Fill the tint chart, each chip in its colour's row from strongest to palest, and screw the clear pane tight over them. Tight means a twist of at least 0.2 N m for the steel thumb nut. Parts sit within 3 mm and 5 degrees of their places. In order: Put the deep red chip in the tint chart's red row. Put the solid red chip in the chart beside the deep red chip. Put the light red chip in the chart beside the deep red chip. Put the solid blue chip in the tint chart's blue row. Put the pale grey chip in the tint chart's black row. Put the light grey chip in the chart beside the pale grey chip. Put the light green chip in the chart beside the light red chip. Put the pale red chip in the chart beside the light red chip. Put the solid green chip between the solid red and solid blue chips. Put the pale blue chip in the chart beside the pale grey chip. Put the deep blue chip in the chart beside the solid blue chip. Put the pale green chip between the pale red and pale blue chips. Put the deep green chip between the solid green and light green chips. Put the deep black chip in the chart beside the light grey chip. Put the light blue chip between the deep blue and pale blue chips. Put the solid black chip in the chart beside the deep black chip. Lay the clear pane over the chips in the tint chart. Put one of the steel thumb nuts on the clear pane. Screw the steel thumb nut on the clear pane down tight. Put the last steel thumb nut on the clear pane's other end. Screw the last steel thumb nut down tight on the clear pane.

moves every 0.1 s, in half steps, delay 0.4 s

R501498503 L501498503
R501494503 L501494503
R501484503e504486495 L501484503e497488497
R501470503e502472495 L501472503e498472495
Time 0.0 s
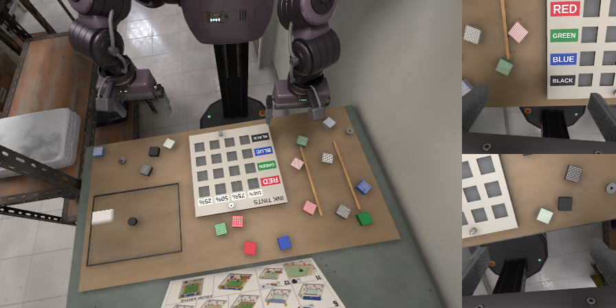C566 R434625334500600500400500496110e390549395 L529632329500600500400500497110e576549388

R501458503e502460495 L501460503e495462496
R500450504e505456498 L501450503e495458498
R501450503e507456499 L501450503e495458498
R501458503e506458496 L500456504e495460496
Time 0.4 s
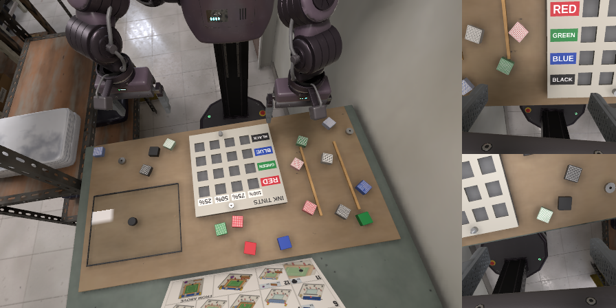C566 R434623334500600500400500496110e390548395 L529630329500600500400500497110e576548389

R499458502e504460495 L501456503e495460496
R499458502e504460495 L499458502e495460496
R501460503e504460495 L499460502e495462496
R501460503e504462495 L501460503e498462495
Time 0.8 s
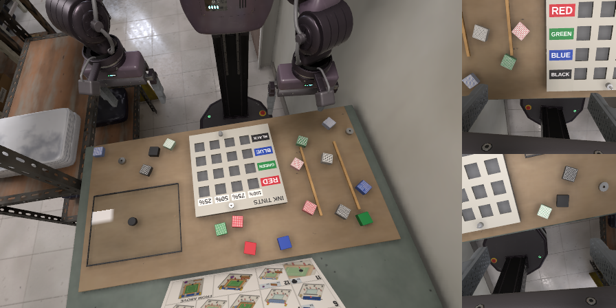C566 R434612334500600500400500496110e390538395 L529619329500600500400500497110e575539389

R501458503e502460495 L501460503e497462497
R501460503e502460495 L501460503e498462495
R501460503e502460495 L501460503e496460494
R501462503e502460495 L501462503e496460494
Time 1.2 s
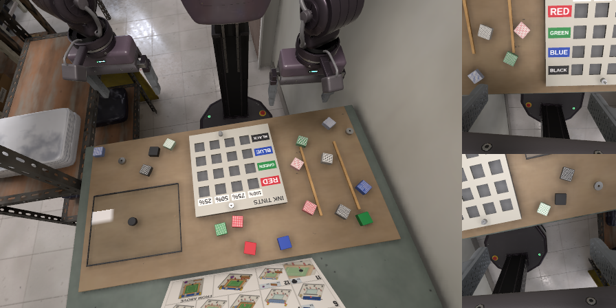C566 R434604334500600500400500496110e390529395 L529610329500600500400500497110e575530389

R500470504e501464492 L501470503e499464493
R500484504e501478492 L501482503e499480493
Le497494497
hold
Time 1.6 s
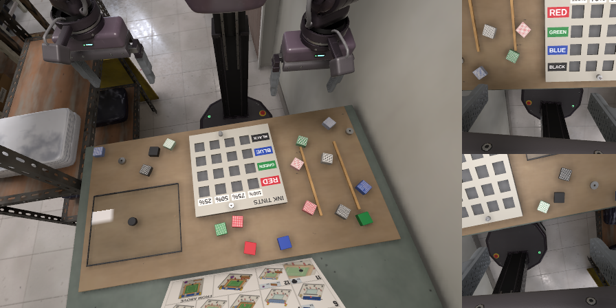C566 R434595334500600500400500496110e390520395 L529601329500600500400500497110e575521389

hold
hold
L500498504
hold
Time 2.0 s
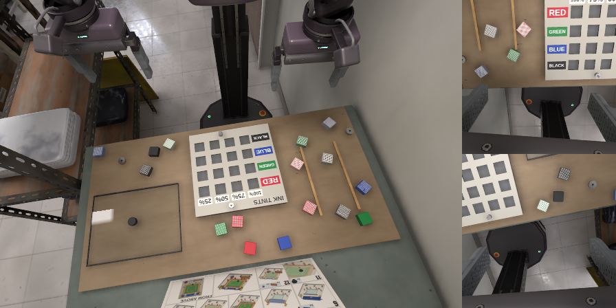C566 R434592334500600500400500496110e390515394 L529599329500600500400500497110e576516388

R496500500
R486508498498498499500
R476516496496496500500
R466524493494494499500
R455532493494494499500
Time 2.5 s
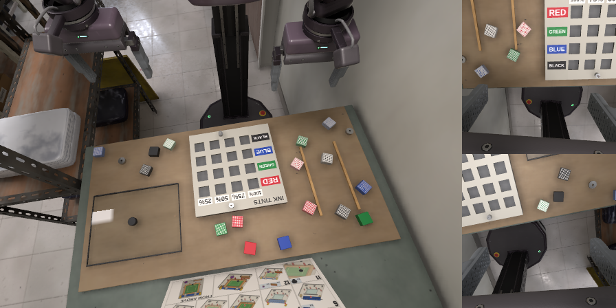C566 R434592334500600500400500496110e390515395 L529599329500600500400500497110e576516389

R448540494494492499500
R443548496491490500500
R439558499491490500500
R439568504491490500500
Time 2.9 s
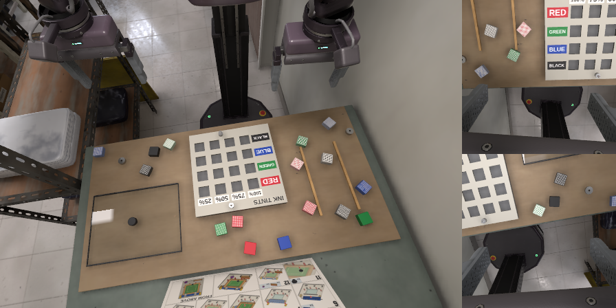C566 R429595332500600498400500493110e386518396 L529599329500600500400500497110e576516388

R441576509489488500500
R449580512488486497500
R463580514486486496500
R481574509483486494500e457570531
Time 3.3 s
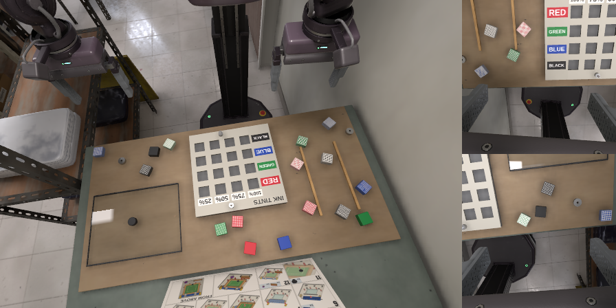C566 R416606331501600492401500487110e377525400 L529599329500600500400500497110e576516389

R495562502480488491500e460580535
R504554495476492489500
R510546491473494488500
R514540493472498490500
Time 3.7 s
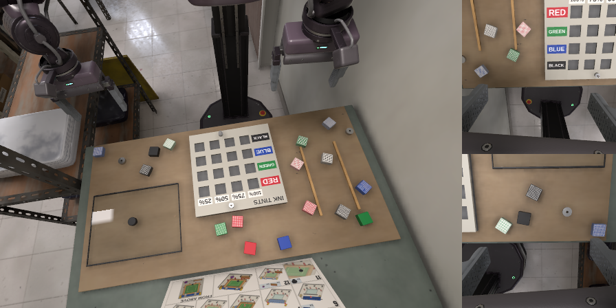C566 R405624333504599484403500477110e366538407 L529598329500600500400500497110e576516389

R513536495471502491500
R513532495473504492500
R514530498474508495500
R511526500476512496500
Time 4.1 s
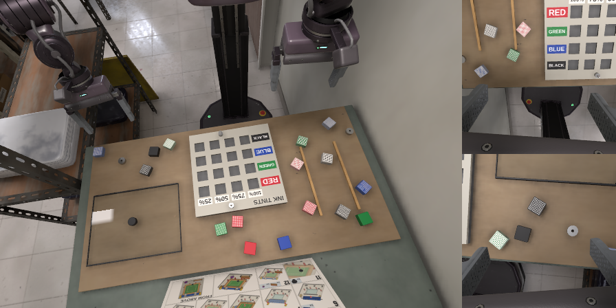C566 R405637331514594468405503469110e359556417 L529599329500600500400500497110e576516388

R509520504479514497500e516576553
R506518507481516498500e523572552
R504516511485518500500e530572551
R502514514489520500500e536570547
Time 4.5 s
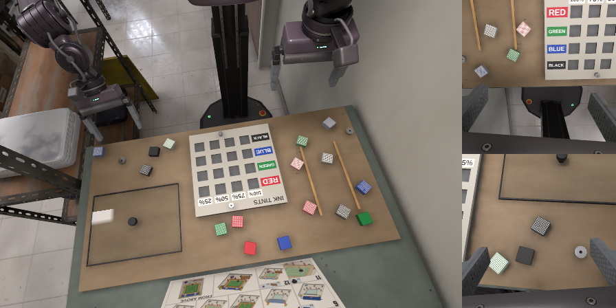C566 R408645330517584448404502472110e357577429 L529598329500600500400500497110e576516388

R502512514491520500500e538564543
R501512518493520501500e540558542
R500512520496520500500e542552538
R499510522498520499500e543546532
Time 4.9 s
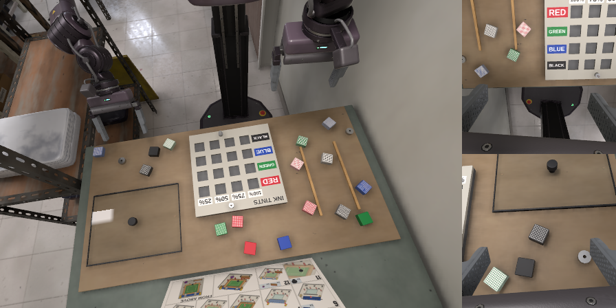C566 R409650331511576436401500483110e363594442 L529598329500600500400500497110e576516388

R501508522500518500500e542540528
R501508522502516501500e540534524
R502508521502514501500e535528520
R501506518503512499500e530524516
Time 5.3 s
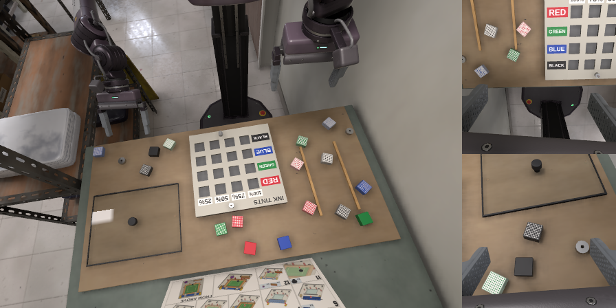C566 R409653334501572431400500499110e372606452 L529599329500600500400500497110e575516388

R500504515503510499500e526520510
R501502512503508499500e519516506
R502502510e512512503
Re506506501
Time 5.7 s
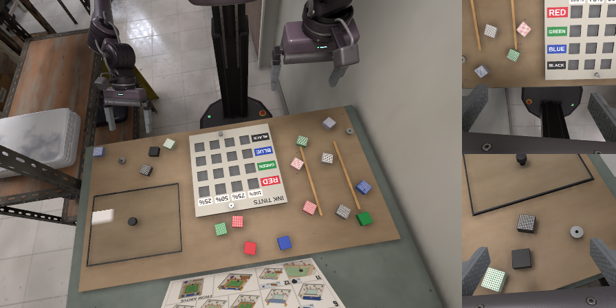C566 R408655338492573432401500511110e381614458 L529598329500600500400500497110e575516388

hold
hold
R501500503
hold
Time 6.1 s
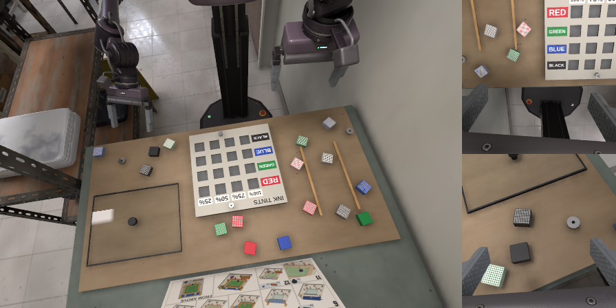C566 R409656340489574434401500517110e385617461 L529599329500600500400500497110e575516388

B501498501
B507488507
B516475516
B523464523
B526458525
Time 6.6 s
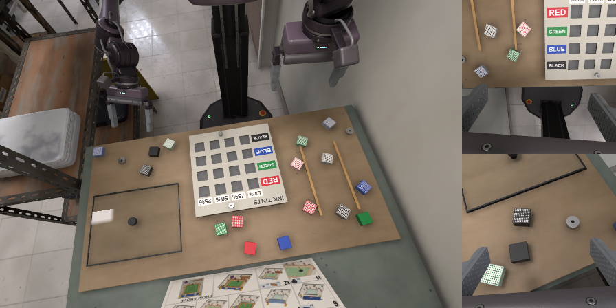C566 R408656340489574434401500517110e385617461 L529598329500600500400500497110e575516388

B525459524
B520468520
B512482512
hold
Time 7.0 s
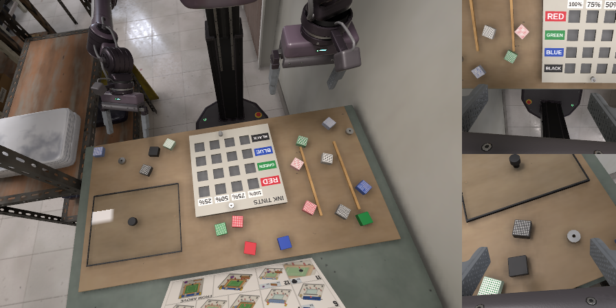C566 R405656332491574433401500513110e376617450 L527598326500600500400499492110e568516385

hold
hold
hold
hold
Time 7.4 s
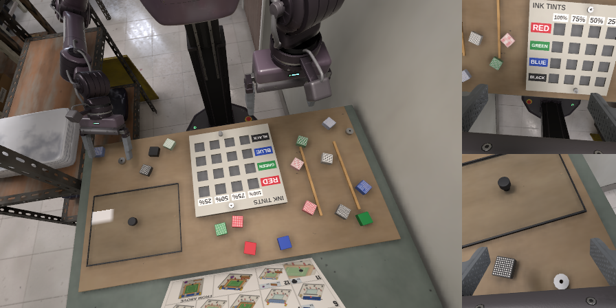C566 R395657315496575434400501507110e362617434 L516599316501600501401501487110e559516381

hold
hold
hold
hold
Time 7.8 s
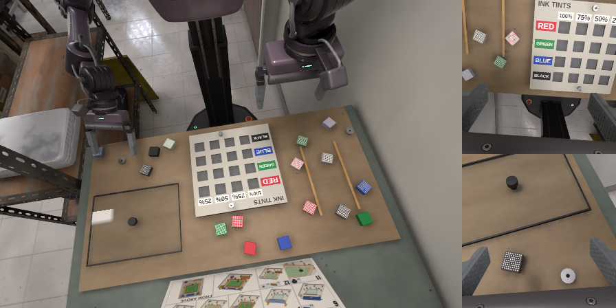C566 R399656318495574433400500507110e363617435 L521598319500600500401500486110e559516382

hold
L499500502
L496506498500502500500
L492512494497508501500
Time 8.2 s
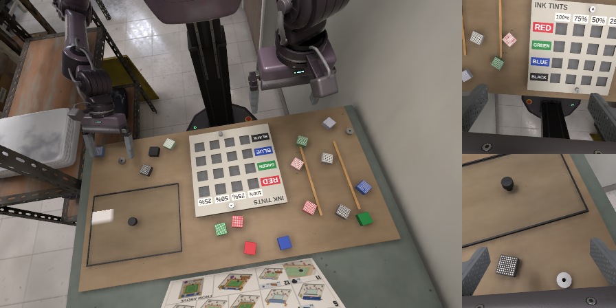C566 R397657317496574433400500507110e362617434 L518599317500600500401500487110e559516381

L489522491496512500500
L483532488493516501500e505524478
R501498503 L474540484488522501500e510532474
L467548481485524504500e510536474
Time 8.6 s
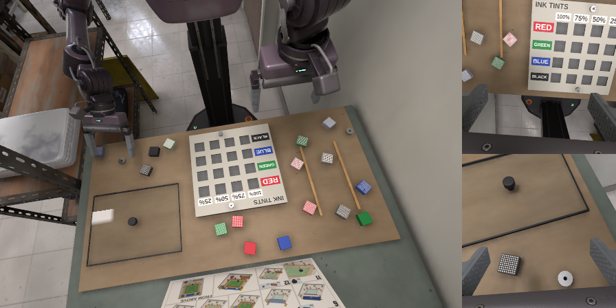C566 R398656317496574433400500507110e362617434 L519599318500600500401500487110e559516381

L458554477484528506500e510542472
L447556476482530507500e510550467
L438558477478530510500e512556468
L431556478475528513500e514562469
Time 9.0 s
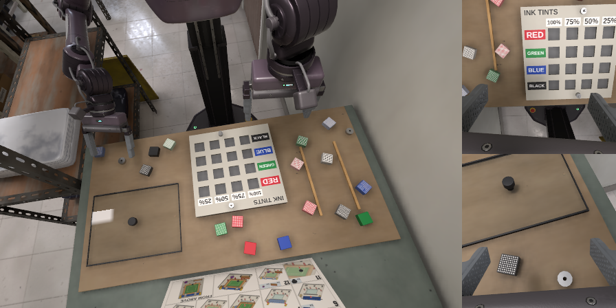C566 R398656317496574433400500507110e362617434 L514606314499600495400499500110e560520377

L424552479471528516500e515570472
L419544481468524517500e514576473
L416536482466520518500e514582478
L420526484464514521500e515584485
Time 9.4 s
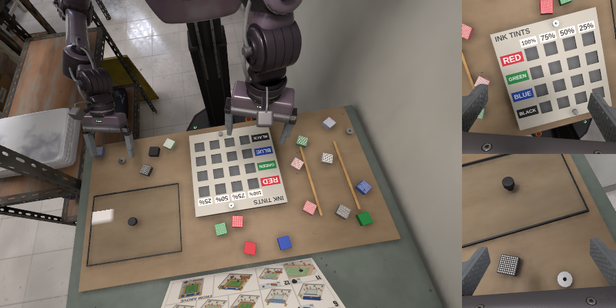C566 R397657317496574433400500507110e362617434 L503619309491598482403495522110e562531370

L427516487464508521500e517586492
L438504487462500520500e515592496
L451496487463492519500e513592501
L468490488466484518500e511592509
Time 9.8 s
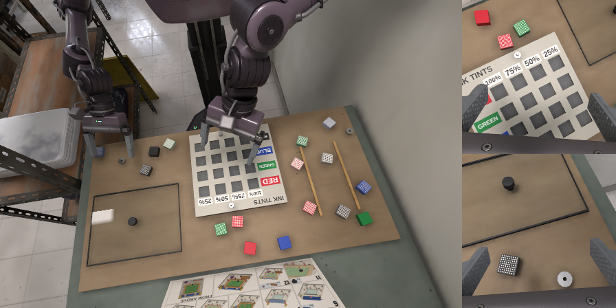C566 R397656317496574433400500507110e362617434 L485629304475590464409491541110e565547365

L489486491471478516500e510590517
L510486493475472513500e511586525
L528490495479466508500e507582527
L544494500482464505500e509576535
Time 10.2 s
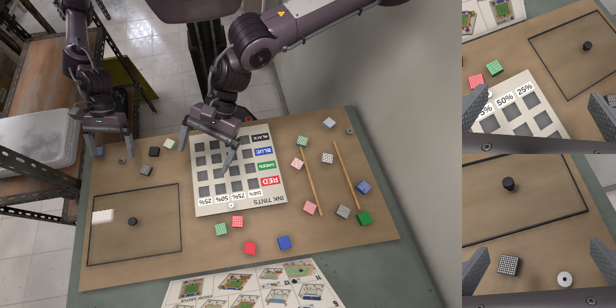C566 R397656317496574433400500507110e362617434 L470631300463572442411490545110e568566363

L554500507488462501500e507568534
L567506512494460499500e505560537
L571508518497460497500e503554537
L572514526501462494500e501546538
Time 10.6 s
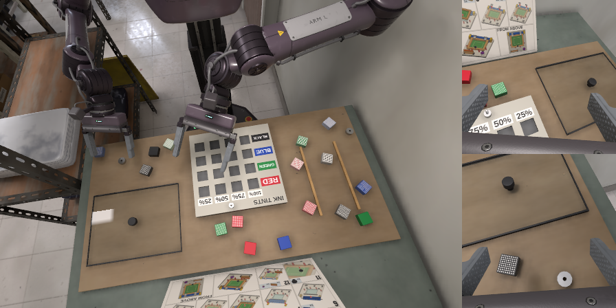C566 R397657317496574433400500507110e362617434 L471629298471556422404488527110e570585368

L569516531505464494500
L566518534507468494500
L558516532507472494500
L550514531507476494500
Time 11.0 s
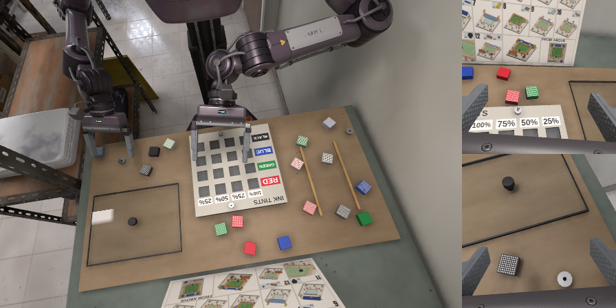C566 R397656317496574433400500507110e362617434 L485630300496552415401490499110e571599377

L540512529507480494500
L531510523506484496500
L521506516503490497500
L511502509
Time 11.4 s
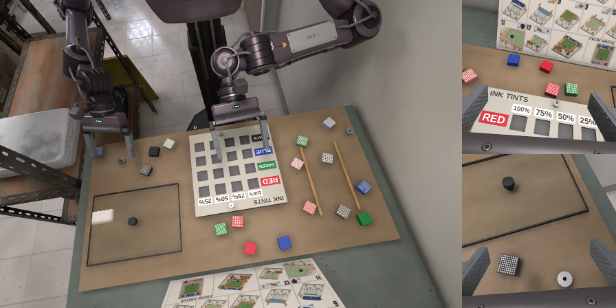C566 R398656317496574433400500507110e363617434 L499634307519556419403495474110e572607384

L504500506501498498500
hold
hold
hold
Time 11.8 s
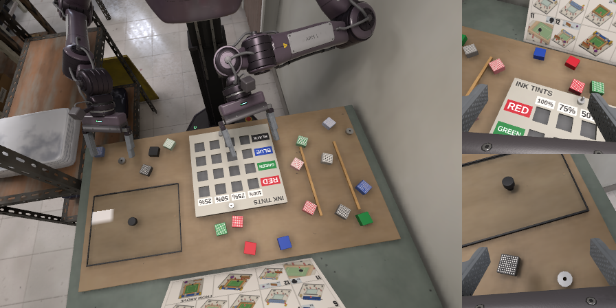C566 R397656317496574433400500507110e363617434 L506636311530558425407499463110e572611388

hold
hold
L501498503
hold
hold
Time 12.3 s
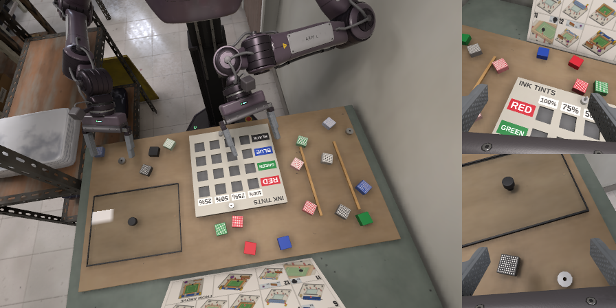C566 R398656317496574433400500507110e363617434 L506636312531559425407500462110e572611388

R498500486509512500460 L494498484505502502460
R493504471519524497460 L487498461511506505460
R492518468527534494460 L477500433516514507460
R497532477529536493500 L471500413525518509500
R505534489520524496460 L471504404533520510460
R504530500510510498460 L469508403537524510460
R496520505504504500471 L466528415540528509465
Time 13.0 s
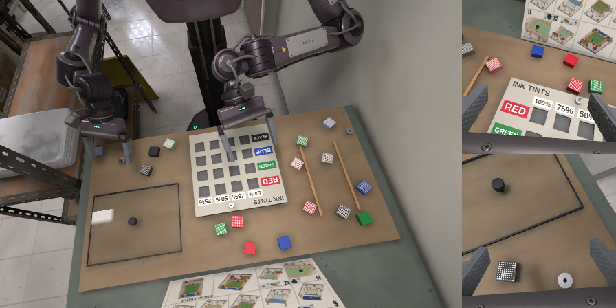C566 R396657313489580441402500519110e370626426 L504636306527564428406501465110e567616389

R498508505 L467558426541528507500
L475582438540526505500
L485598456536526503500
L493604473532522501500
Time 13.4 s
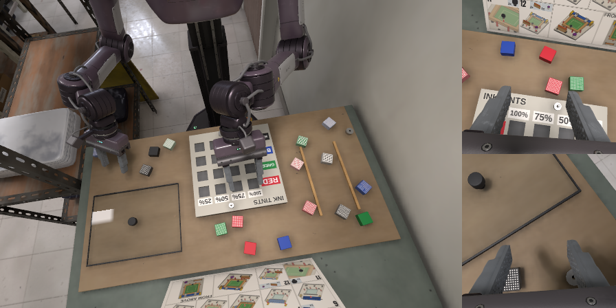C566 R396664310484587454406500534053e390638414 L498638284511582444402500481053e537630387

L496596485520512500500
L499580493
L503560499500502500500
L504538502498502499500
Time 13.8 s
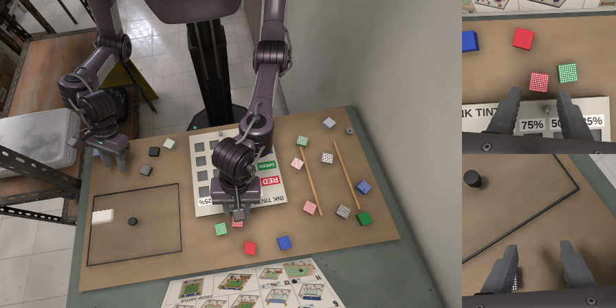C566 R396665310484588455406500534045e389638414 L492659272499596471400499501040e519622374

L504516500
hold
hold
hold
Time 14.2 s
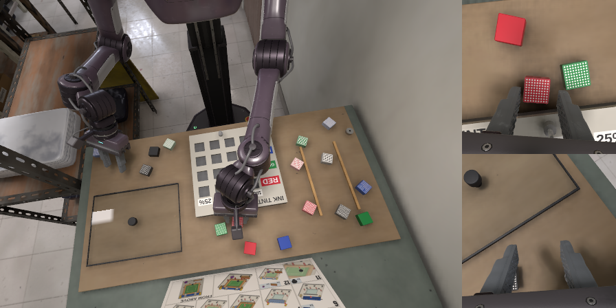C566 R396665310484588455406500534045e389638414 L491675270498597477400499505040e518617369

hold
hold
R503496503
R503494503
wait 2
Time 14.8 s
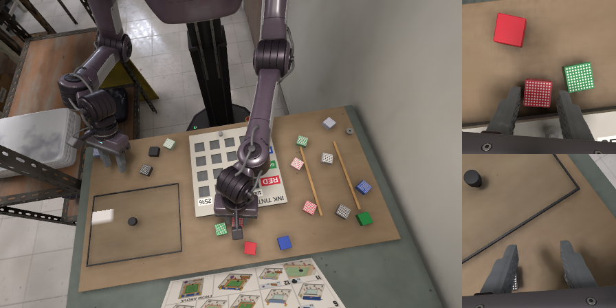C566 R396665310484588455406500534045e389638414 L491677270499597476400500505040e519617369

L501500503
L501516503
L503530503
L503530503
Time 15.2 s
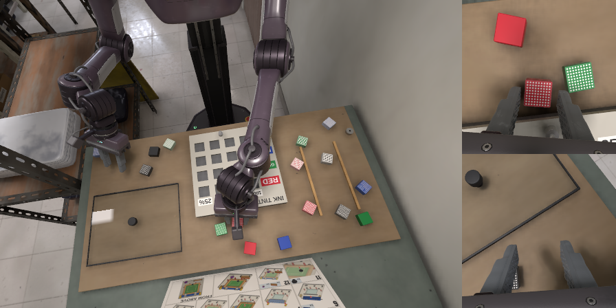C566 R396665310484588454406500534045e390638414 L492677270499597476400500505040e519617369

L503520503
hold
L500502504
hold
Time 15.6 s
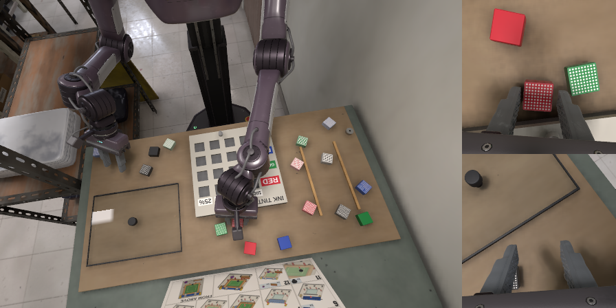C566 R396665310484588455406500534045e390638414 L492681270499597476400500505040e519617369

L503498503
hold
hold
L501498503500498500487
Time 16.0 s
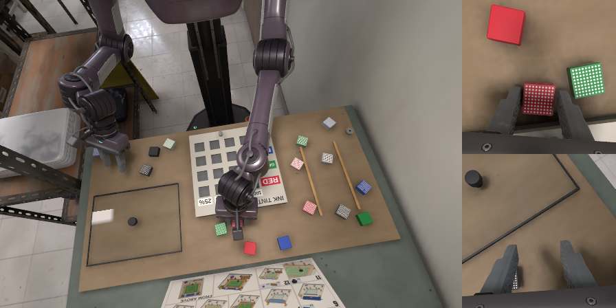C566 R396665310484588455406500534045e390638414 L492683270499597476400500505040e519616368

hold
hold
hold
hold
hold
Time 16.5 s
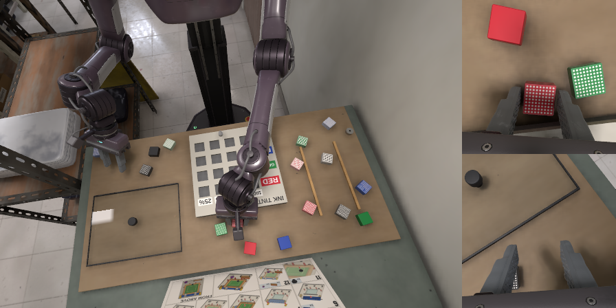C566 R396665310484588455406500534045e390638414 L492683270499597476400500504040e519616368

L501488503498500499492
L501474503
L501456512500498500500
L501440527502494501500
L501442551502488501500
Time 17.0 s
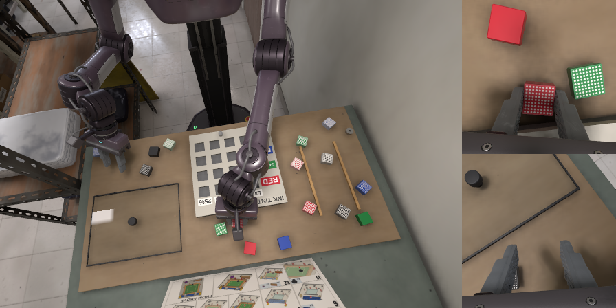C566 R396665310484588455406500534045e390638414 L492683270499597476400500504033e518616368

L501460581500484500500
L501480597500482500500
L501496595500484500500
L501512575502486501500
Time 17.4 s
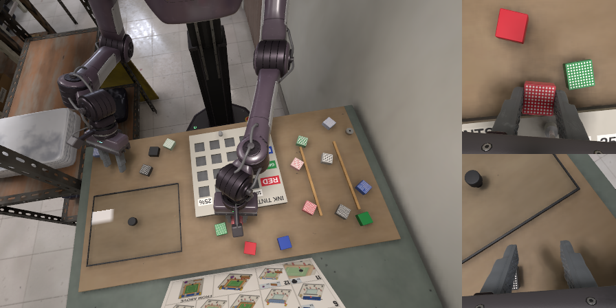C566 R396665310484588455406500534045e390638414 L492675272500597476400500502033e519619371

L501530551502490501500
L500536529
L501530513
L499518506
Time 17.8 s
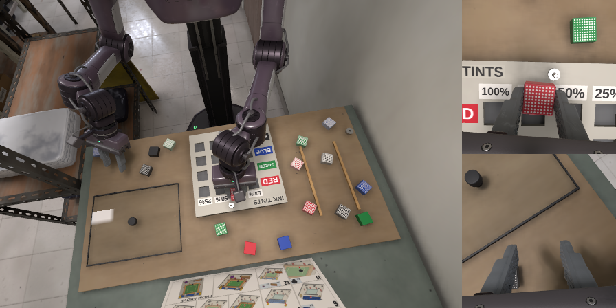C566 R396665310484588455406500534045e391638414 L492669291502597475401500490033e520632387

hold
L503500503
hold
hold
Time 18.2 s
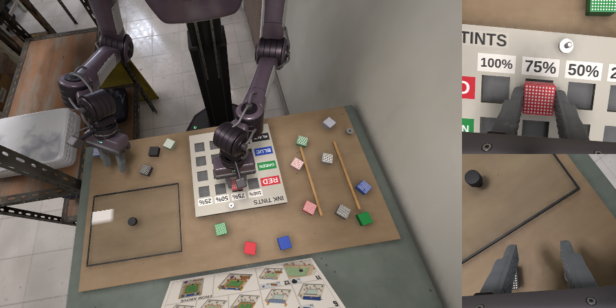C566 R396665310484588455406500534045e390638414 L492676298503597476401500486033e522635394

L503506499500498500500
L503512497
L503512499
L501510503
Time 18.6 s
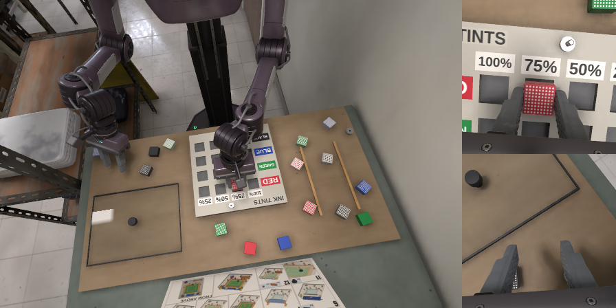C566 R396665310484588455406500534045e390638414 L492677298503597476401500486033e522635394

L501510503
hold
hold
hold
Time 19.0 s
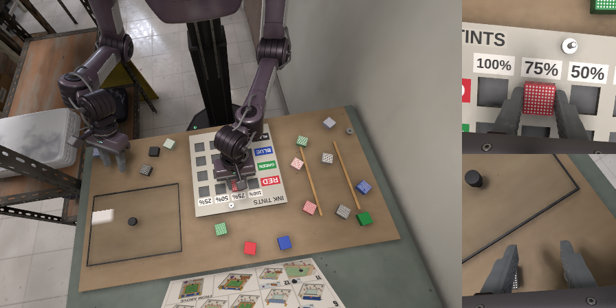C566 R396665310484588454406500534045e390638414 L492679297503597476401500485033e523635393

L501500503500500500513
hold
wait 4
L502488501
L502472501498500499500
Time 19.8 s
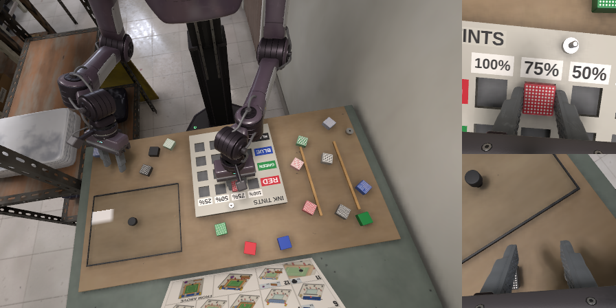C566 R396665310484588455406500534045e390638414 L492680297503597476401500485033e523635393

L503460488496504500500
L509454465492508499500
L517464433486514498500
L521482404478518499500
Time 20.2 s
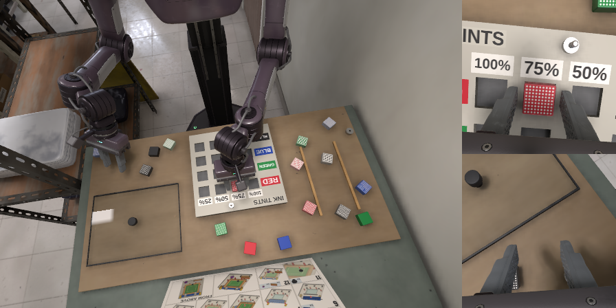C566 R396665310484588455406500534045e390638414 L492679297503597477401500485046e523635393

L523496390476522500500
L524498388474524499500
L522498396474522499500
L522502407478518501500
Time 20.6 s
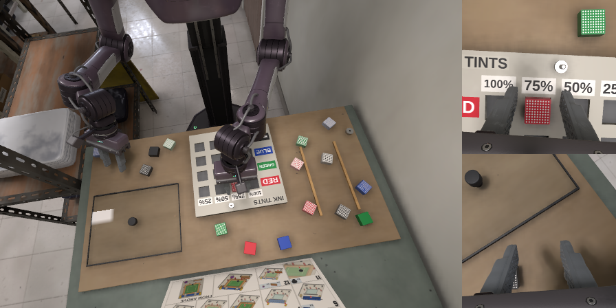C566 R396665310484588454406500534045e390638414 L493671289503595470400500491046e523632388

L516512424481514503500
L513526442486512502500
L509538465490508502500
L507540485
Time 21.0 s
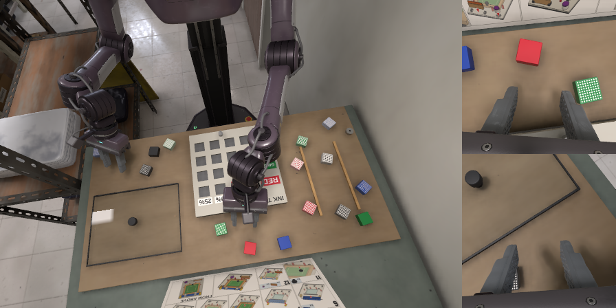C566 R396665310484588455406500534045e390638414 L498671265497589454400500508046e528623376

L503536499
L501524503
L502514505
hold
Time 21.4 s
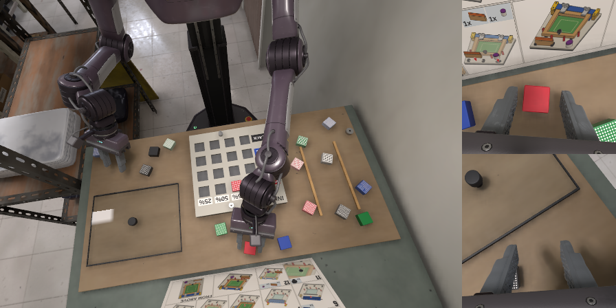C566 R396665310484588455406500534045e390638414 L500676251491583445401500516046e527615367

hold
hold
hold
hold
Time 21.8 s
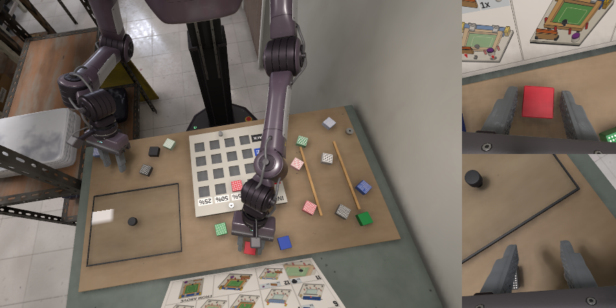C566 R396665310484588455406500534045e390638414 L500682250491583445401500517046e525613366

hold
L502498505
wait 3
L500496504500502500481
hold
hold
L503498503
hold
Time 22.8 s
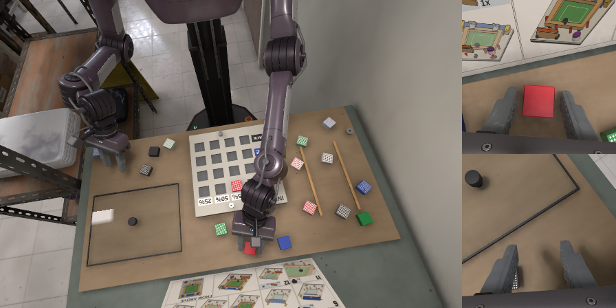C566 R396665310484588455406500534045e390638414 L500683250491583445401500517046e525614366

hold
hold
hold
L500488504500498500492
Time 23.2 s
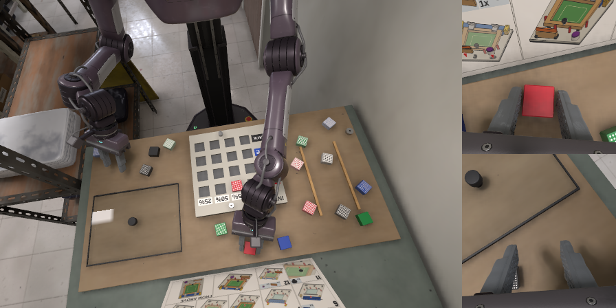C566 R396665310484588455406500534045e390638414 L500683250490583445402500517034e525614366

L502472505
L504456515500496500500
L505444537500492500500
R503498503 L507452569499488502500
L511474597500482500500
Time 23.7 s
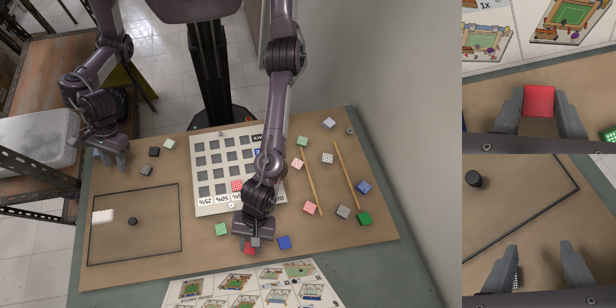C566 R396665310484588455406500534045e390638414 L500681250491583445401500517033e525614366

L512492615500478500500e541558590
L510500620500476500500
L511502617500478500500
L511502603500482500500
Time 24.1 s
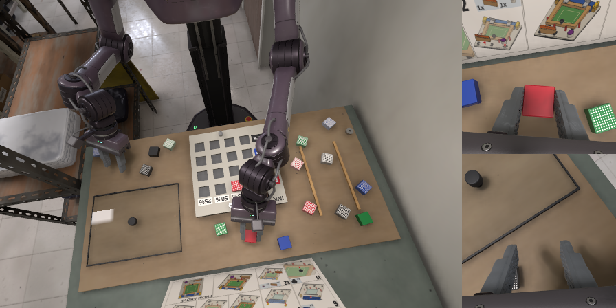C566 R396665310484588455406500534045e390638414 L502671261495583444400500509033e531623375

L509504587500486500500
L507512569500488500500
L505520548
L503522523500496500500
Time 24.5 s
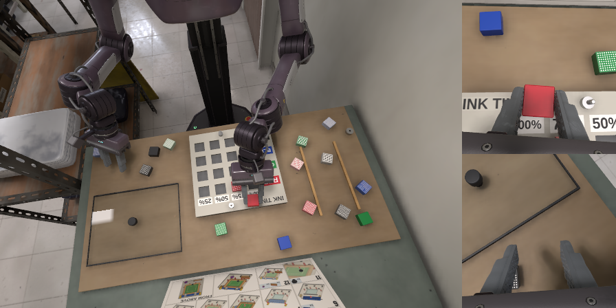C566 R396665310484588455406500534045e390638414 L504671286504583444400500493033e540634396

L500518509
L501508503
hold
hold
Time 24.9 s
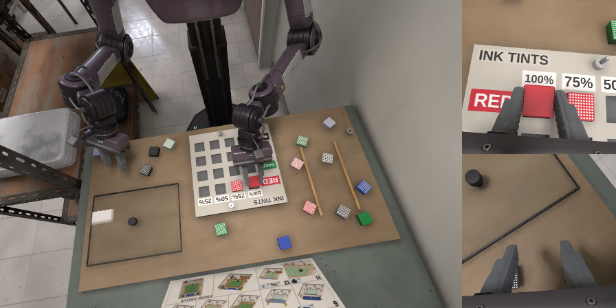C566 R396665310484588455406500534045e390638414 L505674299508583444401500486033e548635406

hold
hold
hold
L500500500
hold
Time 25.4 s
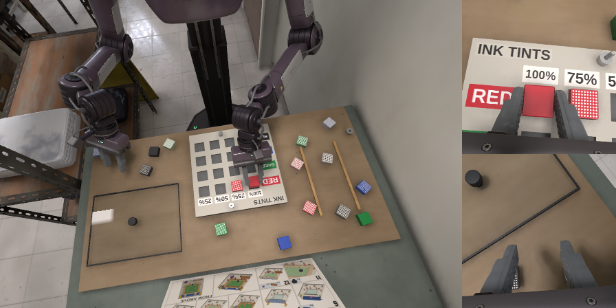C566 R396665310484588455406500534045e390638414 L505676299508583444401500485033e549634406

L500498500
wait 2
L499506502500502500500
L500514500
L502516501
L502510501500500500500
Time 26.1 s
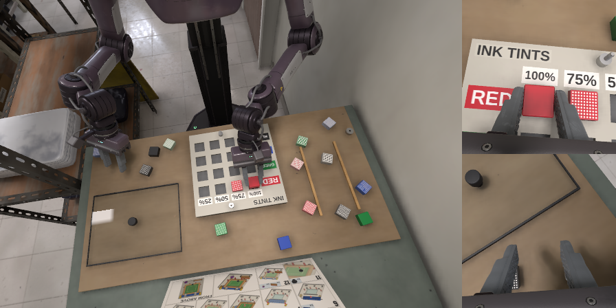C566 R396665310484588455406500534045e390638414 L505676299508583444401500485033e549634406

L501506503
hold
hold
L501500503500500500513
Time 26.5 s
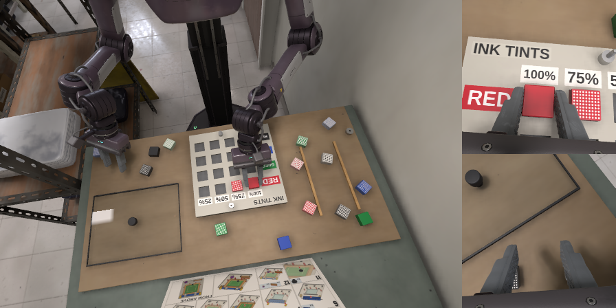C566 R396665310484588455406500534045e390638414 L505678299508583444401500486033e549634406

hold
hold
hold
hold
hold
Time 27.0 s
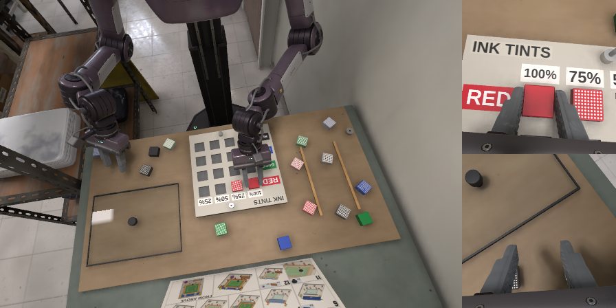C566 R396665310484588455406500534045e390638414 L505679299508583445401500486033e549634406

L502490501
L504472500502502501500
L522466490506512501500
L555474474513524501500
L586488464520536500500
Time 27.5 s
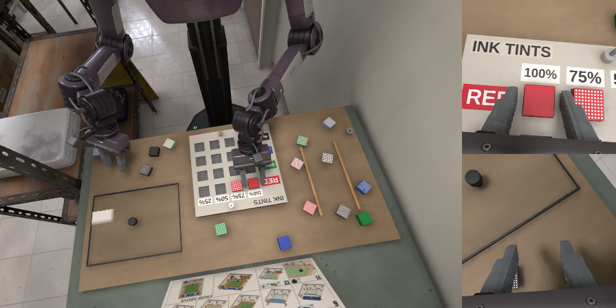C566 R396665310484588455406500534045e390638414 L505679299508583445401500486046e549634406

L600498462523544497500
L601502460526548496500e461468397
L601500460526550496500
L594496461522548495500
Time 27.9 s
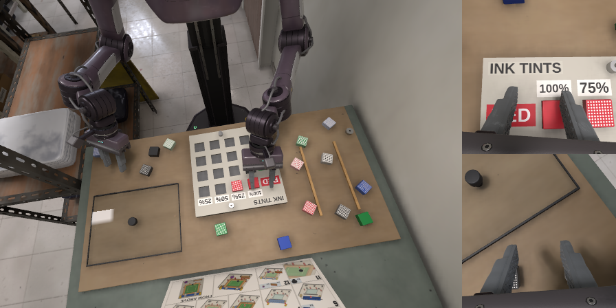C566 R396665310484588454406500534045e390638414 L514673294501587450400500499046e542637407

L583498467517538492500
L567504477512526492500
L542514490508514497500
L519514497503506499500
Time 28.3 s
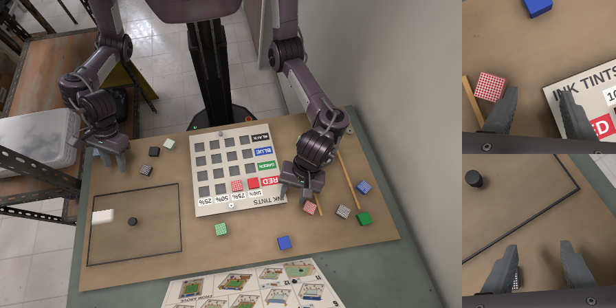C566 R396665310484588455406500534045e390638414 L535674285488594469406500535046e532631388

L506506501
hold
hold
hold
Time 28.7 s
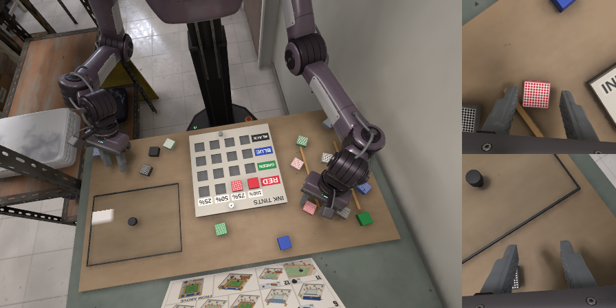C566 R397665310483587454406500534045e390638414 L547676280487597480414499551046e541619374

L498516504
L499534506501498498500
L499532506
L500520504
L500510504
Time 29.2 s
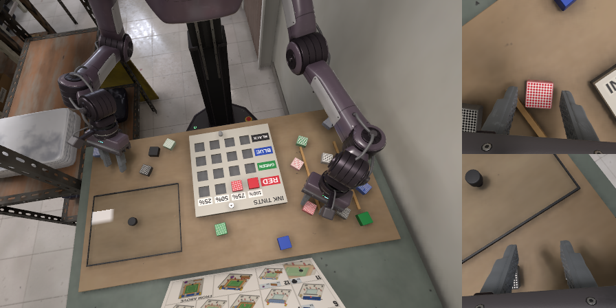C566 R396665310484588455406500534045e390638414 L548676280487597479414500552046e542619374

hold
hold
L499498502
L499498502500500500481
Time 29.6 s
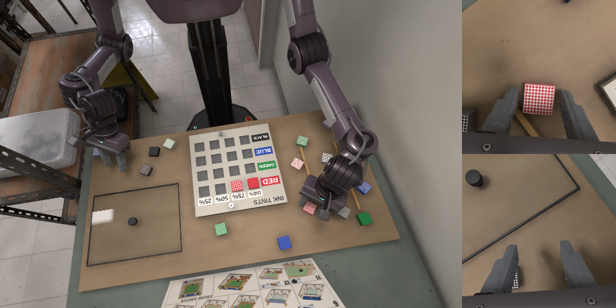C566 R396665310483588455406500534045e390638414 L548683280488597480414500551046e543619375

hold
hold
hold
hold
hold
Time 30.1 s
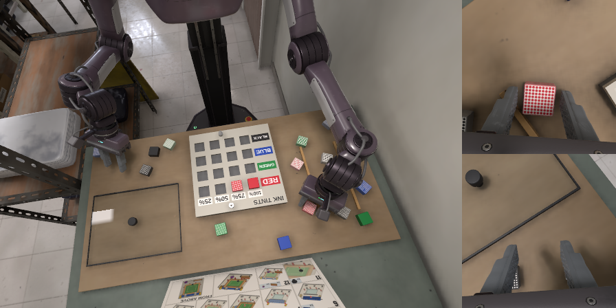C566 R396665310484588455406500534045e390638414 L548683280488597480414500551046e543619375

L498494504
L499480502498500499492
L497464503498498499500
L482446507499492502500
L460436511502486501500
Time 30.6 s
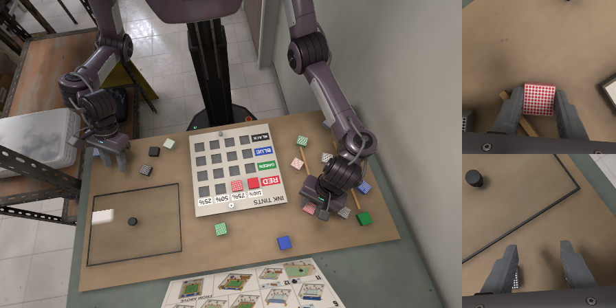C566 R396665310483588455406500534045e390638414 L548683280488597480414500551033e543619375

L428450518502478501500
L399472525500472500500
L383488527501468498500
L380494528500466500500
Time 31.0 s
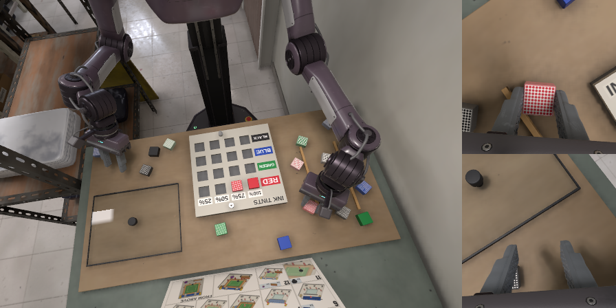C566 R397665310483588455406500534045e390638414 L546676280489597478413500549033e541621376

L382498528500466500500
L385500527500466500500
L385500527499466502500
L389500527499470502500
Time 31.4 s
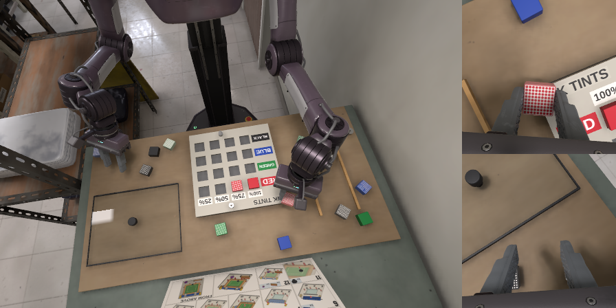C566 R396665310484588455406500534045e390638414 L526669285494597477405501530033e527627381

L399502525502474501500
L414504521502480501500
L438518516500486500500
L460530511499490502500
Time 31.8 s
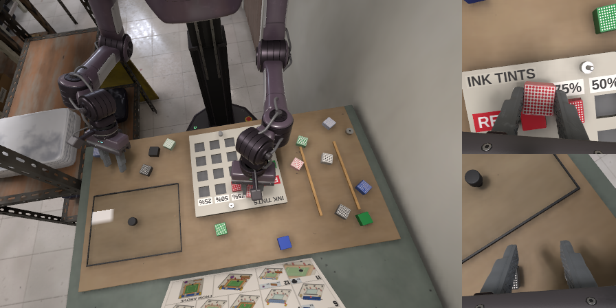C566 R396665310484588455406500534045e390638414 L500669291500597476400501504033e521631387

L482532505499494502500
L497524503
L503512503
hold
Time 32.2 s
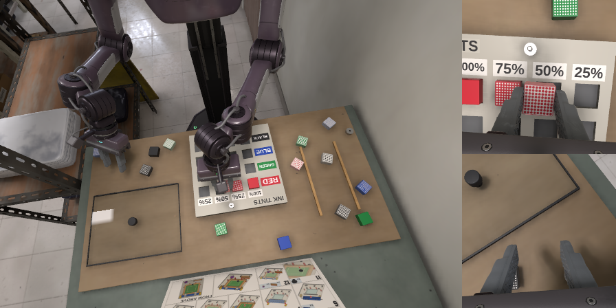C566 R396665310484588455406500534045e390638414 L481671295504597477401501487033e517631387

hold
L501498503
hold
L501502503
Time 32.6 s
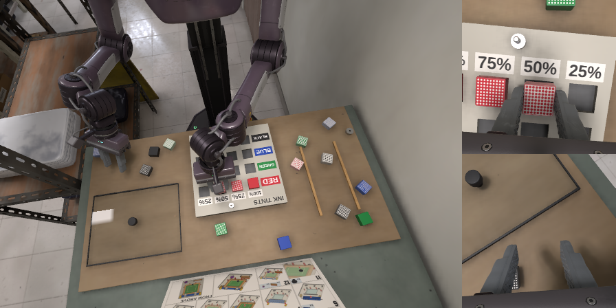C566 R396665310484588455406500534045e390638414 L478677296504597477401501485033e518631387

L502508501
L504512500498502499500
L504512502
L501508503499500502500
L501502503
hold
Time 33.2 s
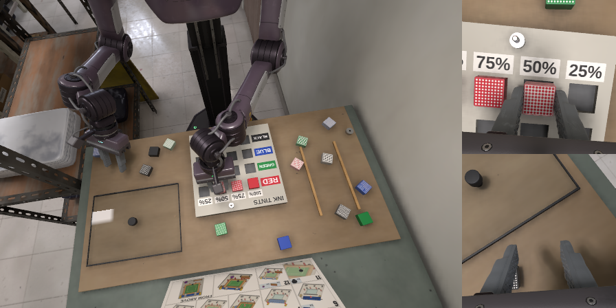C566 R396665310484588455406500534045e390638414 L478678296504597477401501485033e518631386

hold
L501500503500500500513
hold
hold
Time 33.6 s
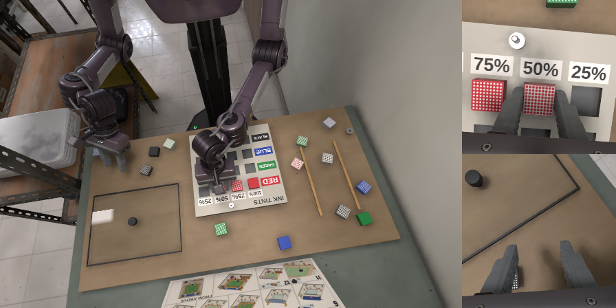C566 R396665310484588455406500534045e390638414 L478680295504597476401500485033e519631387

hold
L502496501
L504480502
L505464498
L523456484496500500500
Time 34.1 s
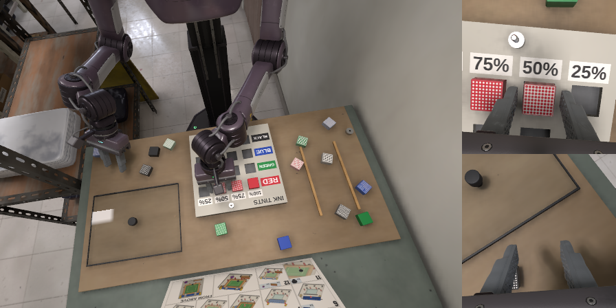C566 R396665310484588455406500534045e390638414 L478680295504597477401500485046e519631387

L546458466492498499500
L571474444490496498500
L586492429490496498500
L595500424487496499500
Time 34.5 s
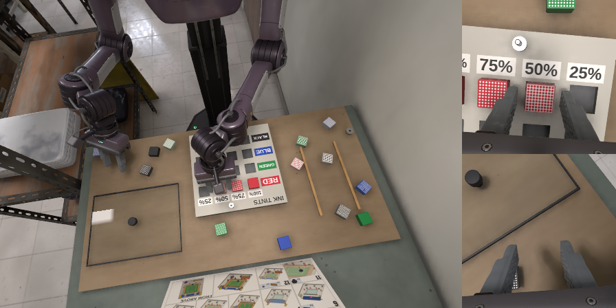C566 R396665310484588455406500534045e390638414 L479675295504597476401500486046e518631387

L595498424484496497500e550468461
L594496428484494497500
L590496431486494498500
L581500436487496499500
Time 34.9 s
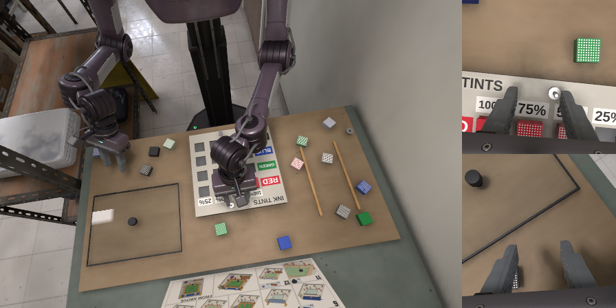C566 R396665310484588455406500534045e390638414 L495671281506595469401500483046e523628381

L573504440488498497500
L558520454490498498500
L543534469494498499500
L522540486496498498500
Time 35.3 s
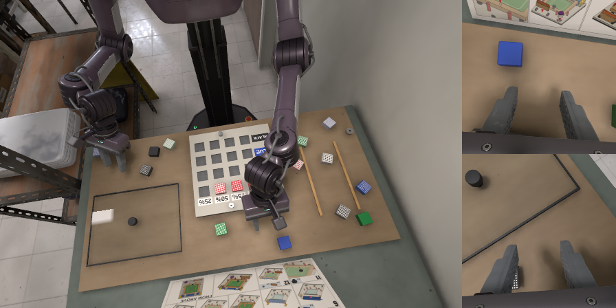C566 R396665310484588455406500534045e390638414 L515671264509591459402500479046e533621374

L508538497
L501532503
L500520504
L500508504
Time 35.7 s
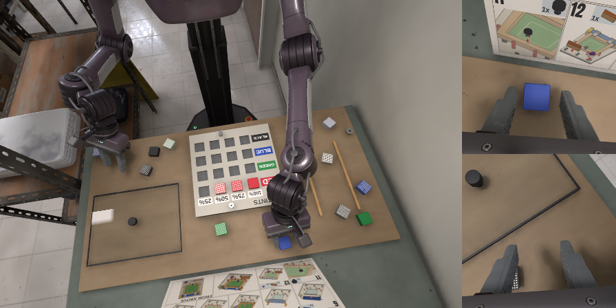C566 R396665310484588455406500534045e390638414 L526676254510589455403500477046e536614368

hold
hold
hold
hold
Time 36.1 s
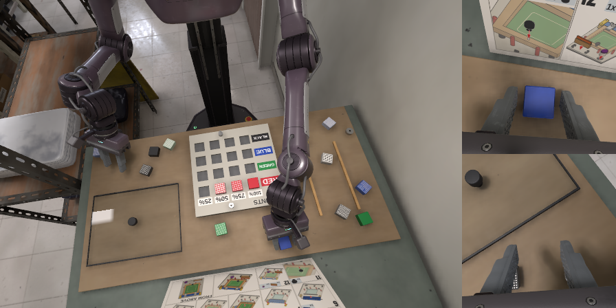C566 R396665310484588455406500534045e390638414 L527683254511588454403500477046e534613366

hold
L499498506
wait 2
L501496503
hold
L501498503500500500481
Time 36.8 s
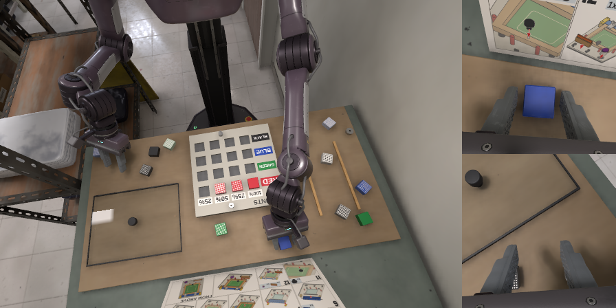C566 R396665310484588455406500534045e390638414 L526683254511588454403500477046e534613366

hold
hold
L500496504
hold
hold
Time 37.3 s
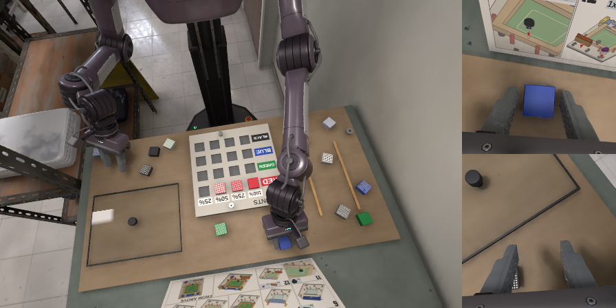C566 R396665310484588455406500534045e390638414 L527683254511588454403500477046e534613366

hold
L501498503500500500492
L501488503
L500472504
L497456516
L490446537499502502500
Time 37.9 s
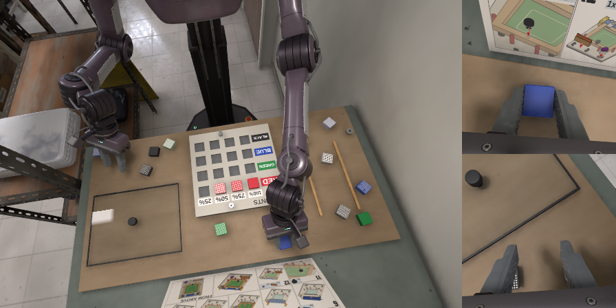C566 R396665310484588455406500534045e390638414 L526683254511588454403500477033e534613366

L479454567
L468474595500504500500
L460492614
L460498620501504498500e516550586
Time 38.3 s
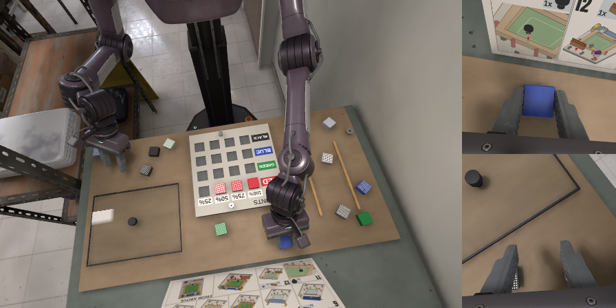C566 R396665310484588455406500534045e390638414 L526677255511588454403500477033e536615368

L459500617500504500500e515540583
L459502617502504501500
L459504617502504501500
L459502617500504500500
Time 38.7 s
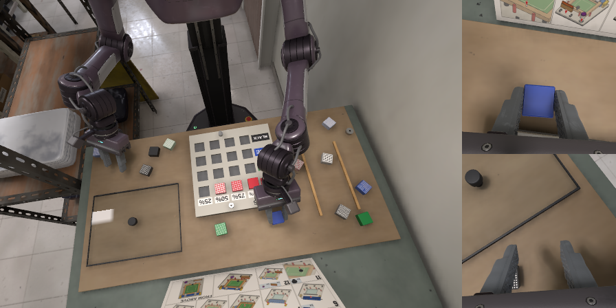C566 R396665310484588455406500534045e390638414 L520671274510588453402500479033e540628385

L460500609500504500500
L465502598500504500500
L472506582
L478512565502502501500
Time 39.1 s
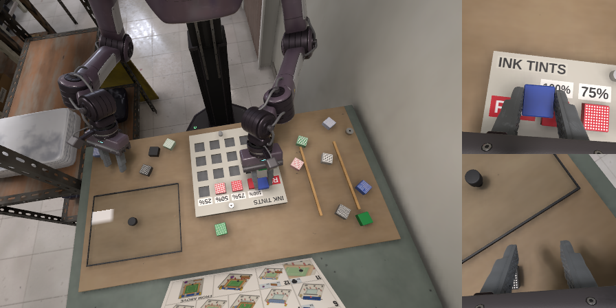C566 R396665310484588455406500534045e390638414 L511671299509588453402500482033e544636404

L483518543
L491524520
L499518506
L501508503
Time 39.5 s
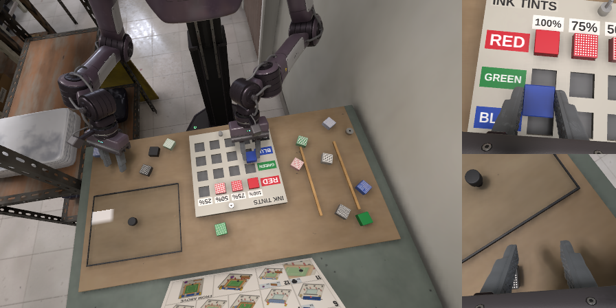C566 R396665310484588455406500534045e390638414 L503671321508588452401500485033e552635417

hold
hold
hold
hold
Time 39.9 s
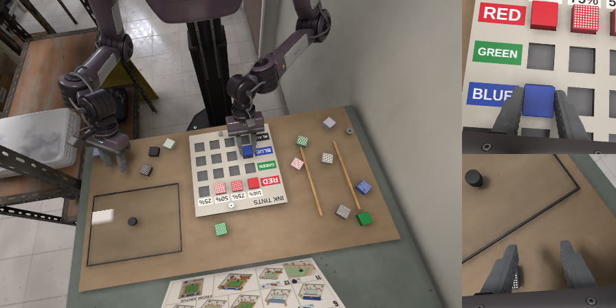C566 R396665310484588455406500534045e390638414 L501675326507588453401500486033e557633418

hold
L502500501
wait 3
L500508500
L499514497499500497500
L501514498
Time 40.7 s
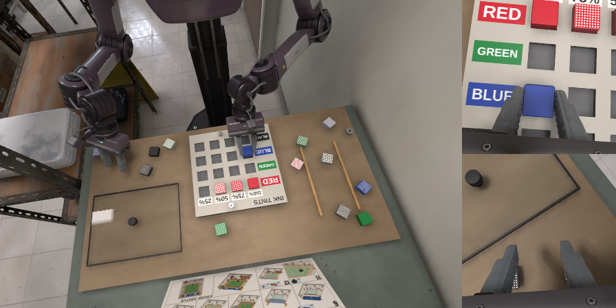C566 R396665310484588455406500534045e390638414 L501676326507588453401500486033e557633418

L503512499500500500500
hold
L499502502
hold
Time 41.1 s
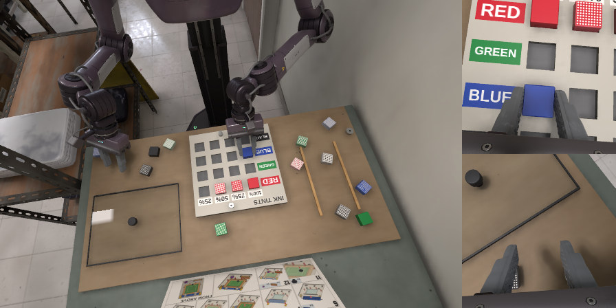C566 R396665310484588455406500534045e390638414 L501678326508588453401501485033e559632417

hold
L502502501500500500513
hold
hold
hold
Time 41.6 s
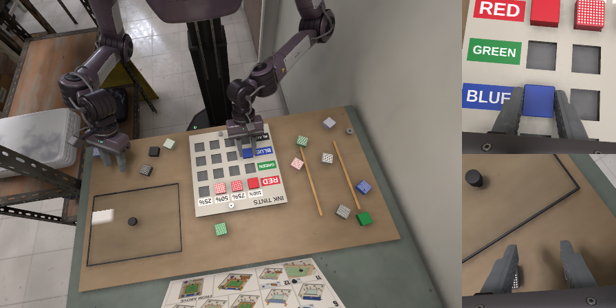C566 R396665310484588455406500534045e390638414 L501679325508588453401501485033e559632416

hold
hold
L501494503
L501480503500498500500
L510466502502494501500
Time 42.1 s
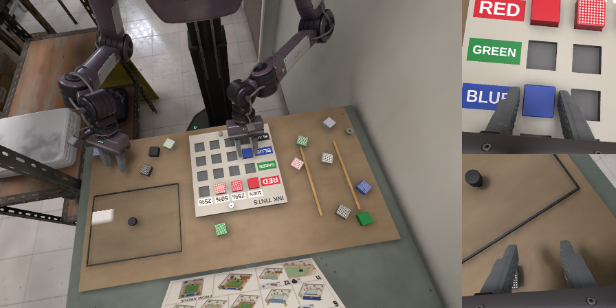C566 R396665310484588455406500534045e390638414 L501679325508588453401501485046e559632416

L547470499504480500500
L582484497506466501500
L605494496507452503500
L612498495509444504500
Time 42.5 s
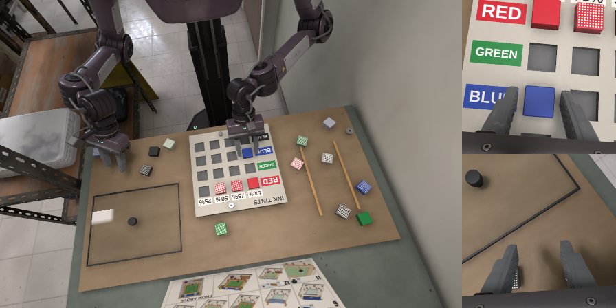C566 R396665310484588455406500534045e390638414 L502677325508588453401501484046e558632417

L609500496510442507500
L605500496510442507500
L602500497509442509500
L603496496507442508500
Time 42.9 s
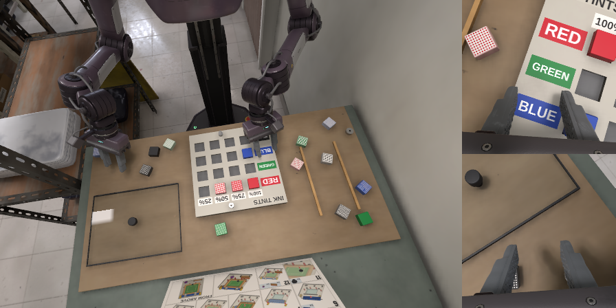C566 R396665310484588455406500534045e390638414 L520673324519591462410500457046e551636424

L603496496506444507500
L603498496505448509500
L591508497503456508500
L573518498502468505500
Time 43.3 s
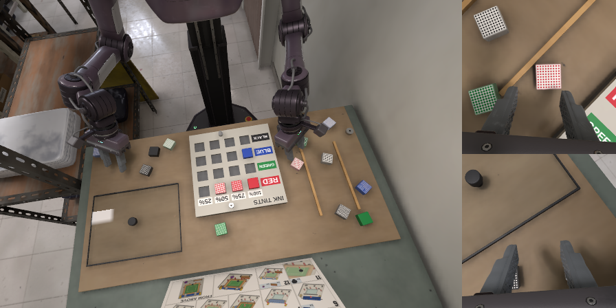C566 R396665310484588455406500534045e390638414 L543674323525595480437500422046e543639423

L547530499501480503500
L522536501499490502500
L508532501498496499500
L502522501
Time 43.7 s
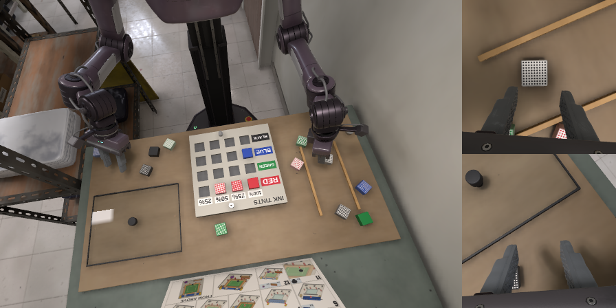C566 R397665310483588455406500534045e390638414 L564675322524597493469501405046e541639415

L499512502
hold
hold
hold
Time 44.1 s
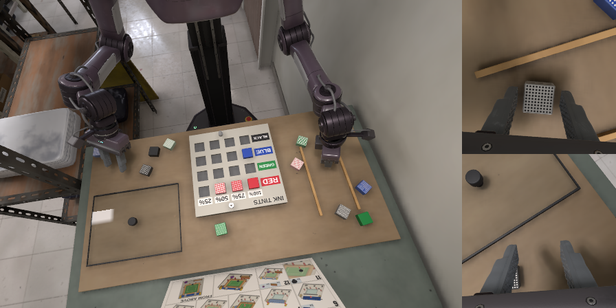C566 R396665310483588455406500534045e390638414 L569682321524597495476501403046e542638413

hold
L499498502500500500481
hold
hold
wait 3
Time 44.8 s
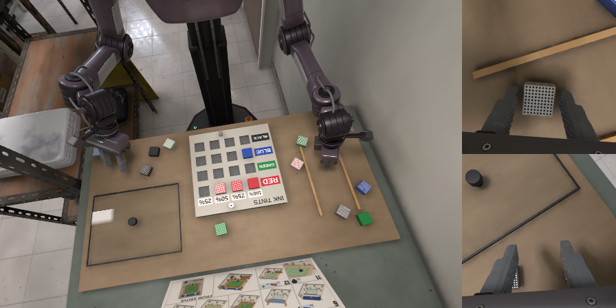C566 R396665310483588455406500534045e390638414 L569683321524597495476500403046e542638414

L501496503
L499480502500502500492
L495460502500504500500
L474440504500510500500
L448434508500518500500e476504496
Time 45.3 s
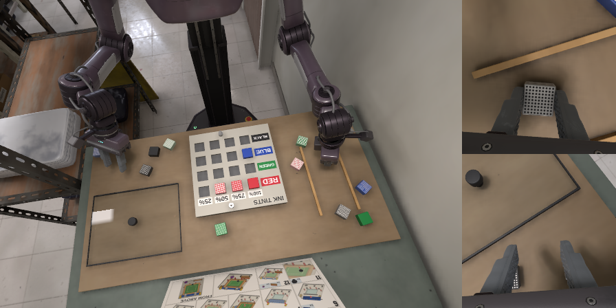C566 R396665310483588455406500534045e390638414 L569683321524597495476500403033e542638414

L412452511500526500500e471508507
L384476514500532500500e474508519
L370492516500538500500
L370498516500540500500
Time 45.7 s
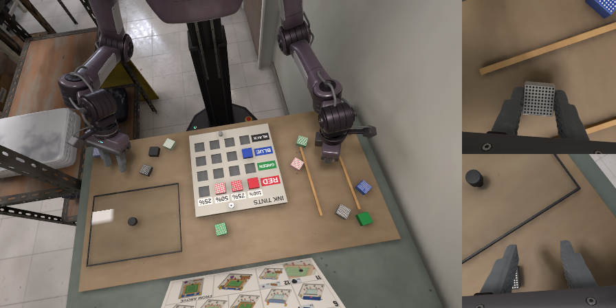C566 R397665310483588455406500534045e390638414 L567676321524597494472500404033e541638413

L369502514502542501500
L369502514502544501500
L369500514499546502500
L371498515499546502500
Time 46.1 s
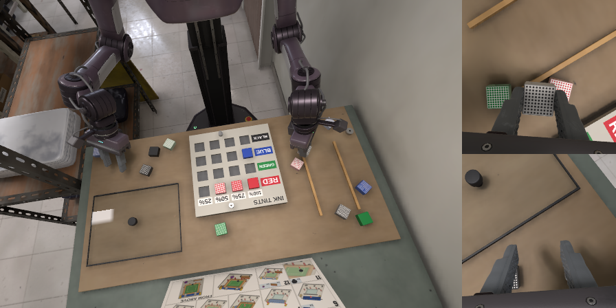C566 R396665310484588455406500534045e390638414 L543669324522597488450500413033e536640418

L371498515500544500500
L371500515500542500500
L371500515501540503500
L373500515501538503500e457498470
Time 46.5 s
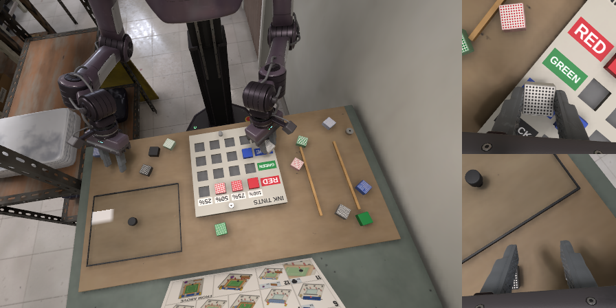C566 R396665310484588455406500534045e390638414 L514669327517597482425501434033e533640419

L382500515500532500500e457496468
L396504513500526500500
L422516509499520502500
L448530508499516502500
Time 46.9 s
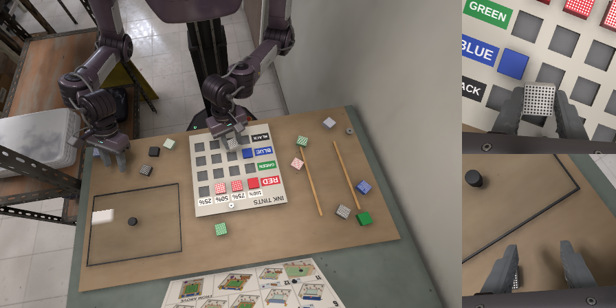C566 R396665310484588455406500534045e390638414 L486669330511597477408501462033e528640414

L475534506
L494528504
L501514503
hold
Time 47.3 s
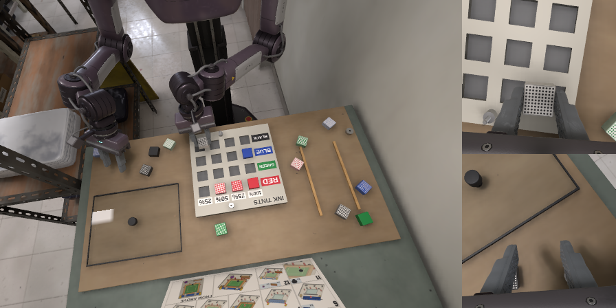C566 R396665310484588455406500534045e390638414 L462671333506597476402502482033e521639407

L501500503
hold
hold
L504504502
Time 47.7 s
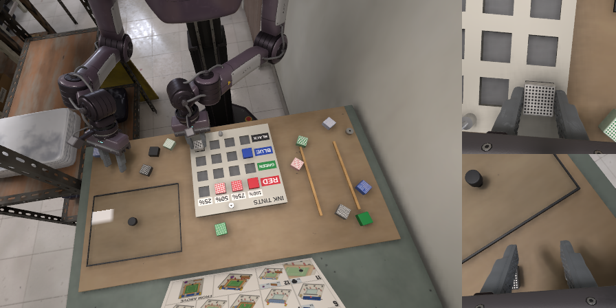C566 R396665310484588455406500534045e390638414 L459677333505597475401501485033e522639405

L504512502501500503500
L501514503
L501510503
L502506501
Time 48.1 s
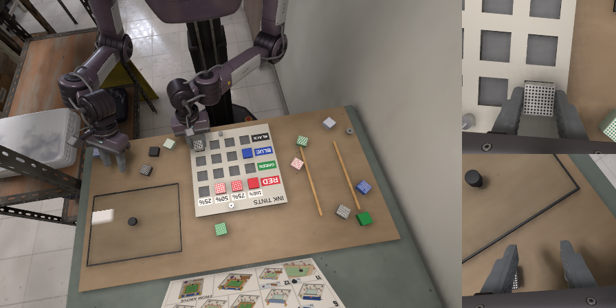C566 R396665310484588455406500534045e390638414 L459677333505597475401501485033e522639405

hold
hold
L503500503500500500513
hold
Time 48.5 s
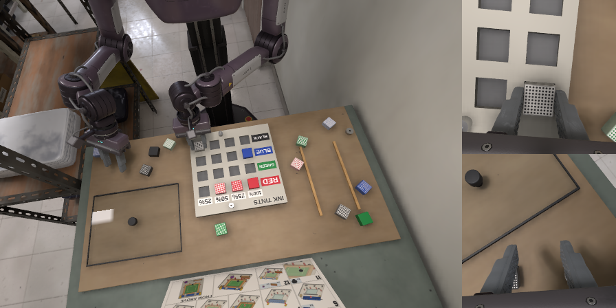C566 R396665310484588455406500534045e390638414 L459680333504597476401500485033e523639406

hold
hold
hold
hold
L502490501
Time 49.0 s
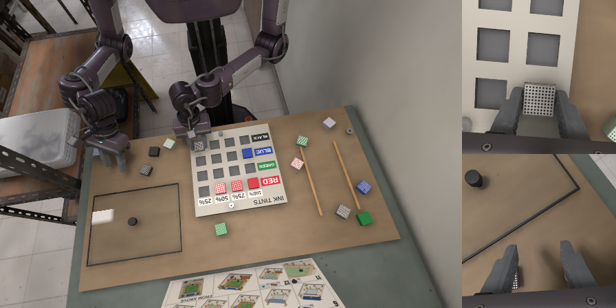C566 R396665310484588455406500534045e390638414 L459680333504597476401500485043e523639406

L502472501
L521466492500496500500
L554476476500492500500
L585488461500486500500
L604496452500482500500
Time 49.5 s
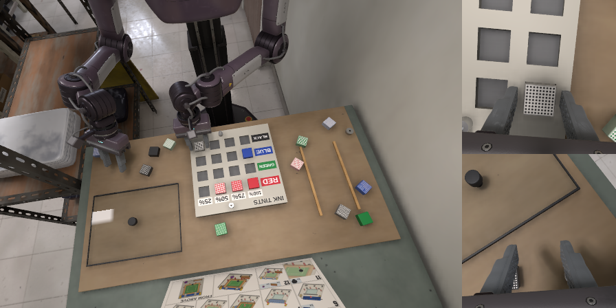C566 R396665310484588455406500534045e390638414 L459679333504597476401500485046e523639406

L613498448498480499500
L616500447498476499500
L615498448500474500500
L613498448500474500500
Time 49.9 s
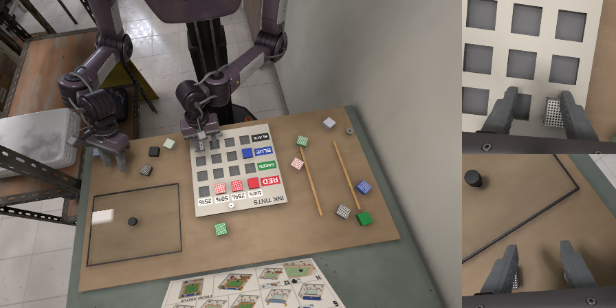C566 R396665310484588455406500534045e390638414 L470674328505597476402500479046e523639408

L614498446498474499500
L616498447498474499500
L615498448500472500500
L613498448500472500500
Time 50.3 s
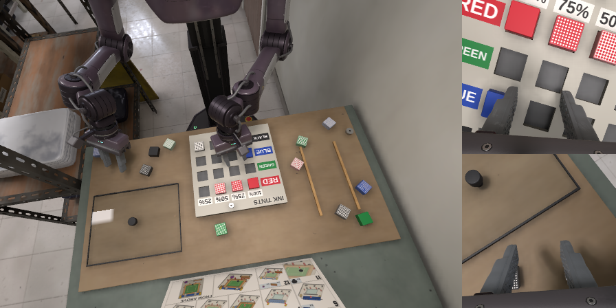C566 R396665310484588455406500534045e390638414 L495674316509597478407500462046e527639407

L613498448498472499500
L616498447498474499500
L613498448500476500500
L611498449500476500500
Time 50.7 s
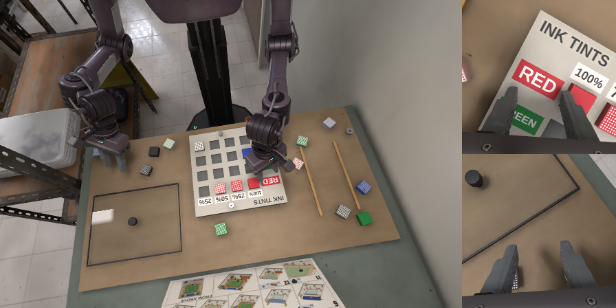C566 R396665310484588455406500534045e390638414 L520674303513597480417500444046e530637401

L607496451498478499500
L597496456498482499500
L585502461498486499500e537448446
L571510468498488499500
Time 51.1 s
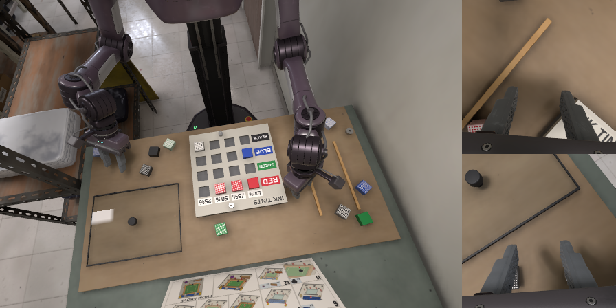C566 R396665310484588455406500534045e390638414 L545674291517597483430500429046e536632390

L551520479500492500500
L526532490500496500500
L510534498
L501526503
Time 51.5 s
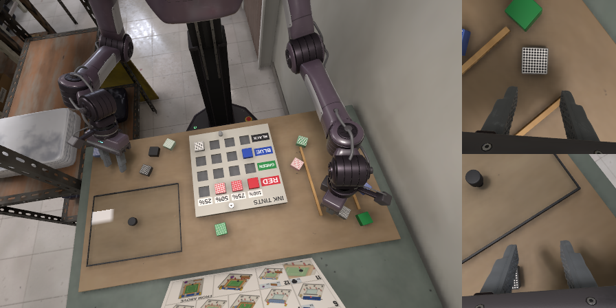C566 R396665310484588455406500534045e390638414 L566675280519597486441500419046e544622378

L498516504
hold
hold
hold
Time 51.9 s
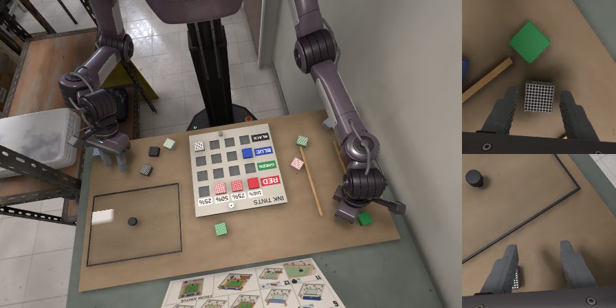C566 R397665310483588455406500534045e390638414 L574681277519597487444500417046e546616372

hold
hold
L497496503
hold
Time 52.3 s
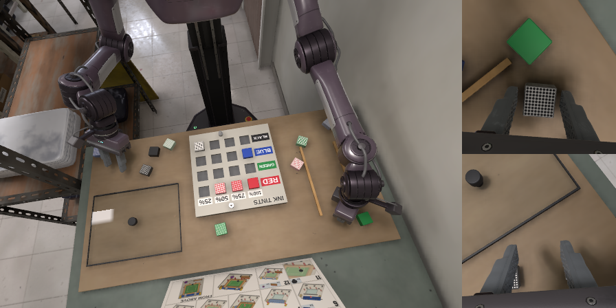C566 R397665310484588455406500534045e390638414 L574684277520597487444500417046e546615372

L498498504
hold
hold
L500498504500500500481
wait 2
L499498502
hold
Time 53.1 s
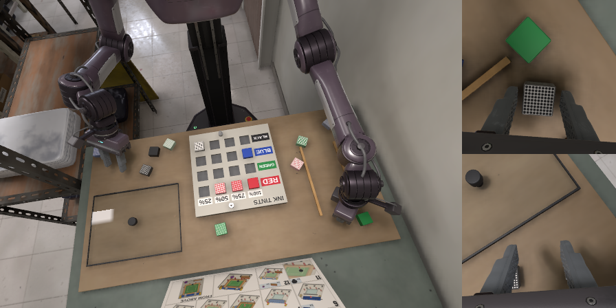C566 R397665310483588455406500534045e390638414 L573683277519597487444500417046e546616372

hold
L498494504498500499492
L498480504
L498462505500502500500
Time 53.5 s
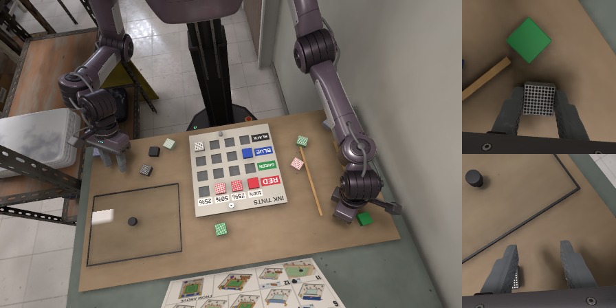C566 R396665310484588455406500534045e390638414 L573683277520597487444500417033e546615372

L482442512500506500500
L461434524500510500500
L430452543502516501500
L405474556502520501500
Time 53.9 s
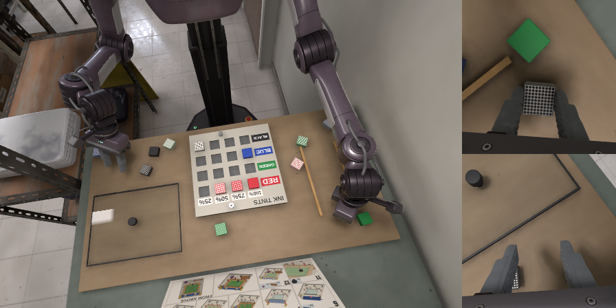C566 R397665310483588455406500534045e390638414 L573681277520597486444500417033e546616373

L391490563500522500500
L390496565500524500500
L390500565502528501500
L390502565502528501500
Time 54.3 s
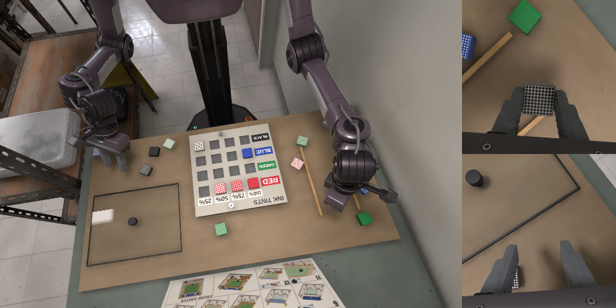C566 R397665310483588455406500534045e390638414 L562670283518597484436499423033e543623380

L390502565502528501500
L390502565502530501500
L391502563502530501500
L389500562500528500500
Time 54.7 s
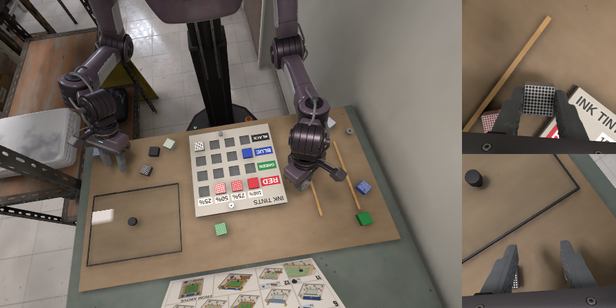C566 R396665310484588455406500534045e390638414 L538669297515597481423500437033e533634394

L391500563500528500500e474508539
L392500566501528503500e474506534
L393500564501526503500e482504529
L395500563502522501500e489502519
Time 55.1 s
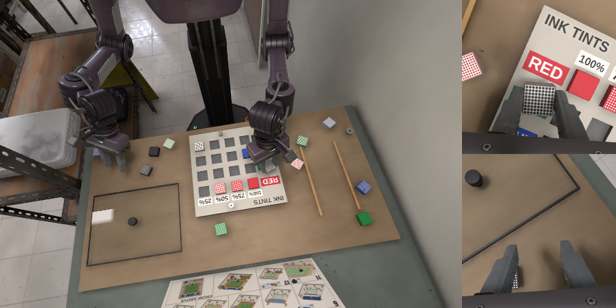C566 R396665310484588455406500534045e390638414 L514669311511597479411500455033e527639406

L405502556500518500500e492502512
L419506549499516502500e495502506
L440518537501512503500e504500502
L460530526502508501500e511500496
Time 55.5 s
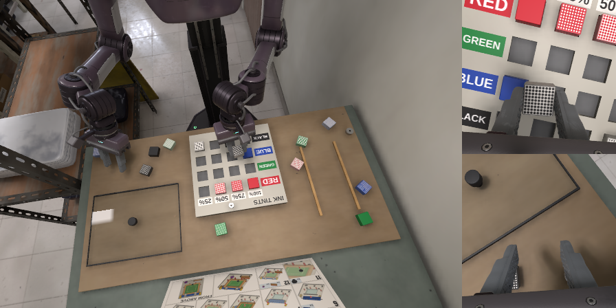C566 R396665310484588455406500534045e390638414 L490669325506597477404500474033e523641414

L480532515
L495526506
L501514503
L501504503
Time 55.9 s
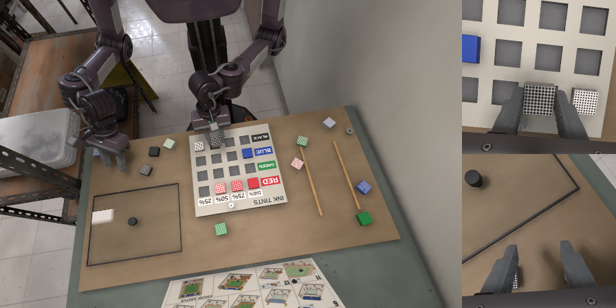C566 R396665310484588455406500534045e390638414 L474672335503597477401500484033e523641416

hold
hold
hold
hold
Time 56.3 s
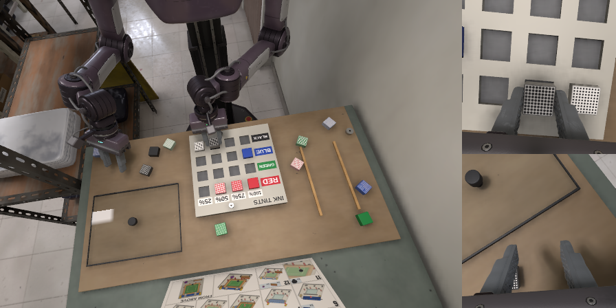C566 R396665310484588455406500534045e390638414 L472677336503597477401500485033e526641415

L504498500
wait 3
L501508503498502499500
L501514503
L501514503
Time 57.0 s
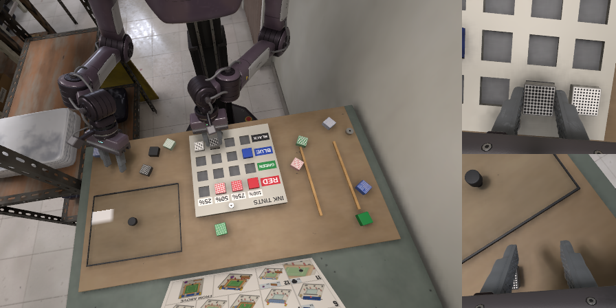C566 R396665310484588455406500534045e390638414 L473677335503597477401500485033e526641415

L501510503
L501506503
hold
hold
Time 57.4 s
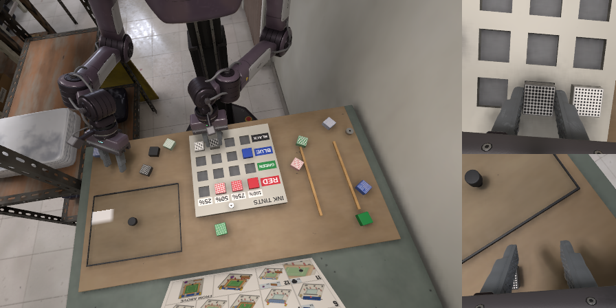C566 R396665310484588455406500534045e390638414 L472679335503597476401500486033e527641415

L501500503500500500513
hold
hold
hold
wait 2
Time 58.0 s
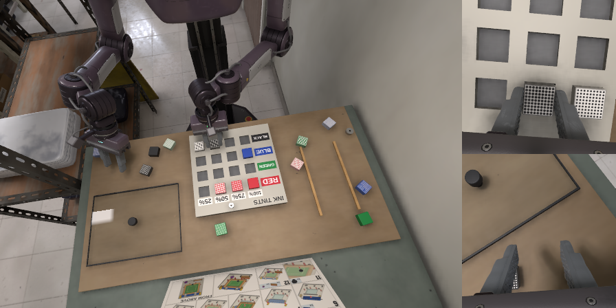C566 R396665310484588455406500534045e390638414 L472680336503597476401500486033e528641414

L504488502
L504470502499498502500
L521460503499492502500
L555462505500482500500
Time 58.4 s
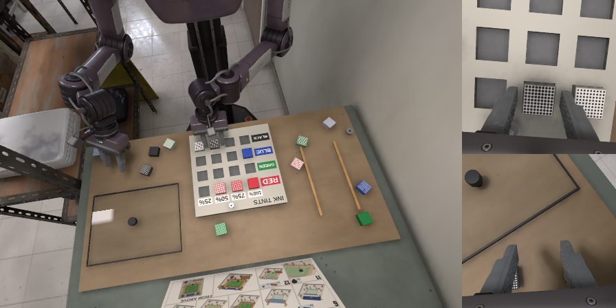C566 R396665310484588455406500534045e390638414 L472680336503597476401500486046e528641414

L592472506500470500500
L619488507500460500500
L630498508501452498500e523498541
L633500507501448498500e519496535
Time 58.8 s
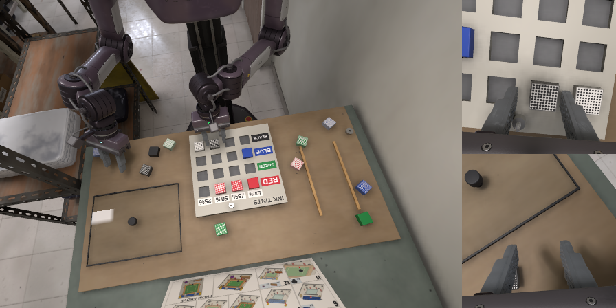C566 R396665310484588455406500534045e390638414 L476674336504597476402499481046e526641416

L633500507499446497500e517496530
L630498508498446499500e514498524
L630498508498448499500
L631500506501452498500
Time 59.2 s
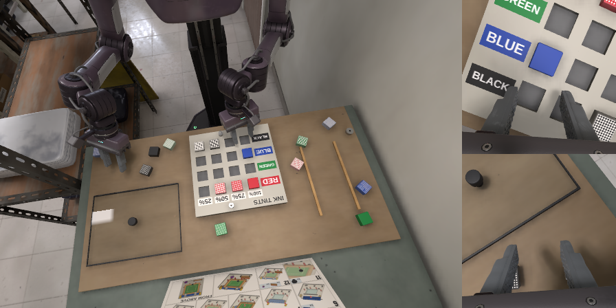C566 R397665310484588454406500534045e390638414 L501671337511597479413500451046e530641425

L620502506501460498500
L601508505500468500500
L570516505498478499500
L536524503499488497500
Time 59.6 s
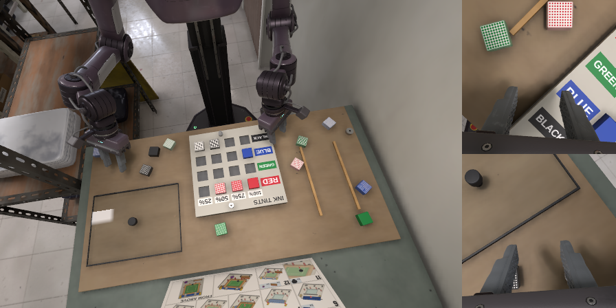C566 R396665310484588455406500534045e390638414 L530671338519597485439499421046e533640432

L514524502
hold
L499502502500500500500
L499498502
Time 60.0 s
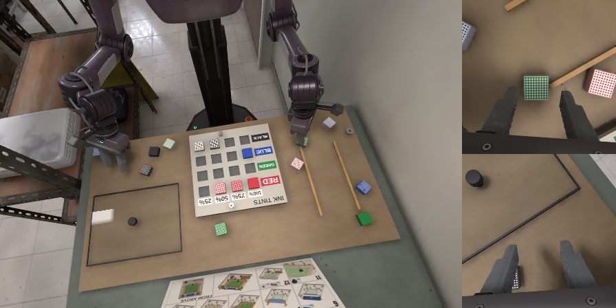C566 R397665310484588455406500534045e390638414 L550674338522597489457499410046e533640432

hold
hold
hold
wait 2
L497512501500492500500
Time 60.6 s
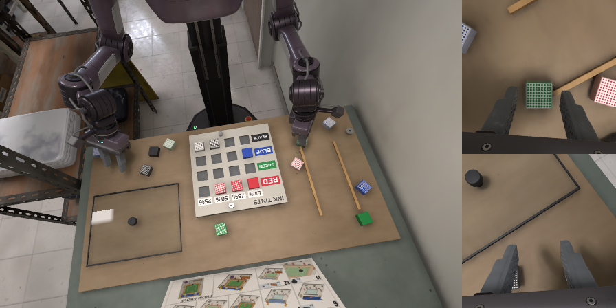C566 R396665310484588455406500534045e390638414 L551676338522597490458500409046e535640432

L495524502500486500500
L499526502500490500500
L499522502
L501516503
L501512503
hold
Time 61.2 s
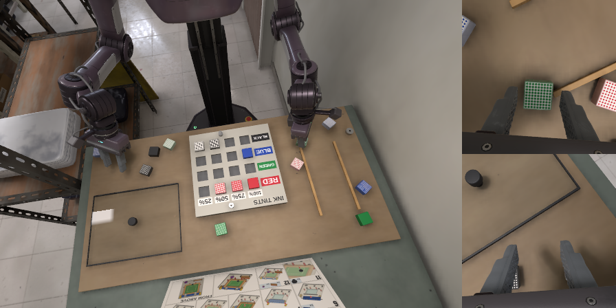C566 R396665310484588455406500534045e390638414 L550680338523597491464500407046e537640432

hold
L499498502
hold
L499500502499500502481
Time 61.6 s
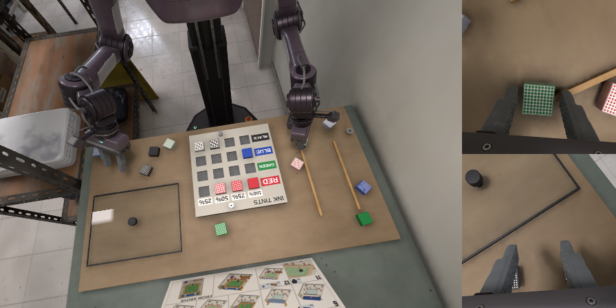C566 R396665310484588455406500534045e390638414 L550683338523597491464500407046e538639433

hold
L499498502500500500500
hold
hold
hold
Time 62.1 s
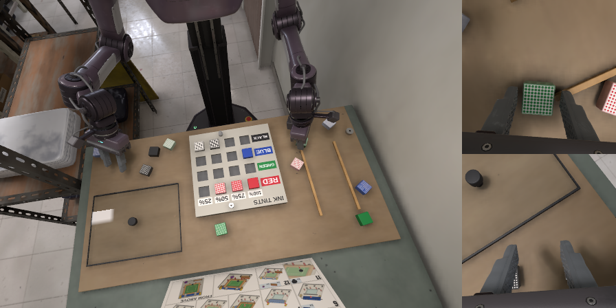C566 R396665310484588455406500534045e390638414 L550683338522597491464500407046e538639433

L502496501
L501480503500502500492
L496462500500504500500
L475450491500512500500
L449448482500522500500
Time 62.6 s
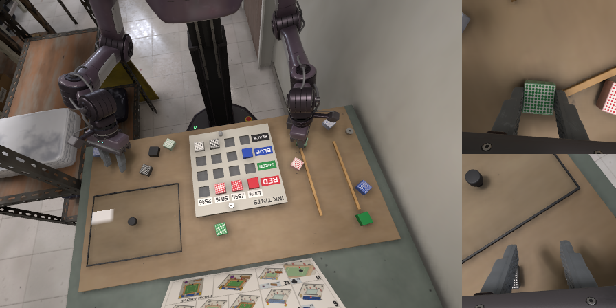C566 R396665310484588455406500534045e390638414 L550683338522597491464500407033e538639433

L418466468500532500500
L394486457500542500500e486504457
L384496455500548500500e484502453
L383498454500550500500e478500451
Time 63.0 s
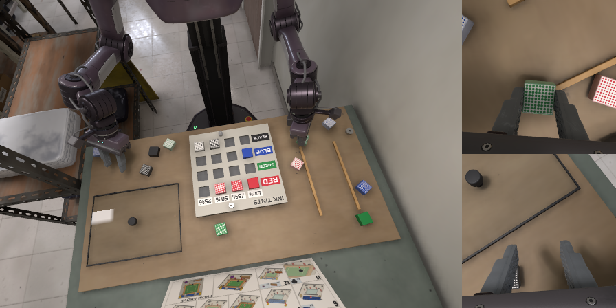C566 R397665310483588455406500534045e390638414 L548676337522597490460500408033e535640431

L384500455499552502500
L384498455499554502500
L384498455499552502500
L388498457499548502500
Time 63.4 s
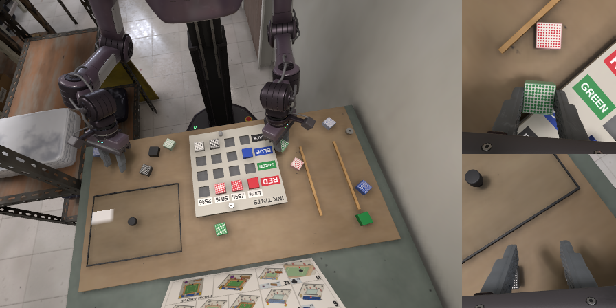C566 R396665310483588455406500534045e390638414 L526672329519597484434501425033e533641422

L397498461499540502500
L411500464499532502500
L429506473497526501500
L449512482497518501500
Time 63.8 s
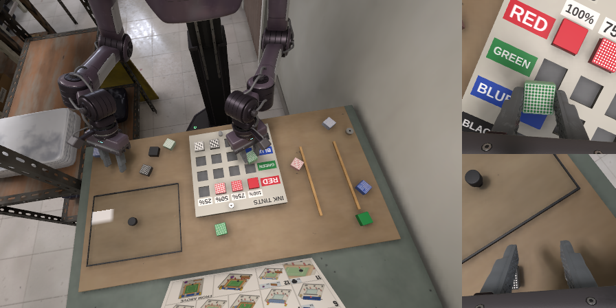C566 R396665310484588455406500534045e390638414 L500672318511597479410501456033e527640410

L473518492500510500500
L490520498
L500514500
hold
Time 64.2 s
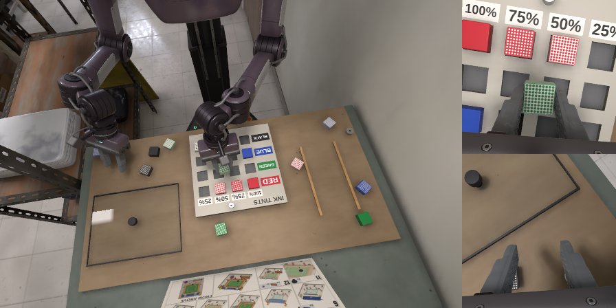C566 R396665310484588455406500534045e390638414 L480673310505597476402500481033e521637399

hold
hold
hold
hold
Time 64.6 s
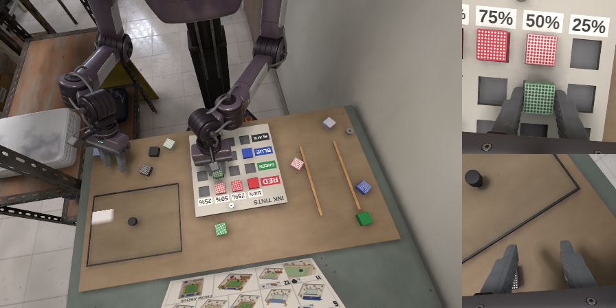C566 R396665310484588455406500534045e390638414 L476677309504597476401500485033e521636396

L503498503
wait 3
L503506503
L502512505
L503514503499500502500
L501510503
L501504503
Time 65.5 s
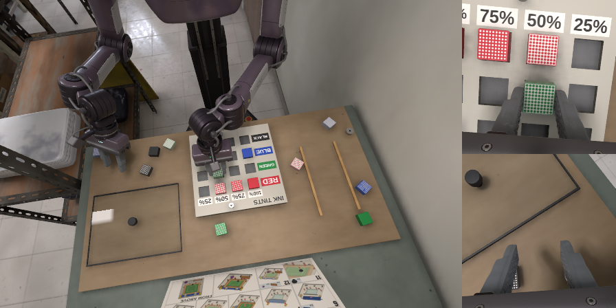C566 R396665310484588455406500534045e390638414 L476677309504597476401500485033e521636397

hold
hold
L501500503500500500513
hold
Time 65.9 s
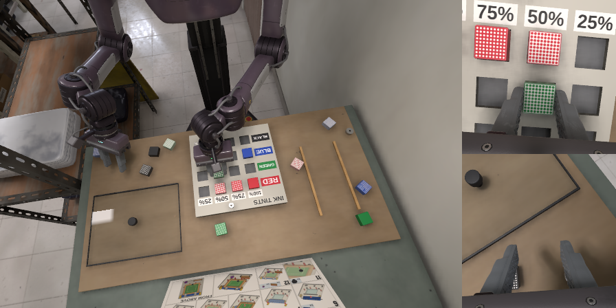C566 R396665310484588455406500534045e390638414 L476680309503597476401500485033e522636397

hold
hold
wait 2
L504488502
L505470502500498500500
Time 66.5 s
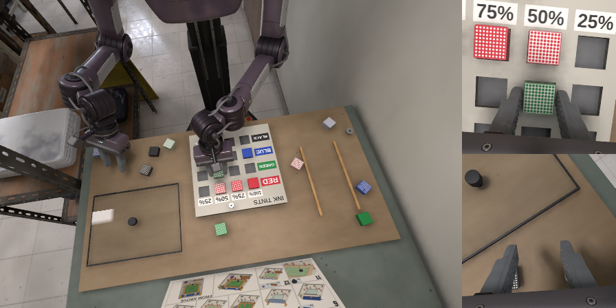C566 R396665310484588455406500534045e390638414 L476680309504597476401500485044e522636397

L528466506500492500500
L566478510500482500500
L601490514500470500500
L622496517500460500500
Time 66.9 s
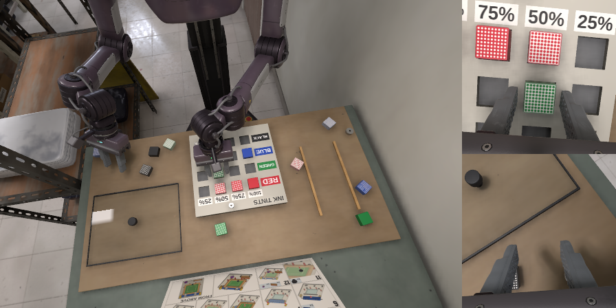C566 R396665310484588455406500534045e390638414 L477678309504597476401500485046e522636397

L630500519500454500500
L632500518500448500500
L631498517500448500500
L628498518500452500500e519502515
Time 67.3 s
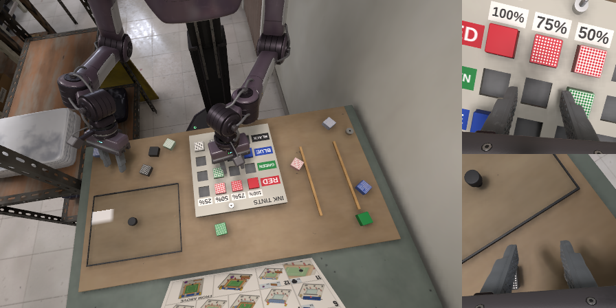C566 R396665310484588455406500534045e390638414 L493674311508597477405500468046e524638402

L617498517501458498500
L600500516501468498500
L577504510498478499500
L550512507498486499500
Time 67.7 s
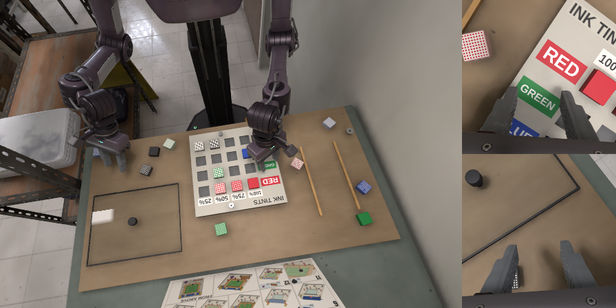C566 R396665310484588455406500534045e390638414 L522674314515597481424499435046e531639410

L524514504
hold
L501500503500500500500
hold
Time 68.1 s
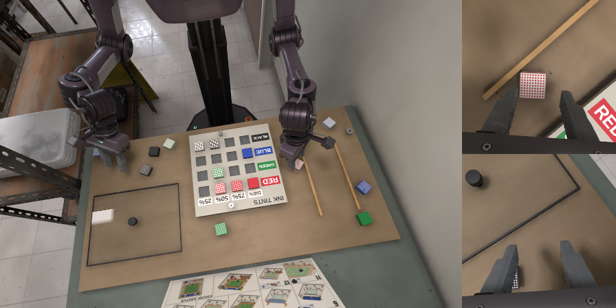C566 R396665310484588455406500534045e390638414 L541675317519597485440499420046e534640413

hold
hold
hold
L499498502
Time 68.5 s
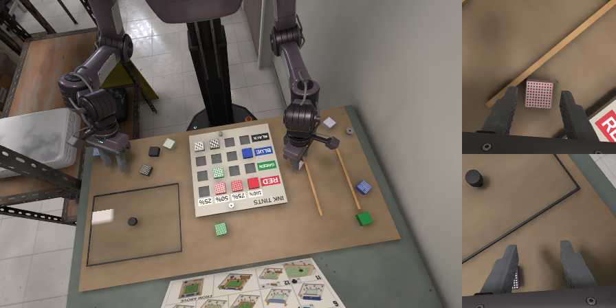C566 R396665310484588455406500534045e390638414 L543676317519597485442499419046e535640413

L497500501
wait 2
L501498503
L501500503
L501516503500498500500
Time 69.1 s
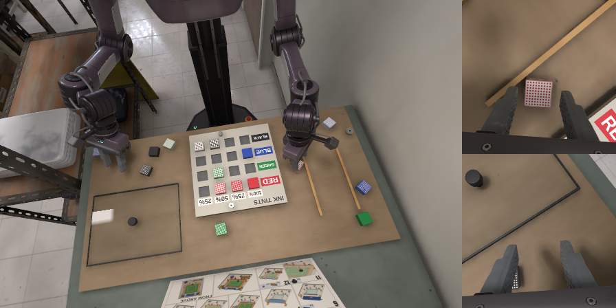C566 R396665310484588455406500534045e390638414 L543676317519597485441499419046e535640413

L503532503503498499500
L503532503
L500522500
L499510502
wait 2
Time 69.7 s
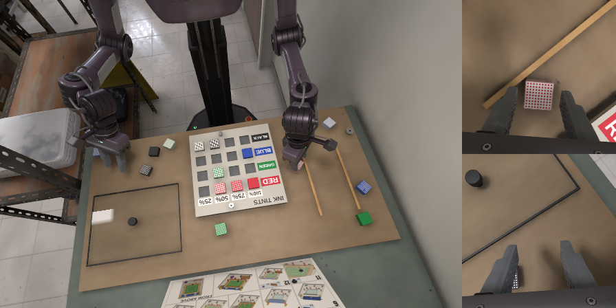C566 R396665310484588455406500534045e390638414 L543680317520597486442500418046e536639413

L501498503500500500481
hold
hold
hold
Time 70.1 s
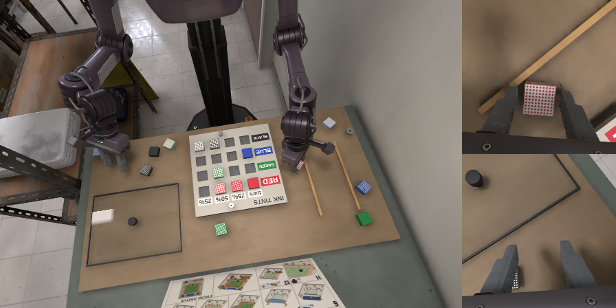C566 R396665310484588455406500534045e390638414 L543683317520597487442501418046e537639414

hold
hold
hold
L499500502498500499492
L499490502
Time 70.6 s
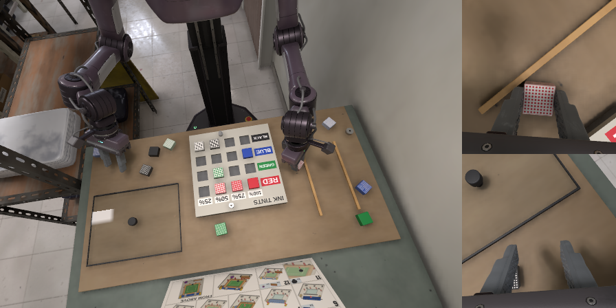C566 R396665310484588455406500534045e390638414 L543683317520597487442501418033e537639414

L501472503499502502500
L486454496499506502500
L459446488500512500500
L428454479501520498500
L399476470501530498500
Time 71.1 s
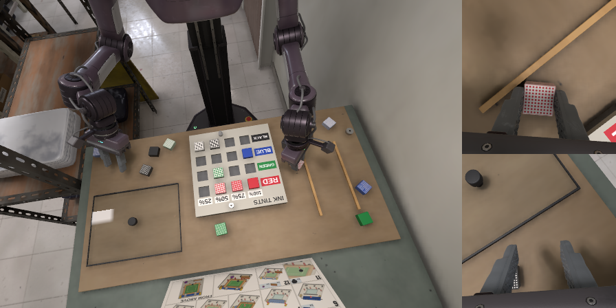C566 R396665310484588455406500534045e390638414 L543682317520597486442500419033e538639414

L381494467500534500500
L378498465499538502500
L378498463499540502500
L378498463500540500500
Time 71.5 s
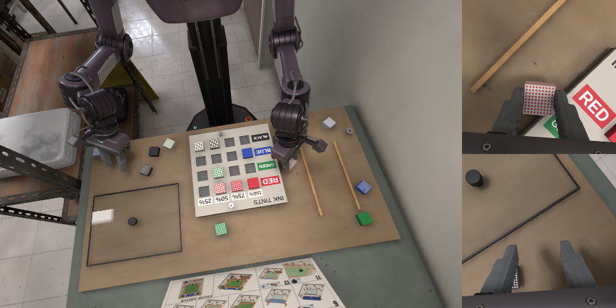C566 R396665310483588455406500534045e390638414 L532672313518597484433500426033e533639410

L378498465500540500500
L379498466499538502500
L388498467499534502500
L399498470500528500500
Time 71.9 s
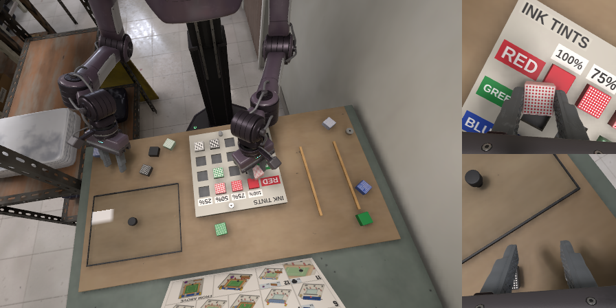C566 R396665310484588455406500534045e390638414 L505672305513597480414501449033e528637401

L415500475500522500500
L434506481499516502500
L457514489499510502500e483478470
L479520497
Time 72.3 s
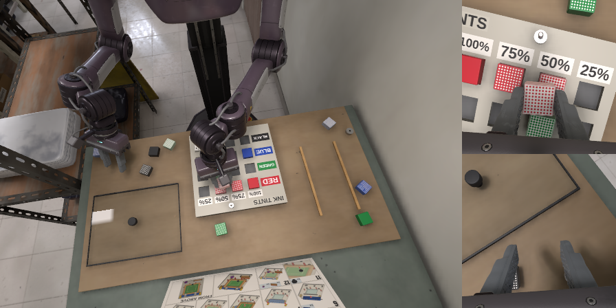C566 R396665310484588455406500534045e390638414 L479672297508597477403502474033e519632389

L497518501499502502500
hold
hold
L501498503
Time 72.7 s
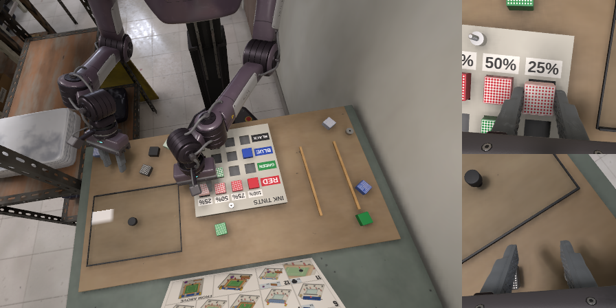C566 R396665310484588455406500534045e390638414 L465674293505597476401502484033e513627381

hold
L501502503
L501508503
L502512501
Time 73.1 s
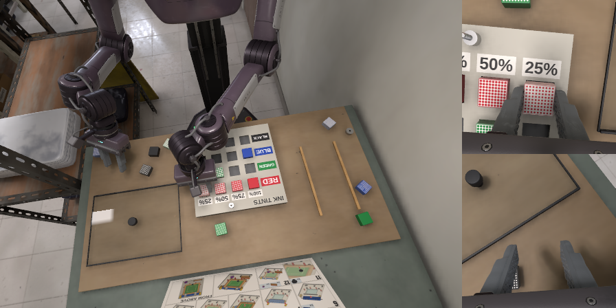C566 R396665310484588454406500534045e390638414 L465676293504597476401501485033e513626380

L502512501
L501510503
hold
hold
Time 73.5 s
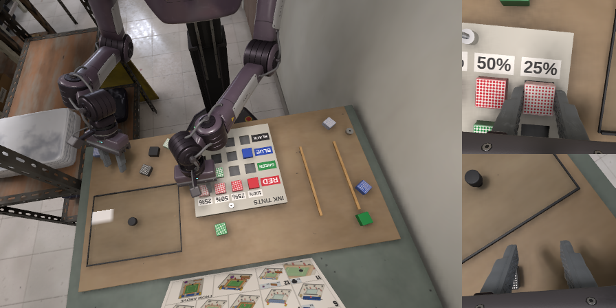C566 R396665310484588455406500534045e390638414 L465678293505597476401501485033e513626380

L501500503502500501513
hold
hold
hold
hold
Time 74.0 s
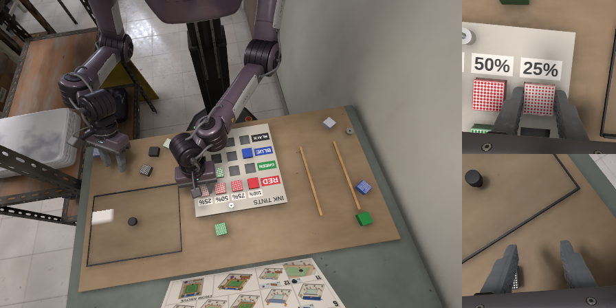C566 R396665310484588455406500534045e390638414 L465679293505597476401501485033e513626380

hold
L501488503
L504470502
L521458498498500499500
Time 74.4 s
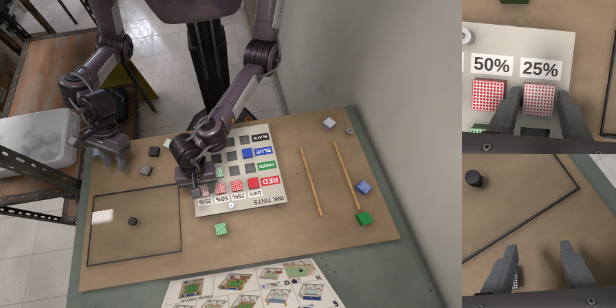C566 R396665310484588455406500534045e390638414 L465680293504597477401501485046e513626380

L549458493496500498500
L584470489496498500500
L612486484496496500500
L625496481494496499500
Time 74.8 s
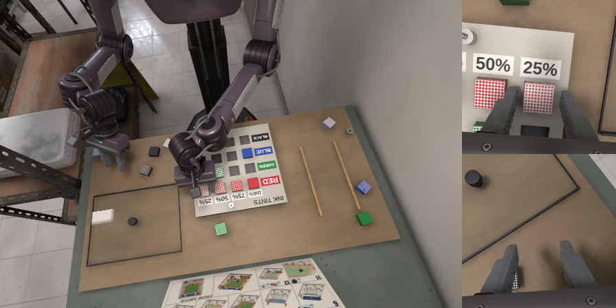C566 R396665310484588455406500534045e390638414 L465677293504597477401501485046e513626380

L625498479492496499500
L625498479492496499500
L625498481492496499500
L625500481492496499500
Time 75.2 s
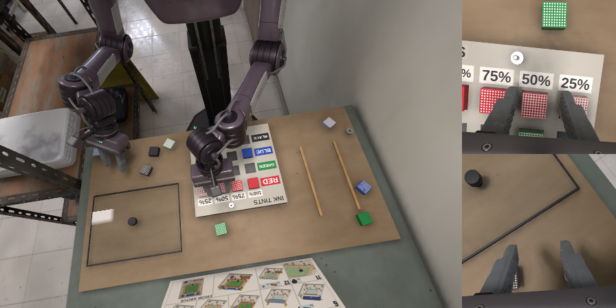C566 R396665310484588455406500534045e390638414 L482671290505596474401501483046e519629383

L627498480492496499500e553490499
L627498480493496497500
L627498480492494499500
L625500481492494499500
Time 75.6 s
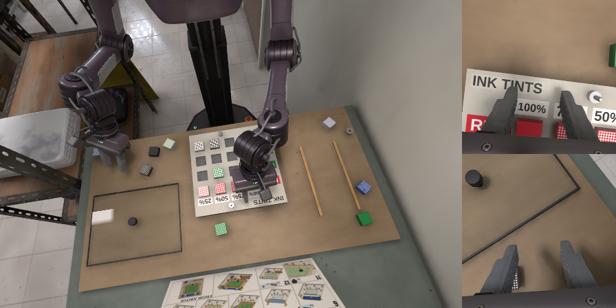C566 R396665310484588455406500534045e390638414 L509671285506595469402500481046e529631387

L625498481492496499500
L625496481492496499500
L622498482493496497500
L616498482493496497500
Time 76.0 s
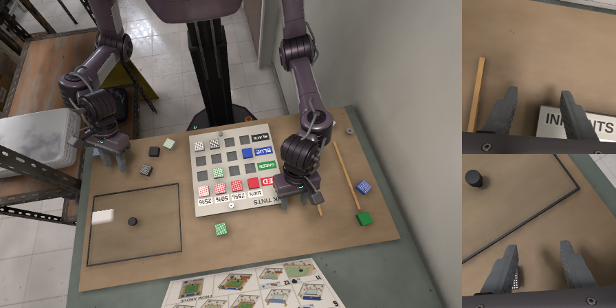C566 R396665310484588455406500534045e390638414 L537671280509593464403500477046e540629387

L606500484495496498500
L589508487495498498500
L572522491496498498500
L548536495498498499500
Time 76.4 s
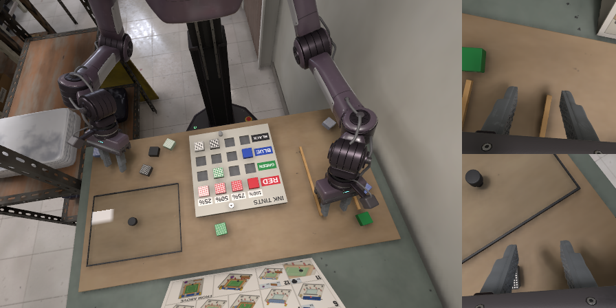C566 R396665310484588455406500534045e390638414 L564671275511590459403500474046e550624385

L523542497
L508538501498500499500
L498526504
L497514503
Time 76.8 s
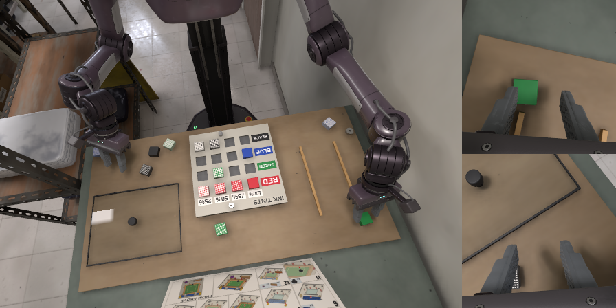C566 R397665310483588455406500534045e390638414 L585674271513589456404500472046e558617381

L498506504
hold
hold
hold
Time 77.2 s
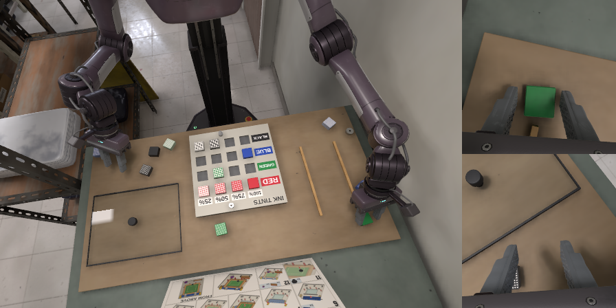C566 R397665310483588455406500534045e390638414 L588682271513588455404500472046e558616380

hold
hold
L497496503
hold
L497496503
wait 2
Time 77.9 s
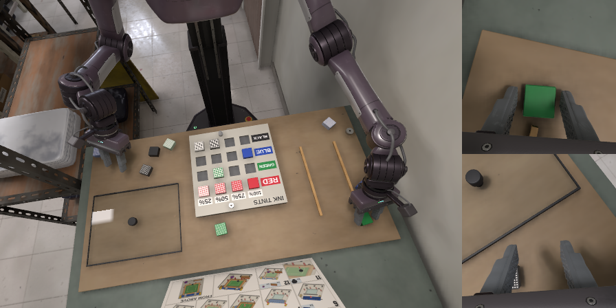C566 R397665310483588455406500534045e390638414 L588683271513588455404500472046e558616379

L498498504500500500481
hold
hold
hold
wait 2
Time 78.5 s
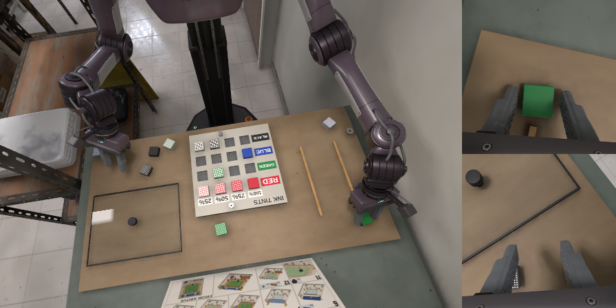C566 R397665310483588455406500534045e390638414 L588683271513588455404500472046e558616380

L499494502
L499480502500500500492
L496462505
L474448515
L448444527500502500500
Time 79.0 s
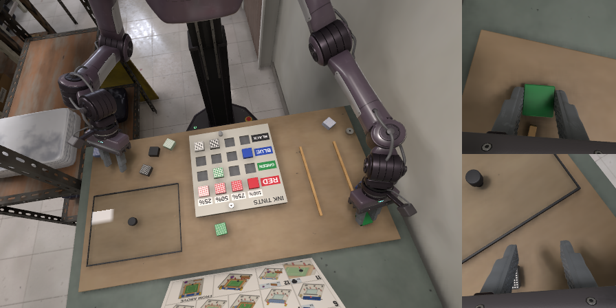C566 R397665310483588455406500534045e390638414 L588683271513588455404500472033e558616380

L418462542500504500500
L393486553500506500500e475548552
L383498557500506500500
L383500555500506500500
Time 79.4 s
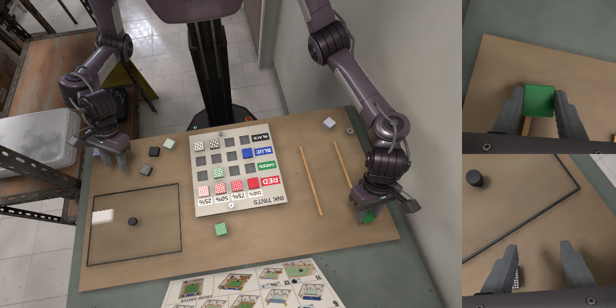C566 R397665310483588455406500534045e390638414 L584674273513588455404500472033e558618382

L381500556501506503500
L383500557501506503500
L383500557500506500500
L383500555500506500500
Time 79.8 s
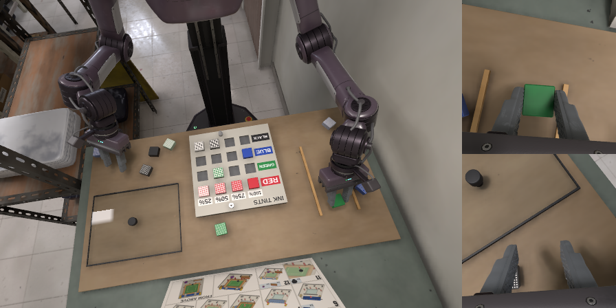C566 R396665310483588455406500534045e390638414 L562671284512588454403501476033e553628394

L385500556500506500500
L390500556500506500500
L401500550500506500500
L411500543
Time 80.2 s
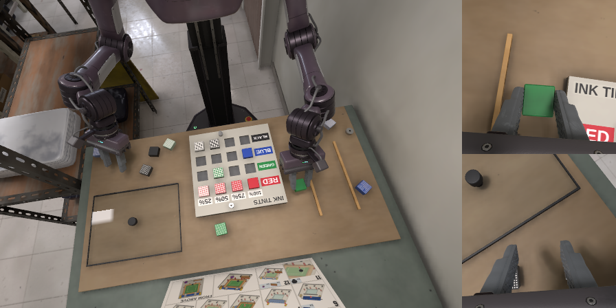C566 R396665310484588455406500534045e390638414 L536671296510588454402500480033e545635405

L429506536502502501500
L446512528
L468516517499502502500
L488520508
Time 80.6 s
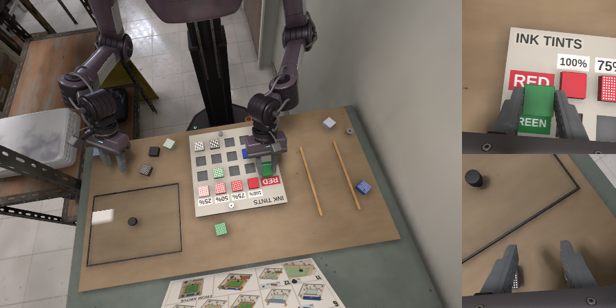C566 R396665310484588455406500534045e390638414 L513671308508588454401501484033e545637412

L498514504
hold
hold
hold
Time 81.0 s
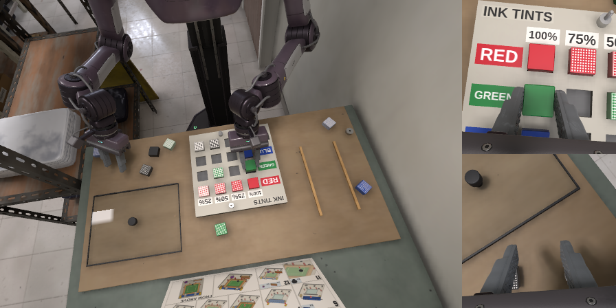C566 R396665310484588455406500534045e390638414 L503674312507588454401500485033e548636411

hold
hold
L504500502
hold
L504500502
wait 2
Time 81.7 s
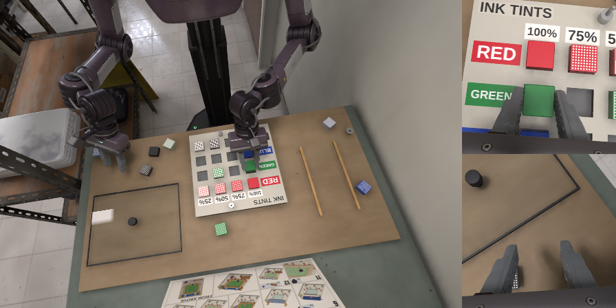C566 R396665310484588455406500534045e390638414 L503675312507588454401500485033e549636411

hold
L499508502
L499516502
L502514501498500499500
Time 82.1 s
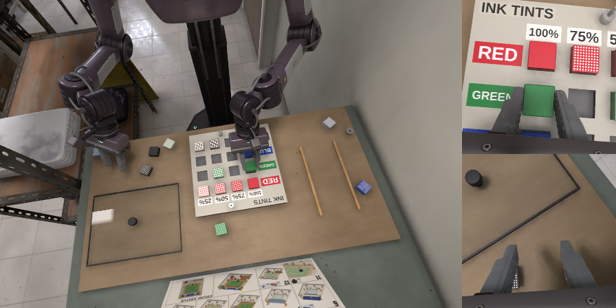C566 R396665310484588455406500534045e390638414 L503676312507588454401500485033e549636412

L501510503
L501506503
hold
hold
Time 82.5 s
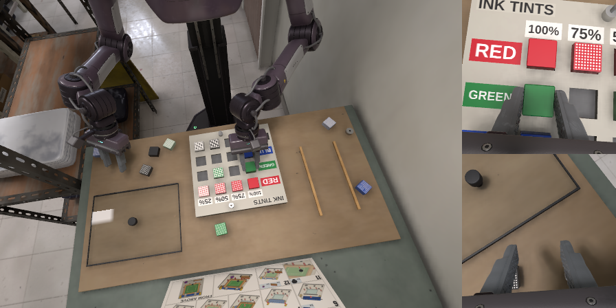C566 R396665310484588455406500534045e390638414 L503678312507588454401500485033e550635411

L501500503500500500513
hold
hold
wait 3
L502488501
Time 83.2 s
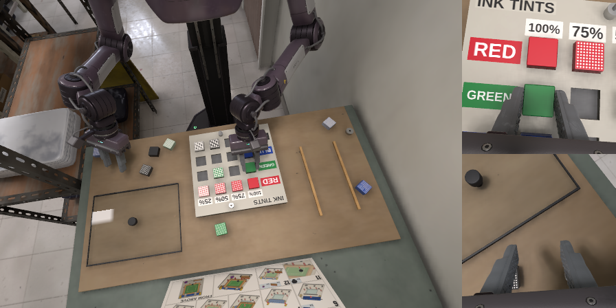C566 R396665310484588455406500534045e390638414 L503679312507588453401500485033e552634411

L503472503
L521468516502496501500
L552478532502490501500
L579490548502486501500
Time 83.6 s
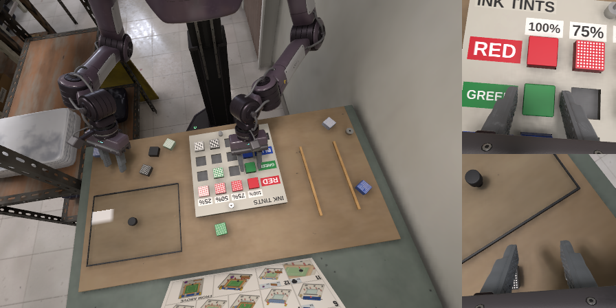C566 R396665310484588455406500534045e390638414 L503679312507588453401500485046e552634411

L600496560504482500500
L607498565506478501500
L609500566505474502500
L607500565505474502500e465502568
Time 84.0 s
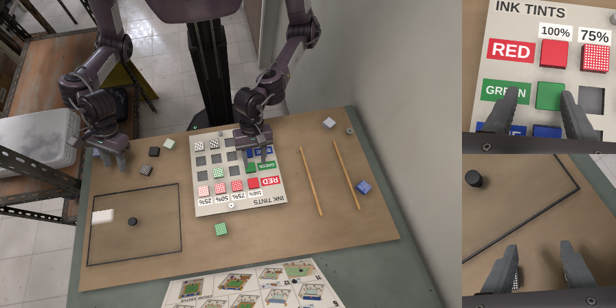C566 R396665310484588455406500534045e390638414 L509674316508589455402500482046e550636417

L607498565505474502500e450504554
L608498563505474502500e431508541
L605500564505474502500e421508524
L599500562505476502500e420510502
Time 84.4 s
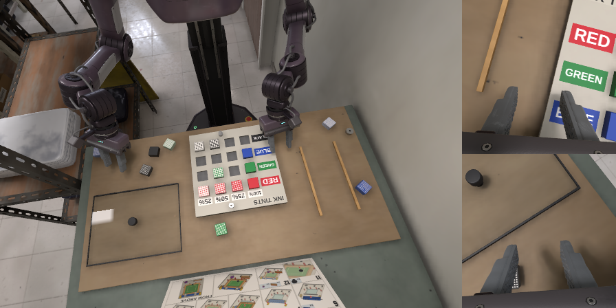C566 R397665310484588455406500534045e390638414 L532673329514590460406500466046e546637436

L591498556504480502500e427510483
L579504548504484502500e447508476
L566514538502488501500e473504481
L548524526502492501500e507500503
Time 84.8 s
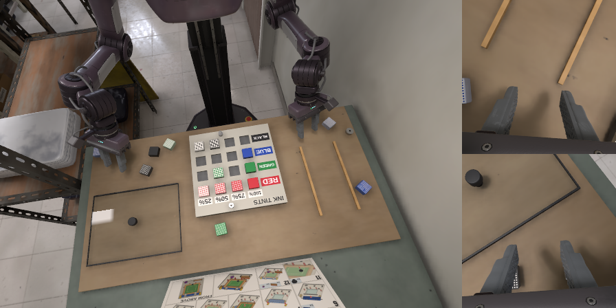C566 R396665310483588455406500534045e390638414 L555673343520592466414499449046e531638446

L526534516e538494528
L512534508500496500500e547490536
L503528503e537492530
L499516502
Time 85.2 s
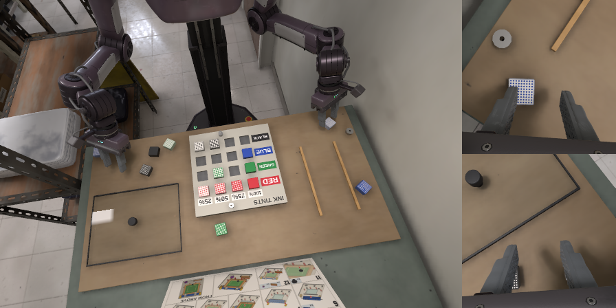C566 R396665310484588455406500534045e390638414 L573675354522593471421500439046e518639442

hold
L497500501
hold
hold
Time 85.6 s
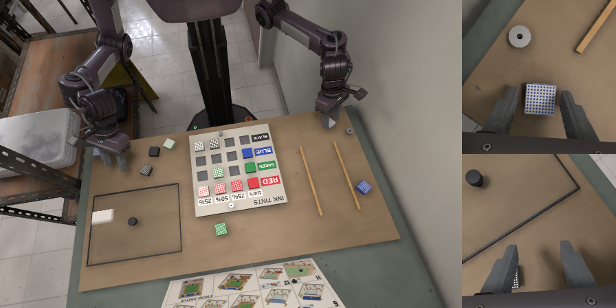C566 R397665310483588455406500534045e390638414 L577682356523593473423500436046e525637448

hold
L500498500500500500481
hold
hold
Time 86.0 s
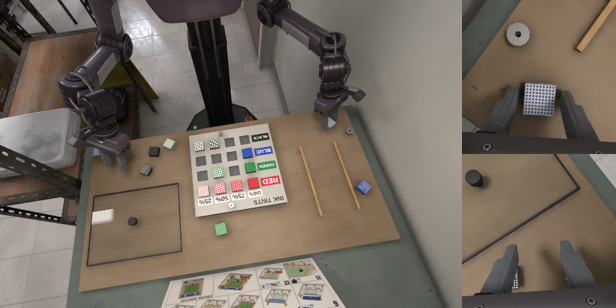C566 R396665310483588455406500534045e390638414 L577683356523593473423500436046e526637449

hold
hold
hold
L499496502
L499480502500502500492
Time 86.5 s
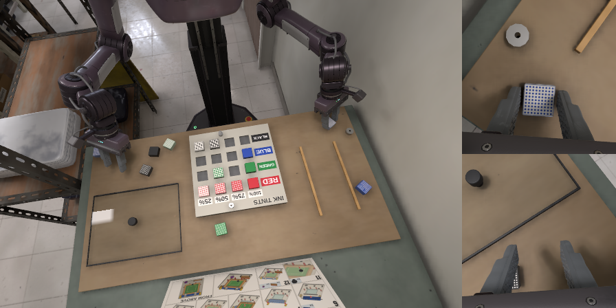C566 R397665310484588455406500534045e390638414 L577683355523593473423500436034e526637448

L496462500
L474450495500504500500
L447448485500506500500
L417464474501510498500
L394484468500512500500
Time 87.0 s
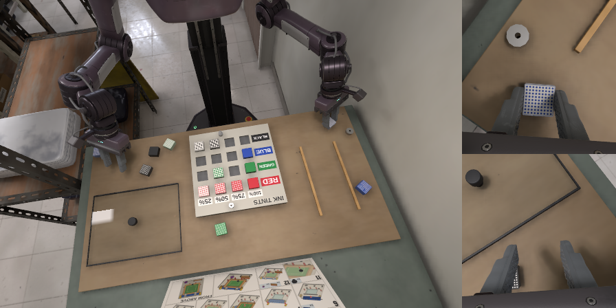C566 R397665310483588455406500534045e390638414 L577681355522593472422500437033e524638447

L383498467500516500500
L380502464499518502500
L378502463499518502500e566500479
L378502463499518502500e552506457
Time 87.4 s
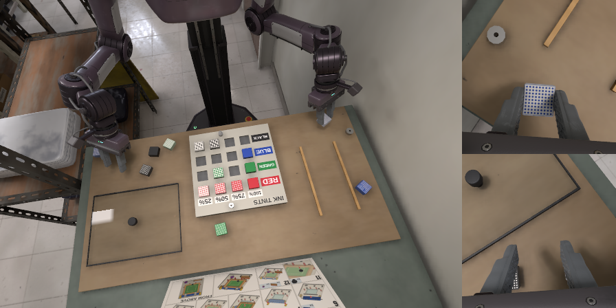C566 R396665310484588455406500534045e390638414 L565672352522593471420500441033e517639443

L378502463499518502500
L378500465499518502500
L380498464499518502500
L380500464500518500500
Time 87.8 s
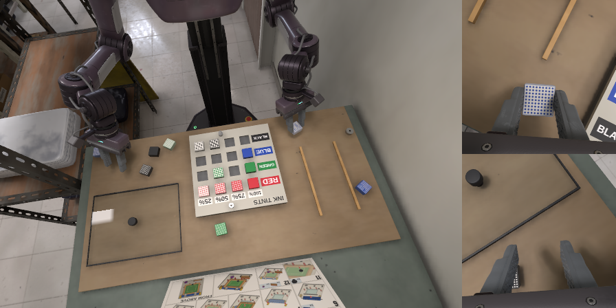C566 R397665310483588455406500534045e390638414 L539671344518593469413501451033e534637446

L380500464500518500500
L380500464499518502500
L380498464501518503500
L384498466501516503500
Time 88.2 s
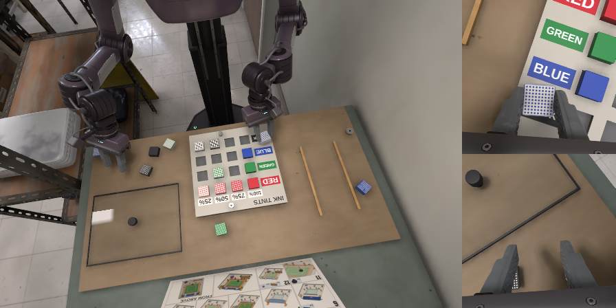C566 R396665310483588455406500534045e390638414 L513671336514593467407500463033e541639431

L393498470499512502500
L408500474499510502500
L428506479499508502500
L446512484499506502500
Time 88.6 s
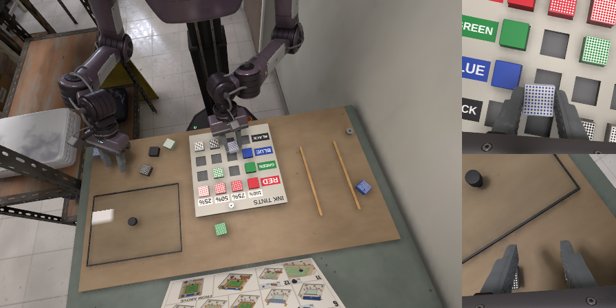C566 R396665310483588455406500534045e390638414 L486672328509593466403501476033e535639413

L471518491500504500500
L490520498
L499514502
hold
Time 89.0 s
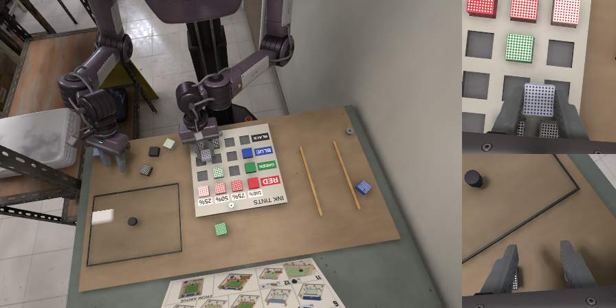C566 R396665310484588455406500534045e390638414 L465672322506593465401500484033e526637399

hold
hold
L504504502
L504512500499502502500
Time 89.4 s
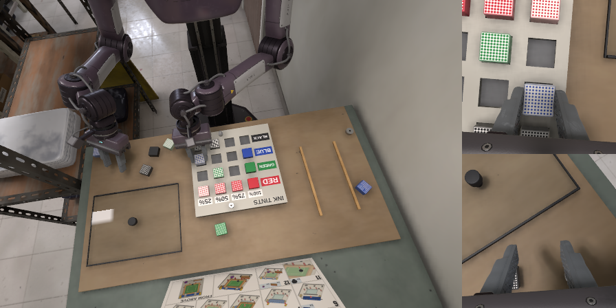C566 R396665310484588455406500534045e390638414 L461676320506594465401501485033e525635395

L504512500
L502508501
L501504503
hold
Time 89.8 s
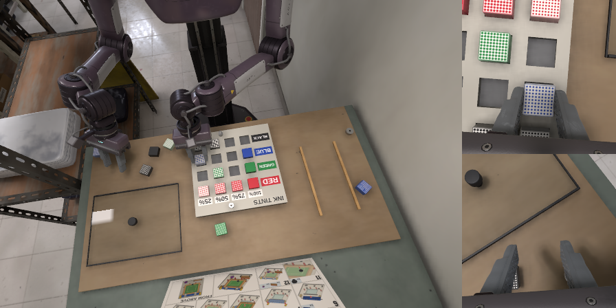C566 R396665310484588455406500534045e390638414 L461677320506594465401500486033e526635395

hold
L503500503500500500513
hold
hold
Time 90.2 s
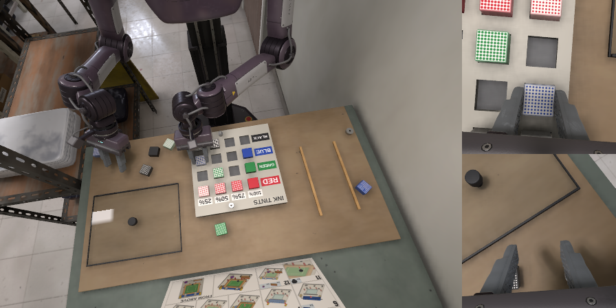C566 R396665310484588455406500534045e390638414 L461679320505593465401500486033e527635395

L502500501
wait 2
L501494503
L504480502498498499500
L513466501500494500500
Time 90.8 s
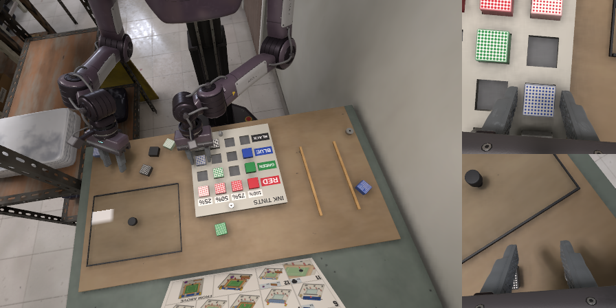C566 R396665310484588455406500534045e390638414 L461680320505593465401500486046e527635395

L544470495500484500500
L579484489502472501500
L608494483502462501500
L622498482502454501500e520504518
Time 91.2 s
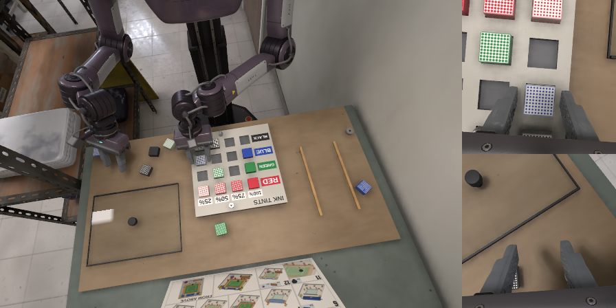C566 R396665310484588455406500534045e390638414 L462677320506593464401500485046e527635395

L626498482502446501500
L623498480502442501500
L617500482502442501500
L614500485502442501500
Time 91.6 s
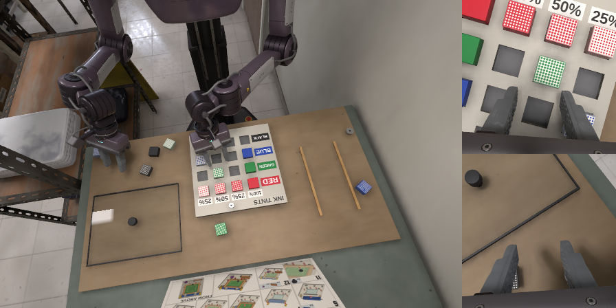C566 R396665310484588455406500534045e390638414 L480674316513594468407500462046e529637400

L612498484501442503500
L608498483501444503500
L608498485501444503500
L608498485501442503500
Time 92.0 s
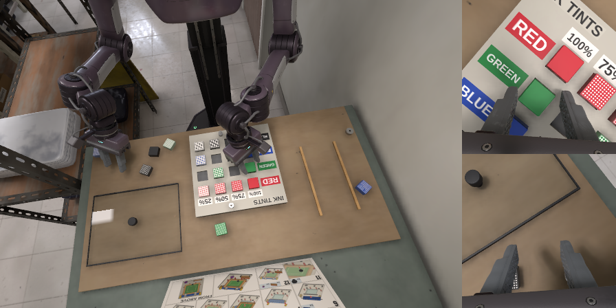C566 R396665310484588455406500534045e390638414 L507674312524595478432500427046e533637402

L608498485501442503500
L608498485499444502500
L610498484499444502500
L613498483499444502500
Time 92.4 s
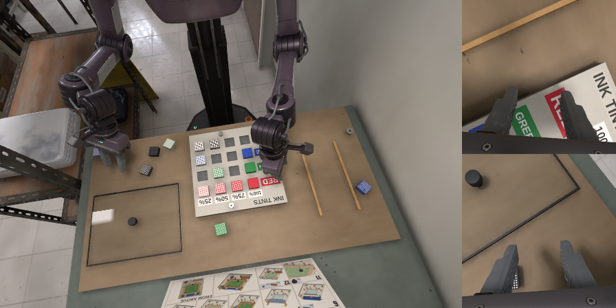C566 R396665310484588455406500534045e390638414 L531674308528596491470500405046e536636400

L617498482499444502500
L617498482497446501500
L613498483497452501500
L603498485497460501500
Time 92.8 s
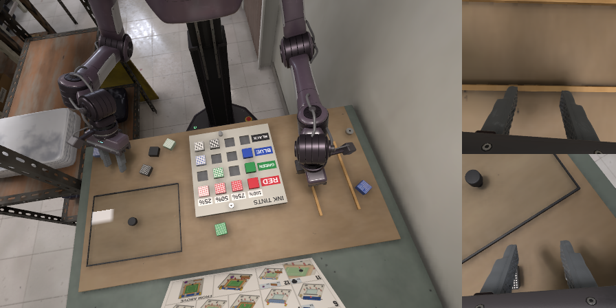C566 R396665310484588455406500534045e390638414 L555674303527596504514500401046e540632393

L588504489497468501500
L568516491497476501500
L542528495498484499500
L521536498
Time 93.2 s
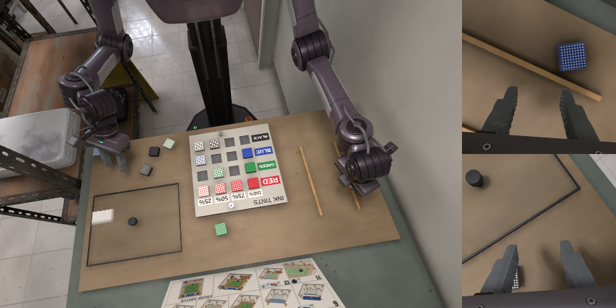C566 R397665310483588455406500534045e390638414 L580674299522597513551500414046e547624382

L506532501500498500500
L499522502
L497510503
hold
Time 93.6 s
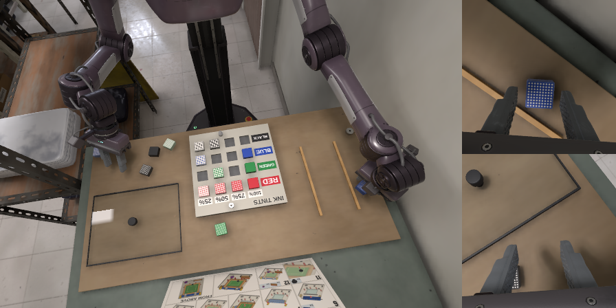C566 R397665310483587454406500534045e390638414 L593679297519597516565500424046e552614373

hold
hold
hold
L497496503
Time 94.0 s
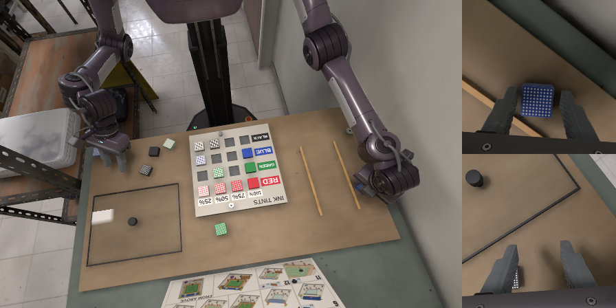C566 R397665310483588455406500534045e390638414 L594684297518597516565500424046e551611371

hold
L496496505
hold
L498498504
hold
L498498504498500499481
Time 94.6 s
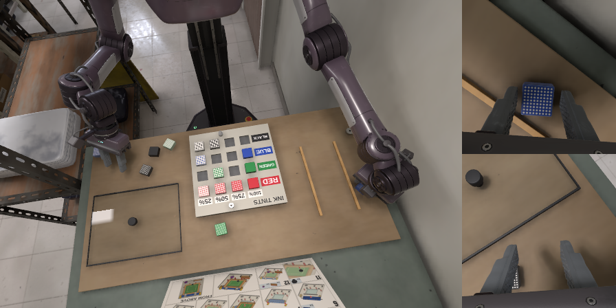C566 R397665310483588455406500534045e390638414 L593683296518597516565500424046e551611371

hold
hold
hold
hold
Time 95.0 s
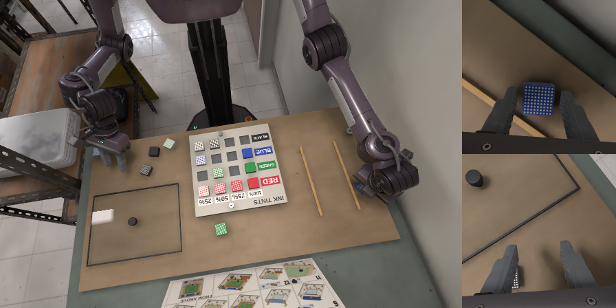C566 R397665310483588455406500534045e390638414 L593683297518597516565500424046e551612371

hold
hold
L499498502500500500492
L498488504
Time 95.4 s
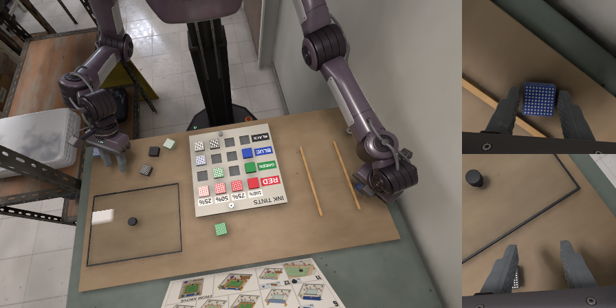C566 R397665310483588455406500534045e390638414 L593683297519597515565499424034e551612372

L498470504500502500500
L486454507500510500500
L461444513500524500500
L431454522501538498500
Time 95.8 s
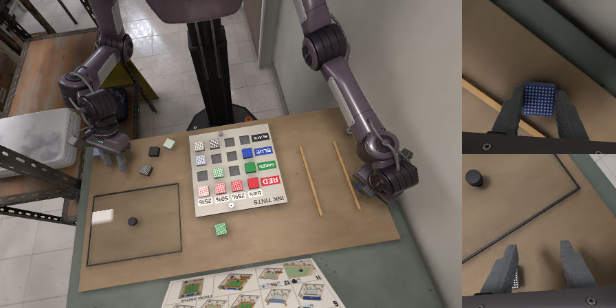C566 R397665310483588455406500534045e390638414 L593683297519597515565500424033e551612372

L405476527503548499500
L393494529502554501500
L396498526502556501500
L403500525502556501500e462536542
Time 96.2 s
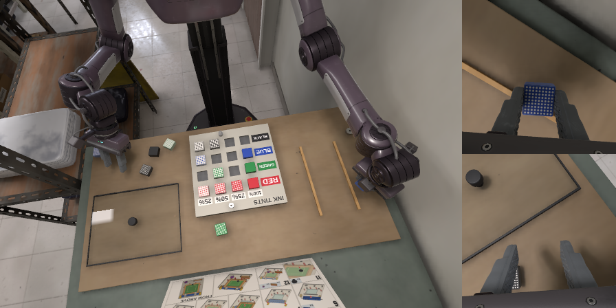C566 R397665310483588455406500534045e390638414 L588673298521597512555499416033e551618377

Re493498492 L408500525502558501500e461530539
L412500526500556500500
L412500524499556502500
L413502523501556503500
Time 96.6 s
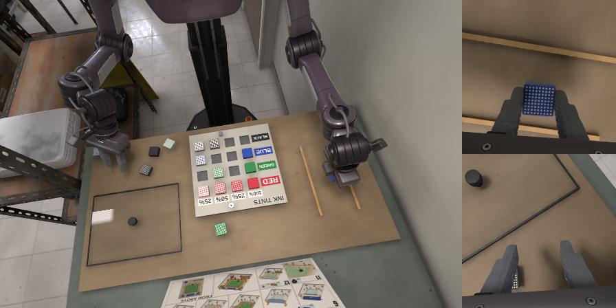C566 R396665310484588455406500534045e390638414 L566671304525597504517500401033e544630390

L415500523502556501500
L415500523500556500500
L415500523500556500500
L413500523500556500500
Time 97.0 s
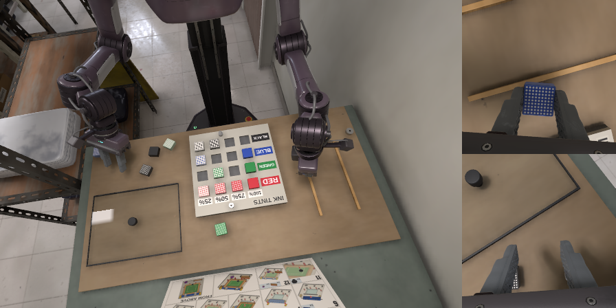C566 R396665310483588455406500534045e389638413 L546671309524597493473499404033e537636400

L411498524500556500500
L407498526500554500500
L403500527501556503500e464504512
L403500527501552503500e464504508
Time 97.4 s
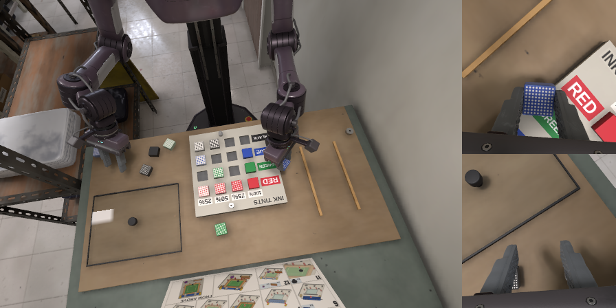C566 R396665310484588455406500534045e389638413 L527672314519597484435500424033e532639407

L405498526500546500500e473502506
L418502522500538500500
L435510519500530500500
L459516514500520500500
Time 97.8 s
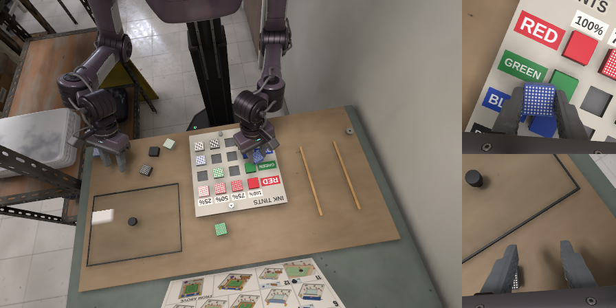C566 R396665310484588455406500534045e389638413 L506672319510597478409500458033e526640412

L482520507
L497518503501502503500
hold
hold
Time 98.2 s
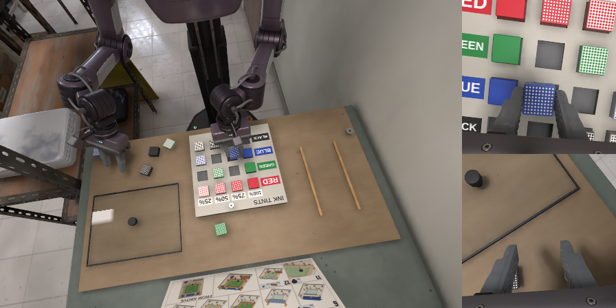C566 R396665310484588455406500534045e390638413 L489673324505597475401501483033e522641413

L501498503
hold
hold
hold
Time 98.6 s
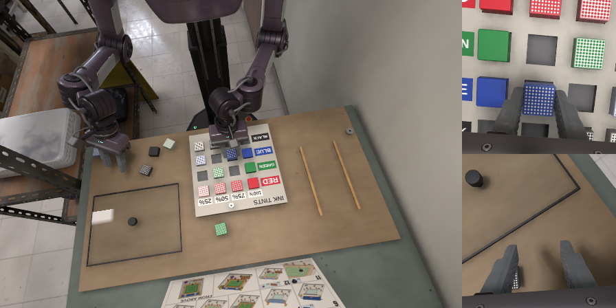C566 R396665310484588455406500534045e390638413 L488676324503597476401500485033e524640413

L506500501
hold
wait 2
L501506503
L501514503
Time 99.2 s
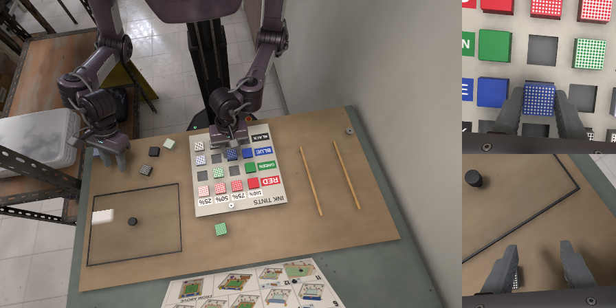C566 R396665310484588455406500534045e390638413 L488676324503597476401500485033e524640413

L501516503
L499512502
hold
hold
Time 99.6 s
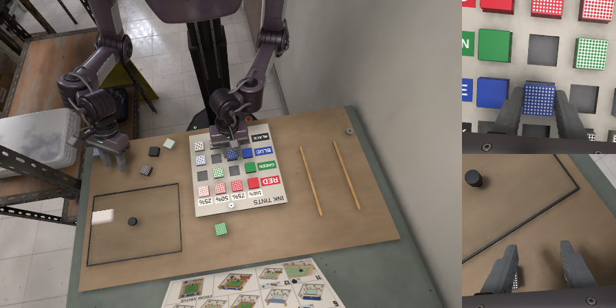C566 R396665310484588455406500534045e390638413 L488678324504597476401500485033e524640413

L501500503
hold
L503500503498502499513
hold
L502500501500500500500
hold
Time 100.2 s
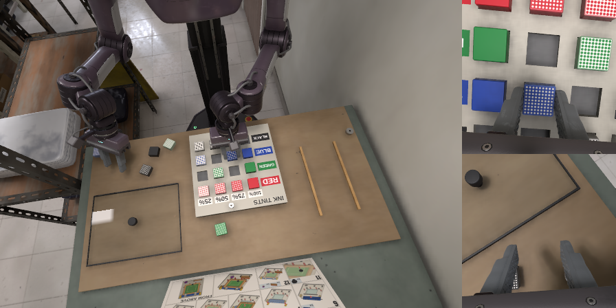C566 R396665310484588455406500534045e390638413 L488680324503597476401500485033e527640412

hold
hold
R503498503 L501496503
R514498513500502500500 L503478503
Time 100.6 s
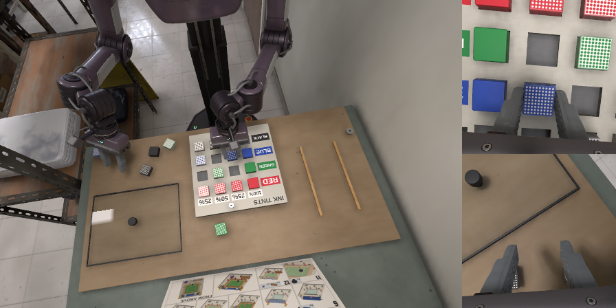C566 R396665310484588455406500534045e390638413 L488680324503597475401500486035e527640413

R528498526 L506460505498496499500
R547498543503504499500 L525442507495490498500
R561498556505506498500 L551432508492484499500
R577498567508508497500 L588450513488476497500
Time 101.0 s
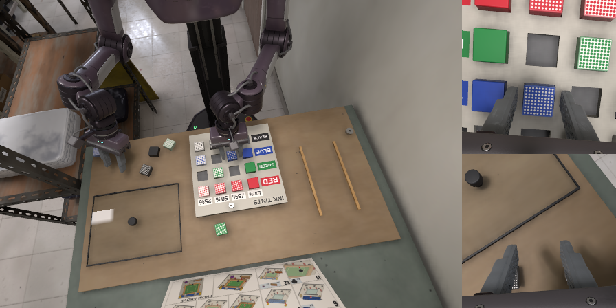C566 R397665311483588455406500534045e390638413 L488679324504597476401500486046e527640412

R587498574511508496500e550506531 L617476517485470495500e552500541
R589506575511508496500e534502526 L631492517481466494500e579494544
R583516570511508496500e505498518 L632498518482464492500
R561534554508508497500e475494502 L631500517483464490500
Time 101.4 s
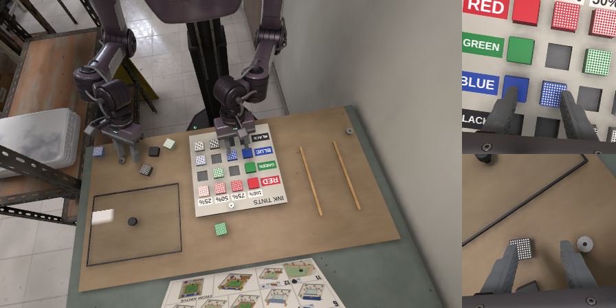C566 R407665320483589458407500538045e393638419 L496667325507596471403500477046e523641416

R538548537506506496500 L626500517483464488500
R518546519 L626500517483466488500
R507534508 L622498517485468489500
R501518503 L609498516489474491500
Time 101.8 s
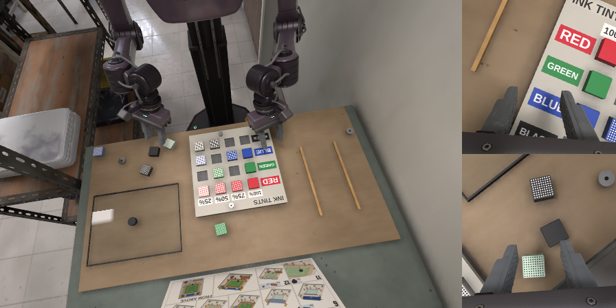C566 R426667336483592466410500544045e398638425 L524665329520590462412500452046e538640426

L590498514493482492500
L565498511496488494500
L541498507497492497500
L518498504
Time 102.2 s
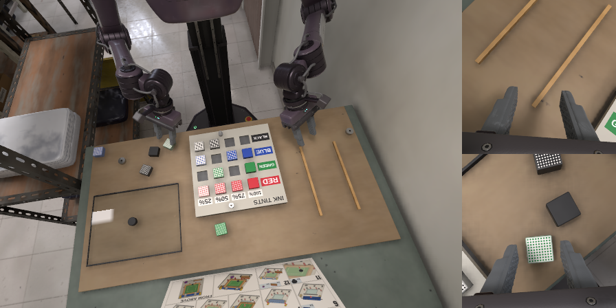C566 R430676339483593468411500545045e388636421 L552665331538583459427500432046e562630434

hold
hold
L499498502
hold
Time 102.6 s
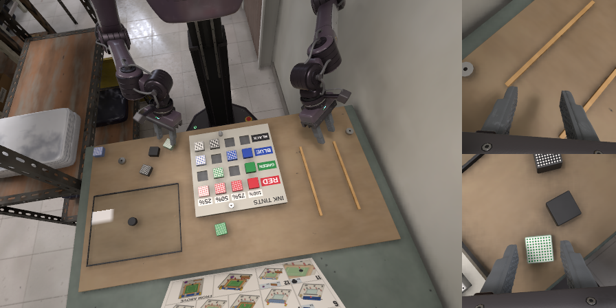C566 R430676339484593468411500545045e387636421 L565665333544581460433499426046e569624438

hold
hold
L495498502
R497500503
L495498502
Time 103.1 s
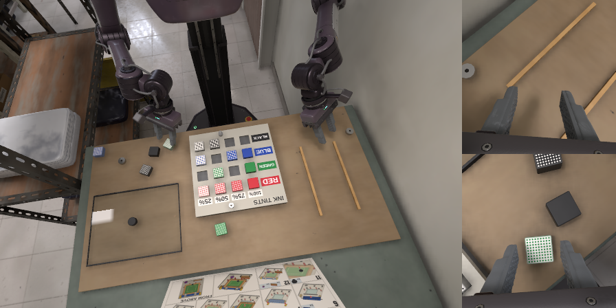C566 R430676339484593468411500545045e387636421 L565665333544581460433500426046e570624438

R497500501
hold
hold
R500516500500498500500
R501532498500496500500
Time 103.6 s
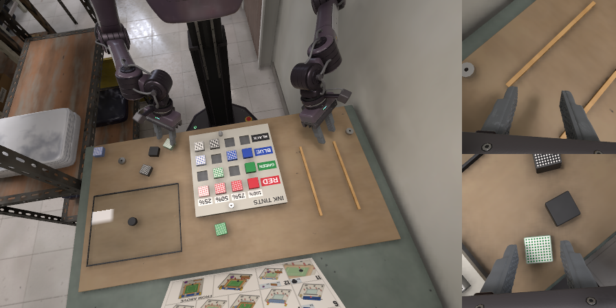C566 R430676339484593468411500545045e387636421 L564665333544581460433500426046e570624438

R499532497
R497522501
R499510502
R499502502
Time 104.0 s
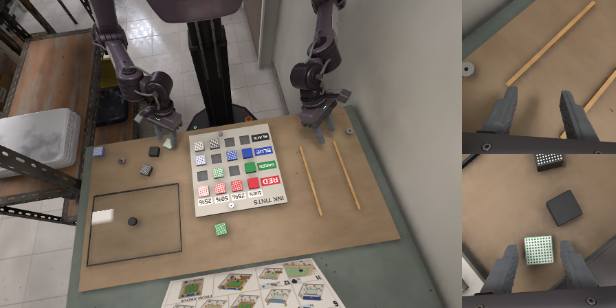C566 R430679339484593468410500544045e385636419 L564665333544581460433500426046e570624438

hold
hold
R499500502500500500481
hold
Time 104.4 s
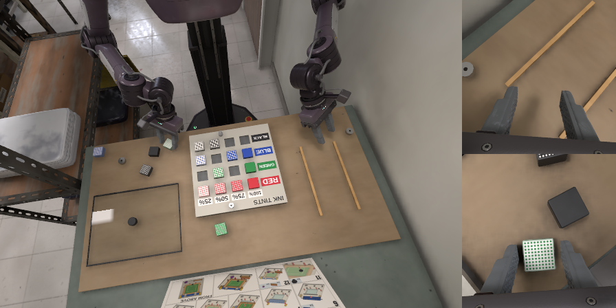C566 R430683338484593468410500544045e378633413 L564665333544581460433500426046e570624438

hold
hold
hold
hold
R499496502500500500492
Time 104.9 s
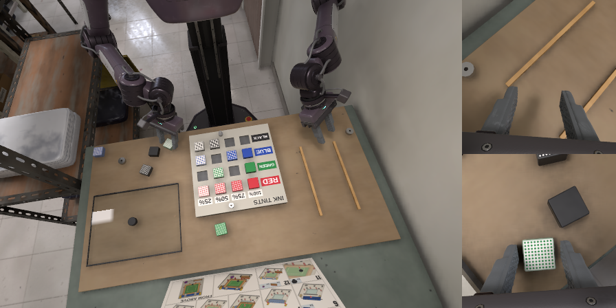C566 R430683338484593468410500544039e378633413 L564665333544581460433500426046e570624438

R499482502
R503466499500498500500
R516452488500490500500
R532448473500480500500e594530509
R554464448500468500500e583526467
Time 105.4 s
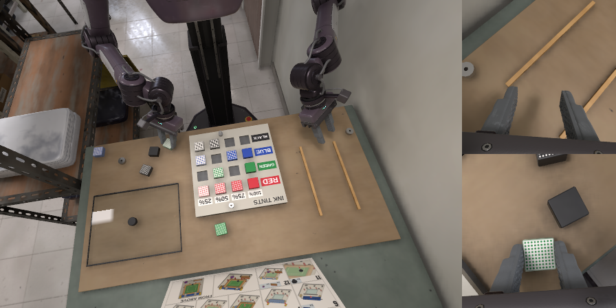C566 R430682338484593468410500543033e378633414 L564665333544581460433500426046e570624438

R574484428497460501500e561518427 L500500500
R582496420498456499500e547510409
R580498424500456500500
R571498433500462500500
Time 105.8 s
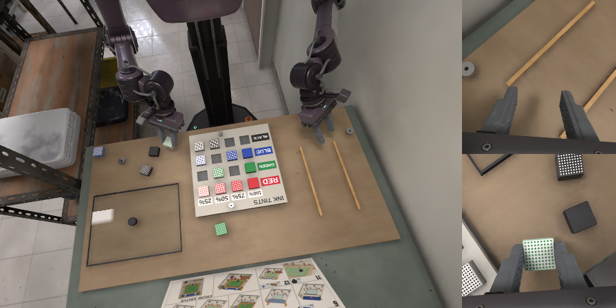C566 R435673334488594467406500533033e394638419 L564665333544581460433500426046e570624438

R562498444499470497500
R550506457499478497500
R534514469498484499500
R514520482
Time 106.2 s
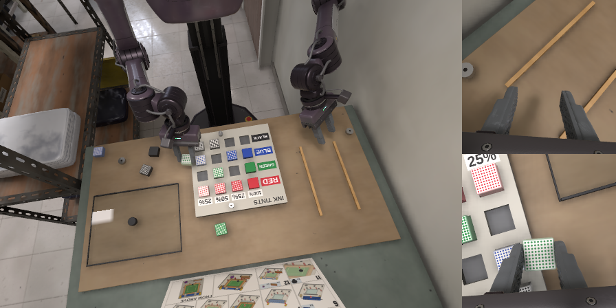C566 R453672316499593464400499502033e405641402 L564665333543581460433500426046e570624438

R502520495501498498500
R499512502
hold
hold
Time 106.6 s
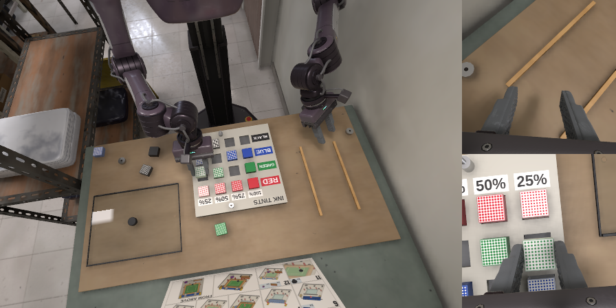C566 R463674307504593464401499486033e406638387 L564665333543581460433500426046e570623438

hold
R497506501
R496512500500498500500
R496514500
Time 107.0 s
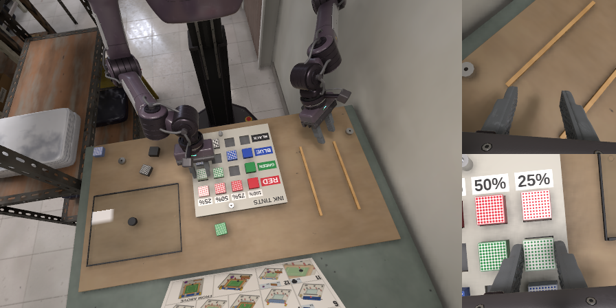C566 R463677307505593465401500486033e403637384 L564665333544581460433500426046e570623438

R496510500
R497504501
hold
hold
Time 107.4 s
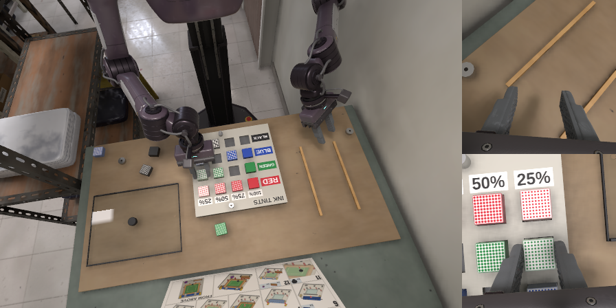C566 R463678307505593465401500485033e401636383 L564665333544581460433500426046e570623438

R497500501500500500513
hold
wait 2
R499498502
hold
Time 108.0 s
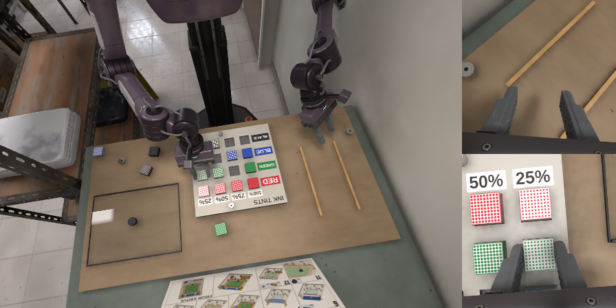C566 R463679306505593465401500485033e399635383 L564665333543581460433500426046e570623438

R499488502
R499468502
R506458481
R521462448500498500500e547486453
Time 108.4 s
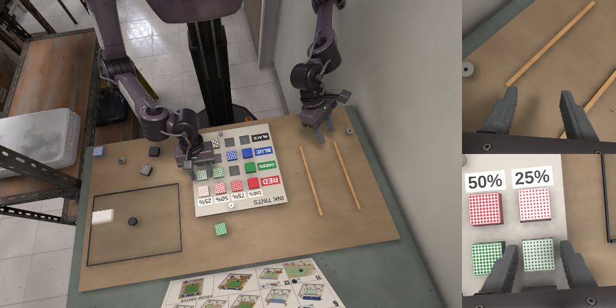C566 R463680306505593465401500485046e399635383 L564665333544581460433500426046e570624438

R533474416500494500500e534464414
R542488392500492500500
R542498385500492500500
R537498392498494499500
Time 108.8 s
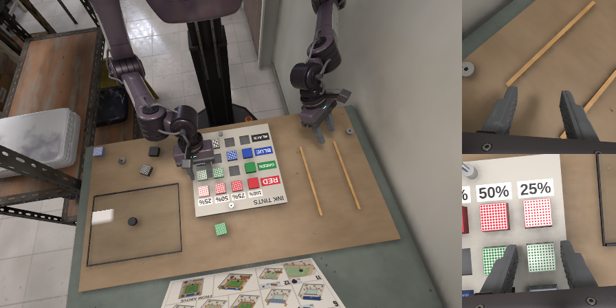C566 R464673303506593465401500485046e406637384 L564665333544581460433500426046e570623438

R532506409498496499500
R528520427499496497500
R518534449
R506542472498498499500
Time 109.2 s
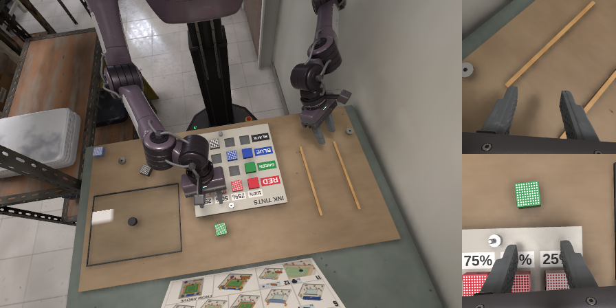C566 R474672280507594466402500479046e412626363 L564665333543581460433500426046e570623438

R498542490
R496530500
R497518503498500499500
hold
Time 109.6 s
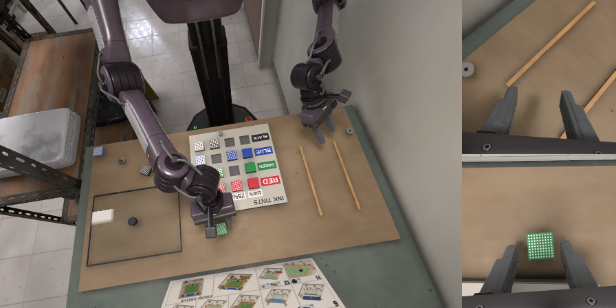C566 R479677265508594466403500477046e420614351 L564665333543581460433500426046e570623439

hold
hold
hold
hold
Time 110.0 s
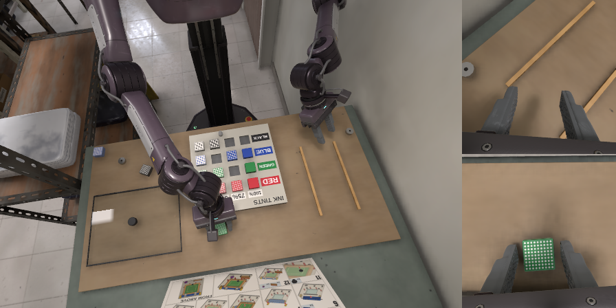C566 R479683264508593465403500476046e421613351 L564665333544581460433500426046e570623438

hold
R496498505
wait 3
R499496502500500500481
hold
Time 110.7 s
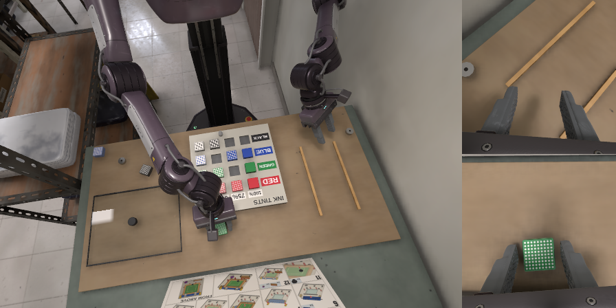C566 R479683264509593465403500476046e421613351 L564665333544581460433500426046e570623438

hold
hold
hold
hold
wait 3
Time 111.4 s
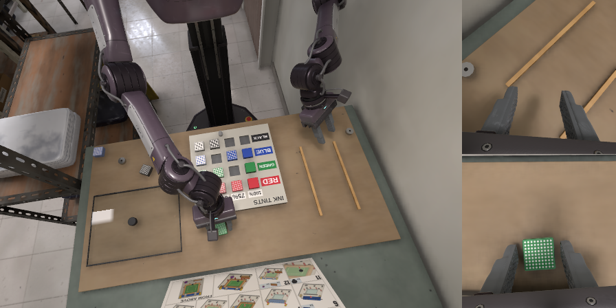C566 R479683264508593465403500476046e421613351 L564665333543581460433500426046e570623438

hold
R497488503500500500492
R497472503
R501452513
R507436534500502500500
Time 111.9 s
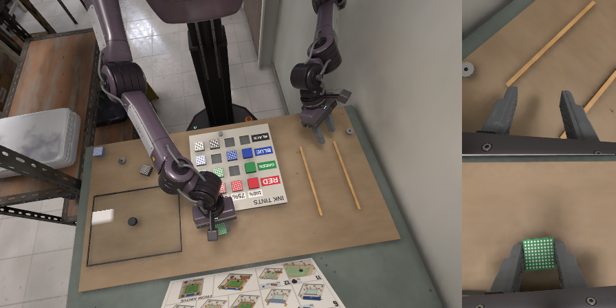C566 R479683264508593465403500476033e421613351 L564665333543581460433500426046e570623438

R511440564500504500500
R516462597500506500500e493548545
R522484617500506500500
R524496622500506500500
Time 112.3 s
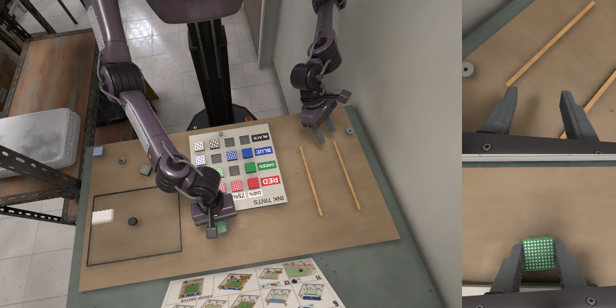C566 R480676266508593465403500477033e420614351 L564665333544581460433500426046e570623438

R524502618500506500500
R523504606502506501500
R518512587502504501500
R512528562500504500500
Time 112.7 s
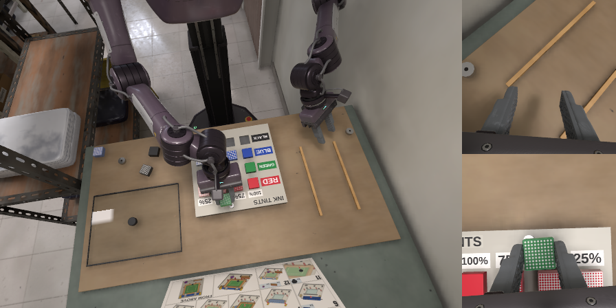C566 R484668287507593464402500480033e418624361 L564665333544581460433500426046e570623439

R505534537
R500532515
R498520504
hold
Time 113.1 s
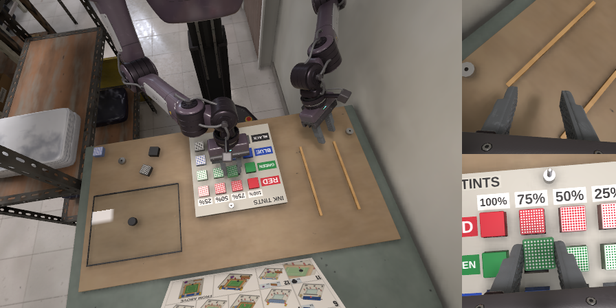C566 R489670308505593464401500484033e419633375 L564665333544581460433500426046e570624438

R498500504
hold
hold
R498506499503500499500
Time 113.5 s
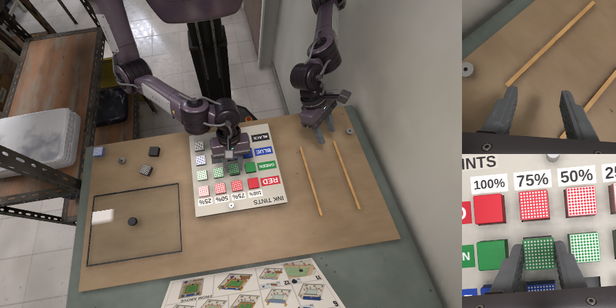C566 R489677311505593464401500485033e414633375 L564665333544581460433500426046e570624438

R499512497
R501512498
R497510501
R497504501
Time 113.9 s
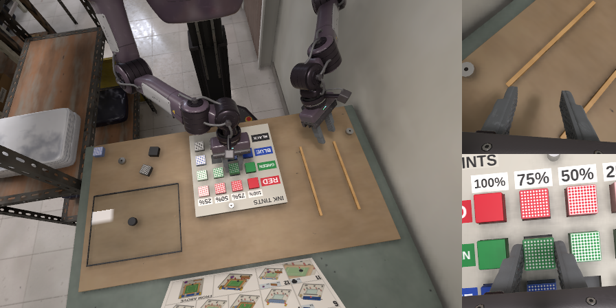C566 R490677311505593464401500485033e414633375 L564665333543581460433500426046e570624438

hold
hold
hold
R498500504500500500513
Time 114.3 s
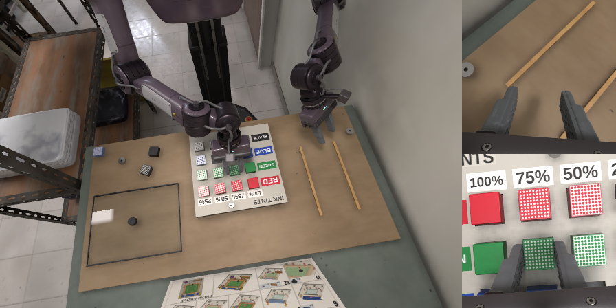C566 R490679310505593465401500485033e414633374 L564665333543581460433500426046e570624438

hold
R497500501
hold
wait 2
R497488503
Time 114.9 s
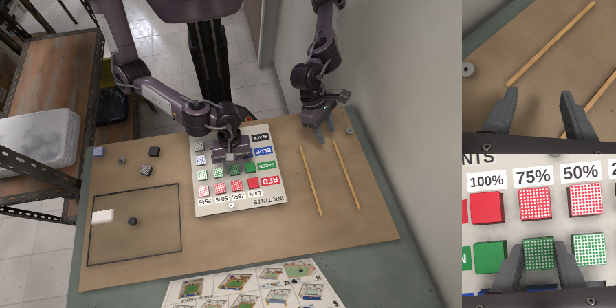C566 R490679311505593465401500485033e413633374 L564665333544581460433500426046e570624438

R495470502
R472464503498504499500
R432476505498508499500
R396490506496514498500
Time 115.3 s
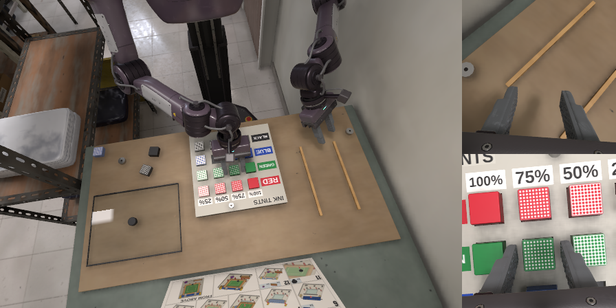C566 R490680311505593465401500485046e413633374 L564665333544581460433500426046e570624438

R375496505494520499500e434514545
R367498504494522499500e429506545
R365500503496524500500
R366500506495524502500
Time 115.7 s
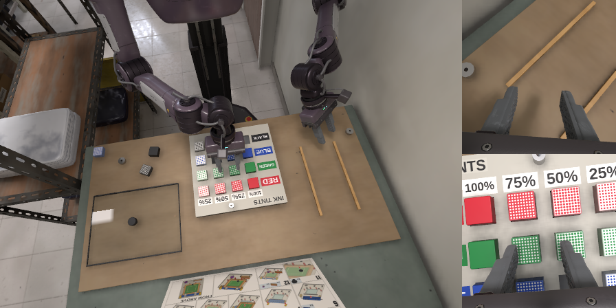C566 R483674311505593464401500488046e412636380 L565665333543581460433500426046e570624438

R368500507493524501500
R372500506493524501500
R379498505495522502500e431476533
R395502504495516502500e437472524
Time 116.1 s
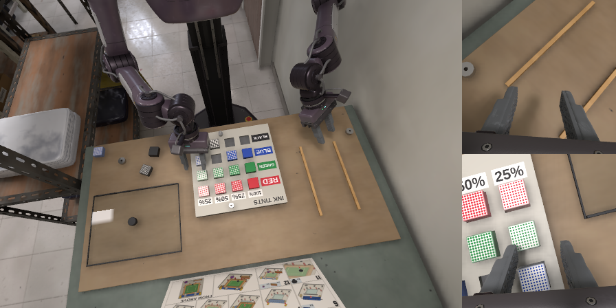C566 R455673312499592460400501504046e397638392 L564665333544581460433500426046e570623438

R411510502497512501500e435466519
R435520504497508501500e435460508
R463534503497506501500e438456492
R484538502e455464484
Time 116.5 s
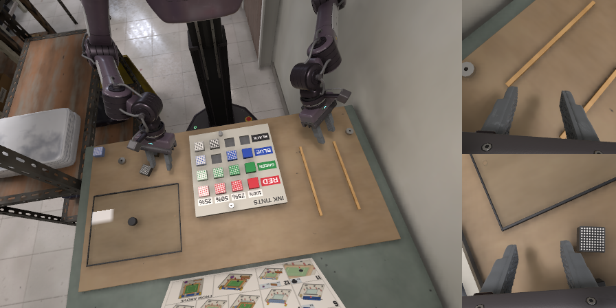C566 R427673313491589456402501521046e380634402 L564665333544581460433500426046e570623438

R495530502e476474485
R499518502e489488491
R501506503500500500500e496496494
hold
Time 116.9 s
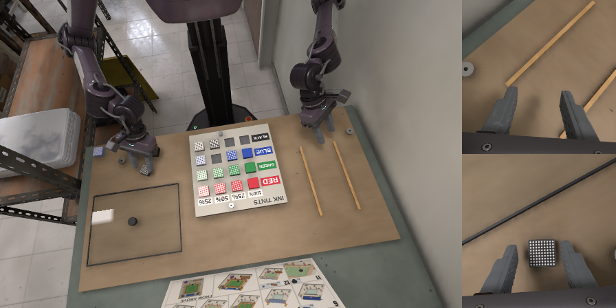C566 R412678314488589455404501528046e365625404 L564665333544581460433500426046e570624438

hold
hold
hold
hold
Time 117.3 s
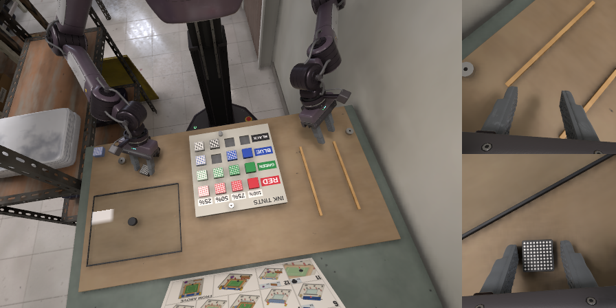C566 R412683314487588455404500528046e361622402 L564665333544581460433500426046e570624438

hold
R502500501
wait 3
R499498502500500500481
hold
hold
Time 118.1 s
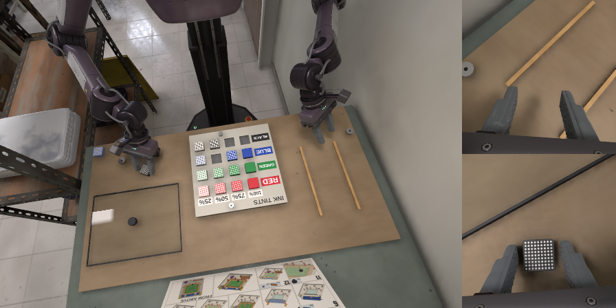C566 R412683314487589455404500528046e362622402 L564665333544581460433500426046e570623438

hold
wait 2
R501490503500500500492
R501472503
R513452506500496500500
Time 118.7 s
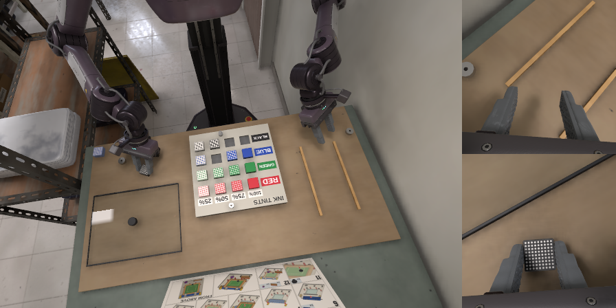C566 R412683314487589455404500528033e362622402 L564665333544581460433500426046e570623438

R532434512500492500500
R560440522500488500500
R593466533500486500500
R614484538499482502500
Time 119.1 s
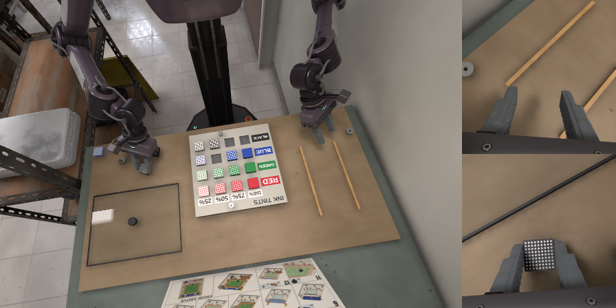C566 R412679314487589455404500528033e364624403 L564665333544581460433500426046e570623438

R621494539500480500500e532512468
R620498540501478498500e535510461
R620500540501476498500e538508460
R619500542501478498500e543508458
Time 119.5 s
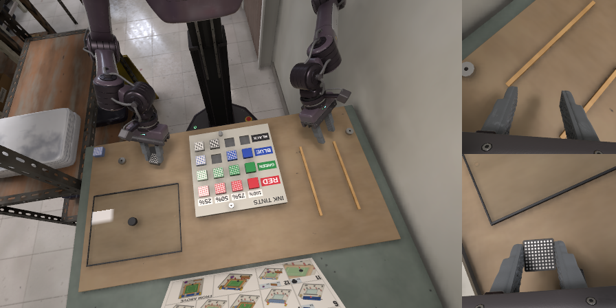C566 R429669319492589454402500518033e382635408 L564665333544581460433500426046e570623438

R619500542501480498500
R614498540500480500500
R601500534500484500500
R582510528501488498500
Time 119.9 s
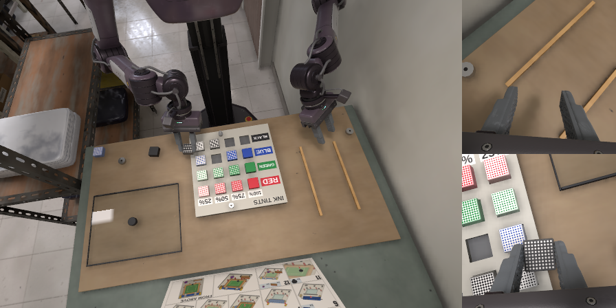C566 R455669327500589454400500501033e389637400 L564665333544581460433500426046e570623438

R558526522501490498500
R533532515
R510530507
R499522502
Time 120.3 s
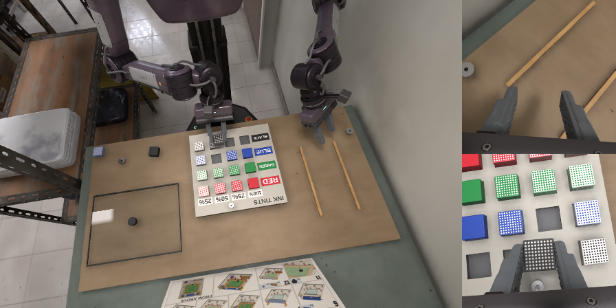C566 R480669335505589454401500489033e400638390 L564665333543581460433500426046e570623438

hold
hold
hold
hold
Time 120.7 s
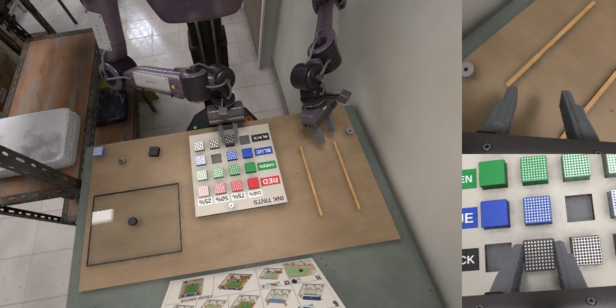C566 R486676337507589454401500486033e401635380 L564665333544581460433500426046e570623438

hold
R496498500
hold
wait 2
R497506503498498499500
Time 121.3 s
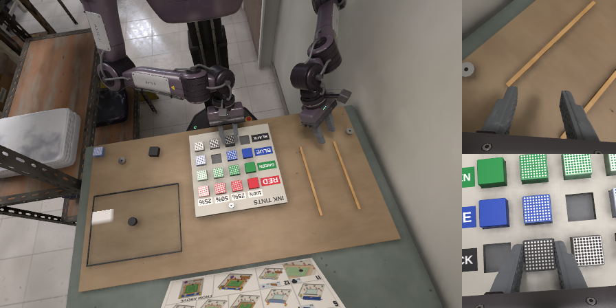C566 R486676337507589455401501485033e400634379 L564665333544581460433500426046e570623438

R497514503
R497514501
R497510501
hold
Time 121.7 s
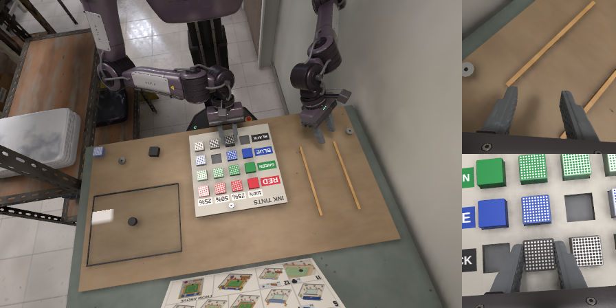C566 R486676337507589455401501485033e400634379 L564665333544581460433500426046e570623438

hold
R497500501500500500513
hold
hold
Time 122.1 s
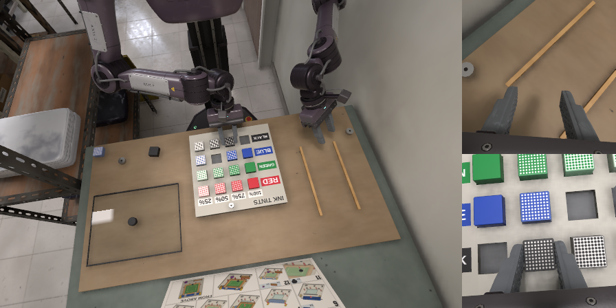C566 R486679337508588454401501485033e398632375 L564665333544581460433500426046e570623438

hold
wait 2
R498496504
R498480504
R495464502500504500500
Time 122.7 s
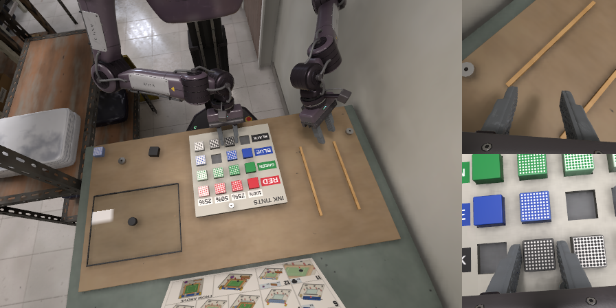C566 R486679337508589454401501485045e398632375 L564665333544581460433500426046e570623438

R467460501500512500500e513528563
R435464499500522500500
R402480498502530501500
R381494497502538501500
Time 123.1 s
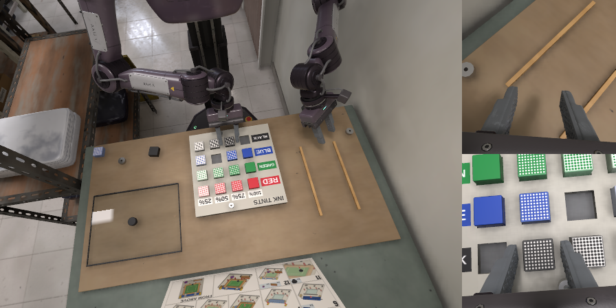C566 R486678337508588454401501485046e399633377 L564665333544581460433500426046e570623438

R373498496502544501500
R373498496504548500500e464498571
R374500498504550500500e474496572
R376500499503552499500e481494566
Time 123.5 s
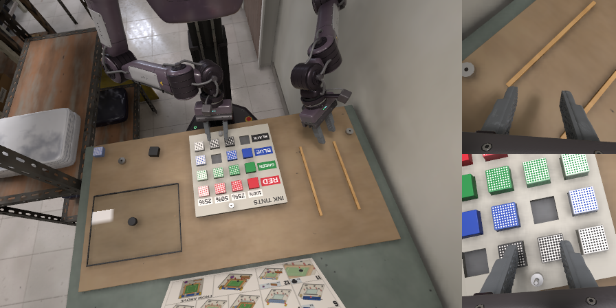C566 R473671337501589455400501500046e397638393 L564665333543581460433500426046e570623438

R376498497503552499500
R375500497503554499500
R375500497503556499500
R375498495503554499500e526502540
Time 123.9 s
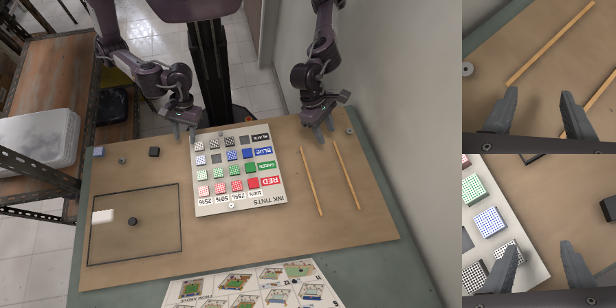C566 R445671336486590460406501535046e388637409 L564665333544581460433500426046e570623438

R377500496501552498500e537506530
R379500496501552498500e537508514
R379500496502548496500
R382500495502544496500
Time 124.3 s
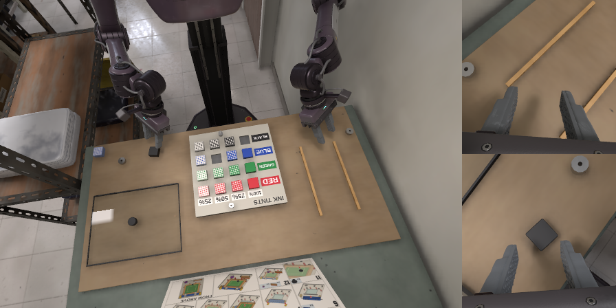C566 R418671335472591471428500569046e387636422 L564665333544581460433500426046e570623438

R390502497501538498500
R403506496500532500500
R423520496500524500500
R443534494498518499500
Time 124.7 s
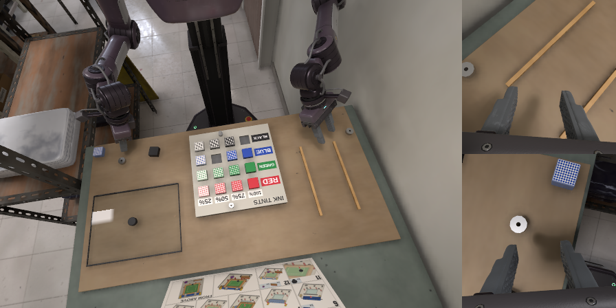C566 R390671334466593484459500591046e396637427 L564665333544581460433500426046e570624438

R469542497498512499500
R487542501
R497532503
R501522503500500500500
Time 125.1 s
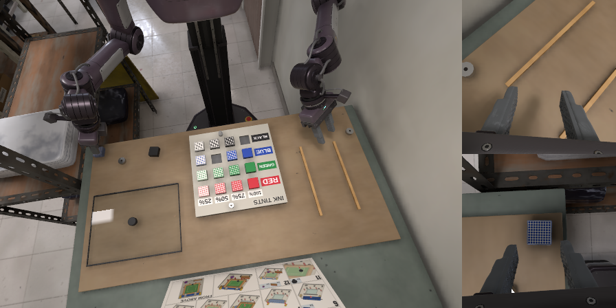C566 R369673334464593494483500599046e397639423 L564665333544581460433500426046e570624438

R502512501
hold
hold
hold
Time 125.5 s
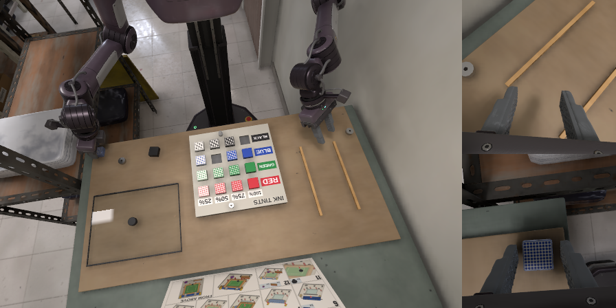C566 R364682334464593496488500599046e392637424 L564665333544581460433500426046e570624438

hold
hold
R502498501
R504498502
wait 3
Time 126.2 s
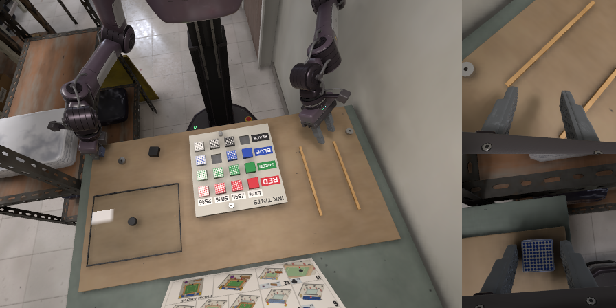C566 R364683334464593496488500599046e390637424 L564665333544581460433500426046e570624438

R499500502500500500481
hold
R499498502
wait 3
R499488502
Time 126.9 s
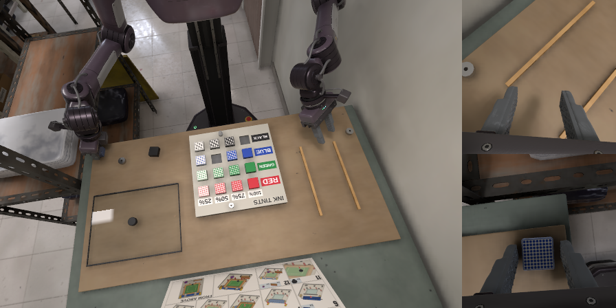C566 R365683333464593496488500599046e390637424 L564665333544581460433500426046e570624438

R499470502500498500492
R517456501500490500500
R545446496500480500500e538510493
R578454493500470500500e534508498
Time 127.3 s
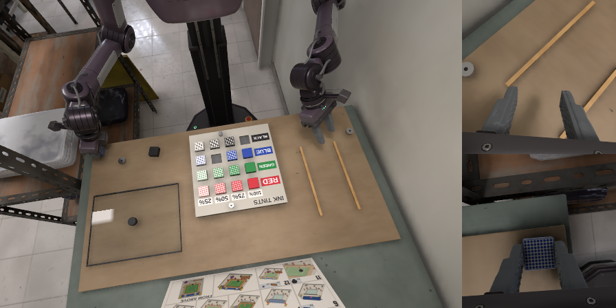C566 R365683333464593496488500599033e391637424 L564665333544581460433500426046e570624438

R607476491500460500500e513502506
R625494490500452500500e492496507
R628500489500446500500e487496499
R626502488501444498500
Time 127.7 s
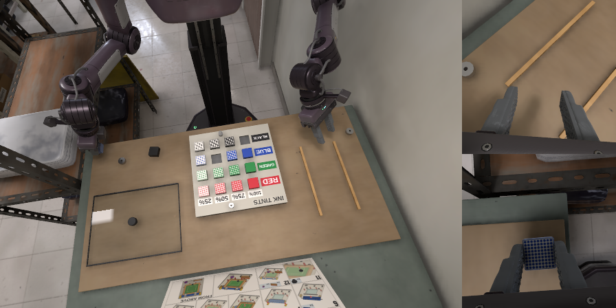C566 R369674333464593493480500598033e397638423 L564665333544581460433500426046e570624438

R626500488499442497500
R623500489499442497500
R622500491501442498500
R623500489500440500500e514510454
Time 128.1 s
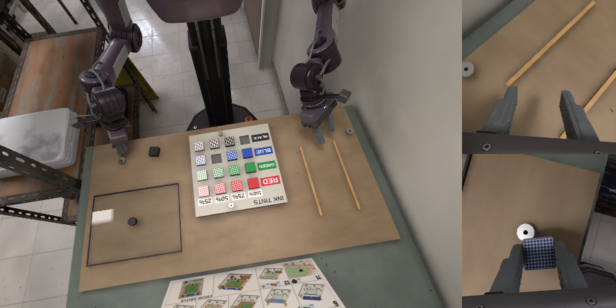C566 R395671330468593481448500585033e396638424 L564665333544581460433500426046e570623438

R626500488498440499500
R626500488501444498500
R628500489501446498500
R623500489501450498500
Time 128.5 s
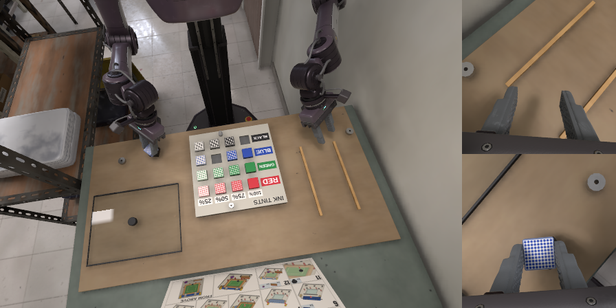C566 R422671328480593470416500555033e394638418 L564665333544581460433500426046e570623438

R609498492501458498500
R593502493499468497500
R572508495498476499500
R545516496500484500500
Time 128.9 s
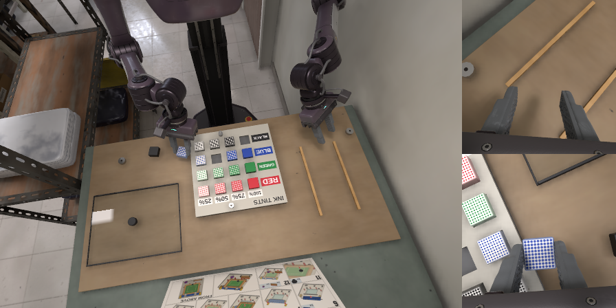C566 R450672325494593464401500515033e399640406 L564665333544581460433500426046e570624438

R521522498501492498500
R504520500
hold
hold
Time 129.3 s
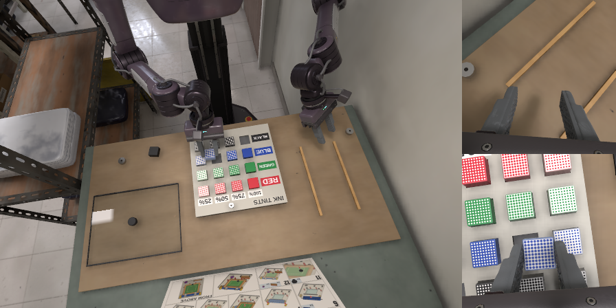C566 R472673323504593463401500488033e405640394 L564665333543581460433500426046e570624438

hold
hold
R497506501
R497514501
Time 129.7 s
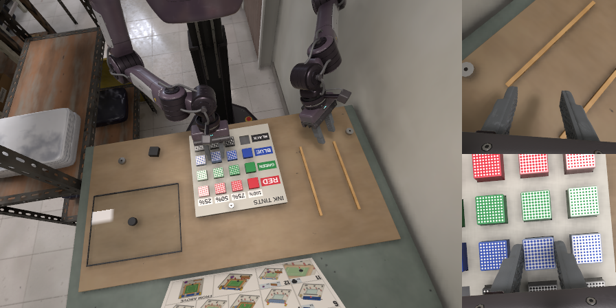C566 R475676322506593464401500485033e403638390 L564665333544581460433500426046e570624438

R497514501
R497510503
R497504501
hold
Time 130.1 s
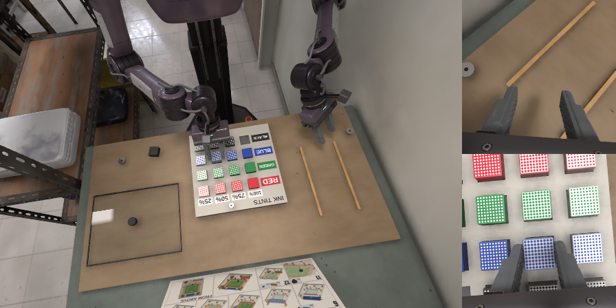C566 R475677322506593464401500485033e403638390 L564665333543581460433500426046e570624438

hold
hold
hold
R497500503
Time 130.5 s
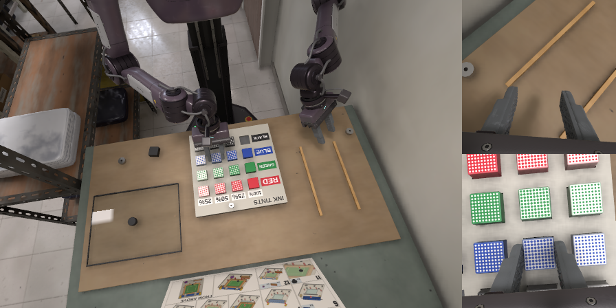C566 R475679322506593464401500485033e400637388 L564665333544581460433500426046e570624438

hold
hold
hold
R497502501500500500513
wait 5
R497488501500502500500
R495470502500504500500
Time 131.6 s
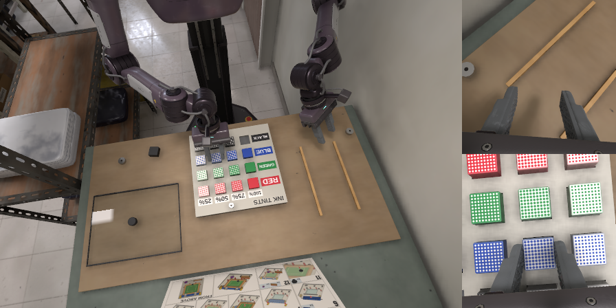C566 R474679322506593464401500485033e400637388 L564665333544581460433500426046e570624438

R478466505500516500500
R447478511502538501500e515510540
R428490514504552500500e505508542
R428496514504556500500e498506539
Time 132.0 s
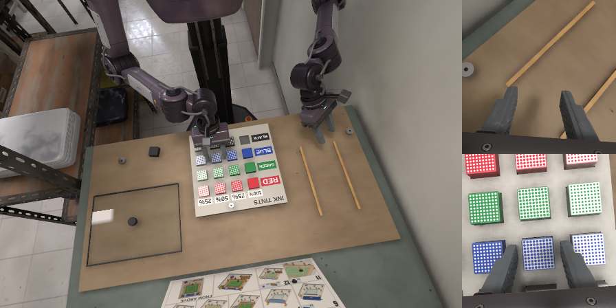C566 R474679322505593464401500486046e401638388 L564665333544581460433500426046e570624438

R433498514503556499500e496504529
R435498513503558499500e496502524
R438498512503558499500e497502521
R440500511503556499500
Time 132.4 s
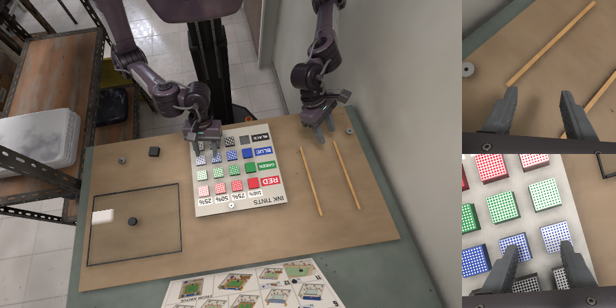C566 R465674324496594466401500510046e404640397 L564665333543581460433500426046e570623438

R442500511503556497500
R442500511503558497500
R440500512503558497500
R440498512503556497500
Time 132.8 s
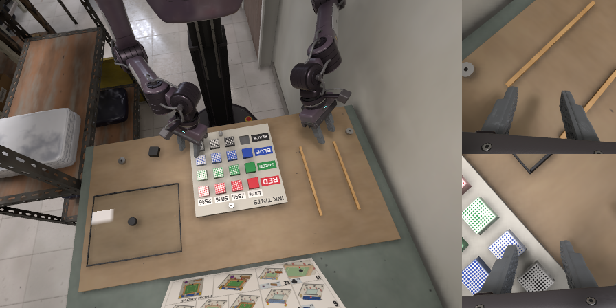C566 R451674326484595473415500552046e403641404 L564665333544581460433500426046e570624438

R438498512501556498500
R435500513501556498500
R433504514502556496500e504500520
R433512514500552496500e504498521
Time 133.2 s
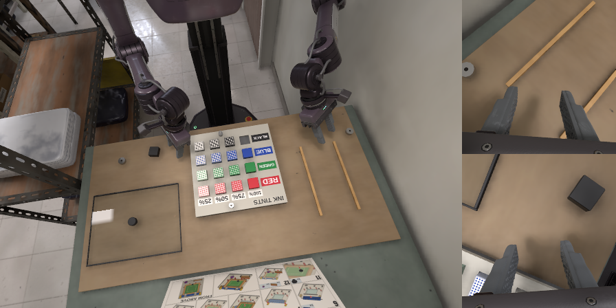C566 R438674329476596484445500583046e403641409 L564665333544581460433500426046e570624438

R445524510499540497500e495498515
R468536508500522500500
R488538503500510500500
R496528500
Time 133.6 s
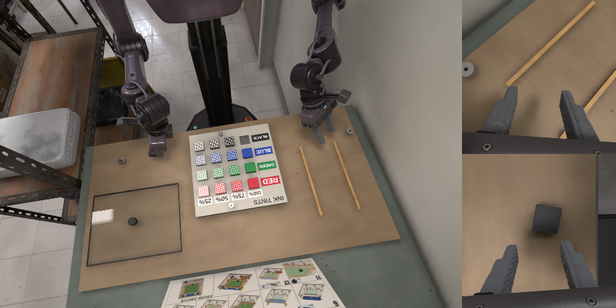C566 R424674331475597497485500599046e404641413 L564665333544581460433500426046e570624438

R499516502
hold
R499500502
hold
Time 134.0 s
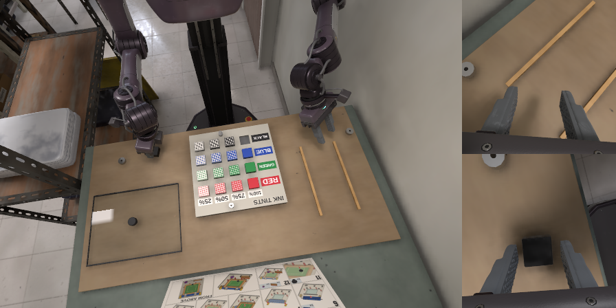C566 R416681333476597502506500600046e402640416 L564665333544581460433500426046e570624438

hold
R499500502500500500481
hold
hold
R497498501
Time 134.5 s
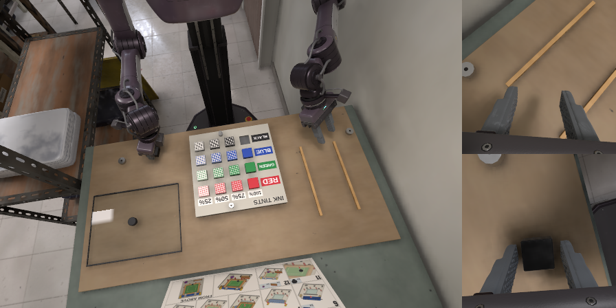C566 R416683333476597502506500600046e401640416 L564665333544581460433500426046e570624438

hold
hold
R499490502
R499472502500498500492
R512452503500488500500
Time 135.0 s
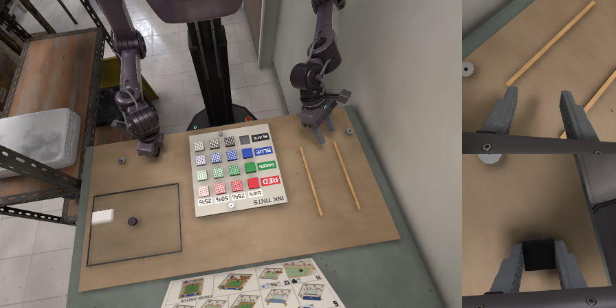C566 R416683333476597502506500600033e401640416 L564665333544581460433500426046e570624438

R532436506500472500500
R558440506500458500500
R584464509500448500500e524502486
R596486510500444500500e522502486
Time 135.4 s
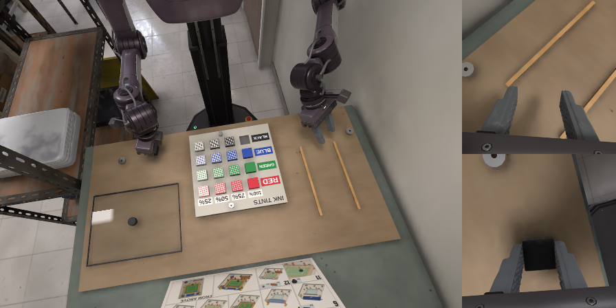C566 R417679333476597501504500600033e402640416 L564665333544581460433500426046e570624438

R594496509500444500500e515502485
R588498509500444500500e516502483
R585500510501442498500
R583500511501442498500
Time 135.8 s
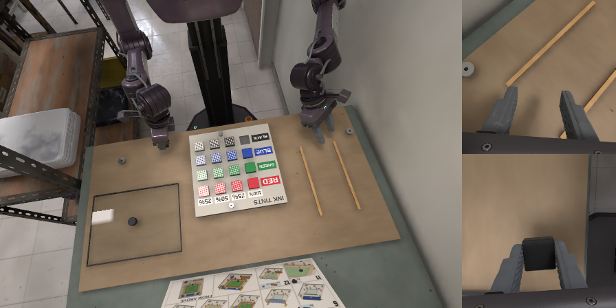C566 R432669334476597493471500596033e406641414 L564665333544581460433500426046e570623438

R583500511501442498500
R584498509501442498500
R584498509500444500500
R587498511500444500500e537498477
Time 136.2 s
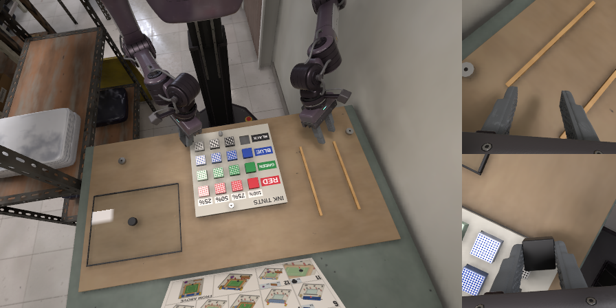C566 R452669335481597484433499574033e409641411 L564665333544581460433500426046e570623438

R590500510501444498500e543496478
R594500511501444498500e543494473
R595500512499448497500e543490467
R584508509498458499500
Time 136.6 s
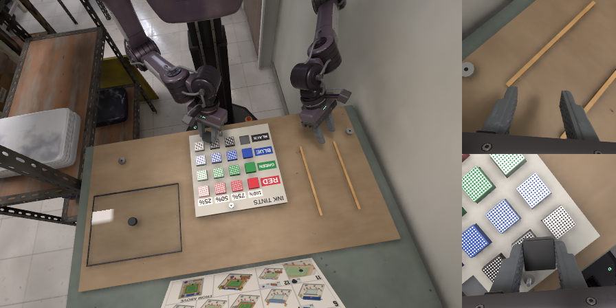C566 R471669337489597477408499538033e414641406 L564665333544581460433500426046e570623438

R560522507500468500500
R535532505501478498500
R514530504
R499520502
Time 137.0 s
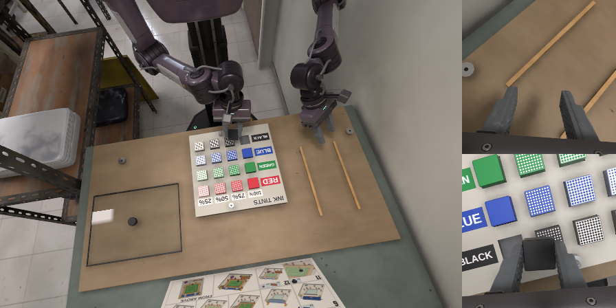C566 R492670339500597475400499498033e423640400 L564665333543581460433500426046e570623438

hold
hold
R499500502
hold
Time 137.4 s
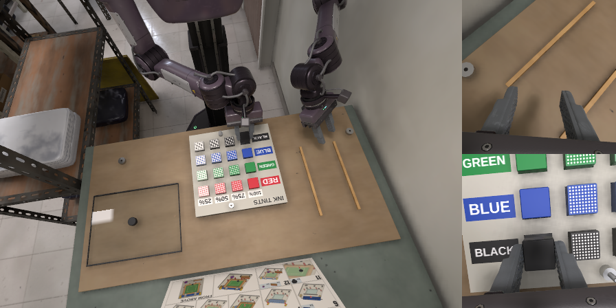C566 R499676340503597475401499485033e424638393 L564665333544581460433500426046e570623438

hold
R497506501502500501500
R498512499
R498514499
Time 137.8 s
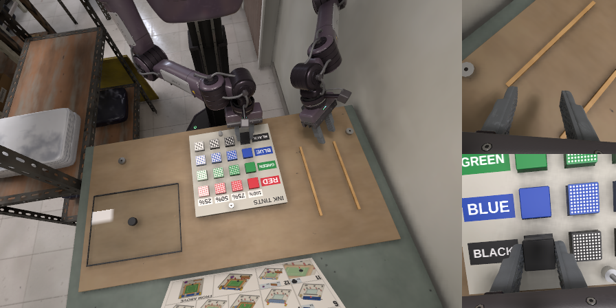C566 R499677340503597476401500485033e424638393 L564665333543581460433500426046e570623438

R497512501
hold
hold
R497500501500500500517
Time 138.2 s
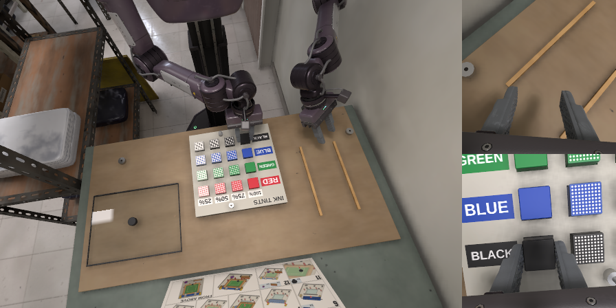C566 R499679339503597476401499485033e424638392 L564665333544581460433500426046e570623438

hold
hold
hold
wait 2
R497494503
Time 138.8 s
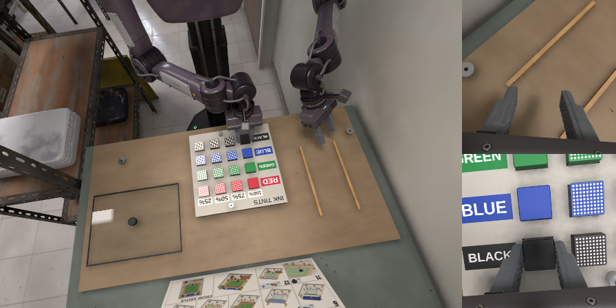C566 R499680339503597476401499485033e423638391 L564665333543581460433500426046e570623438

R497478501500502500500
R489464495500506500500
R461470474500518500500
R430486451500532500500
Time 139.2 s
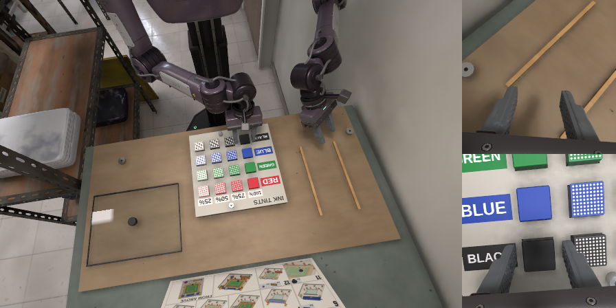C566 R499680339503597476401499485050e423638391 L564665333544581460433500426046e570623438

R409496433500546500500
R399498427498554499500
R401498427498558499500e481500483
R408498432500560500500
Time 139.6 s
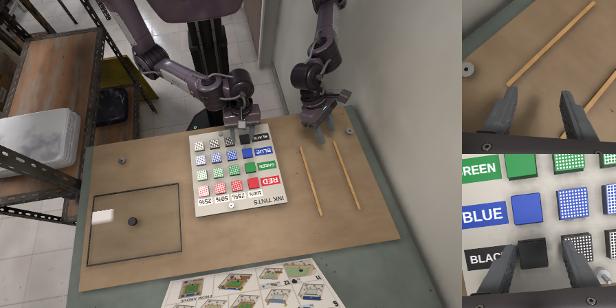C566 R495675337501597476400499492050e424639394 L564665333543581460433500426046e570623438

R415498436499560502500
R415498436497560501500
R416498438498560499500
R415498440500558500500
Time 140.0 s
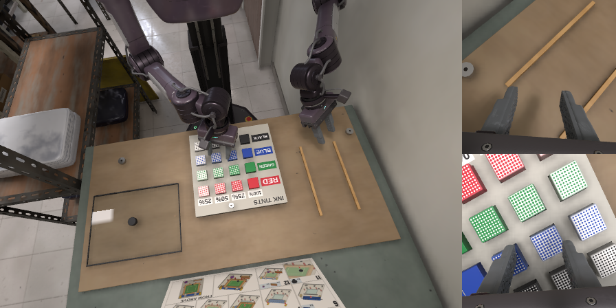C566 R475674321493597477405500531050e419639393 L564665333544581460433500426046e570623438

R415498440499558502500
R416500438499560502500
R414500437498560499500
R411498434498558499500
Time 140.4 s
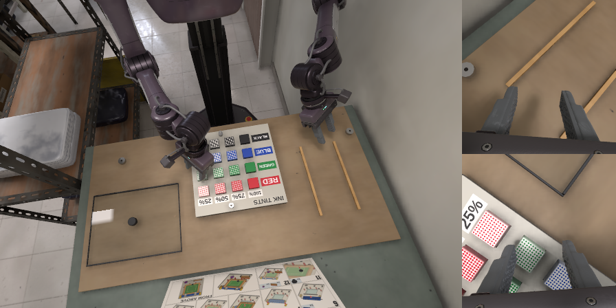C566 R456674307483597483429500570050e416638387 L564665333543581460433500426046e570623438

R406498432500558500500
R402498430499556502500
R412498437497546501500
R426498445498536499500
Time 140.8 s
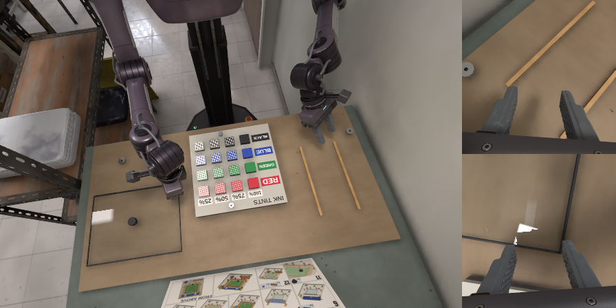C566 R437674293477597493467499594050e413634377 L564665333543581460433500426046e570623438

R445498460498524499500
R465498476497514501500
R483498490
hold
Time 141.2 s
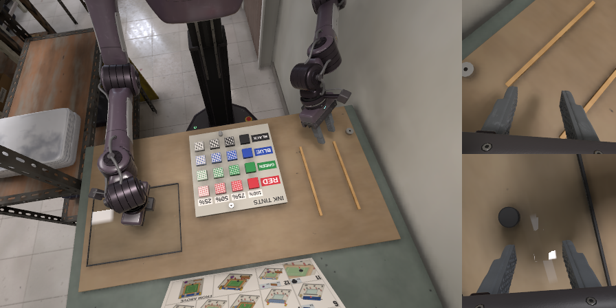C566 R417674278476597503508499600050e409626364 L564665333544581460433500426046e570623438

R498498504500500500500
hold
R501502503
R501514503
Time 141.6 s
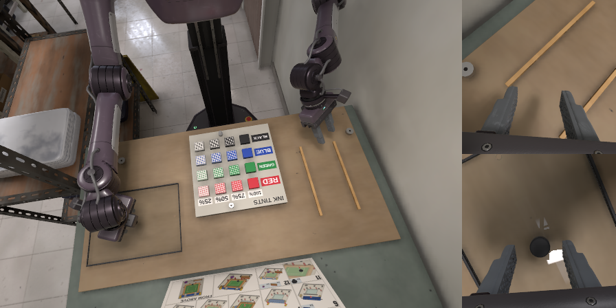C566 R409674271477597505521500598050e407621358 L564665333544581460433500426046e570623438

R502528505
R500532504
R498528504
R499520502
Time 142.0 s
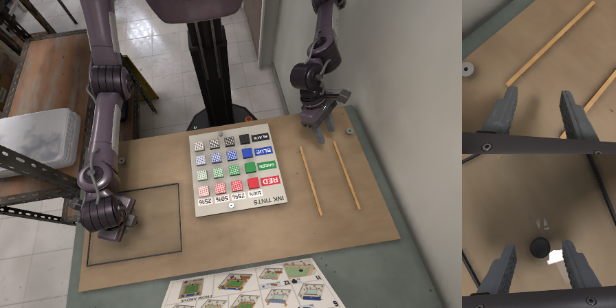C566 R409675271477597505521500598050e407621358 L564665333544581460433500426046e570623438

R499512502
R499506502
hold
hold
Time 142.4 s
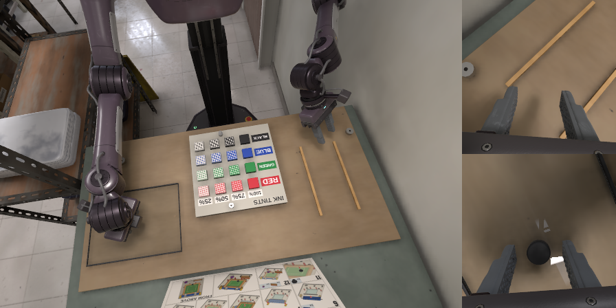C566 R409682271476597505521500598050e407621358 L564665333544581460433500426046e570623438

hold
hold
hold
R500496504
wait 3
R499484502
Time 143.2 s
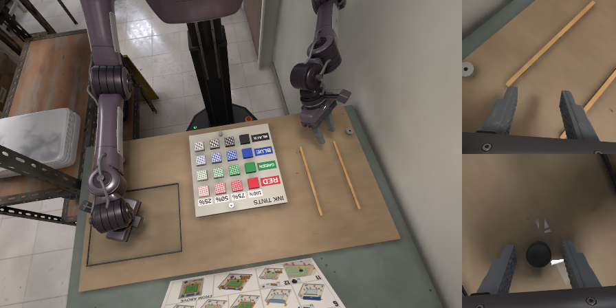C566 R409683271476597505521500598050e407621358 L564665333544581460433500426046e570623438

R499466502
R501446503
R505430502
R519414497
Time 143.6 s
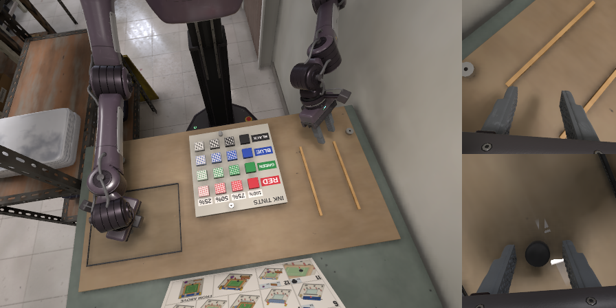C566 R409682272476597505521500598050e407621358 L564665333544581460433500426046e570623438

R535412496
R554440491
R567472488
R557490490
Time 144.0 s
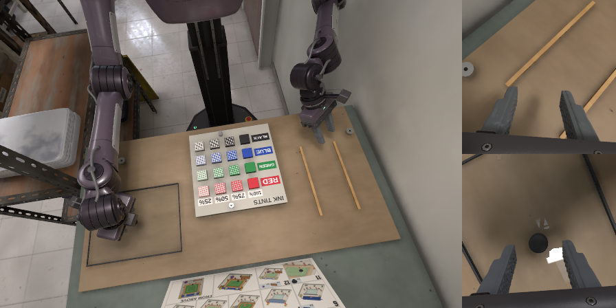C566 R410669271477597505521500598050e407621358 L564665333544581460433500426046e570623438

R538496493
R518500499
hold
hold
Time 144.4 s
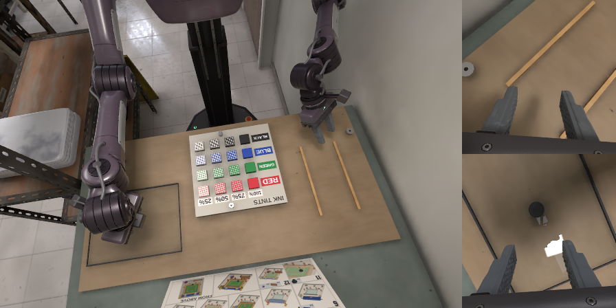C566 R423659269476597505521500598050e412617354 L564665333544581460433500426046e570623438

hold
hold
hold
R480498504
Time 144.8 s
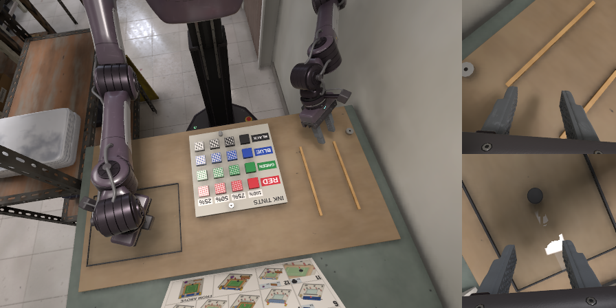C566 R426659268476597505521500598050e415615352 L564665333544581460433500426046e570623438

R457500509500498500500
R433510514
R423524516
R437548513
R463566510
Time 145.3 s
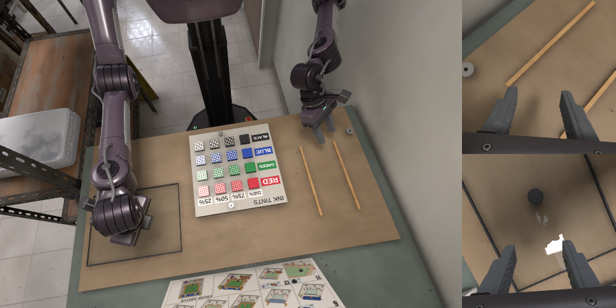C566 R425659268476597505521500598050e414616353 L564665333543581460433500426046e570623438

R484560506
R495540502
R499520502
hold
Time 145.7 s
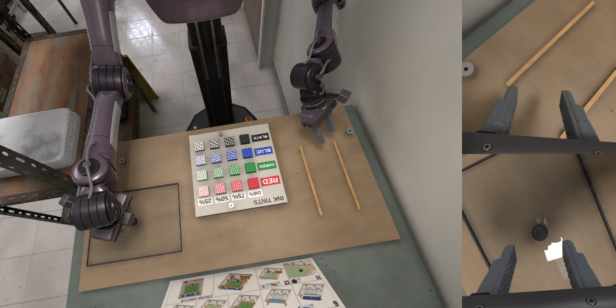C566 R411665271477597505520500598050e408620357 L564665333544581460433500426046e570623438

hold
hold
R498514504
R500528504
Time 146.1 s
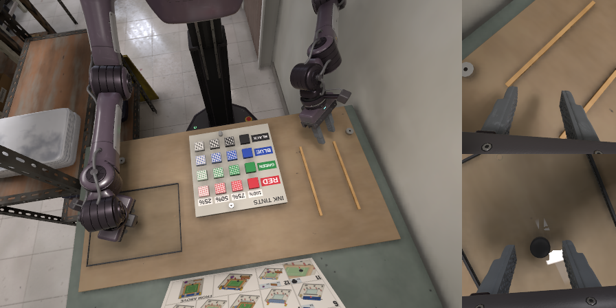C566 R409675271476597505520500598050e407621358 L564665333544581460433500426046e570623438

R500532504
R498526504
R499518502
R499512502
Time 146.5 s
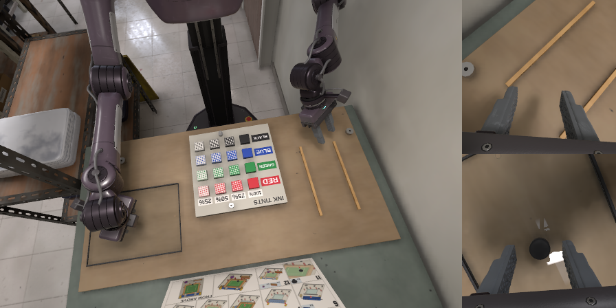C566 R409677271476597505520500598050e407621358 L564665333544581460433500426046e570623438

hold
hold
hold
R498484504
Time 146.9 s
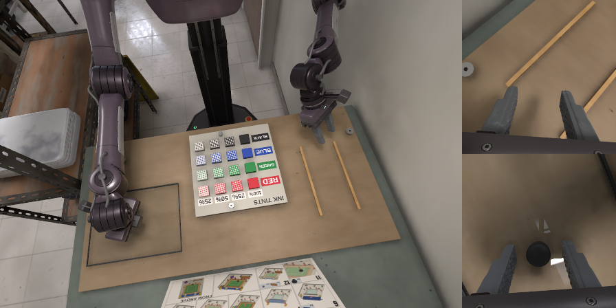C566 R409682271476597505520500598050e407621358 L564665333544581460433500426046e570623438

R498466504
R501446503
R505430502
R519414497
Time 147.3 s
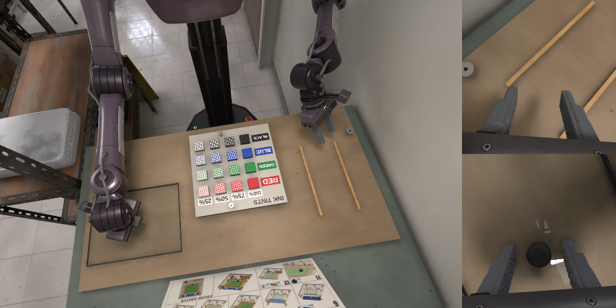C566 R409682271476597505520500598050e407621358 L564665333544581460433500426046e570623438

R536410494
R554438491
R567472488
R557490490499500502500
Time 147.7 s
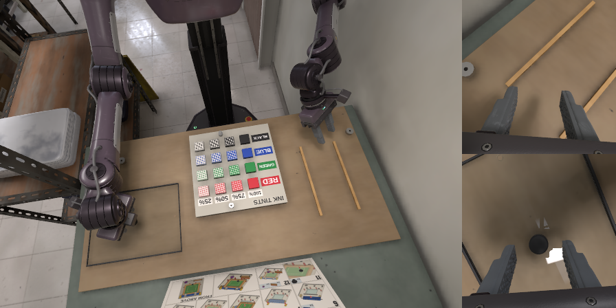C566 R410670271476597505520500598050e407622358 L564665333544581460433500426046e570623438

R538496493
R518500499
hold
hold
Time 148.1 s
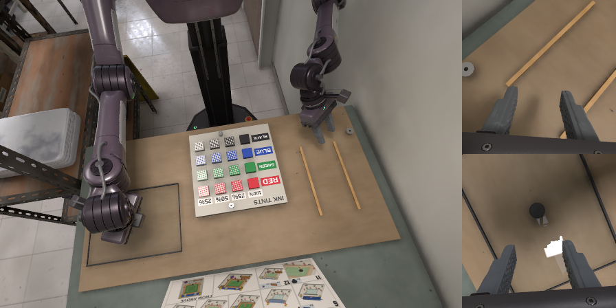C566 R422659268476597505520500598050e412617354 L564665333544581460433500426046e570623438

hold
hold
hold
hold
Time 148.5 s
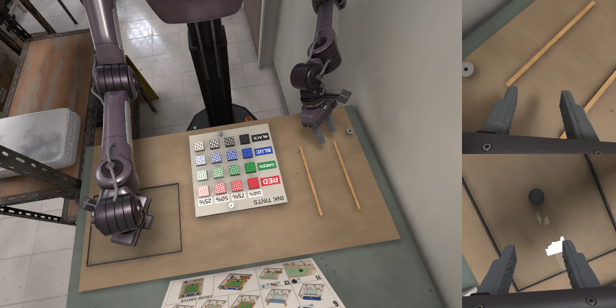C566 R426659268476597505520500598050e415616352 L564665333544581460433500426046e570623438

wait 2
R478500505
R457502509
R434510514501500498500
R422522518
R439548514
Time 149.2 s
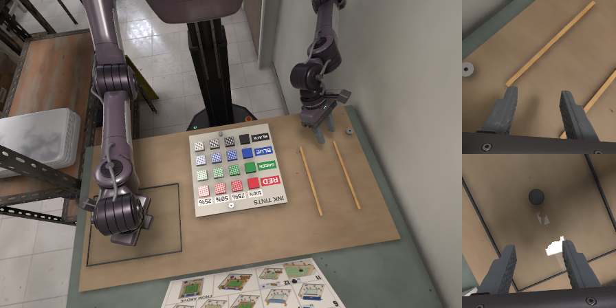C566 R426659268476597504520500598050e415616352 L564665333544581460433500426046e570623438

R464566508
R485560504
R497540503
R500520504
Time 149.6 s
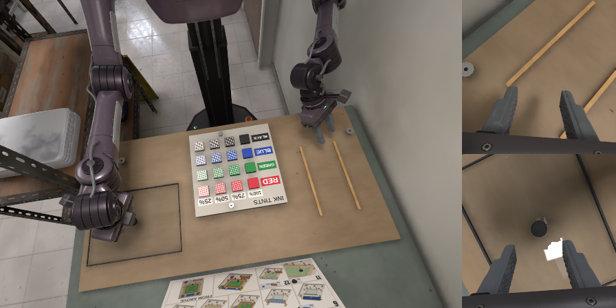C566 R411663271476597505520500598050e408620356 L564665333544581460433500426046e570623438

R498504504
hold
hold
R499514502
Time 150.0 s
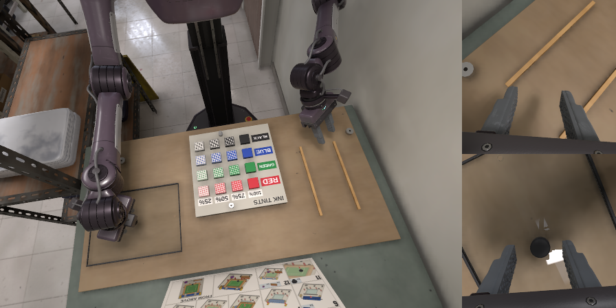C566 R409674271476597505520500598050e407621358 L564665333544581460433500426046e570623438

R501528503
R501530503
R501526503
R501520503
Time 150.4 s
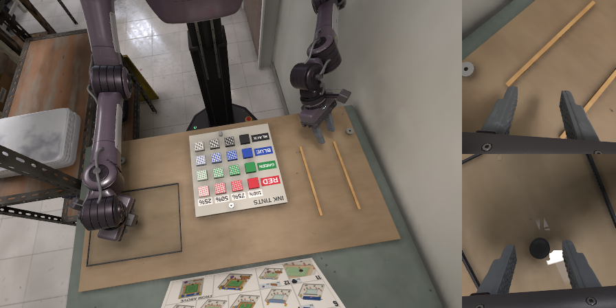C566 R408675271476597505520500598050e407622358 L564665333544581460433500426046e570623438

R499512502
R499504502
hold
hold
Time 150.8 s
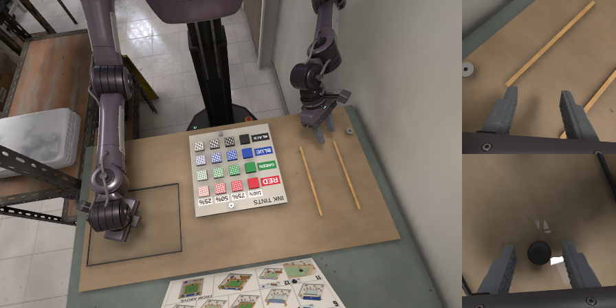C566 R409682271476597505520500598050e407621358 L564665333544581460433500426046e570623438

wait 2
R499484502
R499466502
R499446502
R504430502500502500500
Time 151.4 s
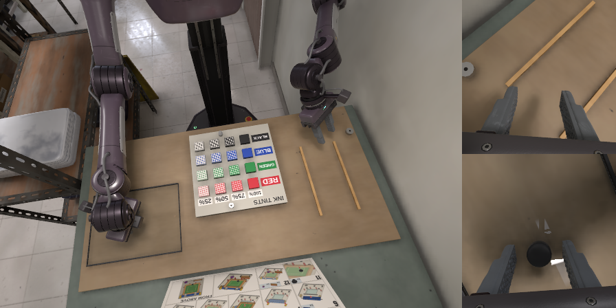C566 R409683271476597505520500598050e408621358 L564665333544581460433500426046e570623438

R518416499
R535412496
R554438491
R567472488
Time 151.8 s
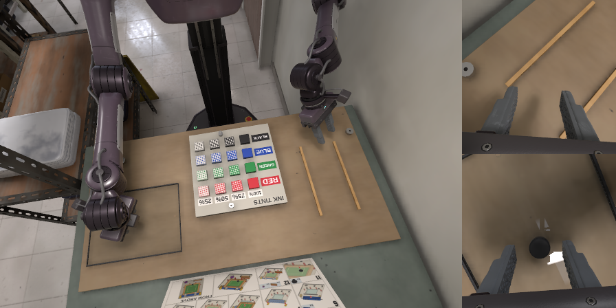C566 R409674271476597505520500598050e407622358 L564665333544581460433500426046e570623438

R557492490
R540496494
R518498499
hold
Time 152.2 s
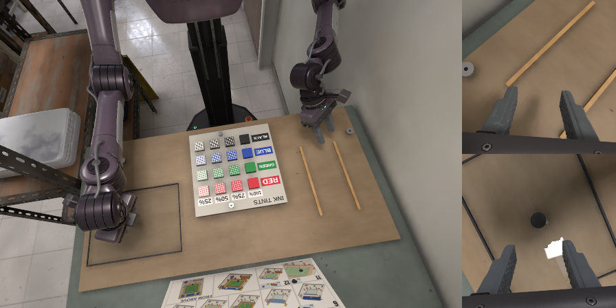C566 R419659269476597505521500598050e410618355 L564665333544581460433500426046e570623438

R497500503
hold
R495498502
R480498506
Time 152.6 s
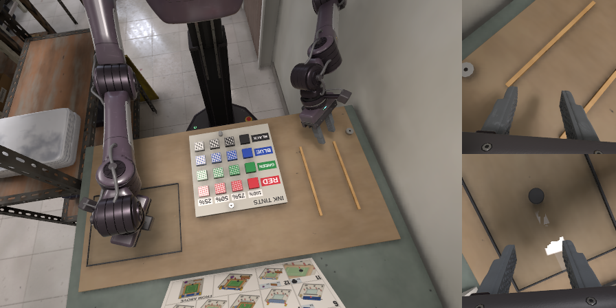C566 R426659268476597505521500598050e415615352 L564665333543581460433500426046e570623438

R458502510
R434512514
R422522518
R438548516500498500500
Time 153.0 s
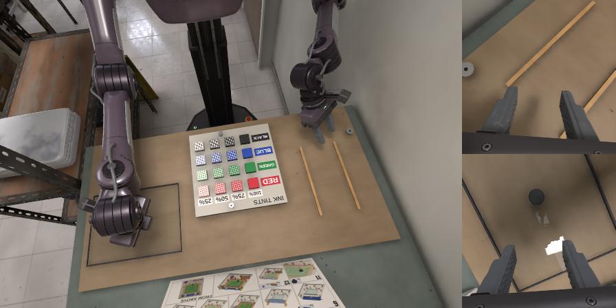C566 R425659268476597505521500598050e415615352 L564665333544581460433500426046e570623438

R463566510
R485560504
R495540502
R501520503
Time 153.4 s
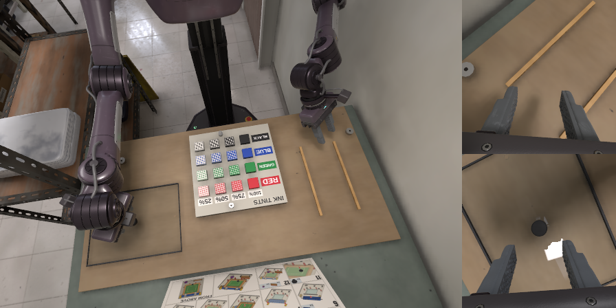C566 R412663270476597505521500598050e408619356 L564665333544581460433500426046e570623439

hold
R498498504
hold
R498502504
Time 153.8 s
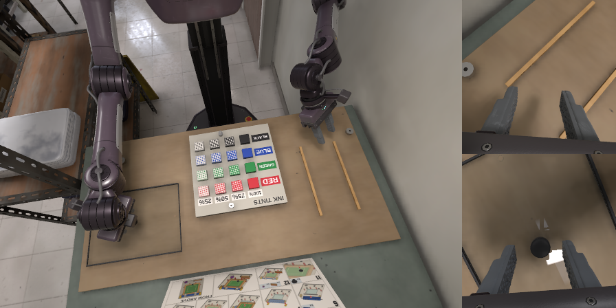C566 R409674271476597505520500598050e407621358 L564665333544581460433500426046e570623438

R499514502
R501526503499502497500
R501528503
R498526504500500500500
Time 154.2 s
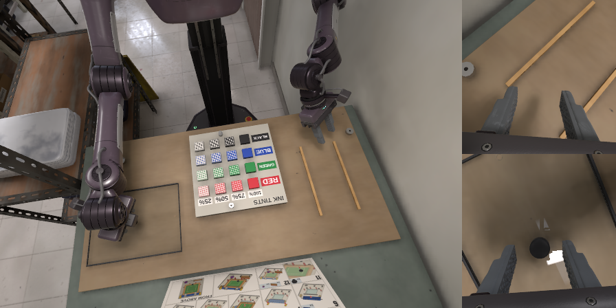C566 R409675271476597505520500598050e407622358 L564665333544581460433500426046e570623438

R499518502
R499512502
R499506502
hold
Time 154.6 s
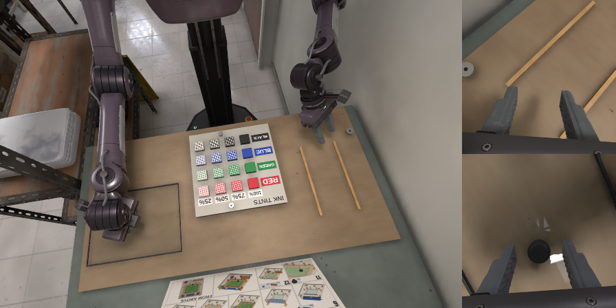C566 R409680271477597505521500598050e408622359 L564665333544581460433500426046e570623438

hold
hold
hold
R498484504
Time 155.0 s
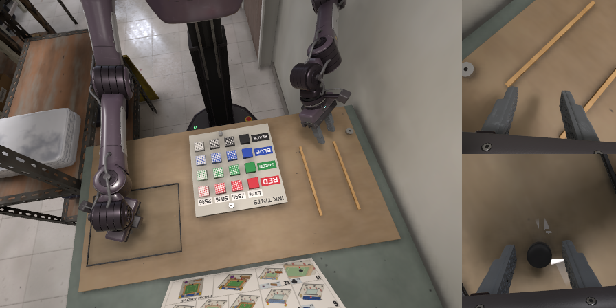C566 R409683271477597505521500598050e408621358 L564665333544581460433500426046e570623438

R498466504
R501446503
R505428502
R519414497
R534412493
R554440491
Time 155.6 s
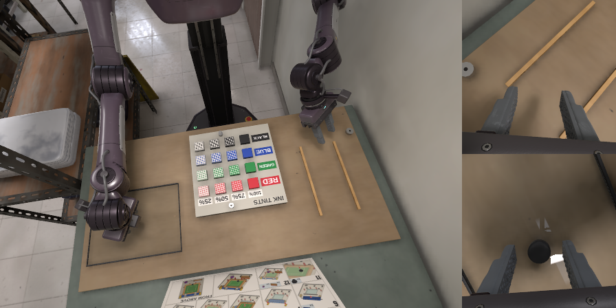C566 R409678271477597505521500598050e408622359 L564665333544581460433500426046e570623438

R567472488
R557492490
R540496494
R518498499
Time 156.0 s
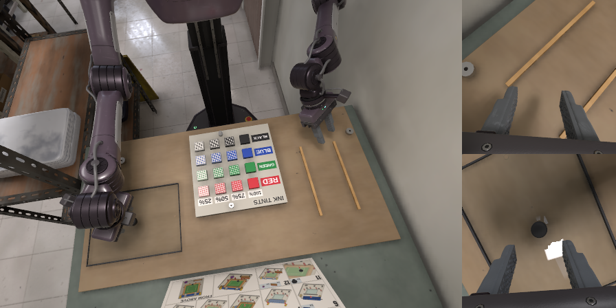C566 R414660270477597504521500598050e408620356 L564665333544581460433500426046e570623438

hold
hold
hold
R478500505500494500500
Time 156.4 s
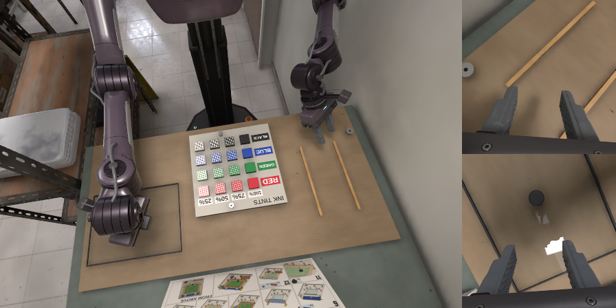C566 R426659268477597505521500598050e414616352 L564665333543581460433500426046e570623438

R457502509500484500500
R434510514500472500500
R422524518500462500500
R437548513500462500500
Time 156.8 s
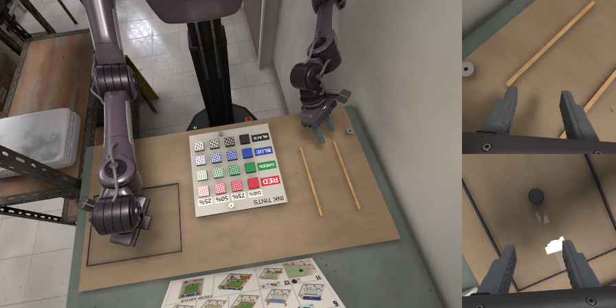C566 R426659268477597505520500598050e415615352 L564665333544581460433500426046e570623439

R464566508500468500500
R485560504500482500500
R497540503500494500500
R499520502
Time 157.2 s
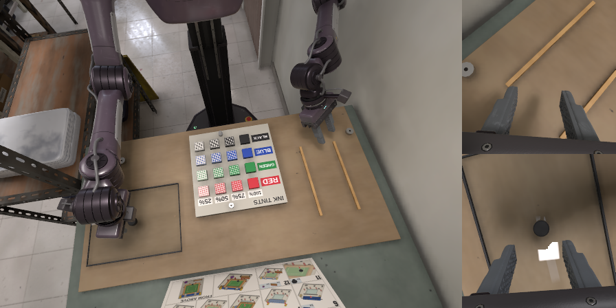C566 R412663270476597499497500600050e407621358 L564665333544581460433500426046e570623439

hold
R498498504
hold
R499500502
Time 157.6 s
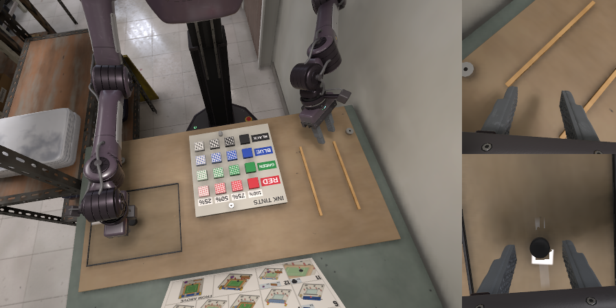C566 R409674271476597497485500599050e405625362 L564665333544581460433500426046e570623438

R501512503
R501526503
R501530503
R499526502
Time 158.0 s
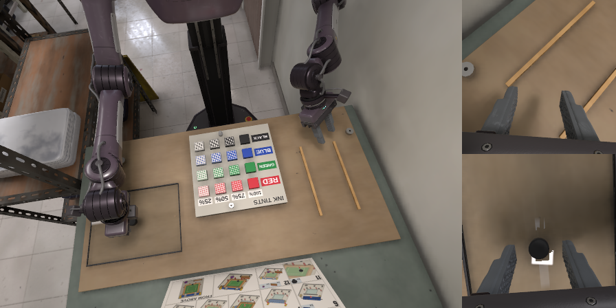C566 R408675271476597497485500599050e405625362 L564665333544581460433500426046e570623438

R499520502
R498512504
hold
R499500502
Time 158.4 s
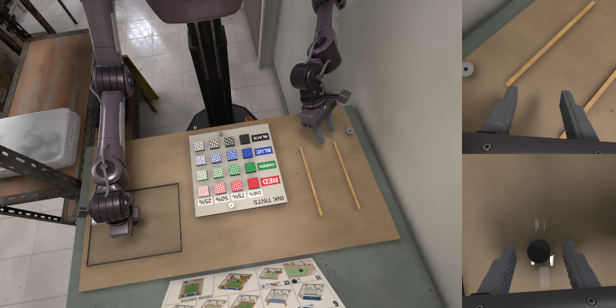C566 R409680271476597497485500599050e405625362 L564665333544581460433500426046e570623438

hold
hold
hold
R498498504
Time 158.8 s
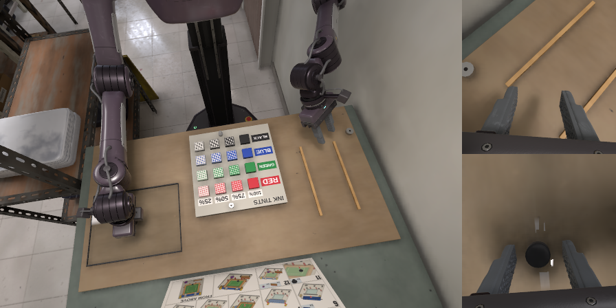C566 R409683271476597497485500599050e406625363 L564665333544581460433500426046e570623438

R498490504
R498476504
R499456502
R501438503
R512422503
R526410505
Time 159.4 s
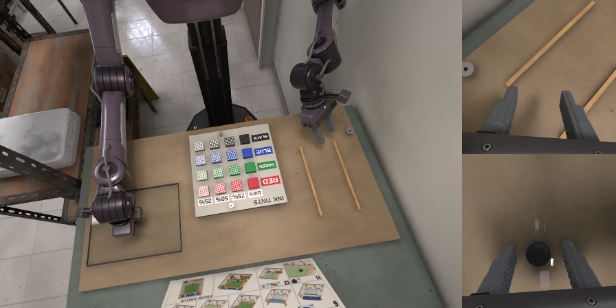C566 R409681271476597497485500599050e406625363 L564665333544581460433500426046e570623438

R546422510
R564458513
R565484511
R549496509
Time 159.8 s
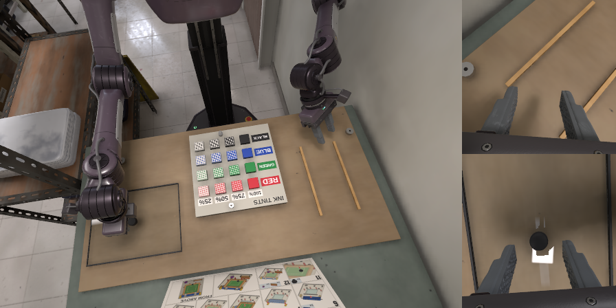C566 R411667271476597496485500599050e405625362 L564665333544581460433500426046e570623438

R527500508
hold
hold
hold
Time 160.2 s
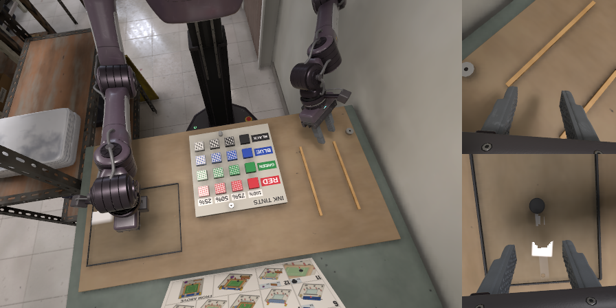C566 R424658273476597496485500599050e409623360 L564665333544581460433500426046e570623438

hold
R481500498
R459500495
R434510490
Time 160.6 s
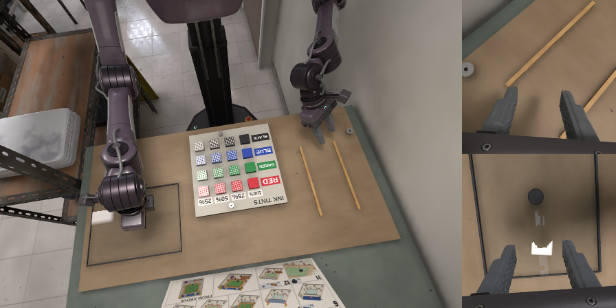C566 R426659274476597497486500599050e411623360 L564665333544581460433500426046e570623438

R422524489498502499500
R438548492
R464566497
R485558500
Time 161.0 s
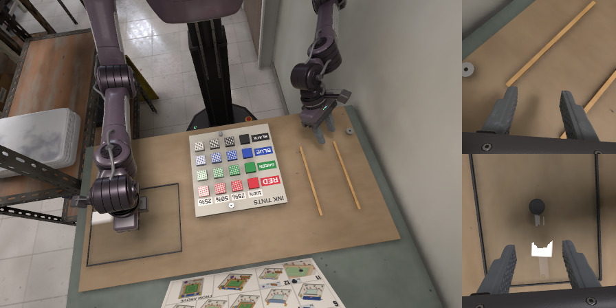C566 R420659273476597497485500599050e409623360 L564665333543581460433500426046e570623438

R495540502499500502500
R499518502
hold
R499498502
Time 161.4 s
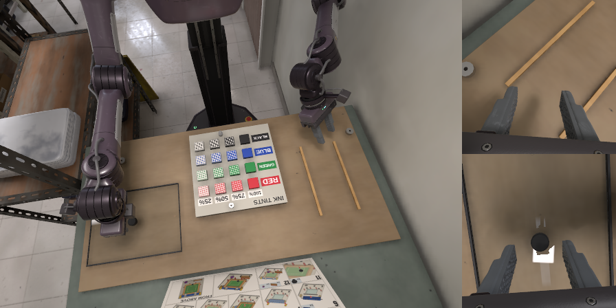C566 R409671271477597497486500599050e405624362 L564665333544581460433500426046e570623438

hold
R499502502
R501514503500498500500
R500526504
R498530504
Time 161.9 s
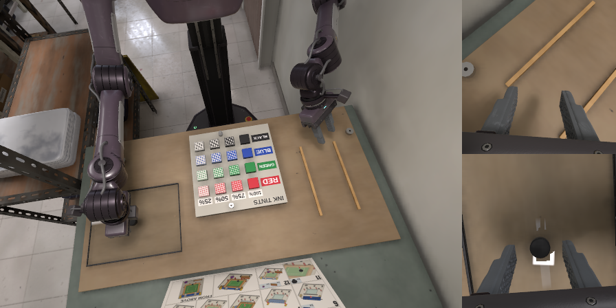C566 R409674271476597496486500599050e405625362 L564665333544581460433500426046e570623438

R499526502
R499518502
R499512502
hold
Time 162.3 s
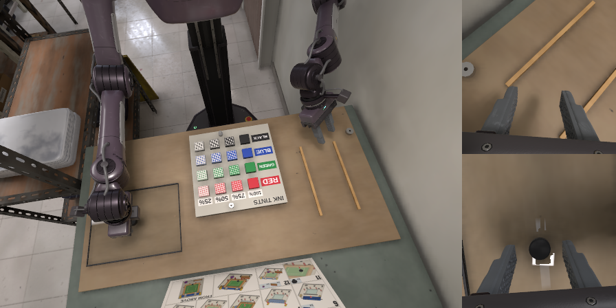C566 R409678271476597496485500599050e405625363 L564665333544581460433500426046e570623438

R498500504
hold
hold
R497484501
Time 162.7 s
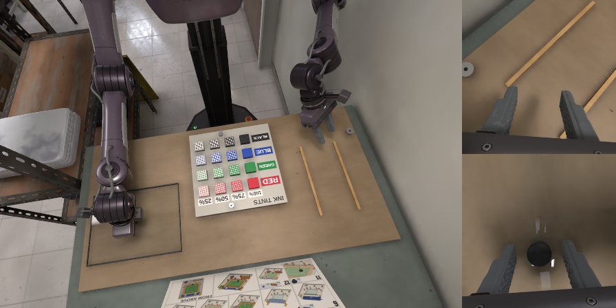C566 R409683271476597496485500599050e406625363 L564665333544581460433500426046e570623438

R499466502
R501446503
R505430504
R518414504
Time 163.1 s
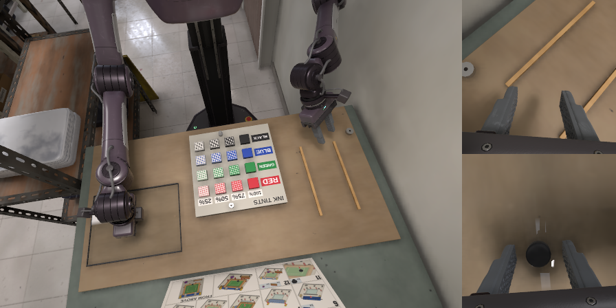C566 R409683271476597496485500599050e406625363 L564665333544581460433500426046e570623438

R536412507501500498500
R556438512
R567472512
R557492510
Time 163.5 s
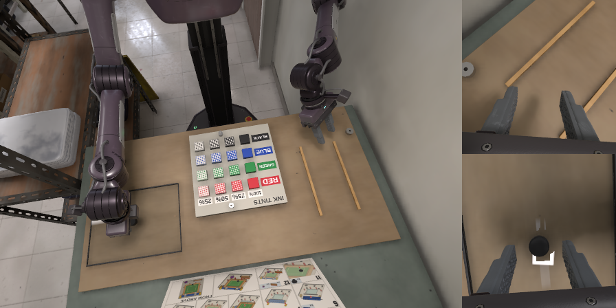C566 R409672271476597496485500599050e405625363 L564665333544581460433500426046e570623438

R540498509
R517500506
hold
hold
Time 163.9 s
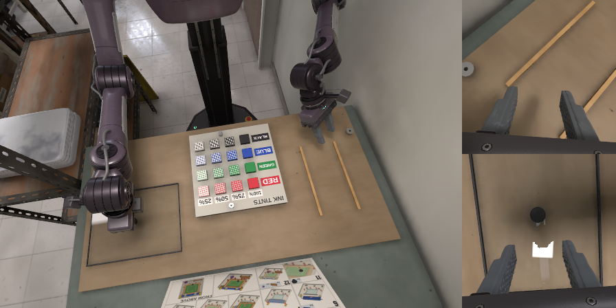C566 R421659273477597496485500599050e408623360 L564665333544581460433500426046e570623438

R480498500
R458500496
R433510492
R422526489
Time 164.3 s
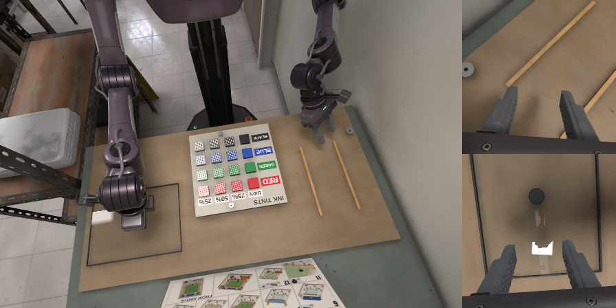C566 R426659274476597496486500599050e410623360 L564665333544581460433500426046e570623438

R438548492
R462566496
R484560502
R495540502
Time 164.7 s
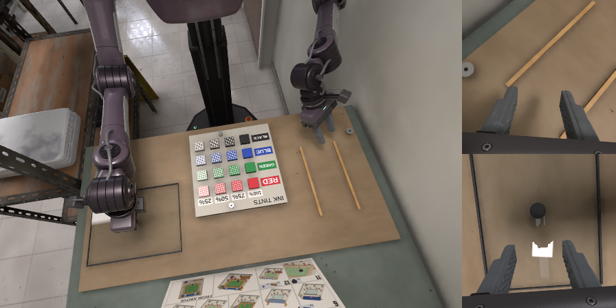C566 R418660272476597496485500599050e408623361 L564665333543581460433500426046e570623438

R499518502
hold
hold
hold
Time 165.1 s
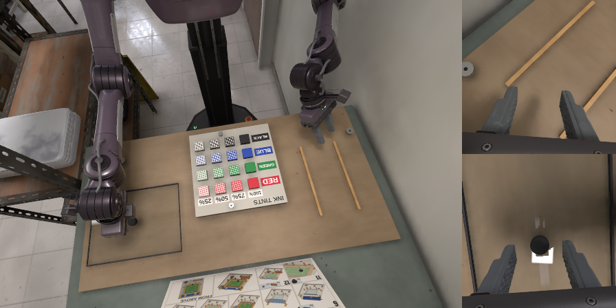C566 R409672271477597497486500599050e405625362 L564665333544581460433500426046e570623438

hold
hold
R501498503
hold
hold
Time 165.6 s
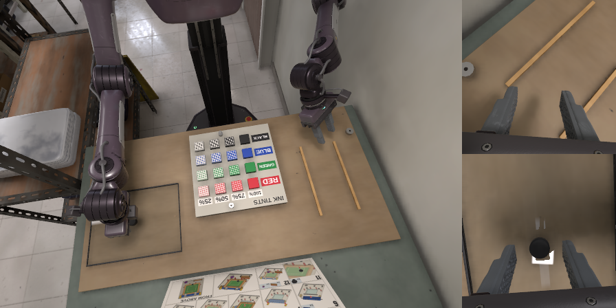C566 R409674271477597497485500599050e405625362 L564665333544581460433500426046e570623438

R499498502
hold
R499500502
R499514502499500502500
R498528504
R497530503
R499526502
R499520502
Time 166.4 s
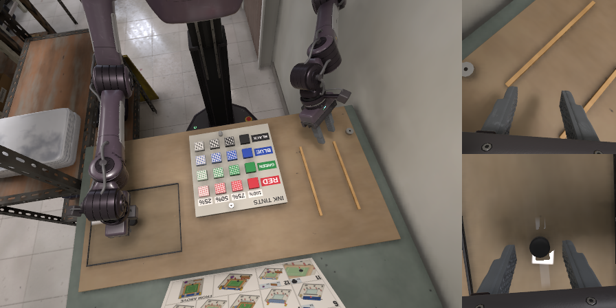C566 R409675271477597497485500599050e405625362 L564665333544581460433500426046e570623438

R499512502
hold
R499500502
hold
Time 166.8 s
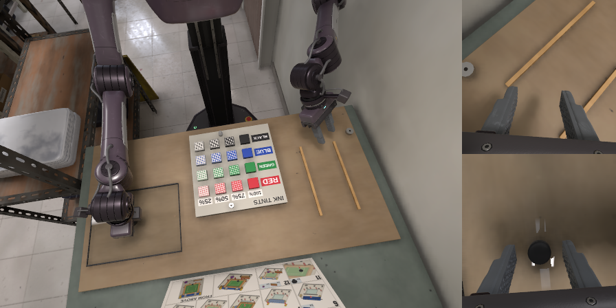C566 R409681271476597496486500599050e406625362 L564665333544581460433500426046e570623438

hold
R498482504
R498464504
R499446502
R505430502
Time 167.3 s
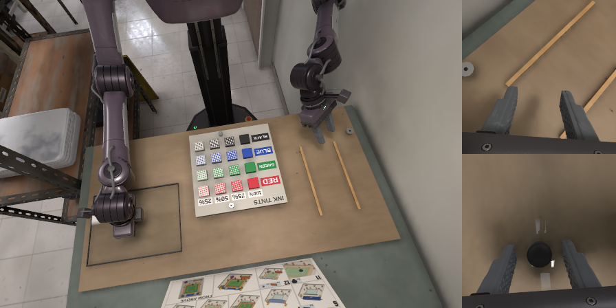C566 R409683271476597496485500599050e406625362 L564665333544581460433500426046e570623438

R520416505
R536414507
R554438511
R567472512
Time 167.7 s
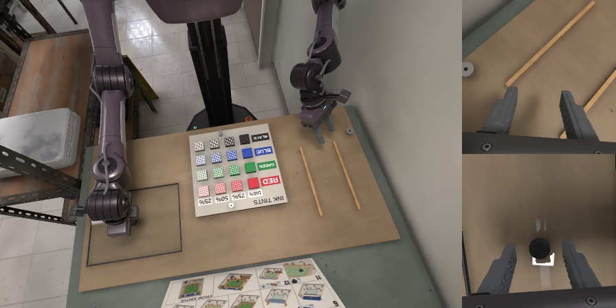C566 R409674271476597496485500599050e405625363 L564665333544581460433500426046e570623438

R558492513
R540498509
R517498506
hold
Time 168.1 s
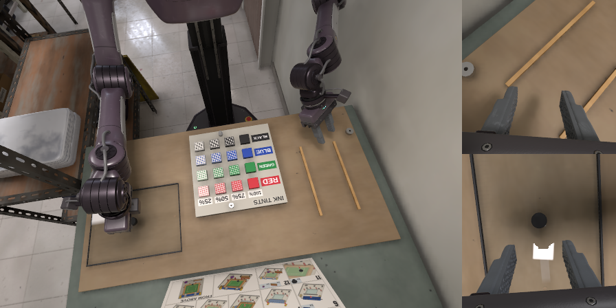C566 R419659272476597496485500599050e407623360 L564665333544581460433500426046e570623438

hold
R497500501
hold
R497498501
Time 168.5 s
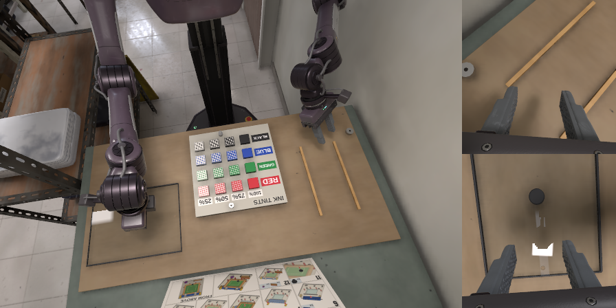C566 R426658274475597496485500599050e410623360 L564665333544581460433500426046e570623438

R480498500
R458500496
R433512492
R421526491
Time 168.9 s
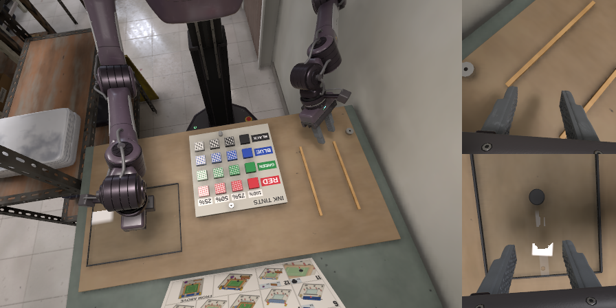C566 R426659273476597496485500599050e410623360 L564665333544581460433500426046e570623438

R439550495
R464566497
R485558500500500500500
R497540501
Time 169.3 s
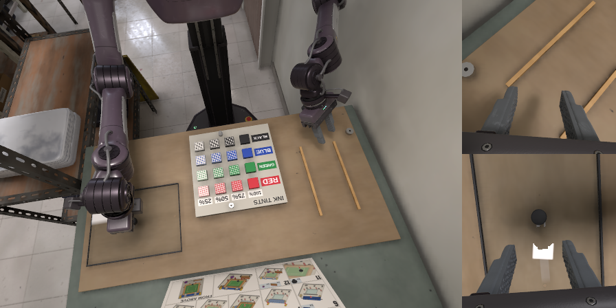C566 R416660272476597496486500599050e407623360 L564665333543581460433500426046e570623438

R501520503
hold
hold
hold
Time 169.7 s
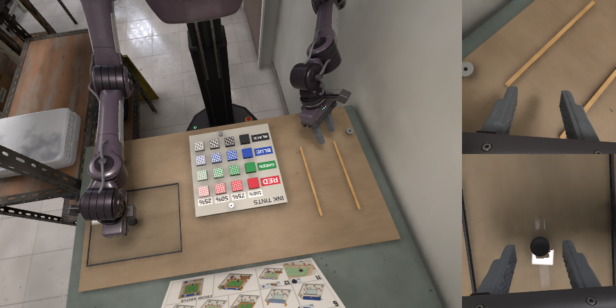C566 R409673271476597497486500599050e405624362 L564665333544581460433500426046e570623438

R499514502
R499528502
R499532502
R499526502
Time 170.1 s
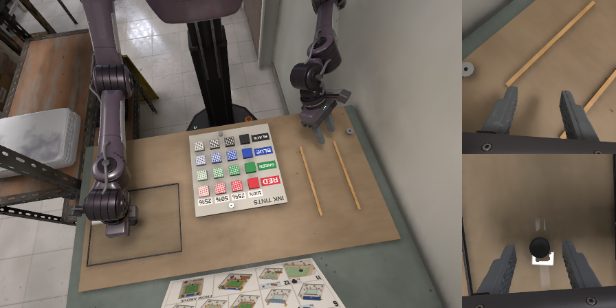C566 R409675271476597497486500599050e405625362 L564665333544581460433500426046e570623438

R498518504
R498512504
hold
hold
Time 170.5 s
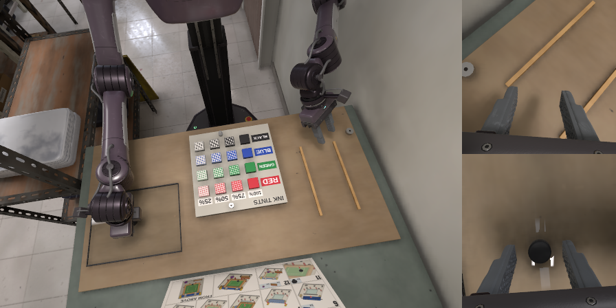C566 R409680271476597497486500599050e406625362 L564665333544581460433500426046e570623438

hold
R499484502
R499466502
R499446502
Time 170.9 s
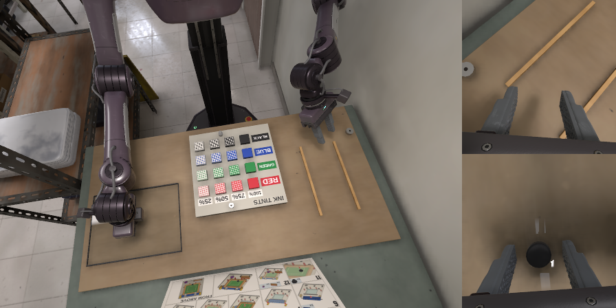C566 R409683271476597497486500599050e407625362 L564665333544581460433500426046e570623438

R503428503
R517414506
R536412507
R557440510
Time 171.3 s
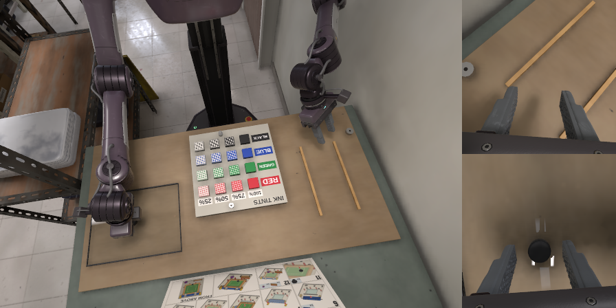C566 R409678271476597497486500599050e406625362 L564665333544581460433500426046e570623438

R569472513
R559492511
R538498508
R517500506
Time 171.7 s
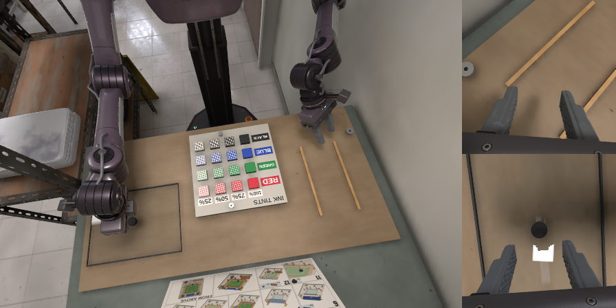C566 R415660272476597496486500599050e405624361 L564665333544581460433500426046e570623438

hold
hold
hold
hold
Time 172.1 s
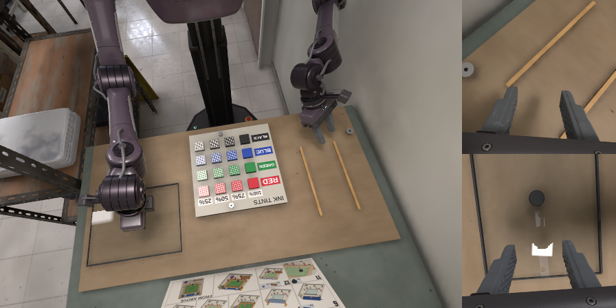C566 R426659273476597496486500599050e410623360 L564665333544581460433500426046e570623438

hold
R482498501499500502500
R462498496499500506500
R440504493498500514500
R430514491495500520500
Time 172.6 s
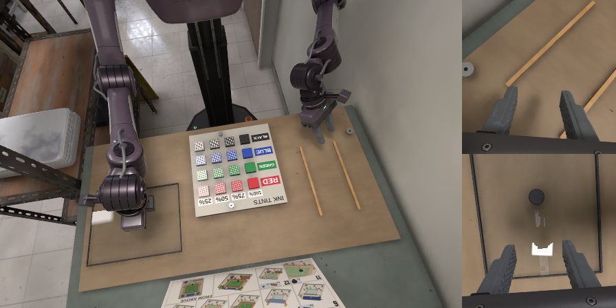C566 R426659273476597497486500599050e410623359 L564665333544581460433500426046e570623438

R437540494497500523500
R455564497497500523500
R474570499497500516500
R489564500498500510500
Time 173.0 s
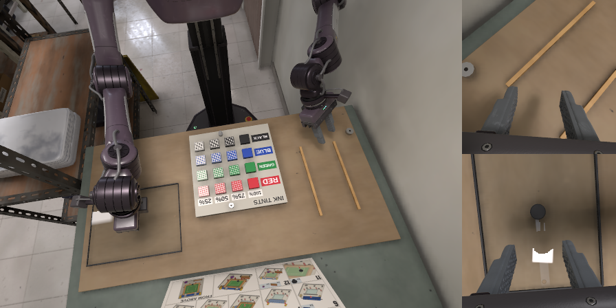C566 R419659272470595496486500599050e406622359 L564665333543581460433500426046e570623438

R497552501
R499540502
R498528504
R498518504
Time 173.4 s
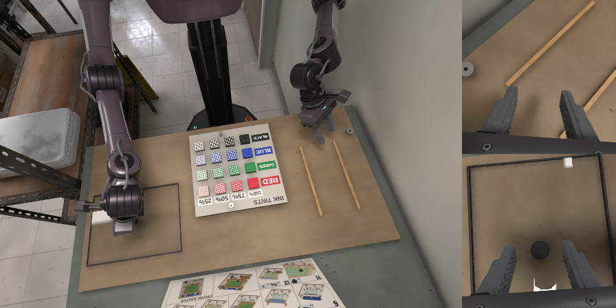C566 R409671271456590494486500599050e401622360 L564665333544581460433500426046e570623438

R499508502
hold
R499498502
hold
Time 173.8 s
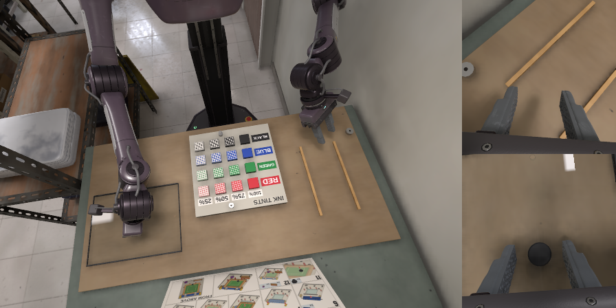C566 R408681271454589493486500599050e403622360 L564665333544581460433500426046e570623438

R498498504500500500460
R498498504500500500460
R499498502500500500460
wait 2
R499500502500500500461
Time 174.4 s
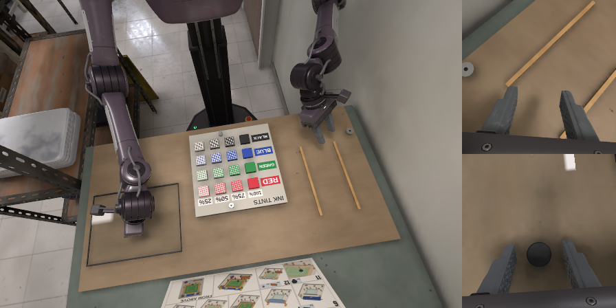C566 R408682271454589493486500599050e404622360 L564665333544581460433500426046e570623438

hold
hold
R499496502
R498482504
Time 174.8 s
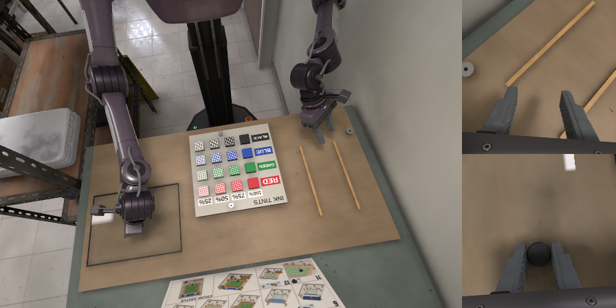C566 R408682271454589494486500599025e404622360 L564665333544581460433500426046e570623438

R500460504500498500500
R509438509500490500500
R523426517498478499500
R542442528500470500500
R556466536500466500500
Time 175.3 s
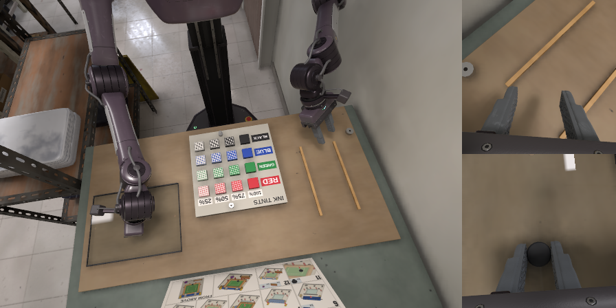C566 R408681271454589494486500599025e403622360 L564665333544581460433500426046e570623438

R562484538500466500500
R561494536500466500500
R557498534500466500500
R554498535500464500500
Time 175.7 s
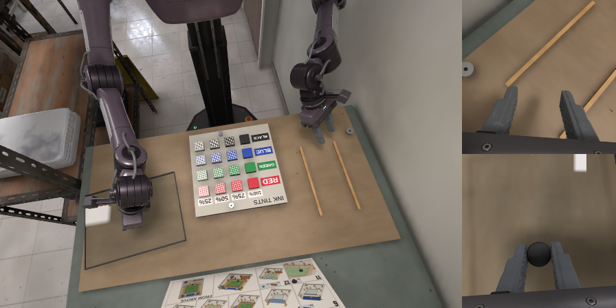C566 R414668274456589486471500596025e399624363 L564665333544581460433500426046e570623439

R553498534500464500500
R553498534500466500500
R552496532500466500500
R552496532500464500500
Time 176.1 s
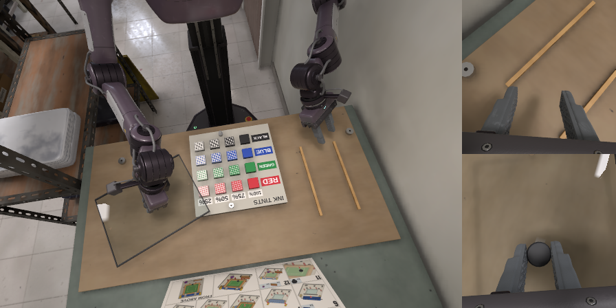C566 R428667282461589475446500584025e397628369 L564665333544581460433500426046e570623438

R550498531500464500500
R550498531500466500500
R551498534500466500500
R553496533500466500500
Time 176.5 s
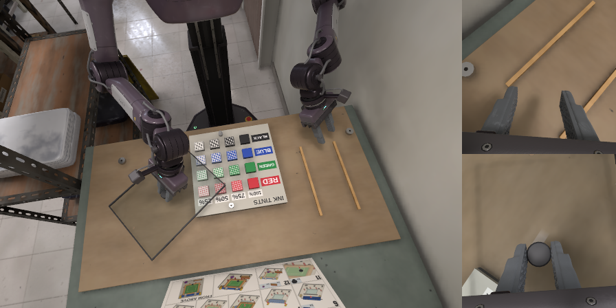C566 R439666289469589466425500567025e396631374 L564665333544581460433500426046e570623438

R553498533500466500500
R555498533501464498500
R554496535501464498500
R557496539500466500500
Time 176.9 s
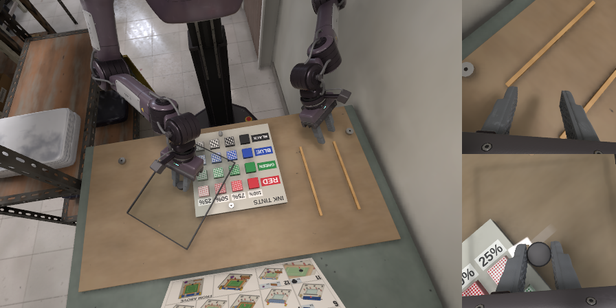C566 R451667295479589459410500544025e396633378 L564665333544581460433500426046e570623438

R562496538498466499500
R563498539498466499500
R560500538500472500500
R551500534500478500500
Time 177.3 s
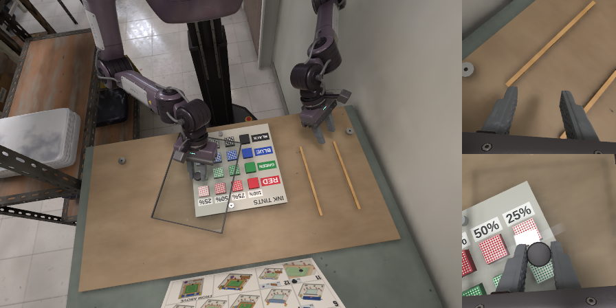C566 R464667302492589455402500518025e398635382 L564665333544581460433500426046e570623438

R532504521500486500500
R515510511500494500500
R504506506501498498500
R498500504
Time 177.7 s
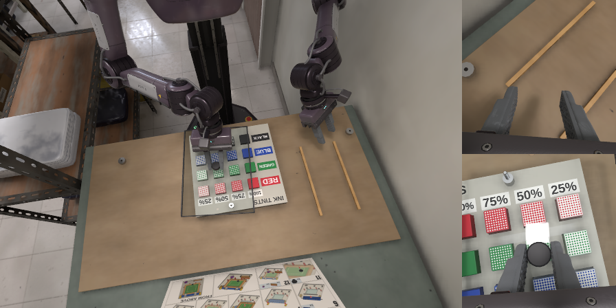C566 R478667310503589454400500493025e401636383 L564665333544581460433500426046e570623438

hold
hold
R497504503497498501500
R497512503
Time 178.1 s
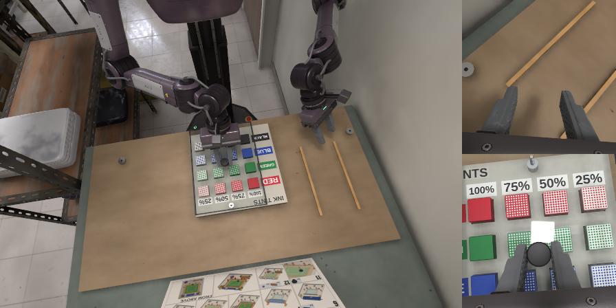C566 R483669313506589455401500486025e402636383 L564665333544581460433500426046e570623438

R495516502
R497514501
R499512502
R499508502
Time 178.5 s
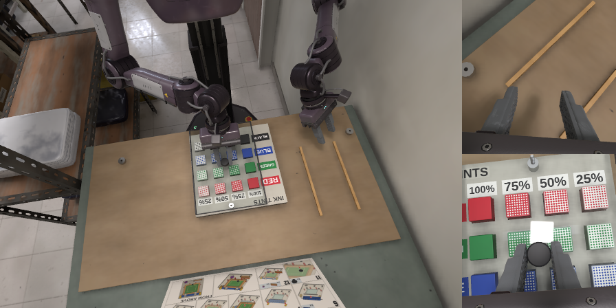C566 R483669313507589454401500486025e402636383 L564665333543581460433500426046e570623438

hold
hold
R497500503500500500515
hold
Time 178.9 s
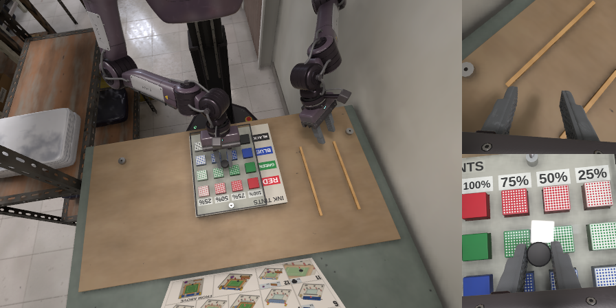C566 R483673313506589454401500485025e400635382 L564665333544581460433500426046e570623438

hold
hold
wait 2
R497494501
R497480501
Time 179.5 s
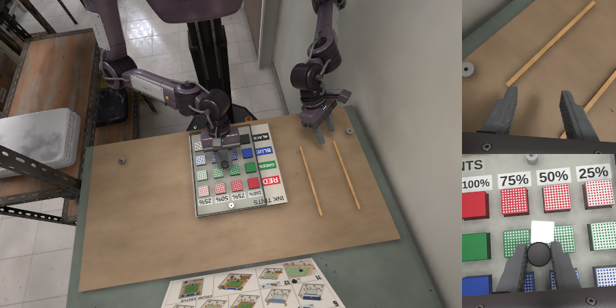C566 R483674313506589454401500485025e400635382 L564665333543581460433500426046e570623438

R492468503500502500500
R464470506502508501500
R431478508504514500500
R400490512506522501500
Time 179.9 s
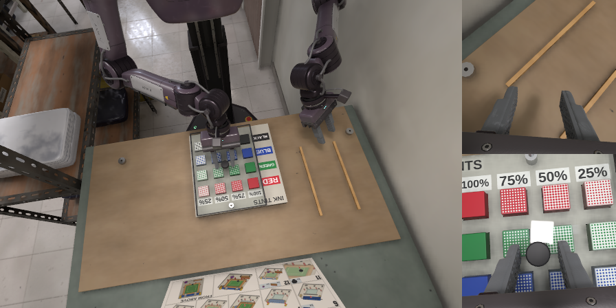C566 R482673313506589454401499485040e400635382 L564665333544581460433500426046e570623438

R384496514506530501500e466508557
R380498514507534499500e471506564
R378500513509536500500
R378500513509538500500
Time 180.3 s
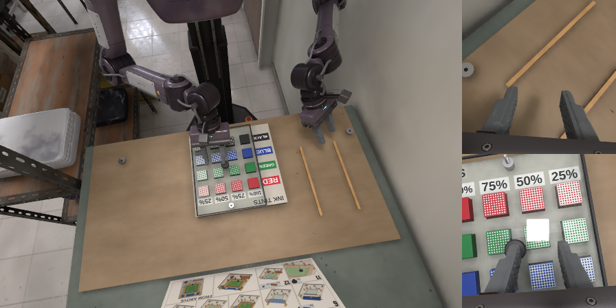C566 R472668314503590456400500493040e398637387 L564665333543581460433500426046e570623438

R378500513510540498500
R377500515510542498500
R379500516510540498500
R378500513508538497500
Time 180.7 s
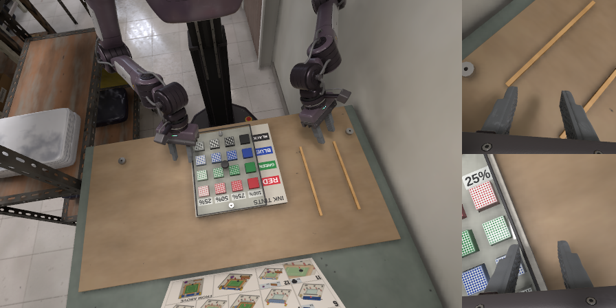C566 R446667317493592462402500519040e391638401 L564665333544581460433500426046e570623438

R380500514508538497500
R382504513506534496500
R390510512506530496500
R412526511504524495500
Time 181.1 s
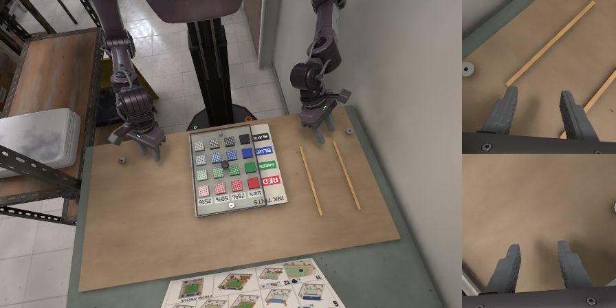C566 R419667321485595472412500547040e392638415 L564665333544581460433500426046e570623438

R440540506503518497500
R468542503
R487534501500504500500
R497520503
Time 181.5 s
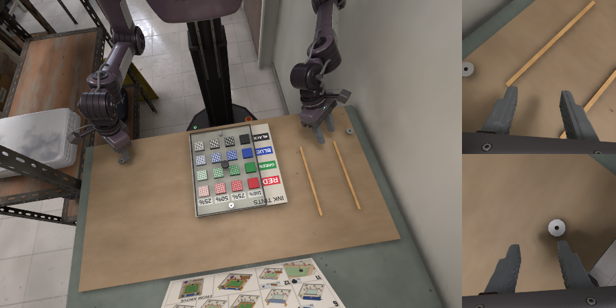C566 R395669323483597481426500567040e399639421 L564665333544581460433500426046e570623438

hold
hold
hold
R500512500
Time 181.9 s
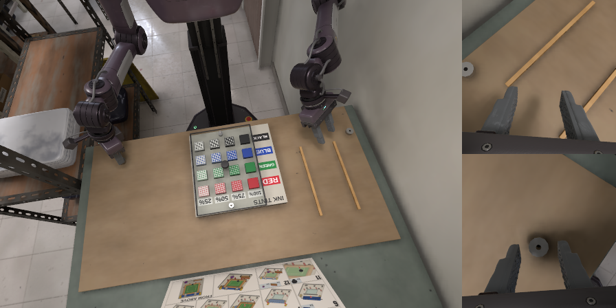C566 R388678324483597484430500572040e401639422 L564665333544581460433500426046e570623438

R502524501
R502526501
R499522502
R499516502
R499510502
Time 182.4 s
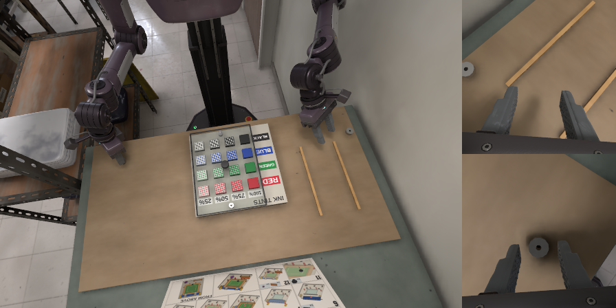C566 R388679324482597483430500572040e401639423 L564665333544581460433500426046e570623438

R499506502
hold
hold
hold
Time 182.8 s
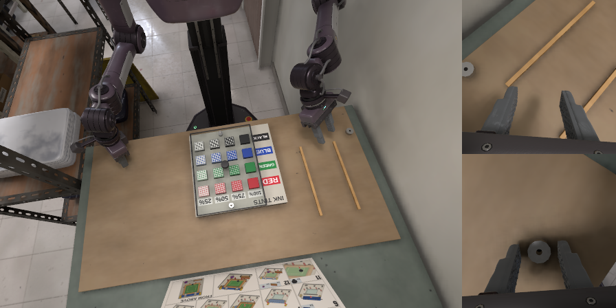C566 R389684324482597483430500572040e400639423 L564665333544581460433500426046e570623438

R499498502498498499460
hold
R499500502500500500500
hold
hold
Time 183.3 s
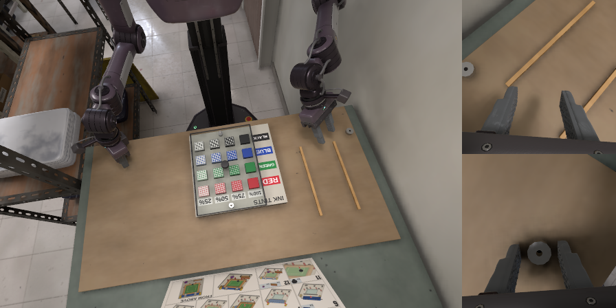C566 R389685324482597483430500572040e400639423 L564665333544581460433500426046e570623438

R499498502
R499488502
R499470502500498500500
R510450498500494500500
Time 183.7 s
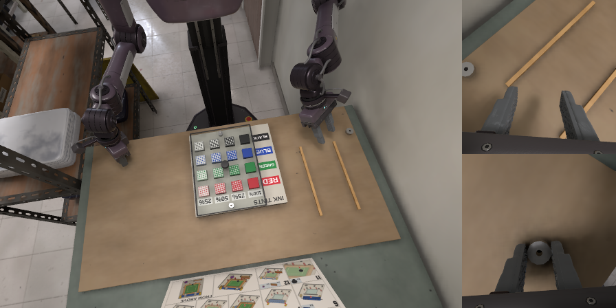C566 R389685324483597483430500571024e400639424 L564665333544581460433500426046e570623438

R528434491500488500500
R556436477500482500500
R586454464500476500500e503508449
R605474455500472500500e505506441
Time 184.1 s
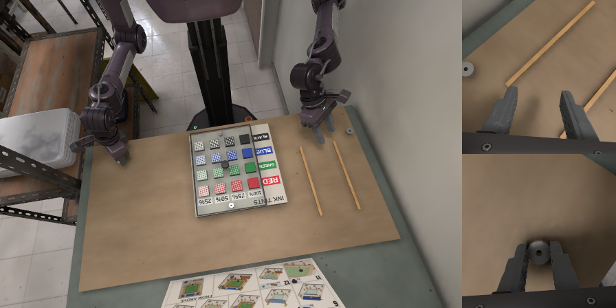C566 R389682324483597483429500571024e401639423 L564665333544581460433500426046e570623438

R615490453500470500500e510504439
R617498454498468499500e518502436
R617498454499466497500e527500435
R617498454499464497500
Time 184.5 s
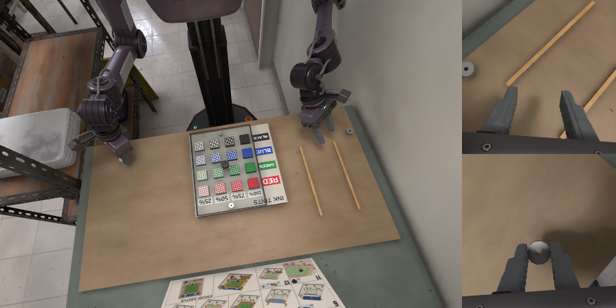C566 R401670319485597481421500561024e401640416 L564665333544581460433500426046e570624438

R615498453501464498500
R615500453500464500500
R617498454498464499500
R615498453499466497500
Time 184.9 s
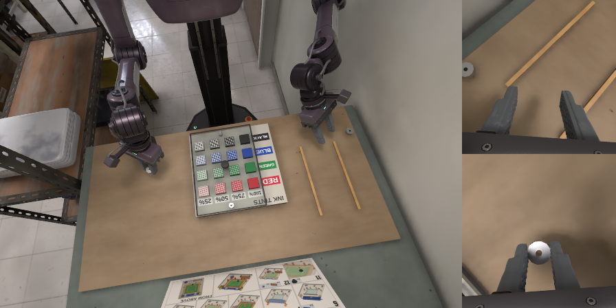C566 R426668308490597478408499540024e404641402 L564665333544581460433500426046e570623438

R614498455499468497500
R609498457499472497500
R596498462499478497500
R582498469500482500500
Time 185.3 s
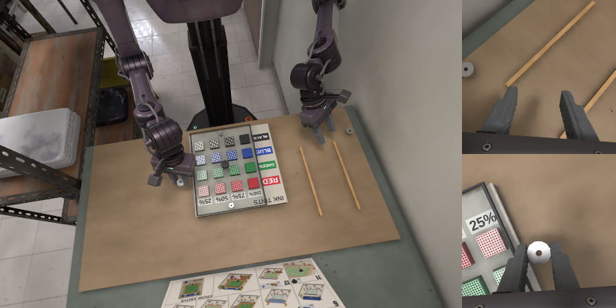C566 R452669297495597476401499514024e413638387 L564665333544581460433500426046e570623438

R566500475500486500500
R546506481499490497500
R524514491
R507514499
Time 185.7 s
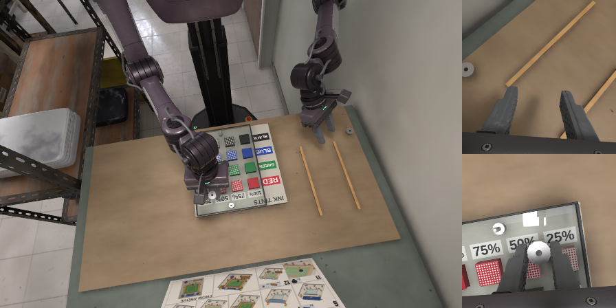C566 R476669287501597476400499493024e425631373 L564665333543581460433500426046e570623438

hold
hold
hold
R497506501
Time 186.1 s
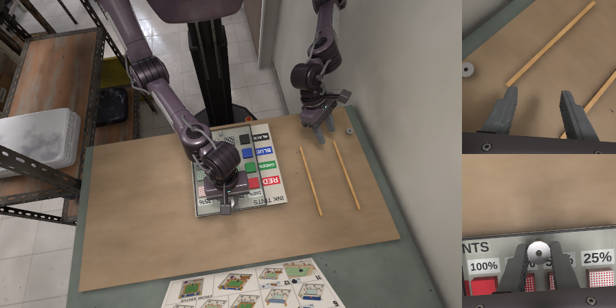C566 R487670282503597476401499485024e431626367 L564665333543581460433500426046e570623438

R497514503
R497514503
R497512501
R497504501
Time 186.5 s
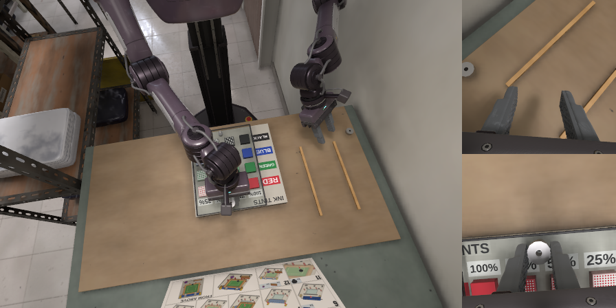C566 R487671282504597476401500485024e431626367 L564665333544581460433500426046e570623438

hold
hold
R499498502498500499513
hold
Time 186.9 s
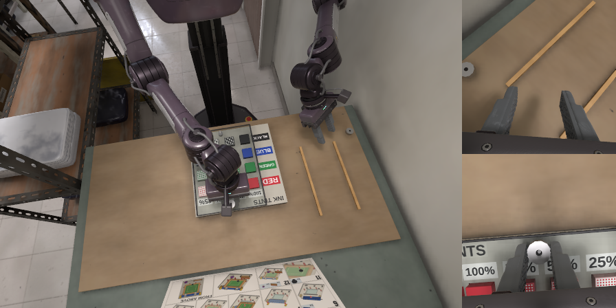C566 R487675282503597476401500485023e430626367 L564665333544581460433500426046e570623438

hold
R499498502501500498500
hold
R497500503
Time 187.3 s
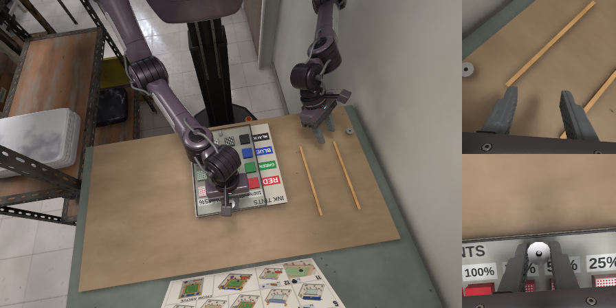C566 R487675282503597475401500485023e430626367 L564665333544581460433500426046e570623438

R497500503504476502500
R495500502513432506500
R497498503517404510500
R501498503518396513500
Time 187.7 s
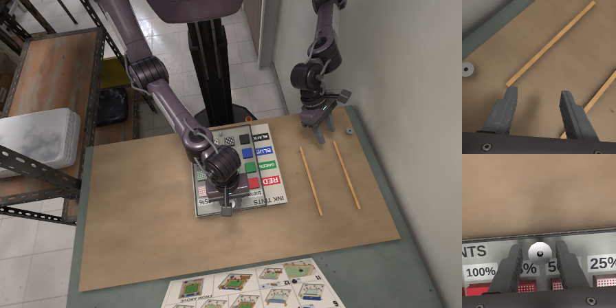C566 R488674282504597476401500485036e430626367 L564665333543581460433500426046e570623438

R501498503515394515500
R498498504512394518500
R496498505507396514500
R496496505501396507500
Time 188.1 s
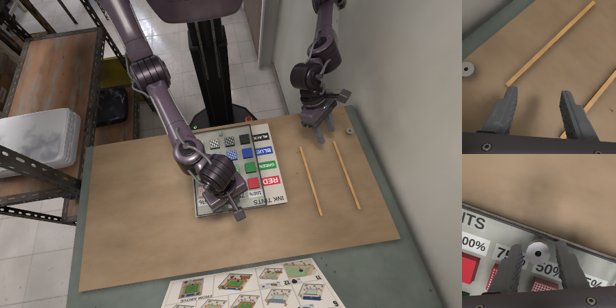C566 R487675282508599489423499437036e433622364 L564665333544581460433500426046e570623438

R496496505499396502500
R495496502500396500500
R495498502500396500500
R497498503500396500500
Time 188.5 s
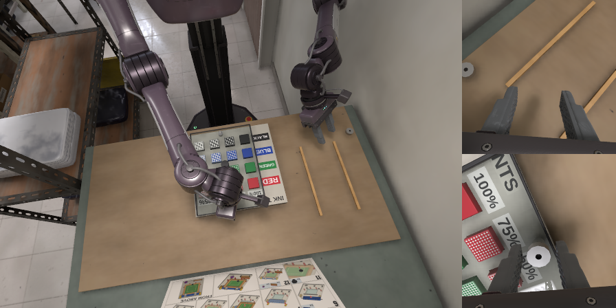C566 R488675282500600500493500400036e437608352 L564665333543581460433500426046e570623438

R497498503500396500500
R498496504500396500500
R498496505501394498500e506486496
R496496505501394498500e500500500
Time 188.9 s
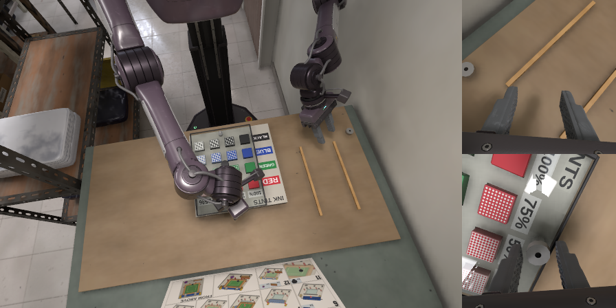C566 R487675282500600500567500425036e438600347 L564665333544581460433500426046e570623438

R496498505500394500500e502500501
R496498505500394500500e504496500
R498498505500396500500e503496499
R498498504500396500500e503496499
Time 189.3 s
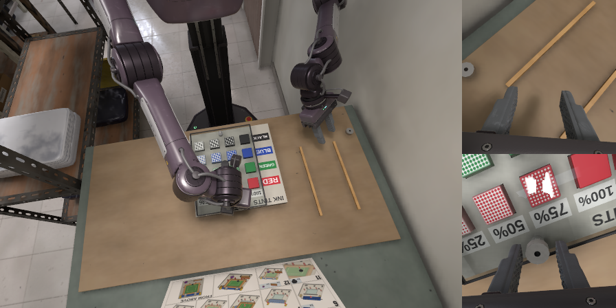C566 R487675282500600500600500496036e439595345 L564665333543581460433500426046e570623438

R498498504500394500500
R496498505501394498500
R496496505501418498500
R497496503498462499500
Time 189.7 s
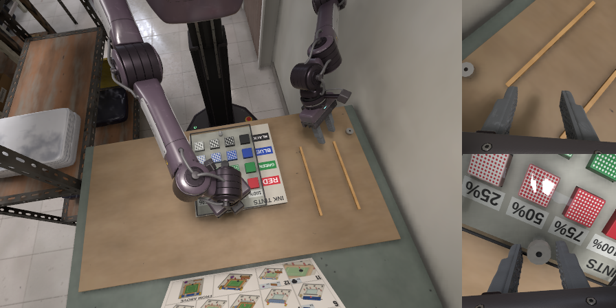C566 R487675282500600500572500569036e439595345 L564665333544581460433500426046e570623438

hold
R496498505500500500500
hold
hold
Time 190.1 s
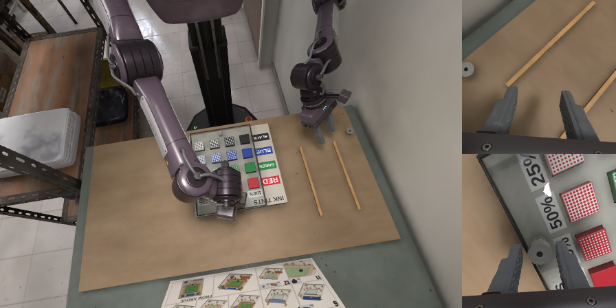C566 R487675282500600500514500599036e440592344 L564665333543581460433500426046e570624438

R496496505500500500464
hold
hold
hold
hold
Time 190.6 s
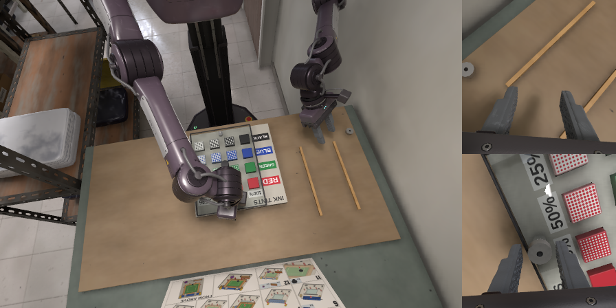C566 R487675282500600500513500599036e440592344 L564665333543581460433500426046e570624438

hold
R497498503498526499500e497510503
R497498503498572499500
R497498503500602500500
R497498503500610500500e493526510
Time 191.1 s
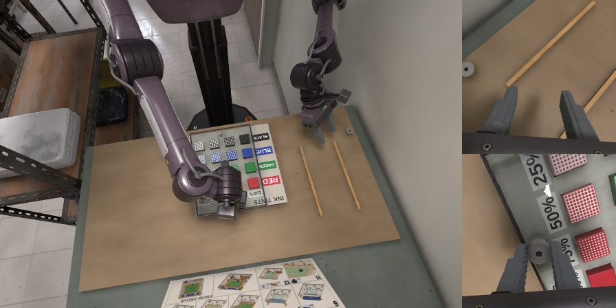C566 R487675282500600500513500599024e440592344 L564665333544581460433500426046e570624438

R496498505498612499500
R496498505498612499500
R496498505500612500500
R498496505500612500500
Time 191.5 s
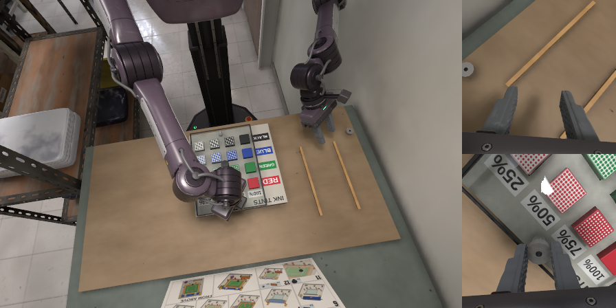C566 R487675282500600501556500583024e439595345 L564665333543581460433500426046e570623438

R498496505500612500500
R498496505500612500500
R498496505500612500500
R498496505500612500500
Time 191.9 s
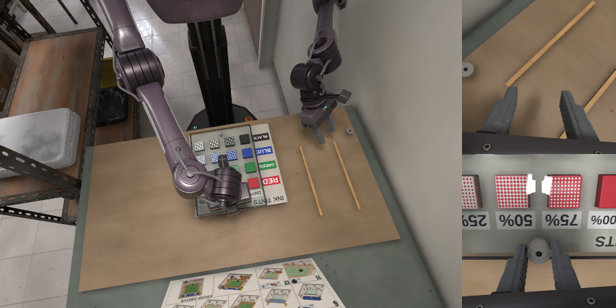C566 R487675282500600500599500512024e437603349 L564665333543581460433500426046e570623438

R498496505500612500500
R498496504502612501500
R498496504502612501500
R498496504500612500500
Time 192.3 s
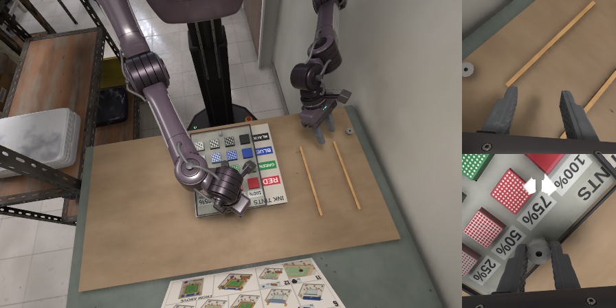C566 R487675282500600500574500433024e437611354 L564665333544581460433500426046e570623438

R498496504500612500500e504498500
R498496504500612500500
R498496504500612500500e502494495
R498496504500612500500e500490491
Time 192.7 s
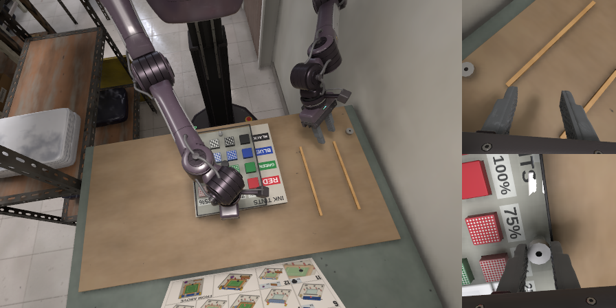C566 R487675282500600500498500400024e439615359 L564665333543581460433500426046e570623438

R497496503500612500500
R497496503500612500500e502494495
R497496503500612500500e500492491
R497496503500612500500e501492492
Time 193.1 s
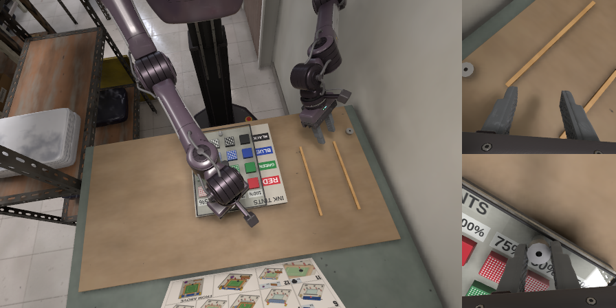C566 R487675282500600500423500436024e439616360 L564665333544581460433500426046e570623438

R497496503500612500500
R495496502500612500500e502492495
R494496504500612500500e498492490
R494496504500612500500
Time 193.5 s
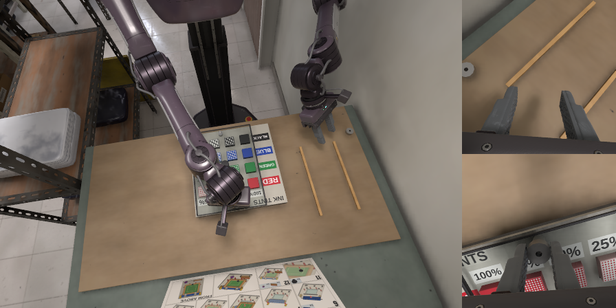C566 R487675282500600500401500516024e439616360 L564665333543581460433500426046e570623438

R494496504502612501500e502494495
R494496504502614501500e500490491
R493496506499612502500e501492492
R493496506499612502500e502492495
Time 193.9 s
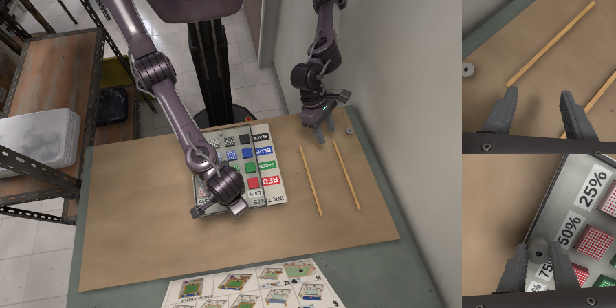C566 R487675282501600500447500585024e439616360 L564665333543581460433500426046e570623438

R493496506502586501500e502492495
R493496506502542501500
hold
hold
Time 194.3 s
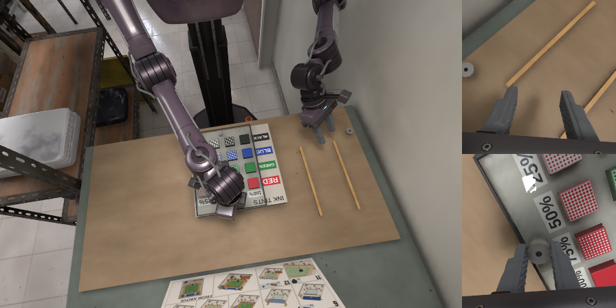C566 R487675282500600499530500596024e439616360 L564665333543581460433500426046e570623438

R493496506502498501512
hold
hold
hold
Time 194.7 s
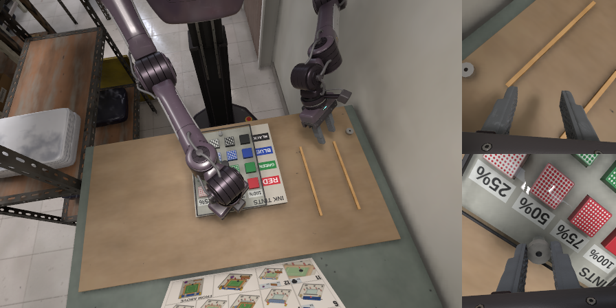C566 R487675282500600500565500576024e439616360 L564665333543581460433500426046e570623438

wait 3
R495496506500500500500
R498498504500492500500
R499500502500450500500
R499498502500408500500e500490491
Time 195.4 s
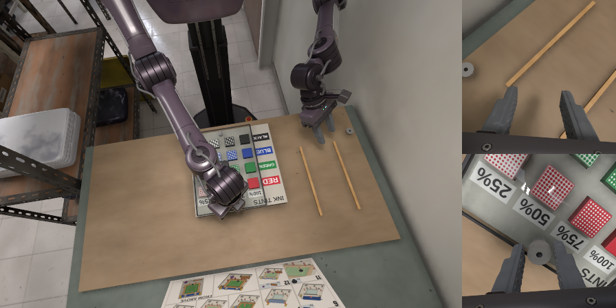C566 R487675282500600500565500576036e439616360 L564665333543581460433500426046e570623438

R497498503500390500500
R498498504500386500500
R497498503501386498500
R497498503501386498500
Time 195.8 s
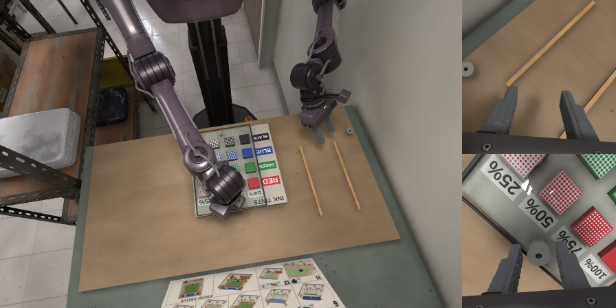C566 R487675282500600500543500590036e439616359 L564665333543581460433500426046e570623438

R497498503500386500500e496462465
R497498501500386500500
R497496503501386498500
R498496505501388498500
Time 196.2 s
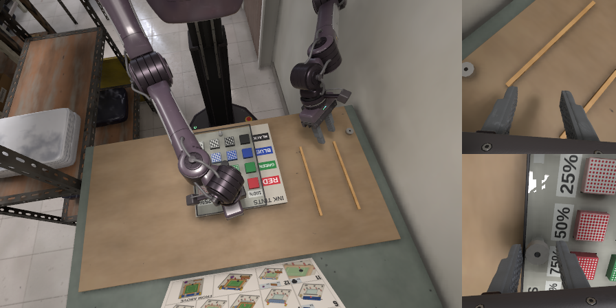C566 R487675283500600500459500591036e438613357 L564665333543581460433500426046e570623438

R498498505500388500500
R497498503500386500500
R497496503500386500500
R497496503500386500500
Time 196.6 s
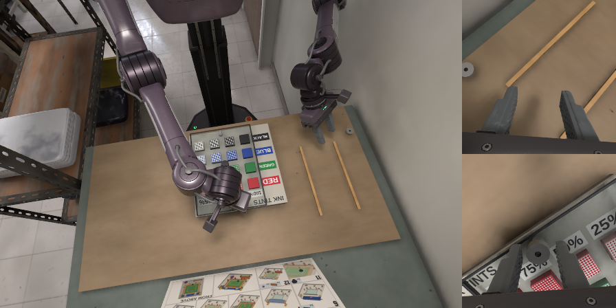C566 R487675282500600500404500526036e437606350 L564665333544581460433500426046e570624438

R497498503500386500500
R496498505500386500500e509482495
R498496505500386500500e502498501
R498498505500386500500e502500501
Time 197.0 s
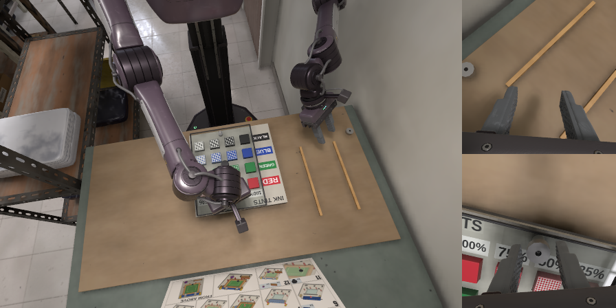C566 R487675282500600500418500443036e438598346 L564665333543581460433500426046e570623438

R496498505500386500500e503496499
R497498503500386500500e503496499
R497496503500386500500
R498498505500386500500e502498501
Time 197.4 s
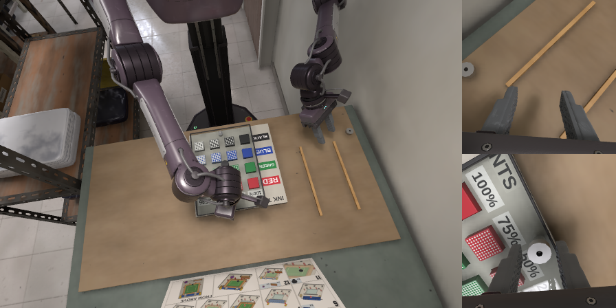C566 R487675282500600500490500401036e439595345 L564665333543581460433500426046e570623438

R498496504499386497500
R496498505501386498500e500500500
R495498502500386500500
R496498505500386500500e503496499
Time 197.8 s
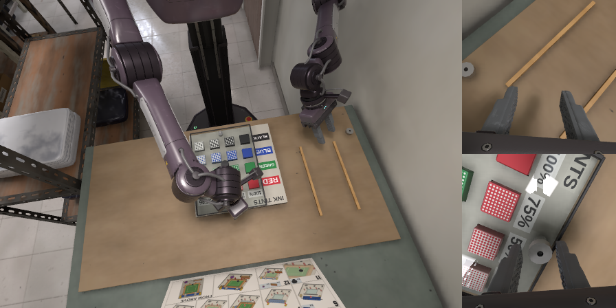C566 R487675282499600500570501428036e439594345 L564665333543581460433500426046e570624438

R498496504498384499500e500500500
R498498505500386500500e500500500
R496496505500386500500e502500501
R496498505501390498500
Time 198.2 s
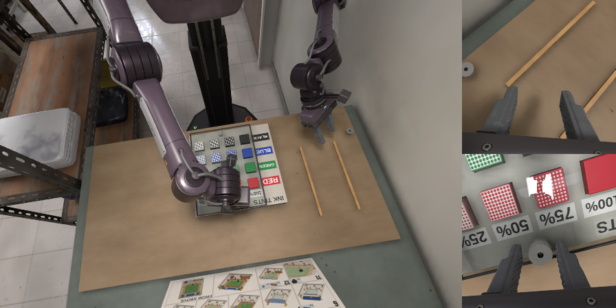C566 R487675282500600500600500507036e439594345 L564665333544581460433500426046e570623438

R497498503501418498500
R497496503500448500500
R498498505498462499500
R498498505498466499500
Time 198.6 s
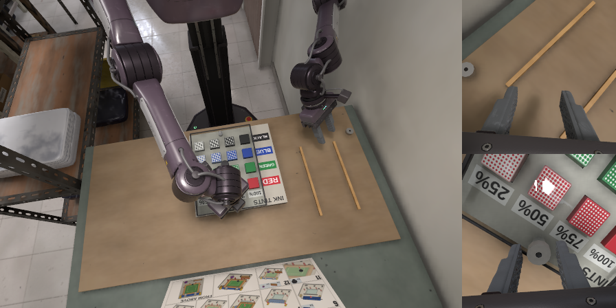C566 R487675282500600500559500581036e439595345 L564665333544581460433500426046e570623438

R496498505500466500500e512480497
R499498508500464500500e532452497
R496494509498474499500e538448499
hold
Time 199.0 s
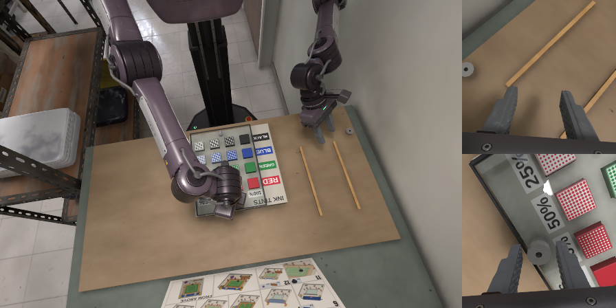C566 R487675282500600500522500598036e439593344 L564665333543581460433500426046e570623438

R493496506
hold
hold
hold
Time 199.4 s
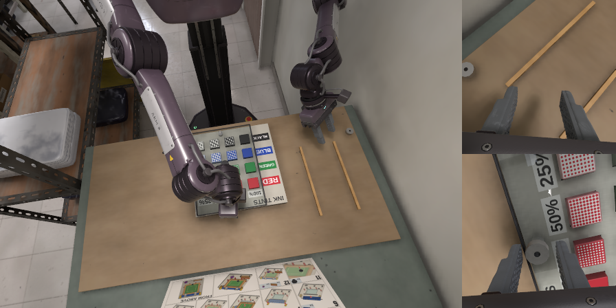C566 R487675283500600499500501600036e444586344 L564665333543581460433500426046e570623438

R495498506500500500464
hold
hold
R496496505
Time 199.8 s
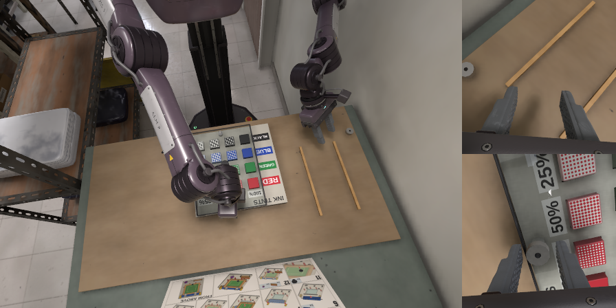C566 R487675282500600499501501600036e445585344 L564665333544581460433500426046e570623438

hold
hold
R497498507500506500500
R498498505503528499500e486516498
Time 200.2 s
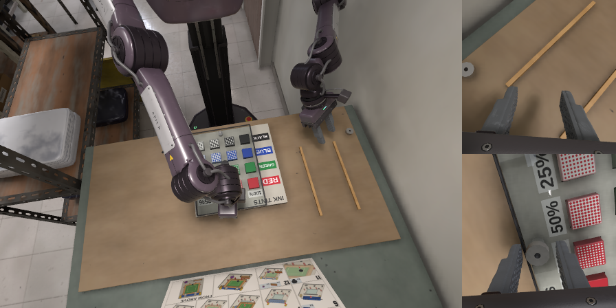C566 R487675283500600499501501600031e445585344 L564665333543581460433500426046e570623438

R498498505503548499500e472536499
R498498505501558498500e472544503
R498498504498570499500e480542506
R498498504498590499500
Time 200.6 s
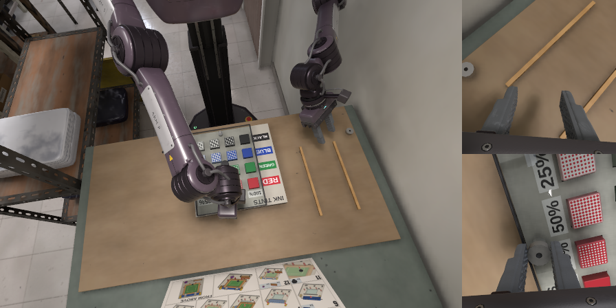C566 R487675282500600499506501600024e445585344 L564665333544581460433500426046e570623438

R498498504498608499500
R498498504498614499500e493526510
R497498503498616499500
R497498501498614499500
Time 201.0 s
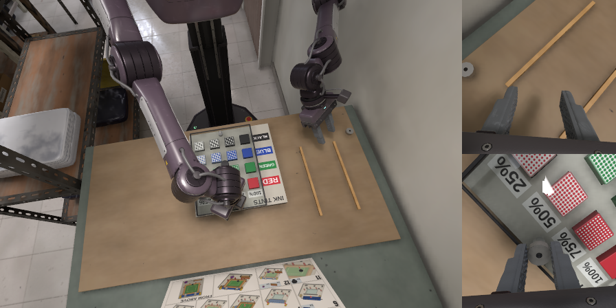C566 R487675282500600500552500586024e439593344 L564665333544581460433500426046e570623438

R497498501500614500500
R497498501500614500500
R497498501498614499500
R495498502500614500500
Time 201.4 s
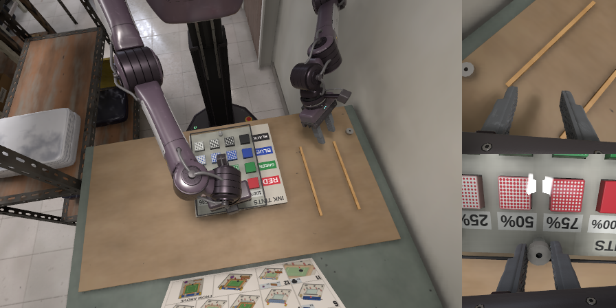C566 R487675283500600500599500516024e437599347 L564665333543581460433500426046e570623438

R495498502500614500500
R495498502499614502500
R495498502499614502500
R495498502500614500500
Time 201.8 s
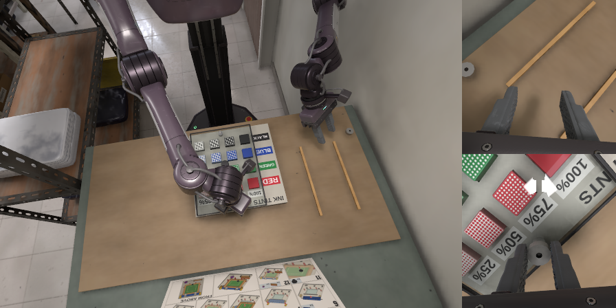C566 R487675282500600500576500435024e437607351 L564665333544581460433500426046e570623438

R494498504500614500500
R494498504500614500500
R496498505502614501500e506496501
R496498505502614501500e503490493
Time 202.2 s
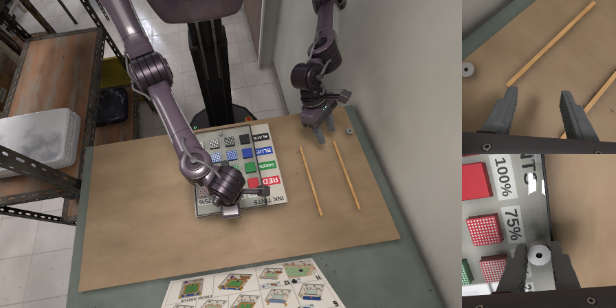C566 R487675282500600500499500400024e438613356 L564665333543581460433500426046e570623438

R495500506500614500500e501492492
R495500506500612500500e501492494
R495500506502612501500e503492493
R498500505502614501500e503492493
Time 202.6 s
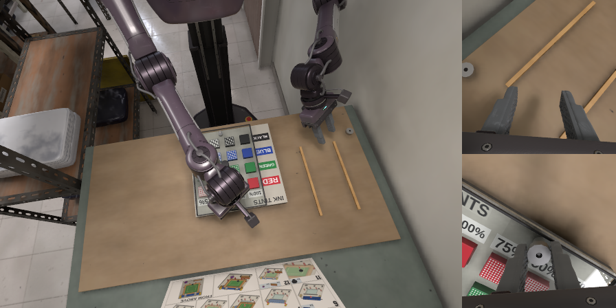C566 R487675282500600500423500436024e439616359 L564665333543581460433500426046e570623438

R498500505502614501500e504492495
R498500505500612500500e504492495
R498500505500612500500e502492495
R500500504500612500500e502492495
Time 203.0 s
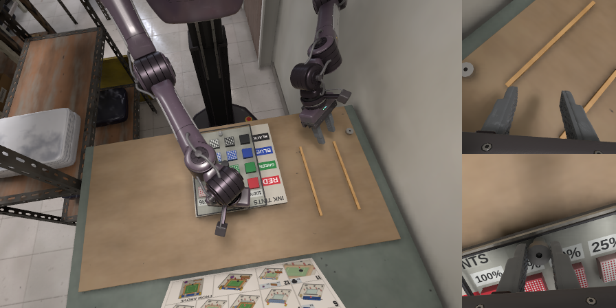C566 R487675282500600500402500518024e439615359 L564665333543581460433500426046e570623438

R500500504500614500500e502494495
R500500504500614500500e502494495
R501500503500614500500e502492495
R501500503500614500500
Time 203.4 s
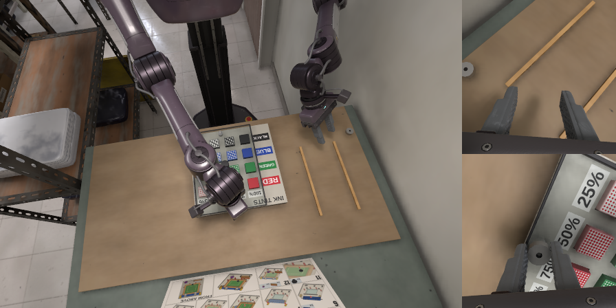C566 R487675282500600500450500587024e439615359 L564665333543581460433500426046e570623438

R501500503500596500500e502494495
R499500502500552500500
hold
hold
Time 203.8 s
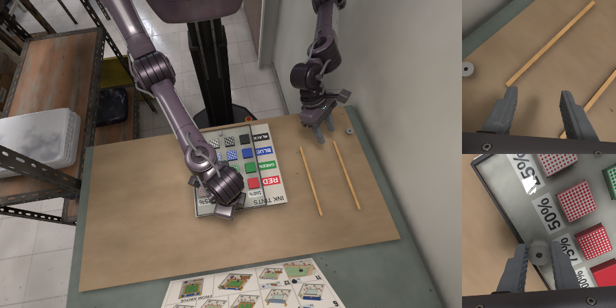C566 R487675282500600500534500594024e439615359 L564665333544581460433500426046e570623438

R500500500499498497511
hold
hold
hold
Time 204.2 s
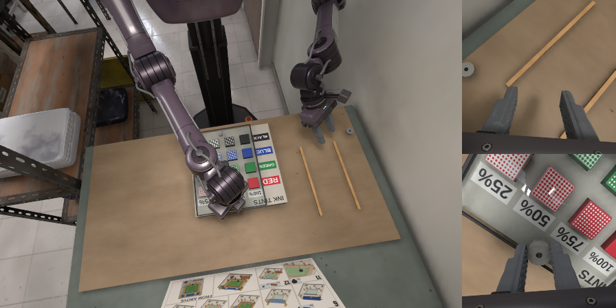C566 R487675282499600500564500577024e439615359 L564665333544581460433500426046e570624438

R499498502500500500500
hold
R497496503500496500500
R497498503500460500500
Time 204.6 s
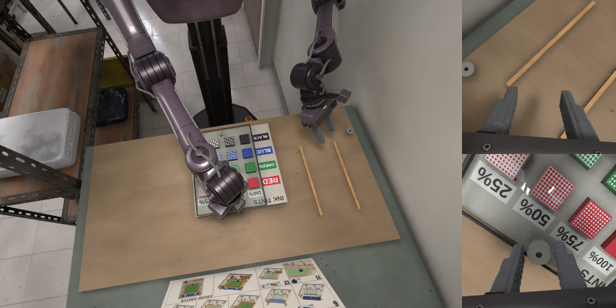C566 R487675282500600500563500577035e439615359 L564665333544581460433500426046e570624438

R497498503501416498500e501488492
R497500503501394498500
R498498504500388500500
R497498501500386500500
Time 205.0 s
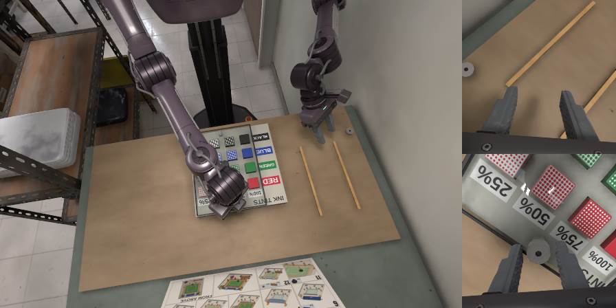C566 R487675282500600500560500580035e440615359 L564665333544581460433500426046e570624438

R497498503500388500500
R497498503501388498500e496462465
R497498503502388501500
R497496503500388500500
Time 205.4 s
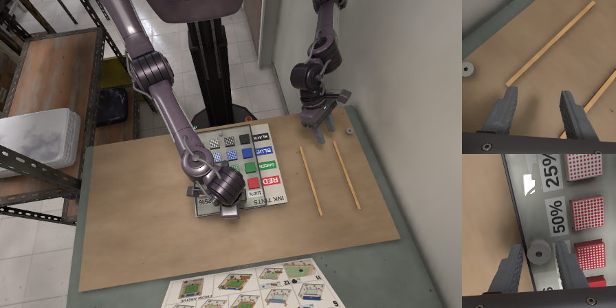C566 R487675282499600500484500599035e439613357 L564665333543581460433500426046e570623438

R498496504501390498500
R497496503501388498500
R497496503500388500500
R496498505500388500500
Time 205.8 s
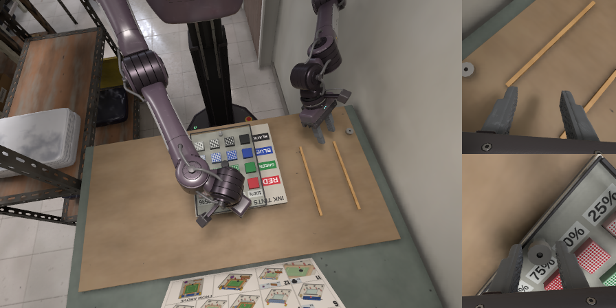C566 R487676282499600500414499552035e438607351 L564665333544581460433500426046e570624438

R496498505500388500500
R497496503500388500500e508478493
R498496504500388500500
R498496504500388500500e503494499
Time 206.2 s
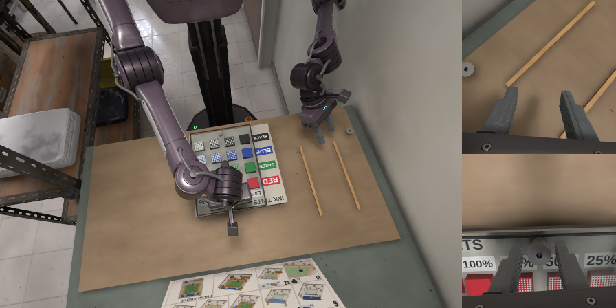C566 R487675282499600500405499469035e438600347 L564665333544581460433500426046e570624438

R496498505500388500500
R496500505500388500500e503494499
R498498504500388500500e500500500
R498498505500388500500e500500500
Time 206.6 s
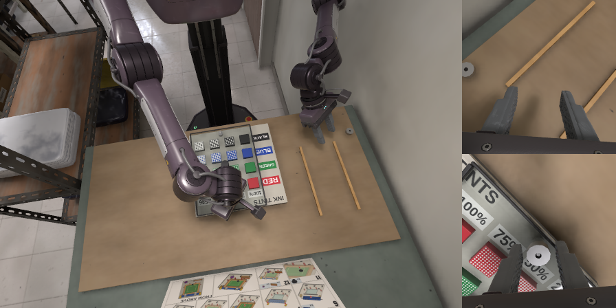C566 R487675282499600499461499408035e439595345 L564665333544581460433500426046e570624438

R496496505500386500500e500498500
R497496503500386500500e501496498
R498498505501388498500e503494499
R498498505501388498500e503496499
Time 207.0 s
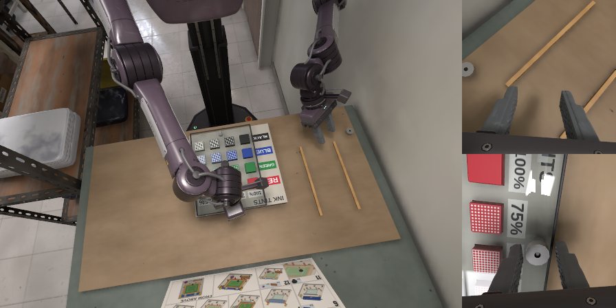C566 R487675282500600499544500410035e439595345 L564665333543581460433500426046e570623438

R497498503498388499500e502500501
R496498505498386499500e502502501
R496496505500386500500e503496499
R496498505500388500500e504496500
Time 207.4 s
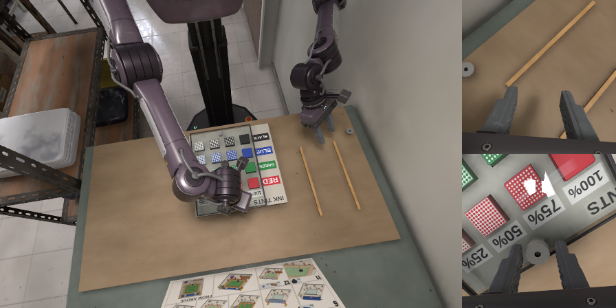C566 R488675282501600500597499474035e439595345 L564665333544581460433500426046e570623438

R497498503500390500500
R498498505500414500500e505490498
R498496505500444500500e499504502
R496498505501460498500
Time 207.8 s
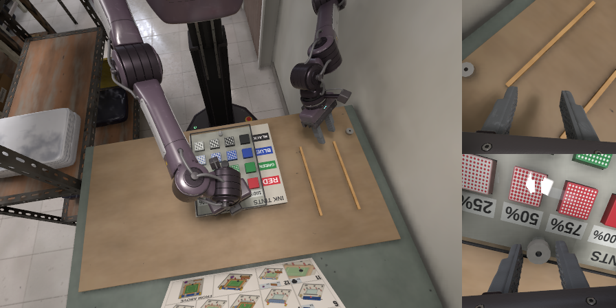C566 R487675282500600501582499557035e439596345 L564665333544581460433500426046e570624438

R497498503501464498500
R497496503500464500500
R500498509498464499500e524458495
R496496509498474499500e536438494
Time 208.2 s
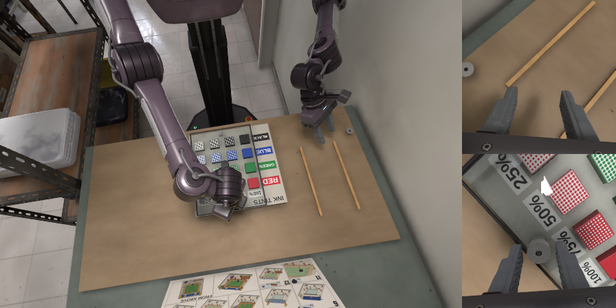C566 R487675282500600501538499592035e439595345 L564665333543581460433500426046e570624438

Re523460497
R493494506500498500500
hold
hold
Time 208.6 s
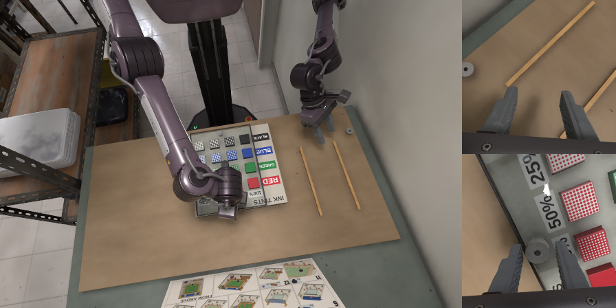C566 R488676282500600501512499599035e441591344 L564665333544581460433500426046e570623438

R496498505
R496498505500500500464
hold
hold
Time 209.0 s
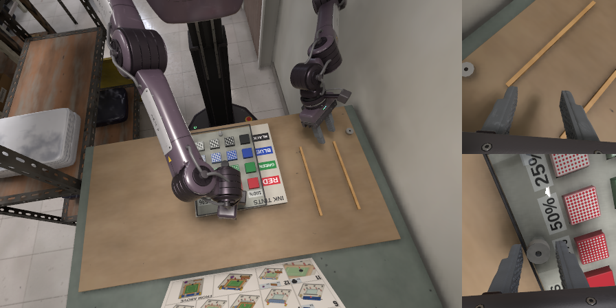C566 R487675282500600501510499600035e444585344 L564665333544581460433500426046e570623438

hold
hold
hold
R498498505498506499500
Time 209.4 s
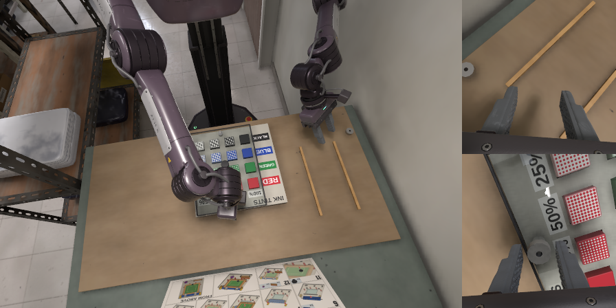C566 R487675282500600501510499600035e444586344 L564665333543581460433500426046e570623438

R498498504500540500500e487522501
R498498504500574500500e470552504
R498498504500596500500e472556509
R497500503499608497500
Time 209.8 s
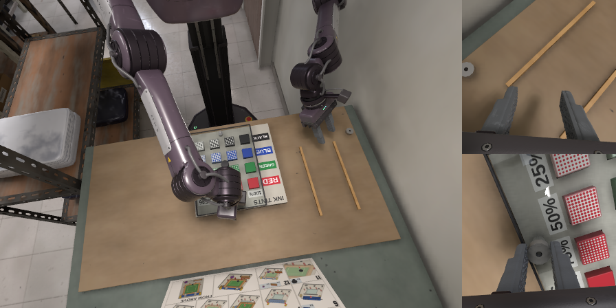C566 R487675282500600501510499599024e444586344 L564665333544581460433500426046e570623438

R497500503499612497500
R498500504500614500500
R498500504500614500500
R498500504500614500500
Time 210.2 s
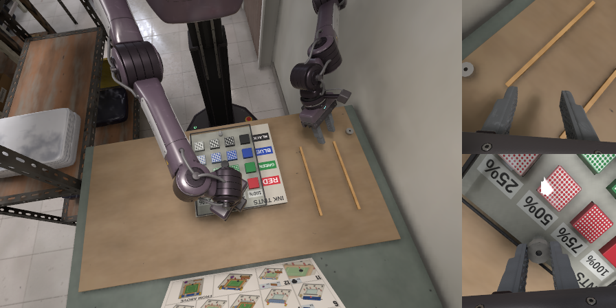C566 R487675282500600501563499578023e439594345 L564665333543581460433500426046e570623438

R498500504500614500500
R498500504498614499500
R498500504498612499500
R500500504500614500500
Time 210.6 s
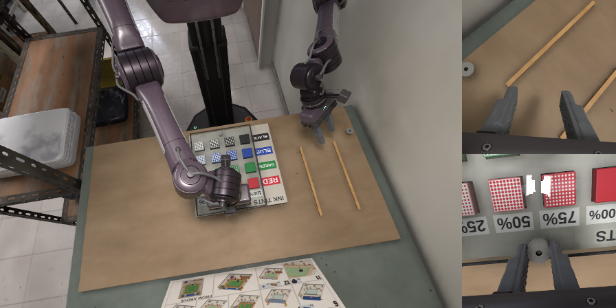C566 R487675282501600500600499503023e437601348 L564665333544581460433500426046e570623438

R500500504500614500500
R501500503500614500500
R501500503500612500500
R501500503500612500500
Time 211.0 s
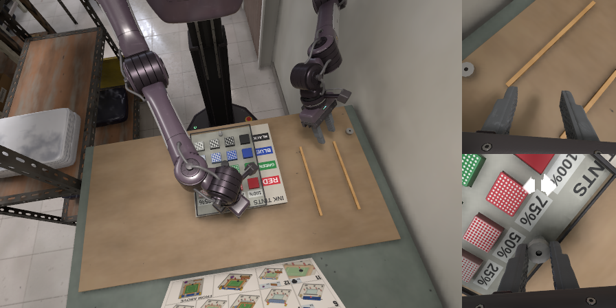C566 R487675282500600499568499427023e437609353 L564665333544581460433500426046e570623438

R501500503498614499500
R499500502498614499500e504500500
R499500502498612499500
R499500502498612499500e502494495
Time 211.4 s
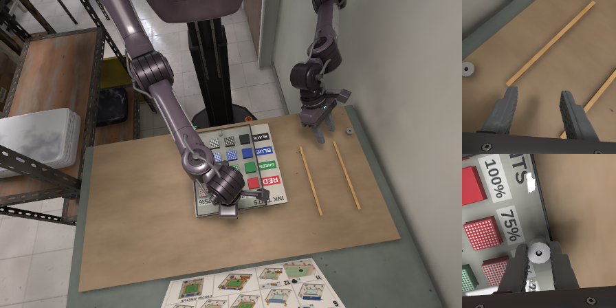C566 R487675282499600499489499401023e439614358 L564665333544581460433500426046e570623438

R500500500498614499500
R500500500498614499500e501492492
R500500500498614499500e498492490
R497500501500614500500
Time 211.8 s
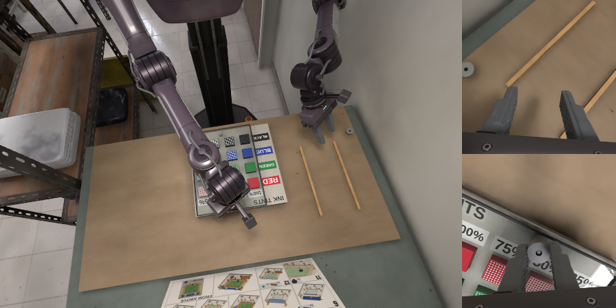C566 R487675282499600500418499443023e440615359 L564665333544581460433500426046e570623438

R497500501500614500500e502494496
R497500501499612502500e500492491
R497500501499612502500e501492494
R497500501499614502500e502494496
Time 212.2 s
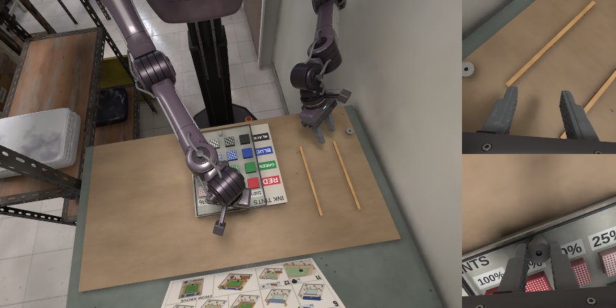C566 R487675282499600501403499525023e440615359 L564665333544581460433500426046e570623438

R497500501499614502500e502492495
R497500503500612500500e500494496
R497500503500612500500
R497500503500612500500e500496496
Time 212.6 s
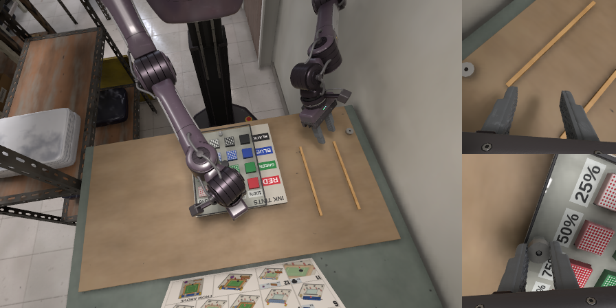C566 R487675282500600501455499590023e440615359 L564665333544581460433500426046e570624438

R497500503500584500500
R497500503500538500500
hold
hold
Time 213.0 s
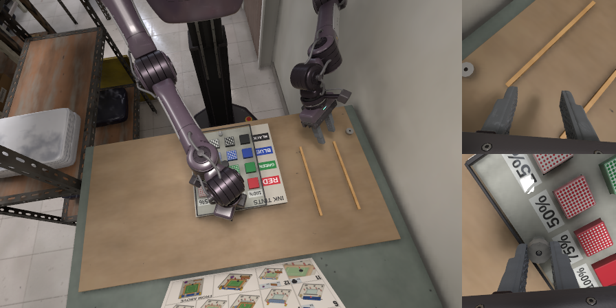C566 R487675282501600501538499592023e440615359 L564665333543581460433500426046e570623438

R496500505500500500513
hold
hold
hold
hold
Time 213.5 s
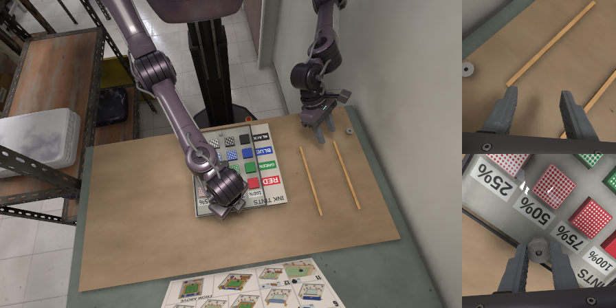C566 R487675282501600501562499579023e440615359 L564665333543581460433500426046e570623438

hold
R499496502500488500500
R499498502499448502500
R497498501497410501500e499490488
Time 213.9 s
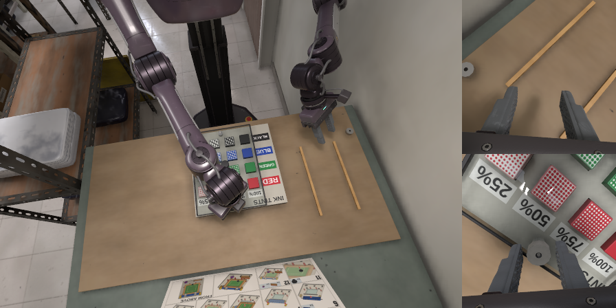C566 R487676282501600501562499578036e440615359 L564665333543581460433500426046e570623438

R497498501498394499500
R498496504501392498500
R497496503500392500500
R497498503500392500500
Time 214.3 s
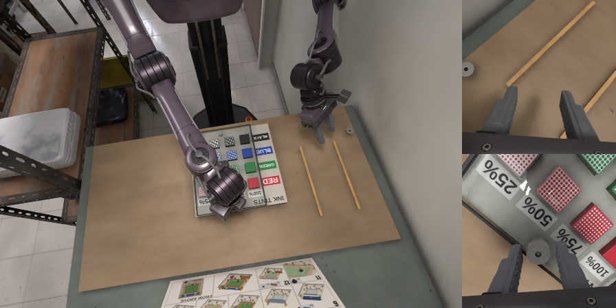C566 R487676282500600501548500588036e439615359 L564665333543581460433500426046e570623438

R497498503500392500500
R497498503501390498500
R497498503502392501500e500450465
R498498504500392500500
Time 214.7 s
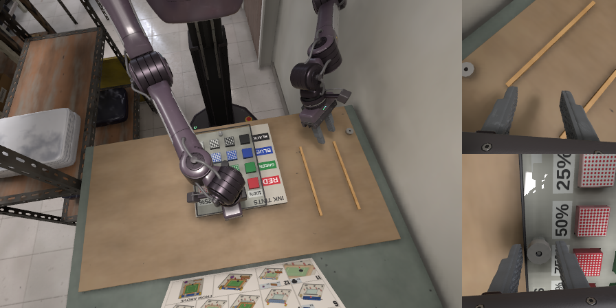C566 R487676282500600500468500595036e438612356 L564665333543581460433500426046e570623438

R497498503500392500500
R497498503500392500500
R497496503500392500500
R496496505502392501500
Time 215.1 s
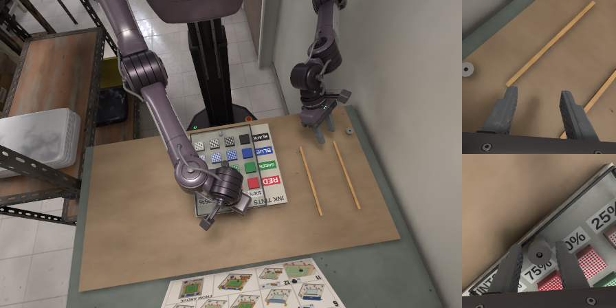C566 R487676282500600500408500540036e437605350 L564665333544581460433500426046e570623438

R496496505502392501500e510478493
R498496505501392498500
R498498505501392498500e503496499
R497496503500390500500e501504503
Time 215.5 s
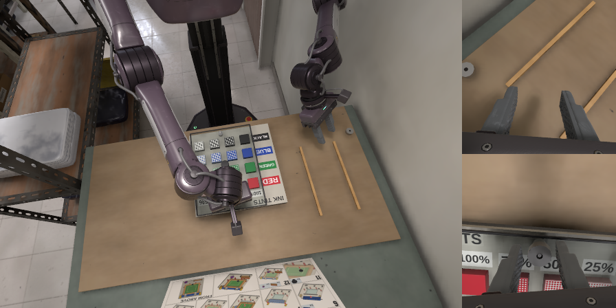C566 R487676282500600499409499459036e438598346 L564665333544581460433500426046e570623438

R496498505500390500500
R498498504498392499500e503496499
R498498504498390499500e500500500
R496498505500390500500e502498501
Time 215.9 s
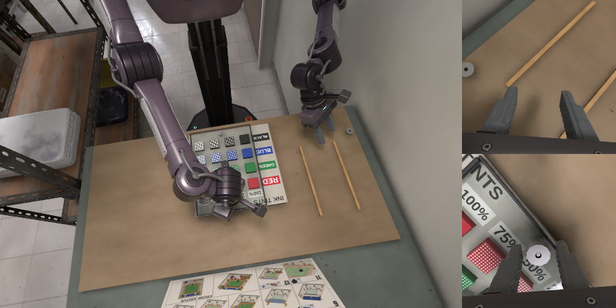C566 R487676282500600500468500405036e439595345 L564665333544581460433500426046e570624438

R496496505500390500500e503496499
R496498505500390500500e503496499
R497498503500390500500e503496499
R498498504500392500500e502498501
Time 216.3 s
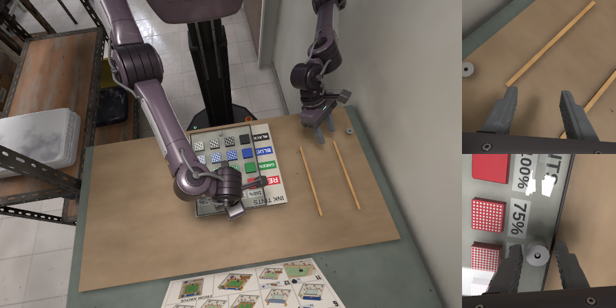C566 R487676282500600500549500413036e439596345 L564665333544581460433500426046e570624438

R498498505501392498500e502498501
R496496505501400498500e500500500
R496496505500440500500
hold
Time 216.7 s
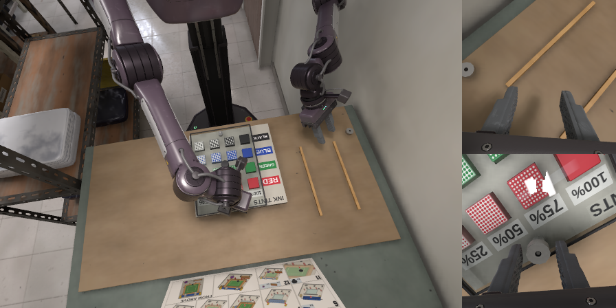C566 R487676282500600500598500478036e439595345 L564665333544581460433500426046e570623438

hold
R497498503
hold
R496498505498500499464
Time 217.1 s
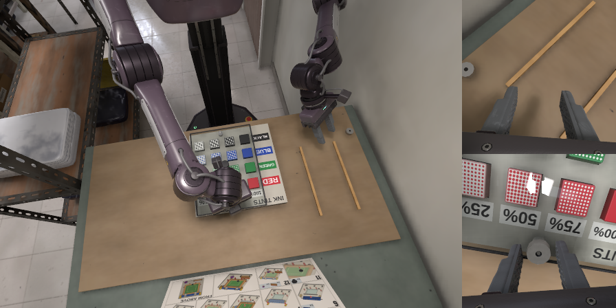C566 R487676282500600501590500543036e439596345 L564665333544581460433500426046e570623438

hold
R496498505
hold
hold
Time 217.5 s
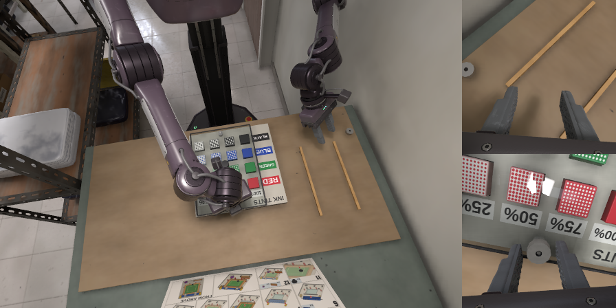C566 R487676282500600500590500544036e439596345 L564665333543581460433500426046e570623438

hold
R498496504500512500500
R498496504500554500500
R498496504500596500500
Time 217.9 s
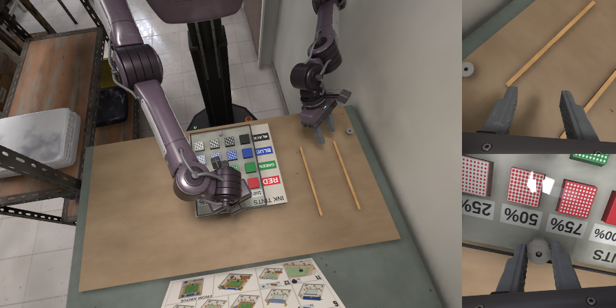C566 R487676282500600500590500544025e438597345 L564665333544581460433500426046e570623438

R498496504500614500500
R498496504498616499500
R498496504498616499500
R498496504500618500500
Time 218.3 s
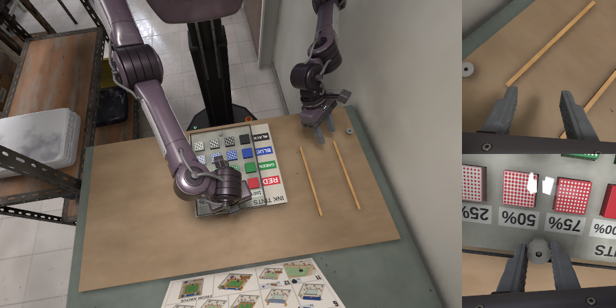C566 R487676282500600500596500527024e438597346 L564665333544581460433500426046e570623438

R498496504500618500500
R498496504498618499500
R498496504498618499500
R498496504498616499500
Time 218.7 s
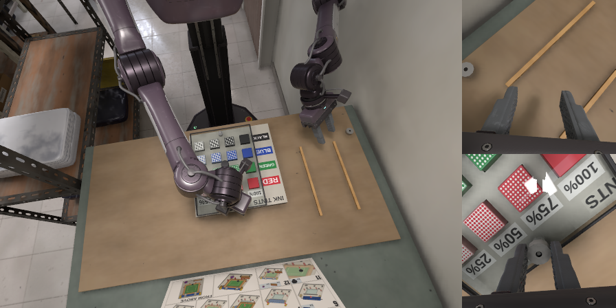C566 R487676282500600500583500445024e437604349 L564665333544581460433500426046e570623438

R498496504498616499500
R498496504500616500500
R498496504500616500500
R498496504498618499500e504498500
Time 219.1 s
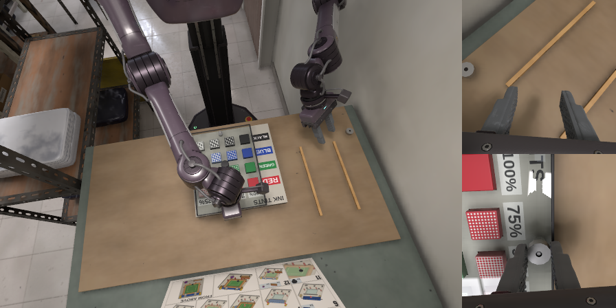C566 R487676282499600500509500400024e438612355 L564665333543581460433500426046e570623438

R498496504498618499500
R497496503500616500500e501494494
R497496503500616500500e500492491
R497496503500616500500e501492494
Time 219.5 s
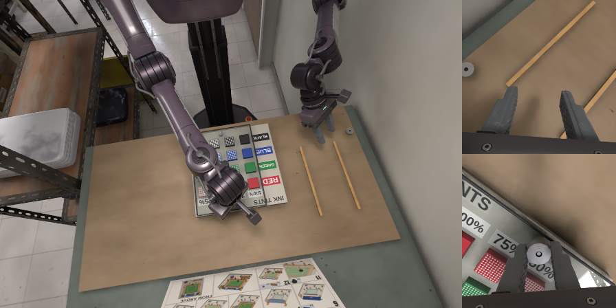C566 R487676282499600500429500430024e440615359 L564665333543581460433500426046e570623438

R497496503500616500500e502492495
R497496503500616500500e501492494
R497496503500616500500
R494496504499606502500e501494494
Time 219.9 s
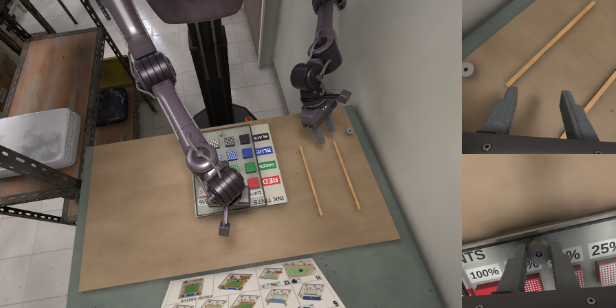C566 R487676282500600500401500511024e439616359 L564665333544581460433500426046e570624438

R496496505499564502500
R494496504500522500500
hold
hold
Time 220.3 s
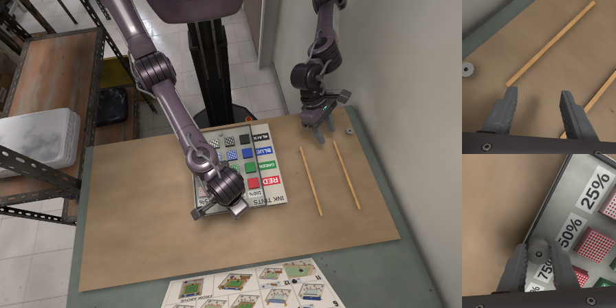C566 R487676282500600500445500584024e440616360 L564665333543581460433500426046e570623438

R496496505500514500500
R496496505500530500500
R496496505500536500500
R496496505502534501500e502490490
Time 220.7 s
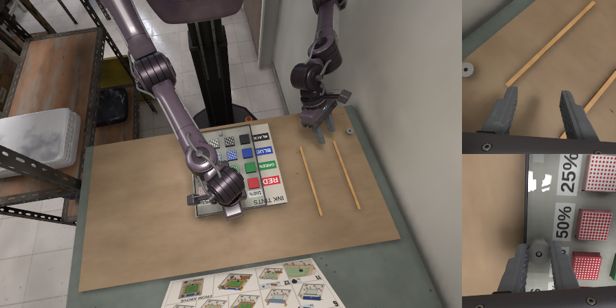C566 R487676282500600500471500596023e439616360 L564665333544581460433500426046e570623438

R496496505502522501500
hold
hold
R496496505500518500500
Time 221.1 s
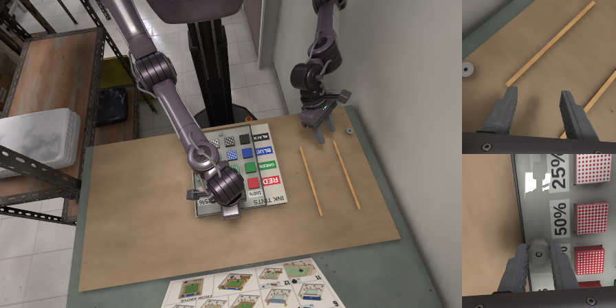C566 R487676282500600500489500599023e440616360 L564665333543581460433500426046e570623438

R496496505500532500500e501492494
R496496505500538500500
R496496505500536500500
R496496505500524500500
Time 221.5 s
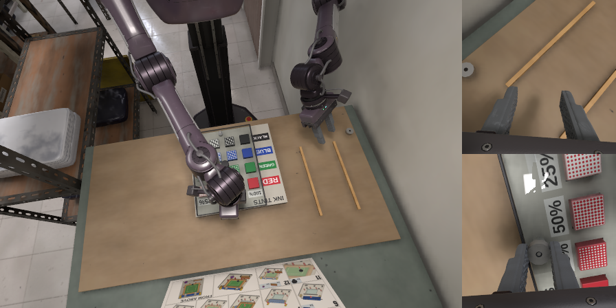C566 R487676282500600500498500600023e439616360 L564665333544581460433500426046e570624438

hold
hold
R498496504500500500522 L499498502500500500494
hold
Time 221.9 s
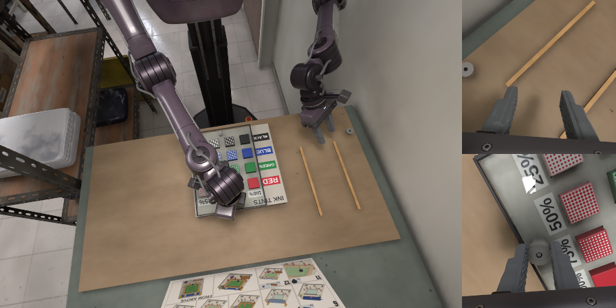C566 R487676282500600500522500598024e439616360 L564665333543581460433500426046e570624438

L497498503
hold
hold
hold
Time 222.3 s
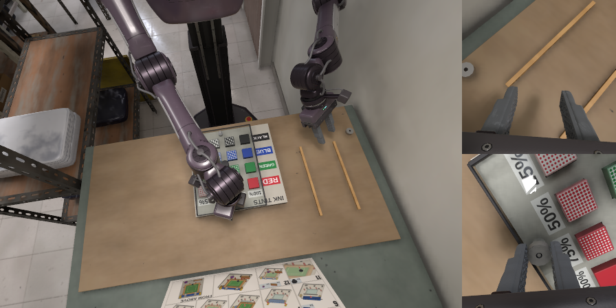C566 R487676282500600500526500597024e439616360 L564665333543581460433500426046e570624438

R497496503500494500500 L501498503
R497482503498454499500e496492489 L514498508504496502500
R495464502495414498500e491496491 L528496517506490507500
R484446506485404495500e482520512 L544496524510482513500
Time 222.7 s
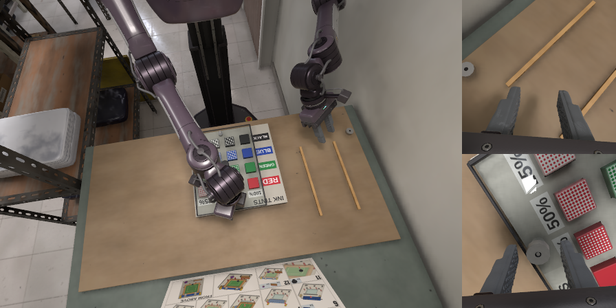C566 R487675282500600500526500597046e439616360 L564665333543581460433500426040e569624438

R473438512473412492500 L560498533512474516500e367568480
R446448518462418496500 L566498538515470520500e368554448
R421462524455422502500 L570498540517466525500e391536416
R402476528454424510500 L566506538515468526500e429518409
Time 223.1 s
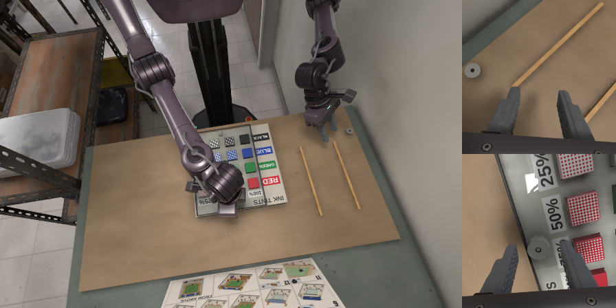C566 R487672282501600498492502600046e438616360 L568665334543583463435500424040e563628440

R388490531453426521500 L560520533512472523500
R383498536457426531500 L548528526508478517500
R383500537466428542500 L527526514505486509500
R383500537476438544500e359486520 L510520507
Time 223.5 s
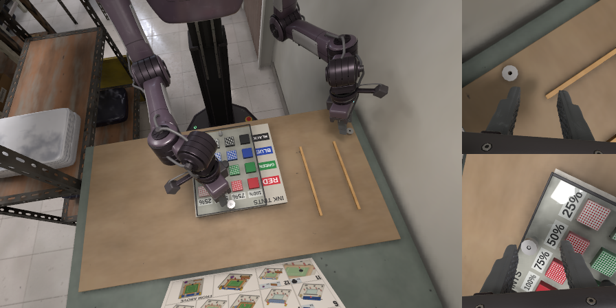C566 R476660286511596474435527571046e429629371 L582665342534592482454500411040e534640430

R381502537487454540500e385478523
R381502537494476528500e412480535 L499500502
R382502535499502513500e432486549
R383502536498518504500e438484560
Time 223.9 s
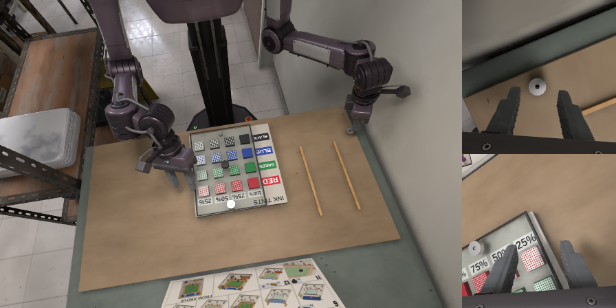C566 R452659293511587451403521515046e401636383 L592671347523597493468500405040e530641420

R388502535497524501500e428474569
R396500532496520500500e425460570
R411498528493514501500
R431498522493510501500
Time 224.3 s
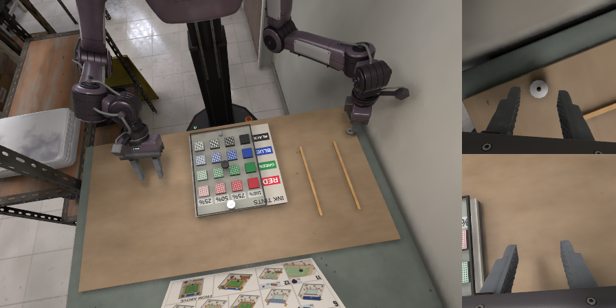C566 R426659301503585447400500495046e379632392 L593673348523597493469501405040e531641421

R454498515496508500500
R473498507496504500500
R489498504497502501500
hold
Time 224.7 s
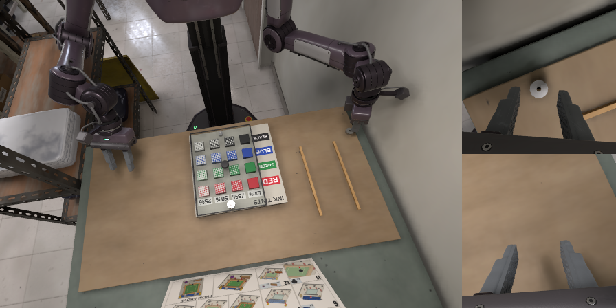C566 R403659308495583444400500509046e363623408 L593672348523597493469501405040e531641421

hold
hold
hold
hold
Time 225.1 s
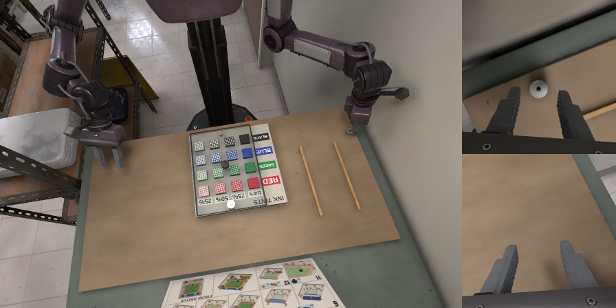C566 R396659310493581442401500512046e358618414 L593672347523597493469501405040e531641421

R498500504 L502498501
hold
R501500503
L501500503
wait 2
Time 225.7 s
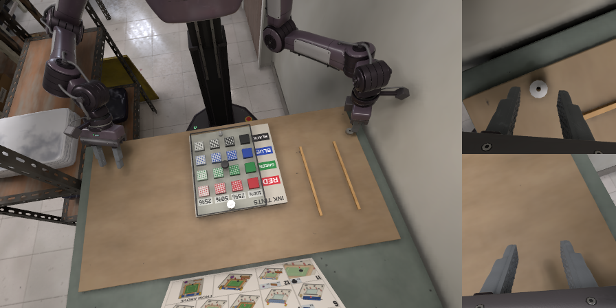C566 R396659310492581442401500513046e358618414 L593672347523597493469501405040e531641421

R499506502e500510496 L499508502e499510497
R499520502e500522496 L499520502e499522497
R499528502e501532498 L499528502e501530498
R501522503e501526498 L501522503e501524498
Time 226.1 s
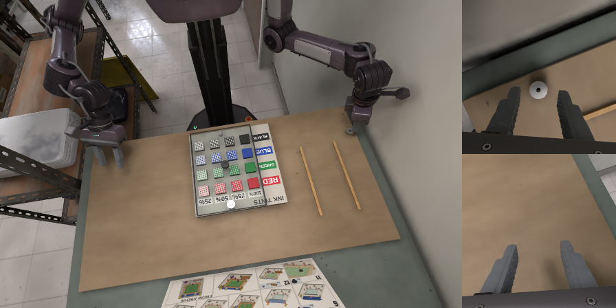C566 R397660310492581442401500513046e358618414 L593672347523597493469501405040e531641421

R501510503e501514498 L501510503e501512498
Le501502498
hold
hold
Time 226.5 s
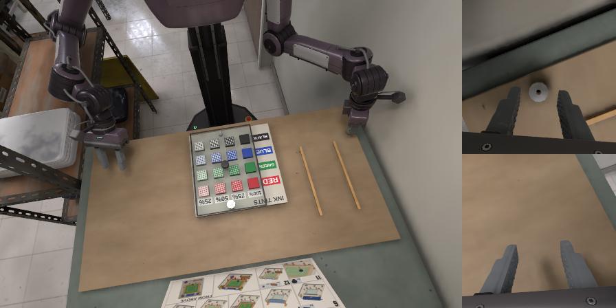C566 R396664310492581442401500513046e358622414 L593677347523597493469501405040e531645421

L499518502
L499534502497500501500
L499532502
L501522503
L501512503
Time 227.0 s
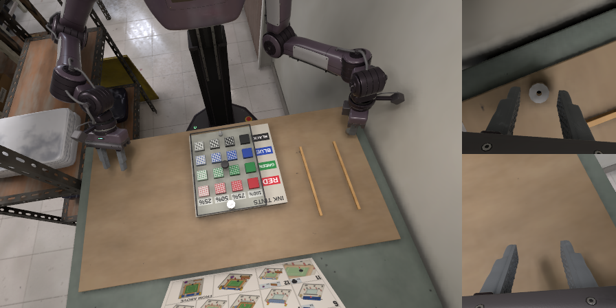C566 R397665310492581442401500513046e358624414 L593678347523597493469501405040e531646420

hold
hold
hold
hold
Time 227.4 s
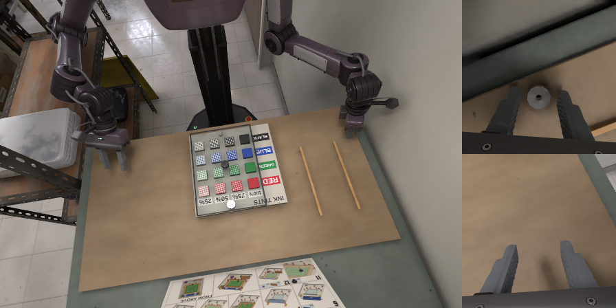C566 R397665310492581442401500513046e358624414 L593684348523597492469500405040e533646424

hold
L500498500
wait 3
L499498502500500500460
hold
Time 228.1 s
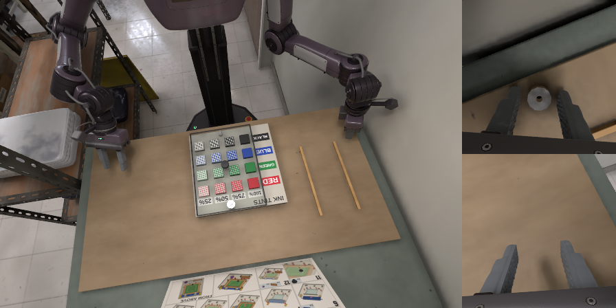C566 R397665310492581442401500513046e358624414 L593685347523597492469499405040e533646424

hold
hold
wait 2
L501490503
L499470502500502500500
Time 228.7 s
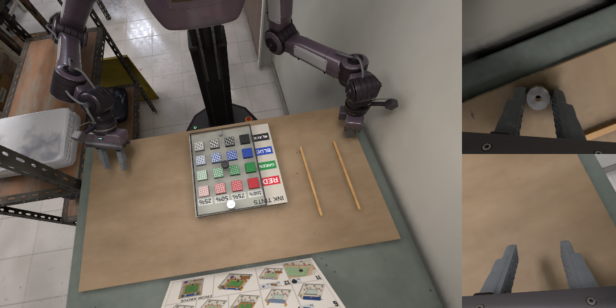C566 R397665310492581442401500513046e358624414 L593685347523597492469500405024e533646424

L487448501500508500500
L464430502500514500500
L432434500500520500500
L397456500502528501500
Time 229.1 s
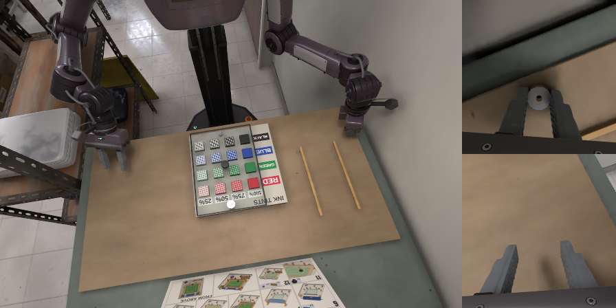C566 R397665310492581442401500513046e358624414 L593684347523597492469500405024e533646424

L375478501502532501500
L368492500500536500500e444496541
L369498499499538502500e464494552
L369500499499540502500
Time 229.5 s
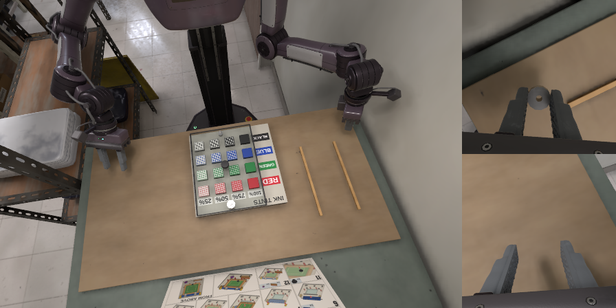C566 R397665310492581442401500513046e358624414 L585671347522597489459499409024e523647419

L369502499499540502500
L367504498501540503500
L367502498501542503500
L367502500499542502500e506498511
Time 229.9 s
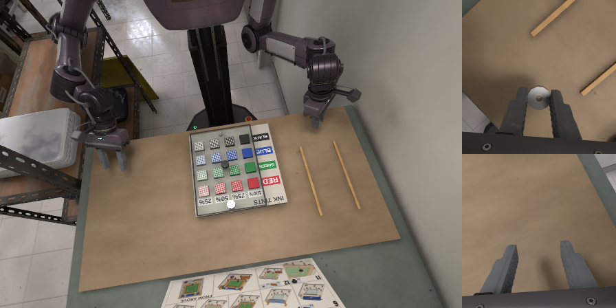C566 R396665310492581442401500513046e358624414 L556668347519597484437500423024e512646428

L367502500499540502500e507502499
L367504500501536503500e507504485
L373502500502532501500e504504476
L384502501500530500500e500504470
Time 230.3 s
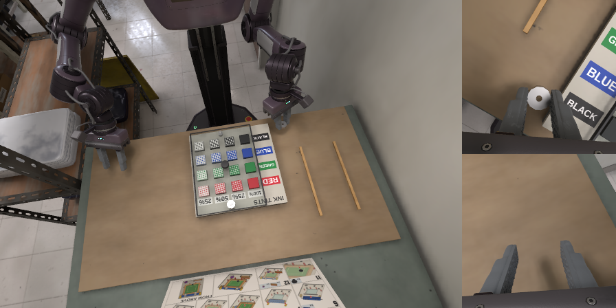C566 R396665310492581442401500513046e358624414 L527668346513597480416500446024e512645437

L399502501499524502500
L419502501501516503500
L440504502501512503500
L464508502
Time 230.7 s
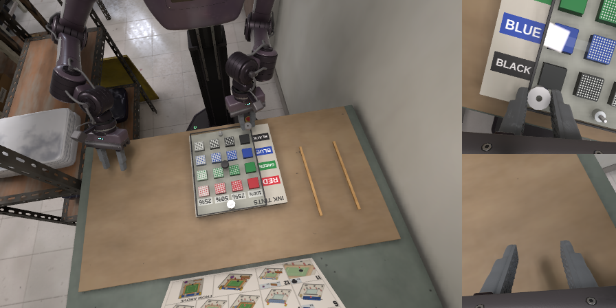C566 R396665310492581442401500513046e358624414 L498668346507597477405500470024e514645435

L483508503500504500500
hold
hold
hold
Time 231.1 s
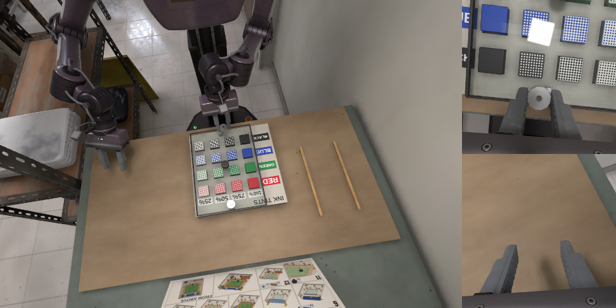C566 R396665310492581442401500513046e358624414 L480668345503597476401499484024e513646429

hold
hold
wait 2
R501496503
R501492503e501494498 Le503494499
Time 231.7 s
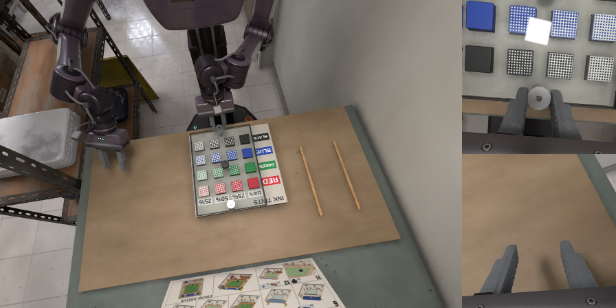C566 R396665310492581442401500513046e358624414 L478669346503597476401500486024e514646428

R502486501e501486498 L501500503e508488497
R502480501e499480497 Le515482496
R503474503e498474499 Le522478495
R503468503e500470500 Le527472493
R501464503e500466500 L504500502e531468490
R501462503e501462498 Le534464487
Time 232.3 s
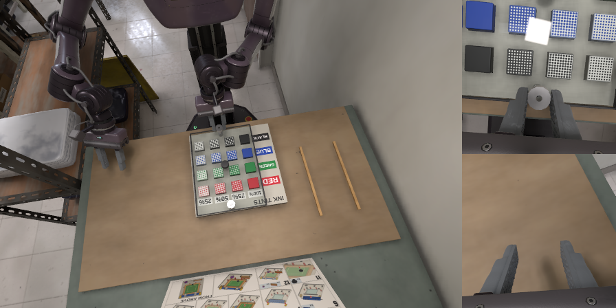C566 R396663310492581442401500513046e358623414 L478669346503597476401500486024e515645428

R501460503e501460498 Le538460484
R501458503e501458498 Le539458480
R501458503e499458497 L501500503e540456479
R501458503e499460497 Le539456476
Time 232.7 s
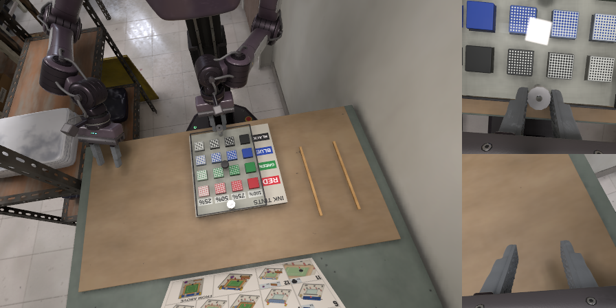C566 R396656310492581442401500513046e358616414 L478669346503597476401500486024e521639427

R501460503e501462498 Le537456475
R502462501e501464498 Le535456476
R504466502e501466498 Le530460476
R503468503e501472498 L501498503e524464480
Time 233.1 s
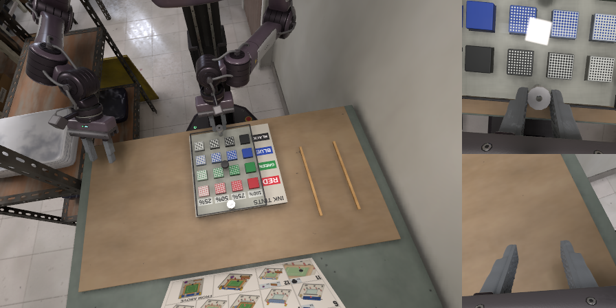C566 R396647310492581442401500513046e358607414 L478669346503597476401500486024e529630423

R501474503e501478498 Le518472484
R501480503e501484498 Le512478488
R501488503e501490498 L502496501
R501492503e501496498
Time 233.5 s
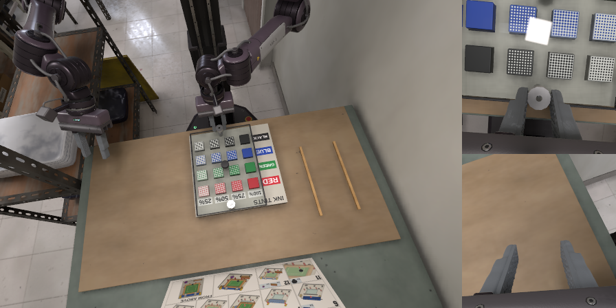C566 R396639310492581442401500513046e358599414 L478670346503597476401500486024e537620417

hold
hold
hold
L503506503497500501500
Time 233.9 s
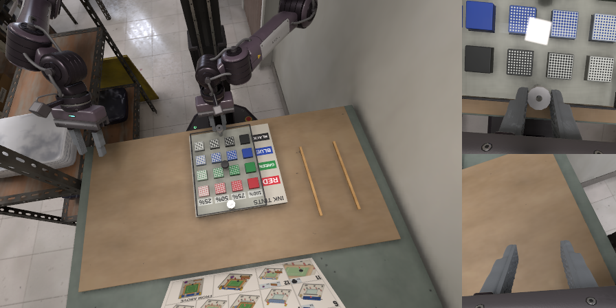C566 R396636310492581442401500513046e358595414 L478669345503597476401500486024e541615415

L502512505
L503516503498500499500
L501518503
L501514503
L501510503
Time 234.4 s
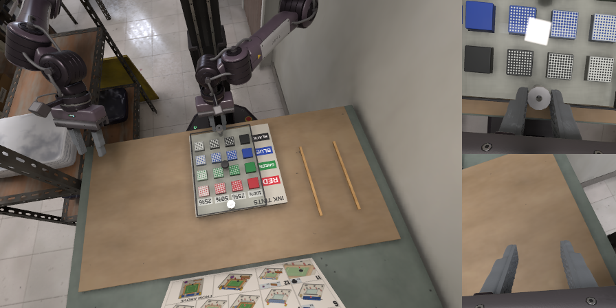C566 R396636310492581442401500513046e358595414 L478670346503597476401499486024e542614414

hold
hold
hold
L504500502500498500513
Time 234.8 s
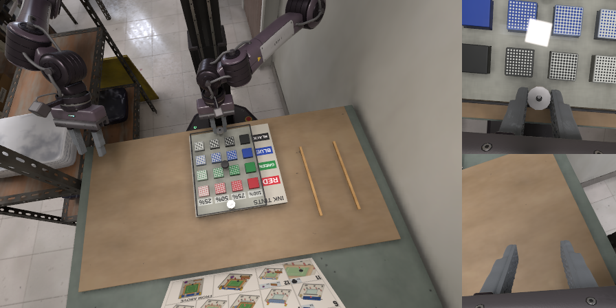C566 R396636310492581442401500513046e358595414 L478674346503597475401500486024e545613411

hold
hold
hold
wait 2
L499498502504478502500
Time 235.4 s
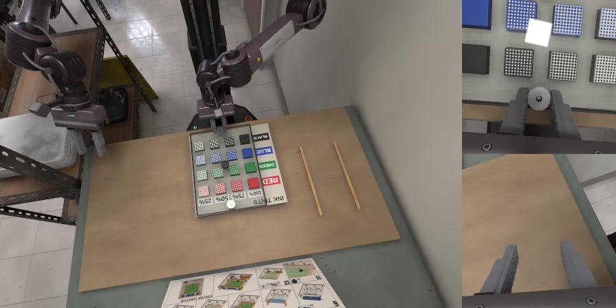C566 R396636310492581442401500513046e358595414 L478674346503597475401500486023e546613410

L499498502513436506500
L500500504517408510500
L501502507518400513500
L502500505518400514500
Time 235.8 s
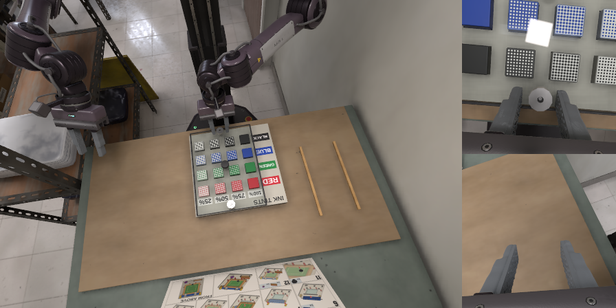C566 R396636310492581442401500513046e358595414 L478674346504597475401500485036e546613411

L503500503512400516500
L503500503506400516500
L501500503501400507500
L499498502499400502500
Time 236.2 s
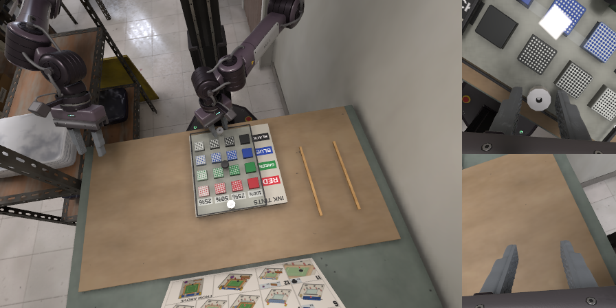C566 R396636310492581442401500513046e358595414 L478675346508599491427499431036e530617419

L502498501498400499500
L502498501498400499500
L502498501498400499500
L502500501500400500500
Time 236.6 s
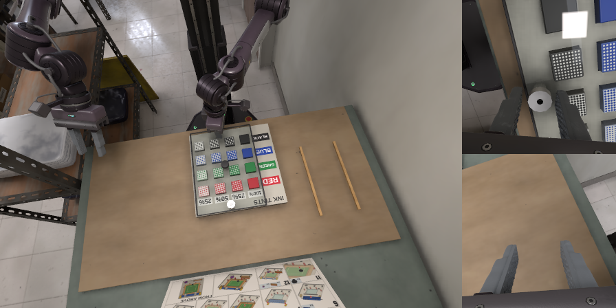C566 R396636310492581442401500513046e358595414 L478675346500600501496501400036e523618425

L501500503500400500500e494500473
L501498503500400500500e488500462
L503498503500394500500e481498454
L501498503501398498500
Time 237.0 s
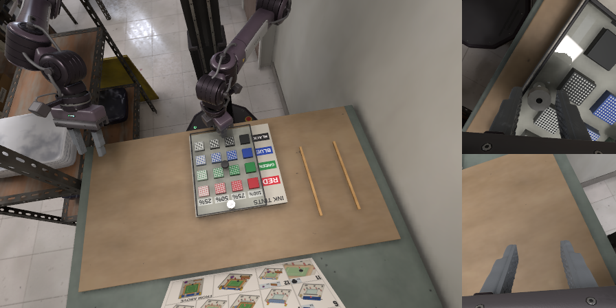C566 R396636310492581442401500513046e358595414 L478675346500600500567500426036e524618424

L501498503501400498500
L501498503500422500500
R503498503 L503500503500464500500
hold
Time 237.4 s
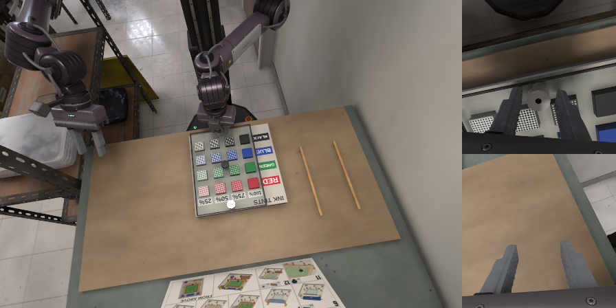C566 R396636310492581442401500513046e358595414 L478675346499600500600501493036e521618418

hold
hold
L502498501500500500464
hold
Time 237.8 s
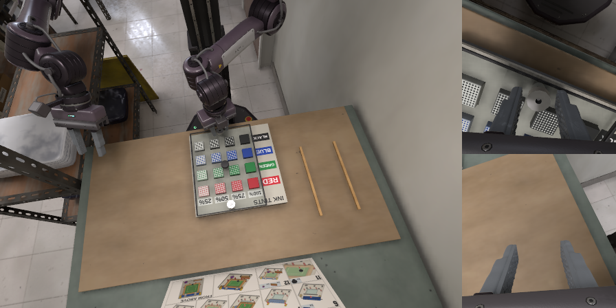C566 R396636310492581442401500513046e358595414 L478675346499600500589500546036e518617413

hold
hold
hold
hold
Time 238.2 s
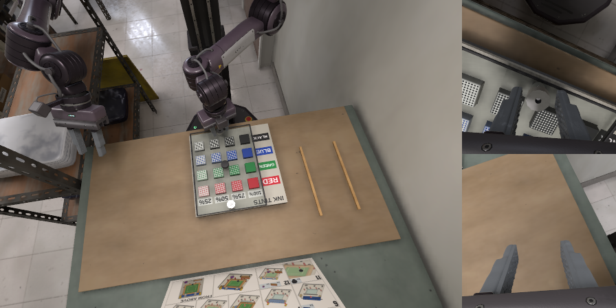C566 R396636310492581442401500513046e358595414 L478675346500600500589500546036e518617413

L503500503500526500500
L503500503500574500500
L503500503500606500500
L503500503500614500500
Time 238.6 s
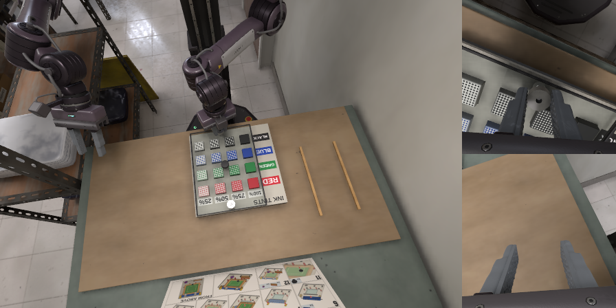C566 R396636310492581442401500513046e358595414 L478675346500600501589500546025e518617412

L503500503500616500500
L503500503500618500500
L501500503500618500500
L501500503500618500500
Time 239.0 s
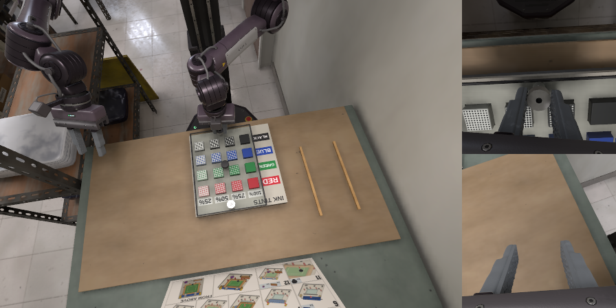C566 R396636310492581442401500513046e358595414 L478675346500600500599500490025e520617415

L501500503499618502500
L501500503500616500500
L501500503500614500500
L501500503500614500500
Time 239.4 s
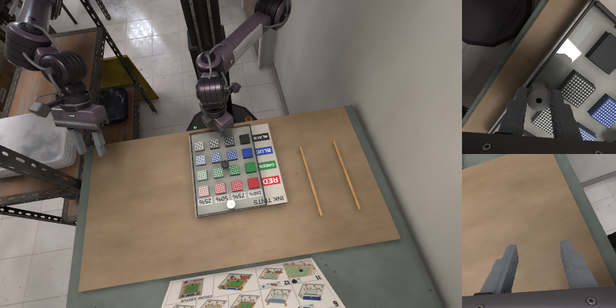C566 R396636310492581442401500513046e358595414 L478675346501600500555500416025e523618419

L501500503500616500500
L501500503500616500500
L501500503500616500500
L503500503502616501500
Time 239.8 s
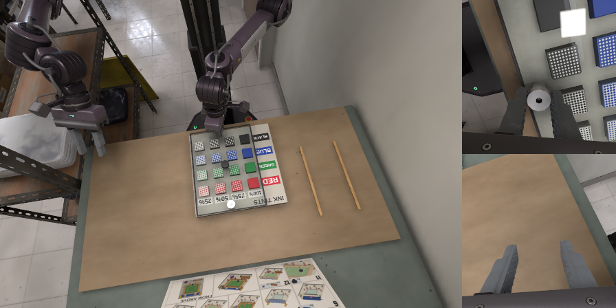C566 R396636310492581442401500513046e358595414 L478675346500600500470500405025e524618423

L503500503500616500500
L503500503500614500500
L503500503500614500500
L503500503500616500500
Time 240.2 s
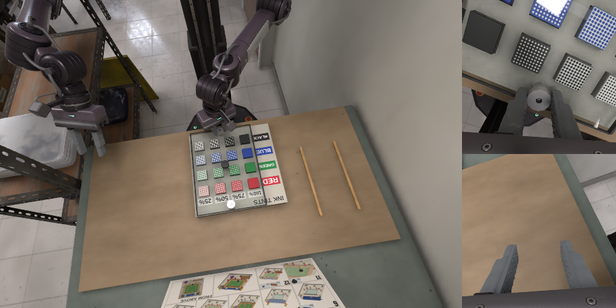C566 R396636310492581442401500513046e358595414 L478675346500600500407500463025e524618425

L503500503500616500500
L503500503500616500500
L503500503500616500500e484496471
L503500503500616500500
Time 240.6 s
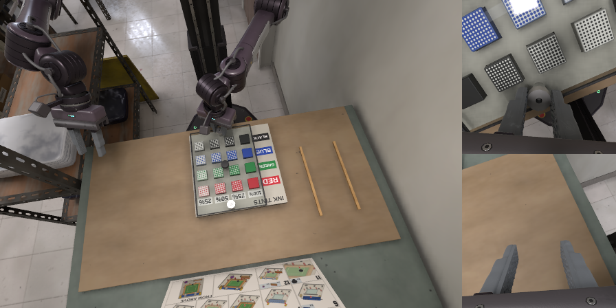C566 R396636310492581442401500513046e358595414 L478675346500600500413500548025e522618424

L503500503500614500500
L503500503500616500500
L503500503500616500500e496498485
L503500503498616499500e502500496
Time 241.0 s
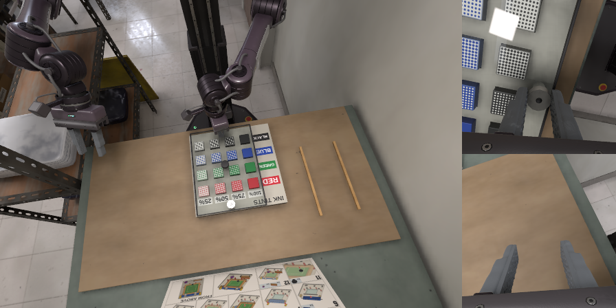C566 R396636310492581442401500513046e358595414 L478675346499600500482500598025e519618421

L503500503498616499500e502500496
L503500503500616500500e499500497
L503500503500616500500e502498496
L503500503500614500500e502500496
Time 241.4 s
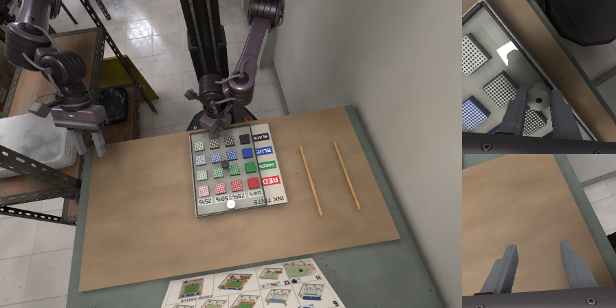C566 R396636310492581442401500513046e358594414 L478675346500600500565500576025e517617416

L503500503500616500500e501500498
L503500503500616500500e502500496
L503500503500616500500e501500494
L503500503500616500500e500500491
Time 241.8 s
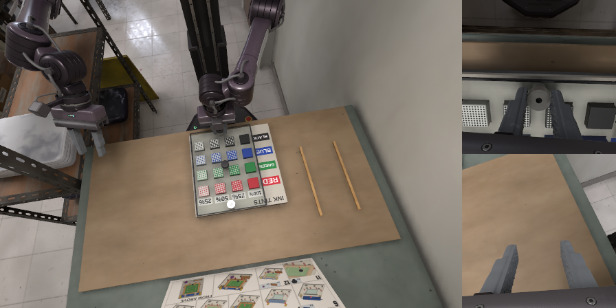C566 R396636310492581442401500513046e358595414 L478675346500600500600500498025e517617416

L501500503500614500500e498498486
L501502503500614500500
L501504503498590499500
L501504503498544499500
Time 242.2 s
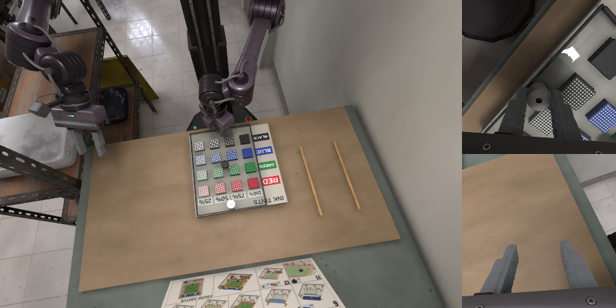C566 R396636310492581442401500513046e358595414 L478675346500600500562500421025e518617416

hold
hold
L501504503500498500511
hold
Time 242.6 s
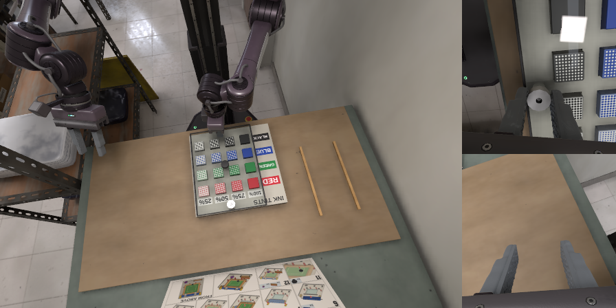C566 R396636310492581442401500513046e358595414 L478675346500600499494499400025e517616412

hold
hold
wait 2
L502494501499492502500
L501494503499452502500
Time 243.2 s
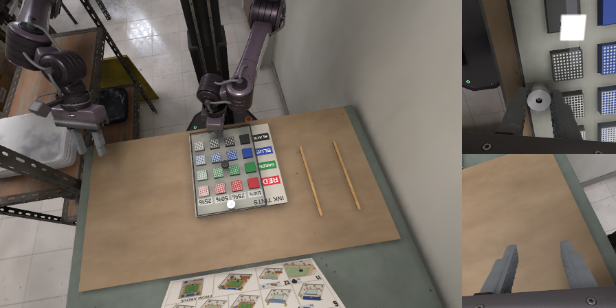C566 R396636310492581442401500513046e358595414 L478675346501600499492499400025e517616411

L500496504499410502500
L503498503500392500500
L501498503500390500500
L502498501500390500500
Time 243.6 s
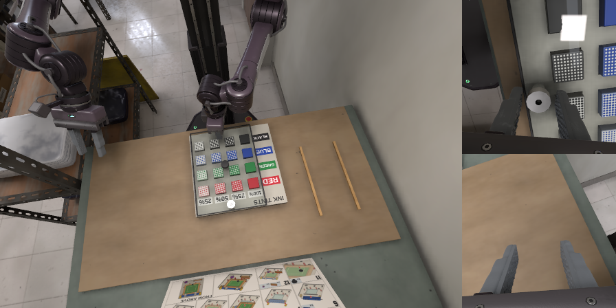C566 R396636310492581442401500513046e358595414 L478676346500600500494500400036e518616411

L502500501500390500500
L501498503498390499500
L503498503498390499500
L503498503498390499500
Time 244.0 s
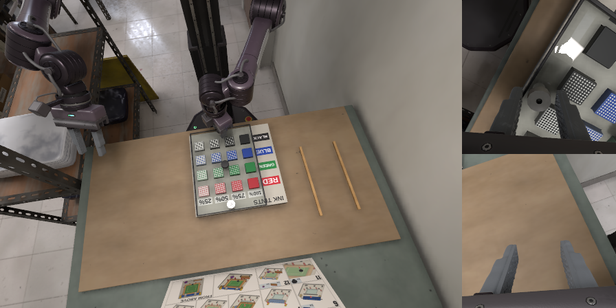C566 R396636310492581442401500513046e358595414 L478675346500600500564500424036e518617417

L501500503498390499500
L502500501500390500500
L502498501499390502500
L501498503498390499500
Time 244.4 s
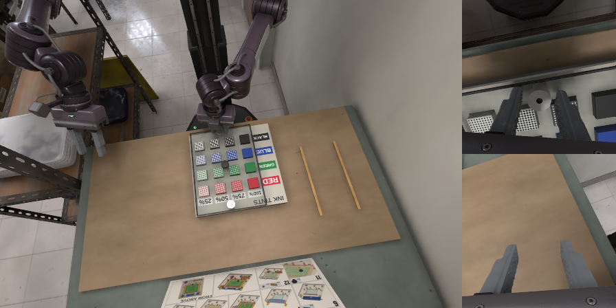C566 R396636310492581442401500513046e358595414 L478675346501600500600499498036e520617421

L501500503498390499500
L502500501500390500500
L501500503500390500500
L501498503500390500500
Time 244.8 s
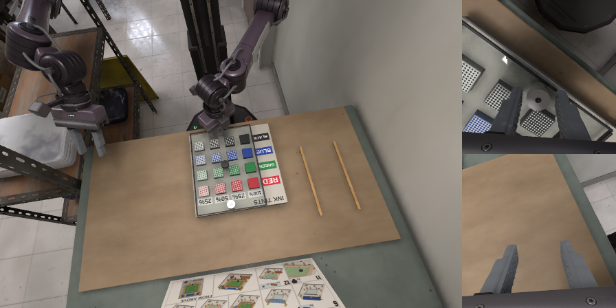C566 R396636310492581442401500513046e358595414 L478675346500600500568500573036e522618424

L502498501500390500500
L501498503500390500500
L501500503500390500500
L504500502500390500500
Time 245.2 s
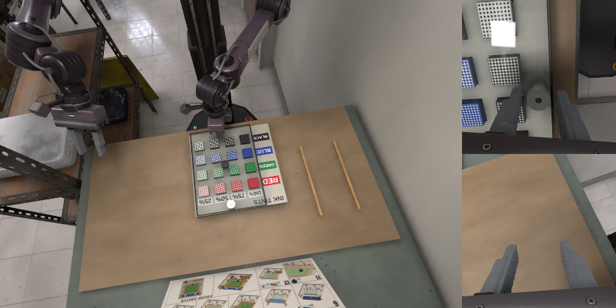C566 R396636310492581442401500513046e358595414 L478675346500600501490499600036e523618424

L502498501500390500500e493500477
L501498503500390500500
L501500503500390500500
L502500501501390498500
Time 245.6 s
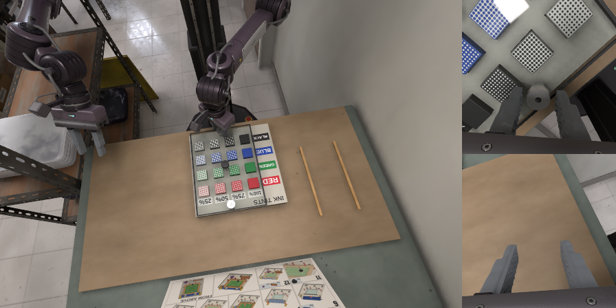C566 R396636310492581442401500513046e358595414 L478675346500600501419499559036e523618424

L501498503501388498500
L501498503500388500500
L501498503500390500500e486496487
L502500501500390500500e494498495
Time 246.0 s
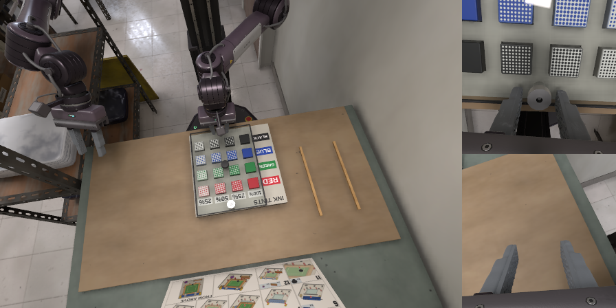C566 R396636310492581442401500513046e358595414 L478675346499600500402499479036e521618420

L504500502500390500500e499500497
L503498503500390500500e499500497
L502498501498390499500e501498498
L502500501500388500500e499498497
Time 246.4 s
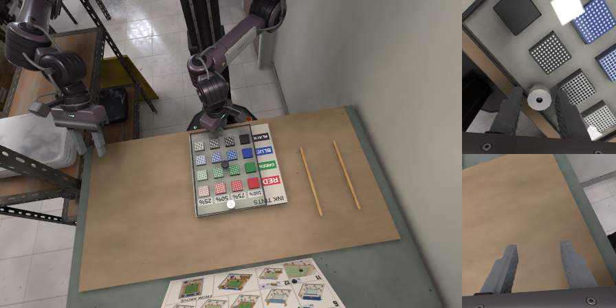C566 R396636310492581442401500513046e358595414 L478675346499600500452500412036e519617416

L503500503500388500500e499500497
L501498503500390500500e500498496
L501498503500390500500e500498496
L501498503500388500500e496498494
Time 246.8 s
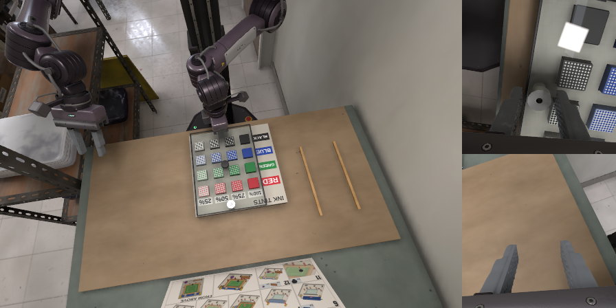C566 R396636310492581442401500513046e358595414 L478675346500600500533500406036e519617416

L503500503500388500500e493498490
L501500503500390500500e490498487
L501498503500398500500
L502498501500436500500
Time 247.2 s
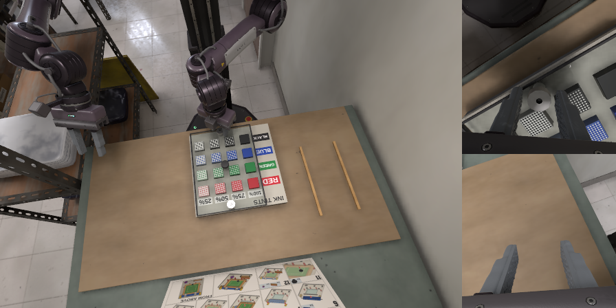C566 R396636310492581442401500513046e358595414 L478675346500600500592500462036e519617416

L502498501500478500500
hold
hold
L501500503500500500464
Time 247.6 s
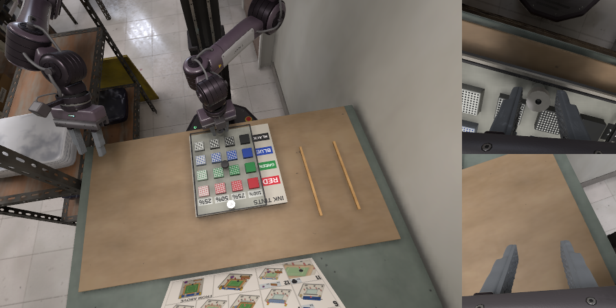C566 R396636310492581442401500513046e358595414 L478675346500600500591500542036e517617413

hold
hold
L501498503
hold
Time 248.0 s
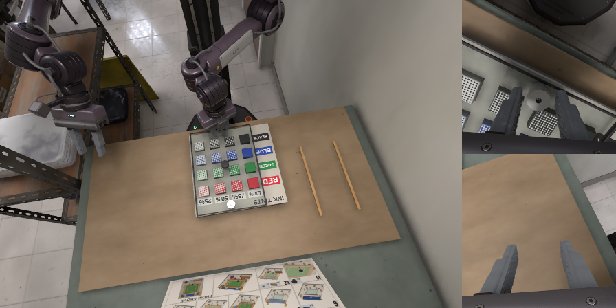C566 R396636310492581442401500513046e358595414 L478675346500600500586500551036e517617412

hold
L503498503498510499500
L504498502498550499500
L503498503500592500500
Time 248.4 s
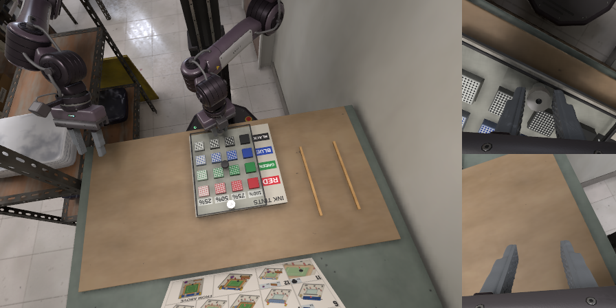C566 R396636310492581442401500513046e358595414 L478675346500600500586500551025e517616412

L504498502500612500500
L502498501500616500500
L501498503500616500500
L501498503500618500500
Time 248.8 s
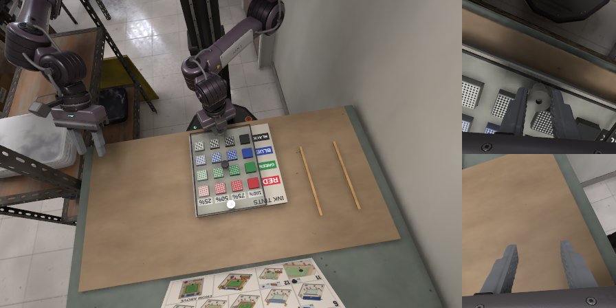C566 R396636310492581442401500513046e358595414 L478675346501600500593500537024e518617413

L501498503500618500500
L501498503500616500500
L501498503500616500500
L501498503500616500500
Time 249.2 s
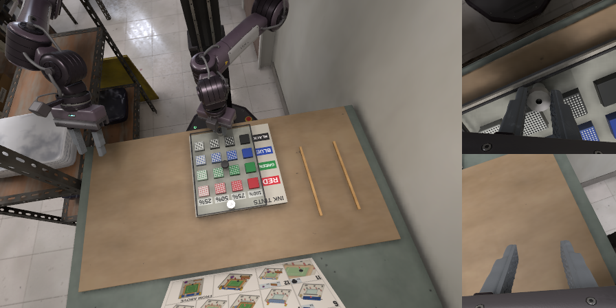C566 R396636310492581442401500513046e358595414 L478675346500600499589500453024e521617418

L501498503500614500500
L501498503500616500500
L501498503500616500500
L500498504500616500500
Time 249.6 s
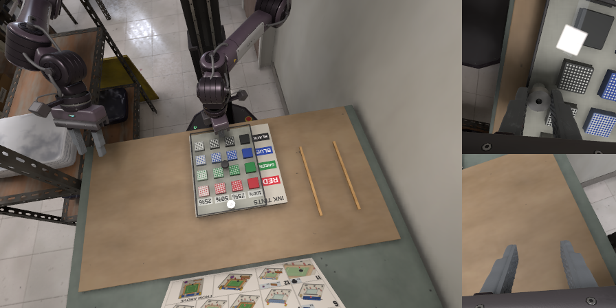C566 R396636310492581442401500513046e358595414 L478675346500600499519500402024e523618422

L500498504500614500500
L500498504500614500500
L503498503502616501500
L504498502500616500500
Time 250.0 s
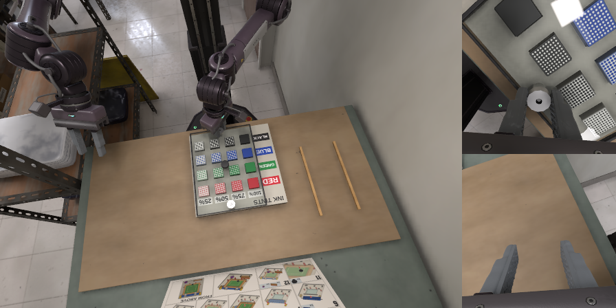C566 R396636310492581442401500513046e358595414 L478676346500600500436500423024e524618424

L502498501500616500500
L502498501500616500500
L502498501500616500500
L501498503500616500500e487498475
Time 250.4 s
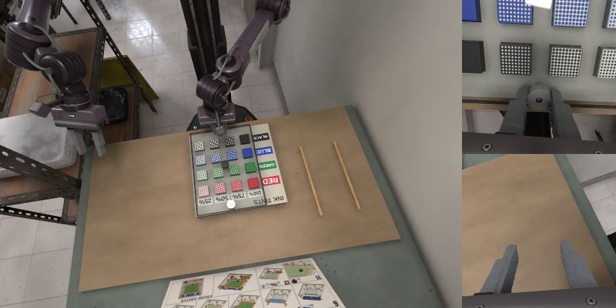C566 R396636310492581442401500513046e358595414 L478676346499600500400499501023e523618425

L501500503500616500500
L501500503500614500500
L501500503500614500500
L500500504500616500500
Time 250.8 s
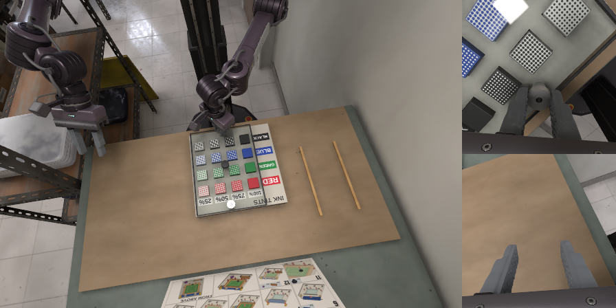C566 R396636310492581442401500513046e358595414 L478676346500600501437499578023e521618423

L500500504500616500500e496498485
L500500504500616500500e502500496
L500500504500616500500e502500501
L500500504500616500500e500500500
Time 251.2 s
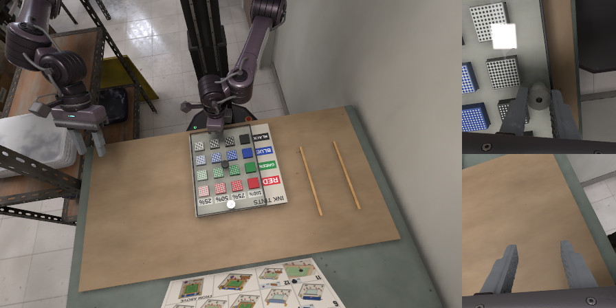C566 R396636310492581442401500513046e358595414 L478676346501600500520499598023e519617417

L502500505500616500500e501500498
L502500505500616500500e501498498
L502500505502616501500e501498498
L502500505502614501500e499498497
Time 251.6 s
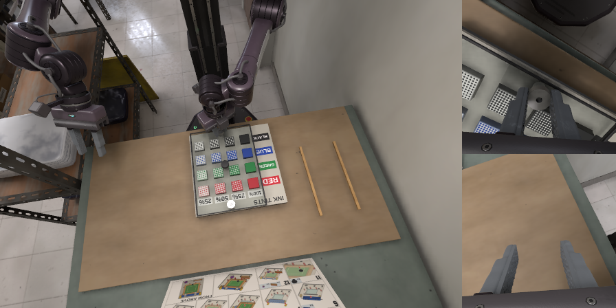C566 R396636310492581442401500513046e358595414 L478676346501600500589499546023e519617416

L502500505500616500500e496500494
L502500505500616500500e493500490
L505500504500616500500e494498489
L505500504500608500500
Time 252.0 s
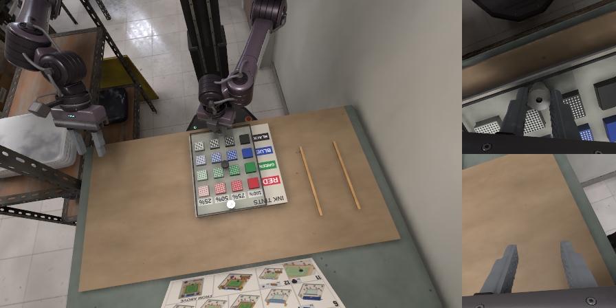C566 R396636310492581442401500513046e358595414 L478676346500600499592499461023e519617416

L505500504500566500500
L505500504500522500500
hold
hold
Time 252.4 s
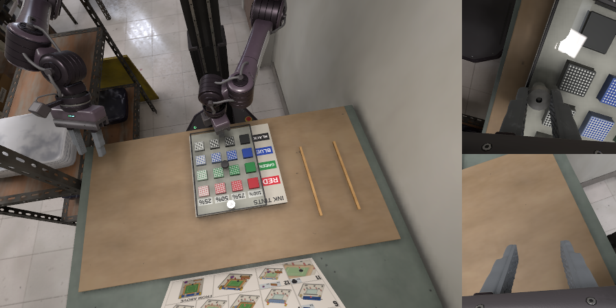C566 R396636310492581442401500513046e358595414 L477676346500600499528499404023e519617414

L505500504501498498513
hold
hold
L505500504500498500500
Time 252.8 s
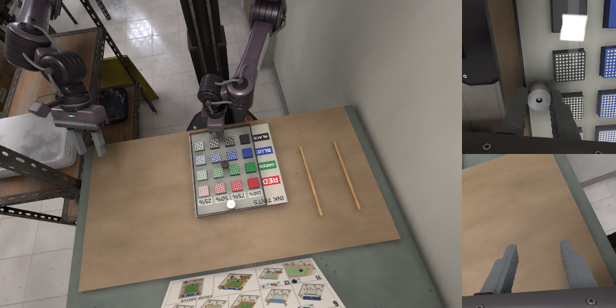C566 R396636310492581442401500513046e358595414 L477676346499600499498499400023e518617412

hold
L502498501
L500498500500474500500
L500498500500430500500
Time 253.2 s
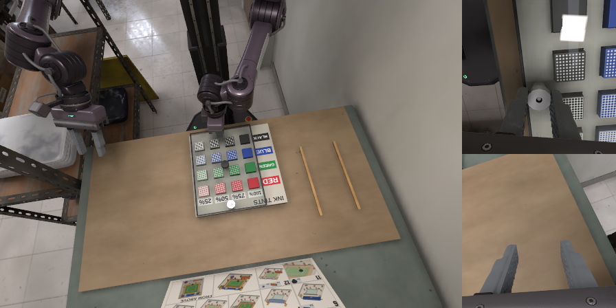C566 R396636310492581442401500513046e358595414 L477676346500600499498499400023e518617412

L501498503500400500500
L503498503500390500500
L501498503500390500500
L501500503500390500500
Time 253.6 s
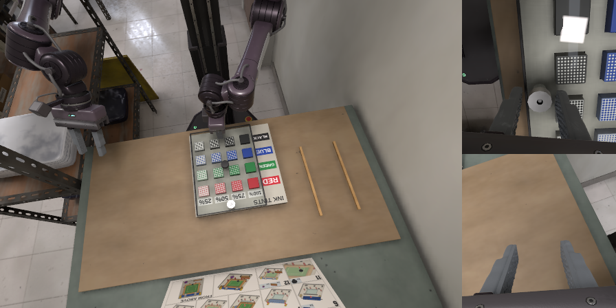C566 R396636310492581442401500513046e358595414 L478676346500600500506500400036e518617413

L502500501498390499500
L504500502498390499500
L502498501498390499500
L501498503500390500500
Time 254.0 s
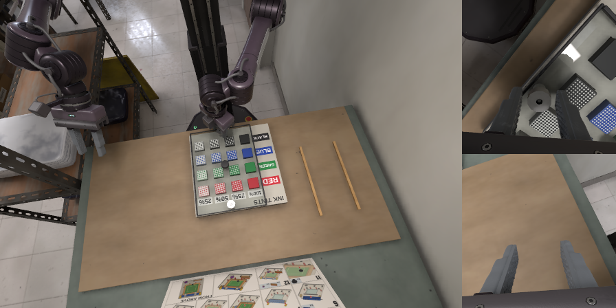C566 R396636310492581442401500513046e358595414 L478676346500600500576500435036e519617418

L501498503499390502500
L501500503498390499500
L501500503498390499500
L504498502500392500500
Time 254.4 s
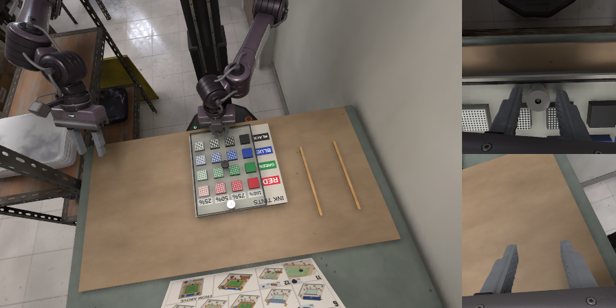C566 R396636310492581442401500513046e358595414 L478676346501600500599499514036e521618422

L503498503500390500500
L501498503500390500500
L501500503500390500500
L502500501500390500500
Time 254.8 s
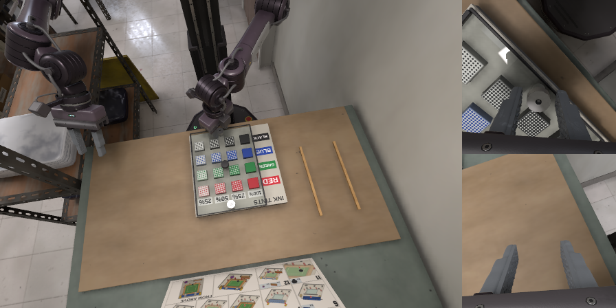C566 R396636310492581442401500513046e358595414 L478676346500600500556500583036e523618424

L502500501500390500500
L501498503500390500500
L501498503501390498500e494498480
L501498503501390498500
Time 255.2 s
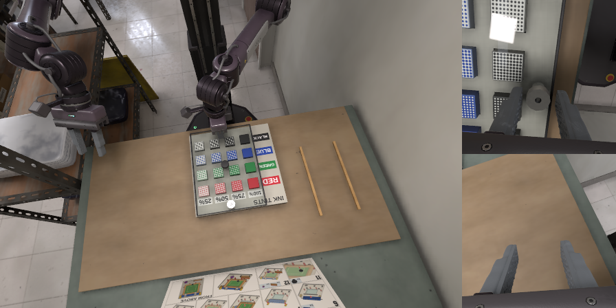C566 R396636310492581442401500513046e358595414 L478676346500600501475499597036e523618425

L502498501498390499500
L502500501498390499500
L502498501500390500500
L501498503500390500500
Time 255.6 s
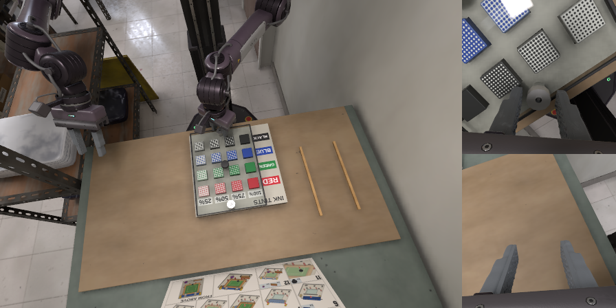C566 R396636310492581442401500513046e358595414 L478676346500600501411500546036e523618422

L501500503500392500500
L502500501500392500500
L503498503500390500500e491498491
L501498503500390500500e499500497
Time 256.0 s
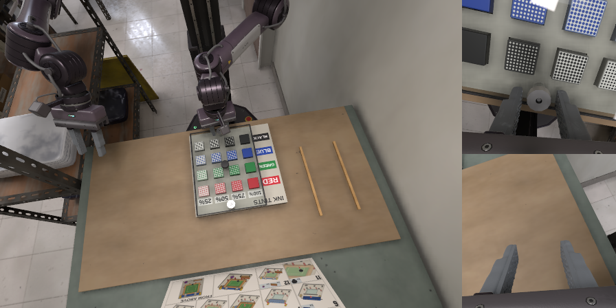C566 R396636310492581442401500513046e358595414 L478676346500600500407500464036e521617419

L503500503500390500500e499500497
L502498501500390500500e499500497
L502498501500390500500e500500500
L501498503500388500500e498500499
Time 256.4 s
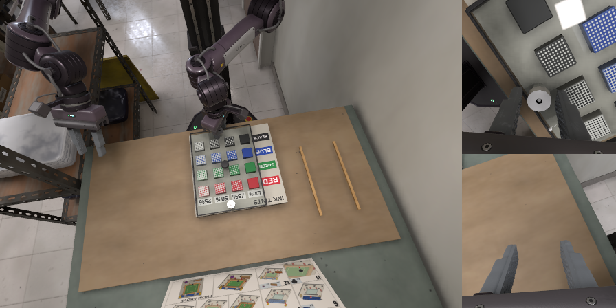C566 R396636310492581442401500513046e358595414 L478676346500600500465500406036e518617416

L501498503498388499500e497500497
L502498501498390499500e499500497
L501500503500390500500e497500497
L503500503500388500500e493498492
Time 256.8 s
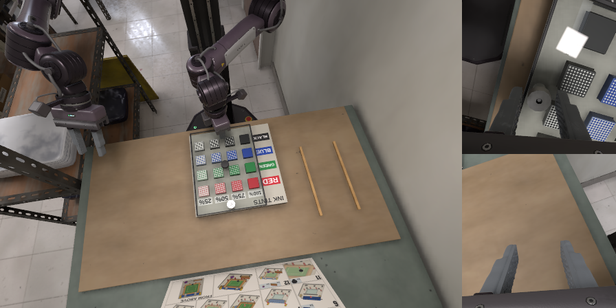C566 R396636310492581442401500513046e358595414 L478676346500600500546500411036e518617416

L501498503500388500500e490498489
L502498501500390500500
L502500501500416500500
L501500503500460500500
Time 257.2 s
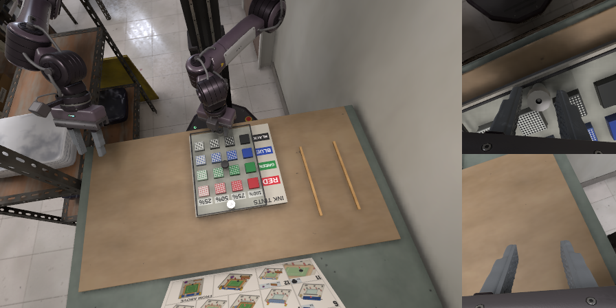C566 R396636310492581442401500513046e358595414 L478676346500600500597500476036e518617416

L503500503500490500500
hold
L501498503
hold
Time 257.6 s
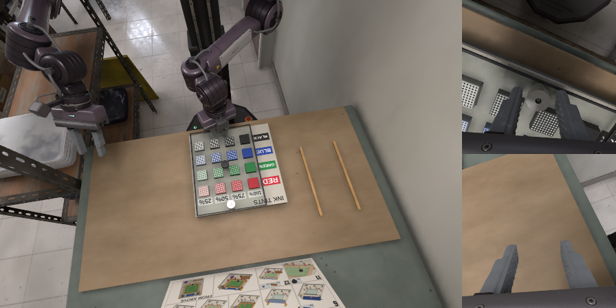C566 R396636310492581442401500513046e358595414 L478676346500600500586500550036e515616413

L502498501500500500464
hold
hold
hold
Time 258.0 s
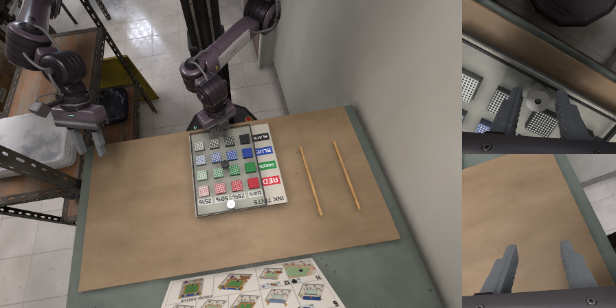C566 R396636310492581442401500513046e358595414 L478676346500600500584500554036e515616413

hold
hold
L501498503500510500500
L501498503500550500500
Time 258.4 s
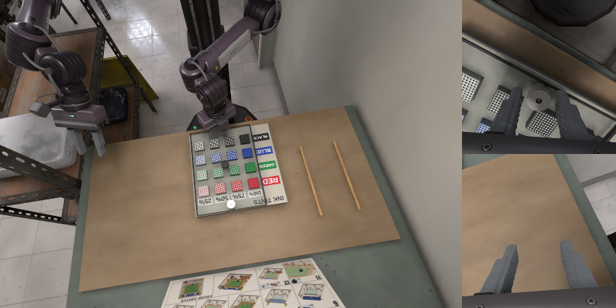C566 R396636310492581442401500513046e358595414 L478676346500600500584500554036e515616413

L501498503500594500500
L503498503500614500500
L503498503500618500500
L503498503500618500500
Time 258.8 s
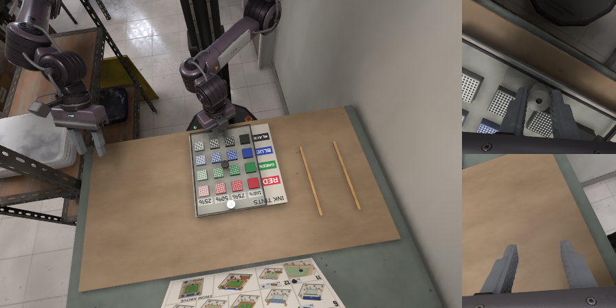C566 R396636310492581442401500513046e358595414 L478676346500600500585500552024e515616413

L503498503500618500500
L503498503500618500500
L503498503500618500500
L503498503500618500500
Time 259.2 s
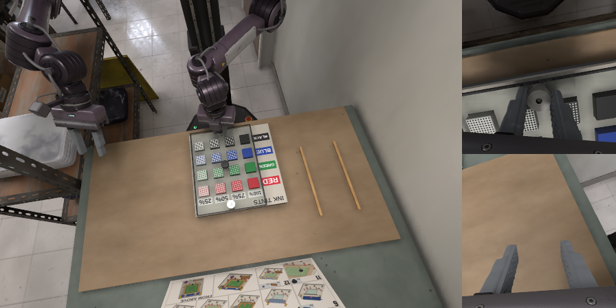C566 R396636310492581442401500513046e358595414 L478676346500600500597500476024e519617417

L503498503500618500500
L503498503500618500500
L503498503500618500500
L503498503500618500500
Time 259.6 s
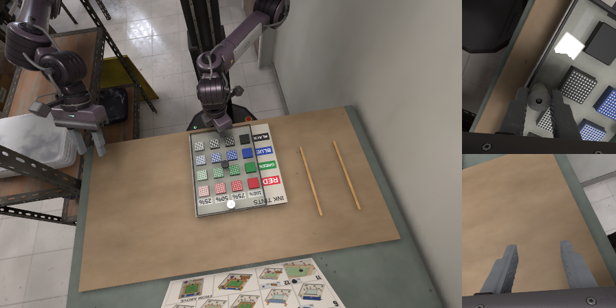C566 R396636310492581442401500513046e358595414 L478676346500600500542500409024e522617421

L503498503500618500500
L503498503500618500500
L501498503500618500500
L501498503500618500500
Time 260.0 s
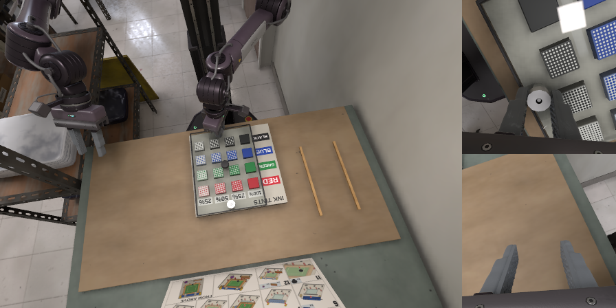C566 R396636310492581442401500513046e358595414 L478676346500600500456500410024e523618424

L501498503500616500500
L501498503500616500500
L501498503500616500500
L501496503500616500500e486500478
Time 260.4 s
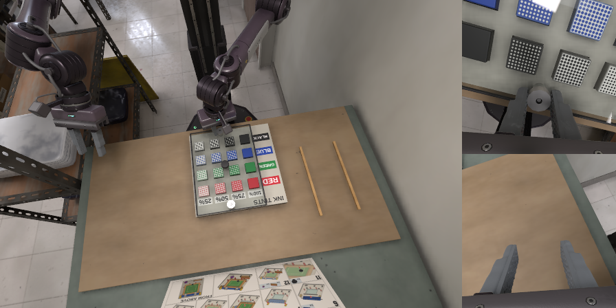C566 R396636310492581442401500513046e358595414 L478676346500600500402500478024e523618425

L501496503500616500500
L501496503500616500500
L501496503500618500500
L501496503500618500500
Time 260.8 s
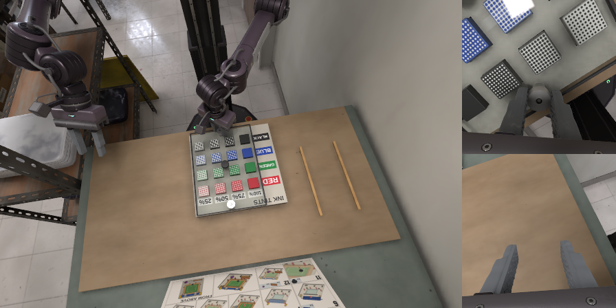C566 R396636310492581442401500513046e358595414 L478676346500600500422500562024e522618423

L501496503500616500500
L501496503500616500500e496498485
L501496503500616500500e502500496
L501496503500616500500e500500500
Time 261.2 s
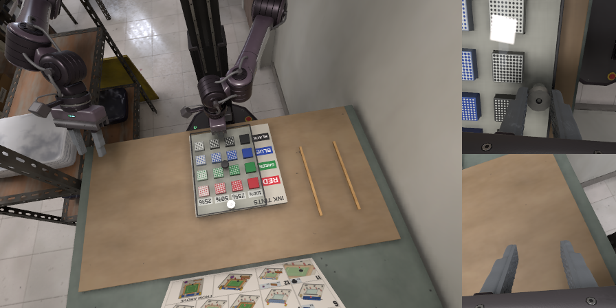C566 R396636310492581442401500513046e358595414 L478676346500600500499500600024e519617419

L503496503500616500500e498502499
L503496503500618500500e496502498
L503496503500618500500e496500498
L503496503500616500500e498500499
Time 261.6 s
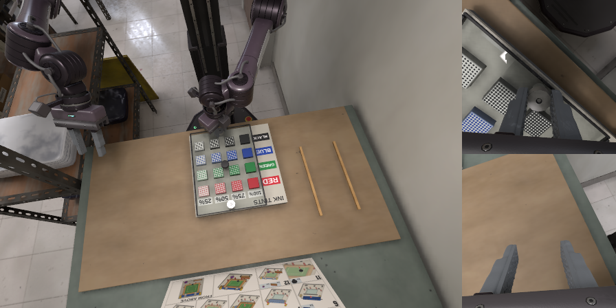C566 R396636310492581442401500513046e358594414 L478676346500600500577500564024e519617416

L503496503500616500500e496500498
L503496503500616500500e494500495
L503496503500616500500e491498490
L503496503500618500500e490498487
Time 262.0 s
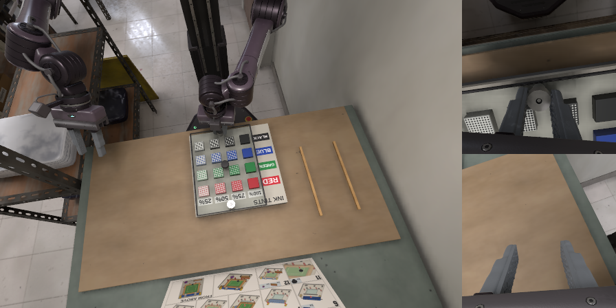C566 R396636310492581442401500513046e358595414 L478676346500600500598500479024e519617416

L503496503500610500500
L503496503500568500500
hold
hold
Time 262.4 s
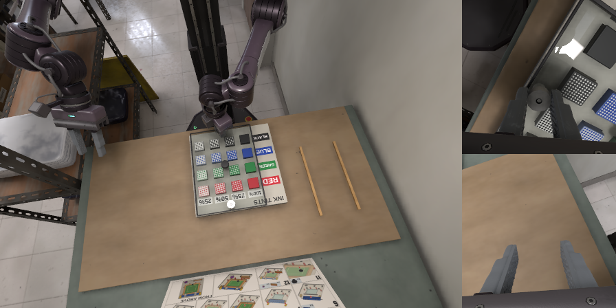C566 R396636310492581442401500513046e358595414 L478676346500600500546500411024e519617415

L503496503500500500512
hold
hold
hold
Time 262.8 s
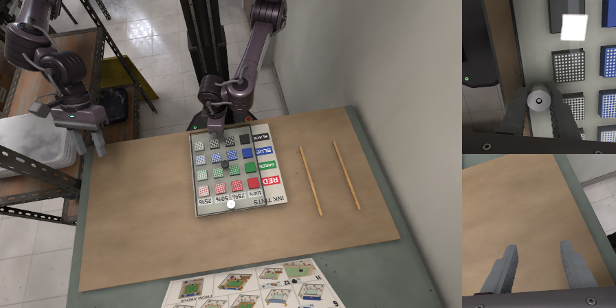C566 R396636310492581442401500513046e358595414 L478676346500600500495500400024e519617412

L499500502500492500500
L500500500500456500500
L502500501500416500500
L503498503500398500500
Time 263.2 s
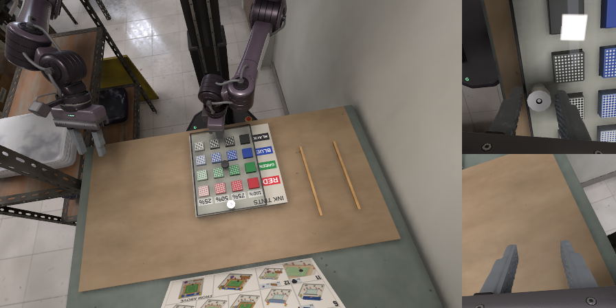C566 R396636310492581442401500513046e358595414 L478676346500600500495500400036e518617412

L502498505500398500500
L501498503500398500500
L502498501500404500500
L502498501498440499500
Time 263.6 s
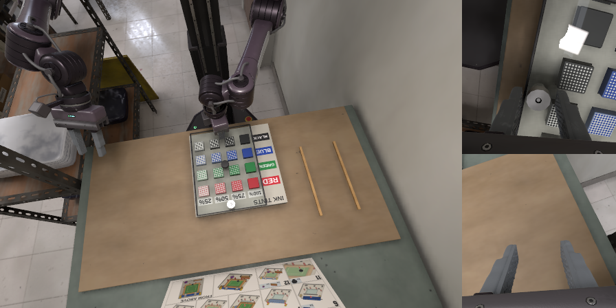C566 R396636310492581442401500513046e358595414 L478676346500600500537500407036e518617414

hold
hold
hold
L501500503499500502464
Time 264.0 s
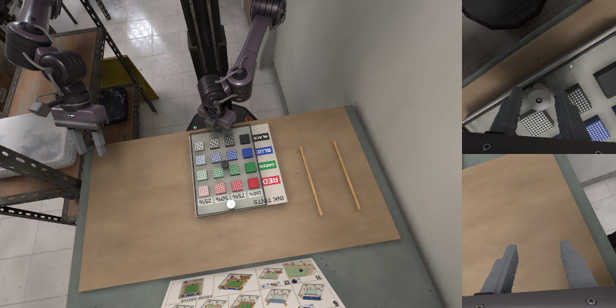C566 R396636310492581442401500513046e358595414 L478676346500600500589500455036e519618419

hold
hold
hold
hold
hold
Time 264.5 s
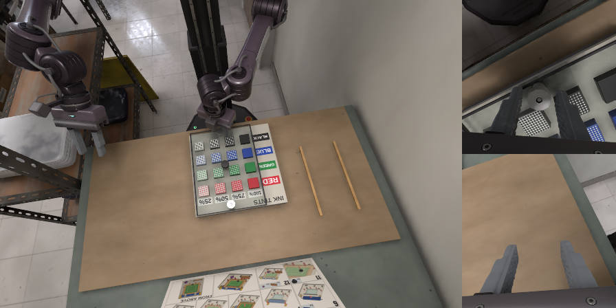C566 R396636310492581442401500513046e358595414 L478676346500600500591500458036e520618420

L501498503500504500500
L501498503500514500500
L501500503500524500500
L501500503500528500500
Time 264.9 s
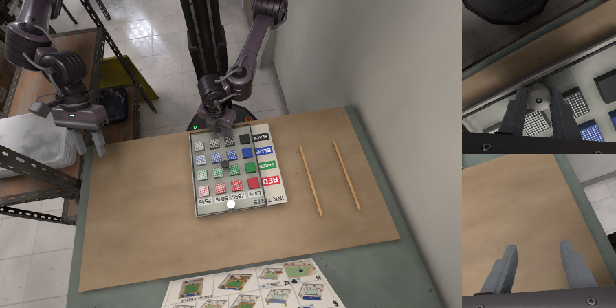C566 R396636310492581442401500513046e358595414 L478676346500600500591500458024e520618420

L501500503500528500500e499498497
L501500503500518500500
L501500503
hold
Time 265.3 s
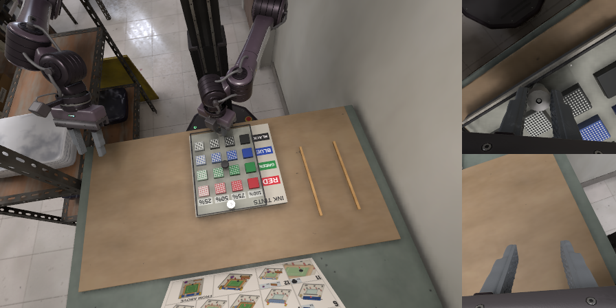C566 R396636310492581442401500513046e358595414 L478676346500600500585500447024e520618419

hold
L501500503500516500500
L501500503500530500500
L501500503500536500500
L501500503500536500500
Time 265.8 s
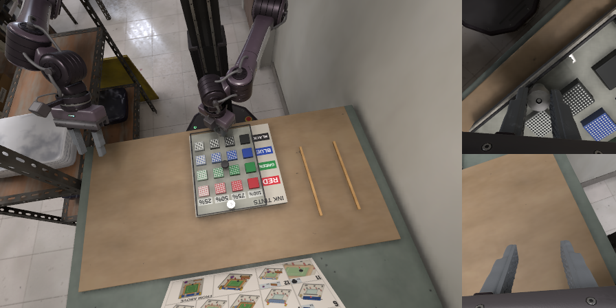C566 R396636310492581442401500513046e358595414 L478676346500600500579500439023e520617419

L501500503500524500500
hold
hold
L501500503500518500500
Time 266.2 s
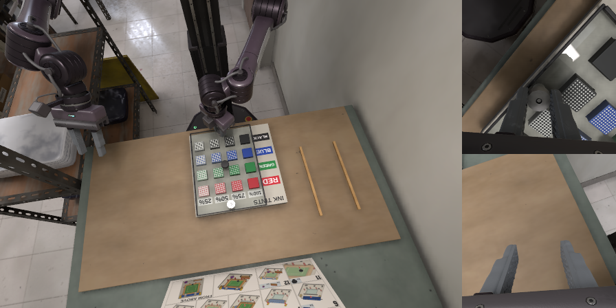C566 R396636310492581442401500513046e358595414 L478676346500600500567500426023e520617418

L501500503500532500500
L499500502502538501500
L499500502502538501500
L501500503499524502500
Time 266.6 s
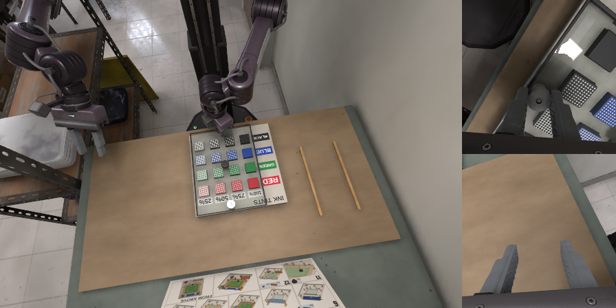C566 R396636310492581442401500513046e358595414 L478676346500600500560500420023e519617417

hold
hold
L501500503500518500500
L501500503500534500500
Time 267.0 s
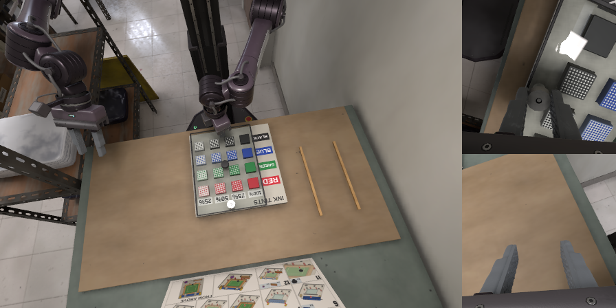C566 R396636310492581442401500513046e358595414 L478676346500600500538500408024e518617415

L501500503500538500500
L501500503500536500500
L501500503500522500500
L501500503500508500500
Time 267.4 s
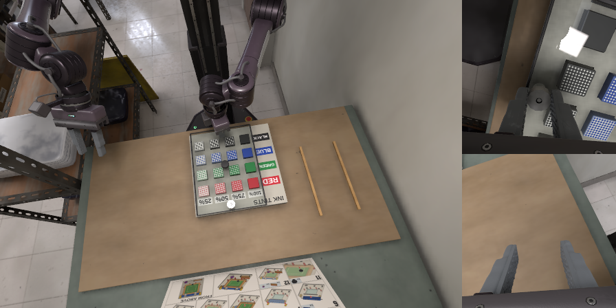C566 R396636310492581442401500513046e358595414 L478676346500600500531500405024e518617415

hold
hold
L503498503500500500526
hold
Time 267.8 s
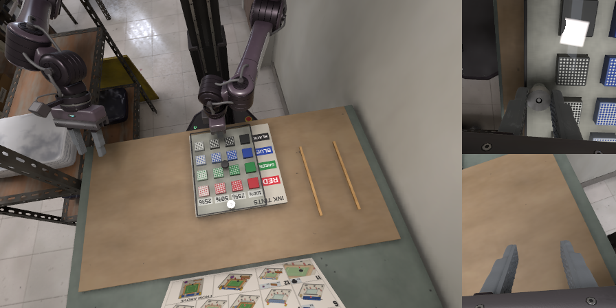C566 R396636310492581442401500513046e358595414 L478676346500600500508500400025e518617412

hold
hold
hold
hold
L500500500
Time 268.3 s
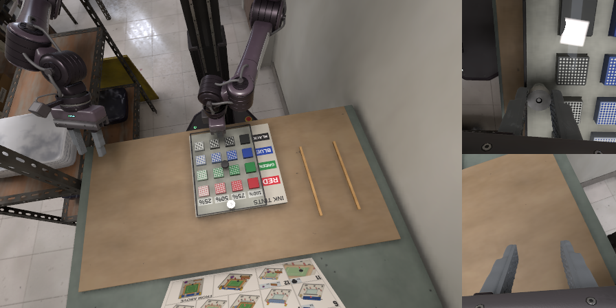C566 R396636310492581442401500513046e358595414 L478676346500600500508500400025e518617413

hold
L502490501500476500500
L501472503499430502500e468502538
L514456502498398504500e467502555
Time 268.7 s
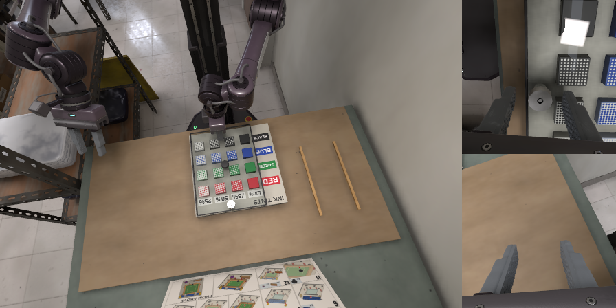C566 R396636310492581442401500513046e358595414 L478676346500600500508500400051e518617413

L542446499497388503500
L573456493492388503500
L604480487489388504500
L622496482487388505500
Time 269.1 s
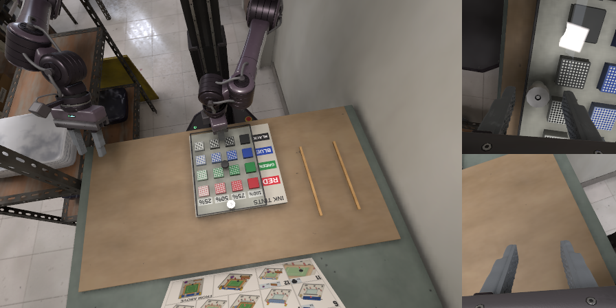C566 R396636310492581442401500513046e358595414 L478673346499600500532500405051e514617416

L626500482482390505500
L625498486480392504500
L623498485480392504500
L623498485480392504500
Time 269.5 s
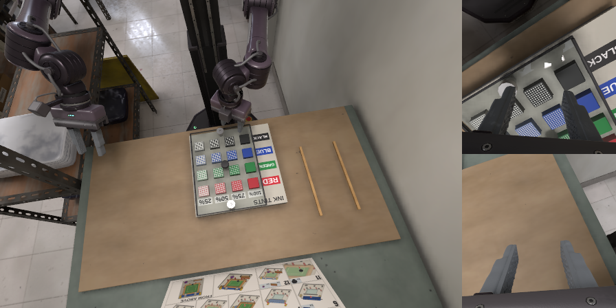C566 R396636310492581442401500513046e358595414 L492665344498600494593499462051e515617428

L624498483478392505500
L623500485476392505500
L621500484475392506500
L611500486475392511500
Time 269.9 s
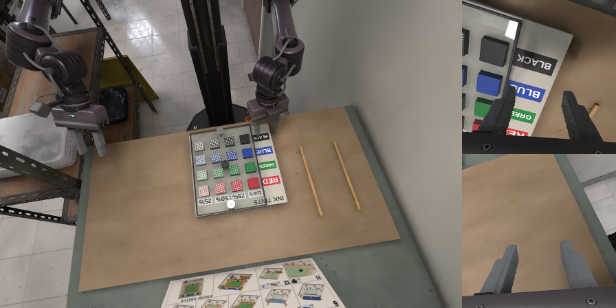C566 R397636310492581442401500513046e358595414 L520665340505598482590504544051e530617436

L594498490475394513500
L569498493473396516500e496502489
L548498495471396520500e482506486
L527500499470396524500
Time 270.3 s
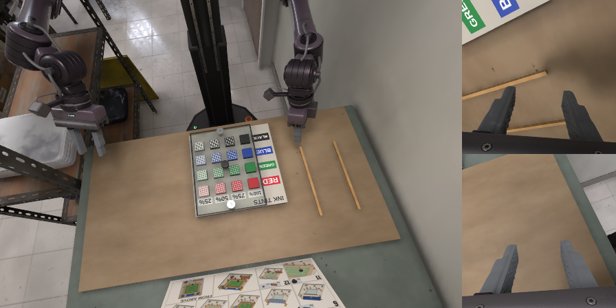C566 R396636310492581442401500513046e358595414 L547665336519595474528520594051e542614439

L509500500469398526500
L501500503471400526500
L499500502471400526500
L499500502471398526500
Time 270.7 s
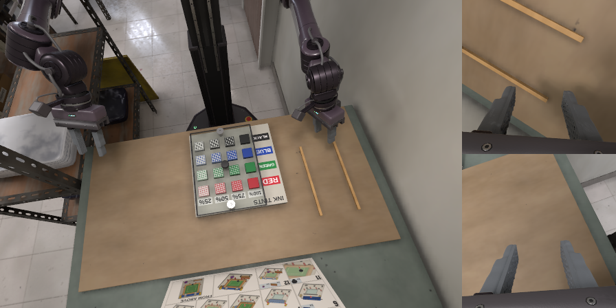C566 R397636310492581442401500513046e358595414 L563665333527593474449536578051e540614438

L499498502470398528500
L501500503471402526500
L501500503472406525500
L501500503478430519500
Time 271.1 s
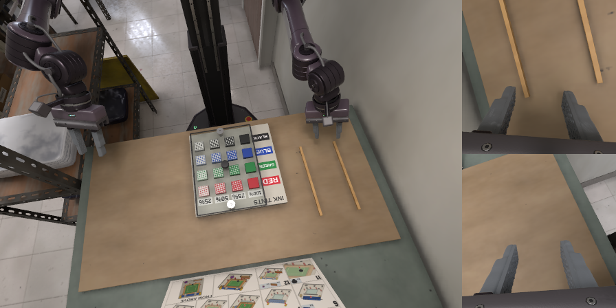C566 R396636310492581442401500513046e358595414 L565665333528593475406532510051e534616435

L501498503490466509500
hold
hold
hold
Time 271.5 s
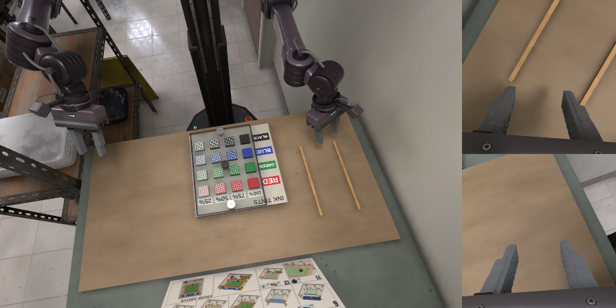C566 R396636310492581442401500513046e358595414 L564665333528593475423506437051e525617429

hold
hold
hold
hold
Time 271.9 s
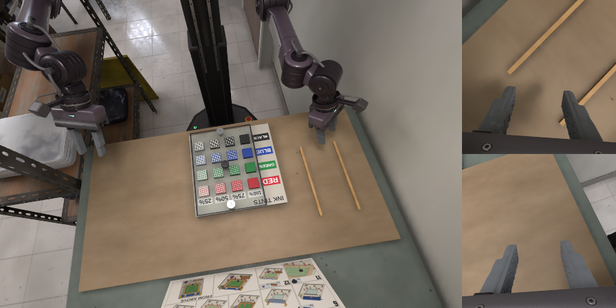C566 R396636310492581442401500513046e358595414 L564665333528593475433500425051e523618427

hold
hold
hold
hold
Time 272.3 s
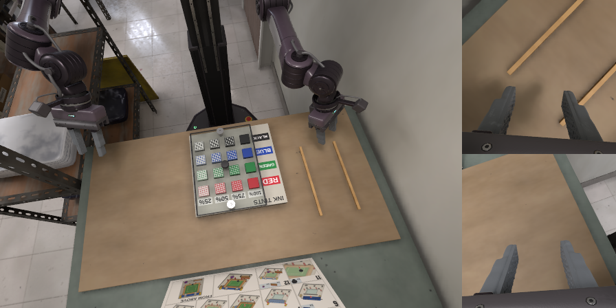C566 R396636310492581442401500513046e358595414 L564665333528593475433501426051e523618427

hold
hold
hold
hold
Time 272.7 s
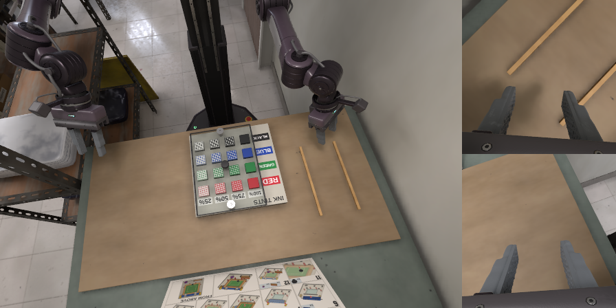C566 R396636310492581442401500513046e358595414 L564665333528593475433501426051e523618427

done
